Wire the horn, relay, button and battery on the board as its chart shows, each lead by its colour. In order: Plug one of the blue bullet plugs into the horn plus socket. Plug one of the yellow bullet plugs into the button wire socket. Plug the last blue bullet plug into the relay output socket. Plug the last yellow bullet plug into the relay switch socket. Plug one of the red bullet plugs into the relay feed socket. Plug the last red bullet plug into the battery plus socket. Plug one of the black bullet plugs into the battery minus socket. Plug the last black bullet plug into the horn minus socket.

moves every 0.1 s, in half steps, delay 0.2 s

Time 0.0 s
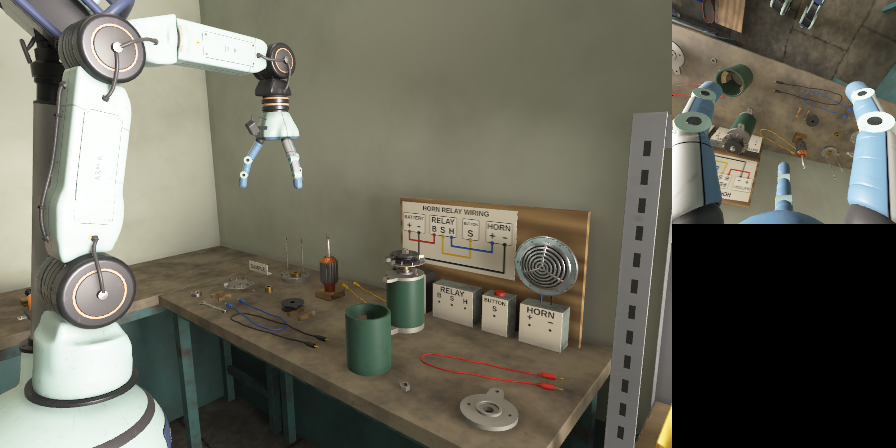C510 R466512498500600501444500583142t500418647i571541647m429541647e407454434

hold
B504500502
B515500508
B529501515
B542501522
B552502528
B558502531
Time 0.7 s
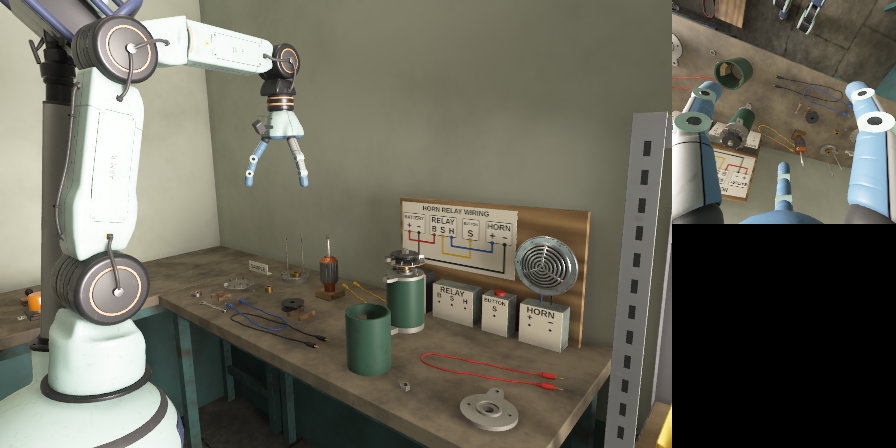C510 R472512507501600501441500581142t500418647i571541647m429541647e416454440

B559502531
B557503531
B551503528
B541501522
B530501516
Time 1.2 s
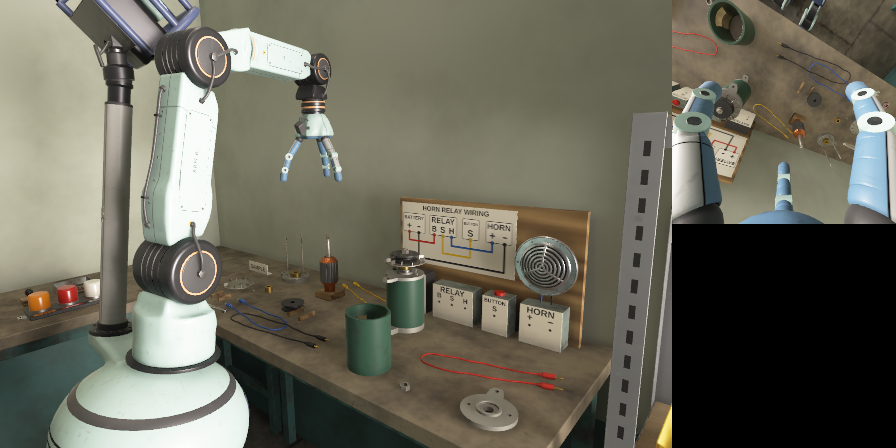C510 R488513535500600501432500573142t500418647i571541647m429541647e439454461

B516500509
hold
hold
hold
hold
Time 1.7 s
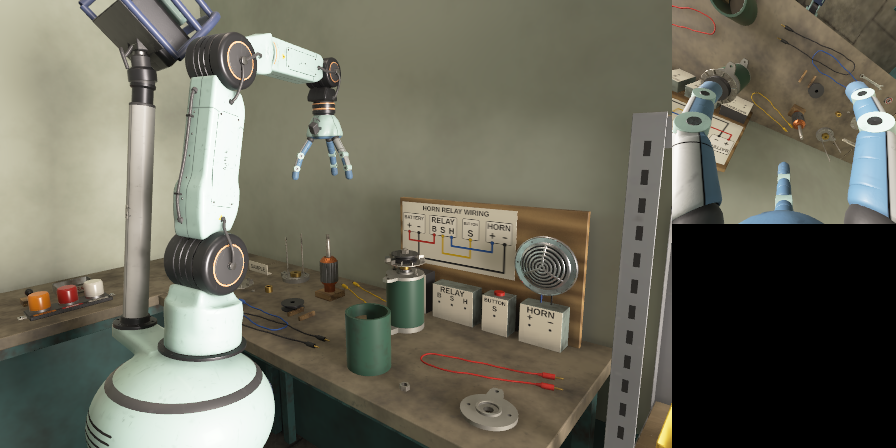C510 R490512542500600501430500571142t500418647i571541647m429541647e445454467

hold
hold
hold
hold
hold
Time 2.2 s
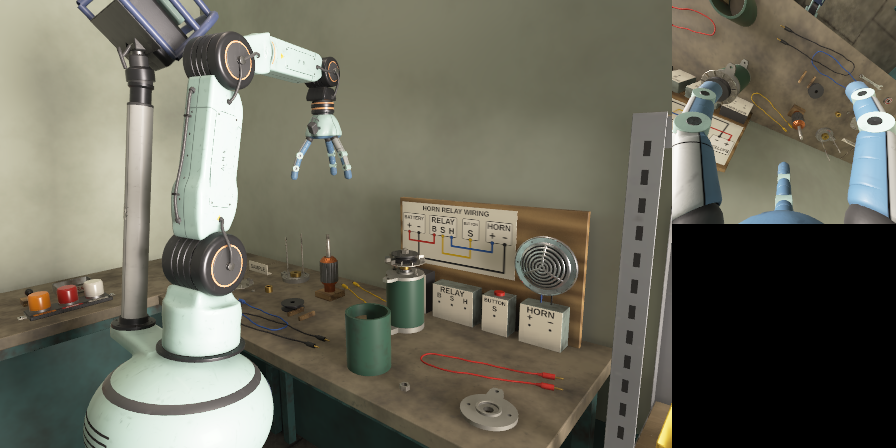C510 R490512542500600501430500571142t500418647i571541647m429541647e445454467

hold
hold
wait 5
R488518508t500505500i495497500m505497500
R471538517t500512500i490494500m510494500
R455560530503506503500i490494500m510494500
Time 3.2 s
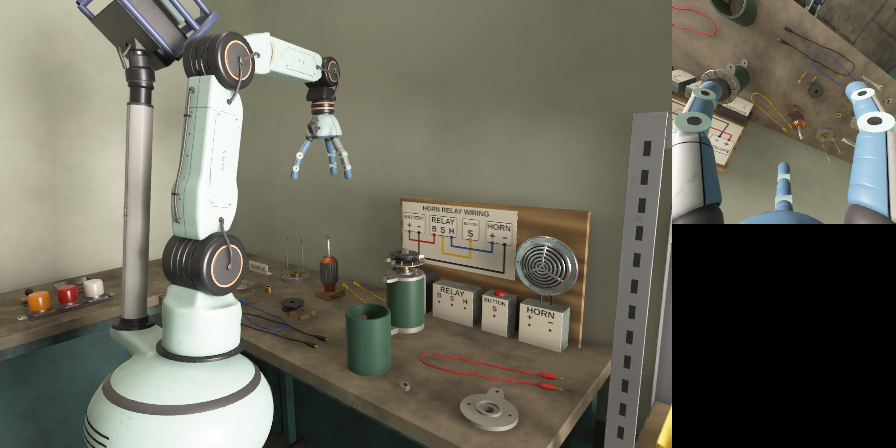C510 R490513542500600501430500571142t500418647i571541647m429541647e445454467

R443578538505514507500t500510499i491495499m509495499
R437588541506520508500t500507500i491495500m509495500
R436590542508524512500t500506500i490495500m510495500
R437590541510528516500t500505500i490494500m510494500
R437590541510532516500t500506500i490494500m510494500
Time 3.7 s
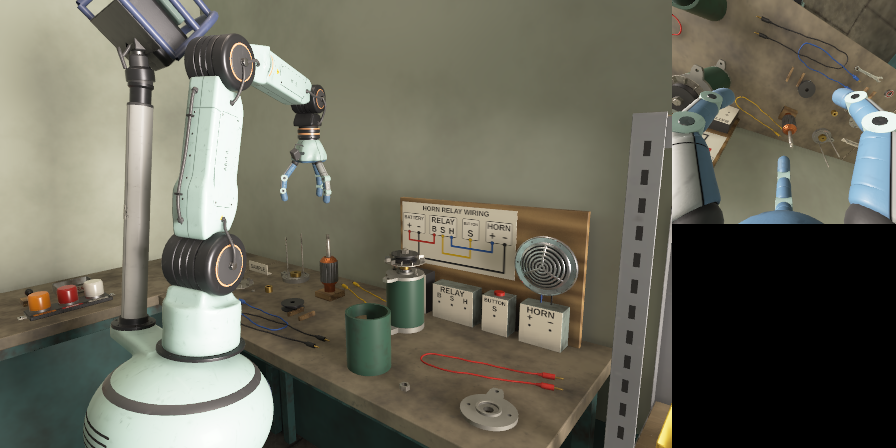C510 R476533552496600504439494579114t500434647i556532647m444532647e446455471

R435592541510536519500t500507500i490494500m510494500
R436592542510536522500t500508500i490494500m510494500
R437592541509538524500t500508500i490494496m510494496
R437592541507538525500t500509500i490494492m510494492
R437592541507536525500t500509500i490494489m510494489
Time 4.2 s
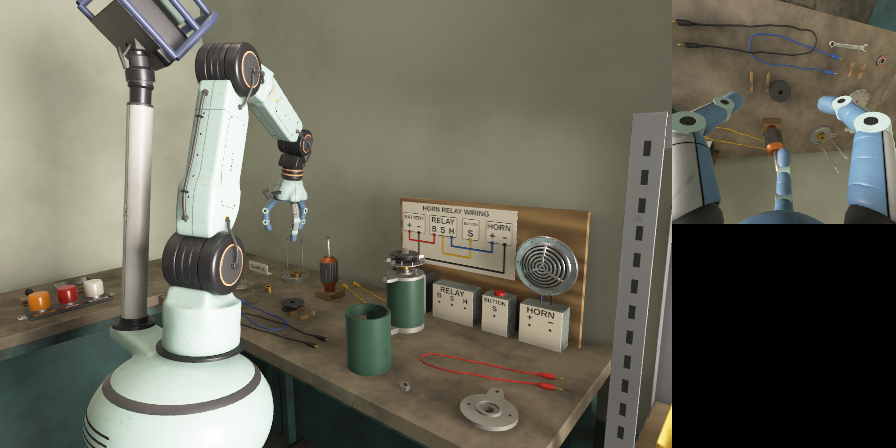C510 R457558563481597515469479593085t500444647i541524647m459524647e448457481

R439592542506534524500t500509499i489494489m511494489
R438592544504532525500t500512493i490494493m510494493
R439590542503528524500t500512489i491495496m509495496
R439592542503526521500t500512488i492495499m508495499
R439592542501522517500t500511491i495497499m505497499
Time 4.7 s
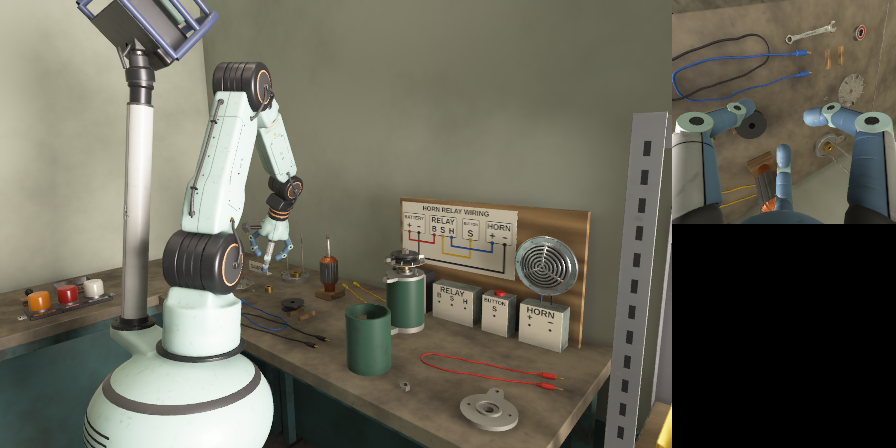C510 R441581574468591526502473596054t500457645i526515634m473515634e450463495

R447584539501514511500t500509496i495497500m505497500
R455570533502508507500t500507499i496498500m504498500
R470550525t500505500
R481534515t500505500
R491516508501500501500t500503500
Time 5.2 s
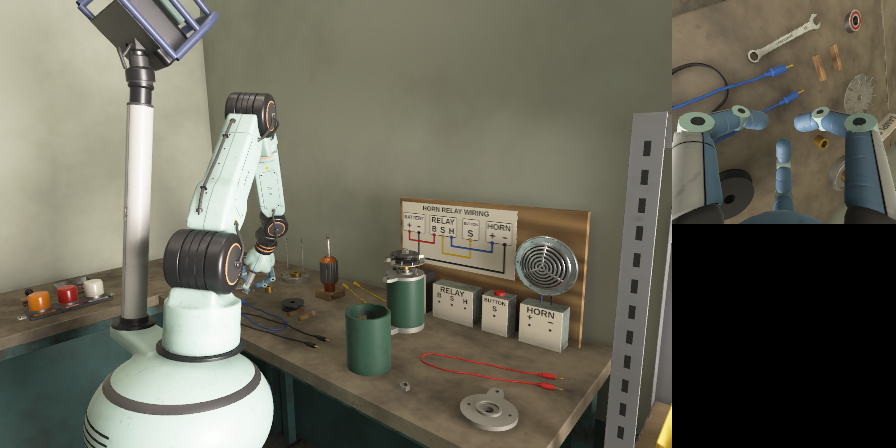C510 R425605585461586532522475594028t500474633i517510633m483510633e449478518

Rt500507497i493496495m507496495
Rt500505500i499500500m501500500
Rt500506497i492495495m508495495
Rt500501501i503502502m497502502
hold
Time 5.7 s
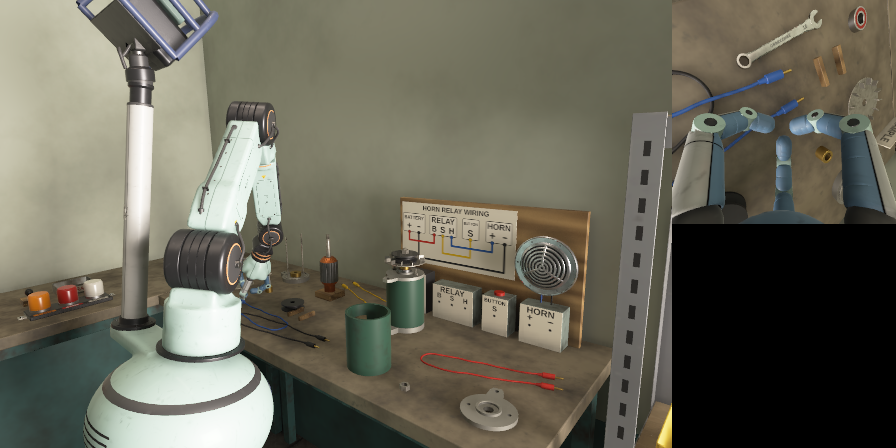C510 R423608586460586533522474594016t500482632i513508631m487508631e449480520

hold
R491518508500506500500t500499501
R481534515500510500500
R478534518
R484524515
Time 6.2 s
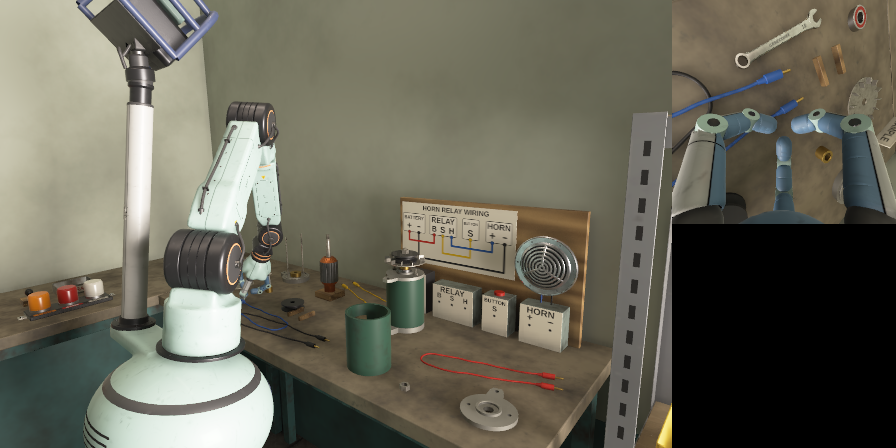C510 R422611587461586534525474593020t500482632i515509632m485509632e447483523

R491520508
R495520503
R499516501
R500510500
R500510500
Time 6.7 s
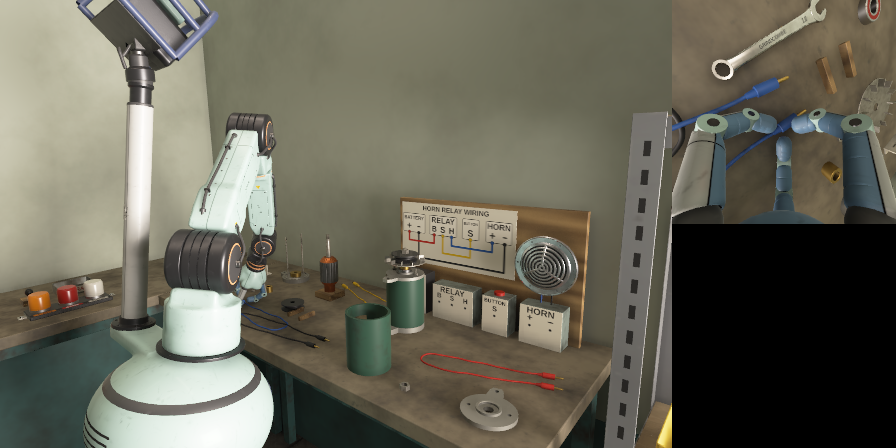C510 R418617590462586534526474593020t500482632i516509632m485509632e446487527

Rm499499501
hold
R501508501501500501500t500498502
hold
Rt500497502
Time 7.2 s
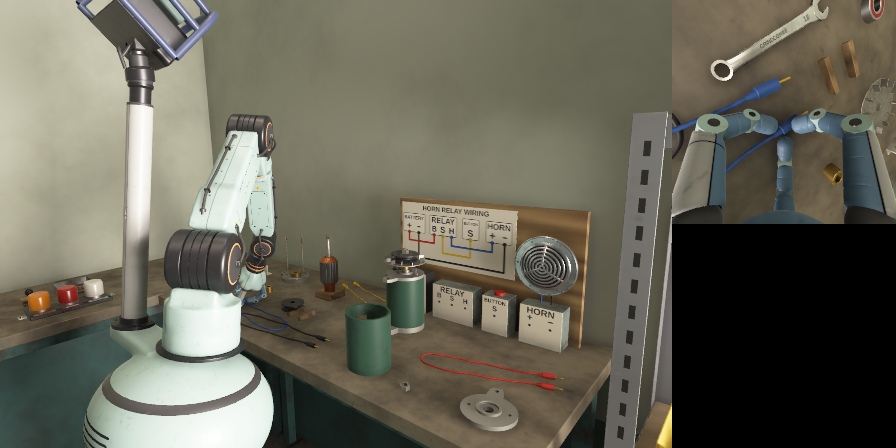C510 R418617590462586534527475593019t500483631i516509632m485510632e446487527

Rt500503501i496498500m502496501
Rt500504501m503497501
hold
Rt500504500i501500500m504496500
Rt500504500m504497500
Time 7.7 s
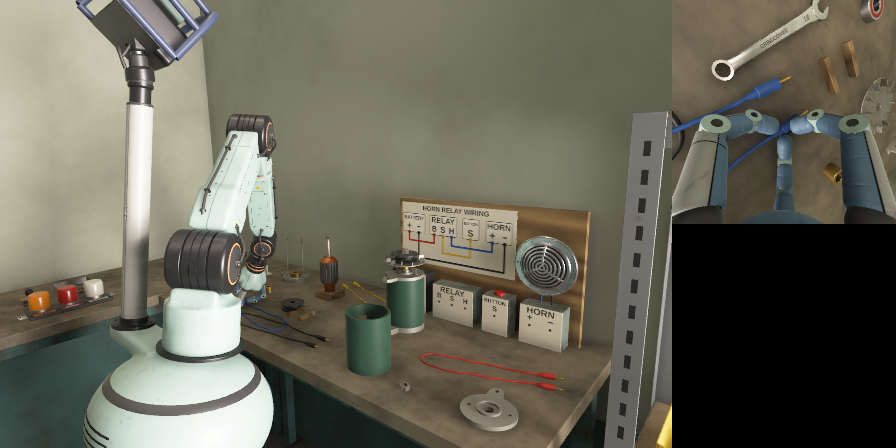C510 R419617590462586535527474593013t500487632i514508632m488508633e446487527

R499508501t500504500m504497500
Rt500499500i499499500m500498499
Rt500501499i495498498m502497497
Rt500501498i494497497m503496496
Ri495498498m503497497
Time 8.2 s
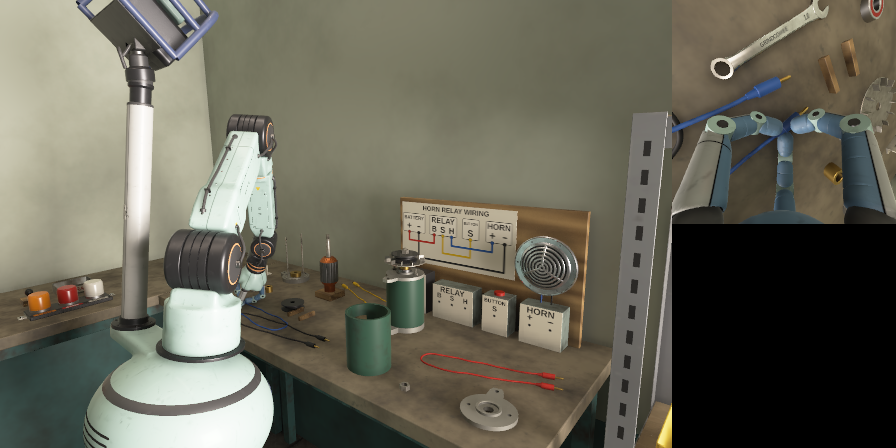C510 R419618590462586535527474593010t500489632i515508632m491507633e446487527

Ri498499500
R499500501
R499494501
R499484501i501501502
R499474499t500501500i502501502m501498499
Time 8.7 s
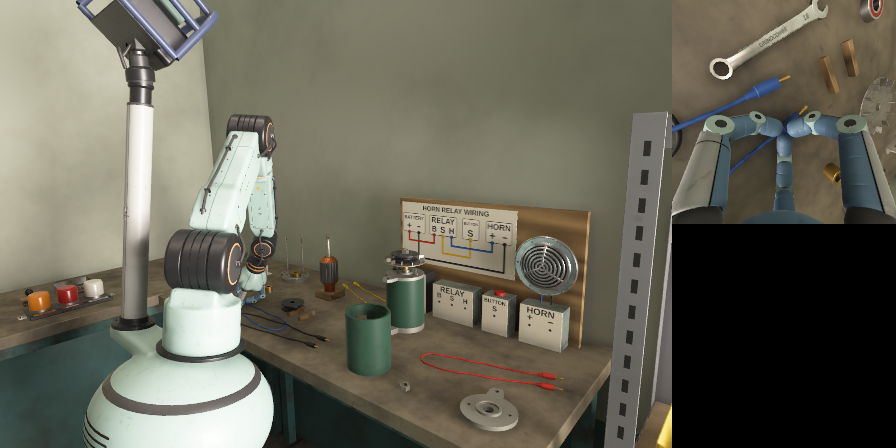C510 R419617590462586535527474593007t500489631i511507630m491506632e446487527

R500466497
R501466499
R501478501i499499499m502498499
hold
hold
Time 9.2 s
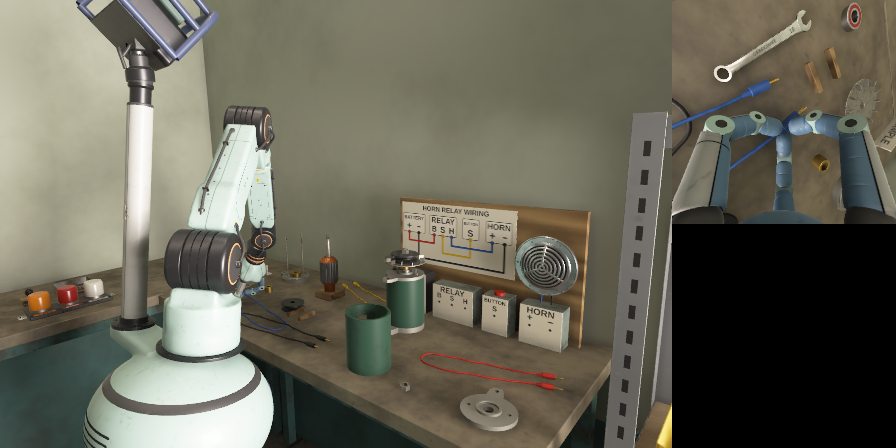C510 R419610590462585535527474593008t500489632i512507632m491506632e446482522

Rt500502499
R500496500
R503480497
R507456495
R518426489
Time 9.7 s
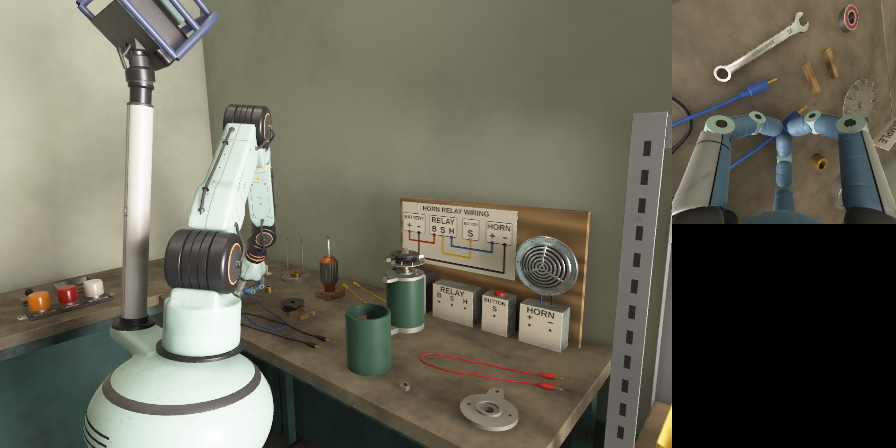C510 R419609590462585535527474593007t500489632i511507631m491506632e446482522

R531404480
R546402469i499499500
R557406462499502499500t500502499m503498498
R568414456496508499500t500503498i498499499
R576422453494512498500i498499499m504497497
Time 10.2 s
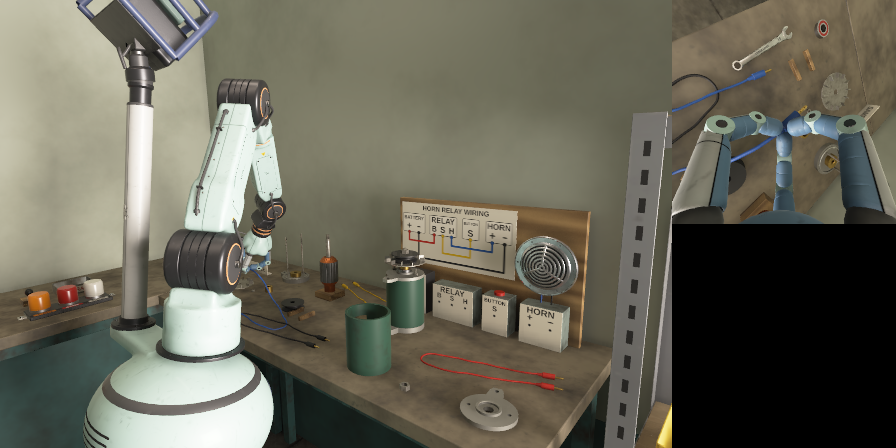C510 R429584583462585536528474592007t500489632i511506631m491506632e448466502

R582434447493516499500
R587444444493520499500
R591452442493524496500
R594458439493526496500
R597466439493528496500
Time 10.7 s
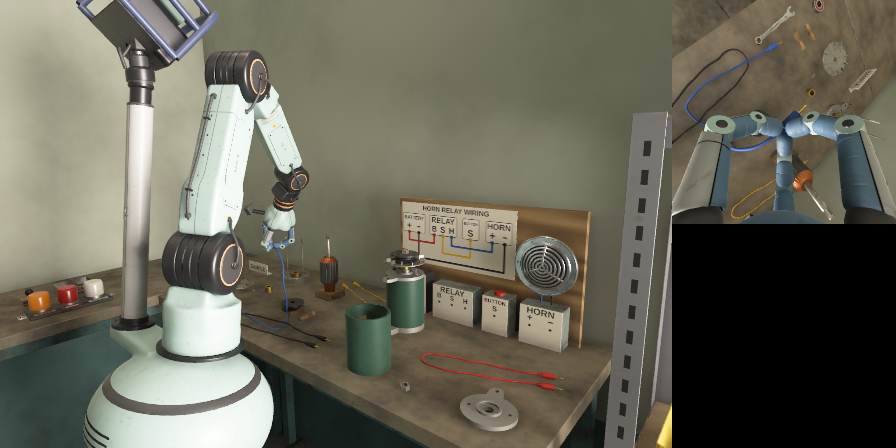C510 R450567571468587537540477589006t500489632i510506630m491506632e449458484

R597472439493530496500
R598478437493532496500
R598482437493532496500
R602486436494536495500
R601490437497536495500
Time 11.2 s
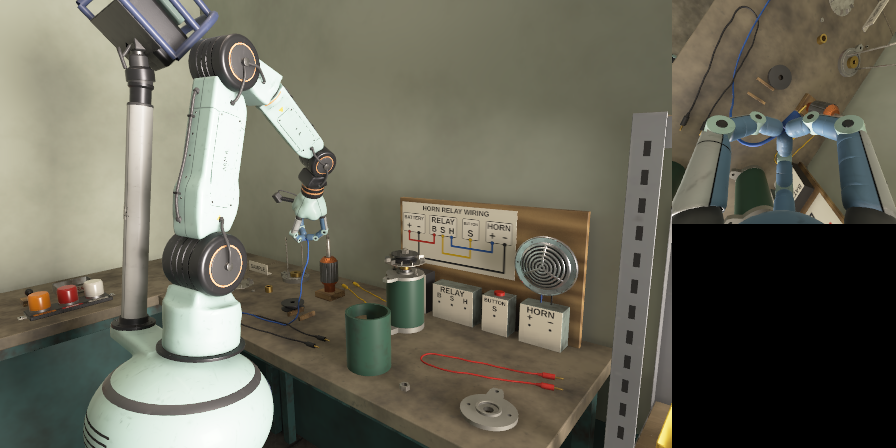C510 R480558552483590539565481573006t500489632i510506630m491506632e446454468

R600492439497536495500
R601494437498538493500
R602498436500540494500
R601500437501538496500t500503498i500500501m504496497
R602504436502538494500
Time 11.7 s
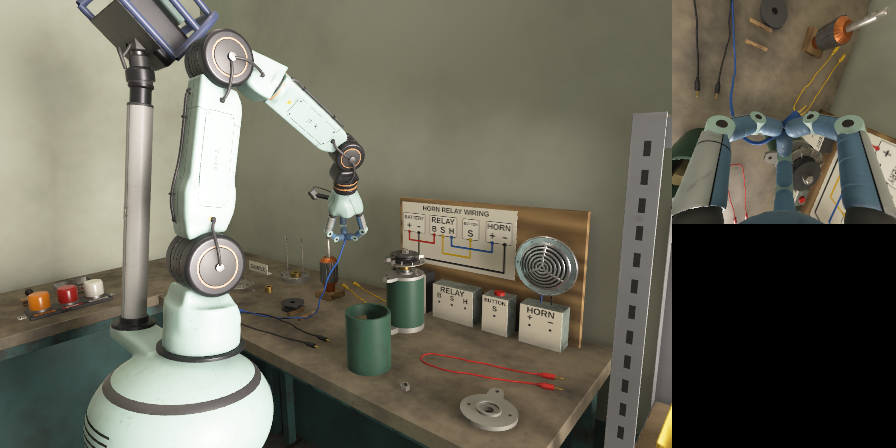C510 R508556534501591541586478547006t500489632i510506630m491506632e445454466

R602506436502538494500
R602510436504538496500
R604512437505538494500
R604516437505536494500
R601518437507532495500i499499499m505497497
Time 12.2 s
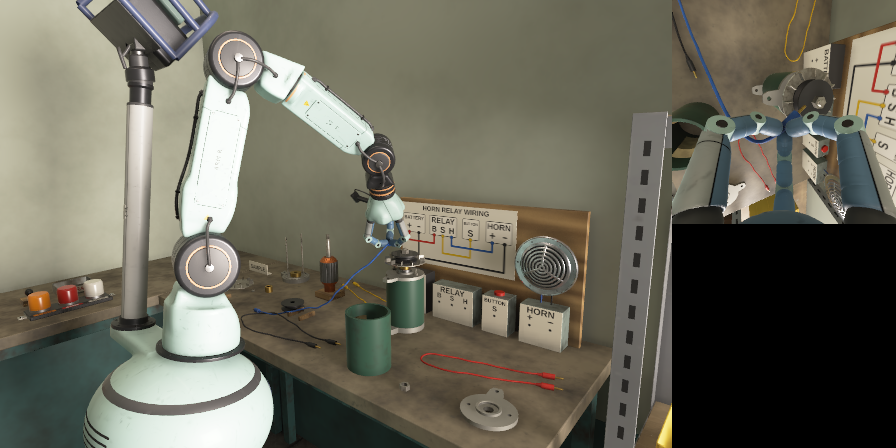C510 R536557516519589541596474513006t500489632i510506630m491506632e454456468

R601524437507530495500
R601528437507530495500
R600534439508528497500
R598542440508526497500
R594554445508522497500
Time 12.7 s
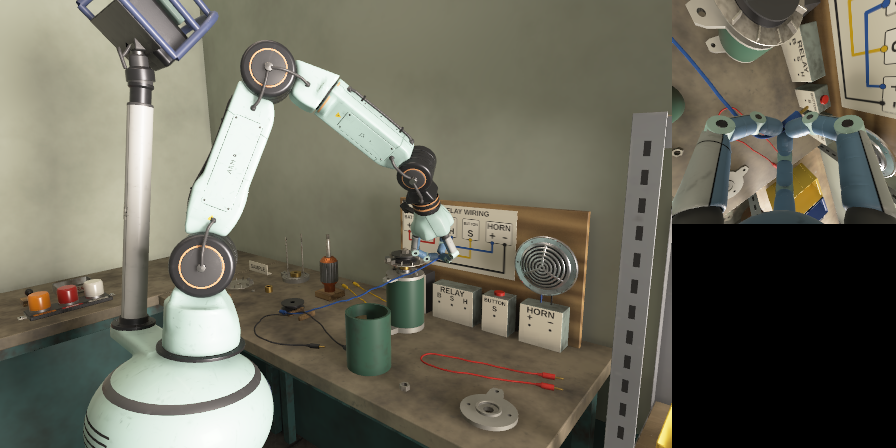C510 R564564499532586540595472484005t500489632i509505629m492506633e471461468

R589564451505520497500
R585576461505516497500
R580586472505512497500
R573596487
R564600503
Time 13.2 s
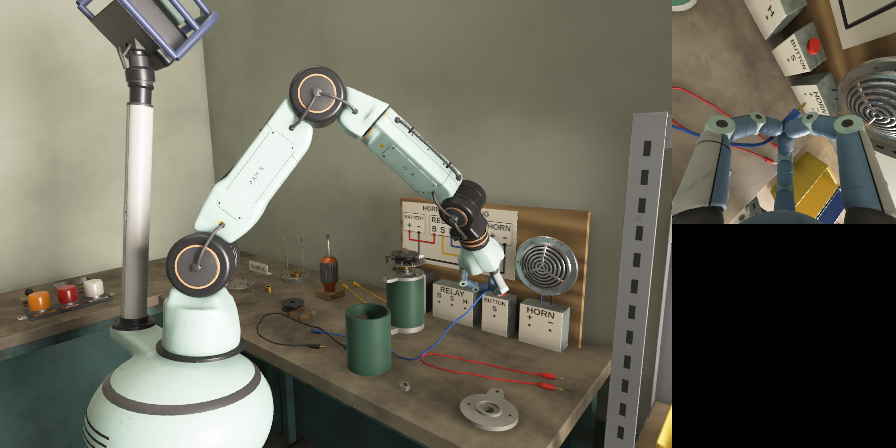C510 R588582487540583539590472467005t500489632i509505629m492506633e495476464

R551592515
R541580523
R527556521
R517538517
R508518509t500503499i500500501m503497497
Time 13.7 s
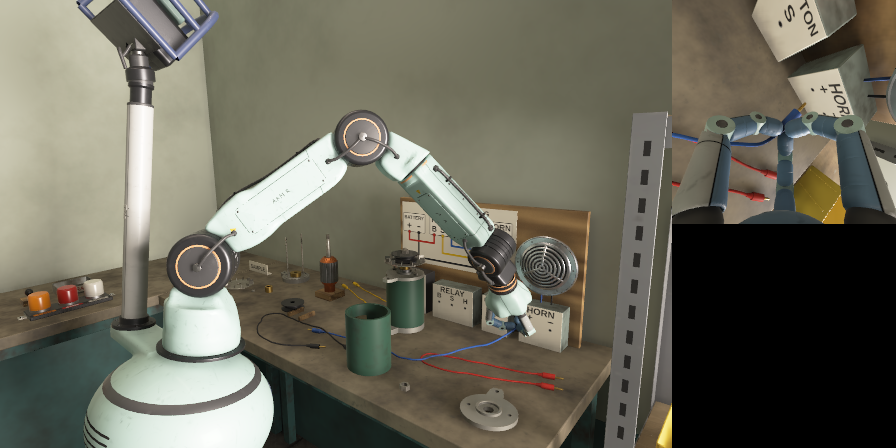C510 R600603490540583539590472467005t500489632i509505629m492506633e509492465

Rm502497498
hold
hold
hold
R504500504500504500500
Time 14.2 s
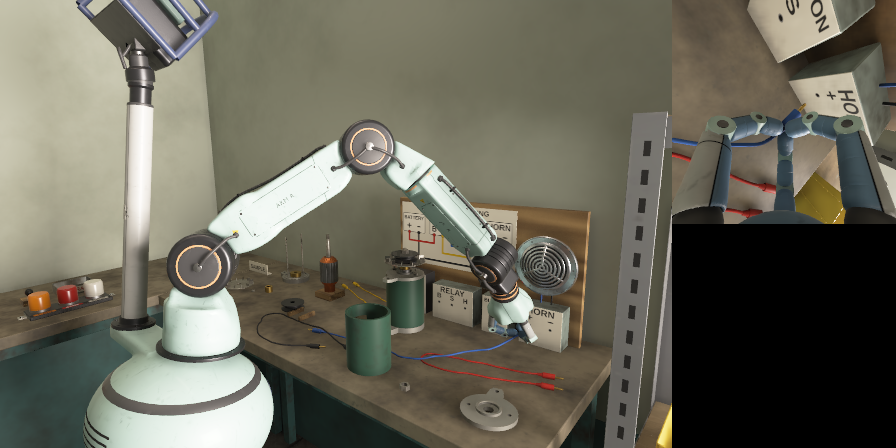C510 R602607491541583539590472467005t500490633i509505630m492506633e512496466

R507500507501508499500
R509500508501508499500
R509498508501506499500
R507500507
R507500507500502500500
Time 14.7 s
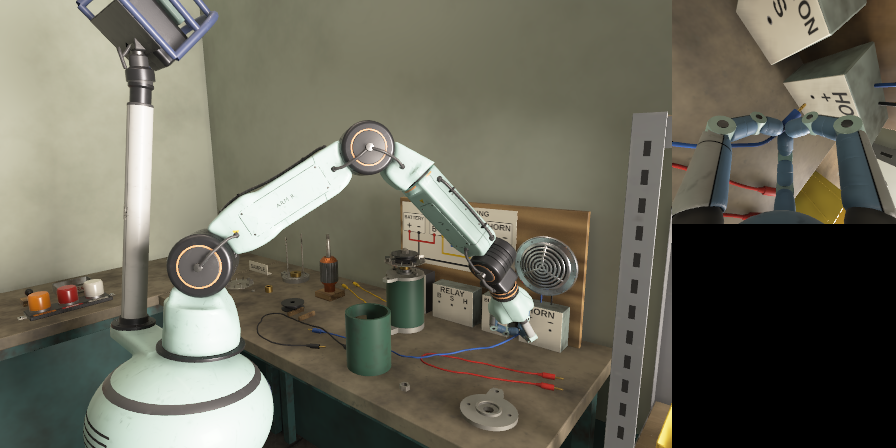C510 R604606493543582538588471462005t500490633i509505630m492506633e512497468

R507500507
R506500505
R504500504
R503500505
R503500505
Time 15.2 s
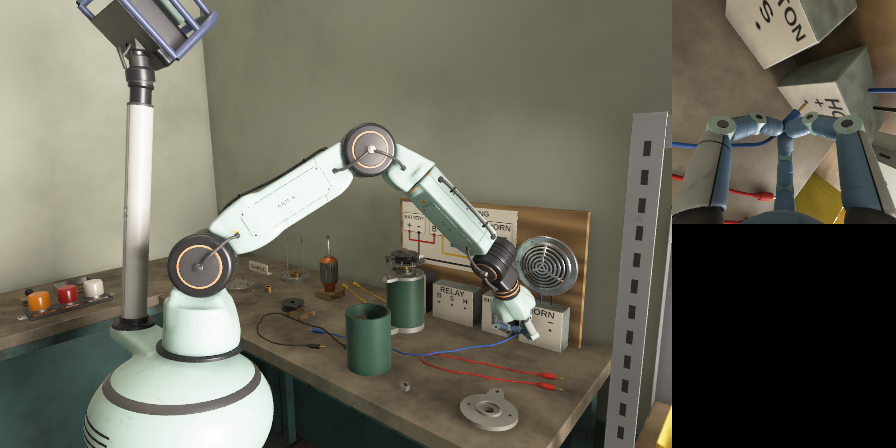C510 R606606495544582537587471461005t500490633i509505630m492506633e513498468

R504500504
R504500504t500503498i499500500m504496497
Rt500504498m505496496
Ri498499500
Rm506496496
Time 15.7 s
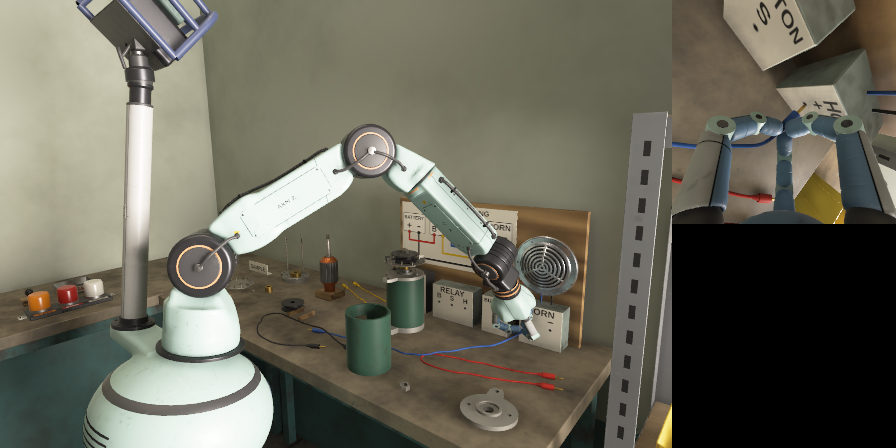C510 R606607495544582537587471461005t500489633i509505630m491506633e513498469

hold
hold
hold
R500500500
R497500497
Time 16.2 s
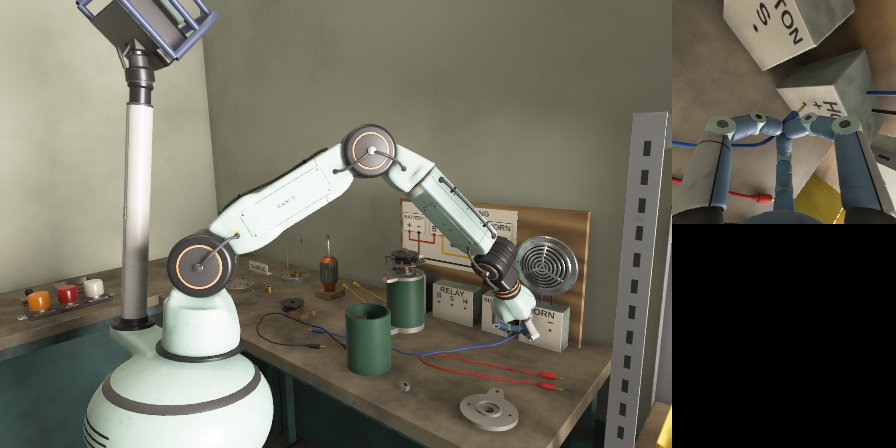C510 R606606495544582537587471461004t500489633i508505630m491505633e513498469

R494498498
R493496499i500500501m505497497
hold
R500500503
R504500504m504496497
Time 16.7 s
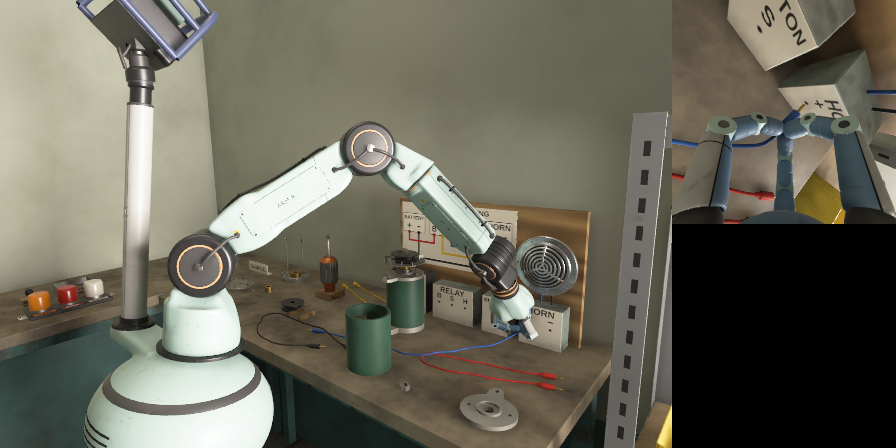C510 R605606495544582537587471461003t500490633i507504630m492506633e512497468

R504500504
R504500504
R506500505t500504498i501500500m505495496
Ri500499500
R503502505t500505497m506495495
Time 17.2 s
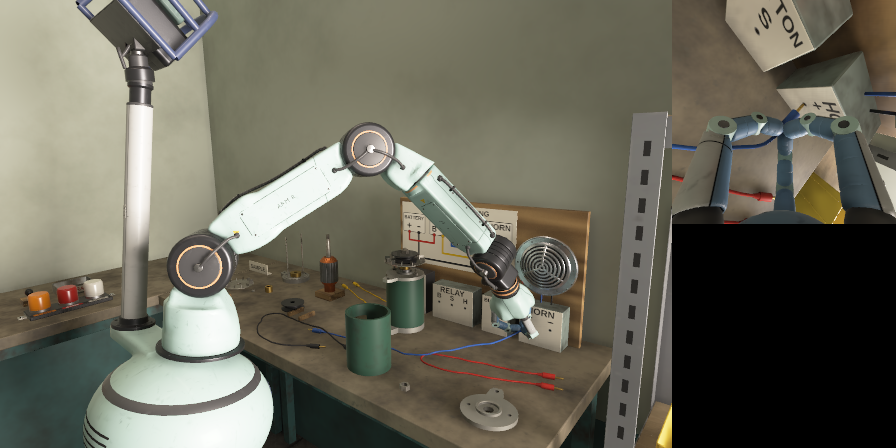C510 R605606495544582537587471461003t500490633i507504630m492506634e512497469

Ri499500500
hold
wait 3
R501502501
R499502499
R497500497
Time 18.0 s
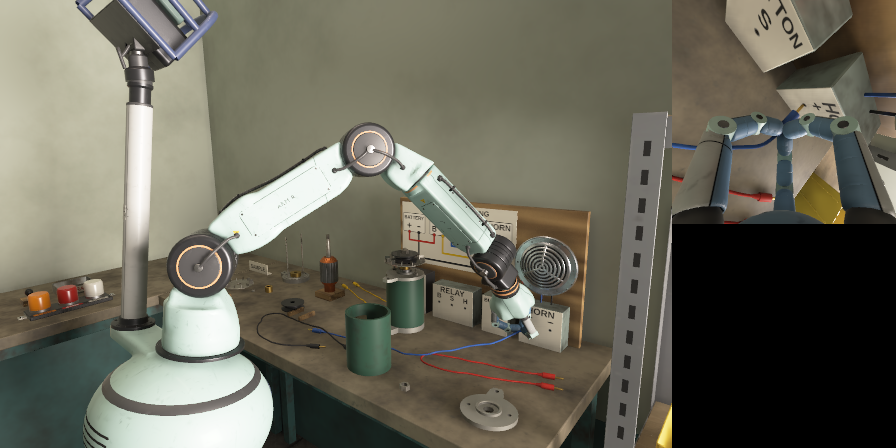C510 R605606495544582537587471461003t500490633i506504630m491506634e512497469

R497496497
Rt500503498i501501501m505496497
hold
R503500503
R504500504
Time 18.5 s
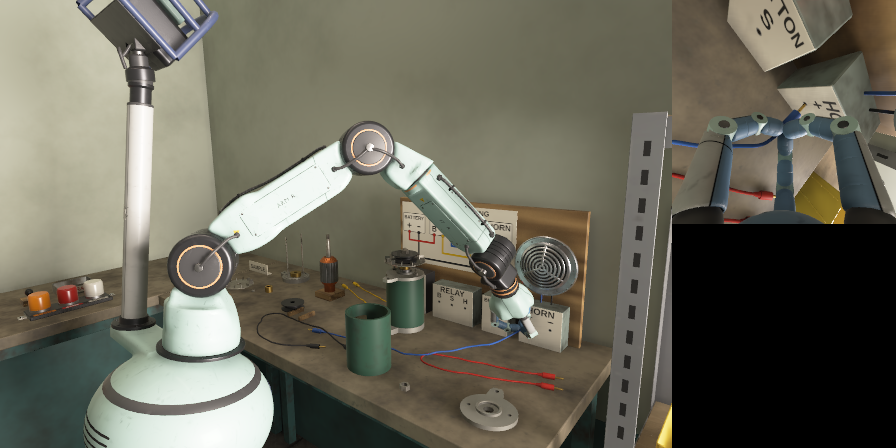C510 R605605495544582537587471461002t500491633i507504630m492506634e512497468

R504500504
R504500504
hold
hold
hold
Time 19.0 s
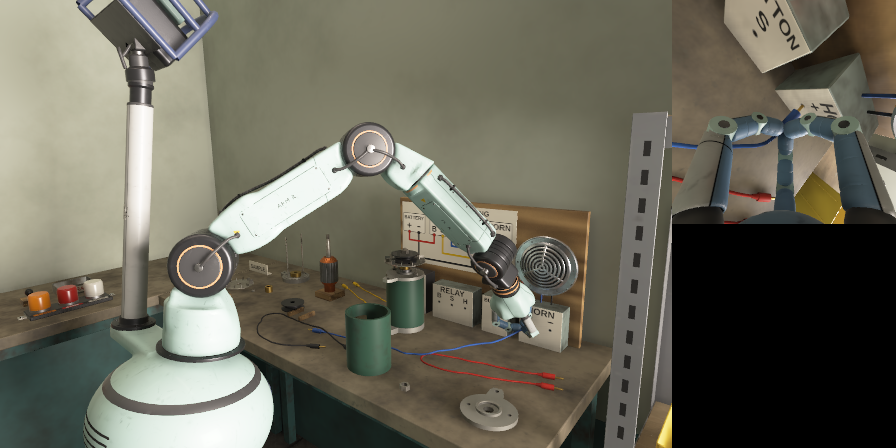C510 R606605496544582537587471461003t500491633i507504630m492506634e512497469

hold
hold
R502502504504498496500t500506496i498499498m507494494
R505502507508494491500t500508494i495497496m510492491
R507500507509492490500t500510493i493495494m513491489
R509500508509492490500t500511492i492495494m514490488
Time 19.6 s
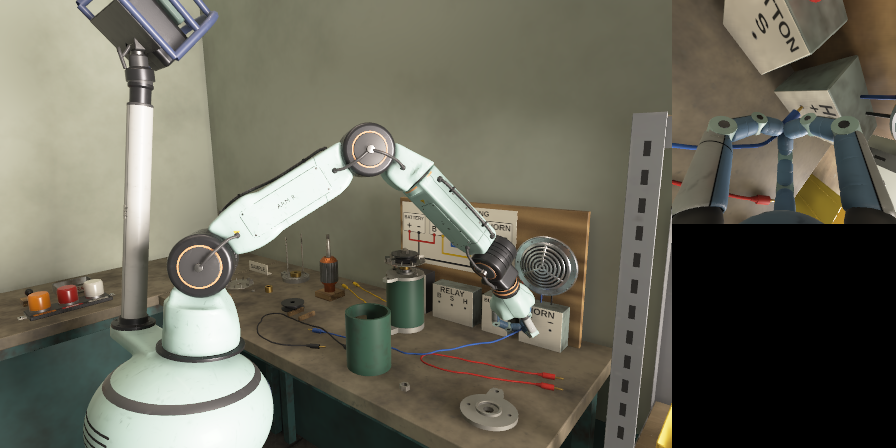C510 R606606496546579540587470462002t500491633i506504629m492506634e513498468

R509500511509492490500t500512491i491495493m515489486
R509498511509492490500
R512498513
R515500516
R517500520
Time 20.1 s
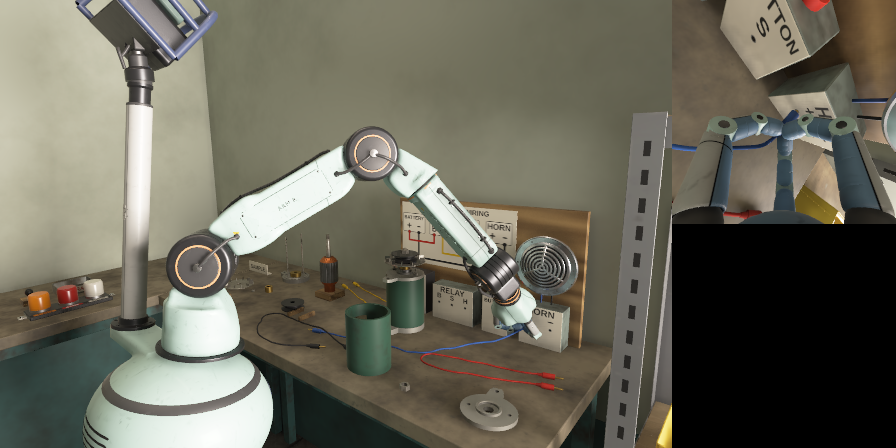C510 R607605497549573548587465464001t500490633i505503629m491506633e514500466

R518500522
R520500523
R517500520
R517498520
hold
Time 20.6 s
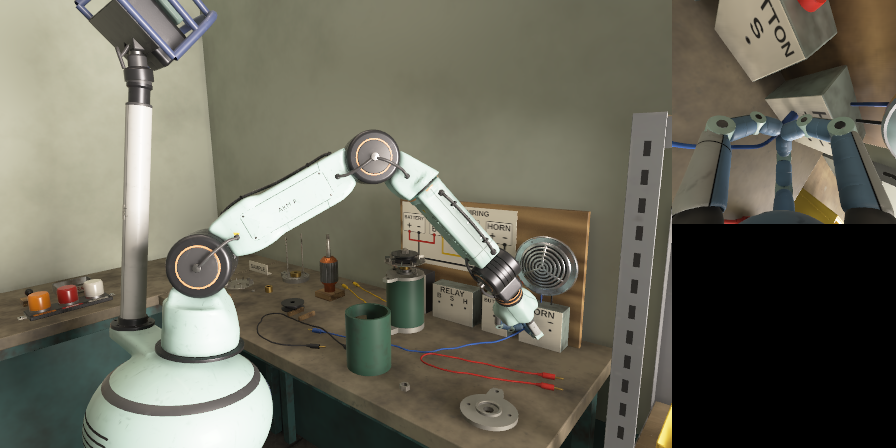C510 R608606498549573549587466464002t500489632i504502628m490505633e515501467

R511498515
R505496510
R502496507
R499496504
R497496503
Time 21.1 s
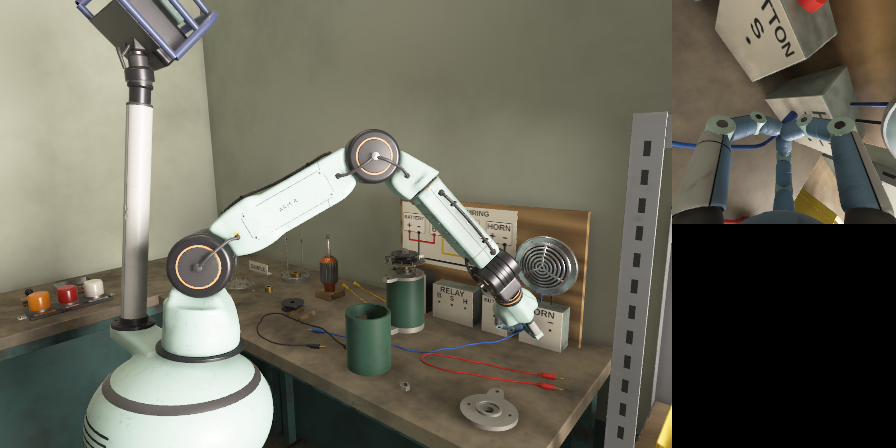C510 R608606498549572549587465465001t500490633i504502629m491505633e515501467

R499496501
R499496501
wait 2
Rt500510492i494496494m515490488
Rt500503496i501500499m507495494
Rt500494499i508504502m497501498
R496496499t500491499i511506503m493503499
R493494496t500491500m492503499
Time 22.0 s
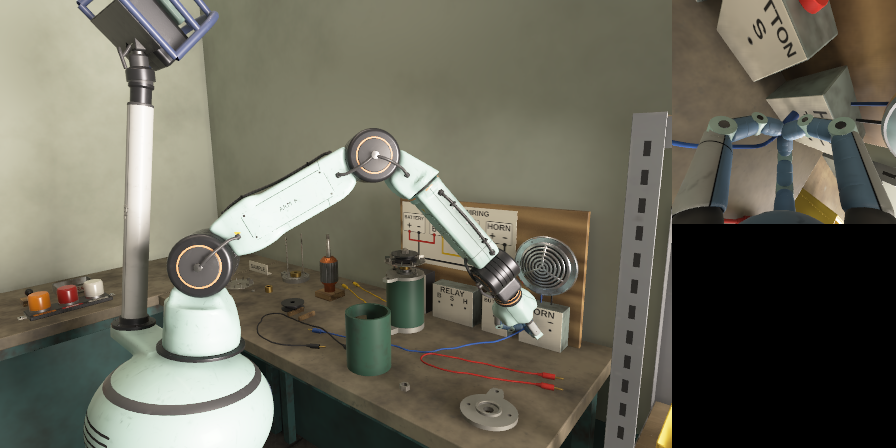C510 R608606498549572549587465465002t500490633i505503629m491506634e514500467

R491494492t500495501
R491484489m498501500
R488470487t500495500i505503500m496503500
R483460493t500486501i515509504m486509504
R476452500499498499500t500482509i521512513m479512513
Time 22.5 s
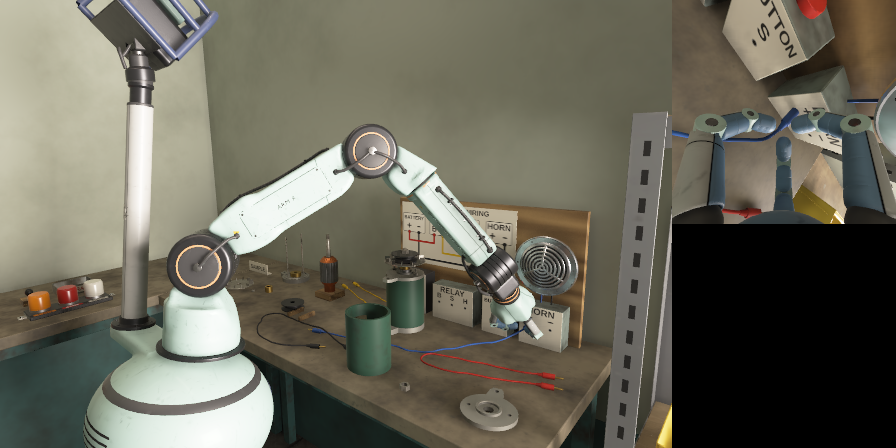C510 R606602496549572549587465465021t500481633i515509632m484509632e512496466

R462432507487486497500t500470514i528516513m468518514
R447416509473472495500t500466511i533519509m469517509
R436420515463462494500t500465505i529517503m472516503
R430432521458456493500
R435448525459452495500t500487500
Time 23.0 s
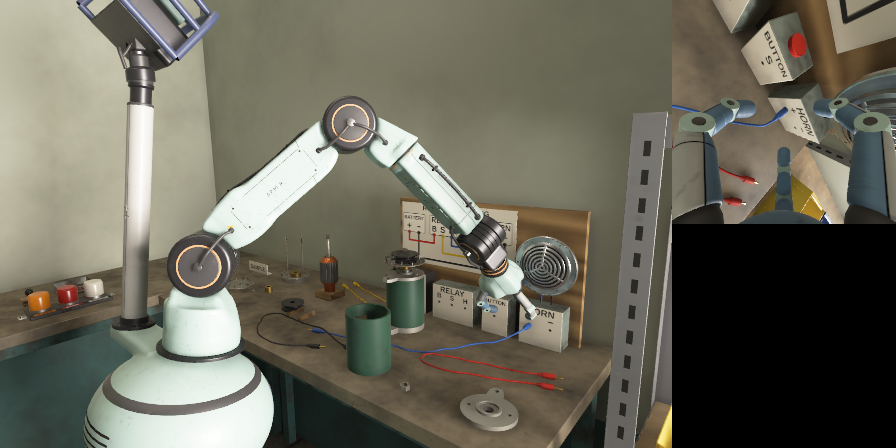C510 R597587497546575547589460477087t500450646i544526646m454527647e502483467

R439456526460450497500
R445458529460450500500
R448458532462448501500
R454456534465448504500
R458456535466448505500
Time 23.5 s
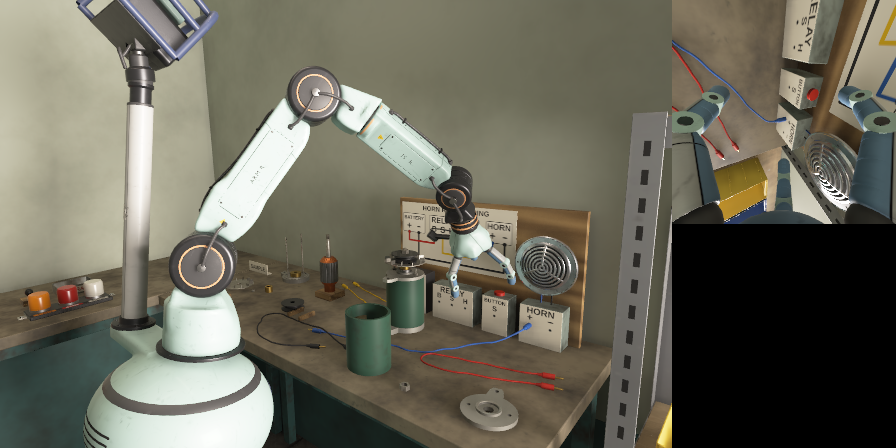C510 R578571504531590531582458539131t500426647i563537646m437536647e484469472

R461454538468446506500
R460454542471444509500
R456456547475444510500
R452460551477444511500
R443468562478444513500
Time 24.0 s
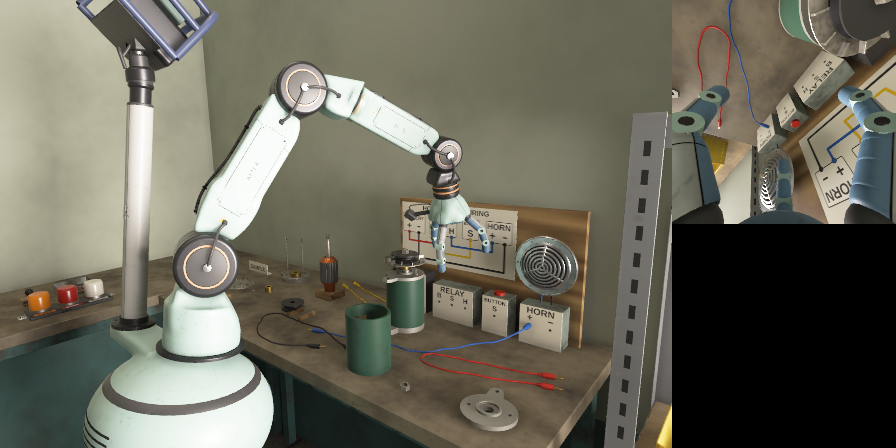C510 R566559514515598515551480584131t500426647i563537646m436536647e479468478

R435482571481446513500
R436500569486460509500
R441514560492474509500
R457518542498486506500
R473514527
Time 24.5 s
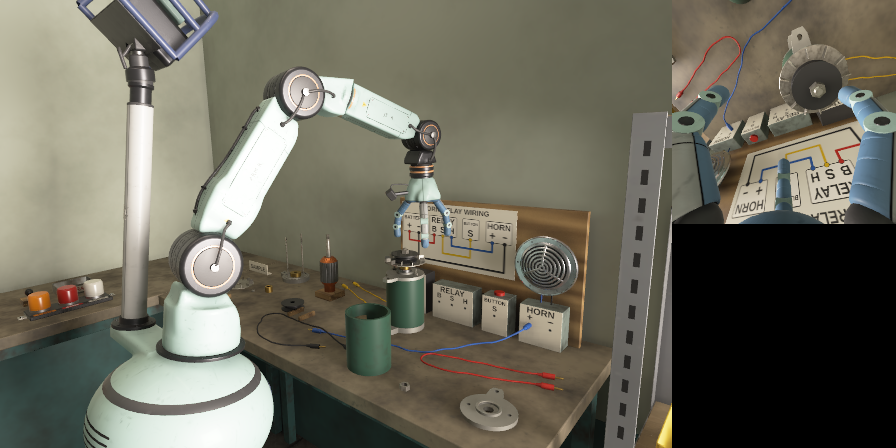C510 R549554531502600501508499600131t500426647i563537646m436536647e477469486

R487508512
hold
hold
hold
hold
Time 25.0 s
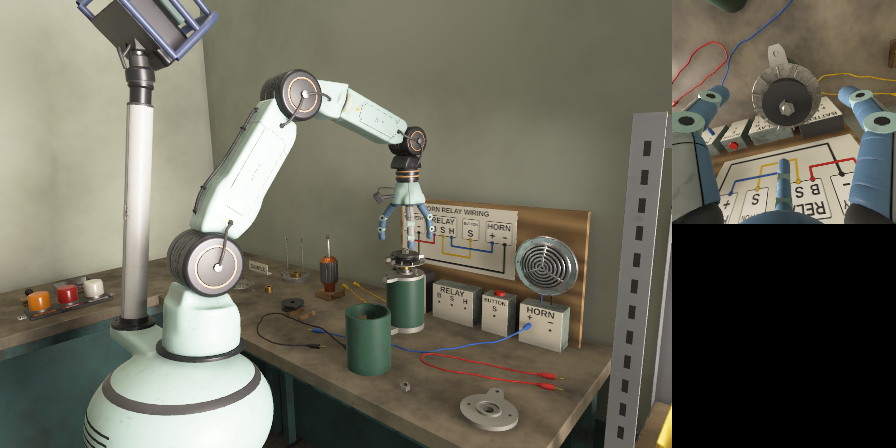C510 R544557536500600500504500600131t500426647i563537646m436536647e476469487

R492520501500502500500
R485540502500504500500
R487554502
R496558499500502500500
R500560500
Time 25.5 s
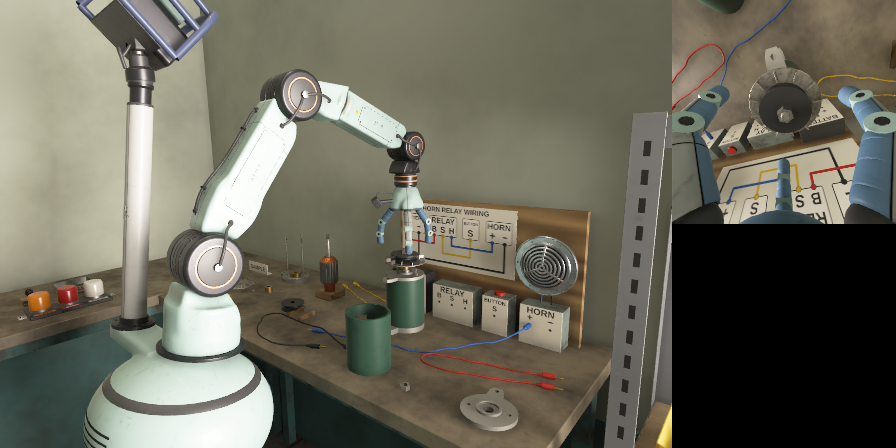C510 R542562536500600500506500600131t500426647i563537646m436536647e476470488

R500560500
R499554499
R500542500
R500530500
R500520500
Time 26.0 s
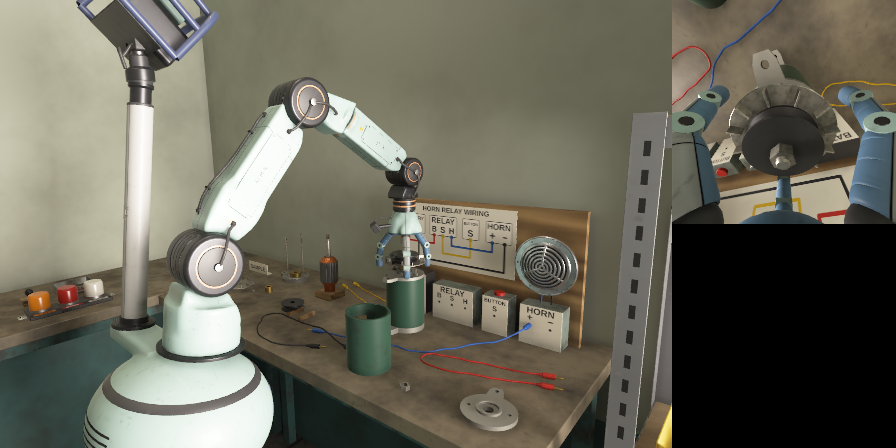C510 R541578536500600500507500600131t500426647i563537646m436536647e480474491

hold
R500502500
Rt500506500i495497500m504498500
hold
Ri495497500m504498500
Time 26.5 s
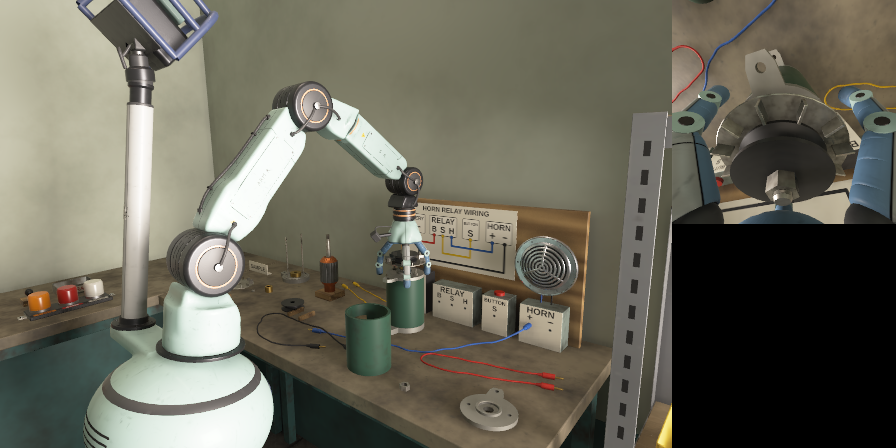C510 R541582536500600500507500600130t500427647i563537646m437536647e481474492

Rt500502500i495497501m504498500
Rt500501500i495497501m504498500
Rt500501500i495497500m504498500
Rt500503500m504498500
Rt500503500i497498500m504497500
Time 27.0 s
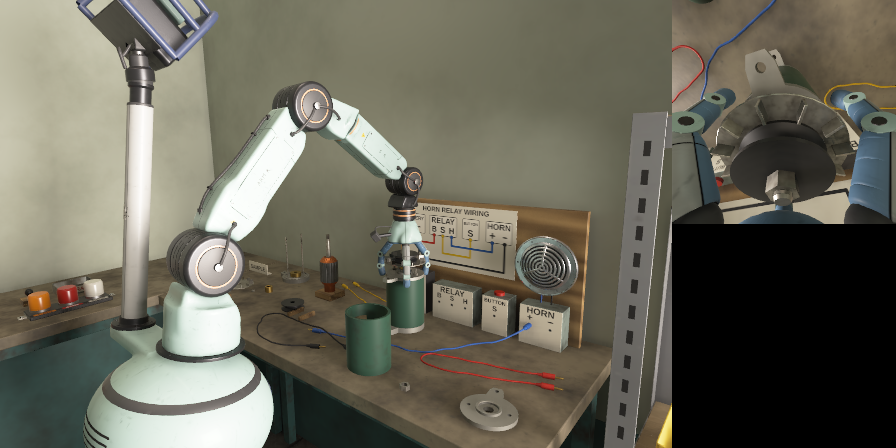C510 R541582536500600500507500600115t500433647i555532647m443533647e481474492

Rt500504500i496497500m504497500
Rt500504500i496497500m504497500
Rt500504500i496497500m504498500
Rt500504500i496498500m505498500
Rt500503500i496498500m505498500
Rt500504500i499500500m500501500
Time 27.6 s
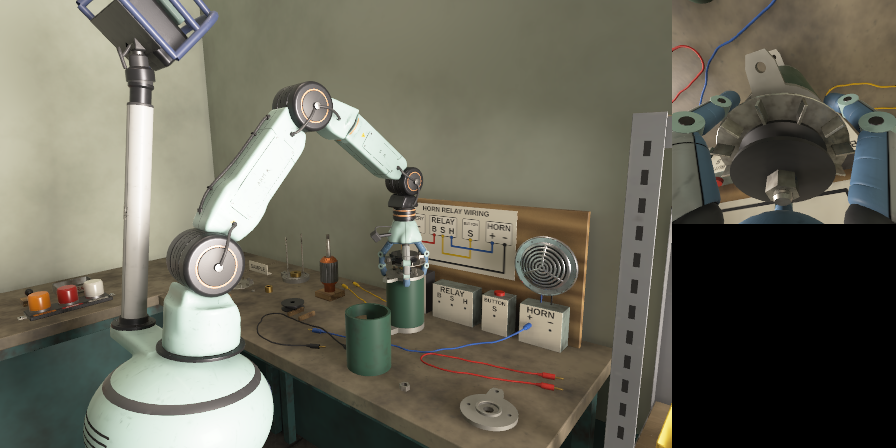C510 R541582536500600500507500600102t500439647i549528647m449529647e481474492

Rt500504500m499500500
Rt500504500
Rt500507500i489494500m511494500
Rt500522498i470483494m530483495
Rt500537493i454474484m546474485
Rt500541491i450472480m549472482
hold
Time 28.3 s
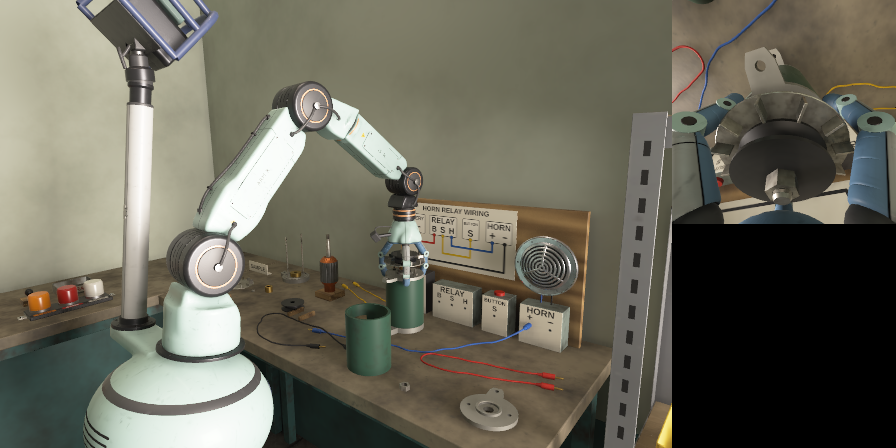C510 R541582536500600500507500600094t500444647i547526646m453527646e481474492

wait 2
R501494501m547473483
R499490501
R493490505
R482490508500500500500
R467490513500502500500
R452490519t500540491i455472481m550475481
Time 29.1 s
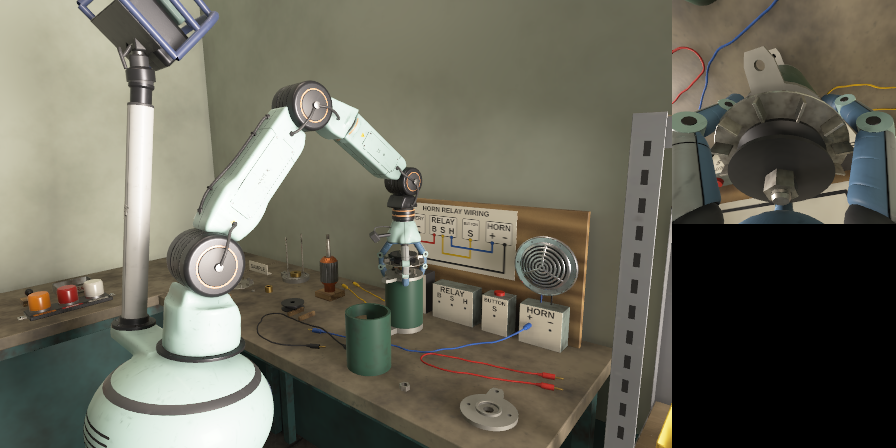C510 R541582536500600500507500600094t500443647i546526647m452527647e480474492

R443490522499504502500i456472480m552476481
R440492522499506502500
R440492522500506503500
R443492522500508503500
R443492525500508503500
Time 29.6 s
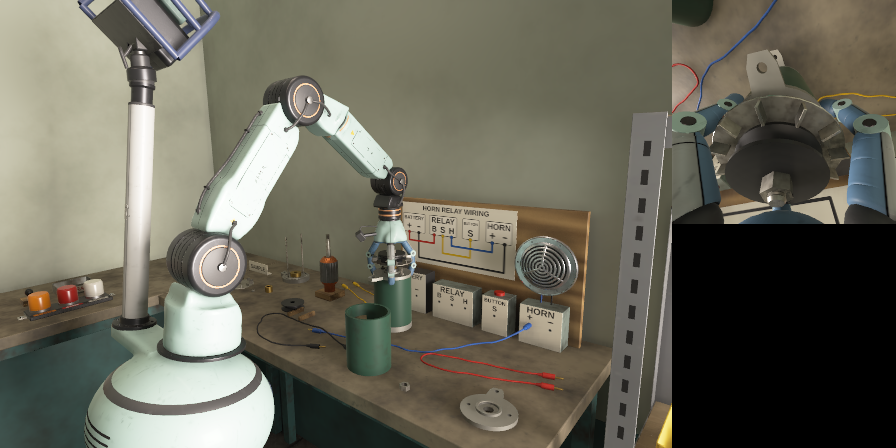C510 R530582540501600500510500599094t500443646i541528647m447523646e474470492

R442492526500508503500
R443492525500508503500
R443494525500508503500
R444494528500508503500
R442496529502508504500
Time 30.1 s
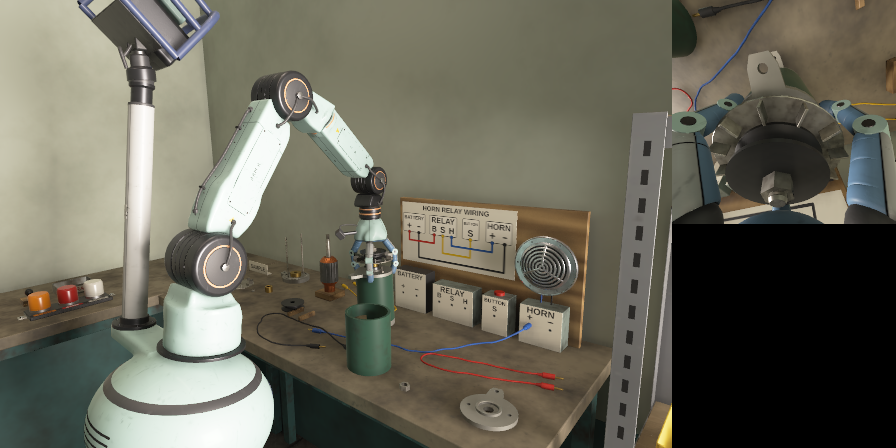C510 R518581545502600499518500598094t500443646i540529647m445523646e468468493

R444498530502508507500
R444500530500508506500
R444502530500506506500
R447500530500504506500
R451502529
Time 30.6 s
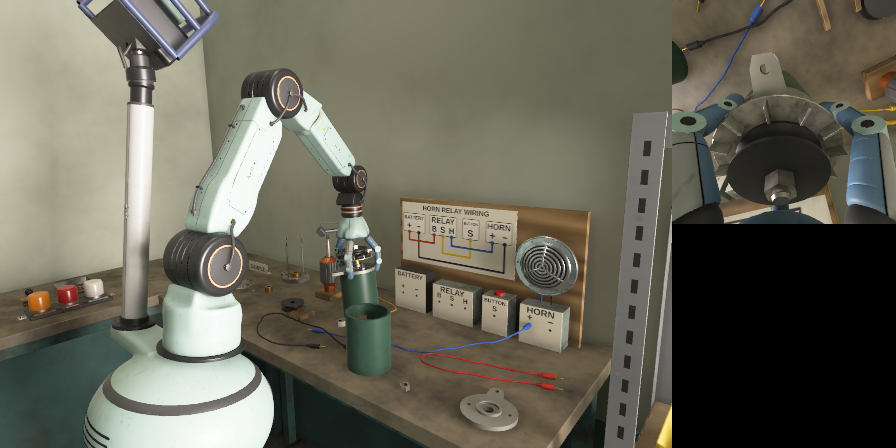C510 R506580551503600499525500597095t500443646i538529647m443521645e464466494

R456504525502502507500
R468500518
R477500511
hold
hold
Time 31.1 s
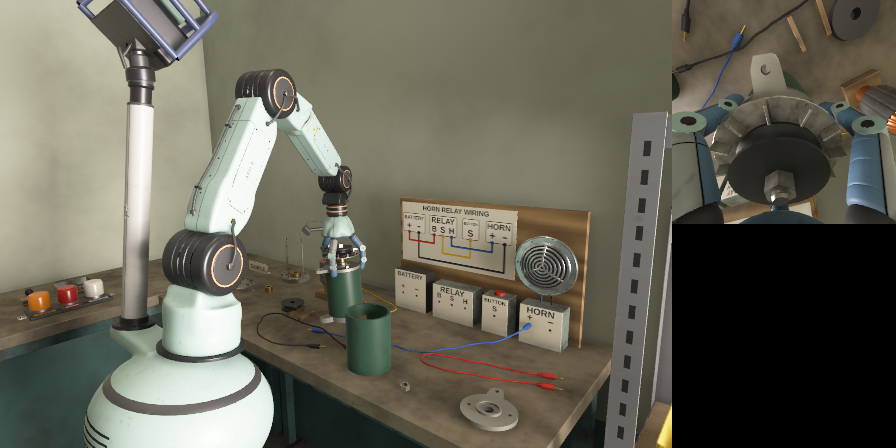C510 R497581557501600500528499596094t500443646i538529646m443521646e461466495

hold
R496500502
R501500499
R507502495
R508504494i461471481m557478482
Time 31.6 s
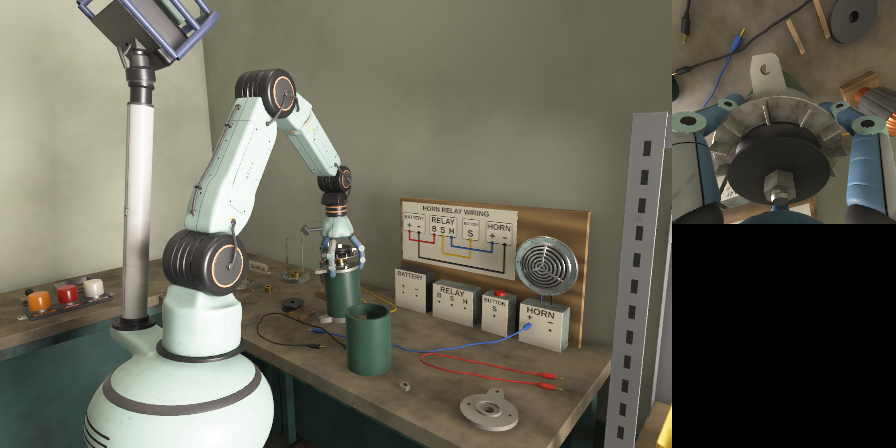C510 R497581556501600500527499596094t500443646i538529646m443521646e461466495

R508504494
R505504497
hold
Rt500531495i469478490m544482490
Rt500511500i489492499m516493500
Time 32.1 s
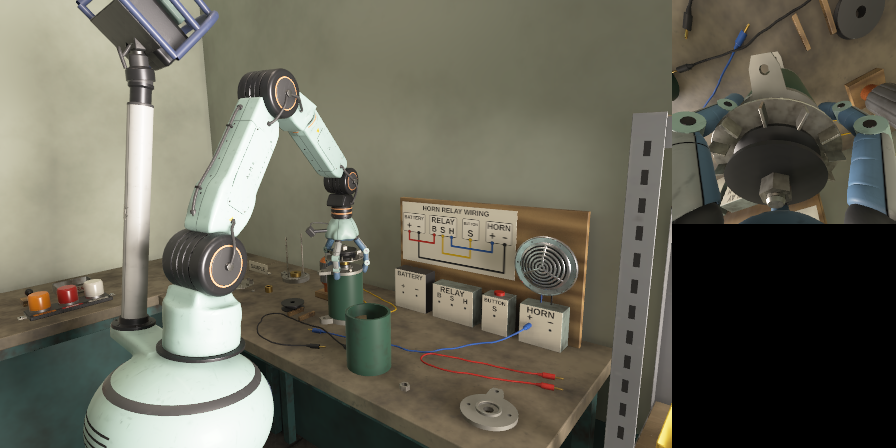C510 R500582554498600502528499596094t500443646i538529645m443521646e463467494

Rt500499500i501501501m499501500
Rt500498500i503502501m498503500
Rt500497500i505503500m497504500
Rt500486500i523511500m490514501
Rt500485500i522508500m488516500
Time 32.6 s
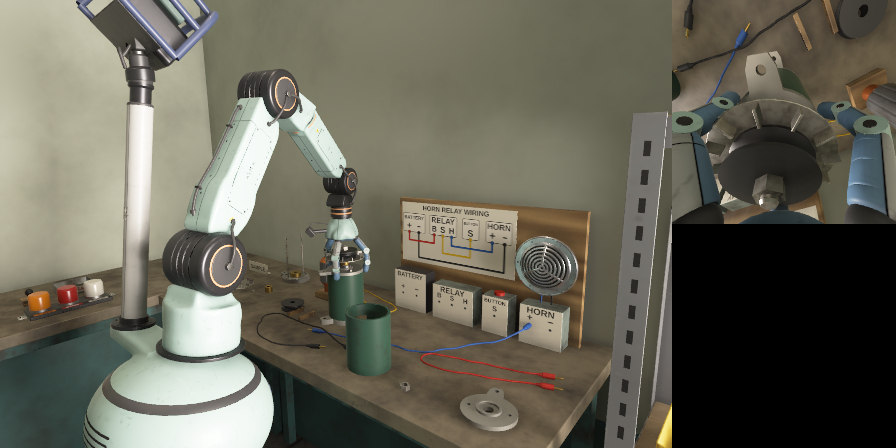C510 R500582554500600500527500596103t500437646i540530646m440522645e463467495

R500500500t500486499i517505500m490515499
Rt500499500i507500500m500507500
Rt500506501i502499500m506501501
R500498500t500507501m509497501
R500486500i500499500m508496501
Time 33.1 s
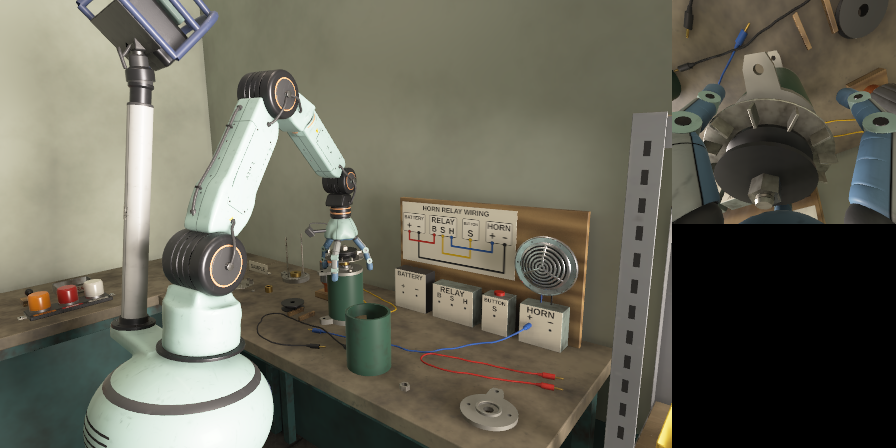C510 R500582554500600500527500596135t500425646i562537647m431539646e463467495

R500470500
R500452500m502499500
R500438500
R500432500
R500434500
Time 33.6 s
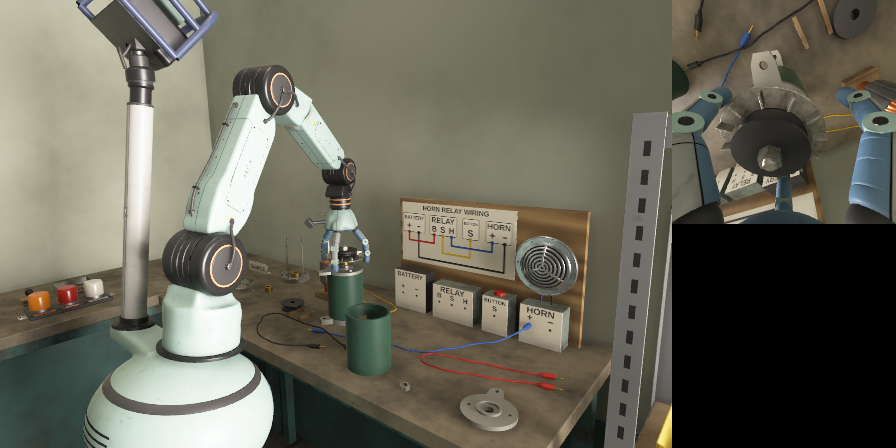C510 R500572554500600500527500596126t500429647i562536647m439535647e460464491

R500448500
R500464500
R499480501
hold
hold
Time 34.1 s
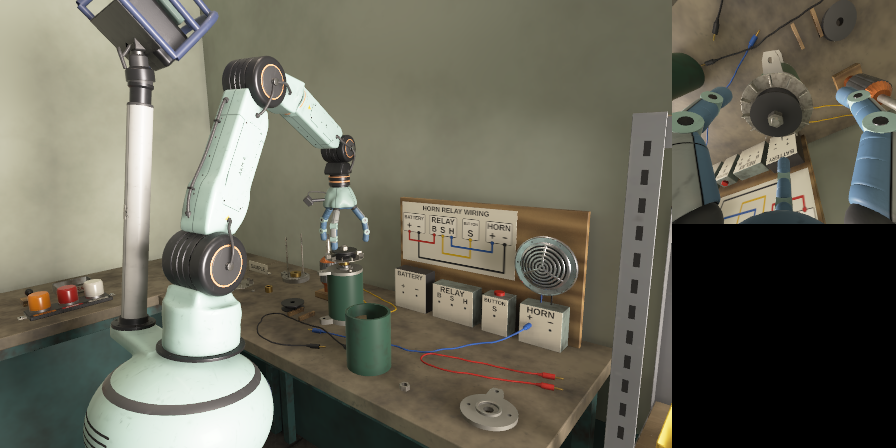C510 R500559554500600500527500596126t500429647i562536647m439535647e457461487

hold
R505498518t500511500i490494500m510495500
R511496542
R517500571504506501500t500510500i490494500m510495500
R523504595511512502500t500506500i490494500m509494500
R525512608519516506500t500504500i490494500m510494500
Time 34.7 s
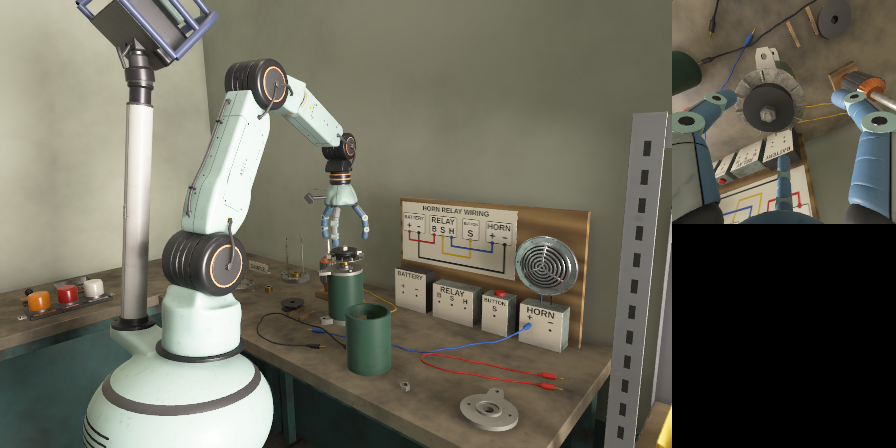C510 R501559561500600500528500596108t500438647i554531647m447531647e460465493

R527520609525522508500t500504500i490494500m510494500
R532528606528526511500t500506499i490494498m510494498
R538536603531528514500t500508500i490494494m510494494
R538550593532530515500t500509500i490494491m510494490
R535566584532528515500t500510500i488493488m511494488
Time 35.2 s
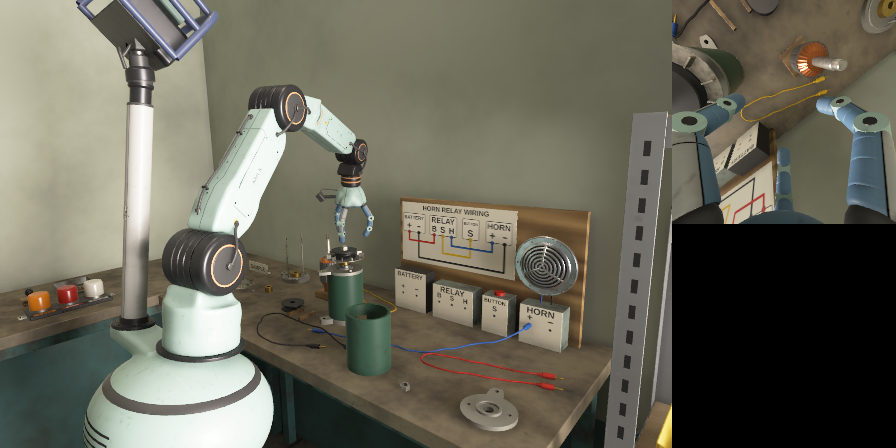C510 R508564590494598519546486587081t500446646i540523646m460523646e470478508

R530582575529526515500t500512494i490494491m510494491
R524594564524524516500t500512490i490495495m510494495
R516602551521518513500t500512487i492495498m509495498
R508604542516512509500t500511491i493496499m510495499
R502596531509508505500t500508495m505497500
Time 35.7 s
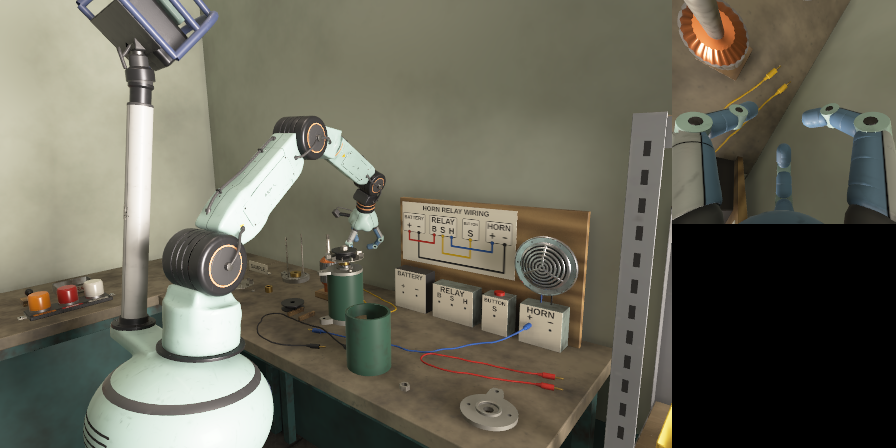C510 R516585611487589544568476569046t500463640i524514633m476514633e480495519

R497584521t500506499i495497500m504497500
R495564512t500505500
R496540504t500505500m502499500
R499520501t500505500
R500506500t500504498i497499498m503499498
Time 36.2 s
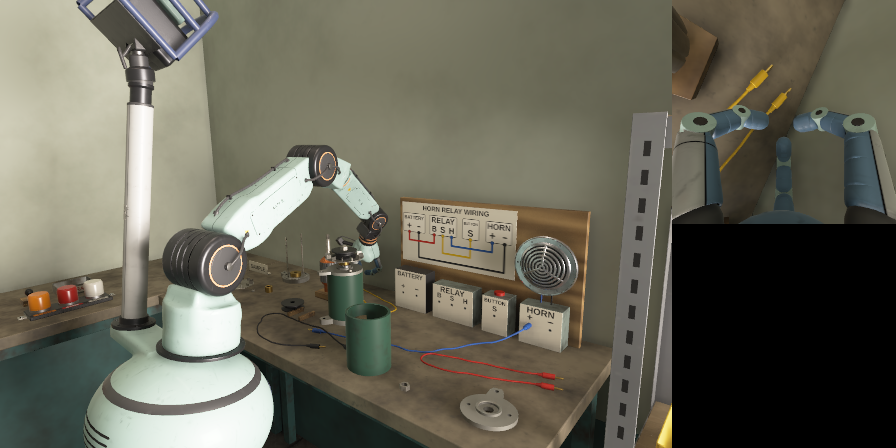C510 R516606618486586549572475564026t500475633i516509633m484509633e483508525

Rt500508496i490495494m510495494
Rt500502498i497498498m503498498
Rt500506497i492495495m507496495
Rt500500502i506503503m494503503
hold
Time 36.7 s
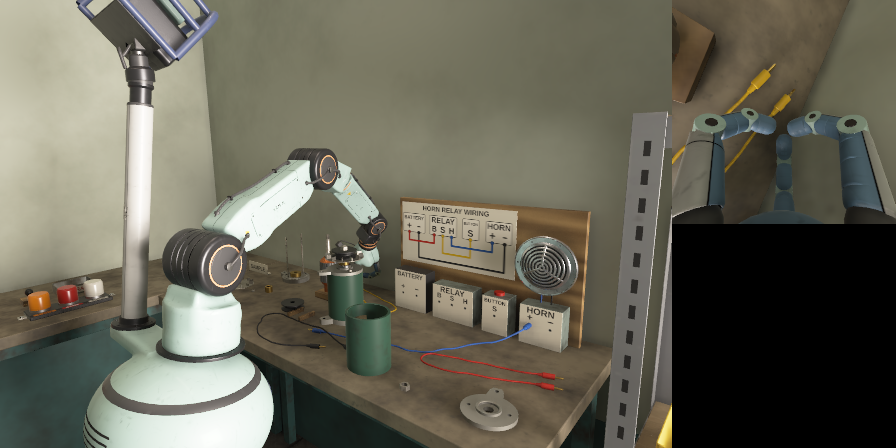C510 R516608618486586550572474564012t500482630i510506629m490506629e483509525

Rt500498503
R497502500i503502502
R490518505496498499500
R485532511494498498500
R488534516
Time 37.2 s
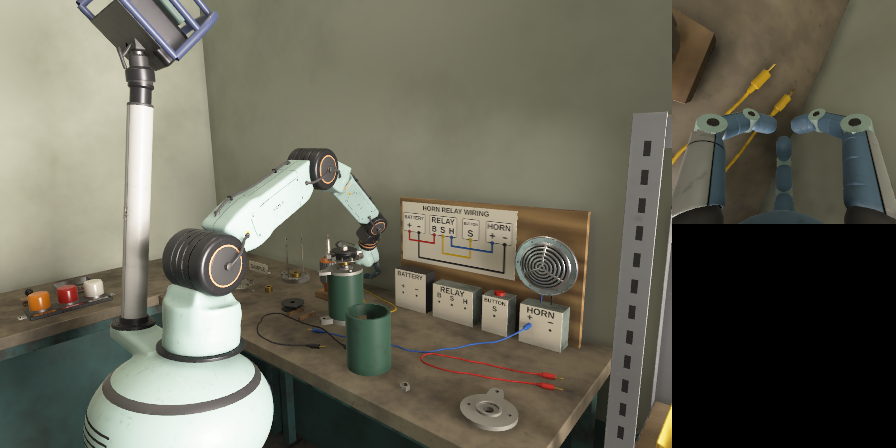C510 R515608618487586549572474564020t500482633i515509632m485509632e483510526

R493526517499500499500
R495522512
R498520506
R500516503
R501512501
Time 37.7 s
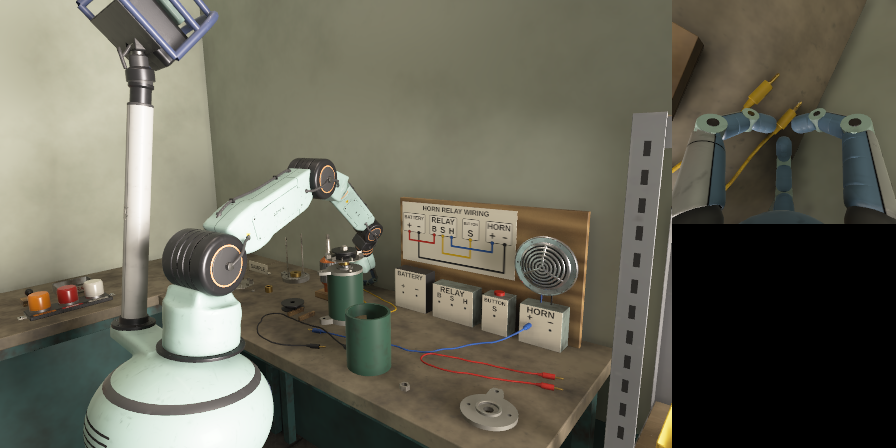C510 R513616622487587547571475566020t500482633i515509633m484509632e482515529

R500510500m500500501
Rt500504501i496497500m503498501
Rt500504501
Rt500504501m503498501
Rt500504500i496498500m504497500
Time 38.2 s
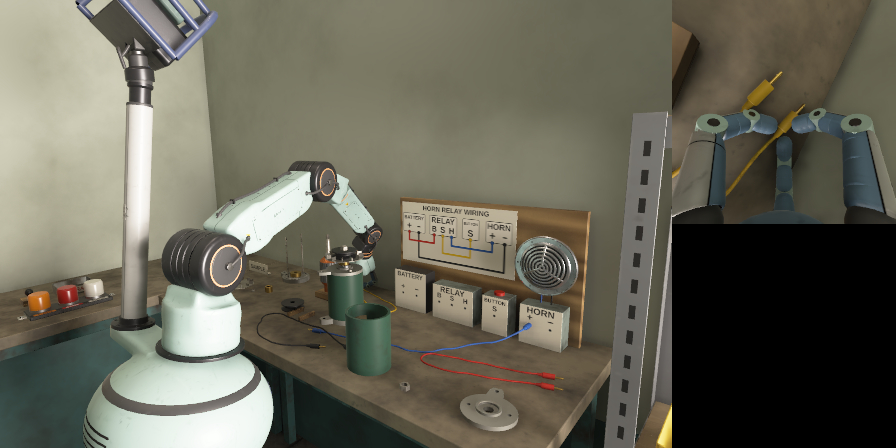C510 R513617622487587547571475566017t500484632i515508632m486509632e483517529

Rt500499500m504497500
Ri496499501m504497500
Rm501500500
Rm499500500
Ri500500502
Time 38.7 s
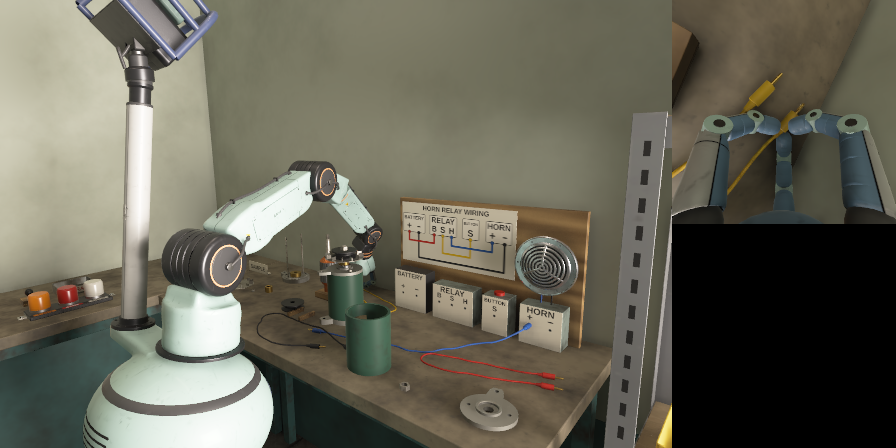C510 R513617622487587547571475565010t500486633i512507631m491505633e483517529

Rt500502499i499500500m503498498
Rt500504498i497499499m506497496
hold
Rm505497497
R500502500
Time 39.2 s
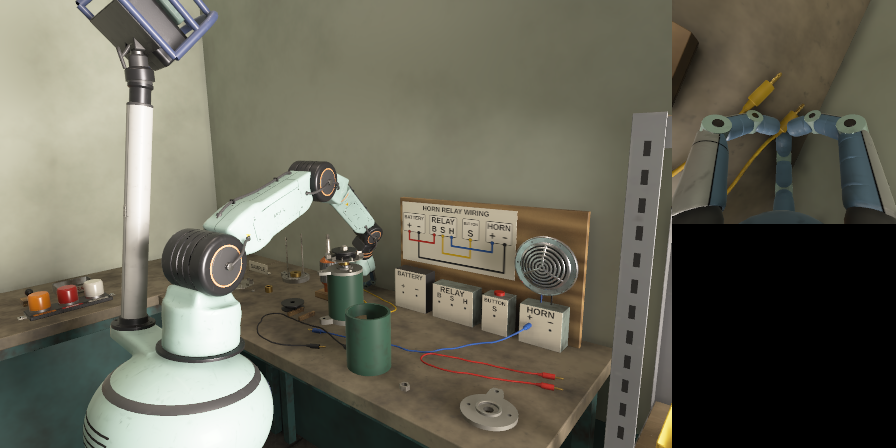C510 R513617622487587547571475565008t500487632i511506629m491505632e483517529

R500496500
R500486503
R499474501i500500501
R500466500i500500501m503498498
R501466499
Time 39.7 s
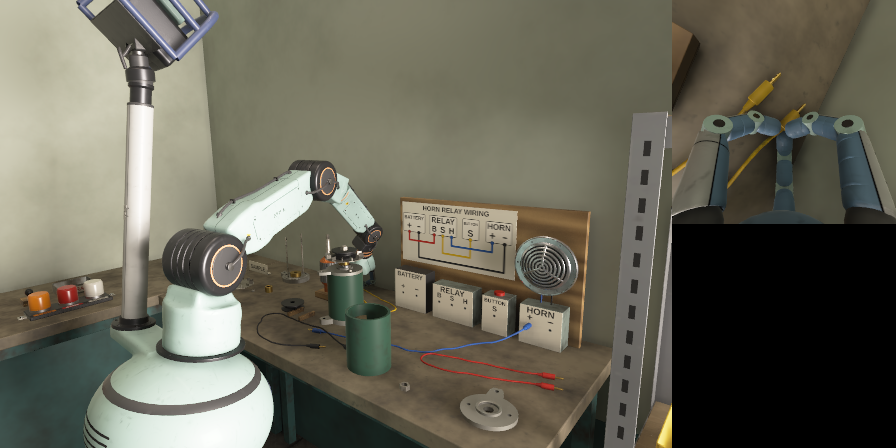C510 R513615622487587547571475566005t500488632i509505630m493505632e482515529

R501478499
Rt500501500m503497498
hold
hold
hold
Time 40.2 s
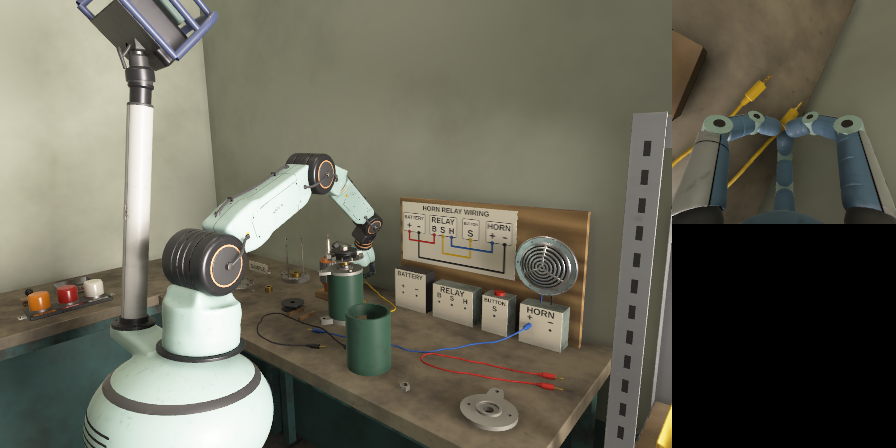C510 R513610622487587547571475566005t500488632i509505630m493505633e482512528

R507480493t500502499
R513458482
R520434462499506501500
R523420443497512500500
R527420427499518499500
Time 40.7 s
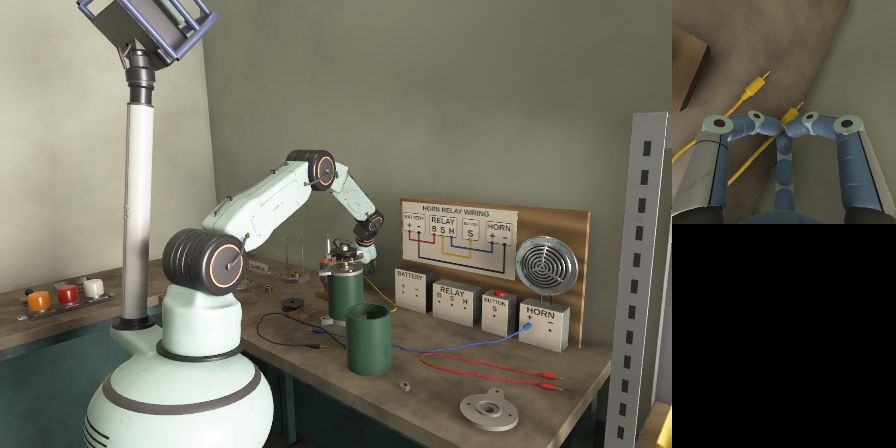C510 R515604619487587547572475565005t500488632i509505630m493505633e482505524

R529432416497520500500i499499500m504497497
R534446404497524500500t500503499
R536458401497528497500i498499499
R540468397497530497500m505496496
R544478395499532499500t500503498i498499499
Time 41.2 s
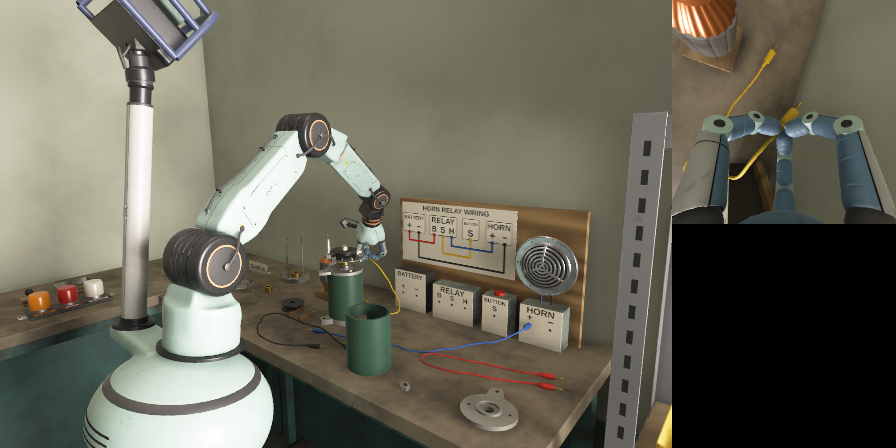C510 R523585597497588548583475550005t500488632i509505631m493505633e478483507

R549490399500534497500
R553496400500536497500
R556500400503536497500
R556504403503536497500
R558510404504536496500
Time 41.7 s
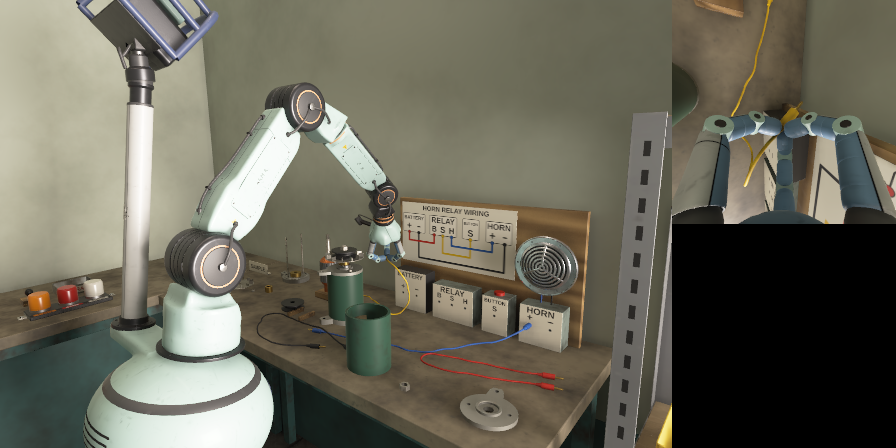C510 R536581571512588546593474525004t500488632i508505630m493505633e477473495

R559512406505534497500
R562514405505534497500
R562516408507532495500
R564520410507528495500i499500501m504496497
R565524411508526497500t500502499i500500501m504497497
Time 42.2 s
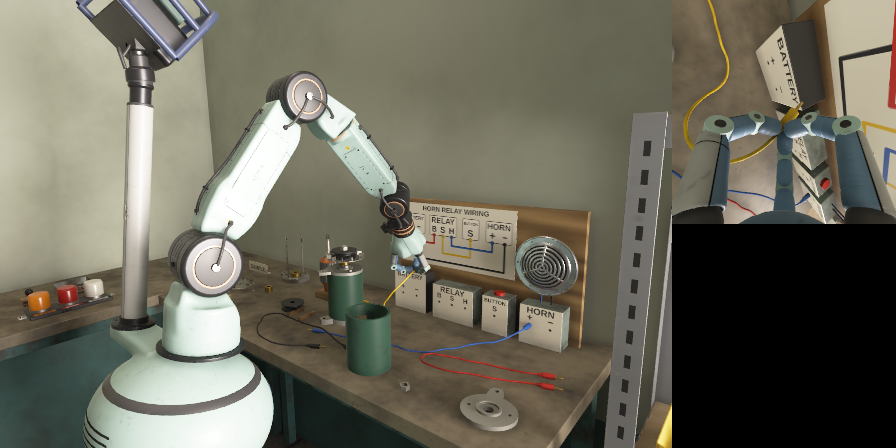C510 R555583542532584544595470488004t500488632i508505630m493505633e480470484

R565526414507524498500
R567532415505522497500t500503499
R568548426505518497500i499500500
R567560442504512498500
R562564456501506499500t500503498i499499500m505496496
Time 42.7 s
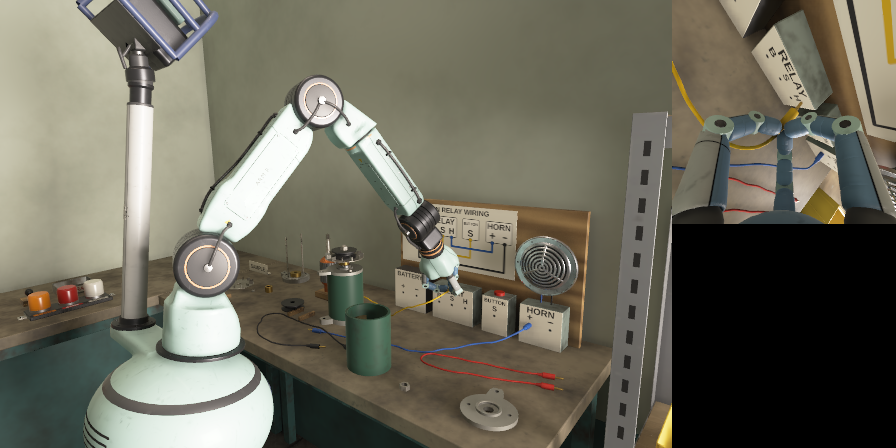C510 R573591518543580541589470465004t500488633i508505630m493505633e492477478

R553556470t500504498
R540542479i498498499m506495495
R523524486
R512510492i498499500m505496496
Rt500503498
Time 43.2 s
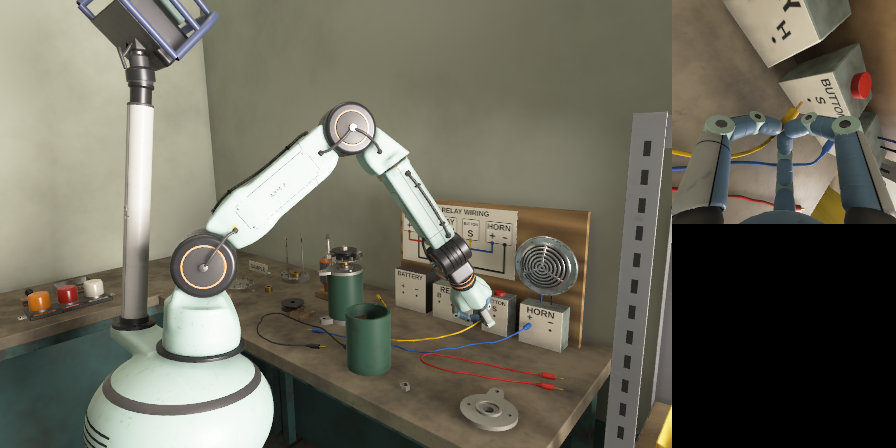C510 R587606508545580540587470462003t500489633i507504630m493505634e505489475

hold
hold
hold
R499498504501502499500
R501498508503502497500
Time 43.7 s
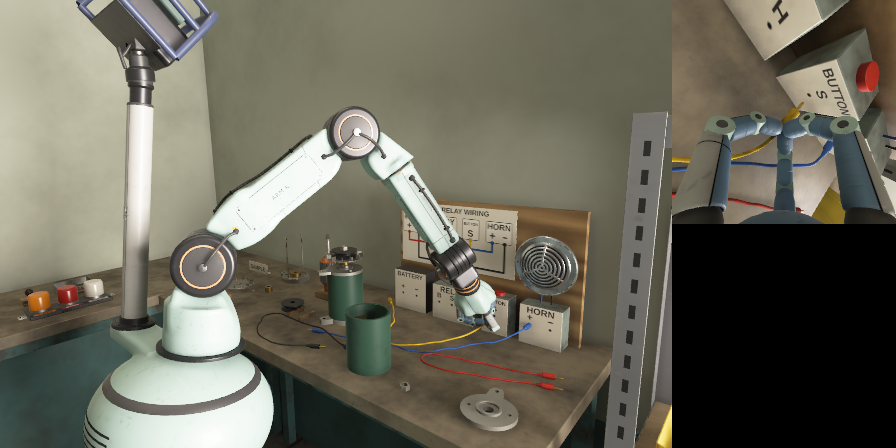C510 R588607508545580540587470462003t500489633i507503630m493505634e505489475

R503500508503500497500
R503500505
R503500505
R506500505
R506500505
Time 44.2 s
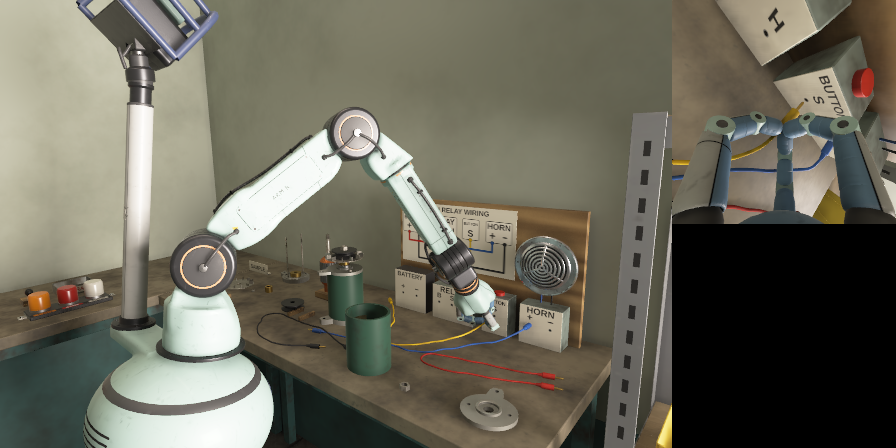C510 R589606510547578541587469461003t500489633i507503630m493505634e505490476

R504500504
R504500504
R504500504
hold
hold
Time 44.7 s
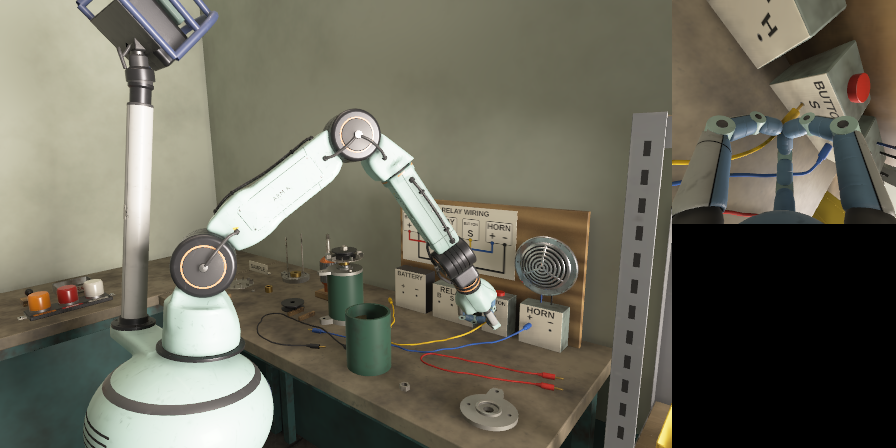C510 R590606511547578541586469461002t500489633i507503630m493505634e506490476

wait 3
R503500503503498497500t500505497i497499499m508494494
R506500505505496494500t500507495i494497496m511492491
R507500507505494494500t500509494i493496495m513491490
R509500508505494494500t500510493i492496494m514491488
R508500509507494493500t500511493i491496493m516490487
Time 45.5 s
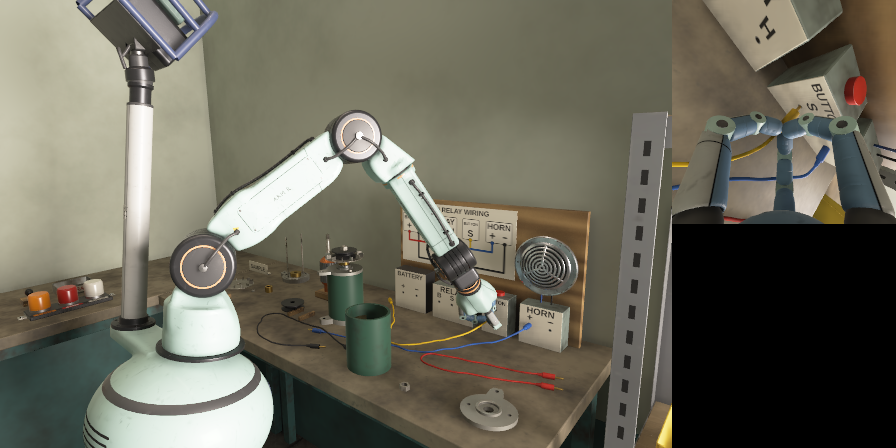C510 R591606512548576545587467462002t500489633i506502630m493505634e506491476

R508500509507494493500t500511492i490495492m516489486
R511500512
R512500513t500512492
R514500515
R515502516
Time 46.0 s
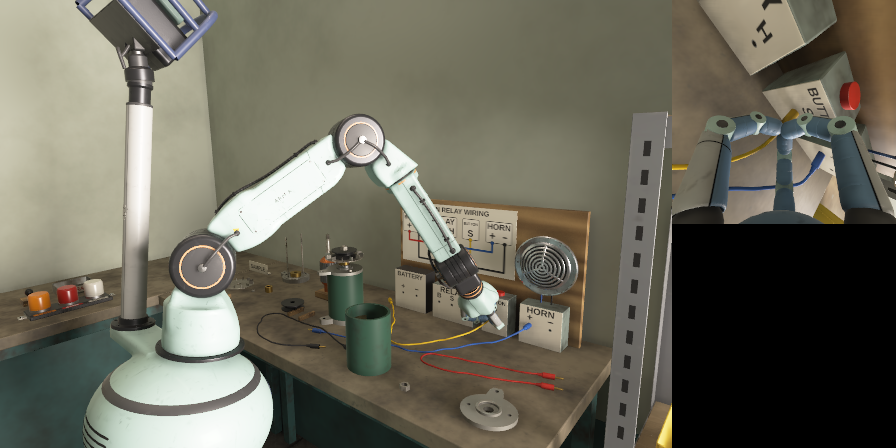C510 R593606513549572549586465464001t500489633i505502629m493505634e508493475

R517502517
R520502520
hold
hold
R512502513
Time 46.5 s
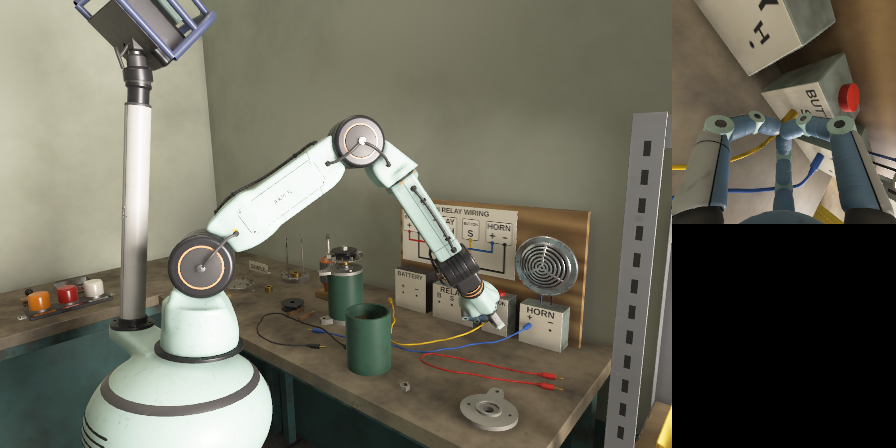C510 R593606513549572549587465464001t500488633i505501629m492504633e508494476

R508502509
R503500505
R500500503
R499500501
R500500500
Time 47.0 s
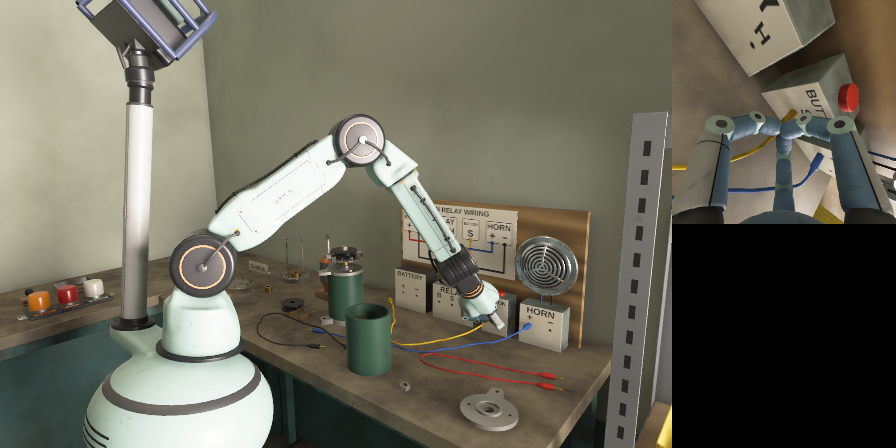C510 R593606513549572549586465464001t500489633i505501629m492505634e508493476

R500500500
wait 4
R499500499
hold
Rt500512491m517489485
hold
hold
Rt500510492i492496493m515490487
R501500499t500503496i499500498m506495493
R500500497t500495499i507505502m496501498
R496500496t500492500i510507503m492504499
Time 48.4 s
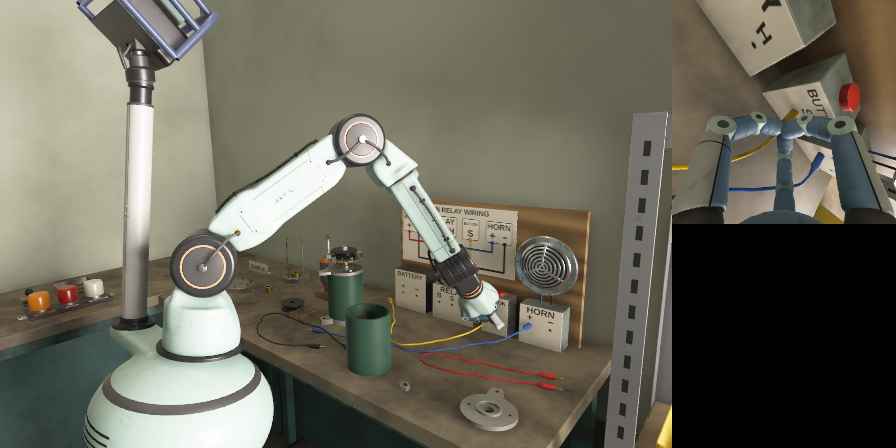C510 R592606513549572549586465464001t500490633i505502630m493505634e508493475

R493496493t500492500m490504499
R493492493m493504500
R492482491t500499500m497501500
R488470489t500496500i505503500m496503500
R478464486t500493500i507504500m493504500
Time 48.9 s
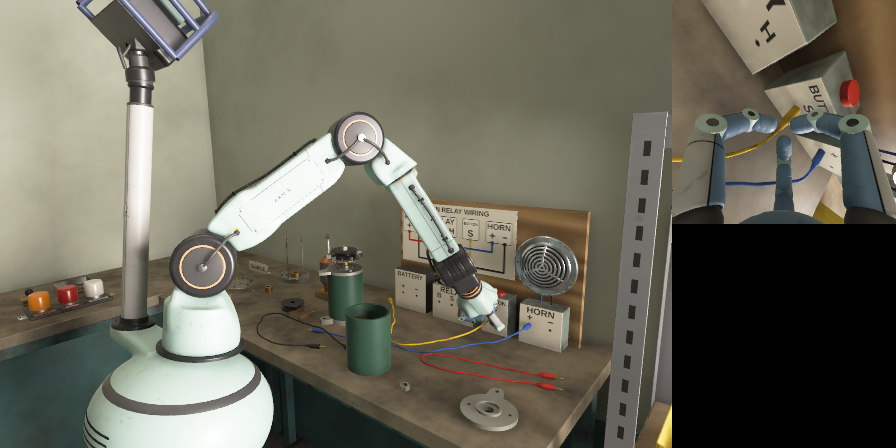C510 R591605512549572549586465464019t500481633i515508633m485509632e507492475

R468460482499496499500i507504500
R454456489485482492500
R443452498472468486500
R444458506465460485500
R448468510461454484500
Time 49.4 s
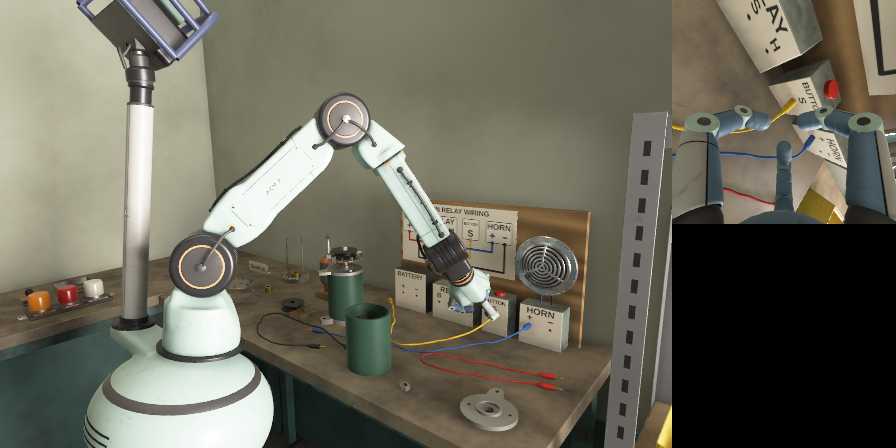C510 R582594508548573548588459474035t500474633i522513633m478513632e496479473

R456478514461450484500
R459482517462450485500
R461484517464448487500
R464486516465450488500
R466488518467448489500
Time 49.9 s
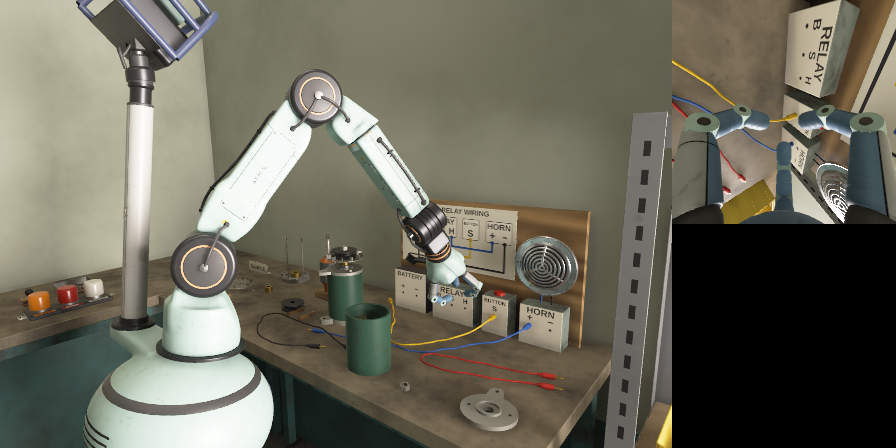C510 R569586511541582540579446530036t500474633i523513633m477513632e485470475

R466492518468446491500
R467494519468446491500
R468494518470446492500
R467494519470444492500
R470496519471444493500
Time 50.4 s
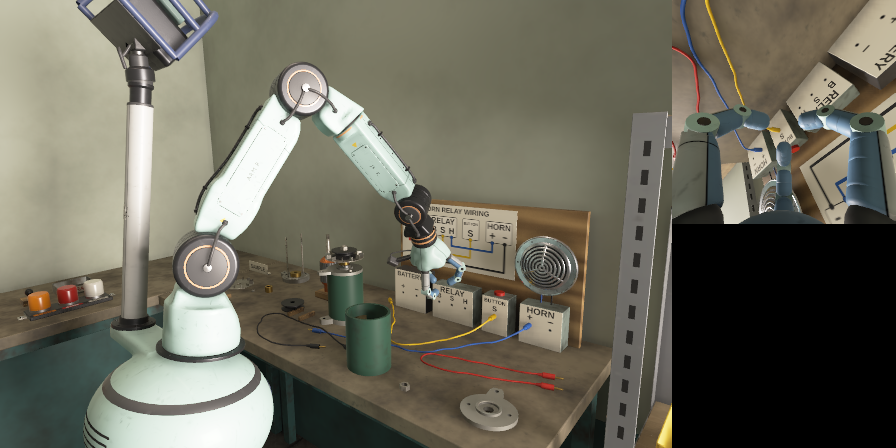C510 R559584516531589532545456578036t500474633i523513633m477513632e479467477

R470500519471442496500
R469502520473442497500
R469502520474440499500
R470504522477442499500
R470508522479442500500
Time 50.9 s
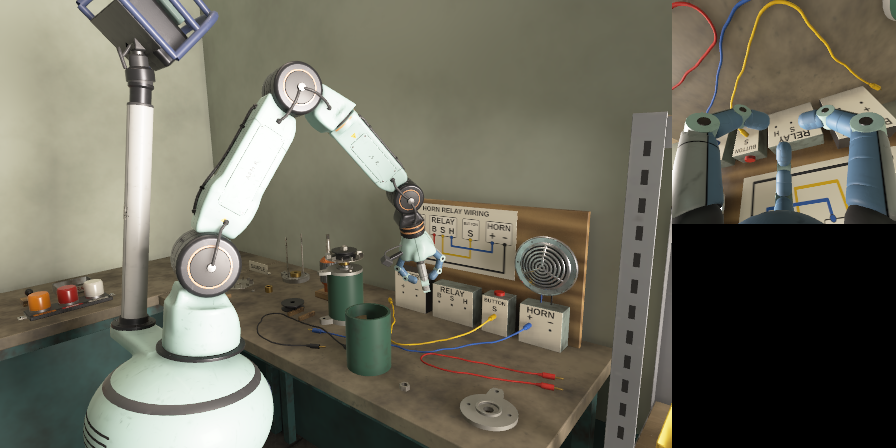C510 R550584521522595522493479598036t500474633i523513633m477513632e476467481

R469510523479440503500
R469514523480438504500
R469518523483440504500
R470524525485440505500
R470530525485438505500
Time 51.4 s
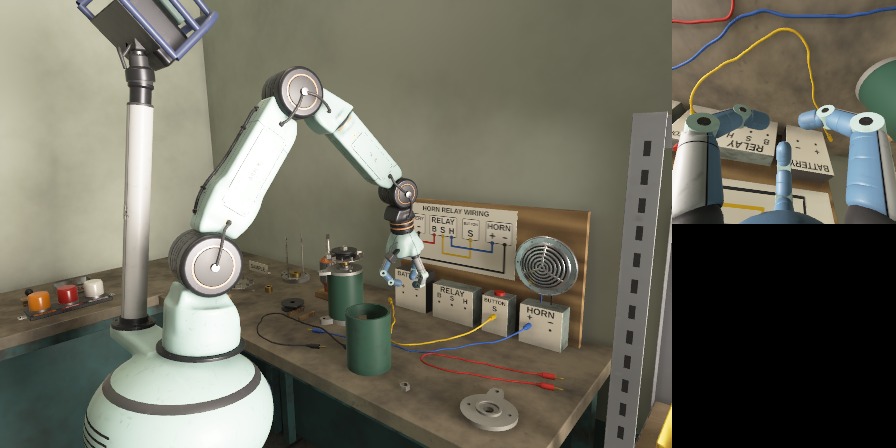C510 R541586527511599511440497580036t500474633i523513633m477513632e477469486

R472540523486440507500
R473550522489442506500
R478562518492452506500
R485566514495468506500
R492556506497484503500
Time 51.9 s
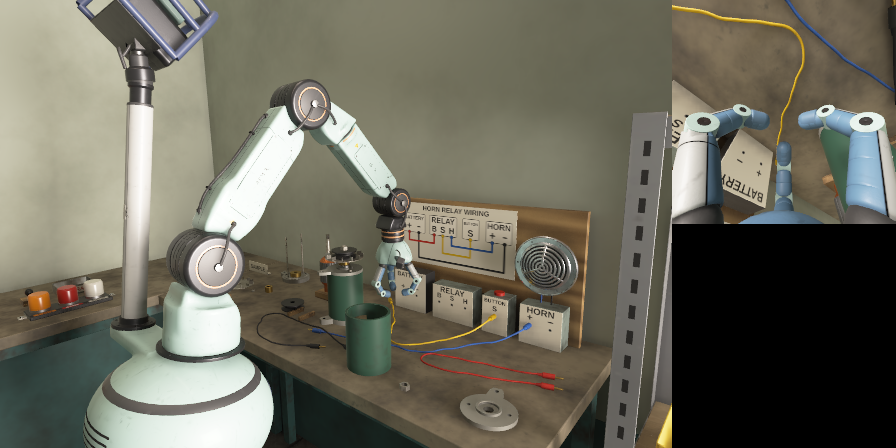C510 R533597533502600502407501536036t500474633i523513633m477513632e482476494

R497538503
R499518499
R500506500
hold
R500500500
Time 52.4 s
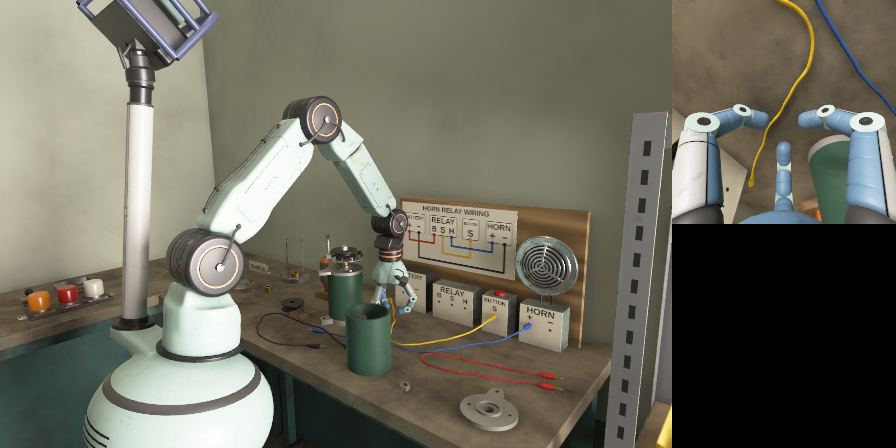C510 R532608534500600500403500525036t500474633i523513633m477513632e486481498

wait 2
R500512500
R499524501
R499528501
R499528501
R497528500
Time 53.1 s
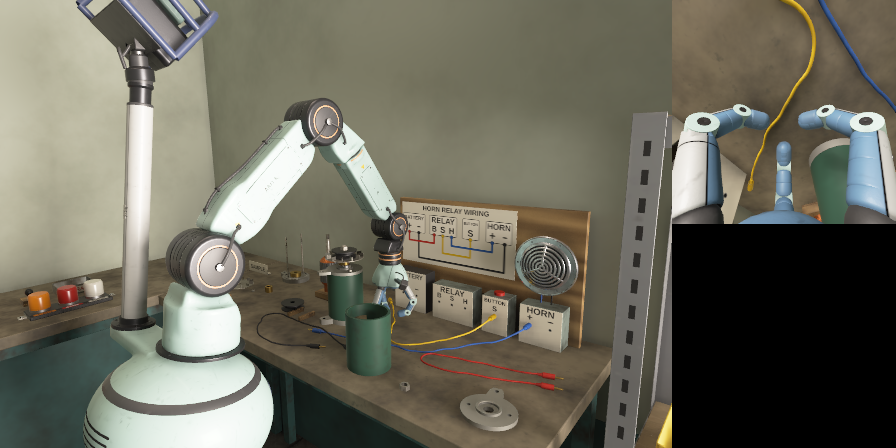C510 R531612534500600500403500526036t500474633i523513633m477513632e487483499

R500528500
R500524500
R500518500
hold
Rt500506500i496498500m504498500
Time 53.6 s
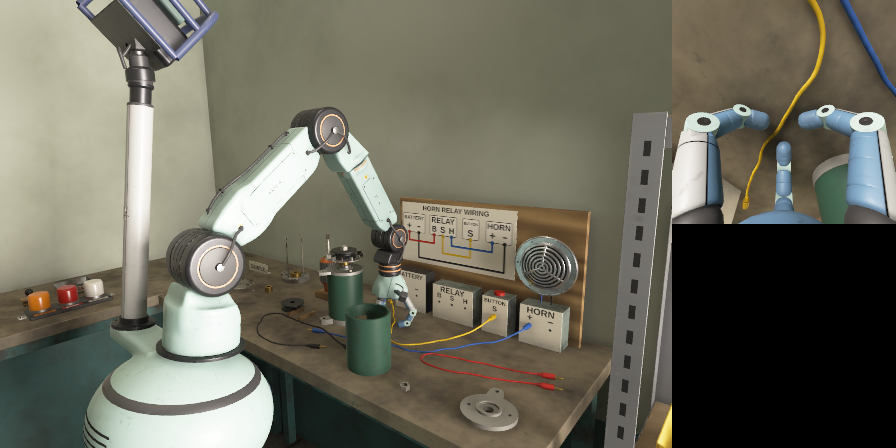C510 R531619535500600500403500526036t500474632i523513633m477513632e490487501

Rm504498501
hold
Rt500503501i496498501m503498501
Rm504498501
Rt500502501i496498501m504498501
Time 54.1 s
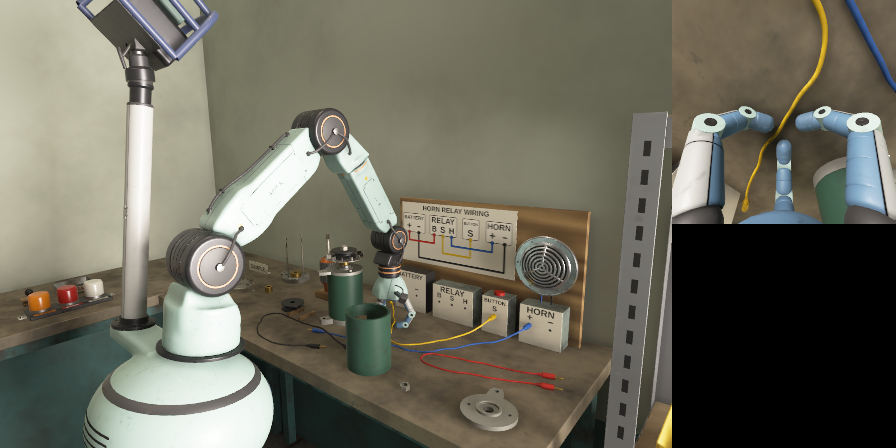C510 R531619535500600500403500526027t500480632i519511632m481511632e490487501

Rt500503500i496498500m504498500
Rt500503500i496497500m504497500
Rt500504500i496497500m504497500
Ri496498501m504498501
Rt500503501i496498501m504498501
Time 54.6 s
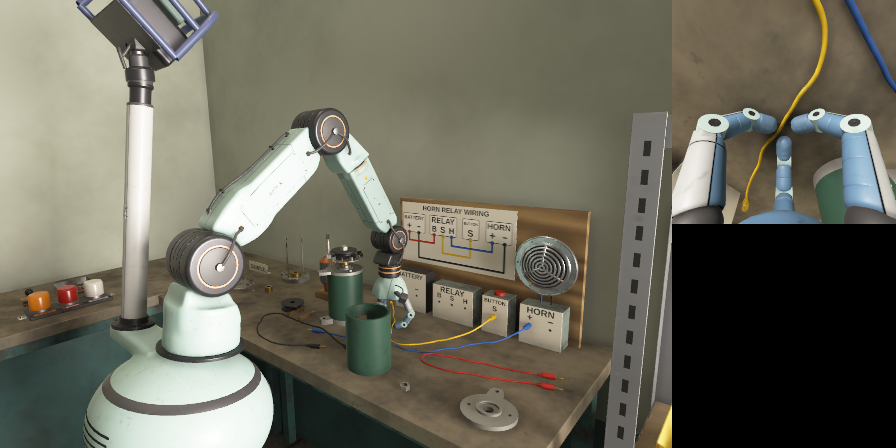C510 R531619535500600500403500526016t500484632i514508632m486508632e490487501

Rt500503501i496498501m504498501
Rt500504500i496498500m504498500
Rt500504500i496498500m504498500
Rt500504500i496498500m504498500
Rt500504500i496498500m504498500
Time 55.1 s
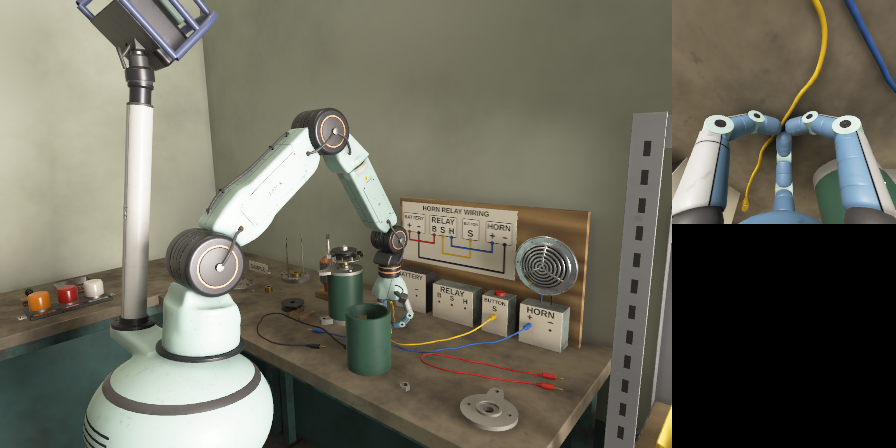C510 R531619535500600500403500526004t500489632i508505632m492505632e490487501

Rt500505500i496497500m504497500
Rt500503500i498498500m505497500
Rt500502498i498498498m502498498
Rt500505497i494496496m506496496
Rt500505496i493496495m506496495
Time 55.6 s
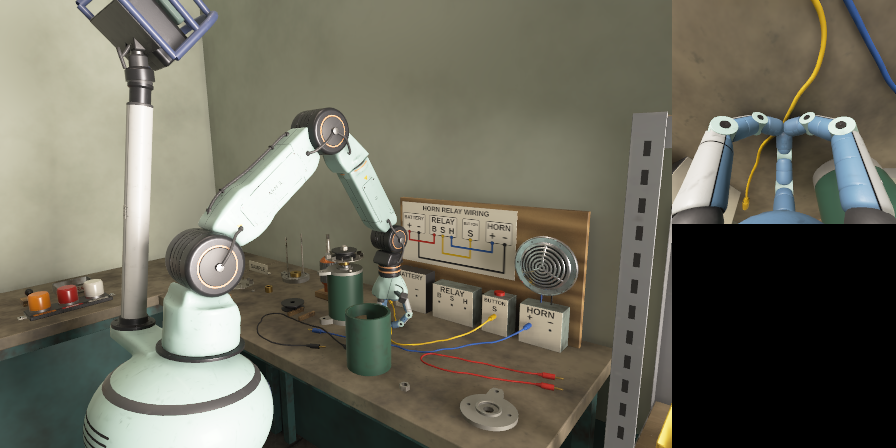C510 R531619535500600500403500526001t500491634i507504634m494504634e489487501

hold
hold
R502498491
R509488481
R517482462500494500500
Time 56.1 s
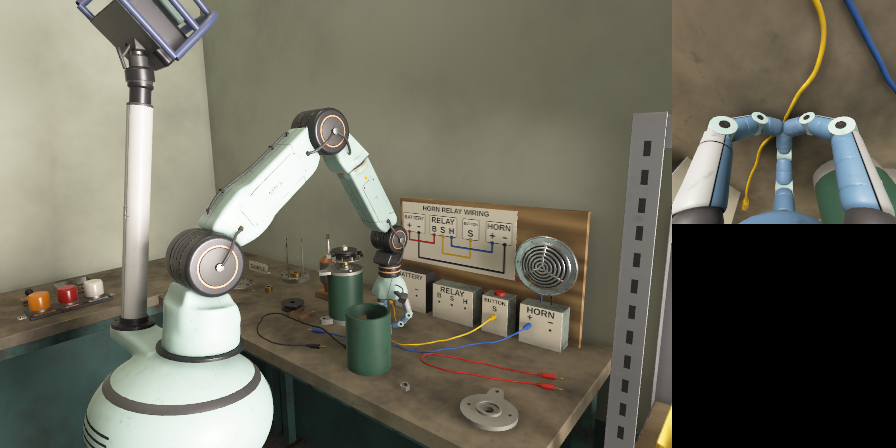C510 R531619534500600500403500526000t500491633i507504633m493504633e489487501

R524484446500488500500
R526490437500478500500
R529494434500468500500
R529498434500466500500
R529500437499470501500
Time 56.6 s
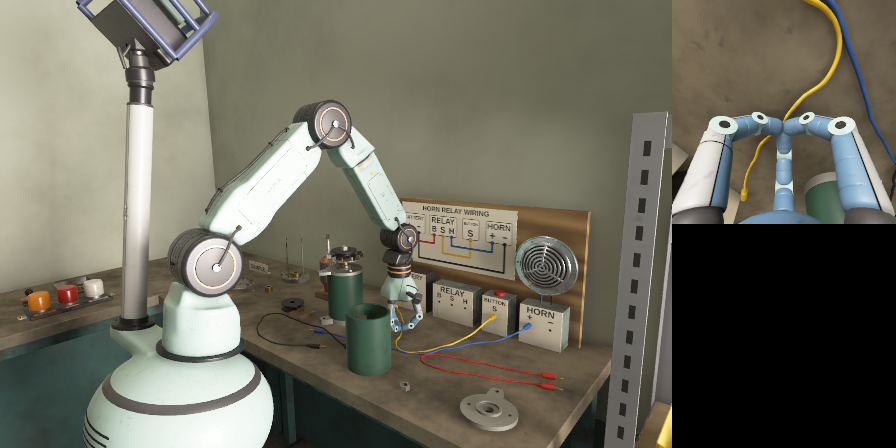C510 R538615520500600501400500509000t500491633i507504634m493504633e492483493

R525502445499482501500
R520506453499494499500
R515508465
R510506480500500500500t500505497
R505504491t500500498i499499497m501499497
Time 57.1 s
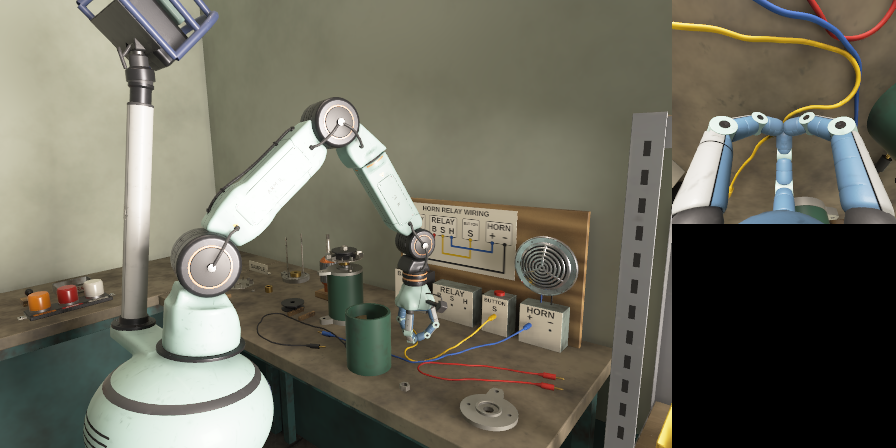C510 R544616506500600500400500495000t500491633i507504634m493504633e496484487

Rt500490500i509505499m491505499
Rt500484501i515509499m485508499
Rt500484500i516509500m485509501
Rt500491500i511506501
Rt500497499
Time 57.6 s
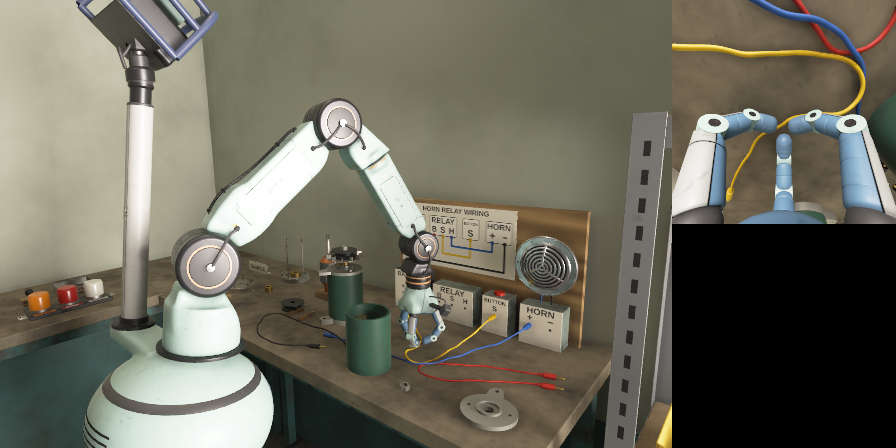C510 R545617504500600500400500495027t500477634i518510632m482510632e496484486

Ri502501500
hold
hold
R500498500
R500488500
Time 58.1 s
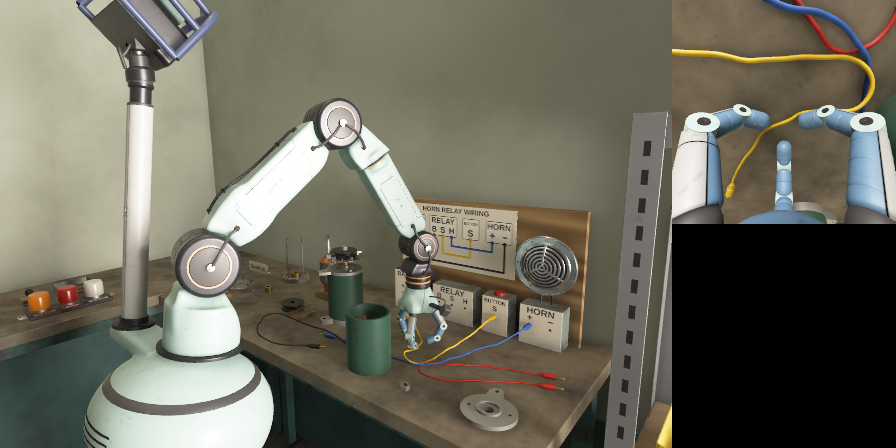C510 R545617504500600500400500495036t500474633i523513632m478513633e496484486

R499476499
R499462499
R500456500
R500472500
hold
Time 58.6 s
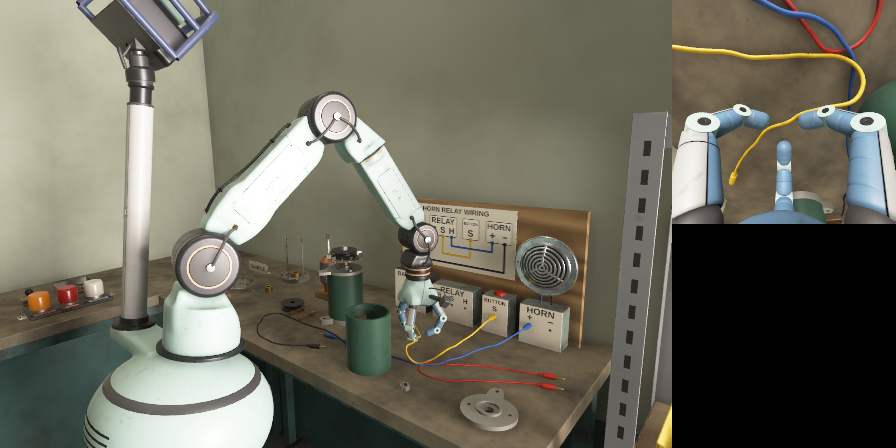C510 R545609504500600500400500495036t500474633i523513632m478513633e492479485

hold
hold
hold
R495482514
R488462529
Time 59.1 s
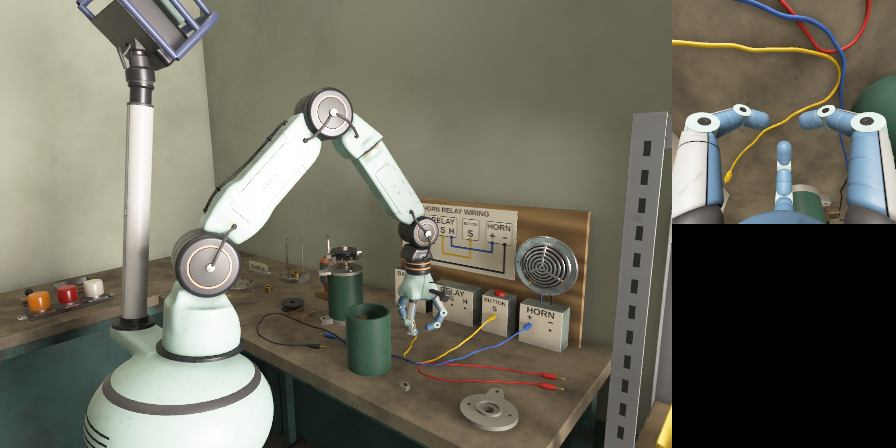C510 R545608504500600500400500495036t500474633i523513632m478513633e492479484

R468438536499506499500
R450418539499514499500
R435412531500520497500
R428412524500526497500
R421416521500530497500
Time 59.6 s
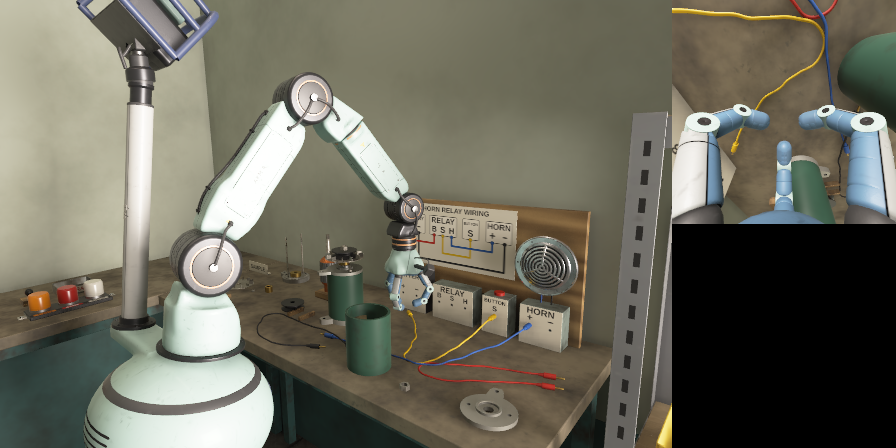C510 R534590513502600500400502504036t500474633i523513632m478513633e477468483

R415420521499532499500
R411432523499534499500
R409440524500536497500
R411450525500536497500
R411460528500536497500
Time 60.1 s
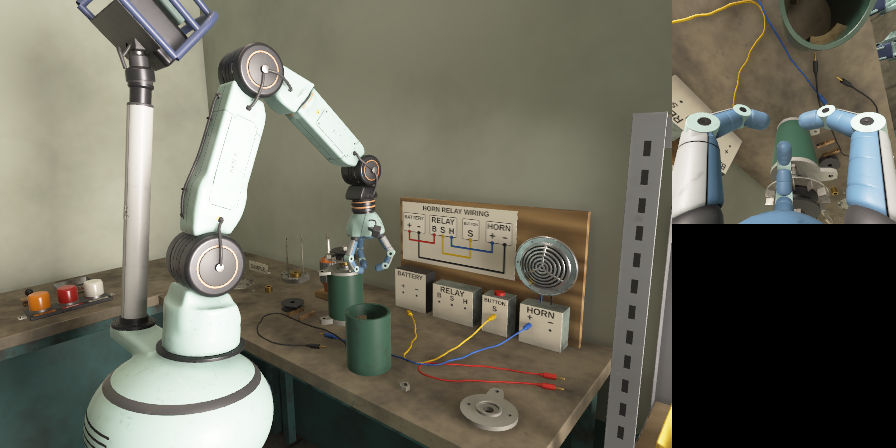C510 R513571519505600499405505531036t500474633i523513632m478513633e458458476

R416474532500532497500
R417484533500530497500
R420498536500530497500
R425514540501530499500
R432534544503530497500
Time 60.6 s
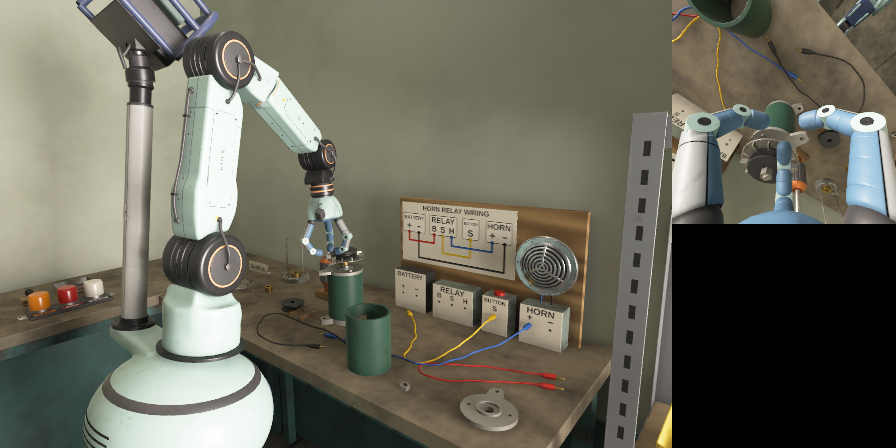C510 R487563528509600496422509562036t500474633i523513632m478513633e444454467

R438554546501530496500
R449578546501530496500
R463596542503530497500
R478608531503528497500
R491612522503522497500
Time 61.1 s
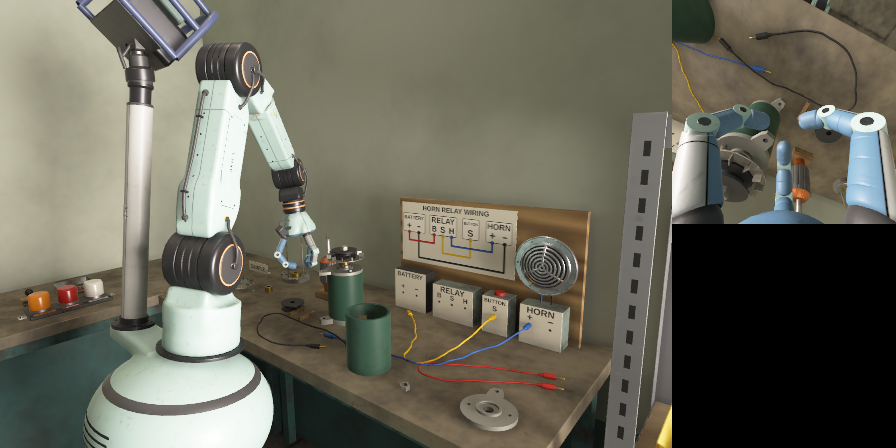C510 R472580540512599494443512581036t500474633i523513632m478513633e449458482

R502604510504516498500
R507588501504510498500
R510562495
R507540495500502500500
R503518497
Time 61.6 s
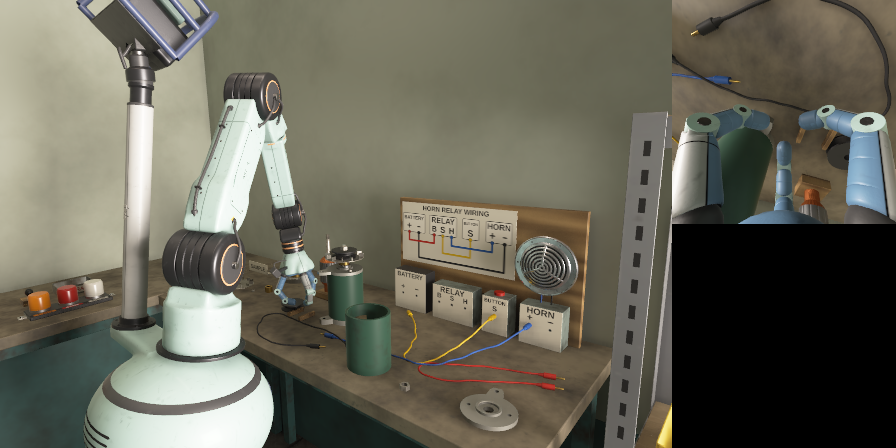C510 R472605542513599494455511588036t500474633i523513632m478513633e455468502

hold
hold
hold
hold
hold
R501512499
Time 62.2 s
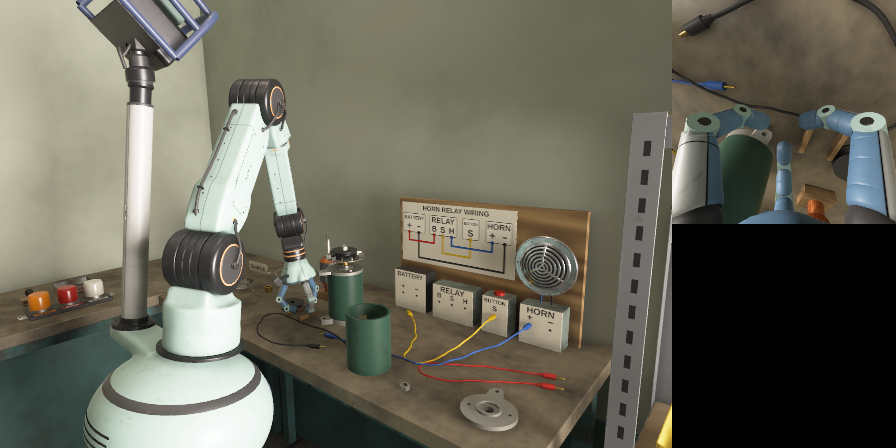C510 R472608542513599494455511589036t500474633i523513632m478513633e456469504

R503524497
R503528497501500501500
R503528497
R503528497
R504528498
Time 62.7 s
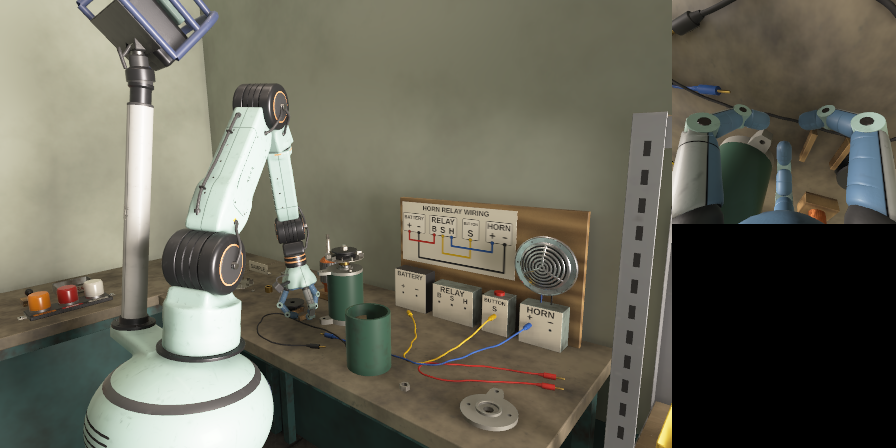C510 R473613541512599494455511589036t500474633i523513632m478513633e457473508

R503522500
R503516500
R500508500
Ri500500501
hold
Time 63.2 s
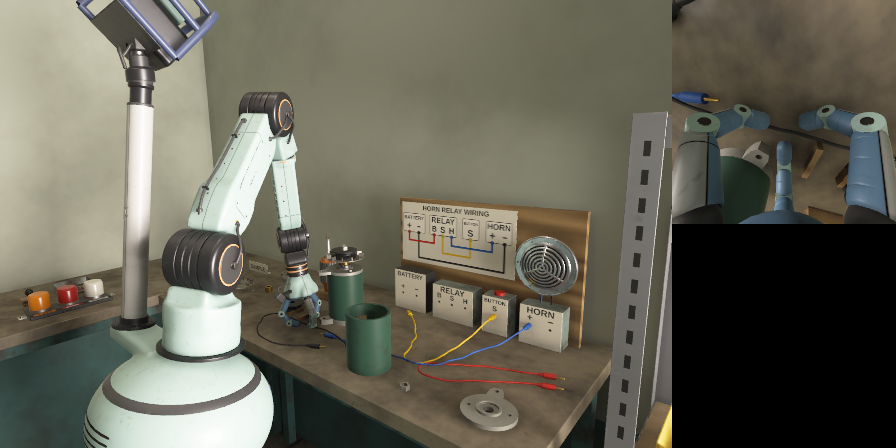C510 R473618541512599495455510589036t500474633i522513631m478513633e459476511

Rt500506500i497498502m505497500
Rt500505500
Rt500505500i497498501
Rt500503500i496498501m505497500
Rt500503500i496498501m505497500
Rt500503500
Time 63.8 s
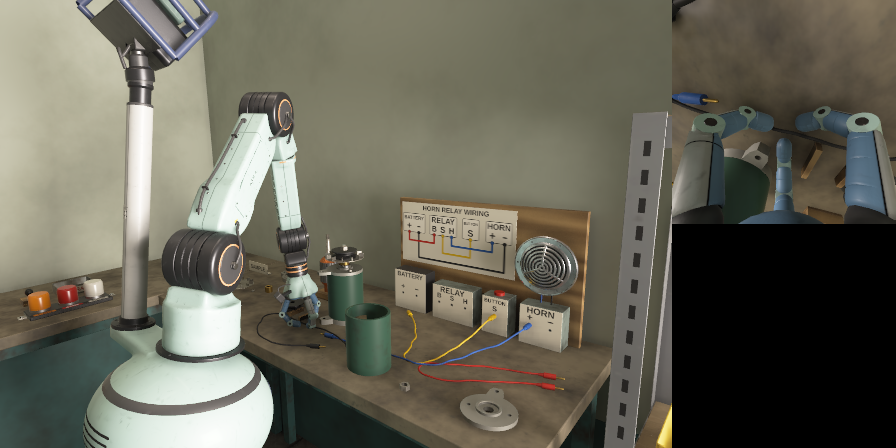C510 R473619541512599495455510589026t500479633i519511632m482511633e459476511

Rt500504500i496498501m505497500
Rt500504500i496498501m505497500
Rt500504500m505497500
Rt500504500i496498501m505497500
Rt500505500i496498501m505497500
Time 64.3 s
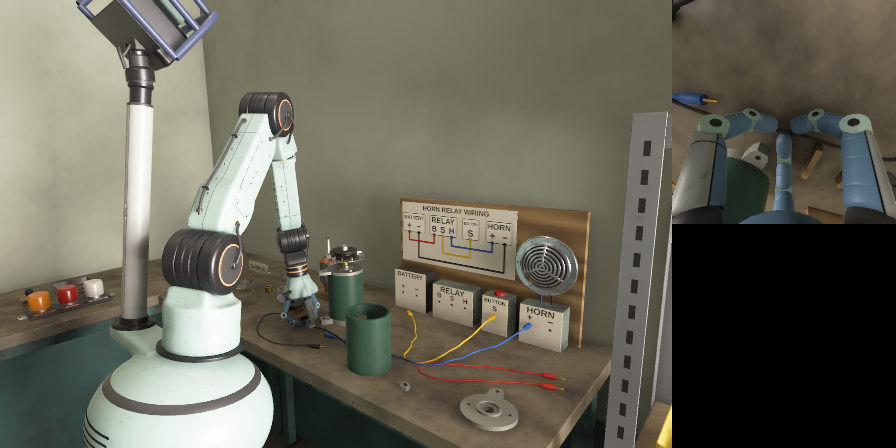C510 R473619541512599495455510589013t500485633i513507632m489507633e459476511

Rt500505499i496498500m505497499
Rt500505499i496498500m505497499
Rt500506499i496497500m505497499
Rt500501499i495497500m505496499
Rt500502498i498499498m503498497
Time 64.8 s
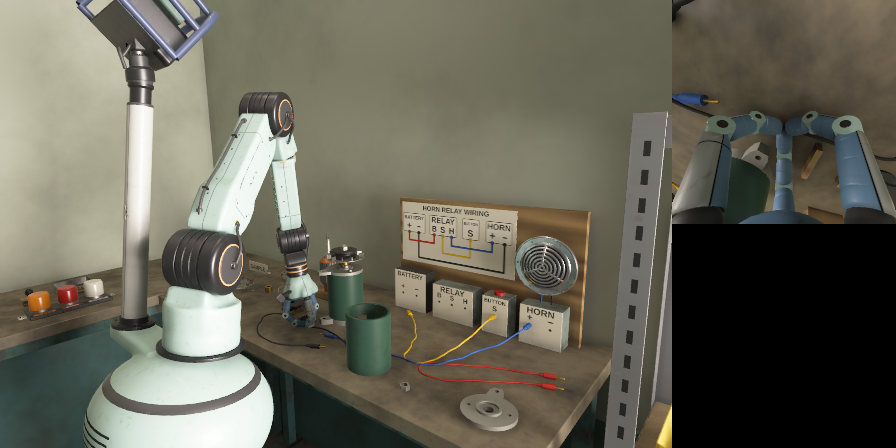C510 R473619541512599495455510589003t500489633i509505633m494504634e459476511

Rt500505497i494497496m506496495
Rt500507496i494497495m507496494
hold
hold
R500500500
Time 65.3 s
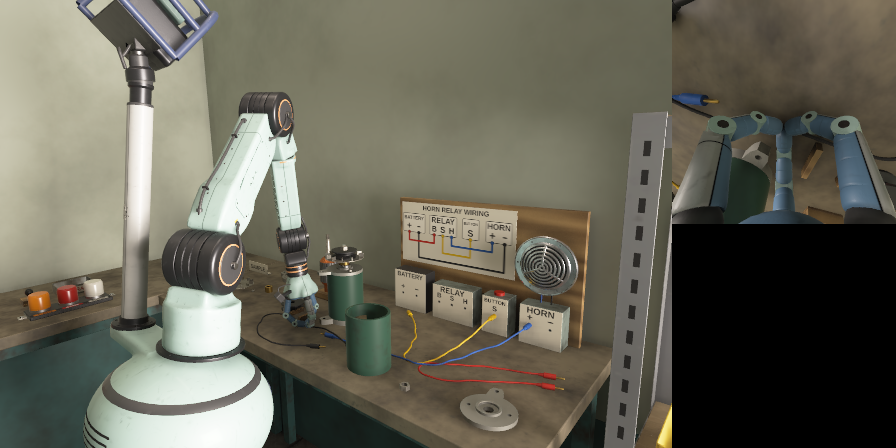C510 R473618541512599495455510589002t500490634i509505633m494504634e459476511

R500488497
R499472492
R495452482
R490438475500502500500
R487432475
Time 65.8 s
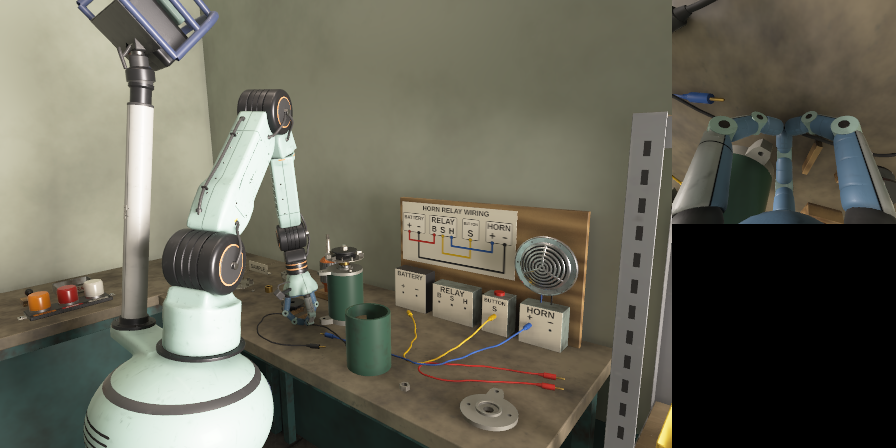C510 R473614539512599495455510589002t500490634i509505633m494504634e457471506

R484430475499504499500
R479432479
R474432485499504501500
R464440498499506501500
R453450511500506500500
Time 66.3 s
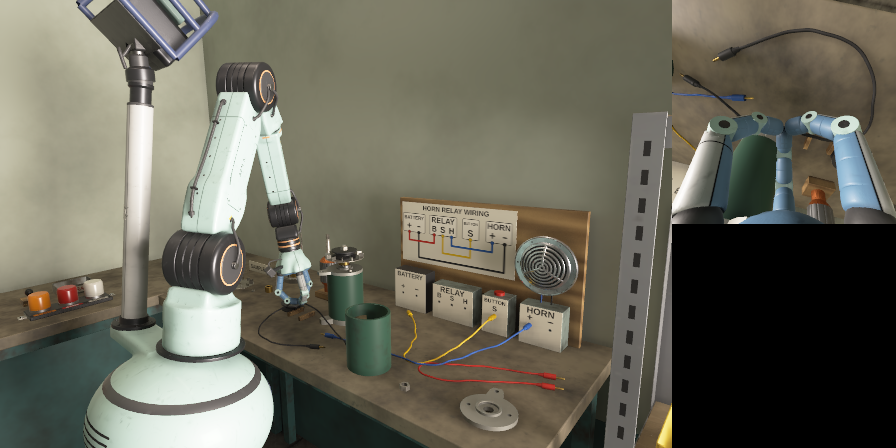C510 R468595533513599495457511590002t500490634i509505633m494504634e450460487

R448470529500506500500
R444490542499506501500
R446510549499506501500
R451522553500506500500
R455530554500506500500
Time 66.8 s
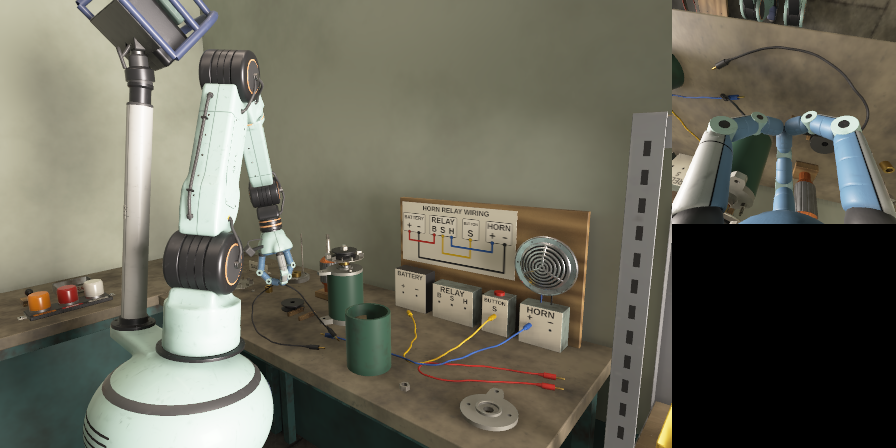C510 R455586539512599493462511592002t500490634i509505633m495504634e445459488

R459536552501506501500
R462542549501506501500
R465546549501504501500
R469550547501504501500
R472554544501504501500
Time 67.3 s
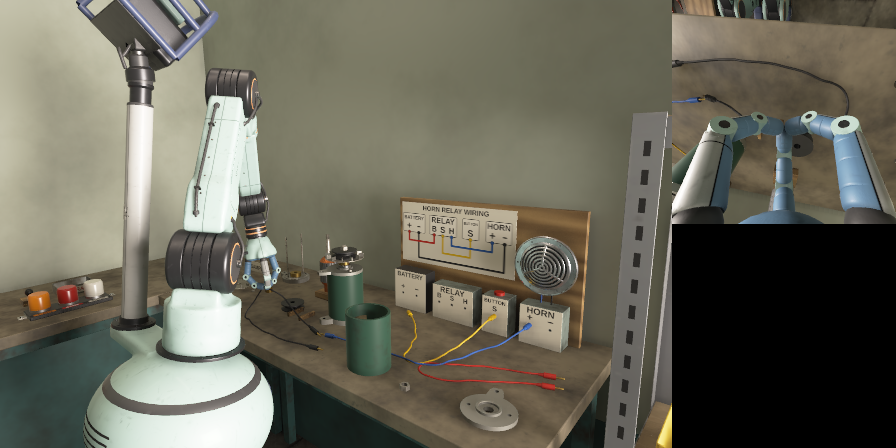C510 R444595552512599492467511594002t500490634i509505633m495504634e442465502

R473556543501504501500
R474554541
R478552537501502499500
R485546529
R488534519
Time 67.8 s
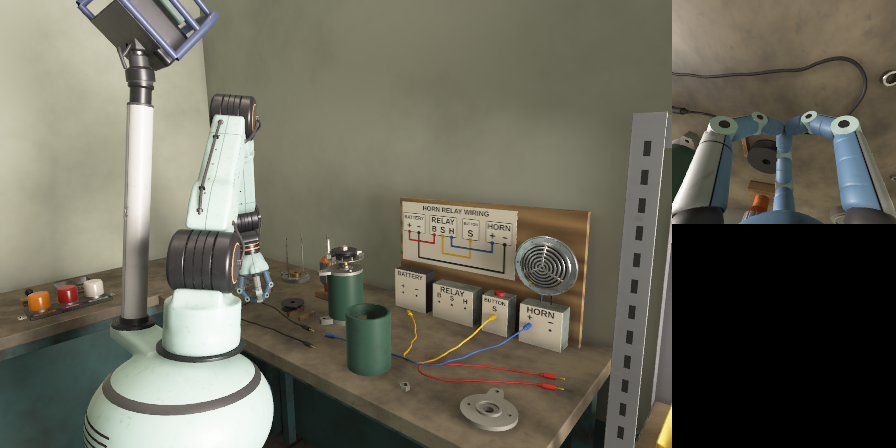C510 R435611565511599492471511595002t500490634i509505633m495504634e438480521

R494520510t500505497
R497510503t500500498i498500498m501499497
Rt500491499i507504499m491505498
R500500500t500484500i513508500m484509499
Rt500485501i514508500m483510500
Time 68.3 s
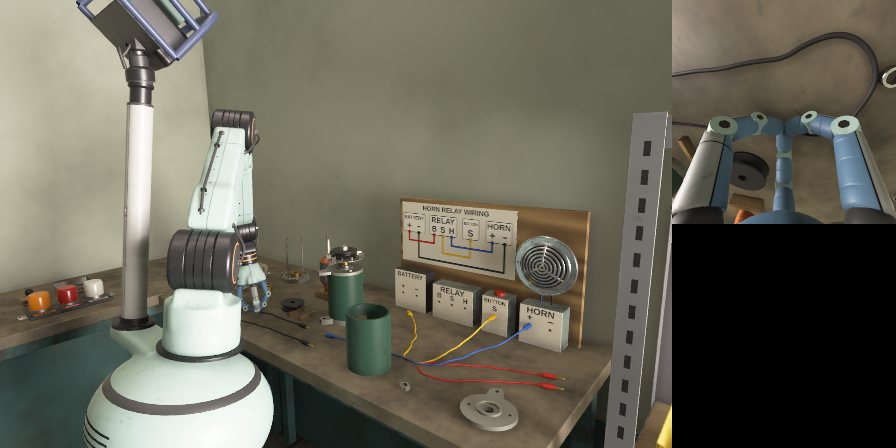C510 R433618569512599492471511595002t500490633i509505633m494504634e436484525

Rt500491500
Ri504503500m495503500
hold
hold
hold
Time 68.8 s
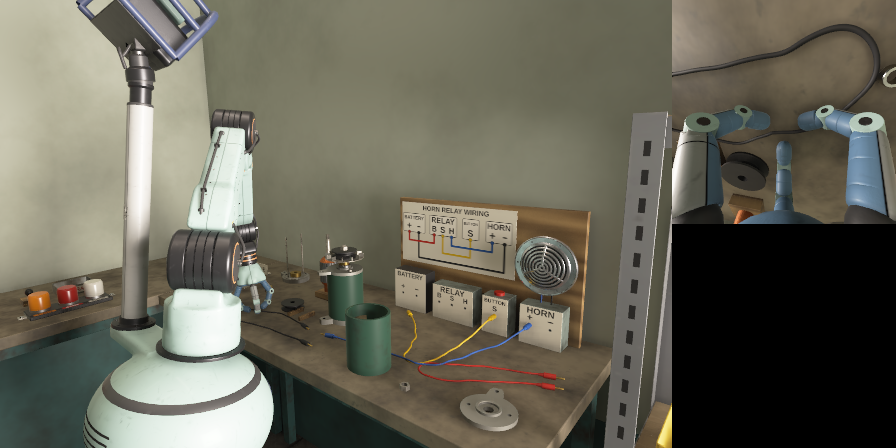C510 R433618569512599493471511595036t500474633i522513632m477513633e436484525

R500498500
R499490501
R497478503
R496462502
R495456503
R496470502
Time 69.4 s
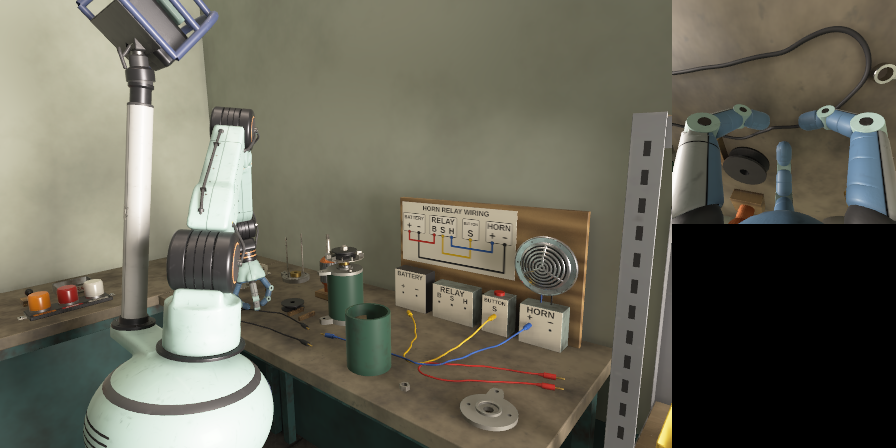C510 R432614570512599493471511595036t500474633i522513632m477513633e436483524

hold
hold
hold
hold
R518488492t500506500i496497500m504497500
R538474481
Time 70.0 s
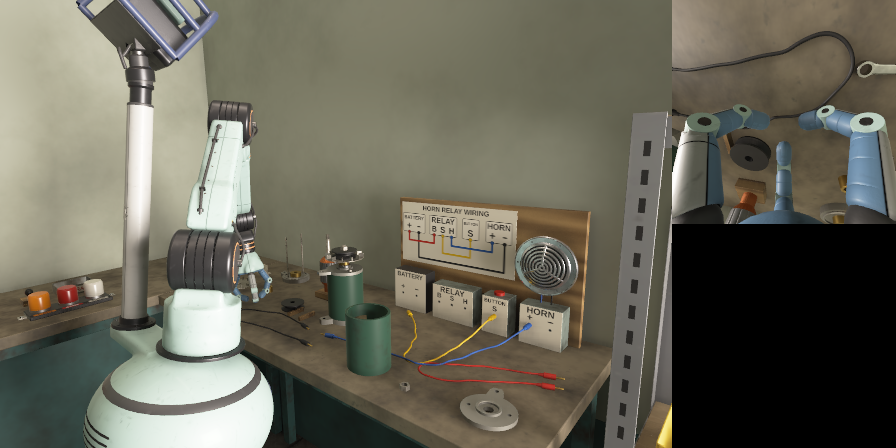C510 R432609570512599493471511595036t500474633i522513632m477513633e436479521

R562458466503502505500m504497500
R577446456505504510500t500503500i496498500m504498500
R585440447505506512500t500499499i499499499m502499499
R583436440507506517500t500502498i496498498m504498498
R573432436508506518500t500500499i499499499m501499499
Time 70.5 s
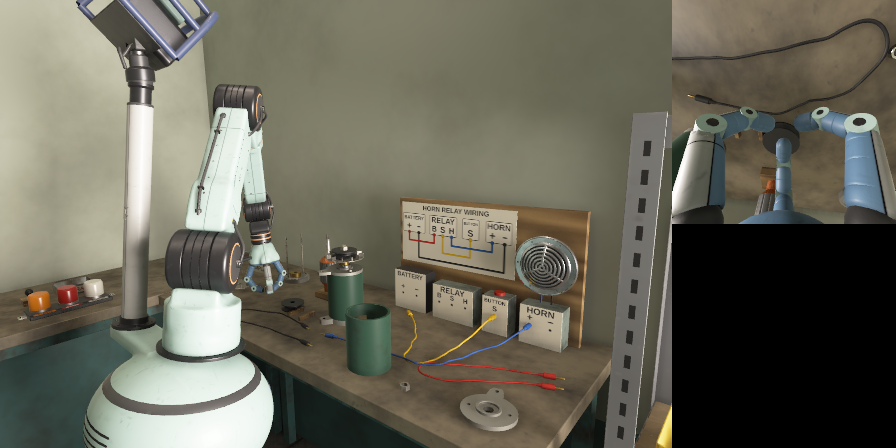C510 R446599562507600495473506596024t500480633i518510632m482510633e443471511

R564428431510508519500t500502499i496498498m504498498
R555428429510508522500t500501501i500500501m500500501
R549432429510508522500t500501500i499499500m501500500
R547442432508508521500t500499501i502501502m498501502
R547452438507508522500t500501500i498499500m502499500
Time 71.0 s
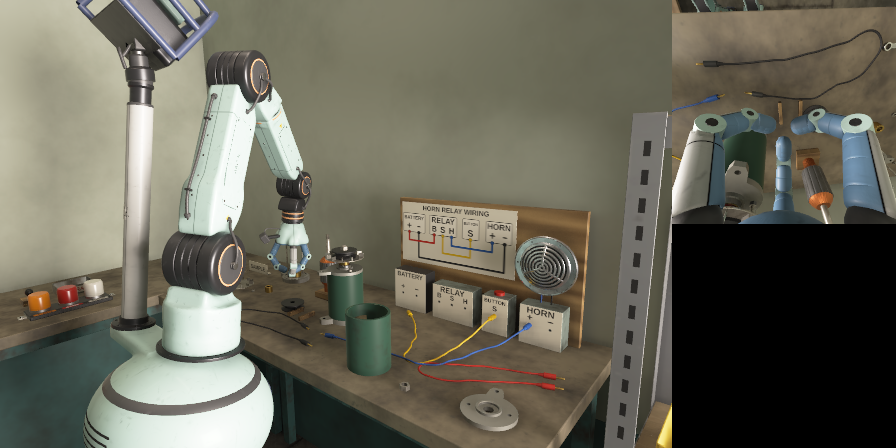C510 R466578542486599506480491598019t500482632i515509631m485508631e450457479

R550468443506506521500t500500501i501501501m499500501
R553486449505504518500i500500501
R561506452505506515500
R565528453505506518500
R563558459505506518500
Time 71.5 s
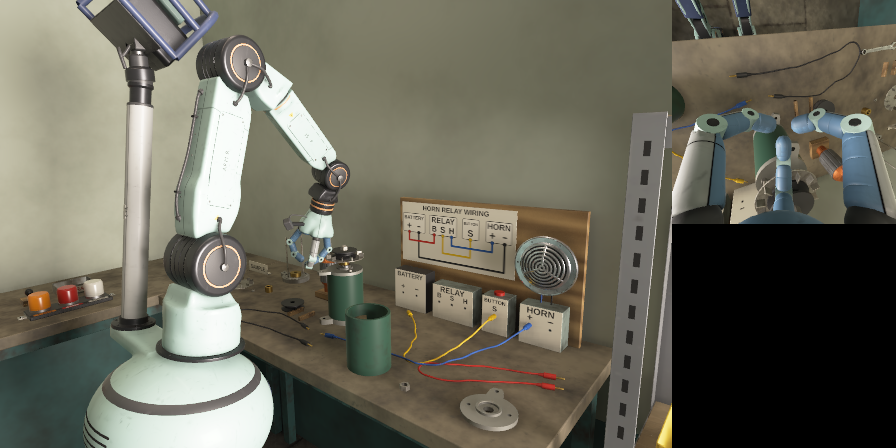C510 R480571526469594515489481598020t500482633i516509633m484508632e451456472

R558584468505506518500
R547598474505504515500
R534602482504504511500
R522596487502504507500
R515584492502502504500
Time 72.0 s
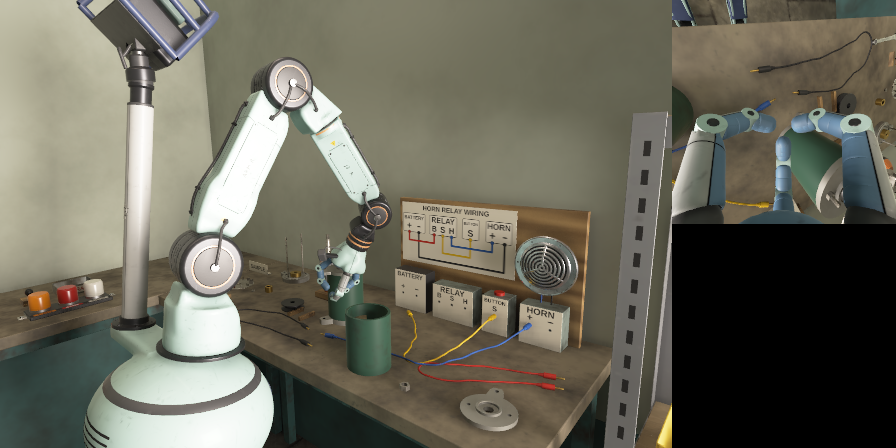C510 R494593518455587521497475597020t500482633i516509633m484509632e477468482

R510562495
R505540497
R501518499
hold
hold
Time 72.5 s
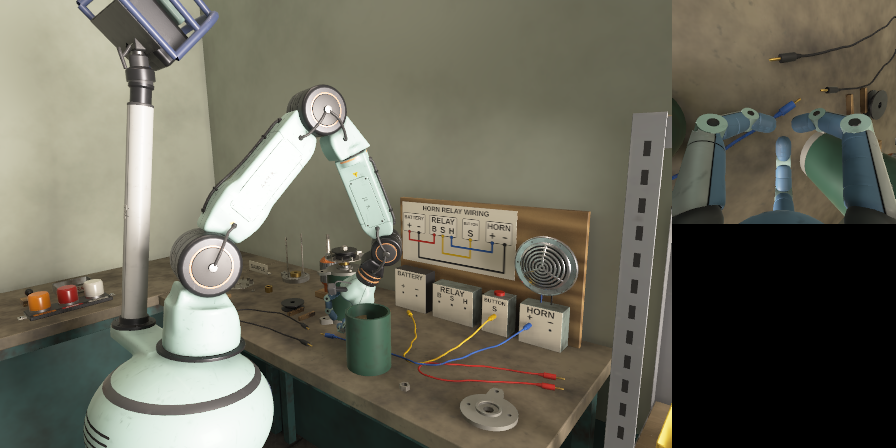C510 R496608517453585522499474597020t500482633i516509633m484509632e489477487

hold
hold
R492518506500490500500
R485534511499482499500
R481534513499486499500
R481524510
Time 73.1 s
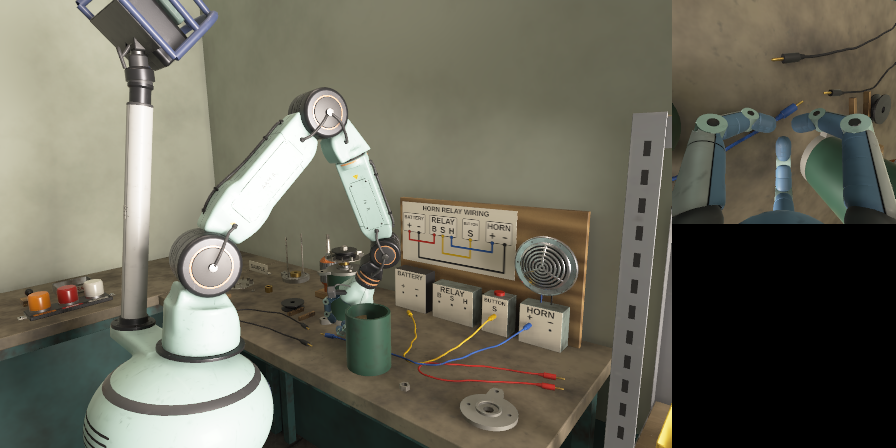C510 R495612518452586519492474596020t500482633i516509633m484509632e490480490

R486520504
R496520502
R499516501
R500512500
R500508500t500505501i495497500m504498501
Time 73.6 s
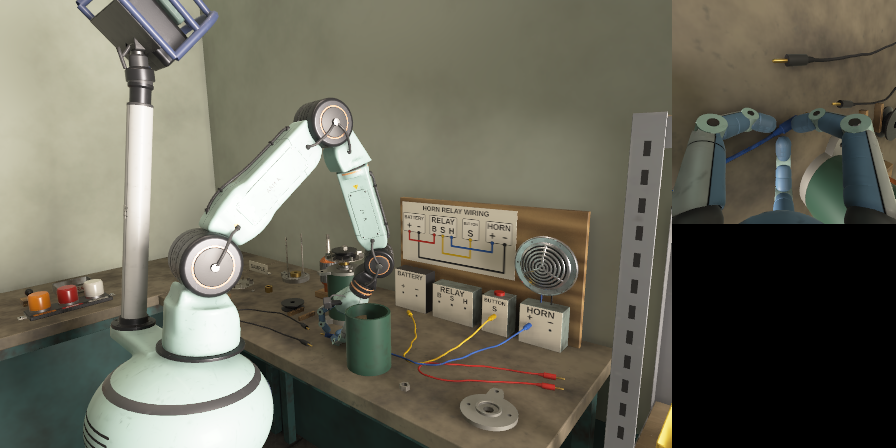C510 R492617519452586518490475596020t500482632i516509633m485509632e492483493

Rt500504501
Rt500504501
Rt500504500i500500499m504497500
Rt500504500m502498500
Rt500505500m500499500
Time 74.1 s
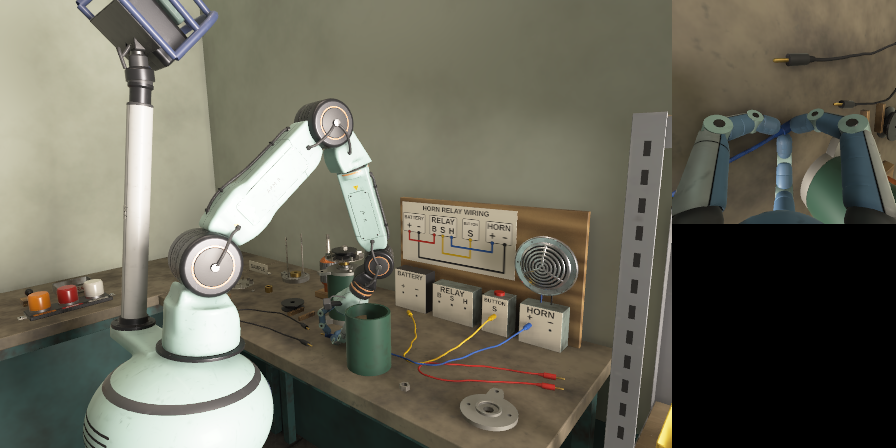C510 R492618519452586518490475596013t500487633i514508633m489507633e492483493

Rt500500499i498500499m501498499
Rt500502498i495498498m504496497
Rt500502498i494497498m505495497
hold
hold
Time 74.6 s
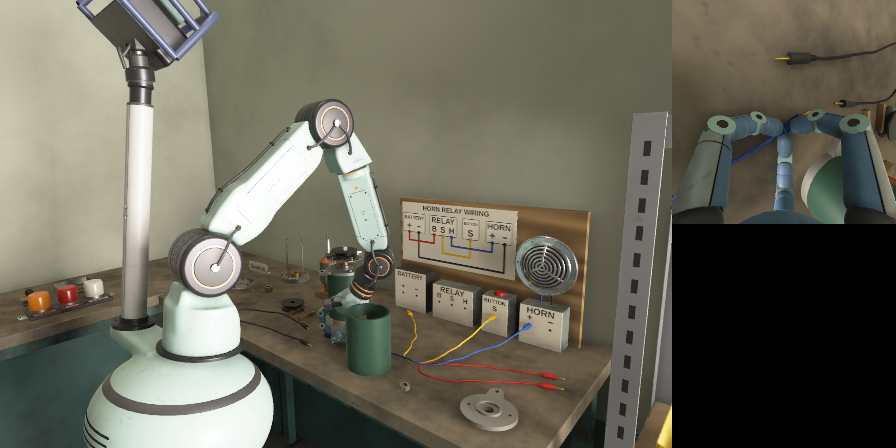C510 R492618519452586518490474596009t500490632i513508631m490507632e492484493

R497500500
R497492500
R500482500
R500474500i500500501m503497498
R500468500
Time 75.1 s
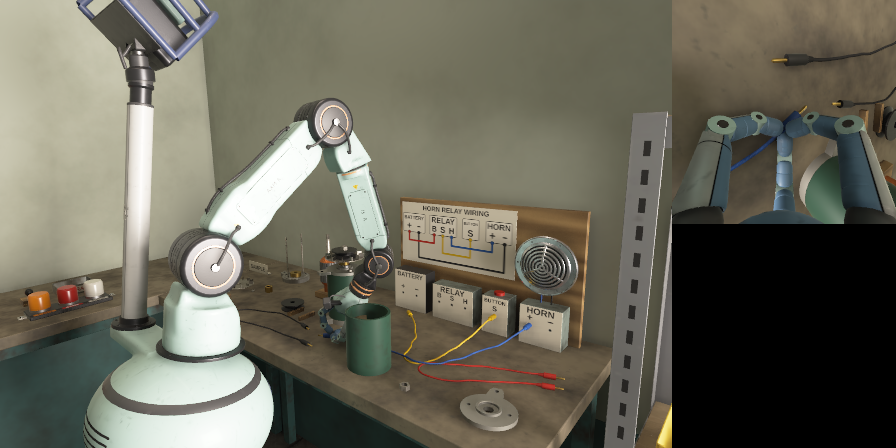C510 R492616519452586518490475596005t500490632i509506630m491506632e491482492

R500466500
R499478499
hold
hold
hold
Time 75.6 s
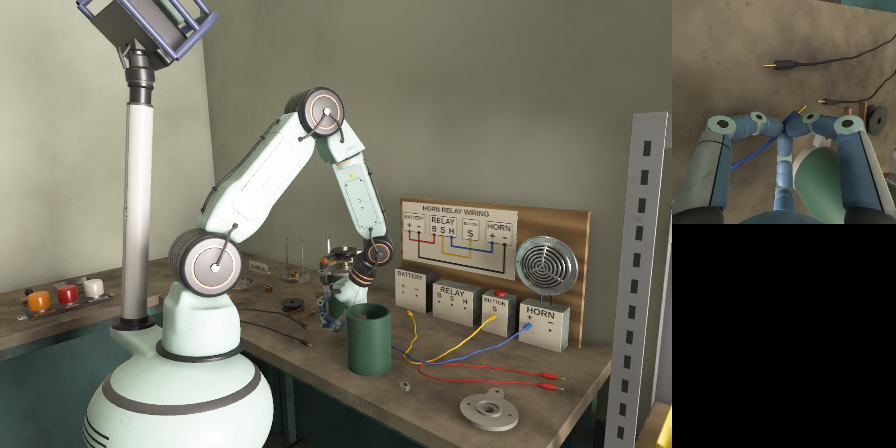C510 R491610519452586518490475596005t500490632i509506630m491506633e487478490

hold
R503478500
R506452500500502500500
R515422498496512499500
R531404495491526495500
R551406494488542492500
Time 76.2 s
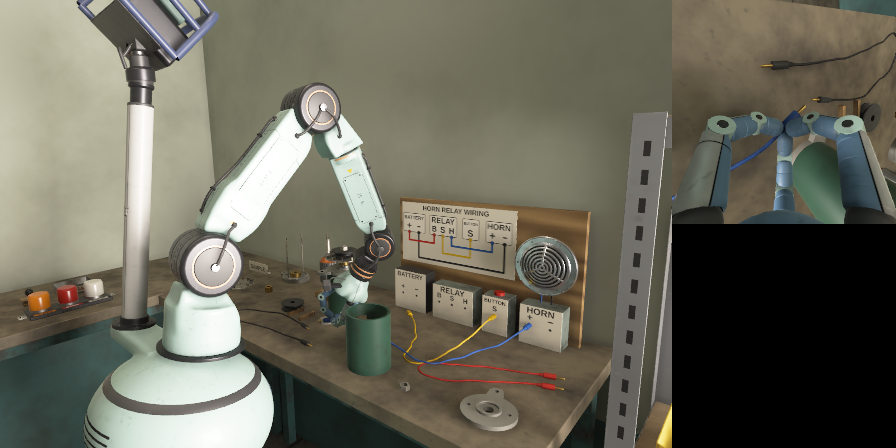C510 R492604519452586518491475596005t500490632i510506630m491506633e484475488

R566420492487552491500t500503498i499499500m504497497
R577440491487556491500
R582460492490558491500t500504498i499499499m504496496
R583474491492560491500
R577484491495560493500
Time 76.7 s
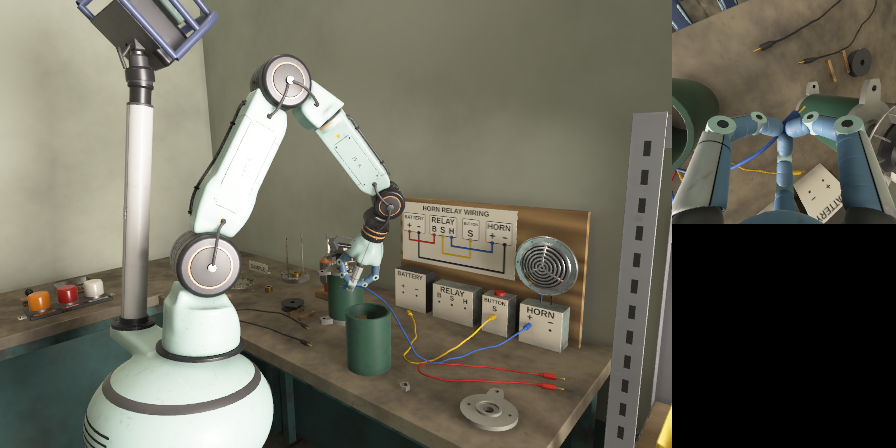C510 R510581517470592526533485593005t500490632i509505630m491506633e471463476

R576490492498560493500m505496497
R577494491499560492500
R576500490502560491500
R575504491507560493500
R576506492511560494500
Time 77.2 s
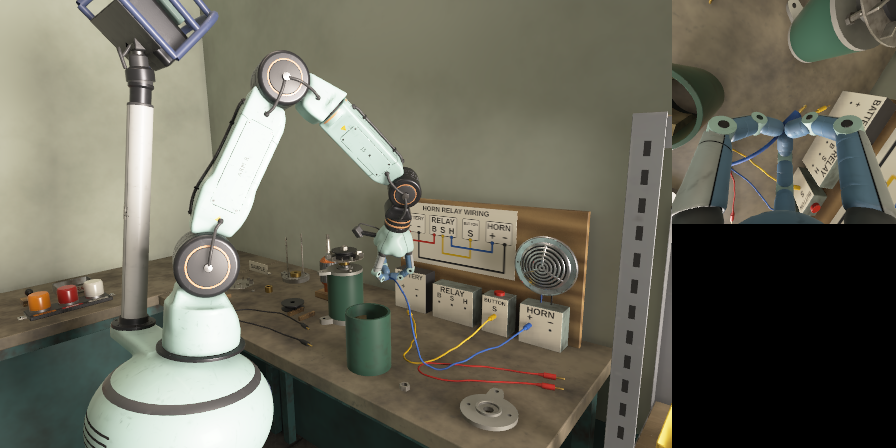C510 R530577515491594534574484565004t500490633i509505629m492506633e472463474

R579510492512560495500
R582522492514560496500
R579534495515556498500
R568548504517552499500
R559562515518548497500
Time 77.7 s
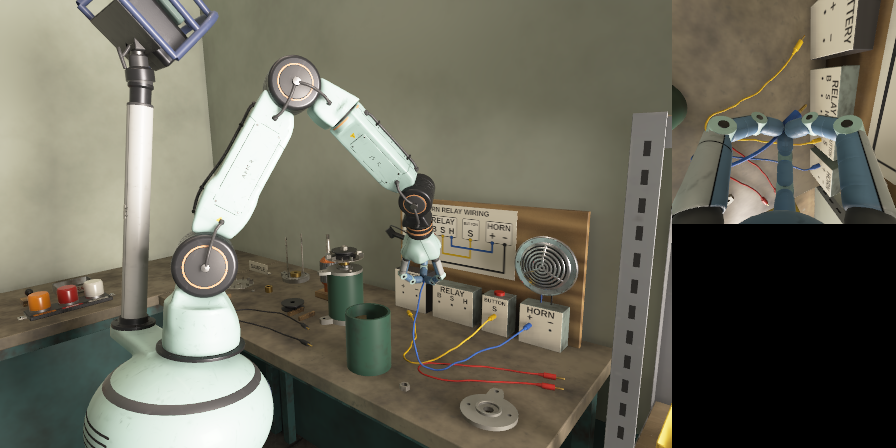C510 R555581513518589541597477507004t500490633i509505629m492506633e481468474

R547568523515538498500
R537570527514532499500
R532568531511522499500
R526560531506512500500
R520546526
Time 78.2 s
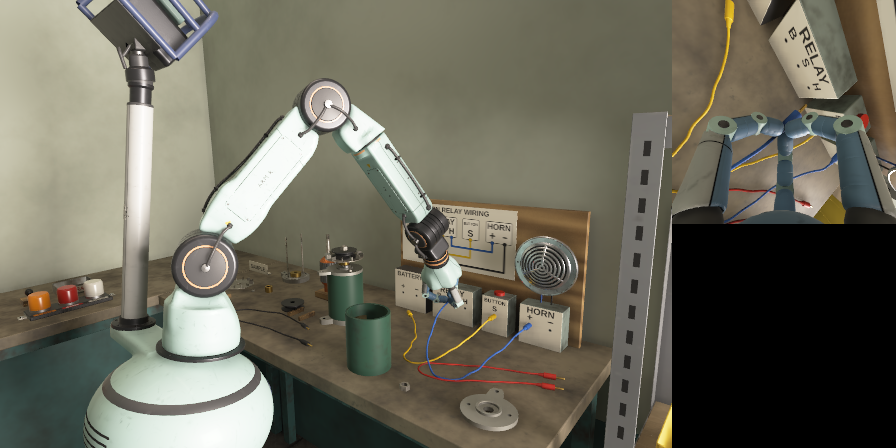C510 R569598518534583544592479467004t500490633i509505629m492506633e495480479

R514532518
R506516508i499500501
Rt500503498i500500501m503496497
hold
hold
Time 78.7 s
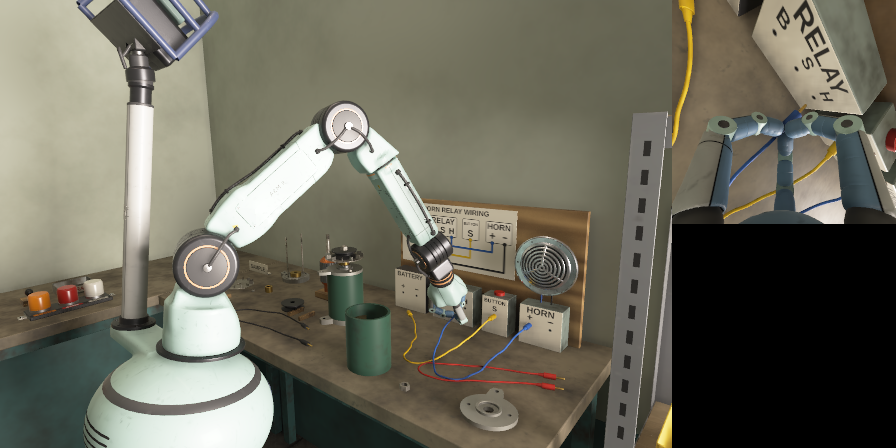C510 R573607523536582544591480464004t500490633i509505630m492506633e500486482

hold
R502496504503502497500
R502494507505502494500
R502494507
R503496505503500497500
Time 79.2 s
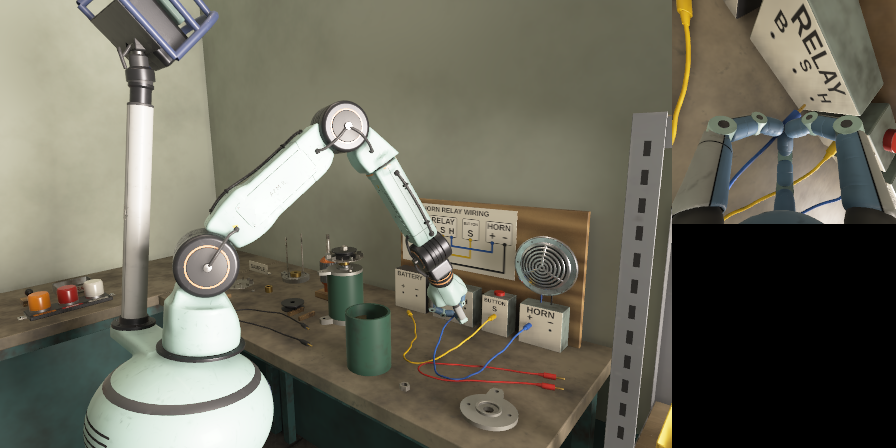C510 R573607524538581545590478462004t500490633i509505630m492506633e500486482

R506498505
R504500504
R503500505
R505502507
R506502505
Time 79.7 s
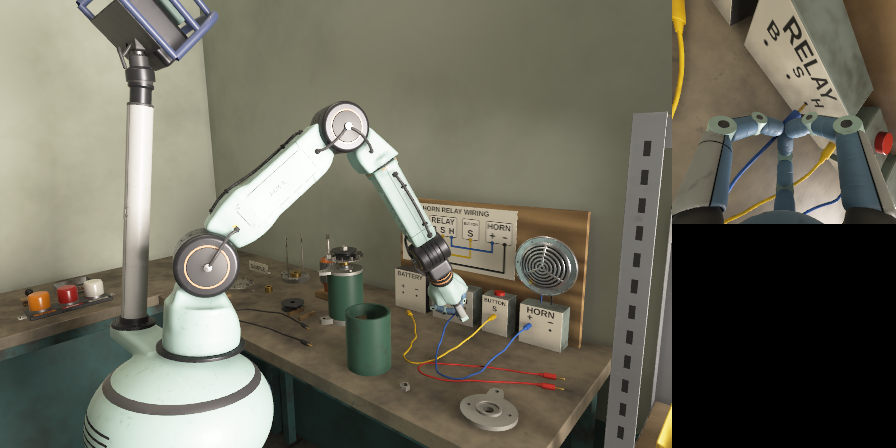C510 R574606525539580546590478462004t500490633i509505630m492506633e500486482

R504500504
hold
hold
hold
hold
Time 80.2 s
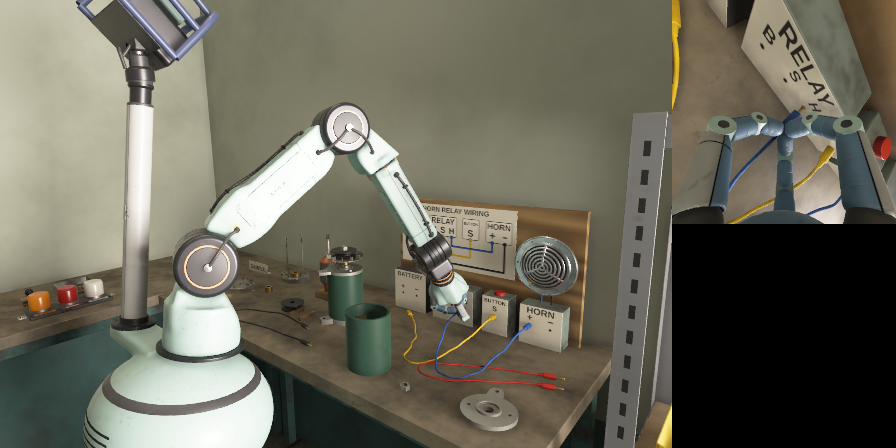C510 R575606526539580546590478462004t500490633i509505630m492506633e500487483

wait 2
R503500503503498497500t500505497i498499499m506495495
R506500505507498493500t500508495i494497497m509493492
R507500507509498492500i493496496m510493491
R509500508508498491500t500509494i493496496m512491490
R508500509508498491500t500510493i493496495m513490489
R508498509507498493500t500511492i492495493m515489487
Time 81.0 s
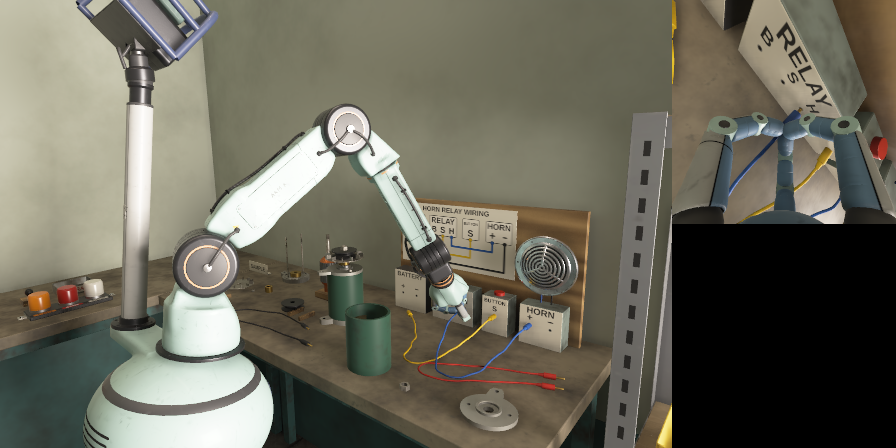C510 R576606527542576550589476462002t500491633i506504629m492507633e501488482

R511500512505498494500
R512500513
R514500515
R515500516
R517500517
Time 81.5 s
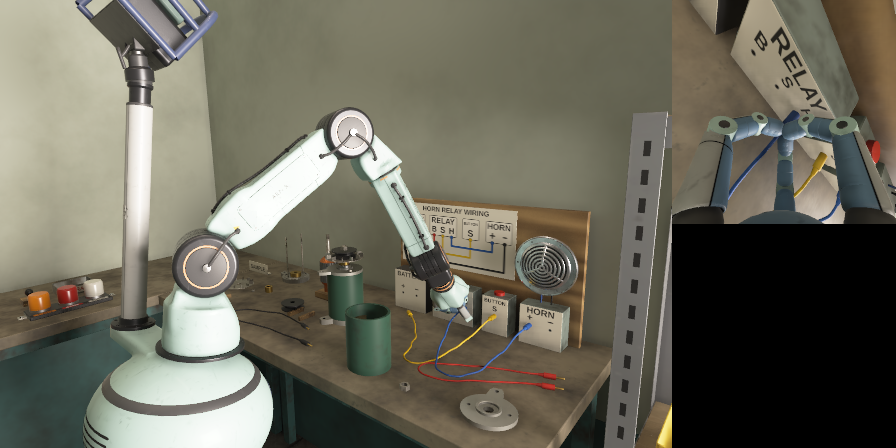C510 R578606528545572554589473462001t500491633i505503629m492506633e503489483

R520500520
hold
R517500520
R512500516
R508498509
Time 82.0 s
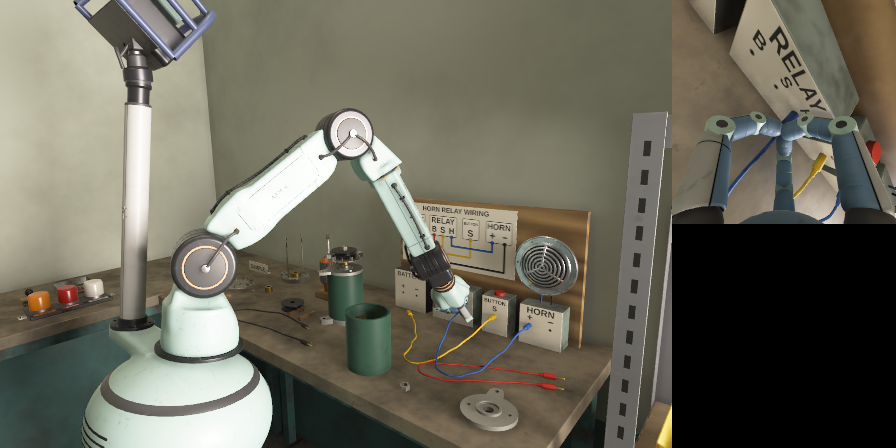C510 R578606528545572553589473462002t500489632i505502628m491505632e503490483

R503498505
R500498503
R499498501
R499498501
hold
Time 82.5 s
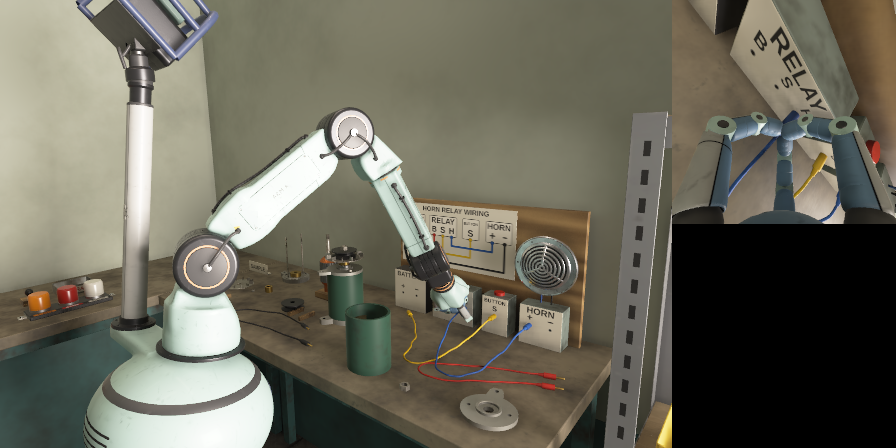C510 R578606528545571554588473462001t500491633i505503629m492506633e502489482

R500498500
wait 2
Rt500510493i494496495m513491489
Rt500503496i500500499m505495494
Rt500494499i508504502m496501498
R497498497t500491500i510506503m493503499
R493496493t500491501m492503500
R491494492
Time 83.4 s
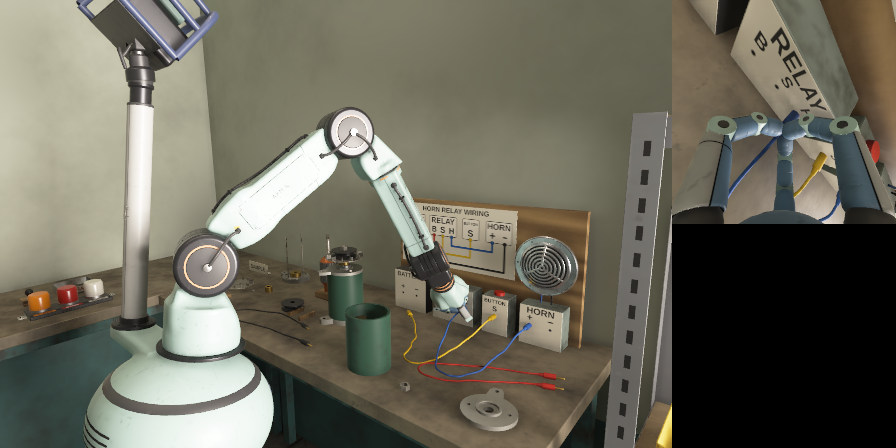C510 R578606528545571554588473462003t500490632i506504629m491506633e502489482

R492482491t500499500m497501501
R491470486
R484462488i501500501
R474456496499496501500m501500500
R456454504493486502500
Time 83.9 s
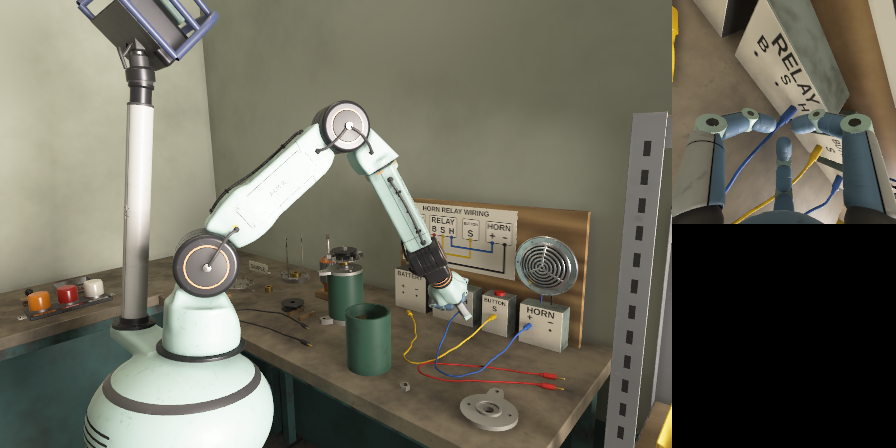C510 R575601525545571554588472462020t500482633i515509632m484509633e498483480

R447460512486472501500
R446472519483462501500
R453488523482456503500
R458504527482450503500
R458514532483444501500
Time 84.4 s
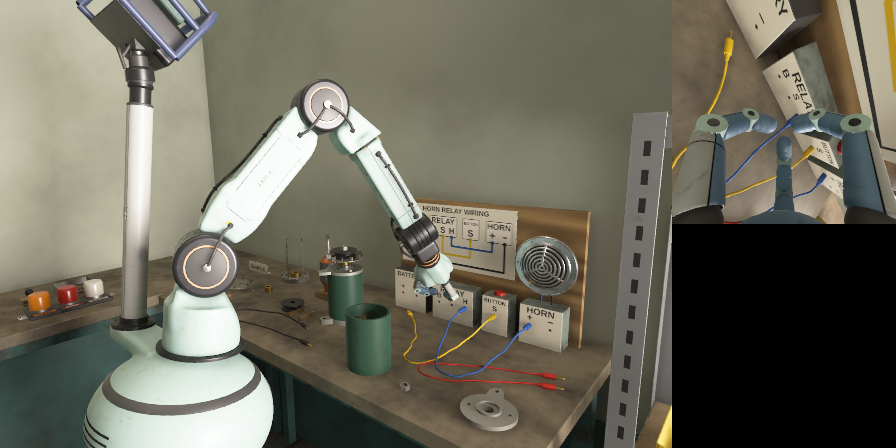C510 R562591528532577555594470486020t500482633i516509633m485509633e489475479

R461526538485440502500
R466538542487440502500
R473552546492452503500
R480560547496468502500
R489550536499484501500
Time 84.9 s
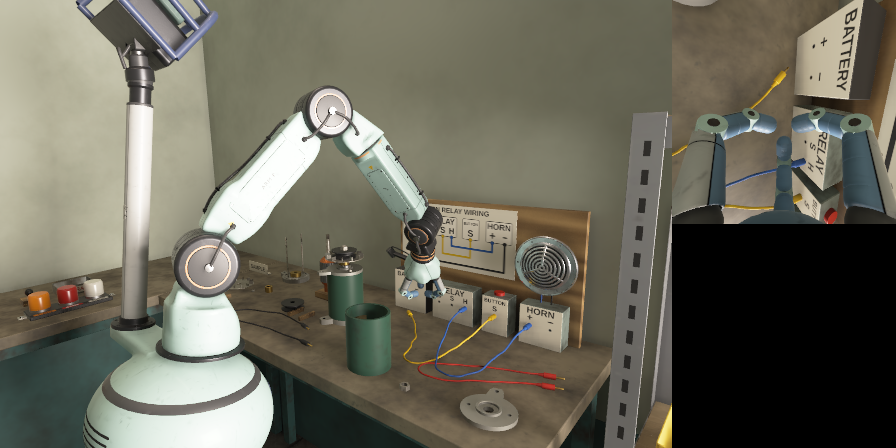C510 R551598538503585553588473539020t500482633i516509633m485509633e495482485

R496534523
R499516510
R499504501501500499500
hold
R500500500
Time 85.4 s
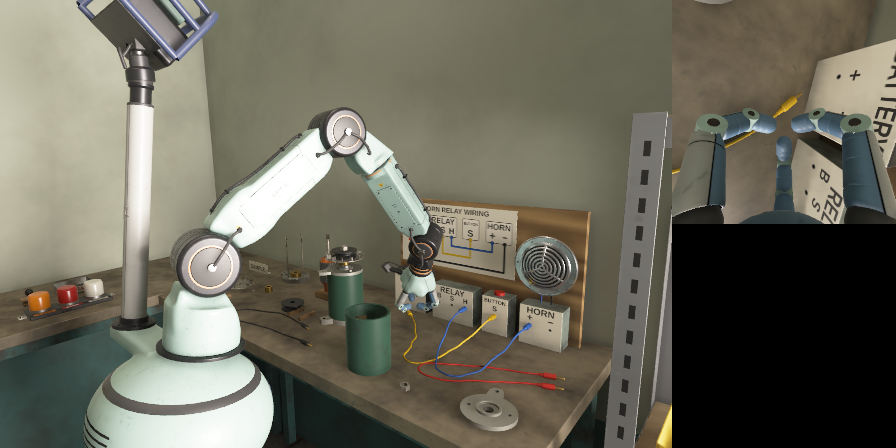C510 R549608545496586551583474549020t500482633i516509633m485509633e498488490

hold
hold
hold
R499508507500498500500
R498518514
R498524517499498501500
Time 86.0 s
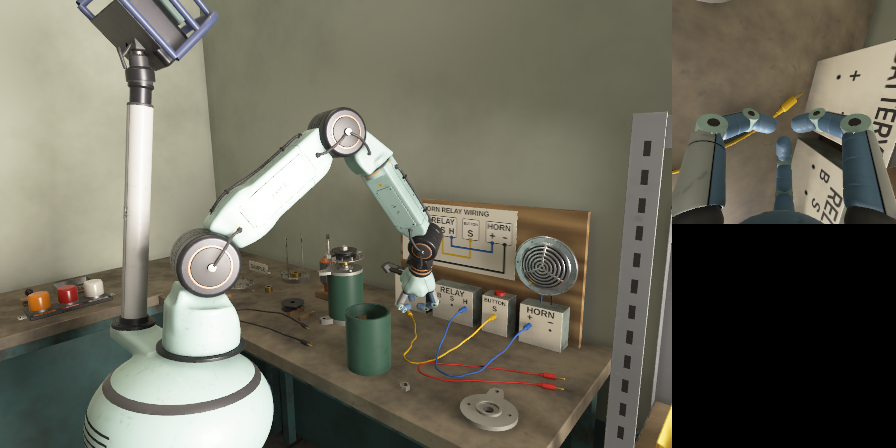C510 R549608545496586552583473550020t500482633i516509633m485509633e499489490

R498524517499496501500
R500522518
R497520519
R498520514
R499520507
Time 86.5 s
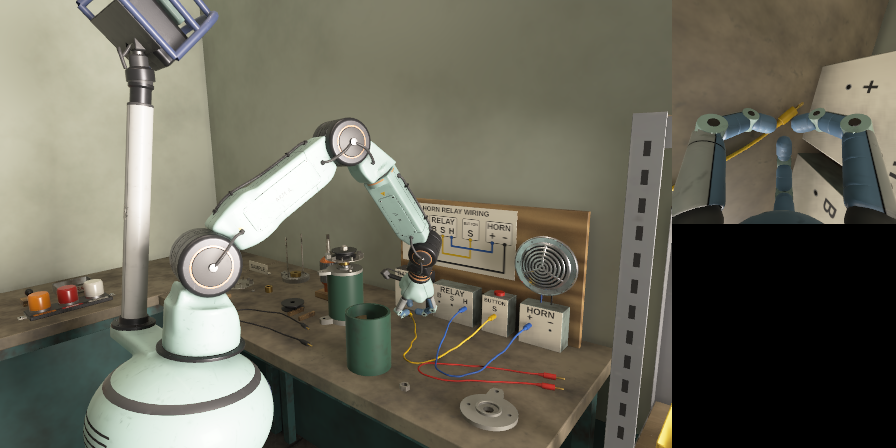C510 R548615550495586551582475552020t500482633i516509633m485509633e501494494

R500516503
R500510500
R500510500
Rt500504501i495498500m503497501
hold
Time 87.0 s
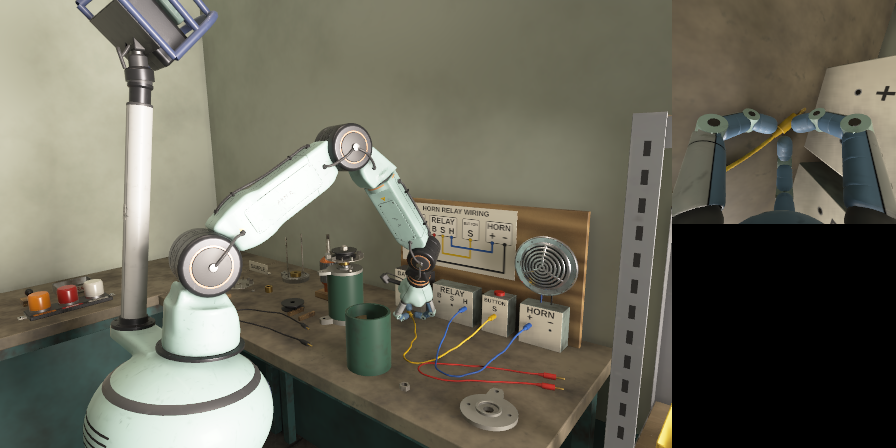C510 R548617551495586551582475551019t500483632i516509633m486510632e502496495

Rt500504501i498499500m503497501
Rt500504500i500500499m504497500
Rt500504500m504497500
Rt500499500m504497500
Rt500500499i497498499m501497498
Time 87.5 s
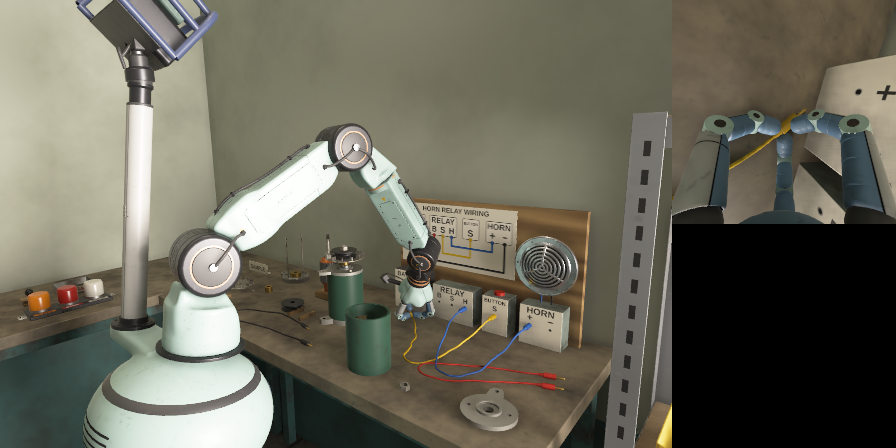C510 R548618551495586551582474551012t500488633i515509632m490507633e502496495

Rt500502498i495497498m503496496
hold
Ri497498499m502498498
R500504500i499499501m502498498
R500498500
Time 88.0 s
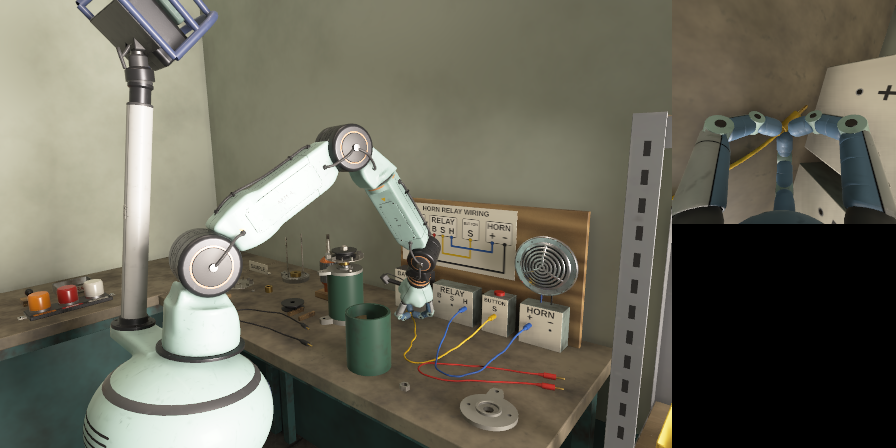C510 R548618551495586551582474551007t500489632i511507630m492506632e502496495

R500490500
R500480500i501500502
R499470499i499499500
R500464500m502498499
R500470500
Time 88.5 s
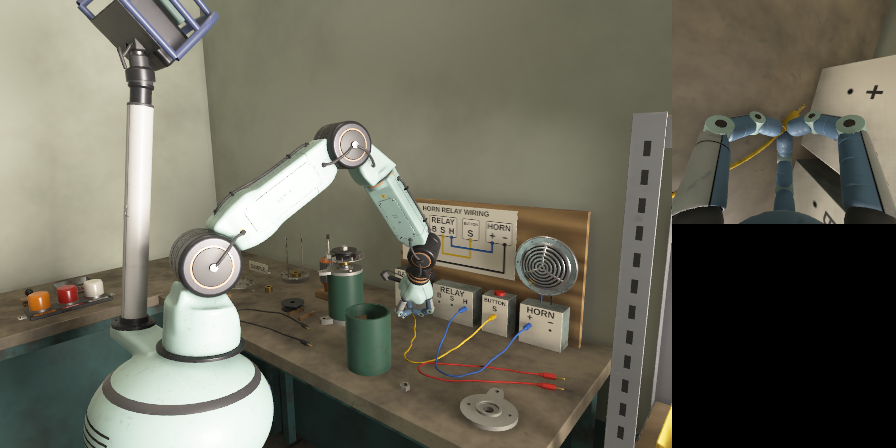C510 R548614551495586551582474551007t500489632i511506631m492506632e500494494

hold
R500498500
hold
hold
R502482491
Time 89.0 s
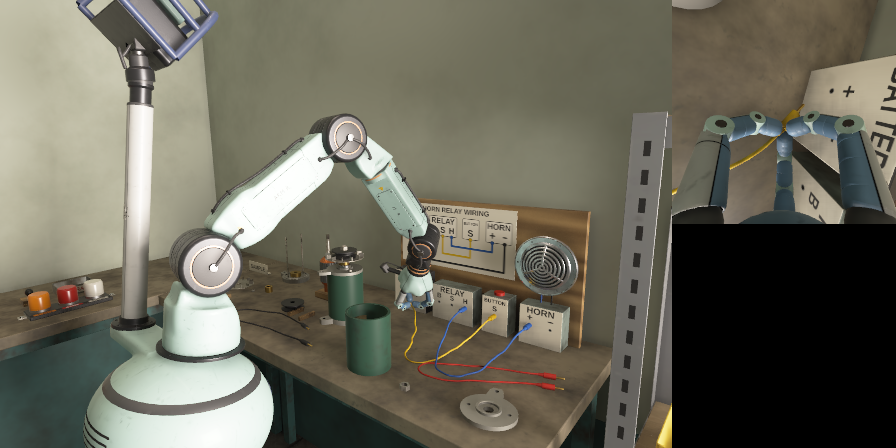C510 R548610551495586551582474551006t500489632i510506631m492506632e499491493

R504462480500504500500
R510454461500520500500
R515456447500536503500
R515464447500546503500
R514476454501554501500
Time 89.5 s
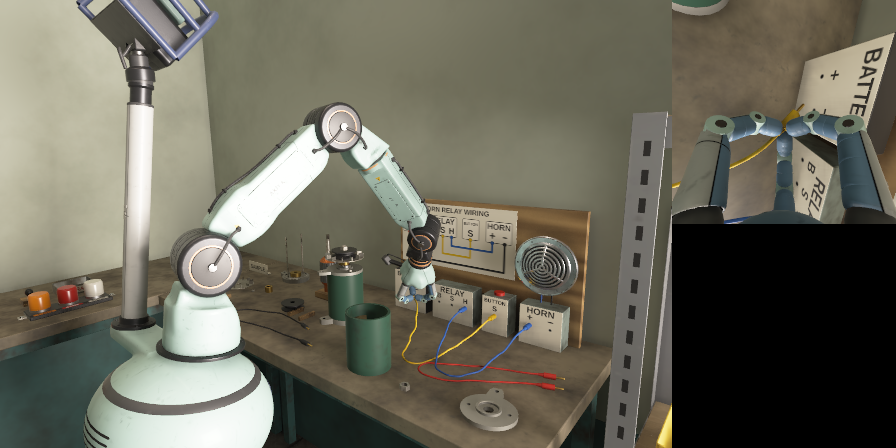C510 R550601543502586552589475539006t500489632i510506631m492506632e495483488

R514486459504556501500t500503499i499499499m503497497
R516492461507554501500i498499499m504497497
R519496463510550501500
R523502467510544501500
R525512474508540499500
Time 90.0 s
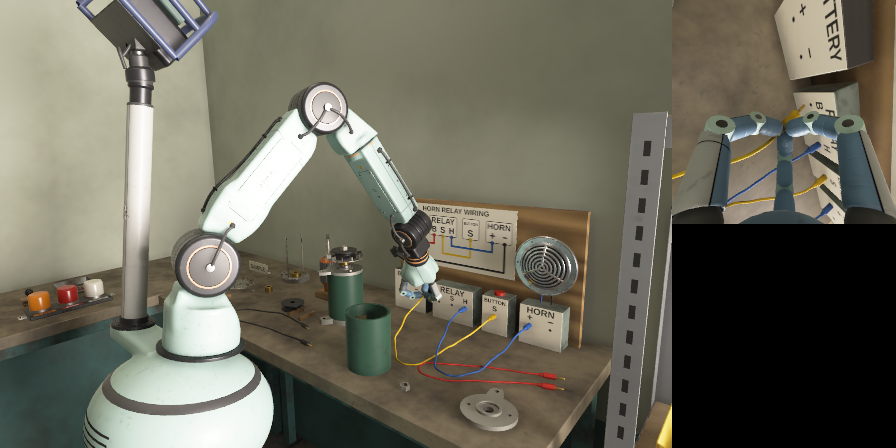C510 R556596532526583550596476489005t500489632i510505630m492506632e489476483

R527520481508534499500i500500501m503497498
R531530492506522500500
R531538504503514500500
R525536511
R516528512
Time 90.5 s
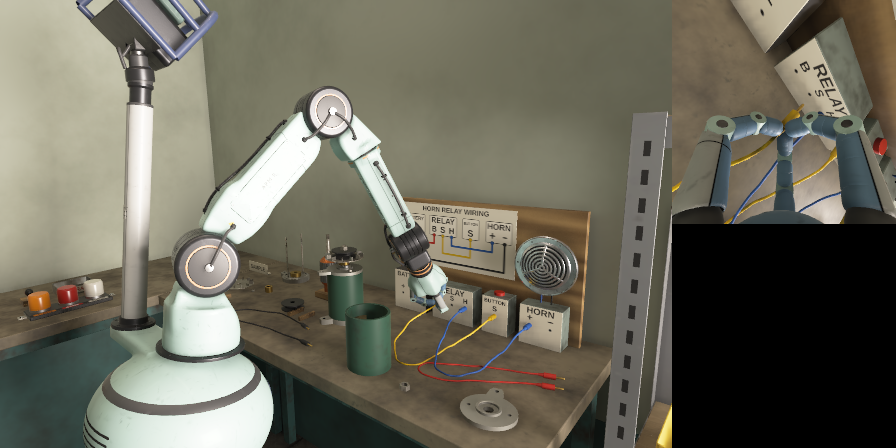C510 R564603528539580546590478463005t500490632i509505631m492506633e494480484

R507512507501500499500
hold
hold
hold
hold
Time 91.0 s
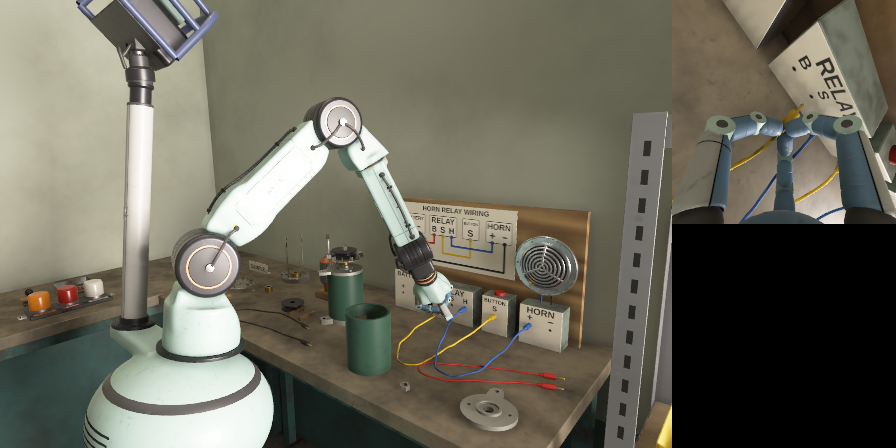C510 R566607529539580546590478462005t500490632i509505631m492506633e496484485

R500500506504502496500
R503498508507502493500
R506498508505502494500
R507498507504502496500
R506500505
R503500505
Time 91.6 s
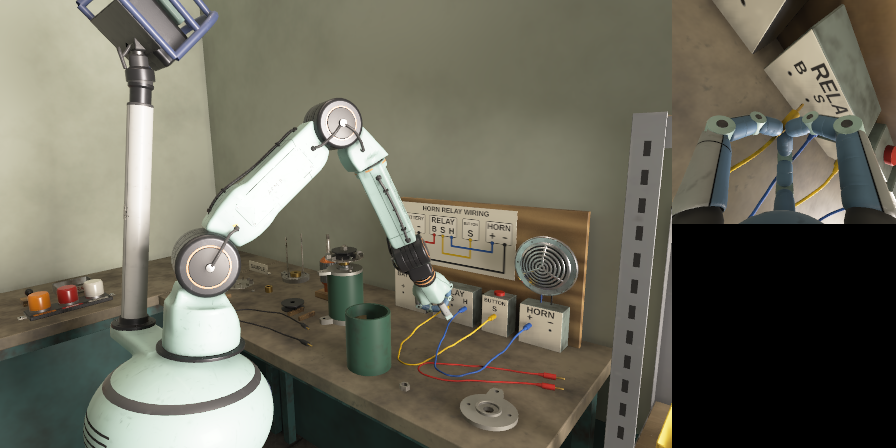C510 R567606531543576548588476460005t500490632i509505631m492506633e497484486

R503500505
R504500504
R504500504
R504500504
hold
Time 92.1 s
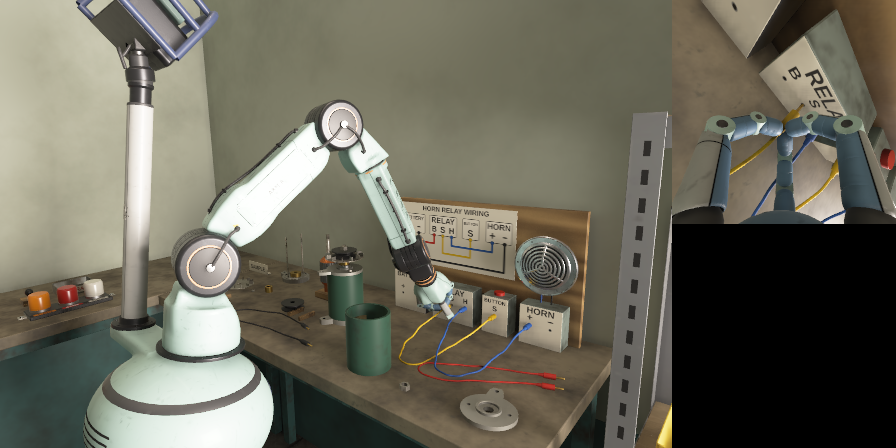C510 R568606532544576549588475459005t500490632i509505631m492506633e497485486

hold
hold
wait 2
R504500504501498499500t500505497i497498498m506495495
R506500505503496497500t500507496i494496496m509494493
R507500507504496496500t500508494i492496494m511493491
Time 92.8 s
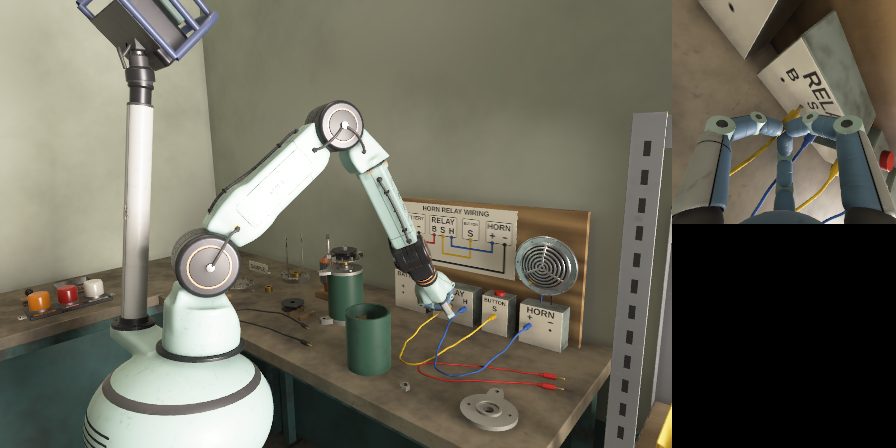C510 R568606533544575549588475459005t500489632i509505631m492506633e497485486

R509500508504496496500t500509494i492496495m512492490
R510500509504496496500t500510493i493496495m514490488
R508500509504496496500t500511493
R511500512503496497500i493496494
R515502516
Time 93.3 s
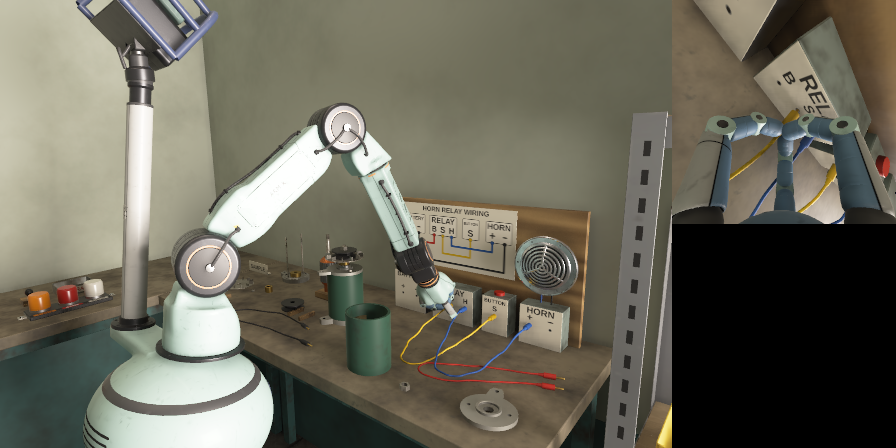C510 R570606534544572553589473462002t500490632i505503628m492506633e499487486

R515502519
R517502520
R517502517
R518502519
R518502519
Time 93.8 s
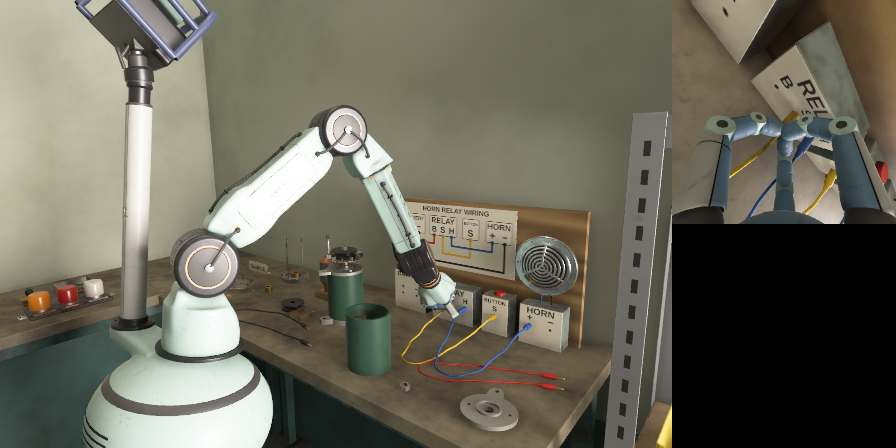C510 R571606535544572553589473463002t500490632i505502628m491506632e499488487

hold
R512500513
R508500509
R503500505
R500498500
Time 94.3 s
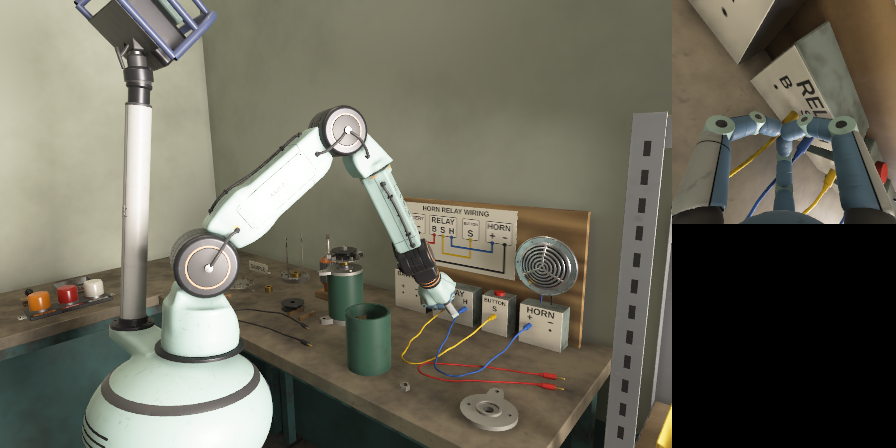C510 R571606535544572553589473463002t500489632i505502628m491505632e499488487

R500498500
R500500500
R500500500
hold
Rt500508495i496498498m511492492
hold
Ri496498497
R500500500t500509494
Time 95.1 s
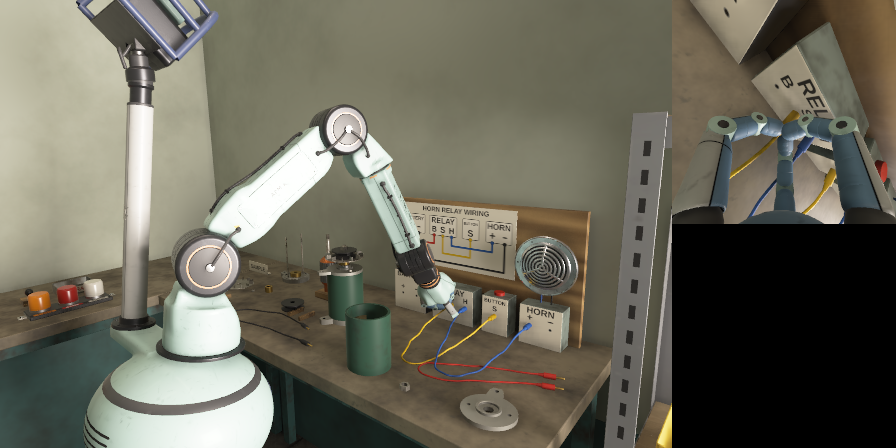C510 R570606535544572554589473463001t500491633i505503629m492506633e499487486

Rm511492491
Rt500505496i499499499m507494494
Rt500497498i505503501m499499497
R499500499t500492500i510506503m493502499
R497500497t500491500m492503499
R494496495m491504501
R494492492t500497500m493503501
R492482488m494502501
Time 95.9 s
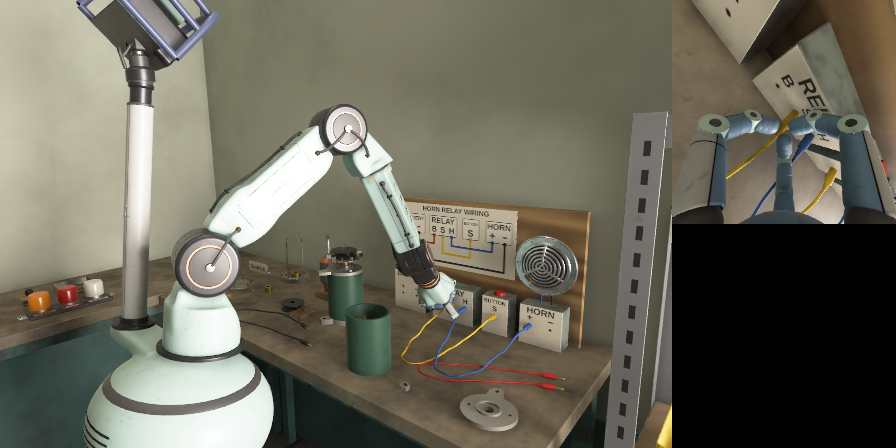C510 R570606534544572554589473463018t500482633i514508632m486508632e499487486

R489472485t500501500
R486464474m499501500
R485460460499504501500m502500500
R493452432496520504500m503499500
R503448406493538507500m503499500
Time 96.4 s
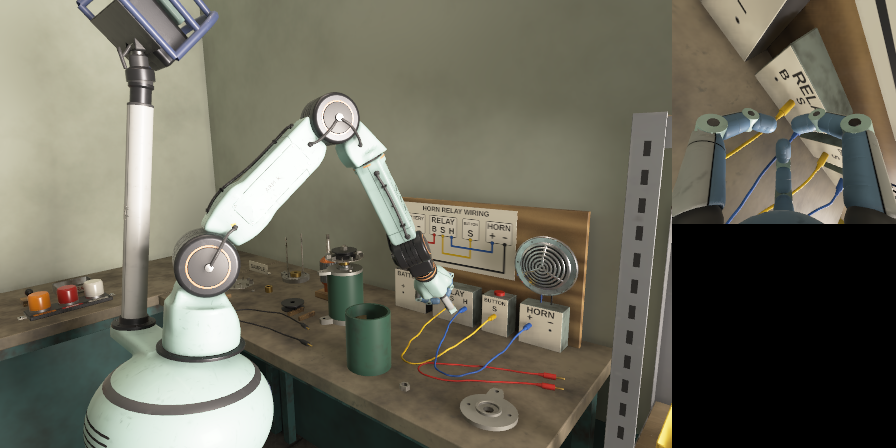C510 R567598528545572553588473462022t500482633i515509632m481510633e493479482

R519458394491552510500
R535474394488562513500
R546488402490566515500
R551496409491568513500
R549506420492564512500
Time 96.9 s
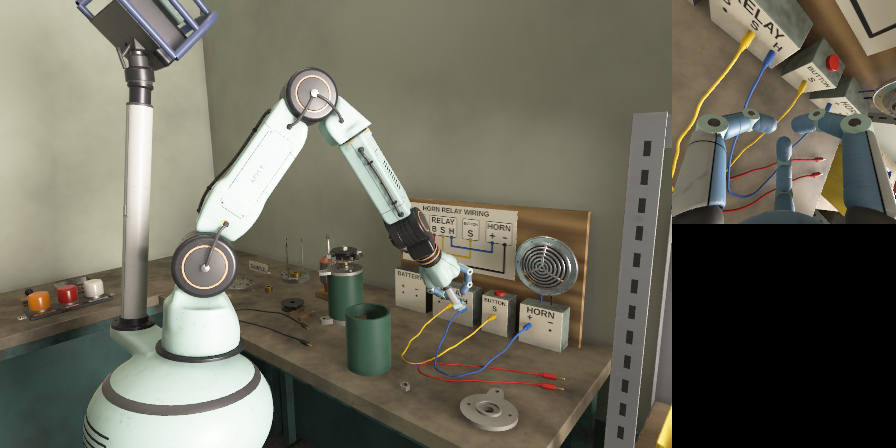C510 R573589500556580523564477426020t500482633i515509632m484509633e485471475

R548510430495558509500
R554516433495556506500
R557524433495556506500
R560538435495554506500
R560548438496546504500
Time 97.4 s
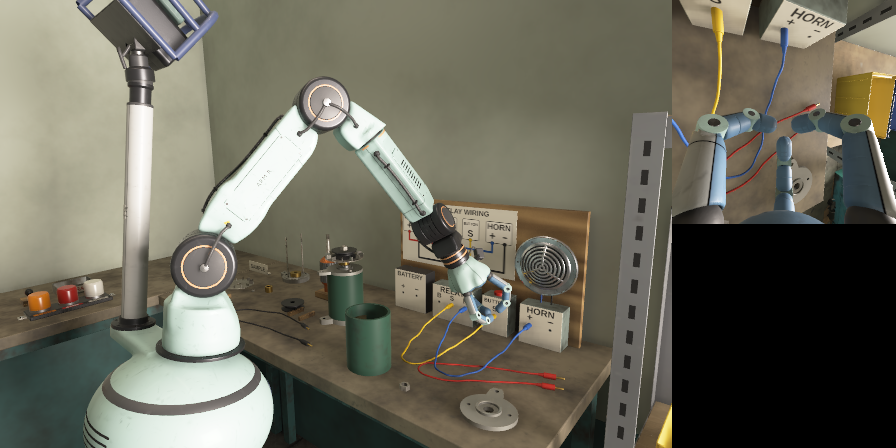C510 R586593479551585489518476404020t500482633i515509632m484509632e494478475

R555554447496534502500
R544554462497520500500
R530542478
R519530487
R508514494
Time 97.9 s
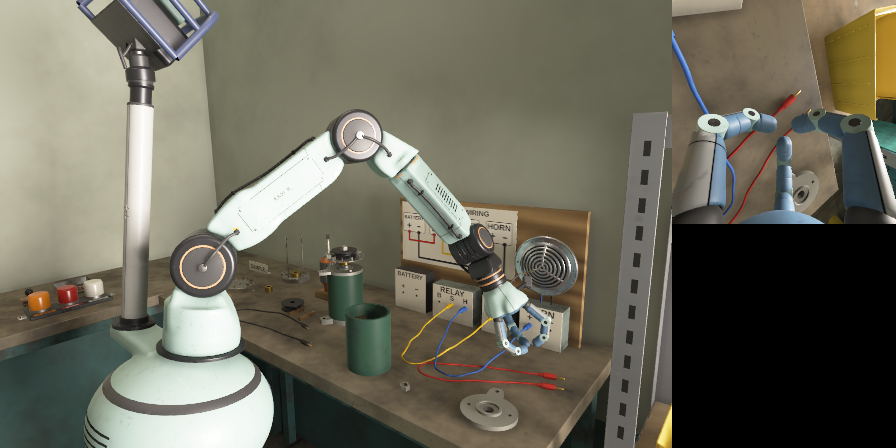C510 R599606467544586474493474404020t500482633i515509632m484509632e508493474

hold
R500500500
hold
hold
R508520494500506500500
R516538488500512500500
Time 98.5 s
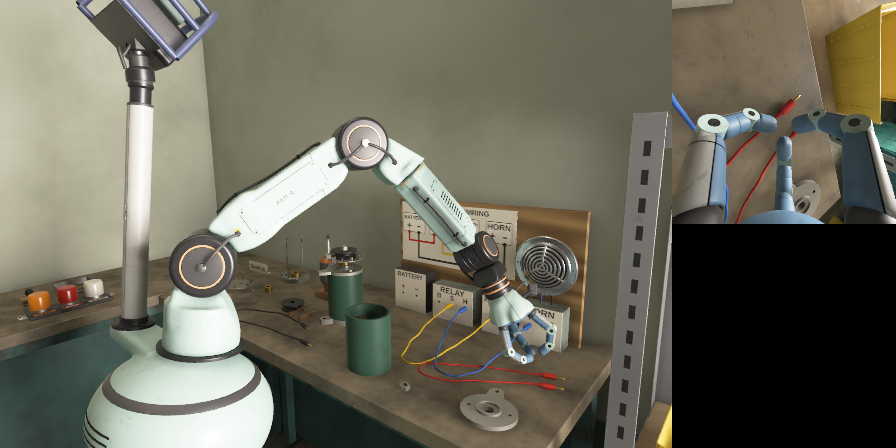C510 R600608466544586474493474404020t500482633i515509632m484509632e509494474

R519538487
R518526489
R512520492
R505520497
R501516499
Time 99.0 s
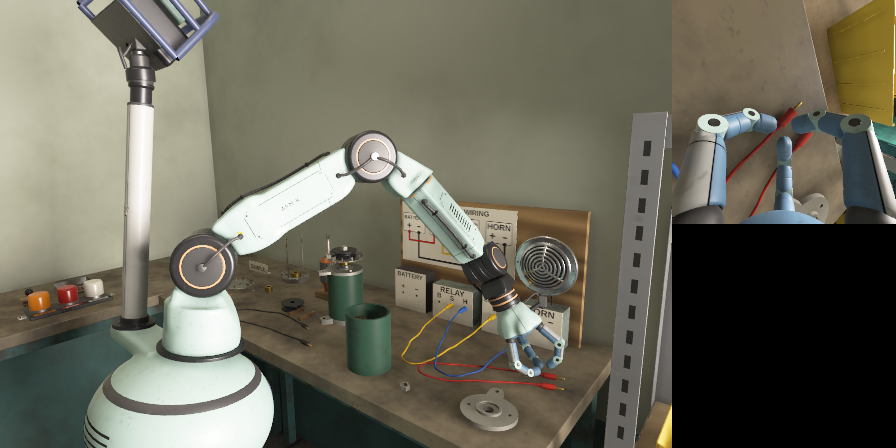C510 R604616463543586471488474404020t500482633i515509632m484509632e514503474

R500512500
Rt500504500i496498500m504497500
Rt500504501
hold
Rt500504500i501500500m503497500
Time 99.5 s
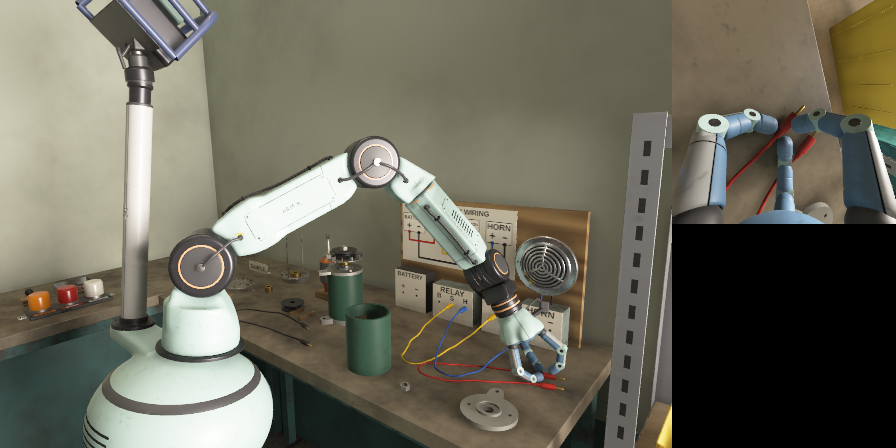C510 R604617463543586472488475404016t500485632i514508632m487509632e515504473

Rt500504500m503497500
Rt500504500m504497500
Rt500500499i498499499m500499499
Rt500501498i495497498m502497497
Rt500501498i494497497m503496496
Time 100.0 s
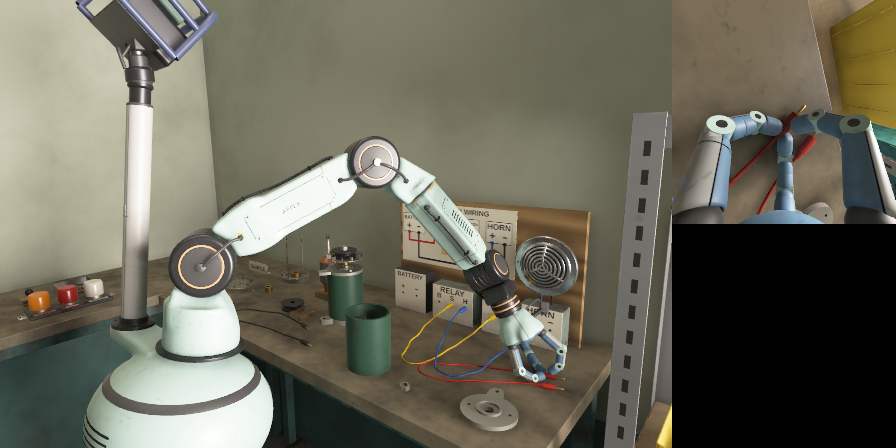C510 R604618463543586472488475404011t500489633i515509632m491507633e515504474

Ri495497498
R500506500i498499500m502497498
R500500500
R500490500
R500480500t500502499i501500502
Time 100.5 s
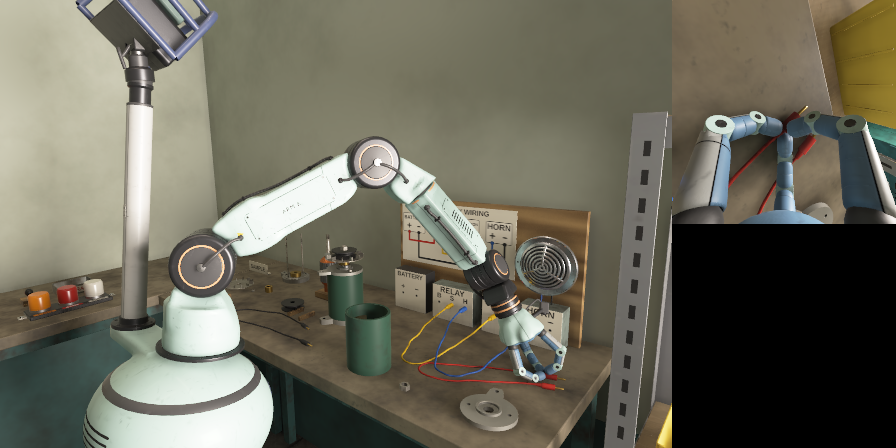C510 R604618463543586472488474404007t500489632i511506629m491506631e515504474

R500472500i500500501m502498499
R500464500t500501500m501499500
R500470500
R500486500i499499499
Ri499500500m502498499
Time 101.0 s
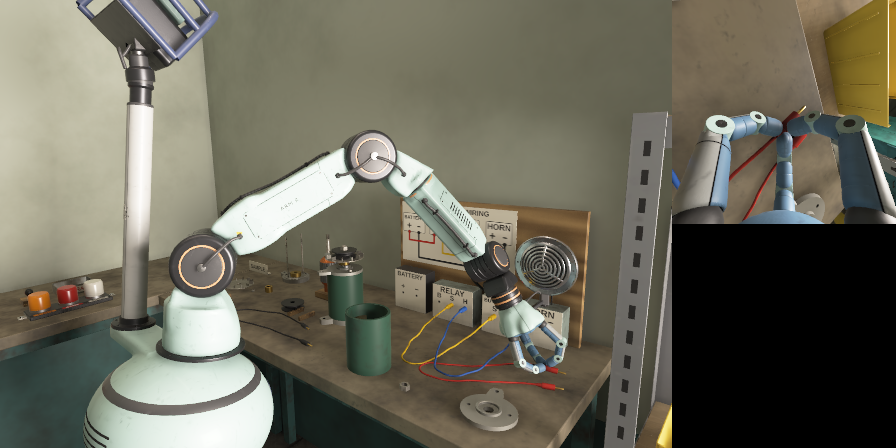C510 R604611463543586472488474404007t500489632i511506631m491506632e512499473

Rt500502499
hold
R498488496
R496466489i500499500
R488440474
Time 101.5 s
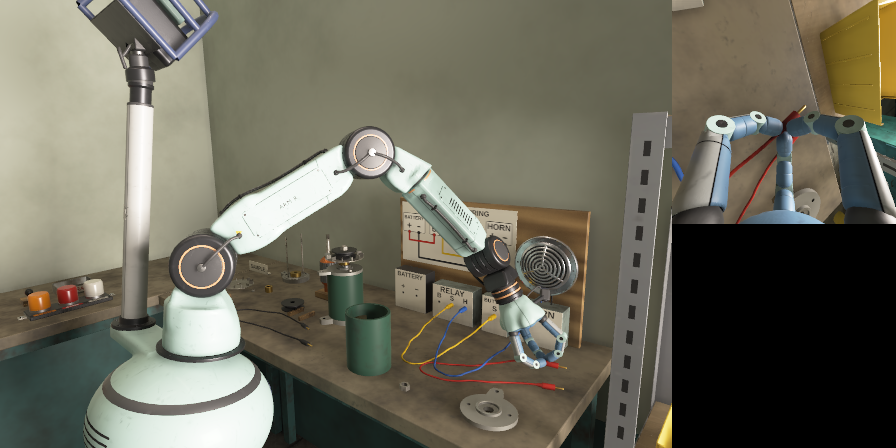C510 R604610463543586472488474404007t500489632i510506631m491506632e512498473

R480418453
R472406435500502500500
R466406430500504497500
R463408430498504493500i499499500m503498498
R459406432495502490500t500503498i498499499
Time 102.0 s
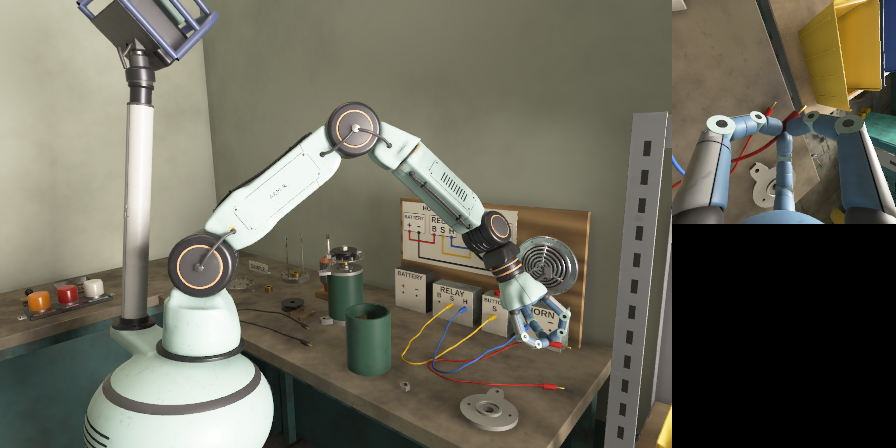C510 R599590451544585471487475404007t500489632i510506631m491506632e501482466

R455404439493500486500t500502499i499499500
R454400449492496485500t500503499
R450394463492492482500t500502499
R446394482492488479500
R444396509492482479500
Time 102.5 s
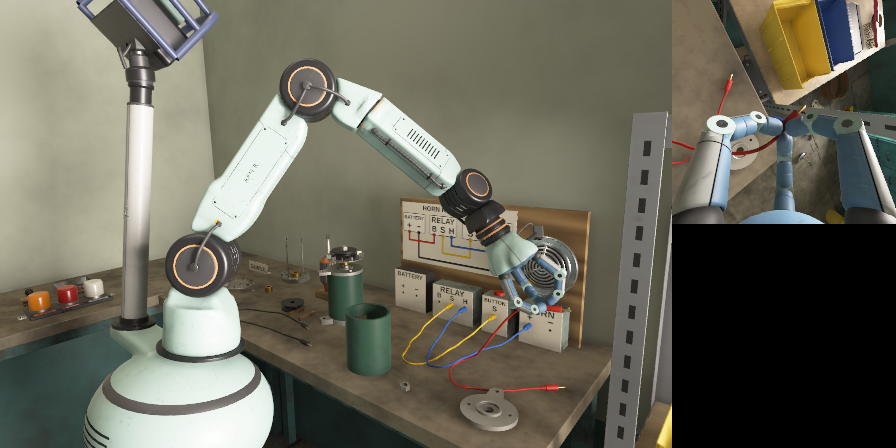C510 R588563435554578468485472405006t500490633i510505631m491506632e479464462

R444402536492476479500
R444418563492468482500t500502498i499500499m503497497
R446442586493462486500t500503498m504497497
R452466599496458489500i499499499m504496497
R459488610497454492500
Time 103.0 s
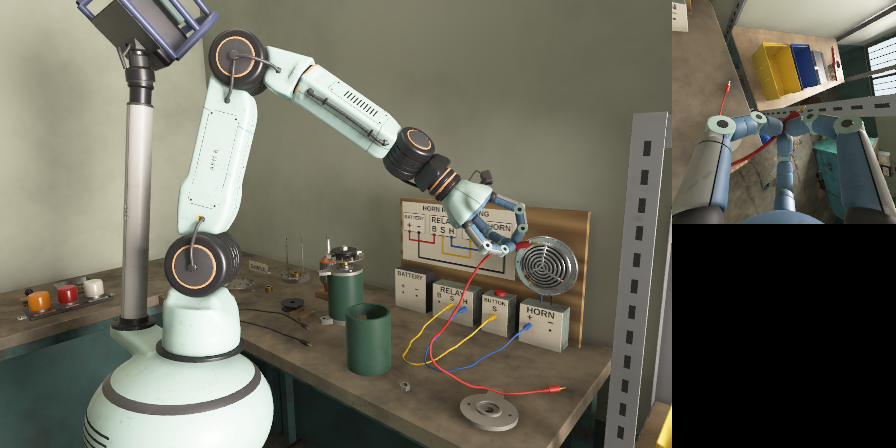C510 R573536444574563478501466406006t500490632i510505631m491506632e448454464

R463510614497454497500
R469524617499452501500
R472538617499452507500
R470548615499452510500
R474556611499452513500
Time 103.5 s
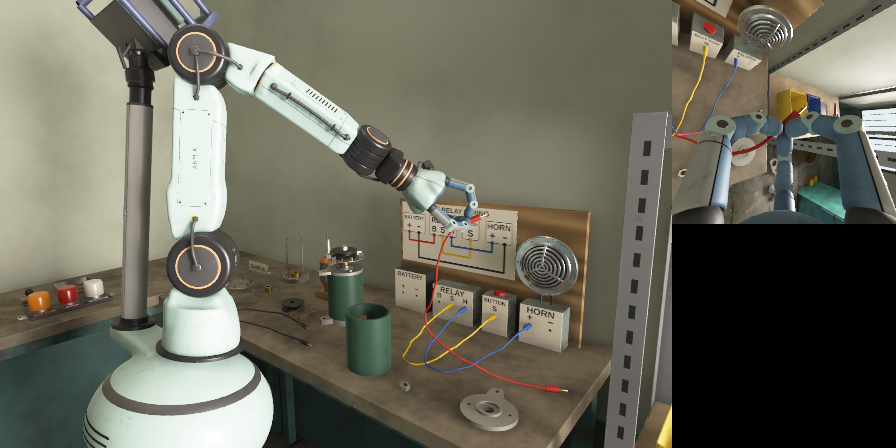C510 R563534471581559506534463414005t500490633i509505630m491506633e438453464

R478564606500454516500
R482576599500456518500
R486584589501460520500
R489594581500464521500
R493602574499468523500i500500501m504496496
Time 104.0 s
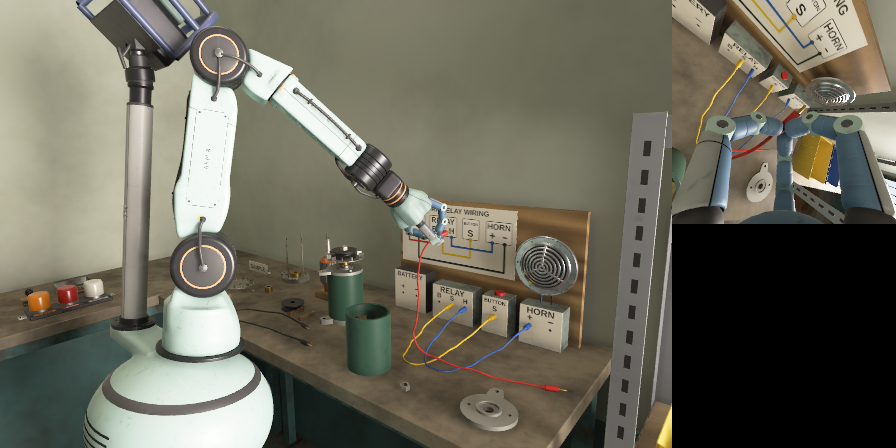C510 R555552504561569539573469440005t500490633i509505630m491506633e452455467

R499606568497472524500
R504608562497478521500
R509612559498484514500t500504498i498499499m504497497
R516610557501492508500
R520602553
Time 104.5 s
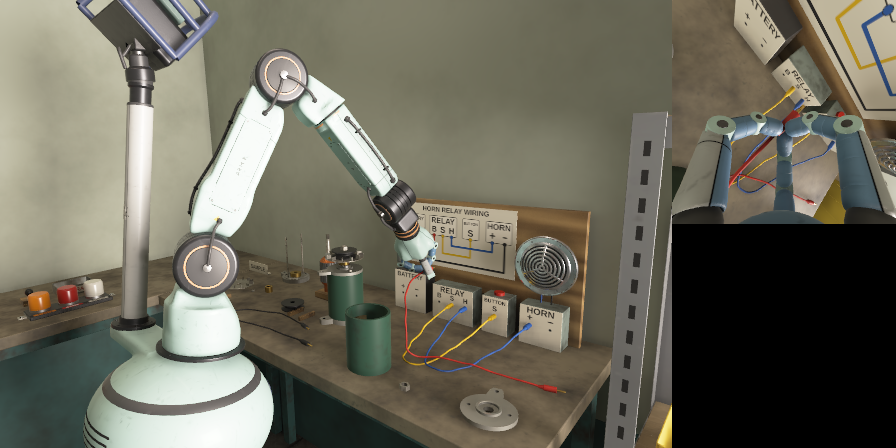C510 R553581523534580550591485462005t500490632i509505631m491506632e479467477

R521588545
R519570538
R517544526
R511524515
R504510504i500500501
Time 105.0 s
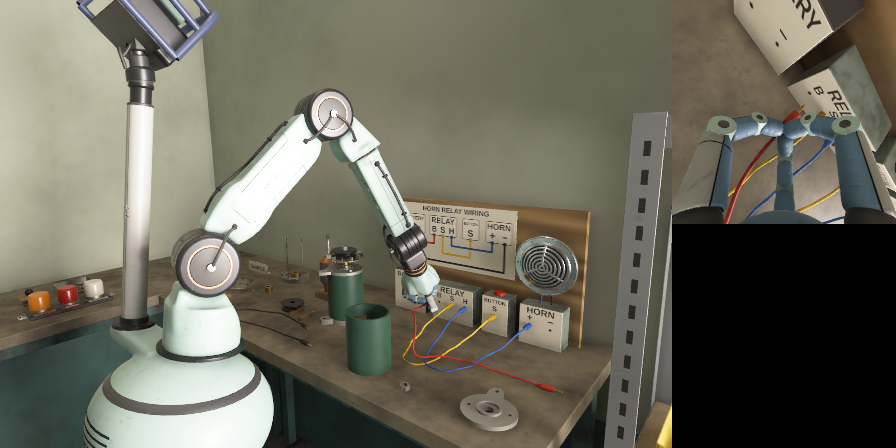C510 R558605536531581550592488464003t500491632i507504629m491507633e494482487

Ri501501502m503496498
hold
Ri501501501
Rm504496497
hold
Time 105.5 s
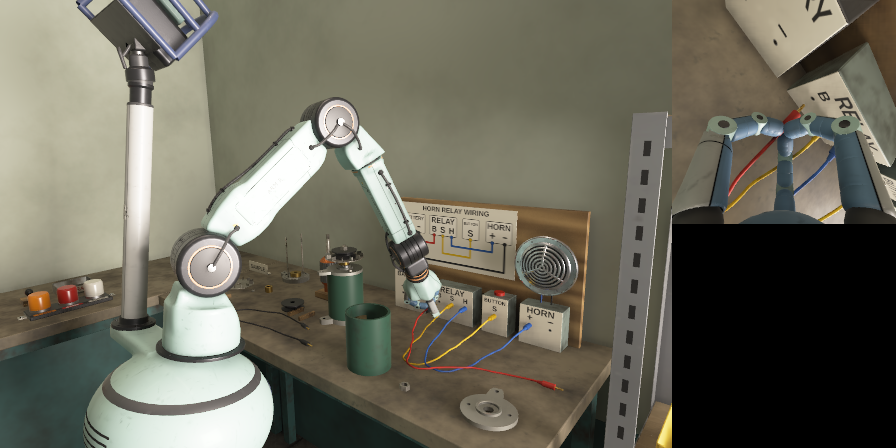C510 R559607537531581550592487464003t500491633i507504630m492507633e495483487

hold
R500498506505502494500
R502496507509506490500
R503498505507506493500
R506498505504504496500
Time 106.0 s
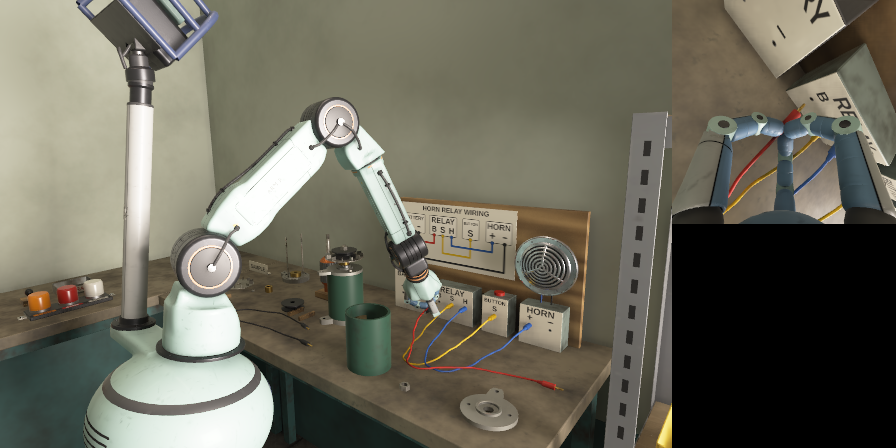C510 R559606538534578552591486462003t500491633i508504630m492507633e495483488

R504500504503502497500
R504500504
R503500505
R505500507
R506500505
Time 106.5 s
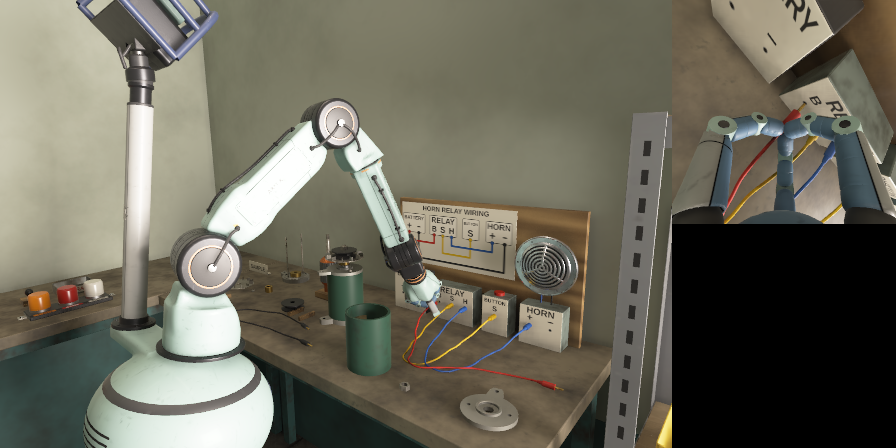C510 R560606539538576553590484459003t500491633i508504630m492507633e495484488

hold
R504500504t500504498i500500501
Rm505496496
Ri499500500
R504500504
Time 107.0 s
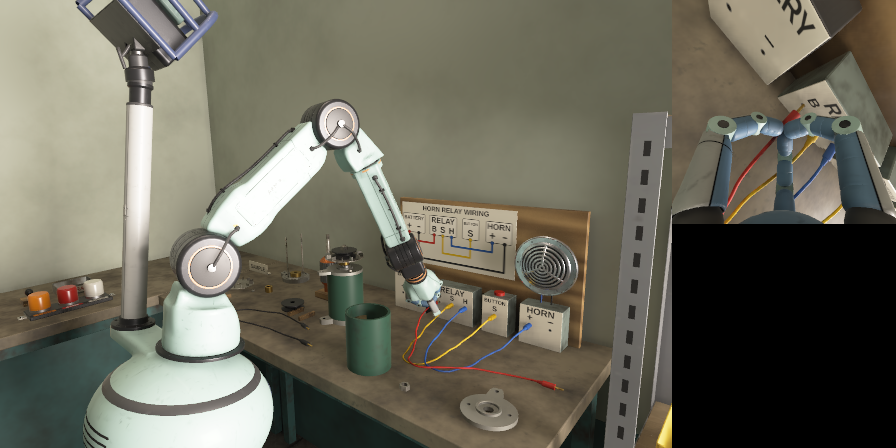C510 R561606539538576553590484459004t500490633i507504629m491506633e495484489

hold
hold
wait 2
R501500501
R499500499
R497504497
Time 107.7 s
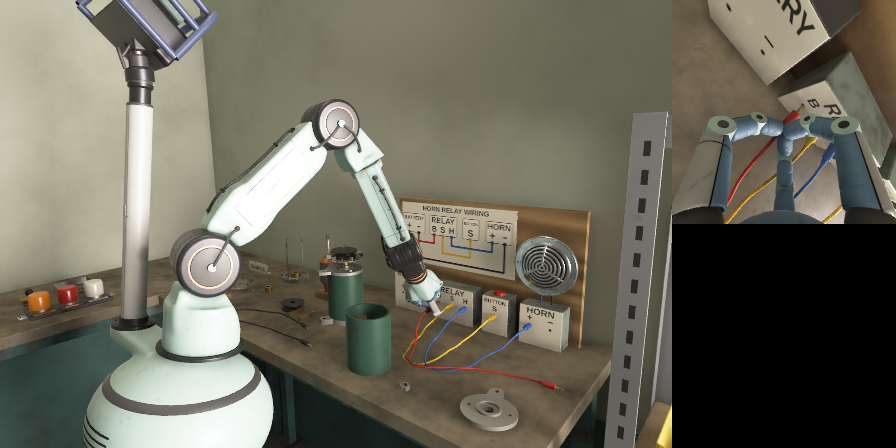C510 R561606539538576553590484459003t500490633i506504629m491506633e495484489

R498506496i501500501
Rm504496497
hold
R503500503
R504500504
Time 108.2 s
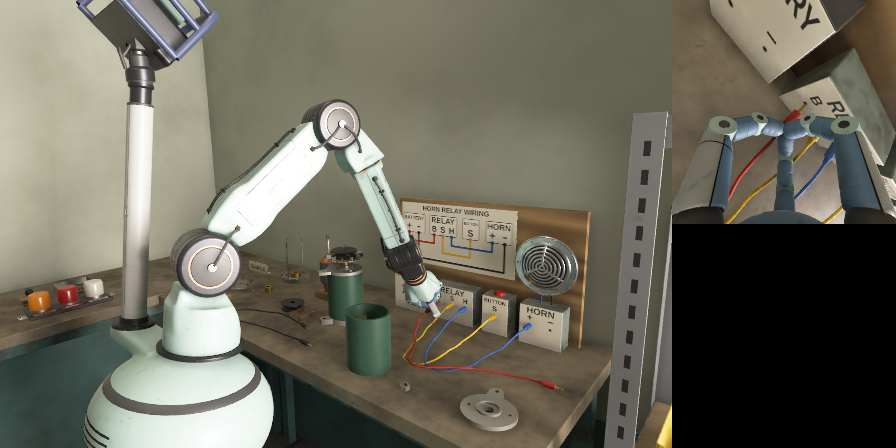C510 R560607539538575553590484459003t500491633i507504630m492507633e495484488

R504500504
R504500504
hold
hold
hold
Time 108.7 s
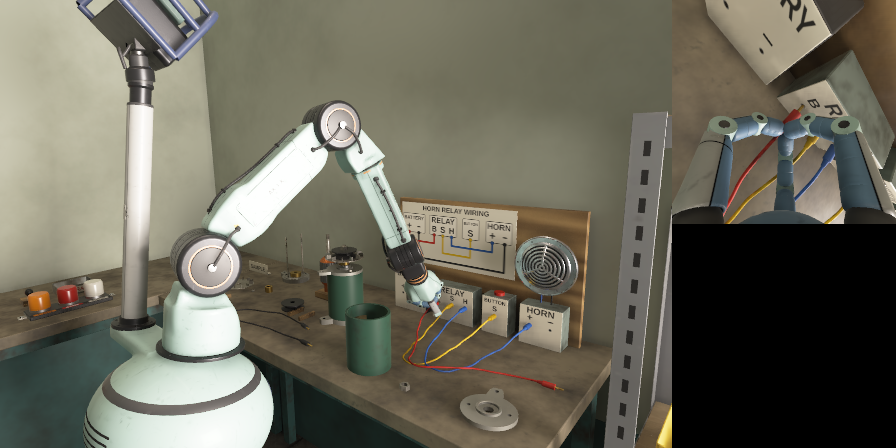C510 R561607540538576553590484459003t500491633i507504630m492507633e496485489

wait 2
R504500504501498499500t500505497i498499499m506494495
R506500505504498496500t500508495i495497497m510492492
R507500507505498494500t500509494i494496496m511492491
R508500509504498496500t500510493i493496495m513491489
R509500508504496496500t500511492i492495493m514490487
R510498509505496494500t500512492i491495493m515489487
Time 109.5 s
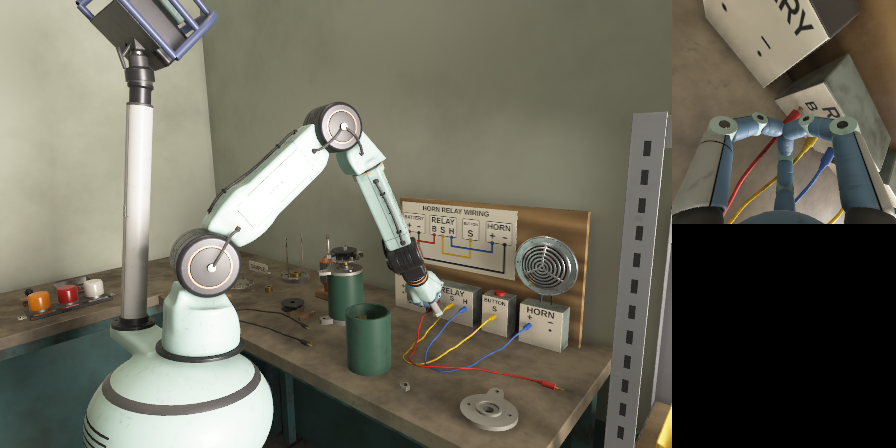C510 R562607541539573556590482460001t500491633i505504629m492507633e497486489

R512500511
R514500515
R517500517m515490487
R517504517
R519504517
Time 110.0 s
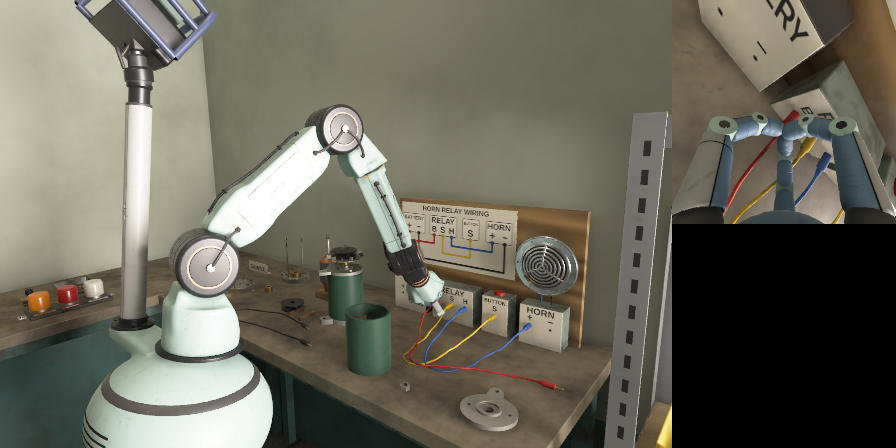C510 R563607542540571558590481461001t500491633i505503629m492506633e497487489

R521504519
hold
hold
R514502515
R509502508
R504502504
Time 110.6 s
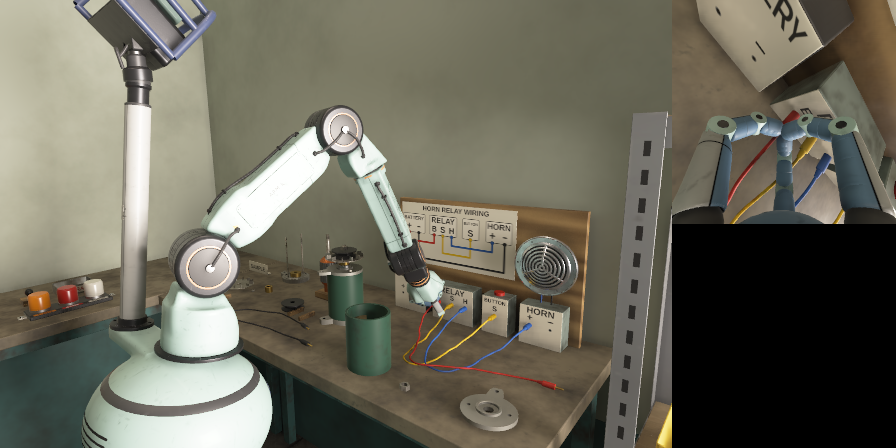C510 R563607542540571558590481461001t500490632i505503628m491506633e498487489

R501502501
R500502500
R501502499
hold
hold
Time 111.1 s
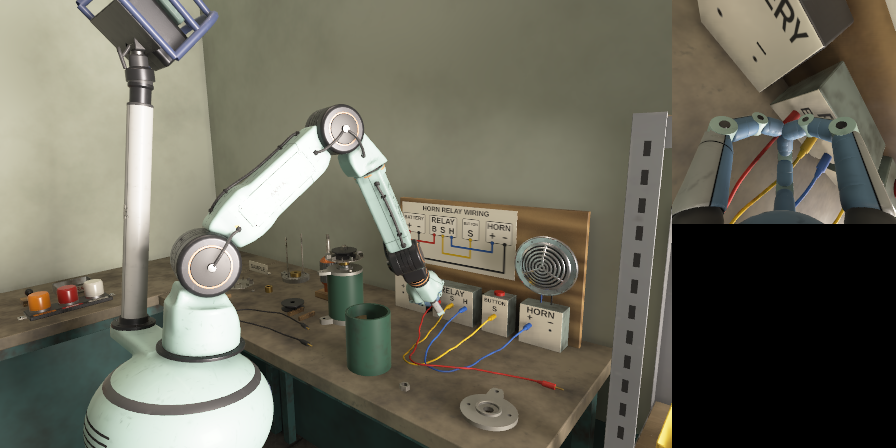C510 R563606542540571558590481461001t500491633i505503629m492506633e497487489

hold
Rt500510492i493495494m514491488
Rt500503496i500499499m506495494
R500502497t500494499i508504502m496501498
R498500496t500491500i510506503m493503499
R495498493t500490501m491503500
R494492492m491503501
R492482488t500498500m493503501
R492470485m495502501
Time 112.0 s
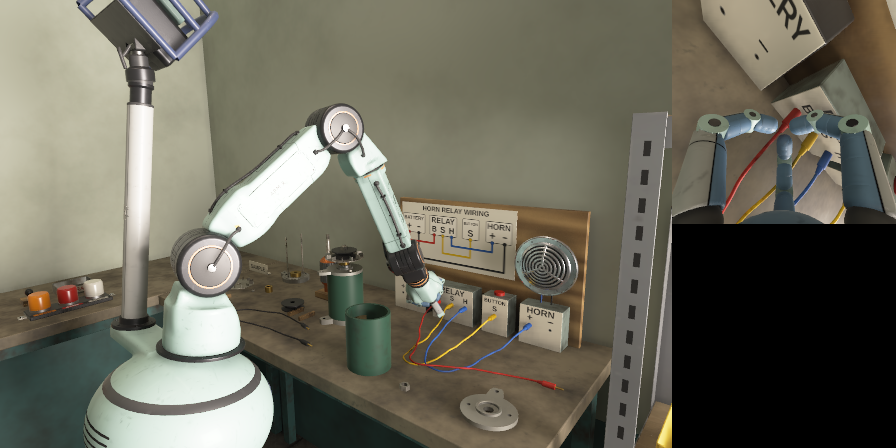C510 R562606541540571558590481461019t500481633i514509632m485508632e497486488

R496462486
R501452487500502500500t500501500m501500501
R508440470497510500500m503499500
R516430445496522499500
R525440423493534502500
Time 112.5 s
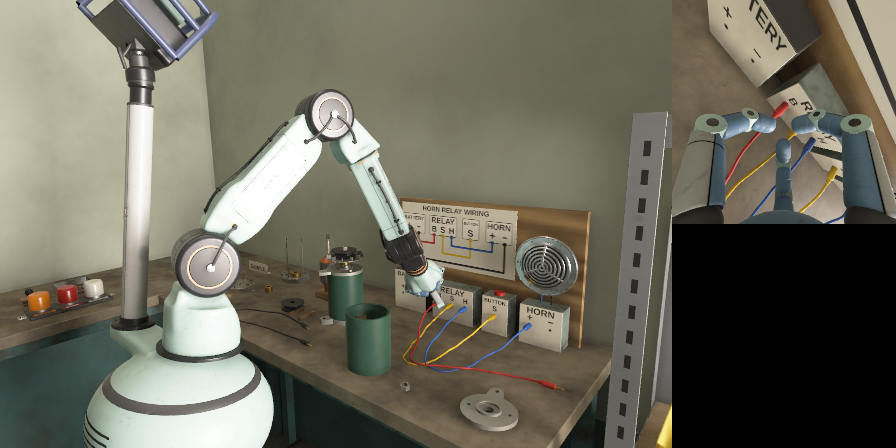C510 R562594535542571556589480459022t500482633i515509632m482510633e490477484

R530458412492544506500
R534476407492552509500m501500500
R534488407491554510500
R534498410489556512500
R534504416492554512500
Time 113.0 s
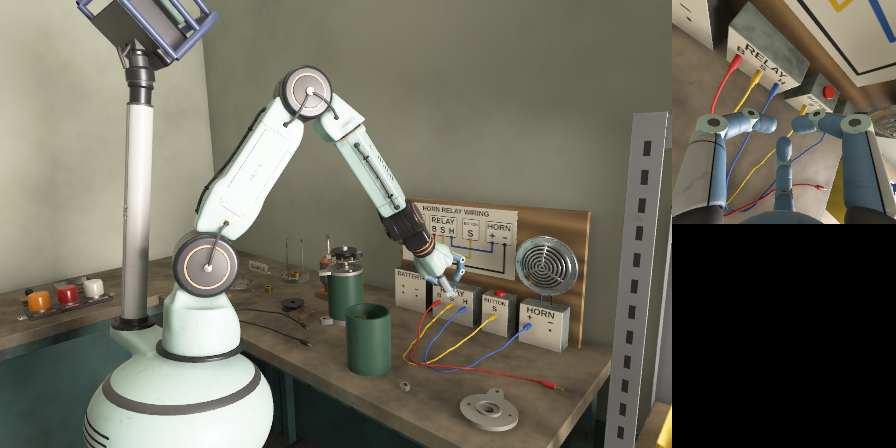C510 R571584511556577531566481427020t500482633i515509632m484509633e481469477

R530510430494546510500
R527510439493540507500
R525510447493536505500
R529516440493542505500
R538526424493554507500
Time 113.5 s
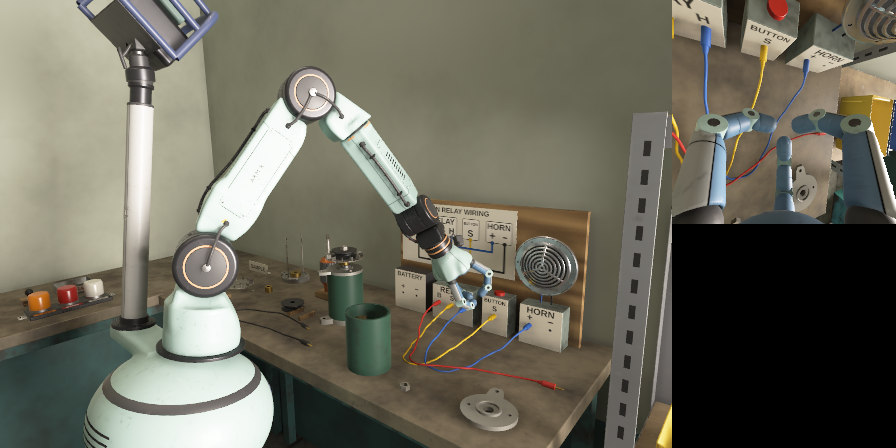C510 R578586491556583502532480407020t500482633i515509632m484509633e485471476

R546540412492558509500
R551552406493558507500
R549558418493546505500
R544560435495530503500
R533554454497516500500
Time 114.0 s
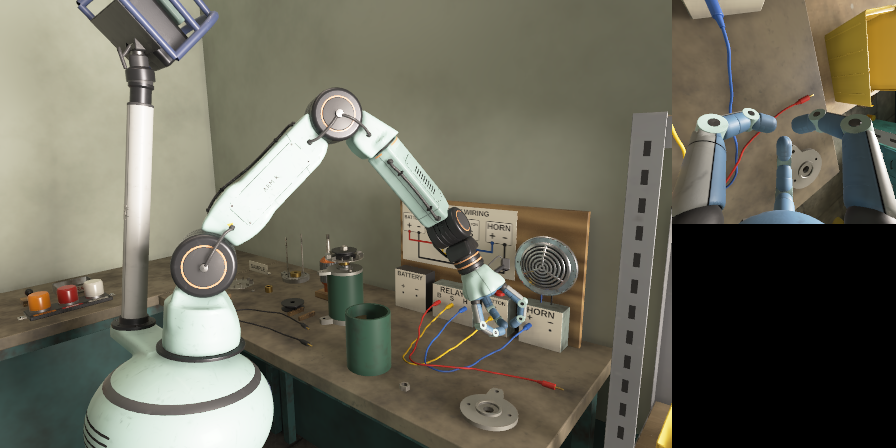C510 R590598468543586472486476404020t500482633i515509632m484509633e500484475

R521540473499506499500
R512524487
R505510497
hold
hold
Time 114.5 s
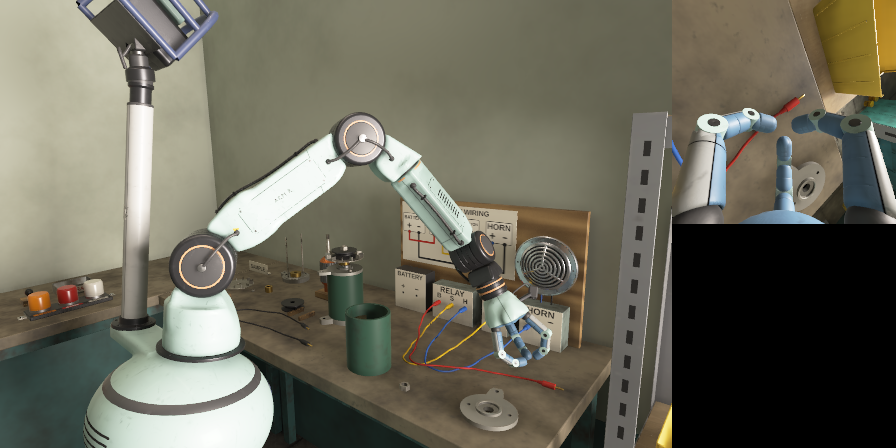C510 R595607461541585468479474406020t500482633i515509632m484509633e508492474

hold
hold
R508510494500510500500
R513522488499522501500
R518528486500526503500
R516526488501526501500
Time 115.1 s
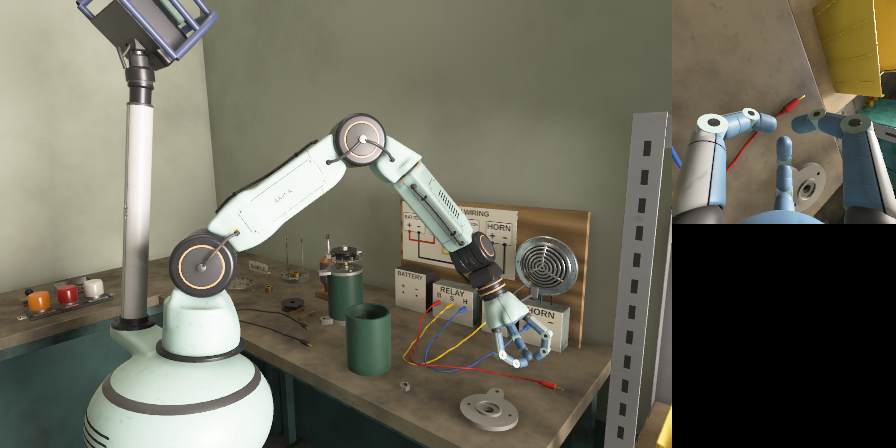C510 R596608460540585467476475406020t500482633i515509632m484509633e509494474

R515522484500516500500
R515520484
R509520490
R504520496
R501516499
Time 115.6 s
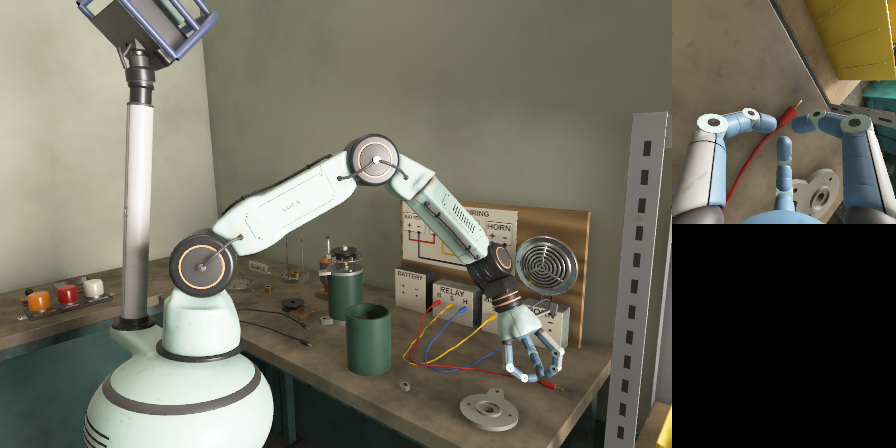C510 R600615456532586460461474412020t500482633i515509632m484509633e515504473

R500512500
hold
Rt500504500i496497500m503497500
Rt500504501
Rm503497500
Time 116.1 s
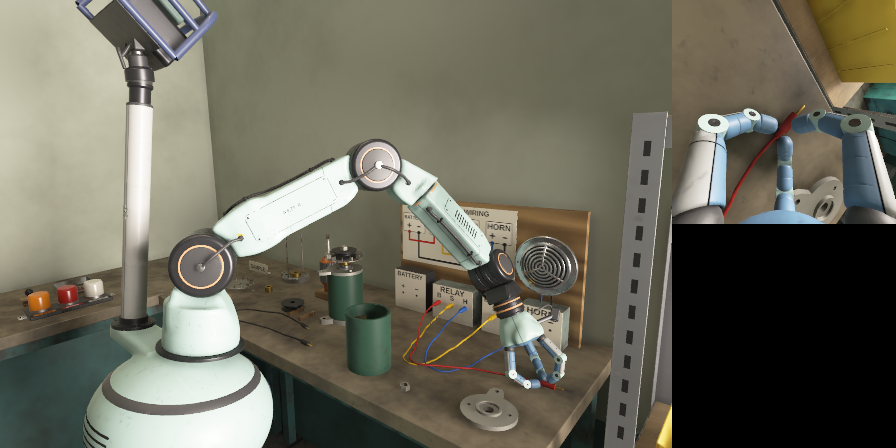C510 R600617455533586461461475411019t500483632i515509632m485510632e516505473

Rt500504500i501500500m503497500
Rt500504500m504497500
Rt500504500
Rt500500499i499500500m500499500
Rt500501498i495497498m502497497
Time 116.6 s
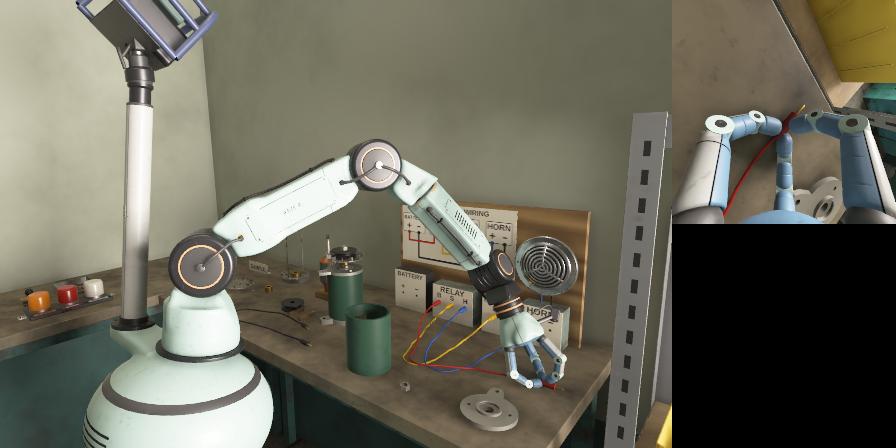C510 R600618455533586461461474412011t500489632i514508632m489507632e516505473

Rt500501498m502497497
hold
R500506500
R500500500i499500501
R500490500
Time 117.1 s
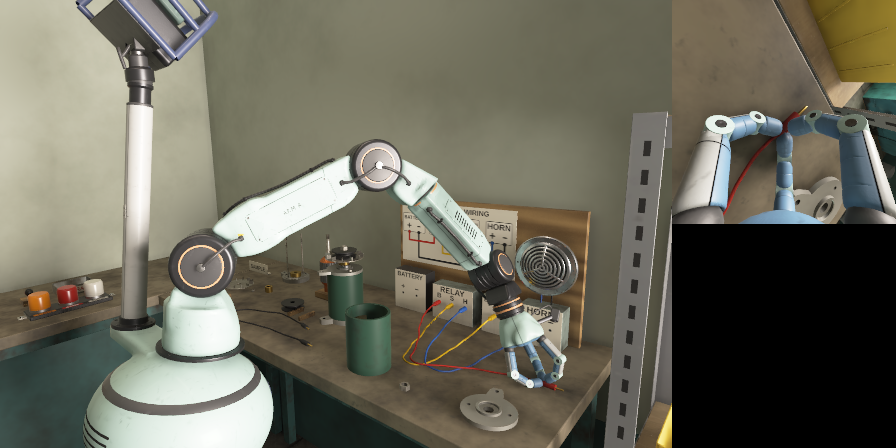C510 R600618455533586461461474412008t500489632i511506630m491506632e516505473

R500480500i501501502
R499470499t500501500m500499499
R499464499i501500500
R500470500
Ri499500500m502499500
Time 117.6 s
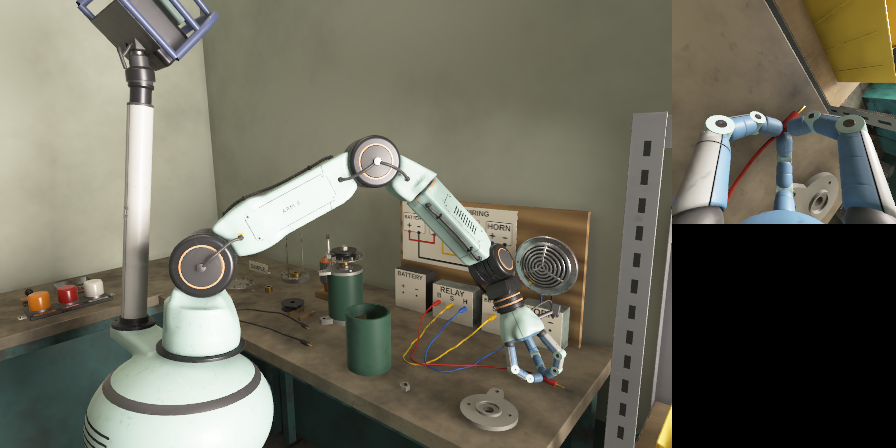C510 R600613455533586461461474412008t500489632i511506631m490506632e514501473

Rm502499499
hold
Rt500502499
Rm502498499
R500486500i500499500
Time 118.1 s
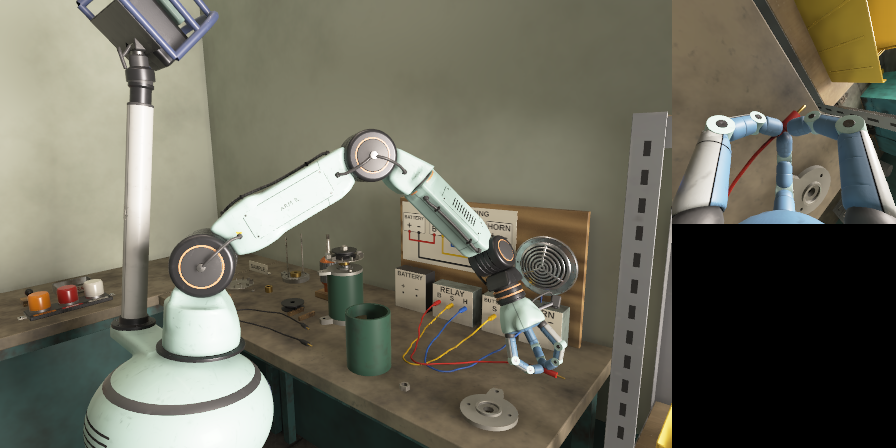C510 R600610455533586461461474412007t500489632i511506631m490506632e513500473

R499462501
R492430509501496496500
R484398518502488489500
R472384529503482484500
R463386542505474483500i499500499
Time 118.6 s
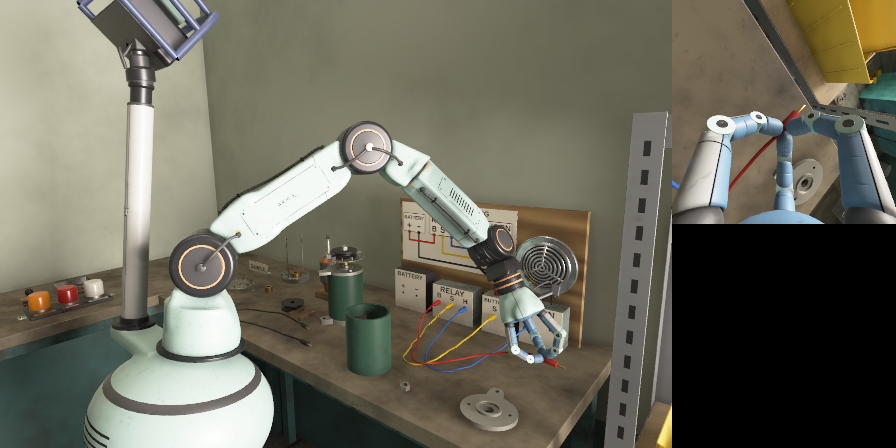C510 R599599457536585462463476410007t500490632i511506631m491506632e506489472

R454396555507468483500m502498498
R442406569507462483500t500503499i498500499m503497498
R434424578509458484500m504497497
R428444588510452485500
R424460595511448488500t500503498i499499500
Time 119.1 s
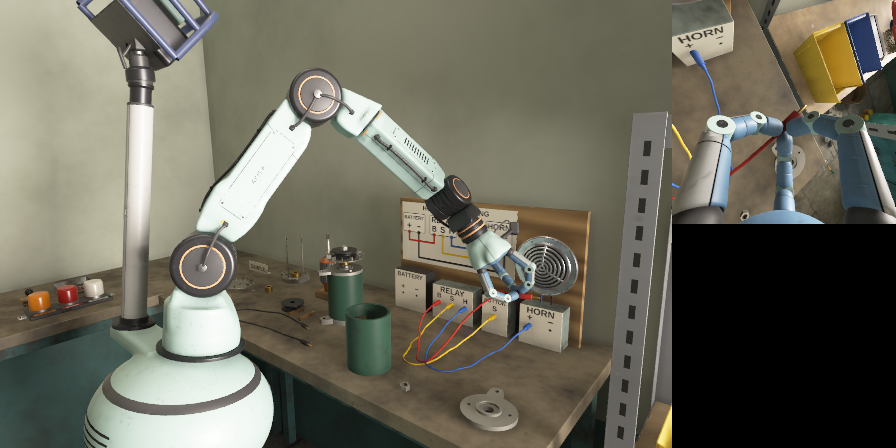C510 R587570472559579481487485402006t500490632i510506630m491506632e479466472

R421476598512448492500i498498500
R422490597514450493500
R430502588514454496500
R434512583513456498500
R433522588514454502500
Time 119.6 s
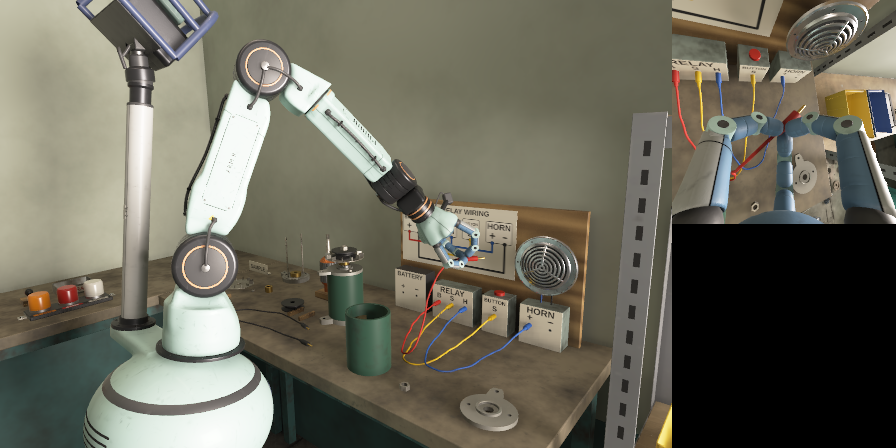C510 R567560498567572519532495405005t500490632i509505630m491506632e461458470

R432528589516452503500
R435540586515454508500
R440550583515456510500
R447566578515458516500
R455580575515460519500
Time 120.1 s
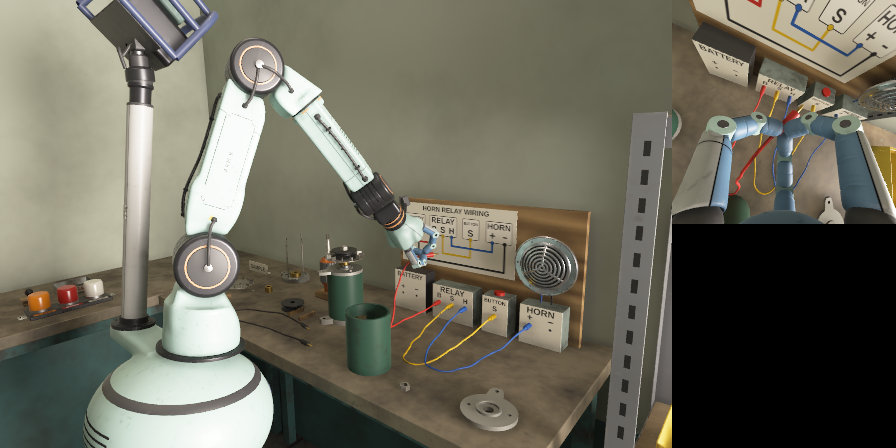C510 R548567523549569553568507427004t500490633i508504630m491506632e463459472

R468590570513464519500
R479594567511468518500
R487598569511470518500
R494592570511474515500
R498578565508482509500
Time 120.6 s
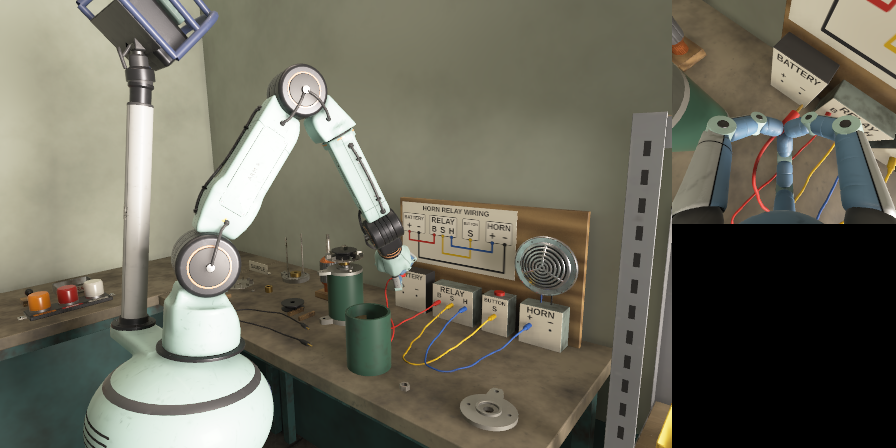C510 R537589543517567573586527456005t500490632i508504630m491506632e487475484

R501564557504488504500
R503544542
R503528527
R501512511
R501504501500500500500i500501500m503497498
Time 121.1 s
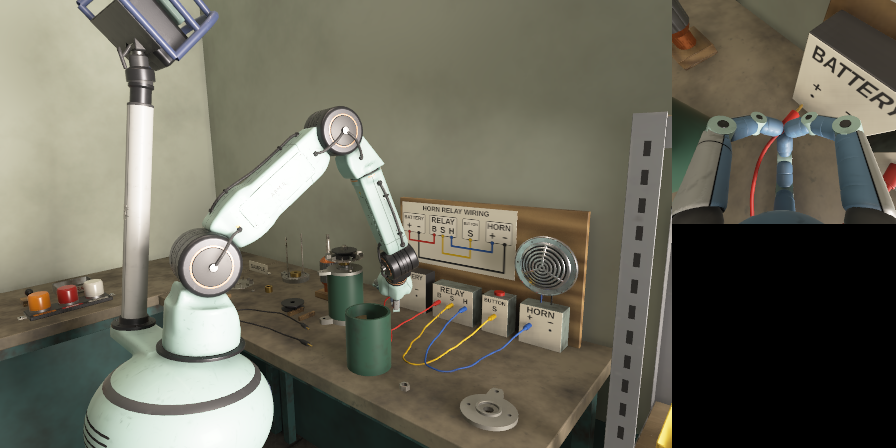C510 R536606558503564577589534468005t500490632i508504630m491506632e497489493

hold
hold
R500500500t500503499
hold
Rt500502499i501500501
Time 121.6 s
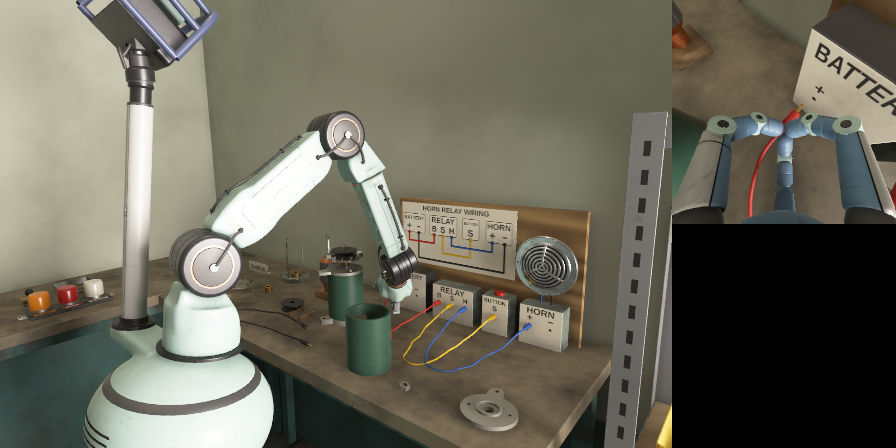C510 R536607559503564577589534468005t500490632i508505630m491506633e498490493

Ri500500501
R500500500501502499500
R501498501504508498500
R503496503505514497500t500503498
R504496504505514494500m504497497
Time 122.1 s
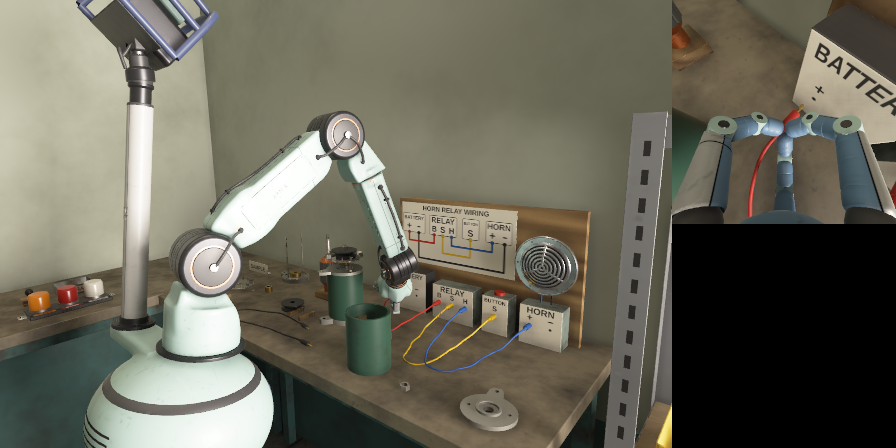C510 R536607559504563577588534467005t500490633i509505631m491506633e497490493

R502498504504510496500
R503498505503506497500
R504500504501504499500i499499499
R504500504
R504500504
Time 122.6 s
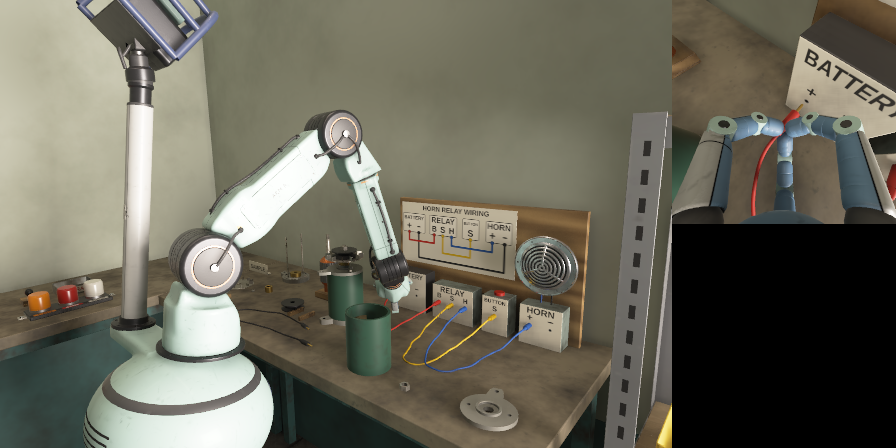C510 R537606560514560579586532460005t500491633i509505631m491506633e496489494

R504500504
R506500505
R506500505
R504500504
R501500501
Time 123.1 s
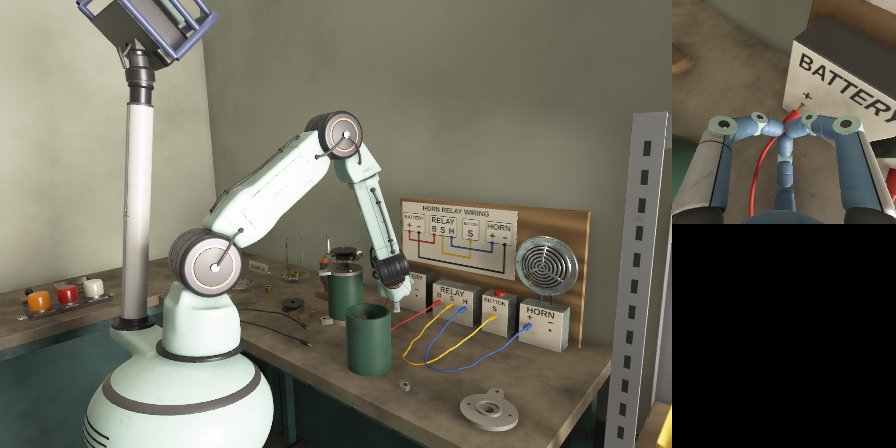C510 R539606561514560579586532460004t500491633i509505630m491506633e497490495

hold
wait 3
R503500503503500497500t500504498i498499500m505496497
R506500505504500496500t500506496i495497497m508494494
R507500507504498496500t500508494i493496495m510493492
R507500507504498496500t500509494i493496495m511492491
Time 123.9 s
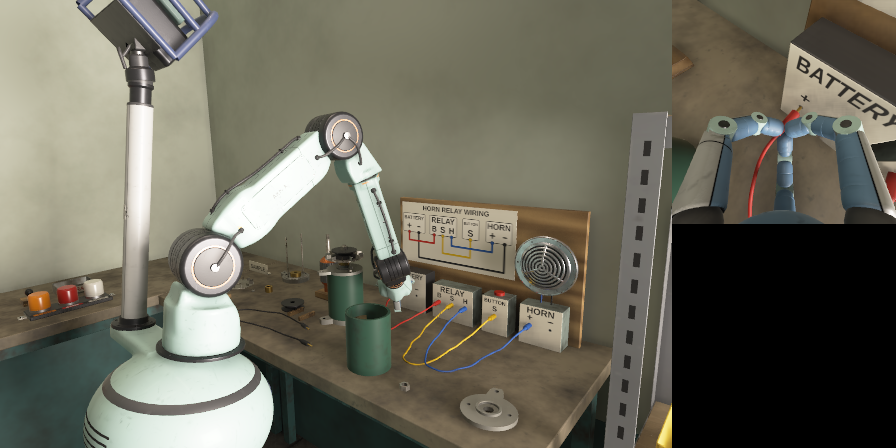C510 R539606562515559579586532460004t500491633i508505630m491506633e497490495

R507500507505498494500t500510493i493496495m513491490
R508500509505498494500t500511493i492495494m514490489
R511500512t500511492i492495493m515490488
R514500515
R514500515
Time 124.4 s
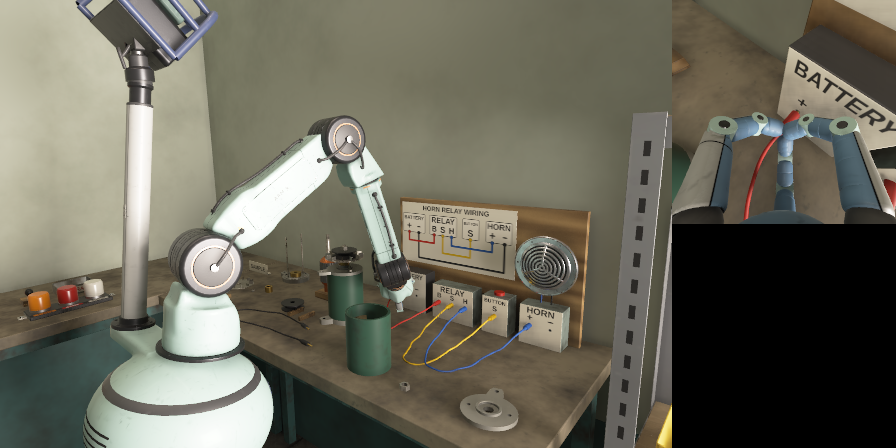C510 R541606563516555582588529463001t500491633i505503629m491506633e499492496

R514498515
R517500517
R518500519
R518500519
hold
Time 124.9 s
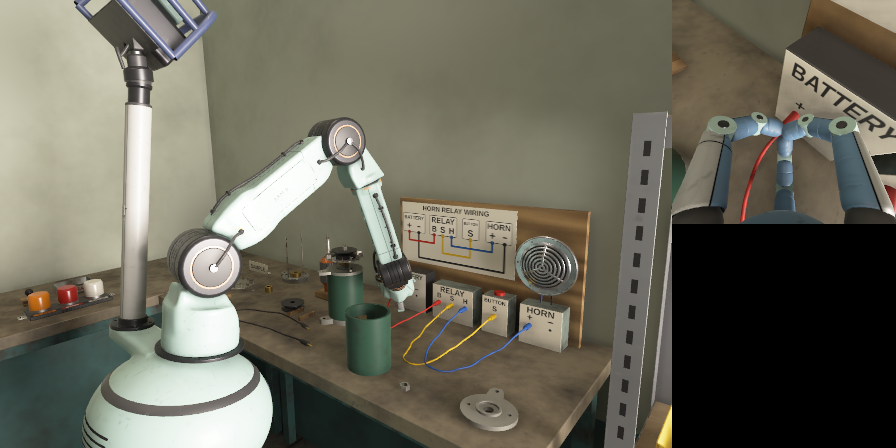C510 R541606564516555582588529463002t500490632i505503628m491506632e499493496

R512498513
R509498508
R504498504
R500498500
R500498500
R500498497
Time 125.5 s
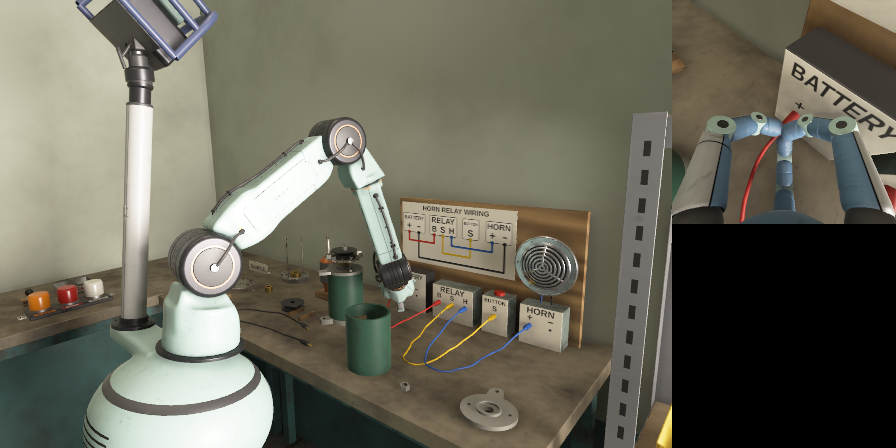C510 R541606564516555582588529463001t500491632i505503629m491506633e499493496

hold
hold
R500498500
hold
hold
Rt500510493i493496495m513491489
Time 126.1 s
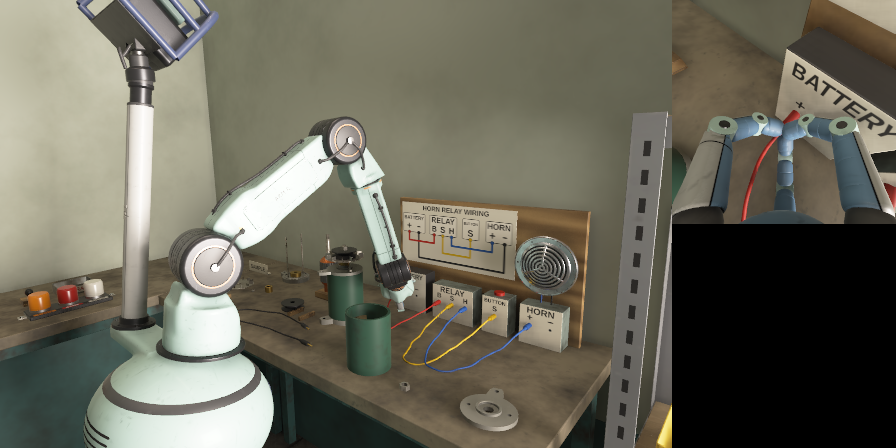C510 R541606564516555582588529463001t500491633i505503629m492507633e499492496

Rt500502496i500499499m505495494
Rt500494499i508504502m496500498
R498500496t500491500i510506503m493502499
R494498492t500490501m492503500
R495494490t500494501m494503501
R499486483t500498500m498501501
R501478474t500501500i501500501
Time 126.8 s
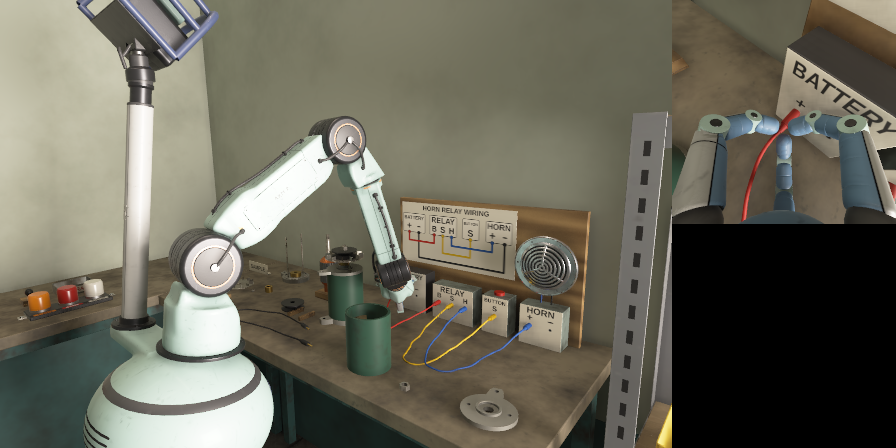C510 R540606563516555582588529463018t500482633i514508632m486508632e498491495

R509470468
R519464463499498499500
R527442454492492488500
R529418446486486477500
R523404443479480466500
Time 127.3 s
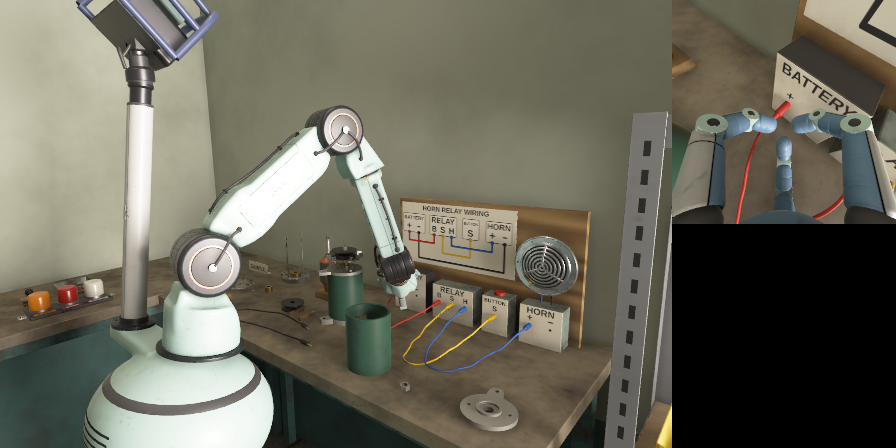C510 R543598554516556582589527464020t500482633i515509633m485509633e495483487

R514400448475476459500
R506404454470472458500
R499410459466470460500
R494414465465470461500
R487420467465468461500
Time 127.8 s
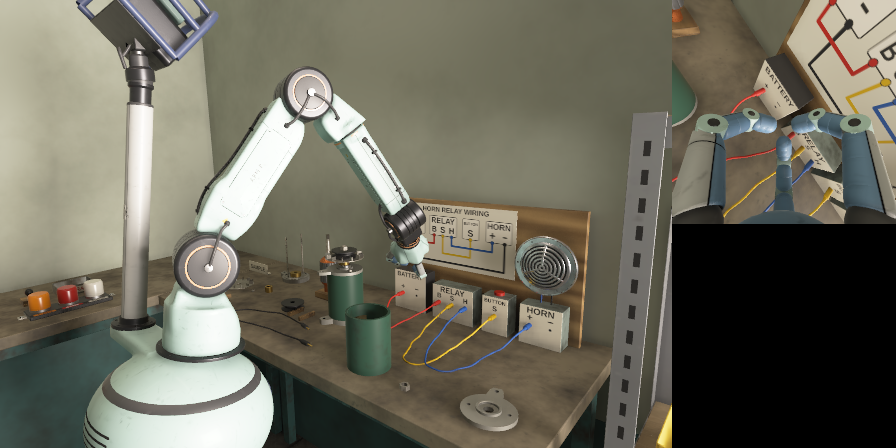C510 R548572540521566572598487483020t500482633i515509633m485509633e476465476

R480428469464466463500
R474436469463466467500
R464446468460466470500
R456462469459466471500
R446480468459464474500
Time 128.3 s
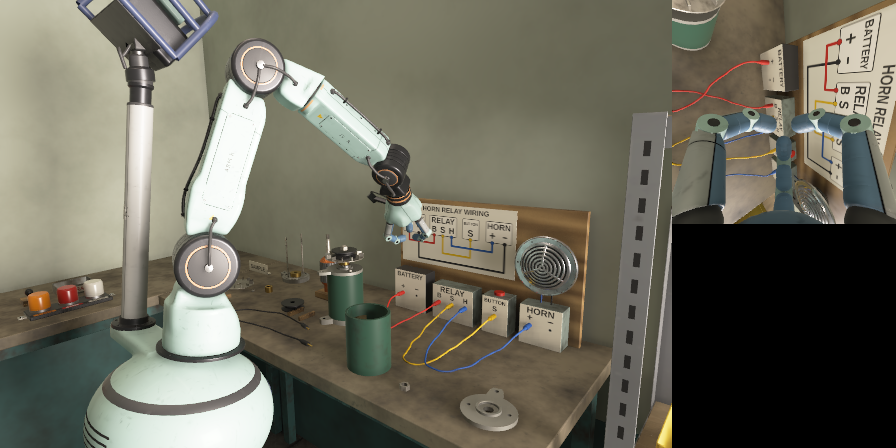C510 R543552530527579554586455523020t500482633i515509633m485509633e454456469

R441498470459462477500
R442516475458462479500
R442526478456462483500
R445534481457462486500
R448538483455460487500
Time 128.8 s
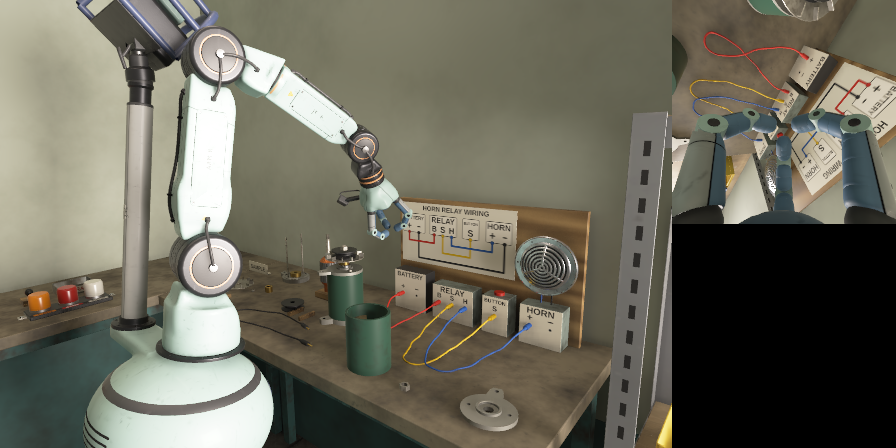C510 R528550521533589532559455567020t500482633i515509633m485509633e440453463

R449542485455460490500
R449544485456460493500
R448548486456458496500
R447552488454458497500
R445556489455456500500
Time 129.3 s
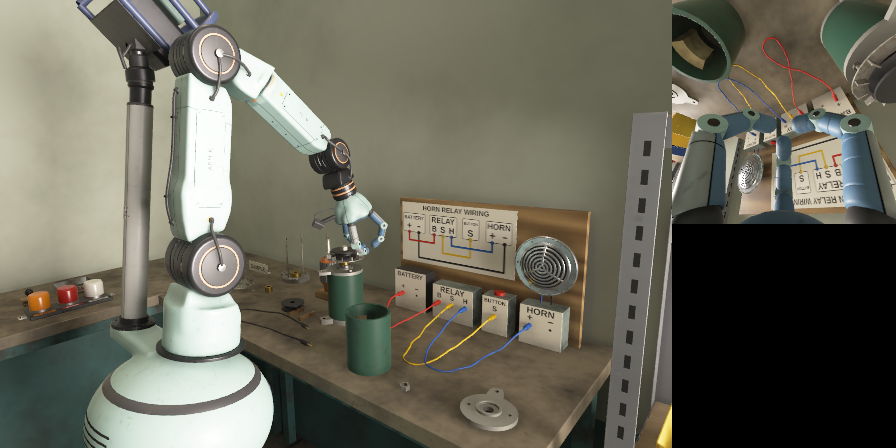C510 R513561516535593507524484596020t500482633i515509633m485509633e441453462

R447556491458456503500
R443562492457456507500
R440566495458458508500
R436572500458456511500
R429576504461458514500
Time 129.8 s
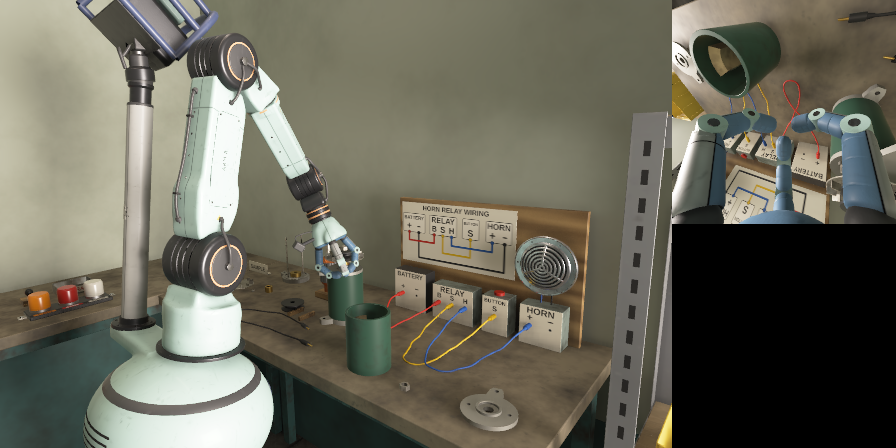C510 R498578513536591482482526595020t500482633i515509633m485509633e449456475

R424578516463460515500
R424578526468464515500
R431574524478474513500
R441564515486484509500
R458548505
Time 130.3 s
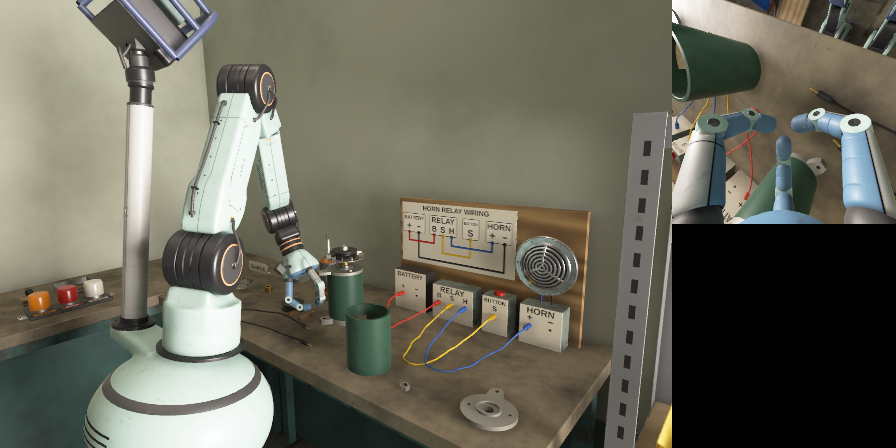C510 R480597515537587466448549570020t500482633i515509633m485509633e452465498

R473530500
R487514499500500503500
hold
hold
hold
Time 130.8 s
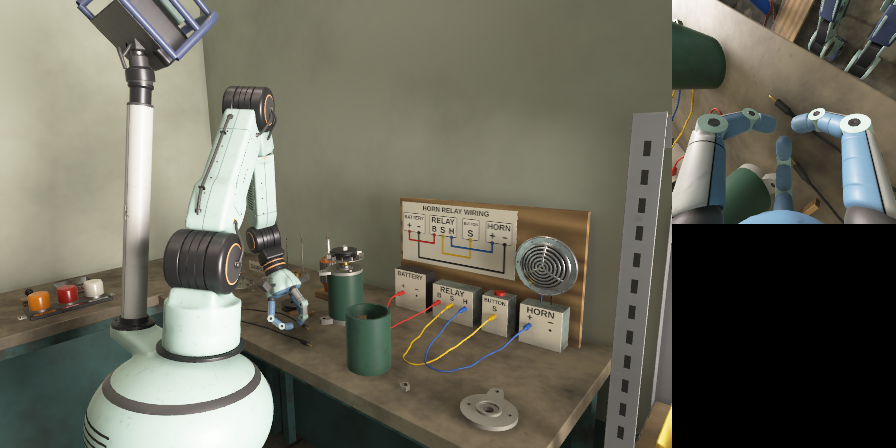C510 R469608517535586463441552562020t500482633i515509633m485509633e449473511

hold
R504518493500502500500
R506534487
R510534485
R513526485
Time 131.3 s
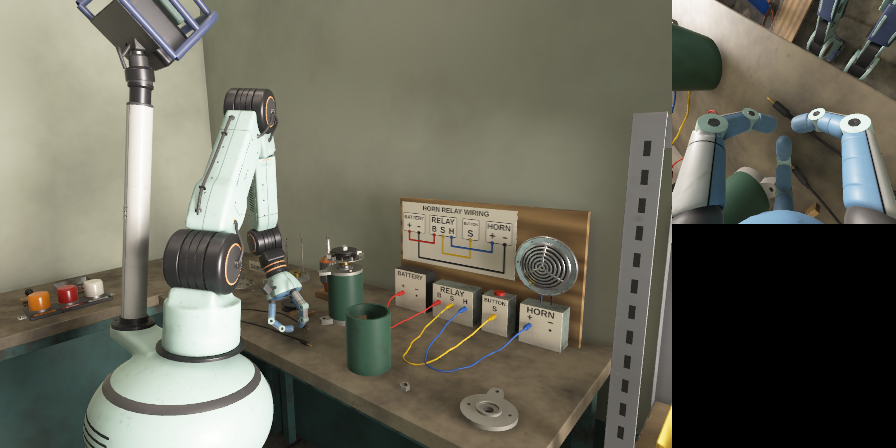C510 R470612516535586462442551563020t500482633i515509633m485509633e451475513

R511520488
R505518494
R501516499
R499512501
R500508500
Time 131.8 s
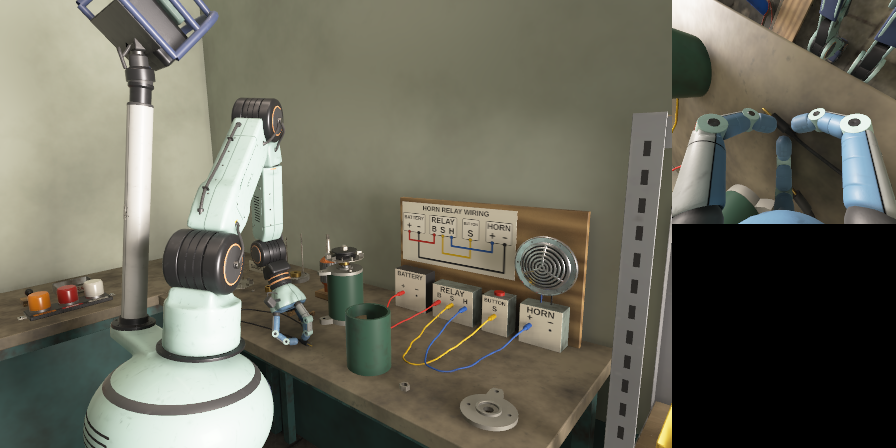C510 R472618513535586462442551563019t500482633i515508632m485508632e453479517

Rt500502500i496499501m504500501
Rt500501500
Rt500501500i495499501m505500501
Rt500499500i495499500m505499500
Rt500500501i495499500m505499500
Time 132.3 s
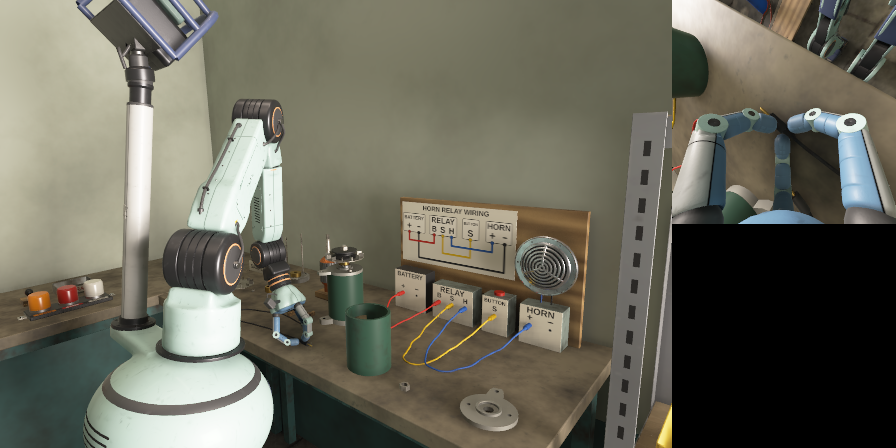C510 R472618513535586463442551563014t500483632i512505633m487505632e453479517

Ri495499500m503500500
Ri495499500m500502500
Rt500502499i497500498m504500498
Rt500504498i495498496m506499496
hold
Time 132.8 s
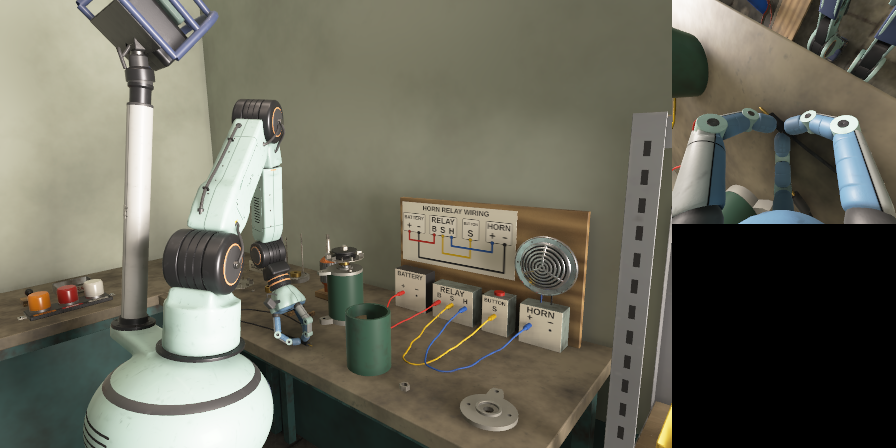C510 R472618514535586463442551563011t500482633i509504633m488504633e453479517

hold
Rt500501500m505499498
hold
R501498499
R501492499
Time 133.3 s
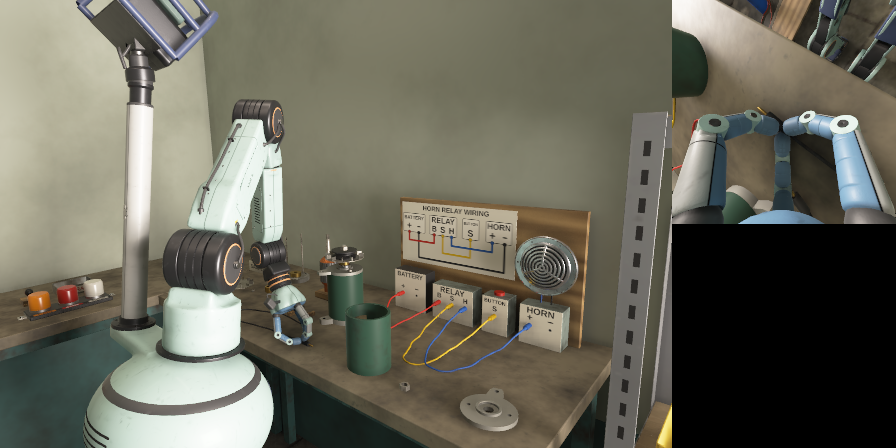C510 R472618514535586463442551563007t500485630i508503632m490504632e453479518

R500482500t500500501i495500497
R500474500t500502500i495499497m506499497
R500468500t500501500i496500498m504500498
R500466500i496499498
R500478500m505499498
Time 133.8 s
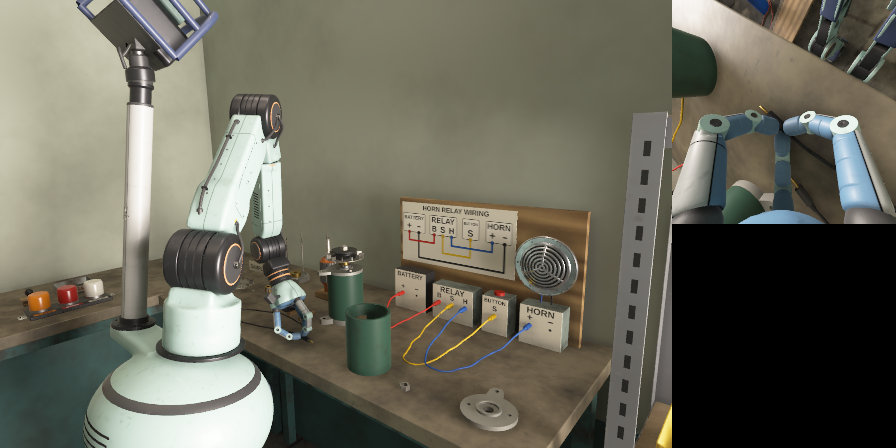C510 R472613513535586463442551563007t500486631i508503632m490504632e452475513

hold
R500500500
hold
R503498500
R520488499
R542476497503502500500
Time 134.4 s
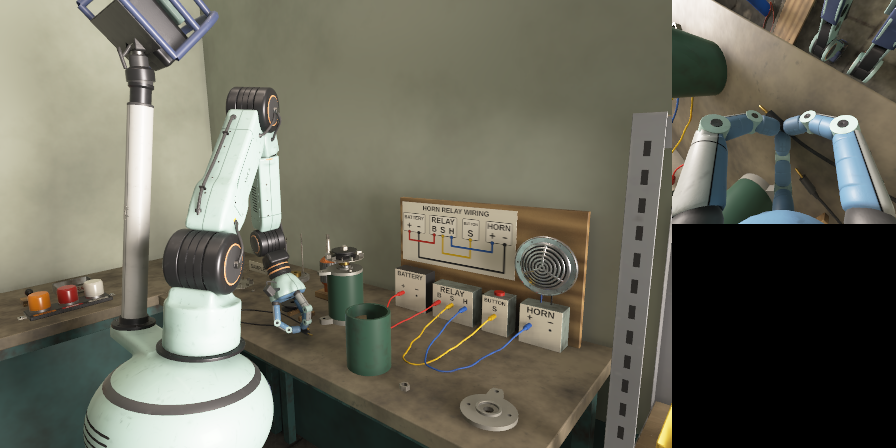C510 R472610513535586462442551563006t500486631i509503633m491503633e452473511

R566456497514500502500
R582440498526494504500
R588432500531482504500t500501500i495499497
R590428504531468501500m505499497
R588432509528454495500i494498497m506499497
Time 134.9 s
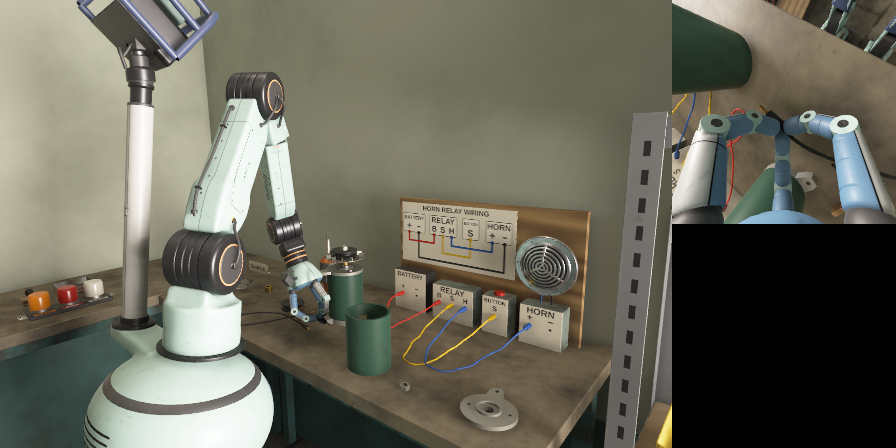C510 R489599514533591475438541567006t500486631i509503633m491503633e455462490

R589438511525446490500t500501500
R589450517518442486500
R586466523509440484500t500501500i493498496m506498496
R588480530505440483500
R584492532502442483500t500501500
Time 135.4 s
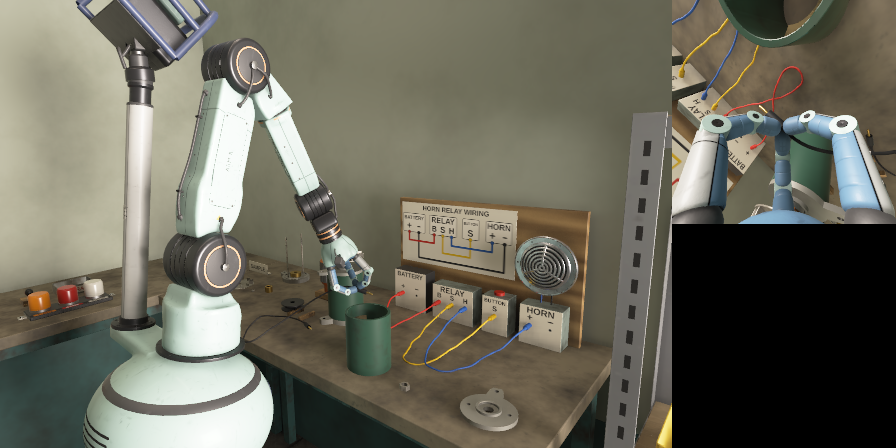C510 R513583518541590514415533540005t500487630i509503633m491503633e452456473

R560502526499456489500m507498496
R537506519499472492500
R526506515501478493500t500500501m506499497
R525508514501480493500i495499497
R526508515501480493500
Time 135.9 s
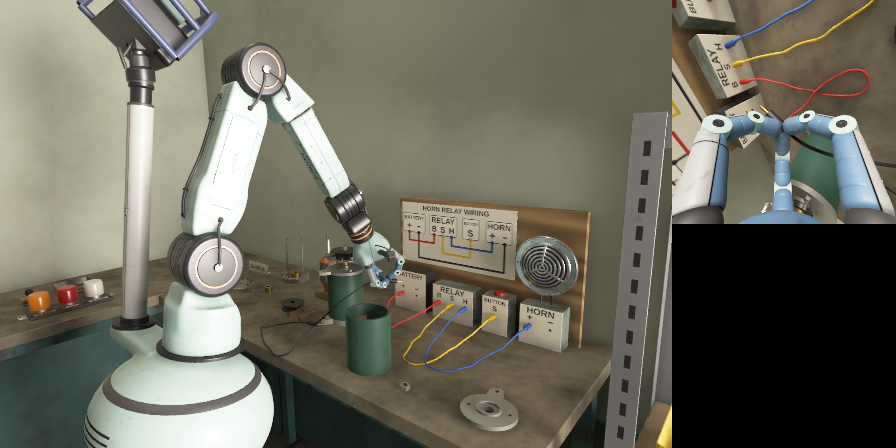C510 R530582525541586531409542504005t500488630i508503633m491503633e461459476

R530516521501476493500
R540534533499462492500i494498497
R546554548499448489500
R541566560502444489500i494498496
R529568563504450490500t500501500i493498496m507498496
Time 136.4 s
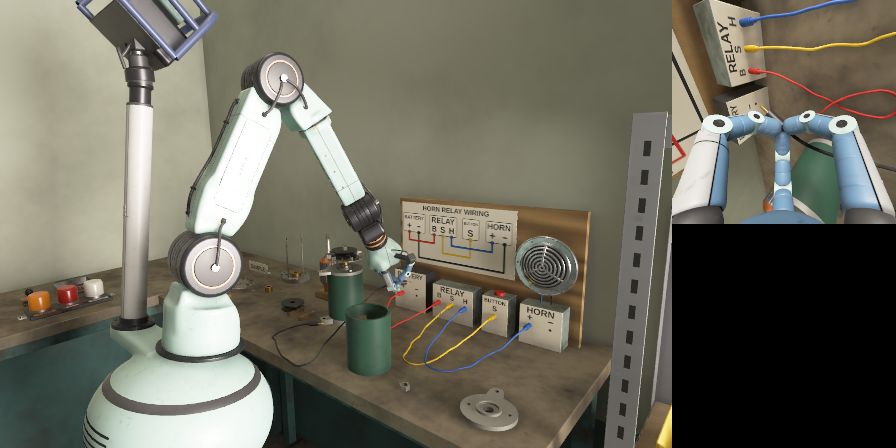C510 R538588532537583543415549478005t500488631i508503634m491503633e474466482

R518562561504464493500i493498495
R509552553501476496500
R504538541
R500522524501498499500
R499510510
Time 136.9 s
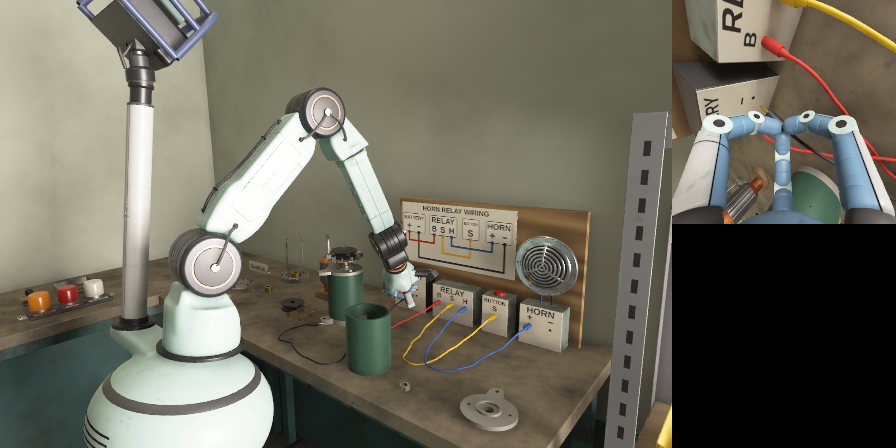C510 R544605548525580555432554451005t500488631i508503634m491503634e489481492

hold
hold
hold
hold
R503498503
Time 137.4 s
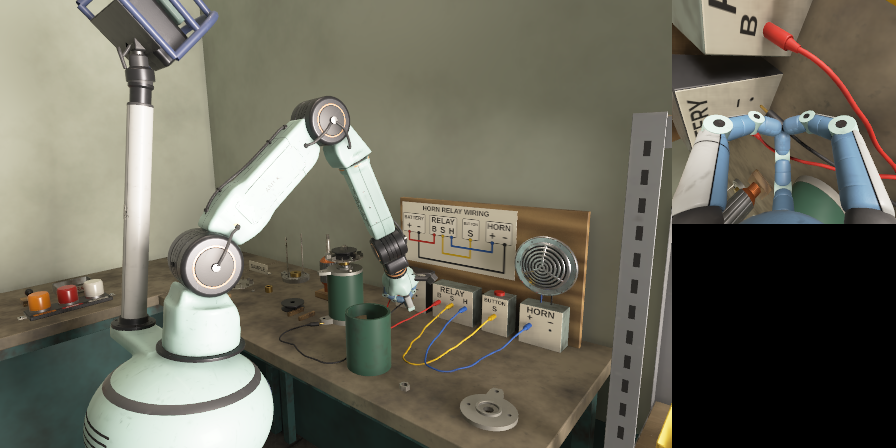C510 R544607550525579555432555452005t500488631i508503634m491503634e490482493

R506496505501500499500
R507496507
R507498507
R506498505
R504500504
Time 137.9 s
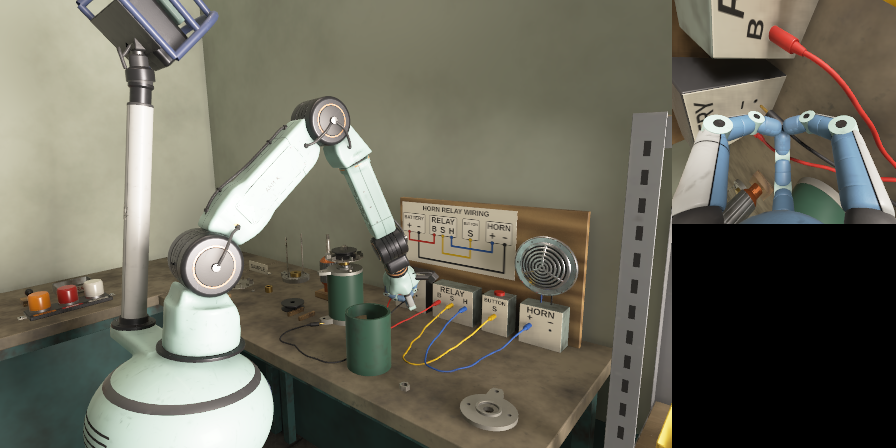C510 R546606551526579556432556452005t500488631i508503634m491503634e490482493

R504500504
R504500504
R504500504
R504500504
R503500503
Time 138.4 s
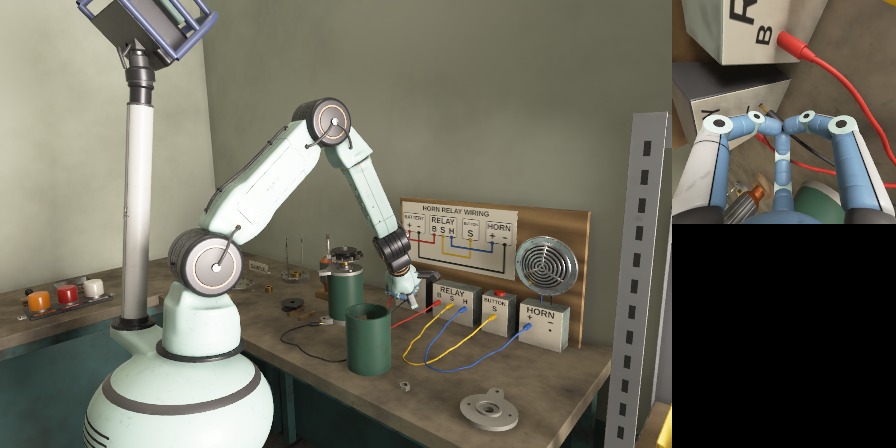C510 R547606552526579556432556452005t500488631i508503634m491503634e490483494

Rt500501500
Ri493498496
Ri494498496m506499496
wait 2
R502500504505502497500t500502499i491497494m509497494
R505500507508504494500t500504498i488495491m512495491
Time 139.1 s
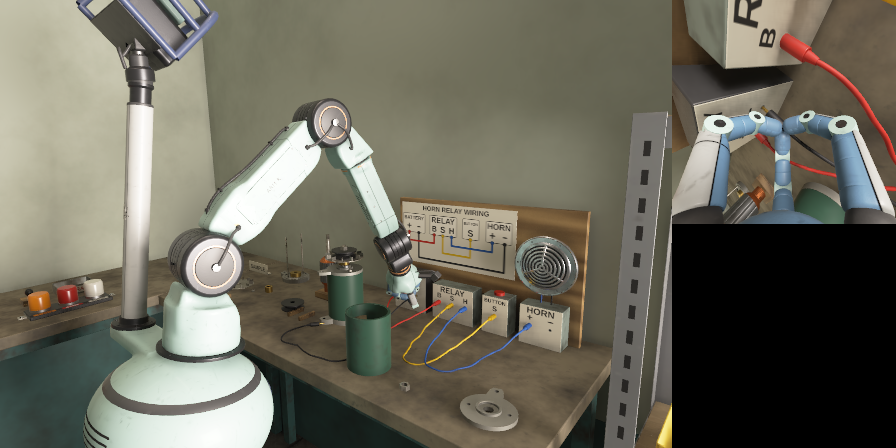C510 R547606553526579556432556452004t500489631i508503634m491503634e491483494

R506500505509504492500t500505497i487494490m513494490
R507500507511504491500t500505497i485493488m515494489
R509500511509504490500t500505497i484493487m516493488
R509500511508504491500t500506496i482492486m517493486
R512498511505502494500
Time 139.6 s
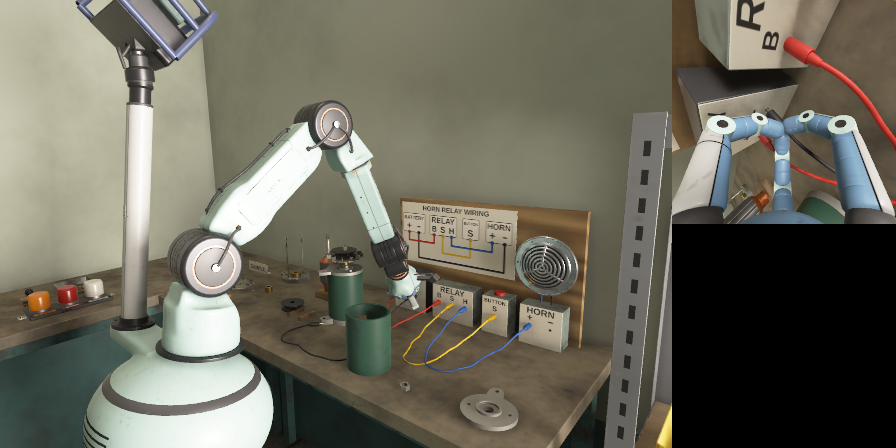C510 R549606554533572561435564459002t500492629i508502633m491503633e492484495

R515500513
R517500517m518492487
R518500519
R517498517
R518500519t500505497
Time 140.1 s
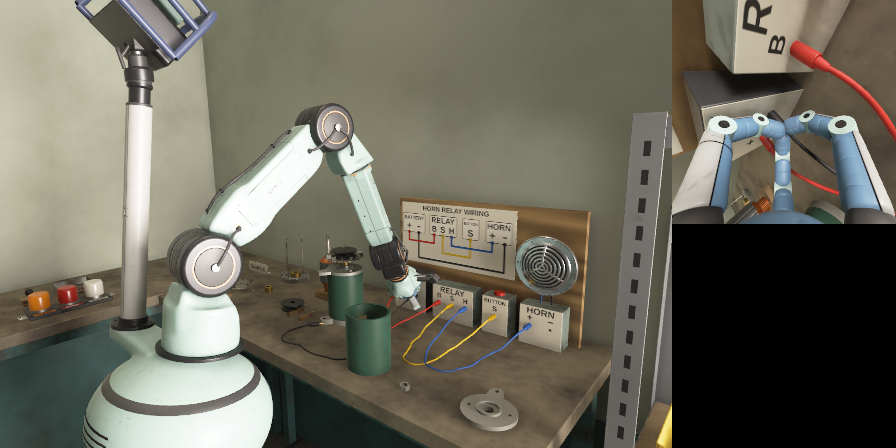C510 R550606555535570562436566461002t500493629i508503633m491504633e492486495

R519500517
R518500516
R513500512m519490486
R507500507
R503498503
R501498499
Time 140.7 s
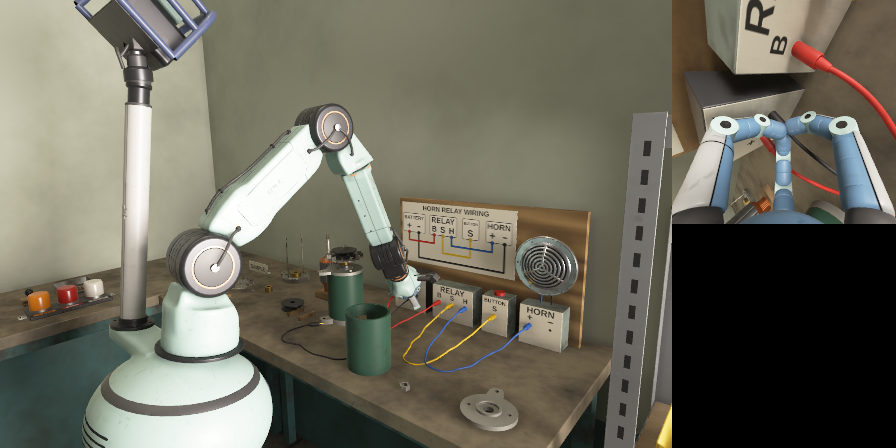C510 R550606556535570562436567461001t500494629i508504634m490504634e492485496

R501498499t500505496
R500498497i481491485
hold
Rm519492485
hold
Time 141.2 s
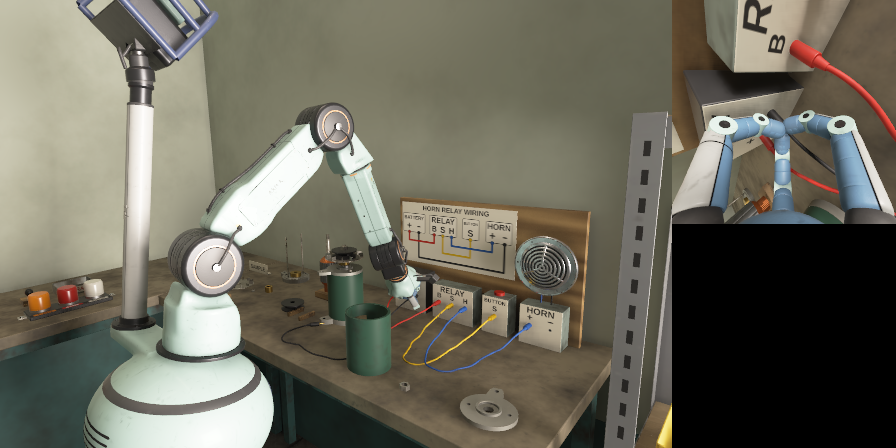C510 R549606555536570562437567461001t500493630i508502634m491502634e492485495

Rt500507495
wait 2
Rt500505496i483493486m517493486
R501498501t500499499i492498492m508498492
Rt500492502i503504497m497504497
Rt500490502i507507498m493507498
Ri508507499m493507499
hold
Ri503502500m498502500
Rt500498500
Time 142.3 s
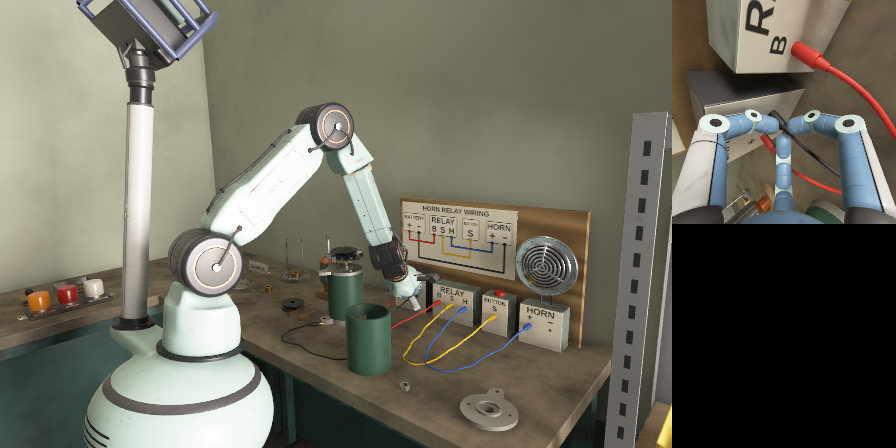C510 R550606555536570562436567461017t500483632i514508632m485508632e492485495

R500500500t500498501
R497500497
R497498495
R495498493
R494490489
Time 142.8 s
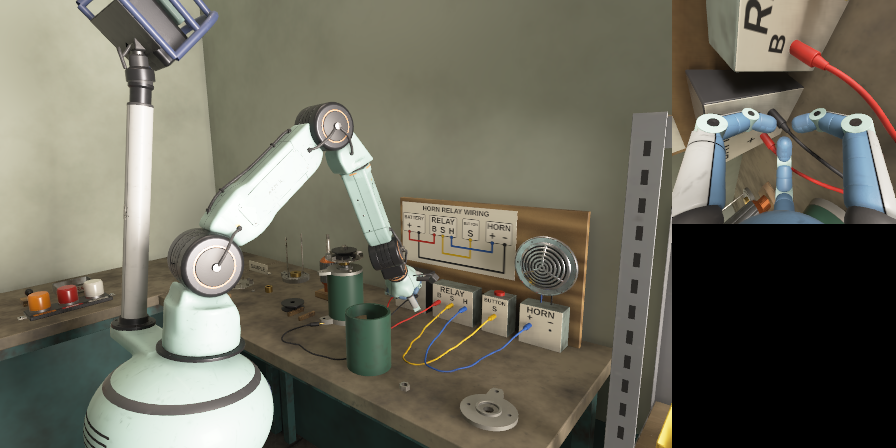C510 R549605555536570562437567462021t500482633i516509632m484510632e492485495

R495476485t500501499
R495462485501500499500
R495456490
R494436500500502497500
R488408511498506496500
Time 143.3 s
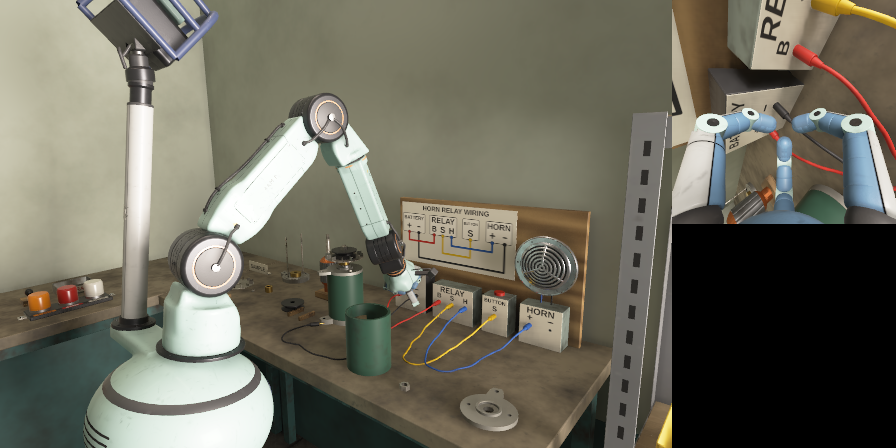C510 R548599551536569563437568462021t500482632i516509632m484510632e489480492

R474392517496510496500m500499500
R464386519494514498500
R453392520493518499500
R439400521492522503500
R420418515489522506500
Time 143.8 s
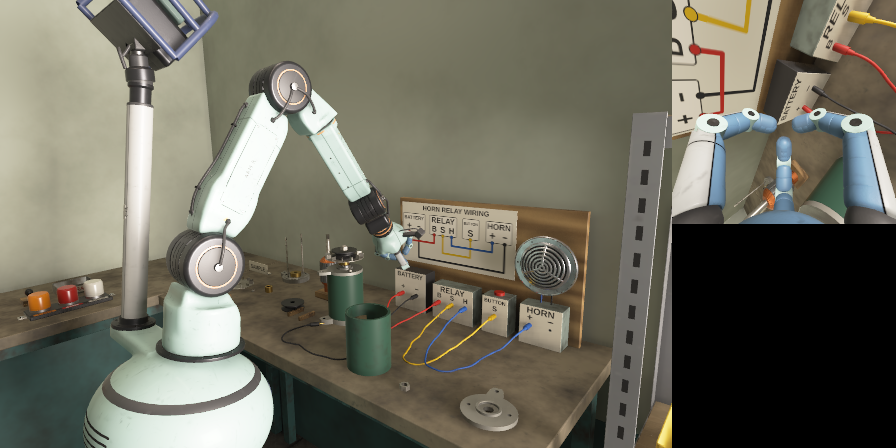C510 R540569555545570555435568466020t500482632i516509632m484509632e465462483

R403436505488522508500
R389460498485522508500
R386484493482518508500
R385500492482514508500
R385510489481510507500
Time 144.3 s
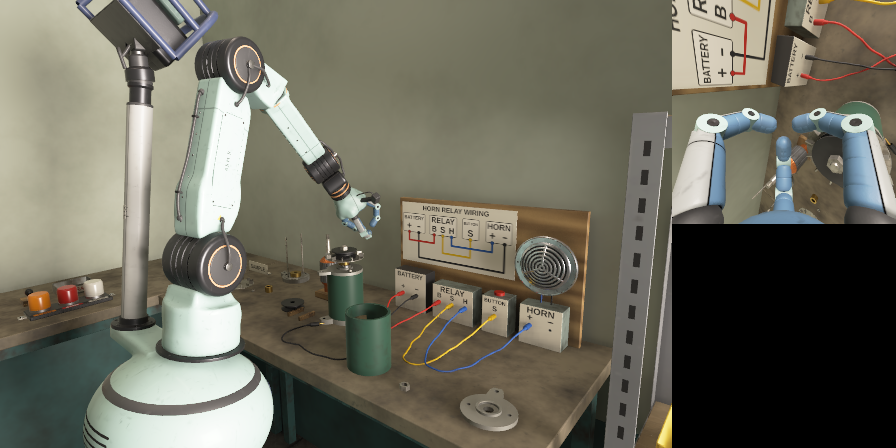C510 R513554555550579536425560473020t500482632i516509632m484509632e447455471

R383518487479504506500
R386526487480496504500
R385532489486494504500
R385536489493496505500
R390536491
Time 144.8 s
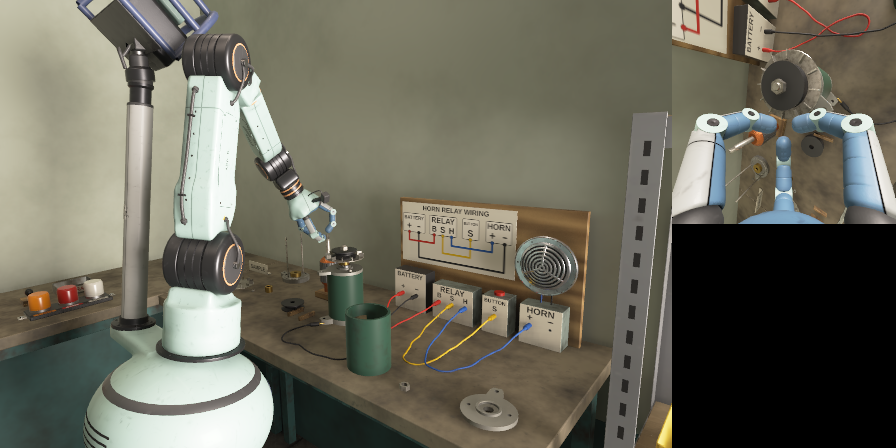C510 R482559551548585522422553466020t500482632i516509632m484509632e444454468

R407534493
R429530496
R450524499499498501500
R472514499
hold
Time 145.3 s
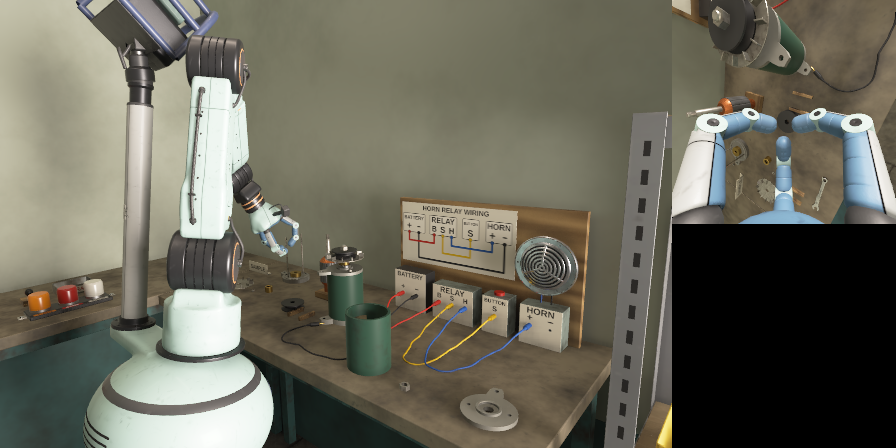C510 R459566549548585521422552465020t500482632i516509632m484509632e442454472

hold
hold
hold
R499500501
hold
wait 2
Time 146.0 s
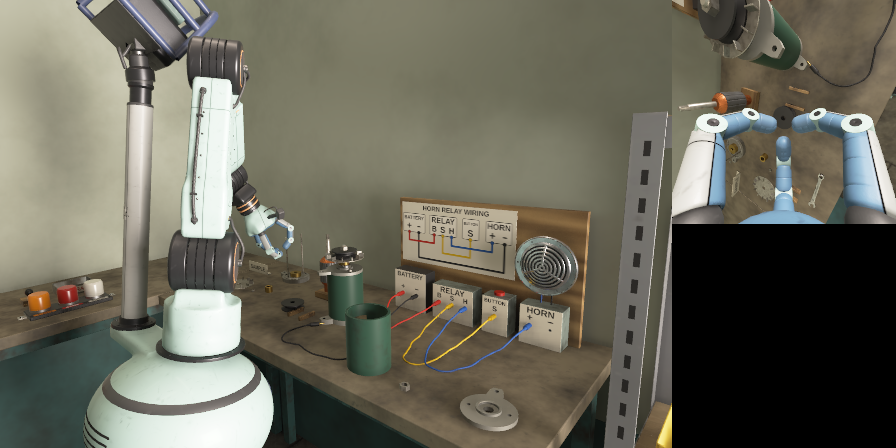C510 R457567549547586521422552465020t500482632i516509632m484509632e442455473

B499498500
B498492500
B498484500
B497476500
B496471501
B496471501
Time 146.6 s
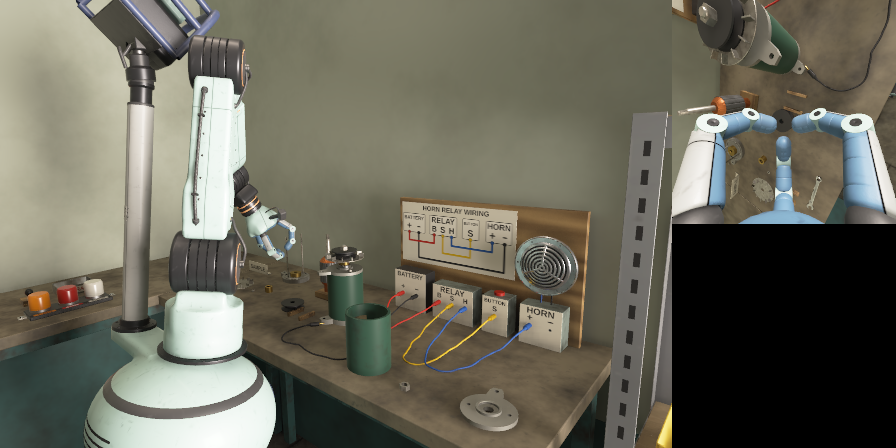C510 R460567546547586521422552465020t500482632i516509632m484509632e444455470

B496473500
B497477500
B498484500
hold
hold
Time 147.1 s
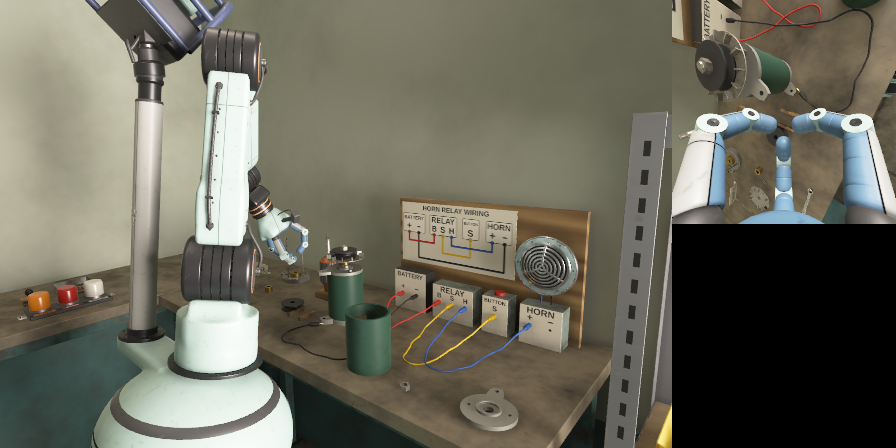C510 R470567533547586522422552465020t500482632i516509632m484509632e454455457

hold
hold
hold
R501500499
hold
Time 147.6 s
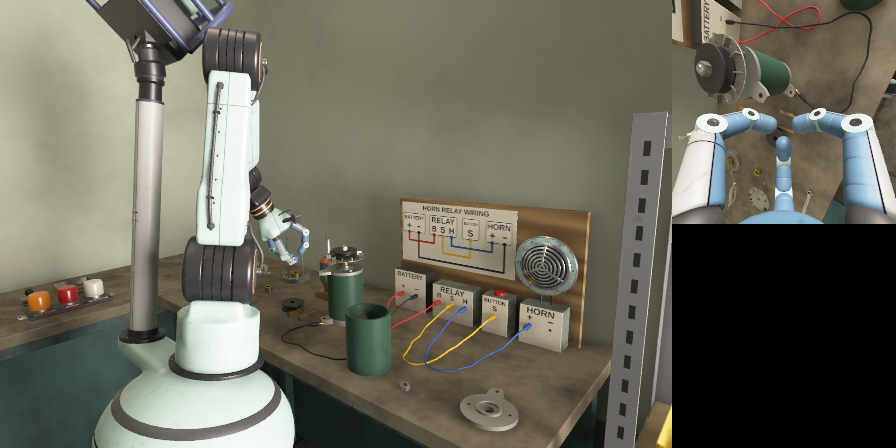C510 R469567533547586521422552465020t500482632i516509632m484509632e454455457

hold
hold
R494520500
R487546502
R482574505
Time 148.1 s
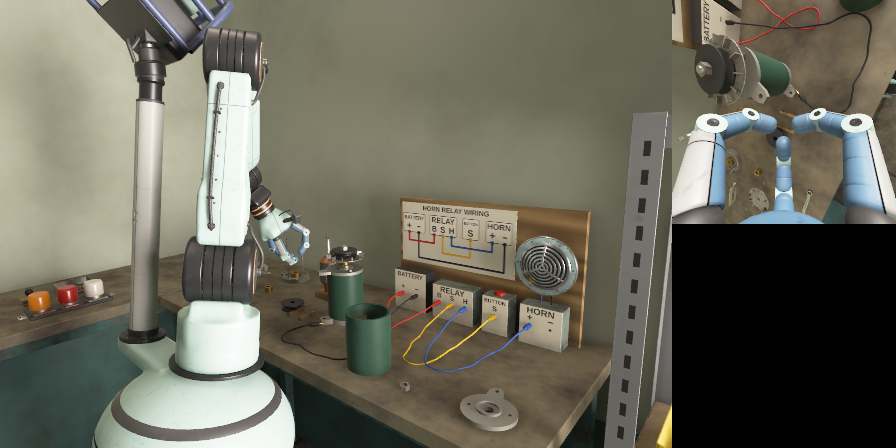C510 R469569533547586522422551465020t500482632i516509632m484509632e454455458

R482596508
R489608509
R499606510
R512594511
R521576513
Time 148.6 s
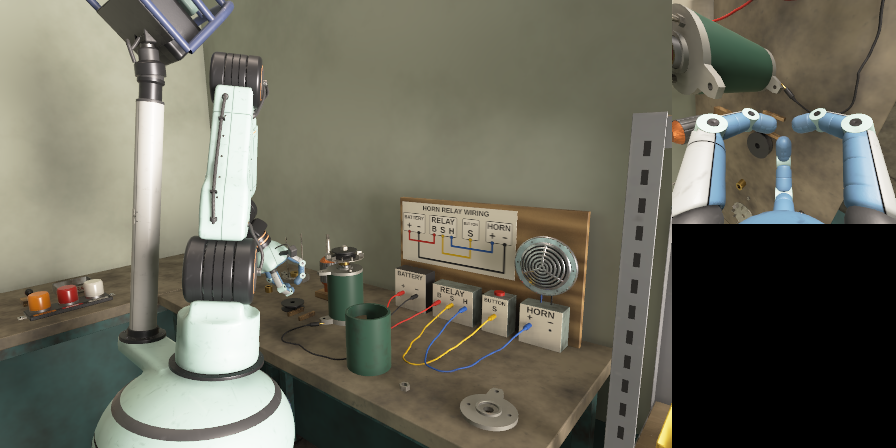C510 R466594535547586521422552465020t500482632i516509632m484509632e450464483

R520552510
R517532507
R510514504
hold
hold
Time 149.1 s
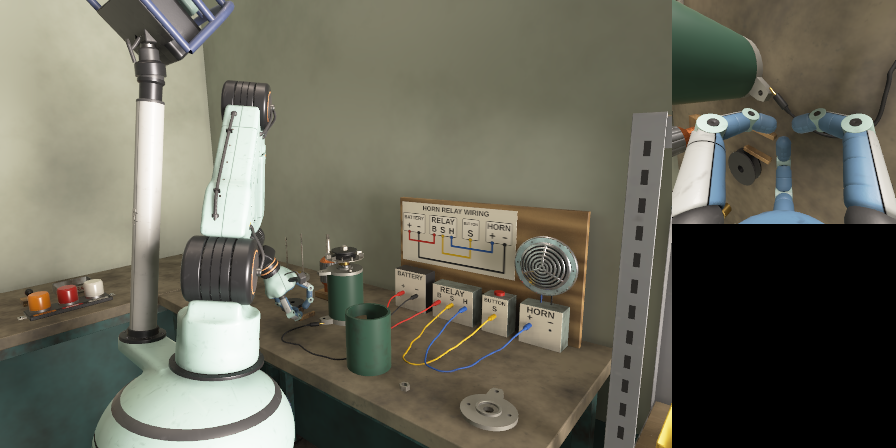C510 R470608538547586521422551465020t500482632i516509632m484509632e451472496

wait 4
R501500501
hold
hold
hold
R506510502
R513520503
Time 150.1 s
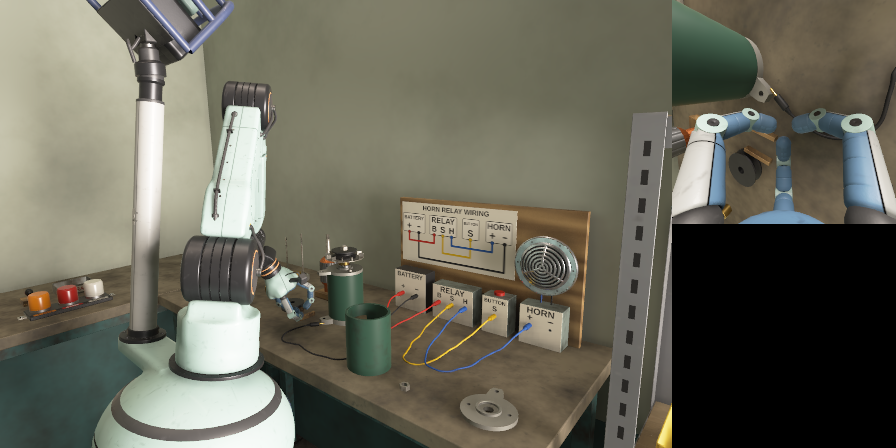C510 R470608538547586521422551465020t500482632i516509632m484509632e451472496

R517524505500498500500
R516522506
R516522506
R517520507
R513520506
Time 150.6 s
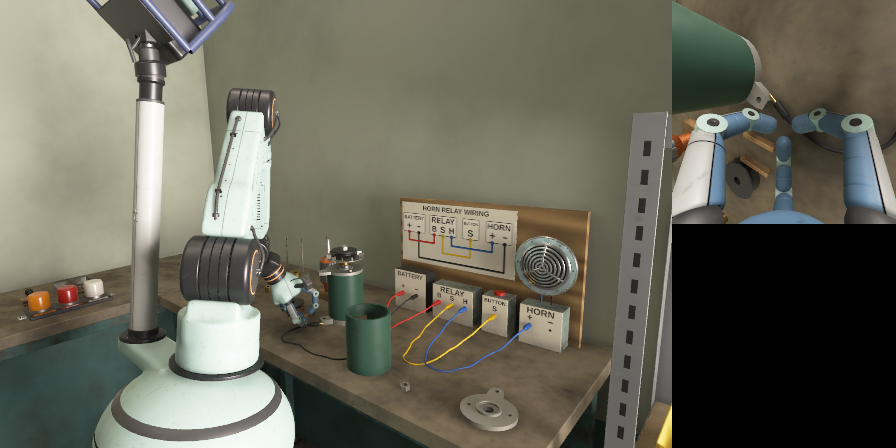C510 R474612539547586522422551464020t500482632i516509632m484509632e453476500

R506520502
R501516501
R500510500
R500508500t500500501m500501501
Rt500504500i496499501m504500501
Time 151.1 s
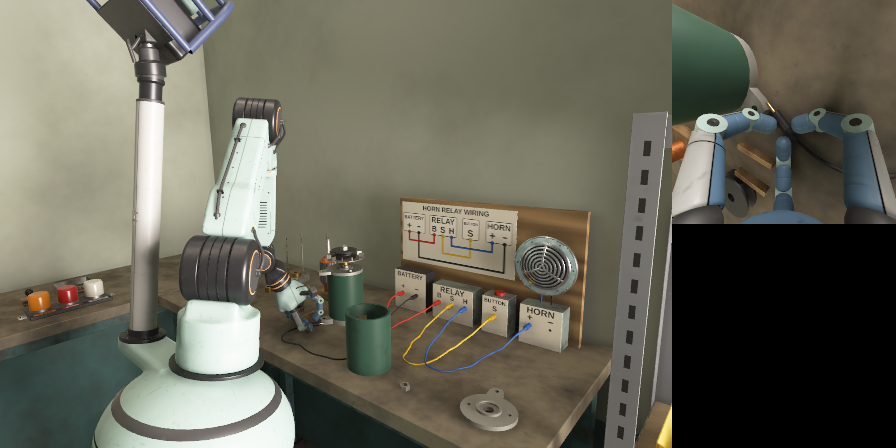C510 R476618540547586522422551464019t500482632i516508632m485508632e455480504

Rm504500501
Rt500499500
Rt500498501i496499501m504499501
Rt500498501i496499500m504499500
Ri495499500m505499500
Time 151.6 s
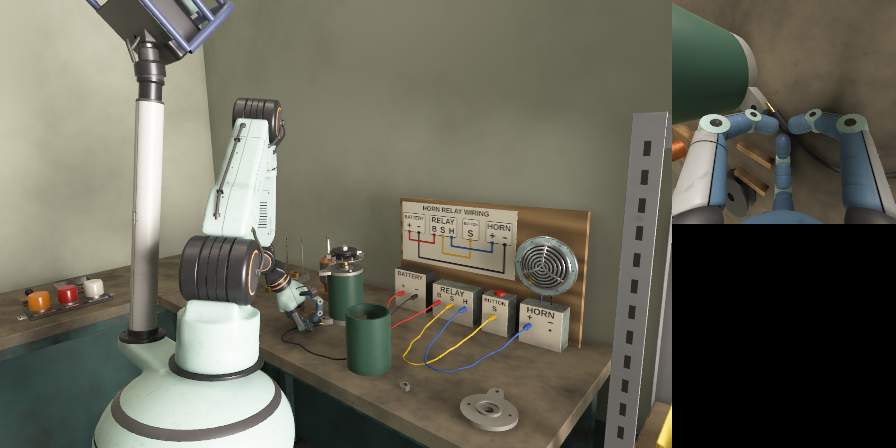C510 R476618540546586522422551464014t500483632i513506632m487506632e455480505

Ri500502500m505499500
Rt500501500i498500499m502501499
Rt500504499i495498497m505499497
Rt500504498i494498497
hold
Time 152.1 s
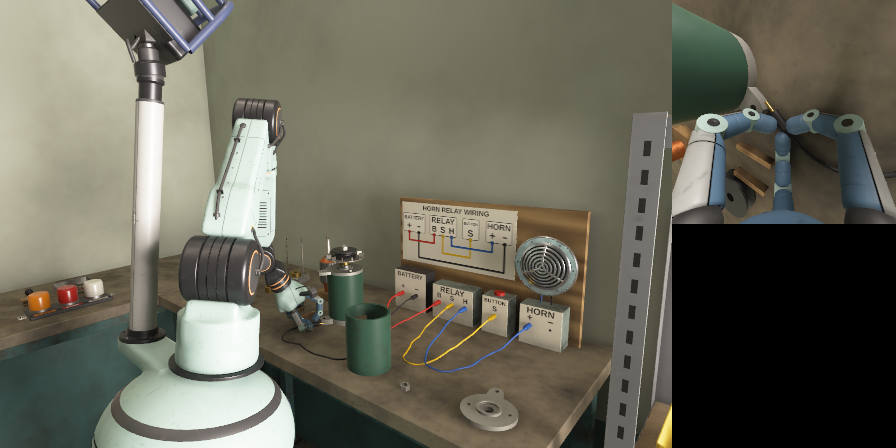C510 R476618540547586522422551464011t500483632i511505632m490504632e455480505

R501506501t500503499
hold
R501500501
R501494501
R501484501
R500474500t500500501i496498498m504500498
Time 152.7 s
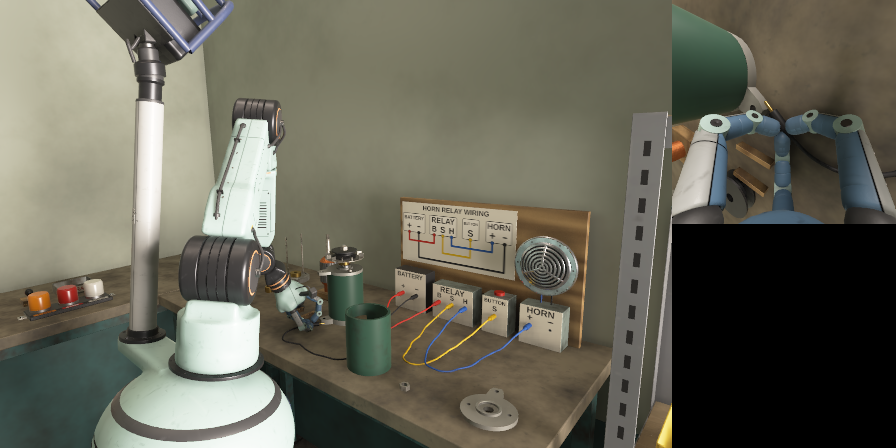C510 R476618540547586522422551464008t500487630i511505632m490503632e455480504

R500466500
R500466500
R500478500
hold
Ri496499498
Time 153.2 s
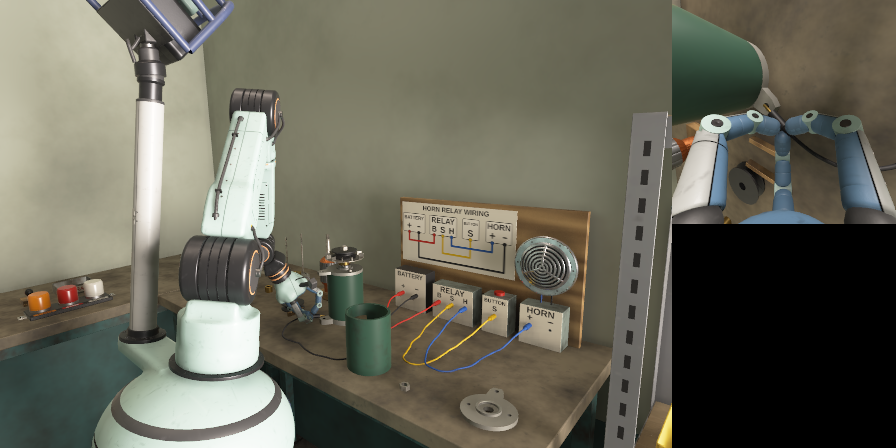C510 R476610540547586522422552464007t500486631i510504632m491503632e455474498

hold
hold
R510490482
R523478465
R542460452501502499500t500501500
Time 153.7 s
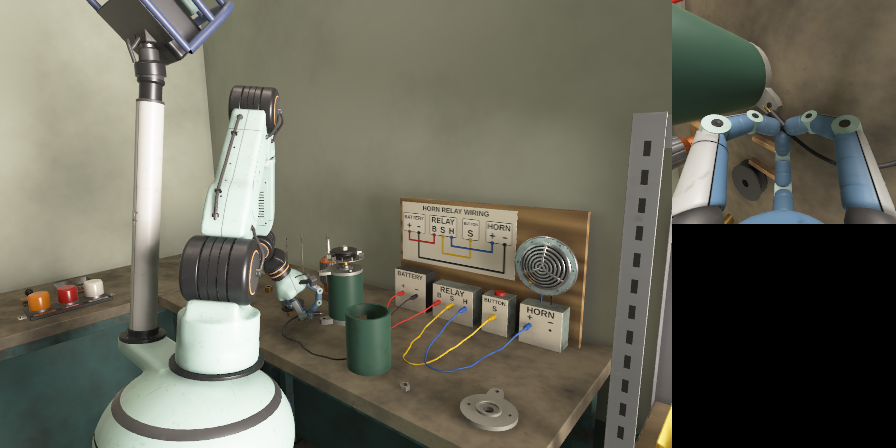C510 R476610540547586522422552464007t500486631i509504632m491504632e455474498

R562444445503506500500
R578436454504508501500i496499498m504499498
R584436465507512501500
R589436469508512499500t500501500i495498498m505499498
R591438466510510498500i495498497
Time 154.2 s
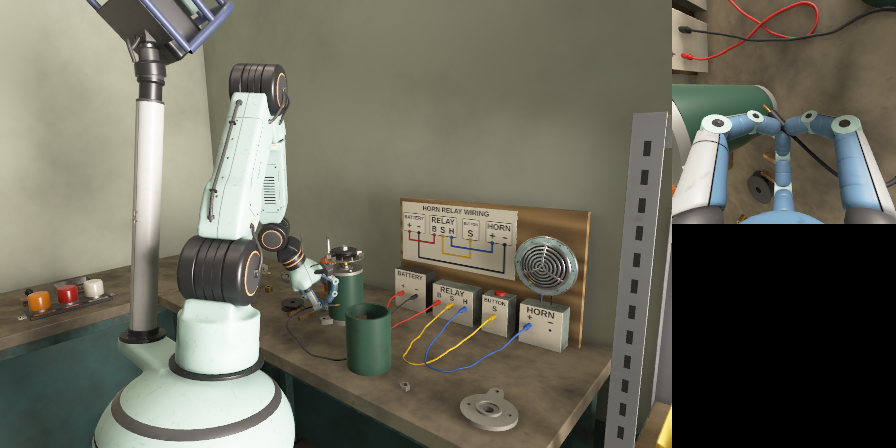C510 R493596528547585522421552469006t500487631i509504632m491504632e462462476

R588442463507506498500t500502500m506499497
R588442461505504497500t500502499i494498496m506498496
R591448463505502497500
R596456467504498496500
R597462469502496494500
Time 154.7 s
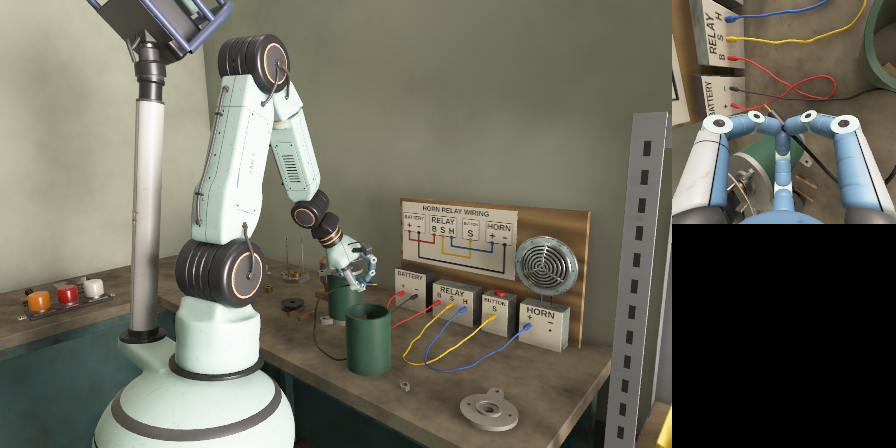C510 R518579518549583526419555478005t500488631i509504633m491504633e461456457

R597468466501494493500
R601474464498490493500t500501500
R600480463497490495500
R584490468497490495500
R565496475498492496500
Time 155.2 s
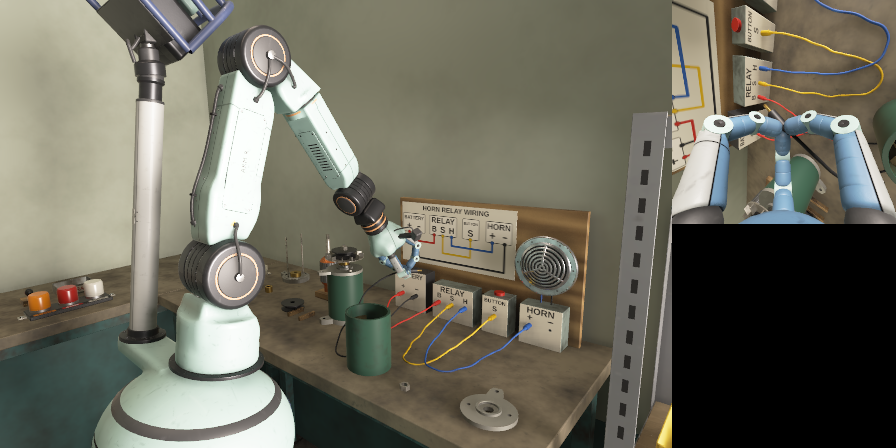C510 R545571508551580531424559473005t500489630i509504633m491503633e466456456

R557498478500492494500
R562502475498490493500
R582510468499486492500
R600524463498484493500
R603538463498482493500
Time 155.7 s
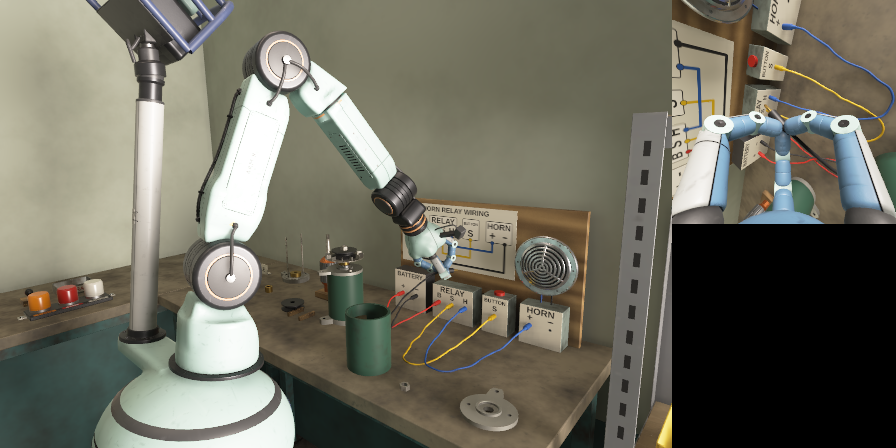C510 R562570502552579534428561466005t500489630i509504633m491503633e474459457

R600552463498480493500
R593564467500480494500
R586574472500482494500
R579580474501484493500
R572582476501488493500
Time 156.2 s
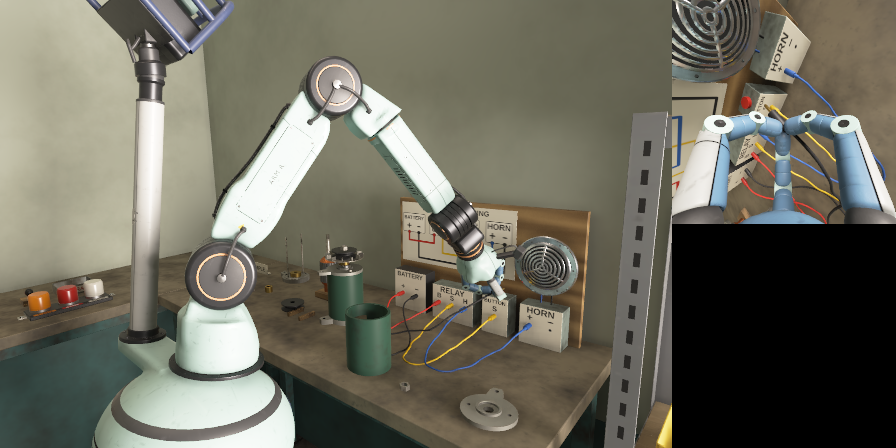C510 R591585491549576543440565452005t500489630i509504633m491503633e504475456

R564574476501492496500
R551556478500496497500
R537538482
R523522489
R510510495
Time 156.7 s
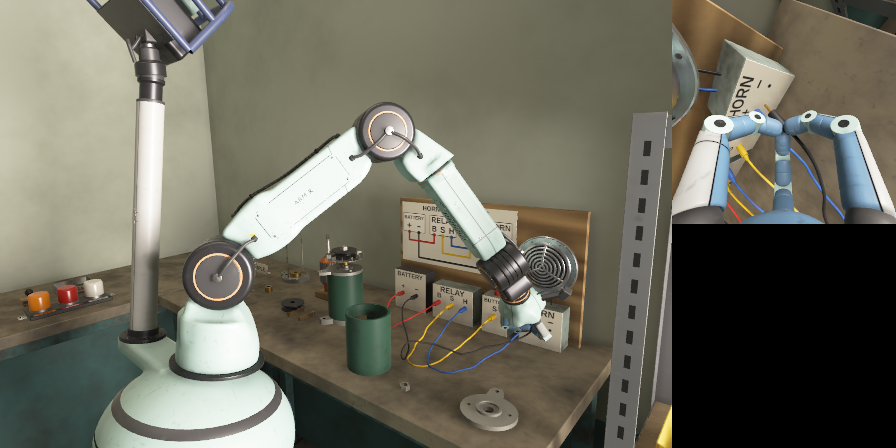C510 R609603485547574547447567447005t500489631i509504633m491503633e521493453

R503502500
hold
hold
hold
R503504505503496497500
R508506509504492496500
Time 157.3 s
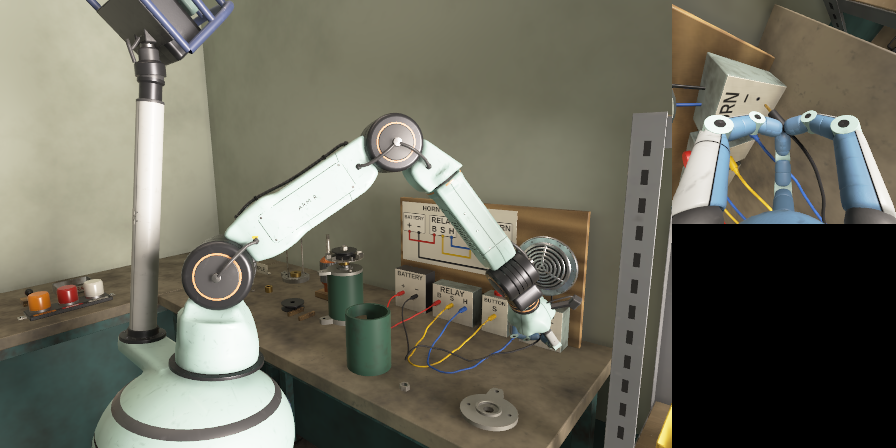C510 R611605484548574547447567448005t500489631i509504633m491503633e522494453

R509506511503494497500
R510502509501496499500
R506500508
R505500507
R506500505
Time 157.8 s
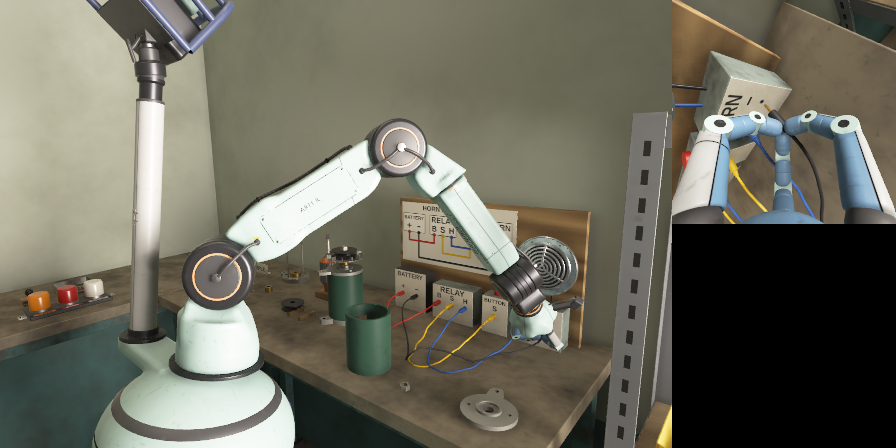C510 R613606486547572551451569447005t500489631i509504633m491503633e524497453

R506500505
R504500504
R503500503
R503500503
hold
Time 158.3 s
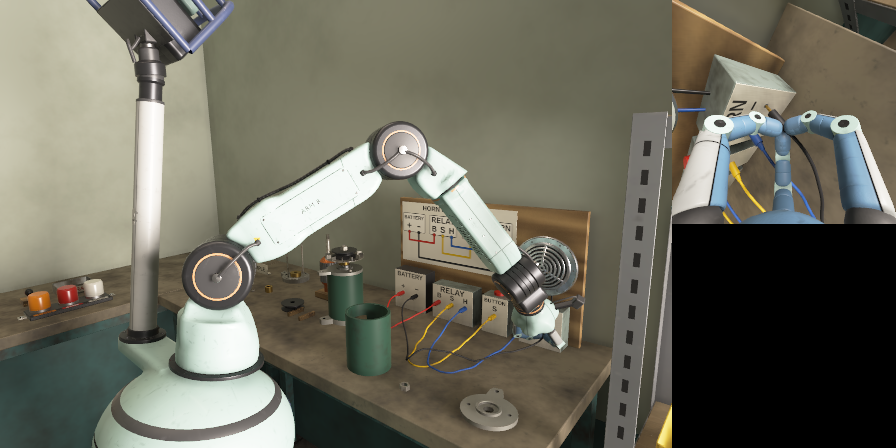C510 R614606488547572551451569447005t500489630i509504633m491503633e524498453

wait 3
R504500504t500503499i490496494m510496494
R507500507503502500500t500506496i486493489m514493489
R508500509503504500500t500507496i485492488m516492488
R509500511500504500500t500507496i484492487m516492487
R509500511500504500500i484493488
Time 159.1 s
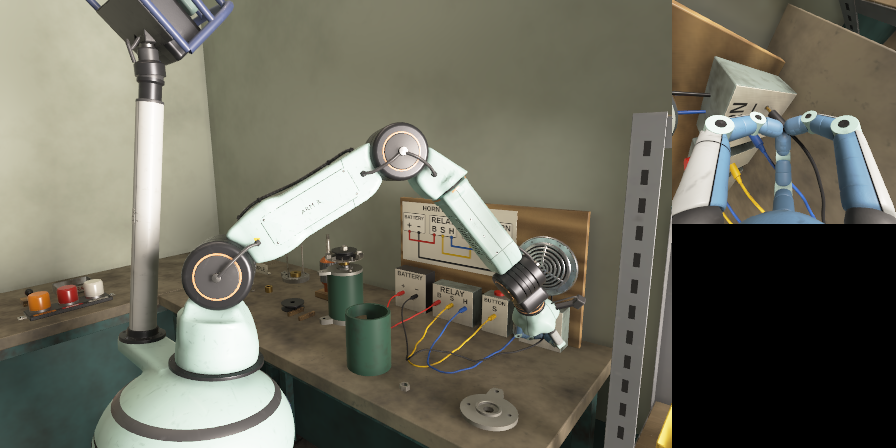C510 R615606488548572551451570448002t500492629i509503632m491503633e525499453

R510498509
R513498512
R516500515m517492488
R518502519
R520502520
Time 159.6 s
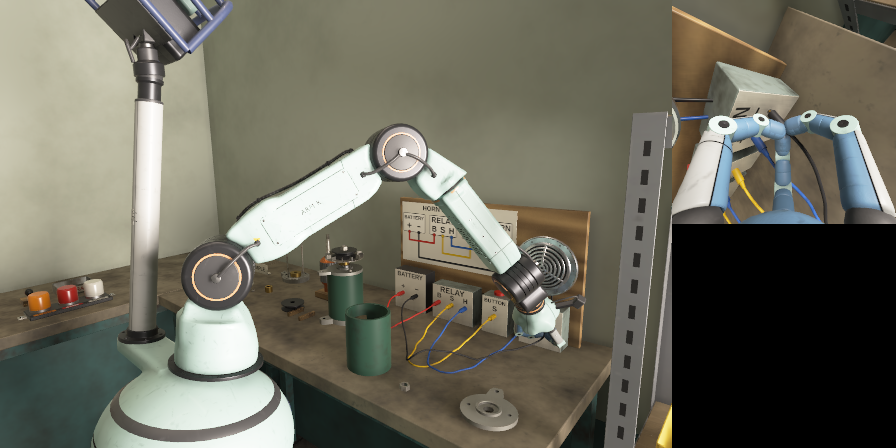C510 R616606489549572550449570449002t500493628i509504633m491504633e525499454

R517502517
R520502520
R520504520
R518504519
R512504513t500503498
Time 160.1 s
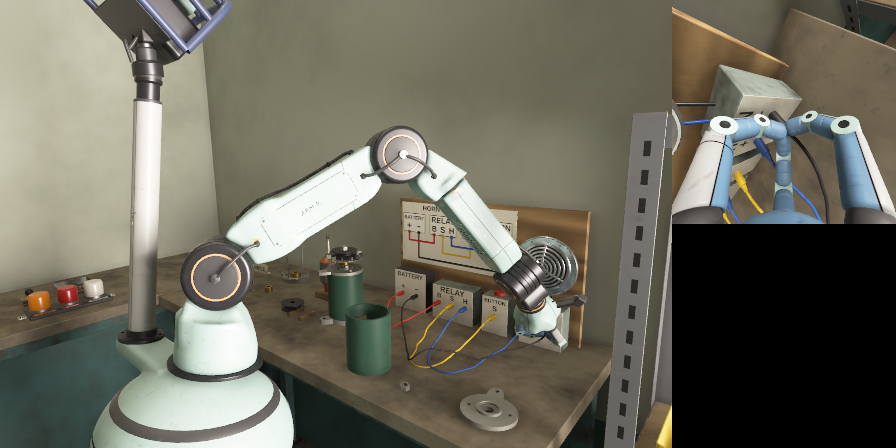C510 R617606490549572550449569449002t500495628i509505632m490505632e525500455

R509502508
R504502504
R501502501
R500502500
Ri483492487m517492487
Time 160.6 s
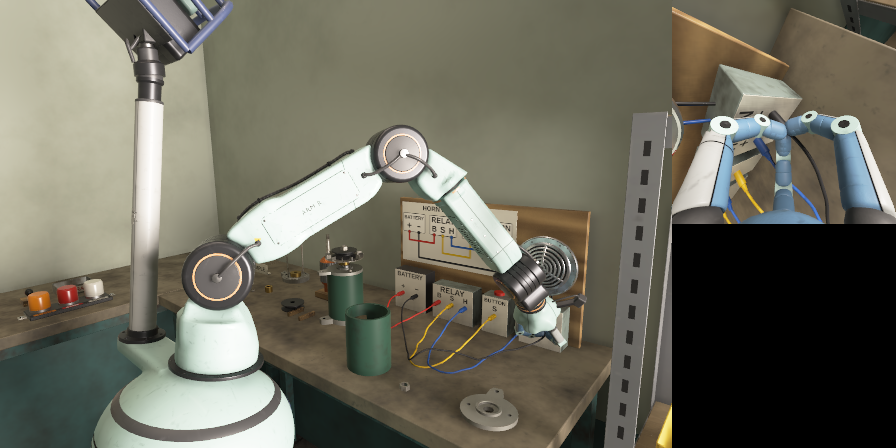C510 R616606490549572550449570449002t500494629i509504633m491504633e525499455

R501500501t500505497
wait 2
Rt500504497i485493488m515494488
Rt500498500i493498494m507498494
R503500503t500492503i503504498m497504498
Rt500489503i507506499m493506499
Ri508507500m493507500
Rt500494502m494505501
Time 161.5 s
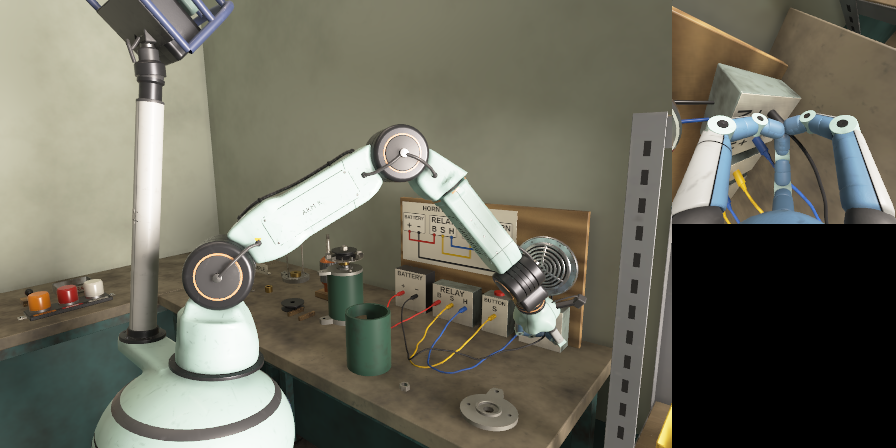C510 R616606490549572550450570449005t500490629i510504632m490504632e525499454

Rt500495503i502502501m498502501
Rt500495502
R500500500t500494503i499499500
R499500499
R497498497t500494503
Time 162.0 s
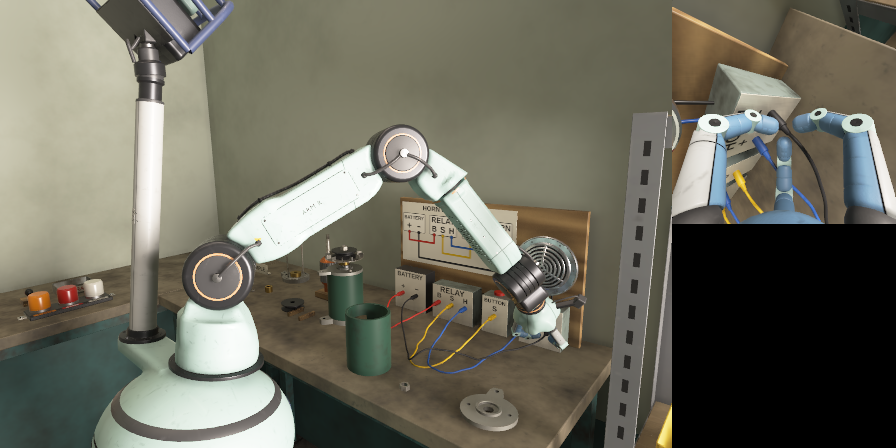C510 R616606490549571550450570449019t500484631i516510633m484510633e525499454

R496494496
R493486493
R491476489
R483470493t500490499i511506500m490506500
R470468503t500487504i521512512m479512512
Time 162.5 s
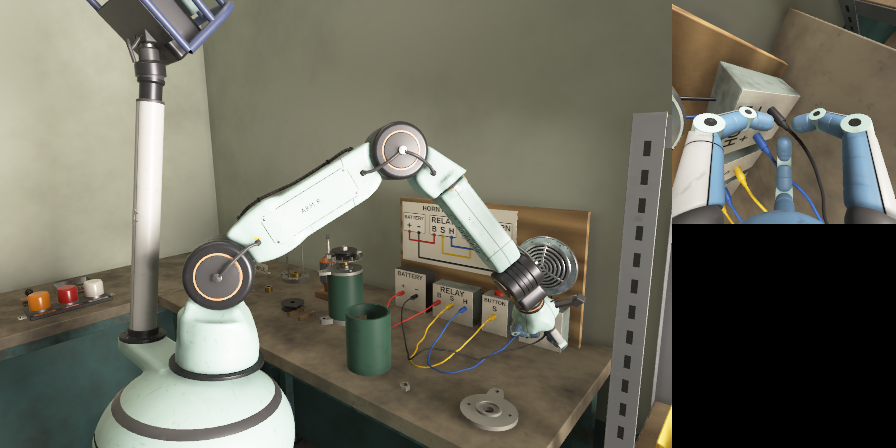C510 R615604488549571550450570449023t500478634i515509633m484509633e523496453

R451466516500506503500t500475512i527515513m473515513
R429456526502516510500t500469512i534520512m466519512
R413452532504526514500t500463508i532518505m468518505
R407456533505536518500t500473502m478513501
R403460534506544521500t500483500
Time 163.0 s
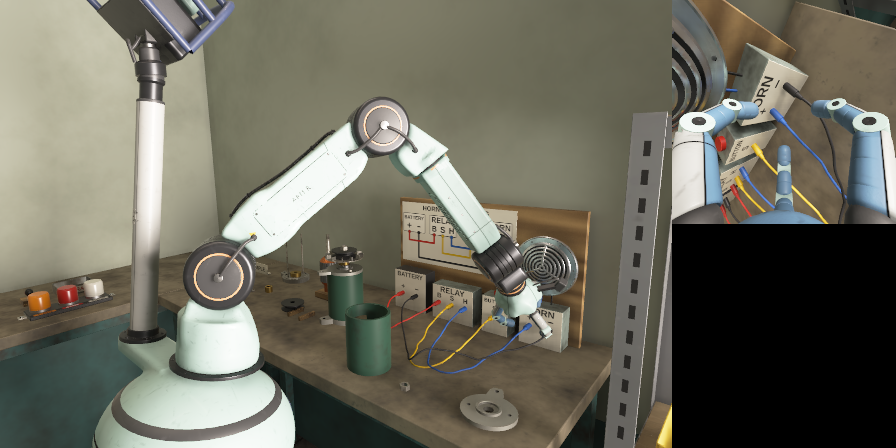C510 R604595491550573548445569453079t500454645i542524645m458524646e514485456

R403464534507548519500t500494499
R404468536508550521500
R409470537510552519500
R413470538510552519500
R412470539511556518500
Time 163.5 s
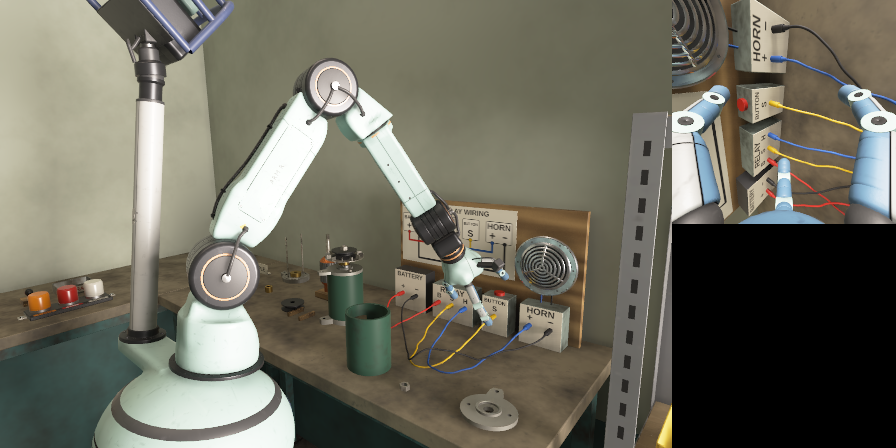C510 R576583500553580530419557490131t500426647i564537647m437537647e488466462

R416470541512556516500
R419468543514556518500
R423466544515556519500
R426464547515556522500
R432462547515554522500
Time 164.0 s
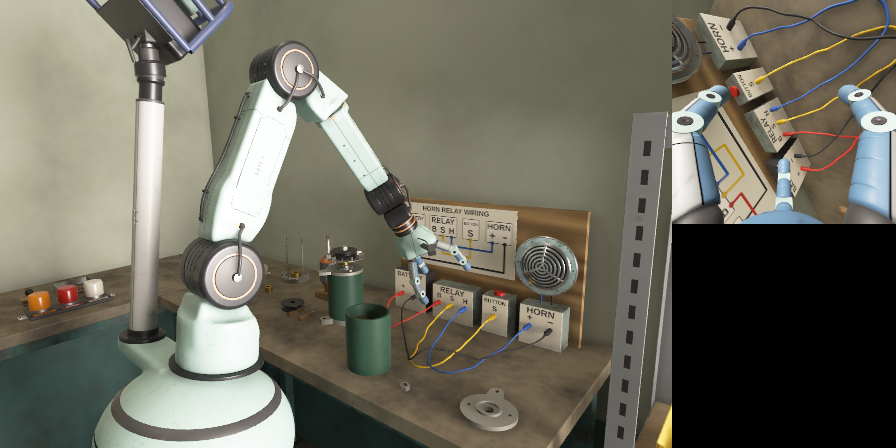C510 R553574510550586512419542541131t500426647i564537647m437537647e472459463

R433462548517554523500
R432460552516556525500
R433458555514554526500
R430456561515552529500
R428454567512550532500
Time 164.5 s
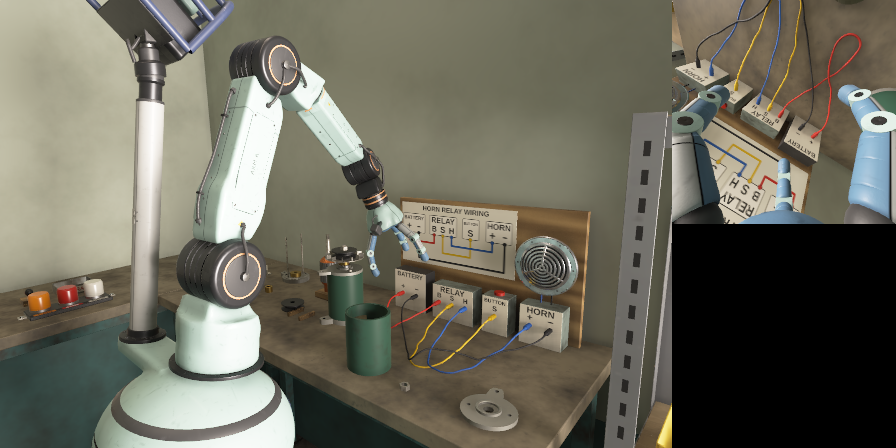C510 R533563523535594503446518582131t500426647i564537647m437537647e466458463

R425460573509544532500
R423470581505536531500
R427486580503524527500
R436506572500512521500
R454516555499506513500
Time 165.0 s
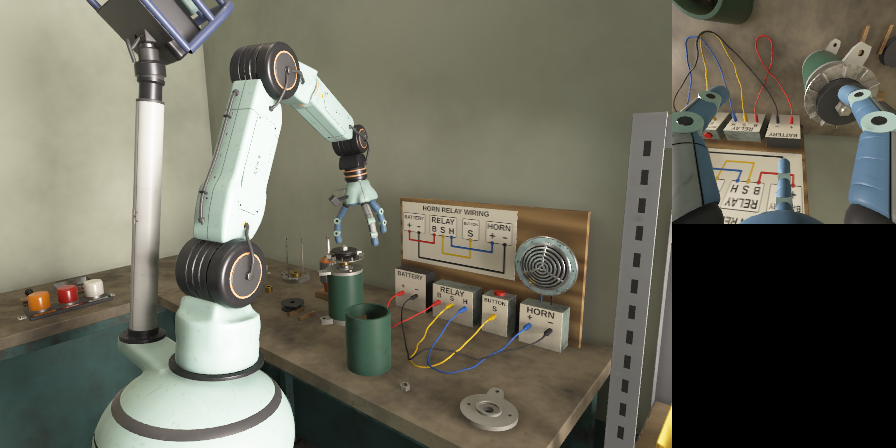C510 R511553542508600501480501598131t500426647i564537647m437537647e467461470

R470516537500502506500
R481512521
R492506509
hold
hold
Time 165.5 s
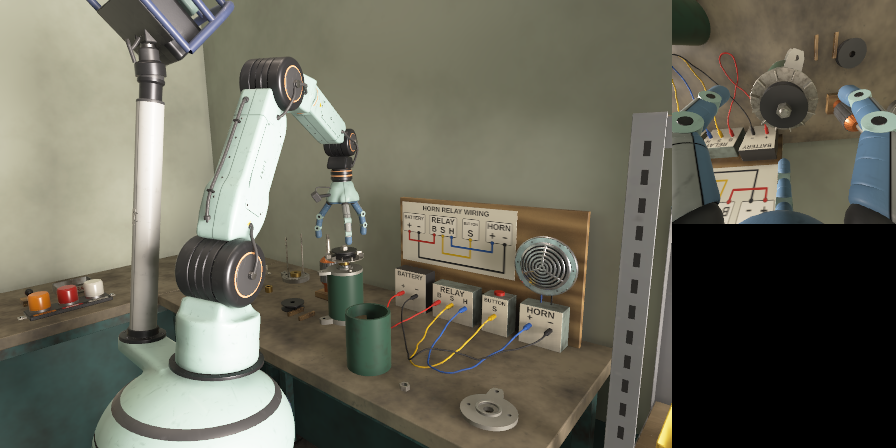C510 R501556552500600500484500599131t500426647i564537647m437537647e468464477

hold
hold
R501520496500504500500
R501542496500506500500
R501554499
R501560499
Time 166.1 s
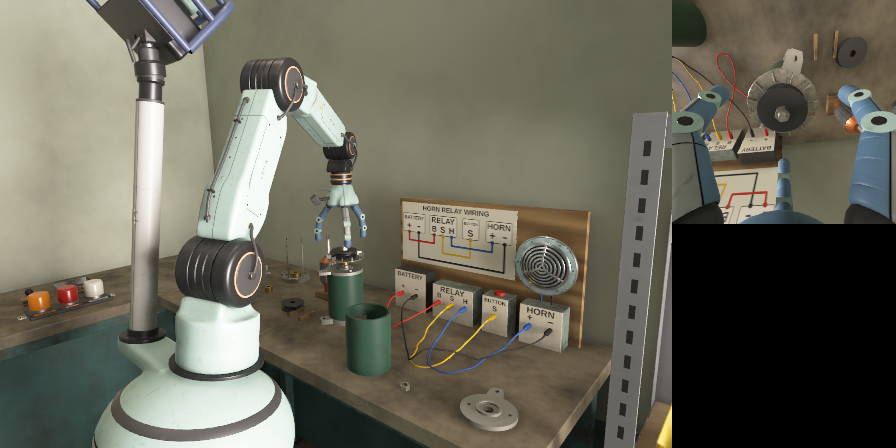C510 R501561552500600501487499599131t500426647i564537647m437537647e469464478

R500562500
R499558499
R499552499
R500544500
R500530500
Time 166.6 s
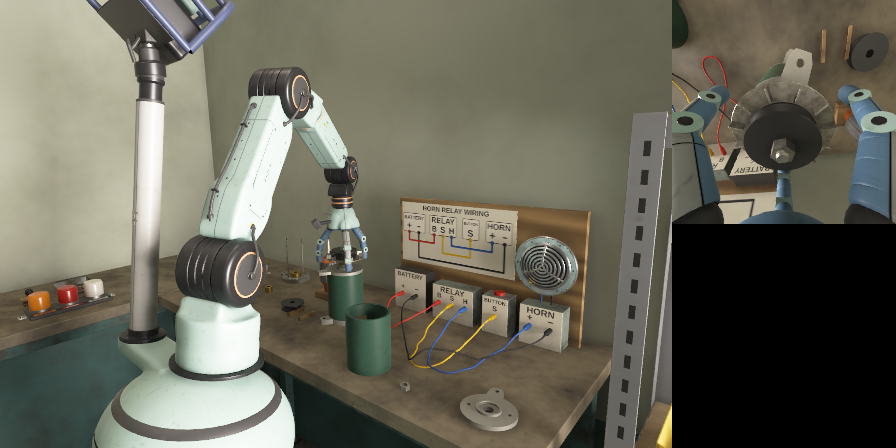C510 R501577552500600500487500599131t500426647i564537647m437537647e471468484

R500520500
hold
R500502500
Rt500506500i496498500m504498500
hold
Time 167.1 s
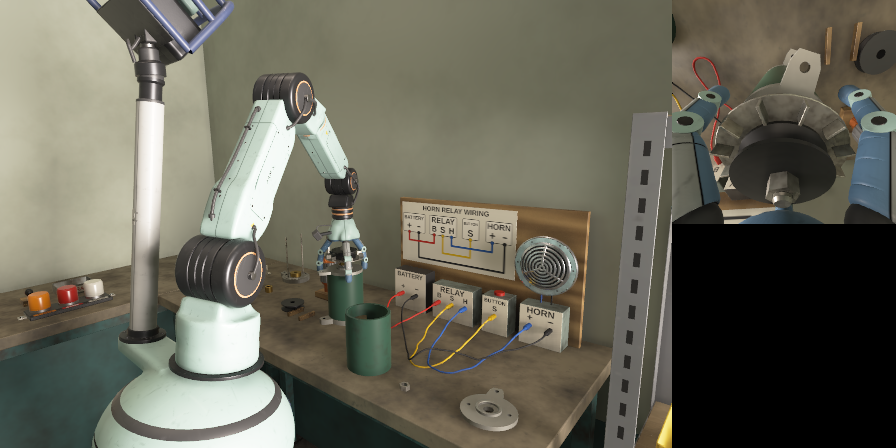C510 R501582552500600500487500599131t500426647i564537647m437537647e472470486

hold
Rt500502500i497499500m503498500
Rt500501500i497498500m503498500
Rt500501500m503498500
Rt500502500i497498500m503498500
Rt500503500i497498500m504498500
Rt500503500i497498500m504498500
Rt500503500i497498500m504498500
Rt500503500i497498500m504498500
Rt500503500i496498500m504497500
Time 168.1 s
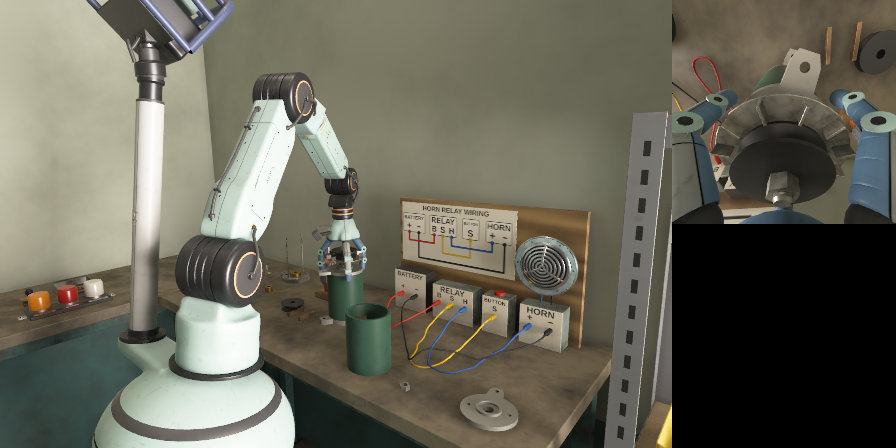C510 R501582552500600501487500599109t500437647i555531647m447531647e472470486

Rt500501500m504497500
Rt500497500i496498500m504497500
Rt500497500i496498500m499500500
hold
Ri496498500
Ri496498500
Rt500504500i499500500m501500500
Rt500514500i488493499m513492500
Rt500528498i471483494m531482495
Rt500539493i455474484m546473486
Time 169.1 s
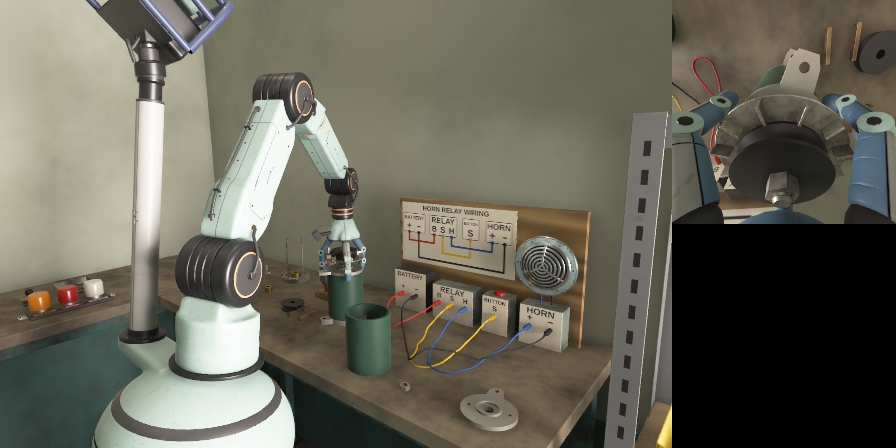C510 R501582552500600501487500599100t500440647i548528647m449529647e472470486

Rt500539492i452473481m549472482
Ri452473481
hold
Rt500537492
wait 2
R500494500
R501490499
R507490495
R514490491
R524490482
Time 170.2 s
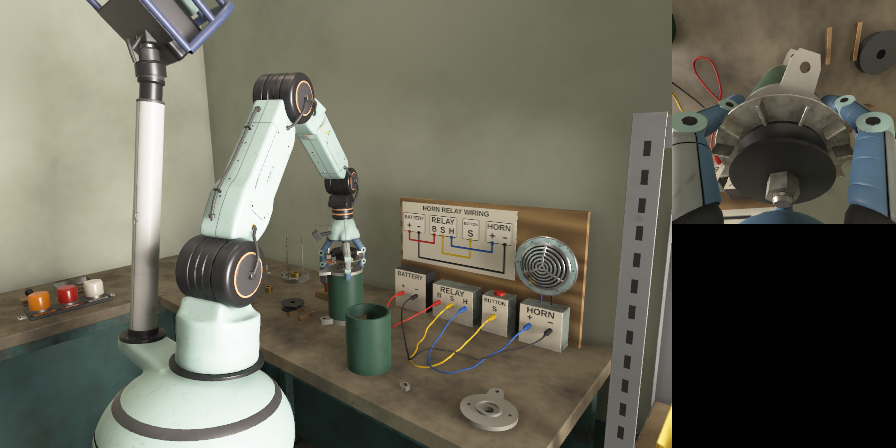C510 R501582552500600500487500599094t500445646i547527647m451528647e472470485

R537490474500498500500
R545490470500496500500
R544492472499496499500
R542490473499494499500
R542490473499494499500
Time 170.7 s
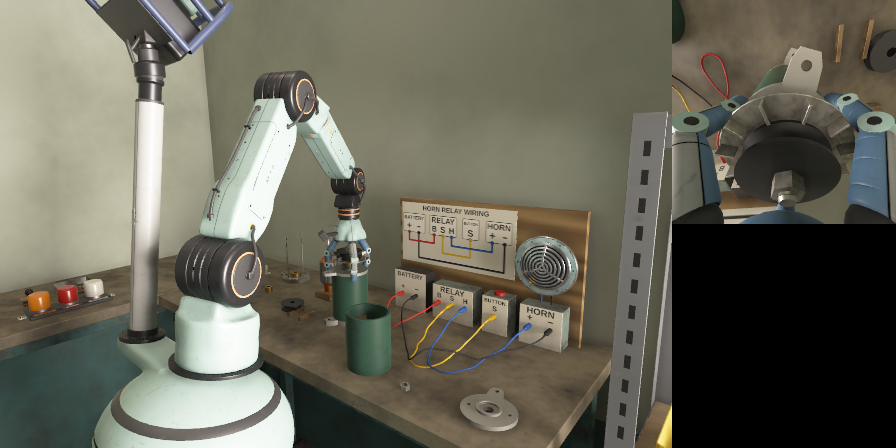C510 R507582547499600501485499599094t500447647i549528647m454532647e475469483

R544492472499494499500
R546492472499492499500
R547492475499492499500
R547492477500492497500
R548492476500492497500
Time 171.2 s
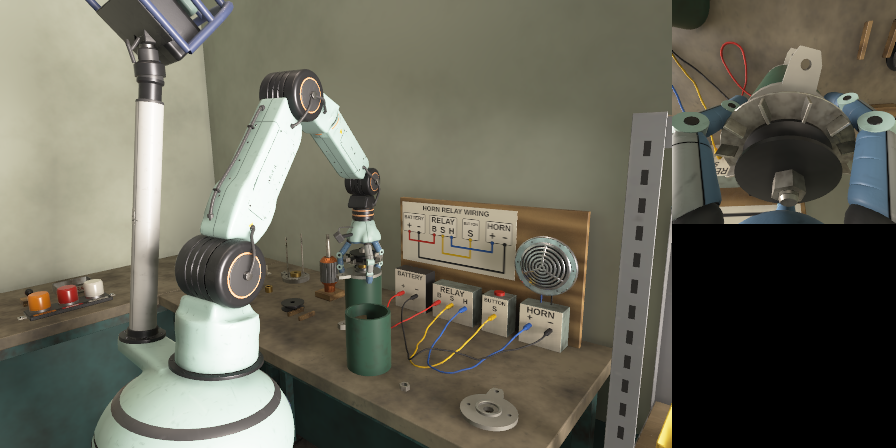C510 R515582542499600500479499598094t500447647i550528647m456532647e477469482

R550492477498494496500
R545490479499494499500
R544490480500492500500
R547492480499494499500
R551492481500496497500
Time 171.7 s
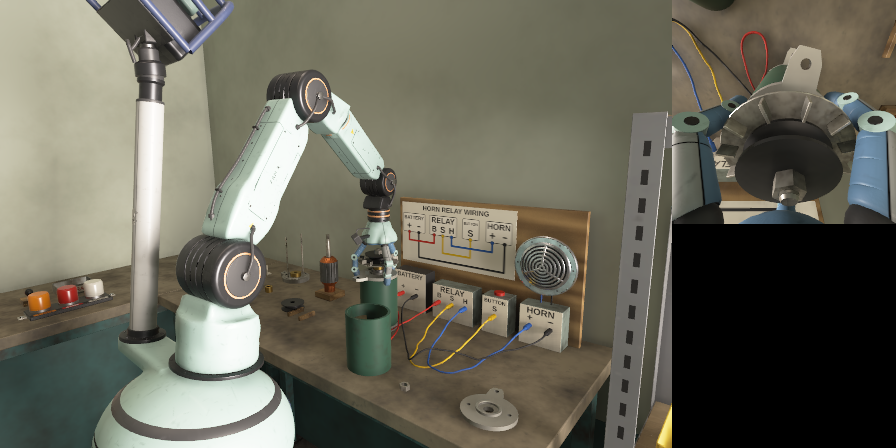C510 R526582537499600500472499596094t500448647i551528647m456533647e482470480

R551492481500496497500
R553494483498496496500
R547492486498496496500
R540494488
R532490491
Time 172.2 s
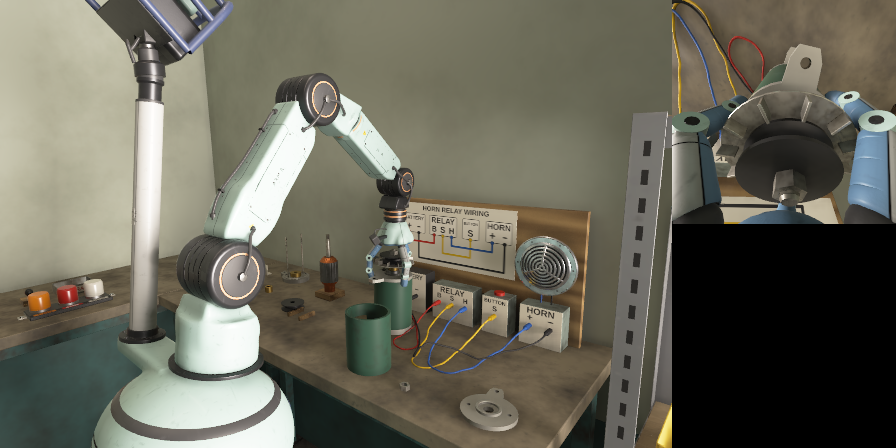C510 R536582533498600500467499595094t500448647i552527646m457533647e487473480

R521490494
hold
hold
hold
hold
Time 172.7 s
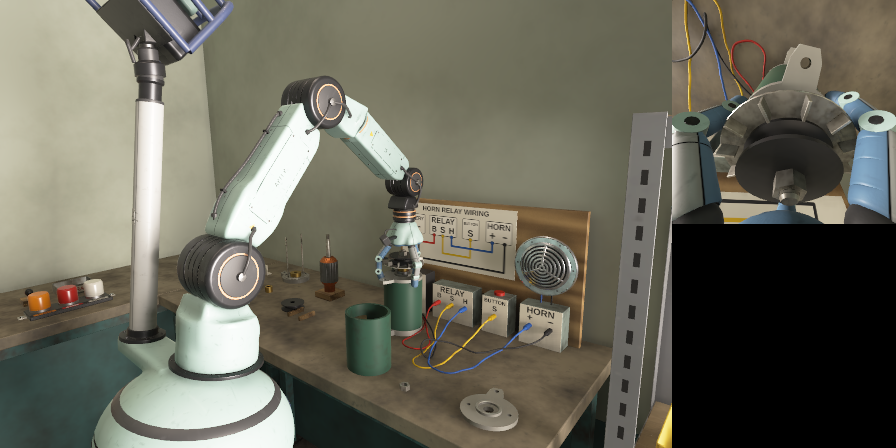C510 R540582531500600500467500594094t500448647i552527646m457533647e488473480

R507496498
R503500500t500526495i458478490m534476490
R503500500t500509500i485492500m512491500
Rt500499500i501501500m499501500
Rt500497500i502502500m497501500
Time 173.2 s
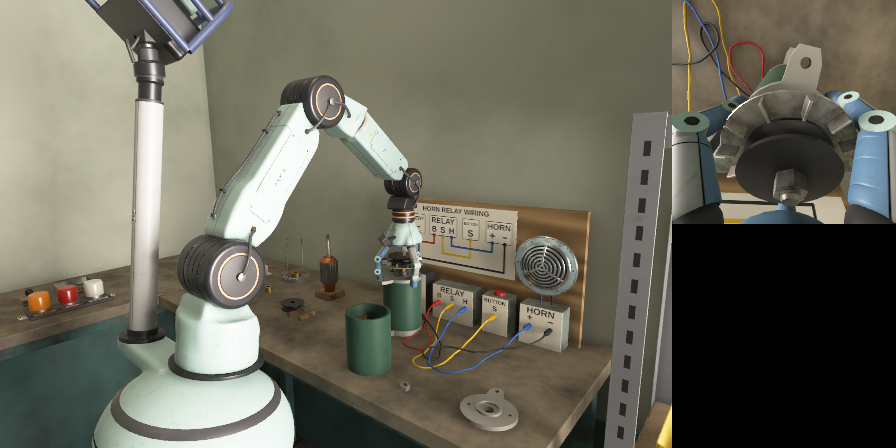C510 R540582532500600500467500594094t500447647i552527646m457533647e487473480

R506500500t500495500i503503500m495502500
Rt500482499i511509500m483505500
Rt500484500i511510500m484503500
Ri510510500m488501500
Rt500497500i502503500m495499499
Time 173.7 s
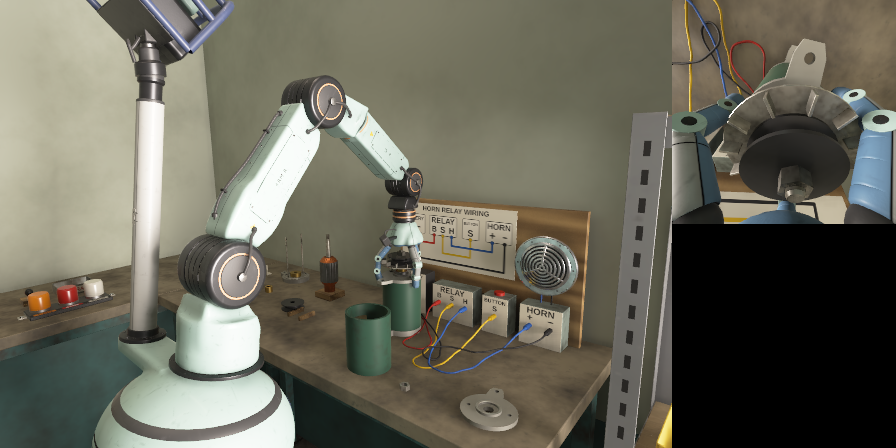C510 R541582531500600500467500594117t500436647i562534647m447537647e488473480

Ri495497500
R500498500i493495500m499499499
R500486500m499499500
R500470500i498499500
R500452500
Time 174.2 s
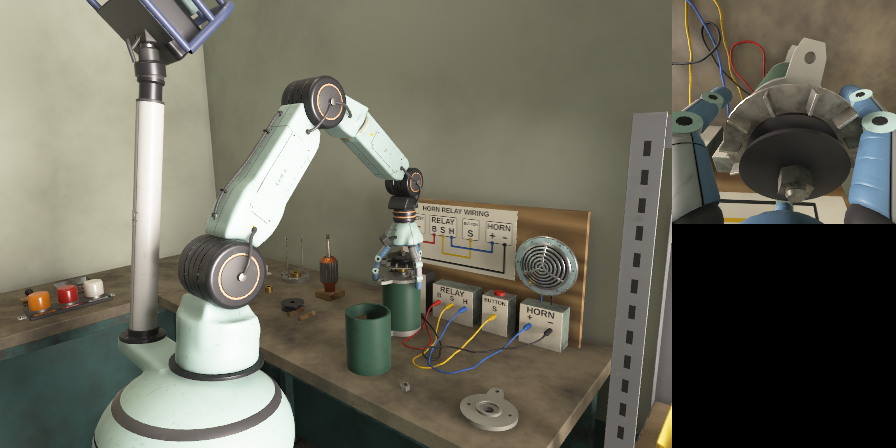C510 R541581531500600500467500594127t500429647i563536647m439536646e487473479

R500438500
R500432500
R500434500
R500448500
R500462500
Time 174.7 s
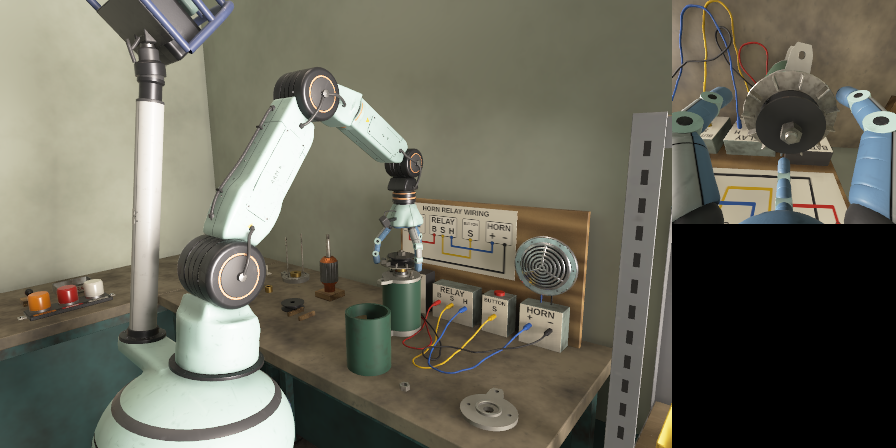C510 R541566531500600500467500594126t500429647i562536647m438536647e483468475

R500480500
hold
hold
hold
R503488481t500511500i490494500m510494500
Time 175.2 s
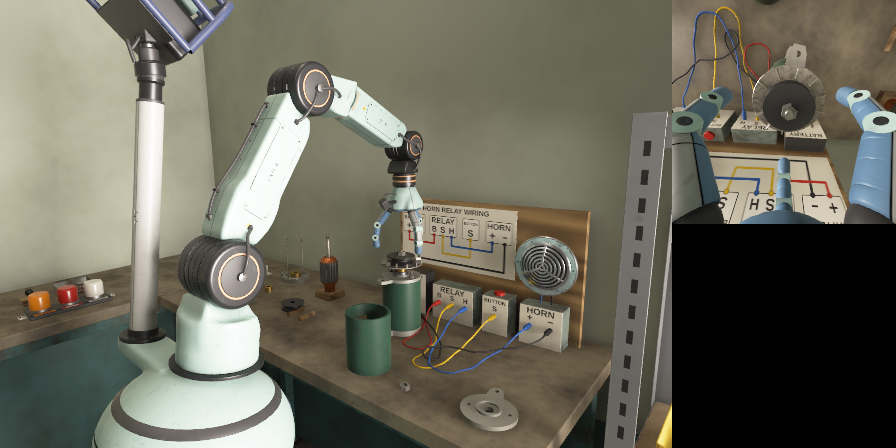C510 R541559531500600500467500594126t500429647i562536647m438536647e482467474

R509472460
R516452434t500510500i490494500m510494500
R520440414t500505500i490494500m510494500
R521434404t500504500i489494500m510494500
R521434404t500504500m509495500
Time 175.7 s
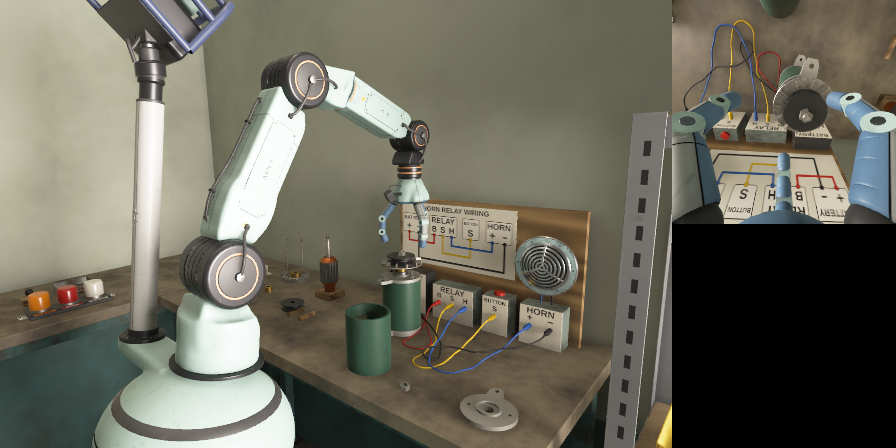C510 R544550518500600500467500594102t500441647i551529647m450529647e478463466

R519442415t500506500i496498500m504498500
R517452427t500508500i498499500m503499500
R512466447t500501500i495497500m505497500
R508478467t500512499i479488496m521488496
R505488486t500503500i496498500m503498500
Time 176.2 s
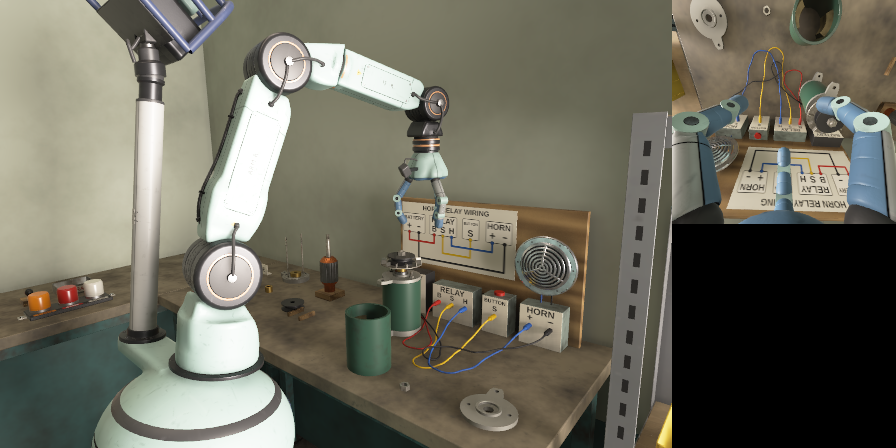C510 R549535496500600500467500594083t500449647i542524647m458524647e472458457

Rt500503500i504502500m496502500
R500500500500500500500
hold
hold
hold
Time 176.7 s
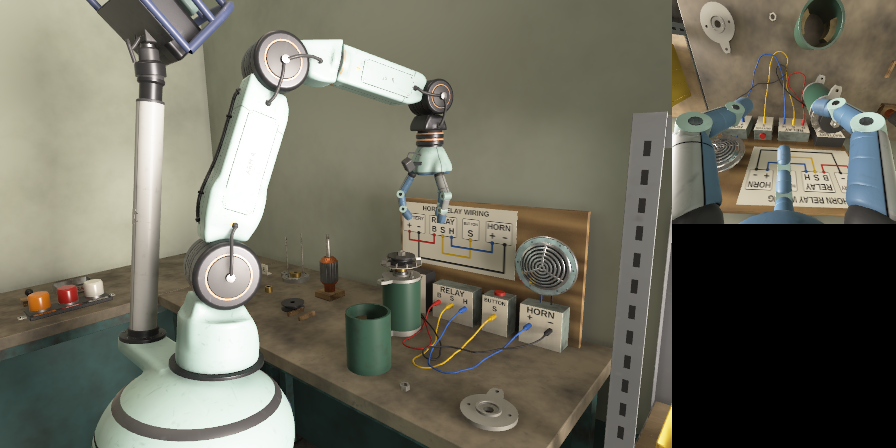C510 R549534494500600500467500594077t500452647i540523646m460523646e472458456

hold
hold
hold
hold
hold
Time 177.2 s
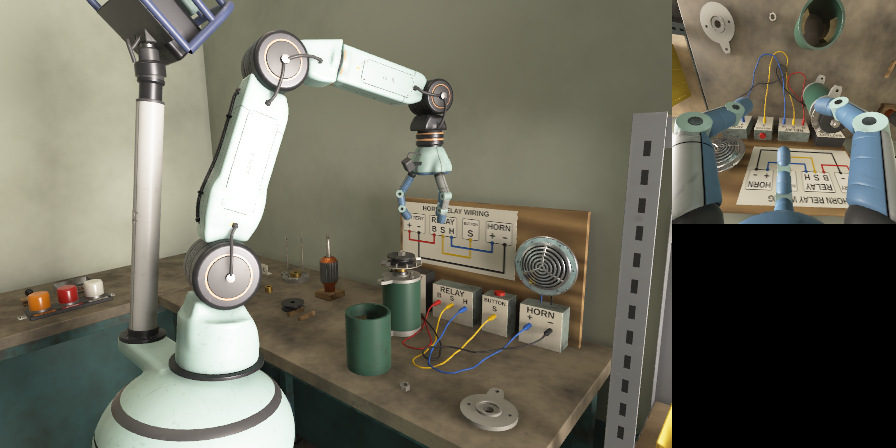C510 R549534494500600500467500594079t500452647i541524646m459524646e472458456

hold
hold
hold
hold
hold
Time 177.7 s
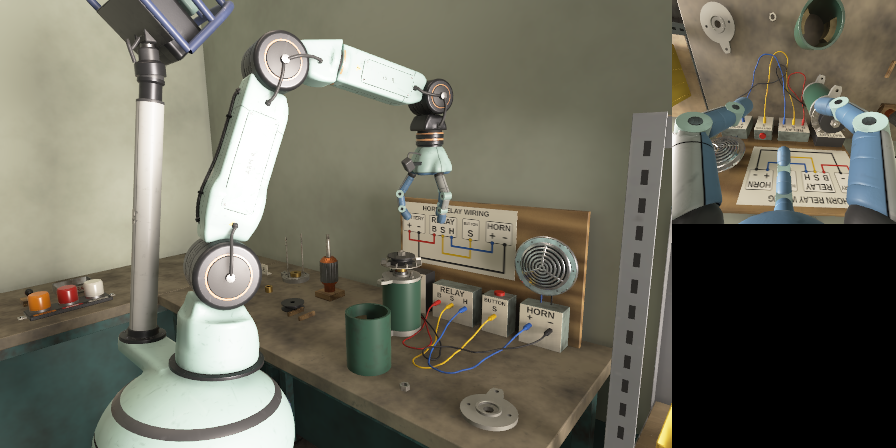C510 R549534494500600500467500594079t500452647i541524646m459524646e472458456

done
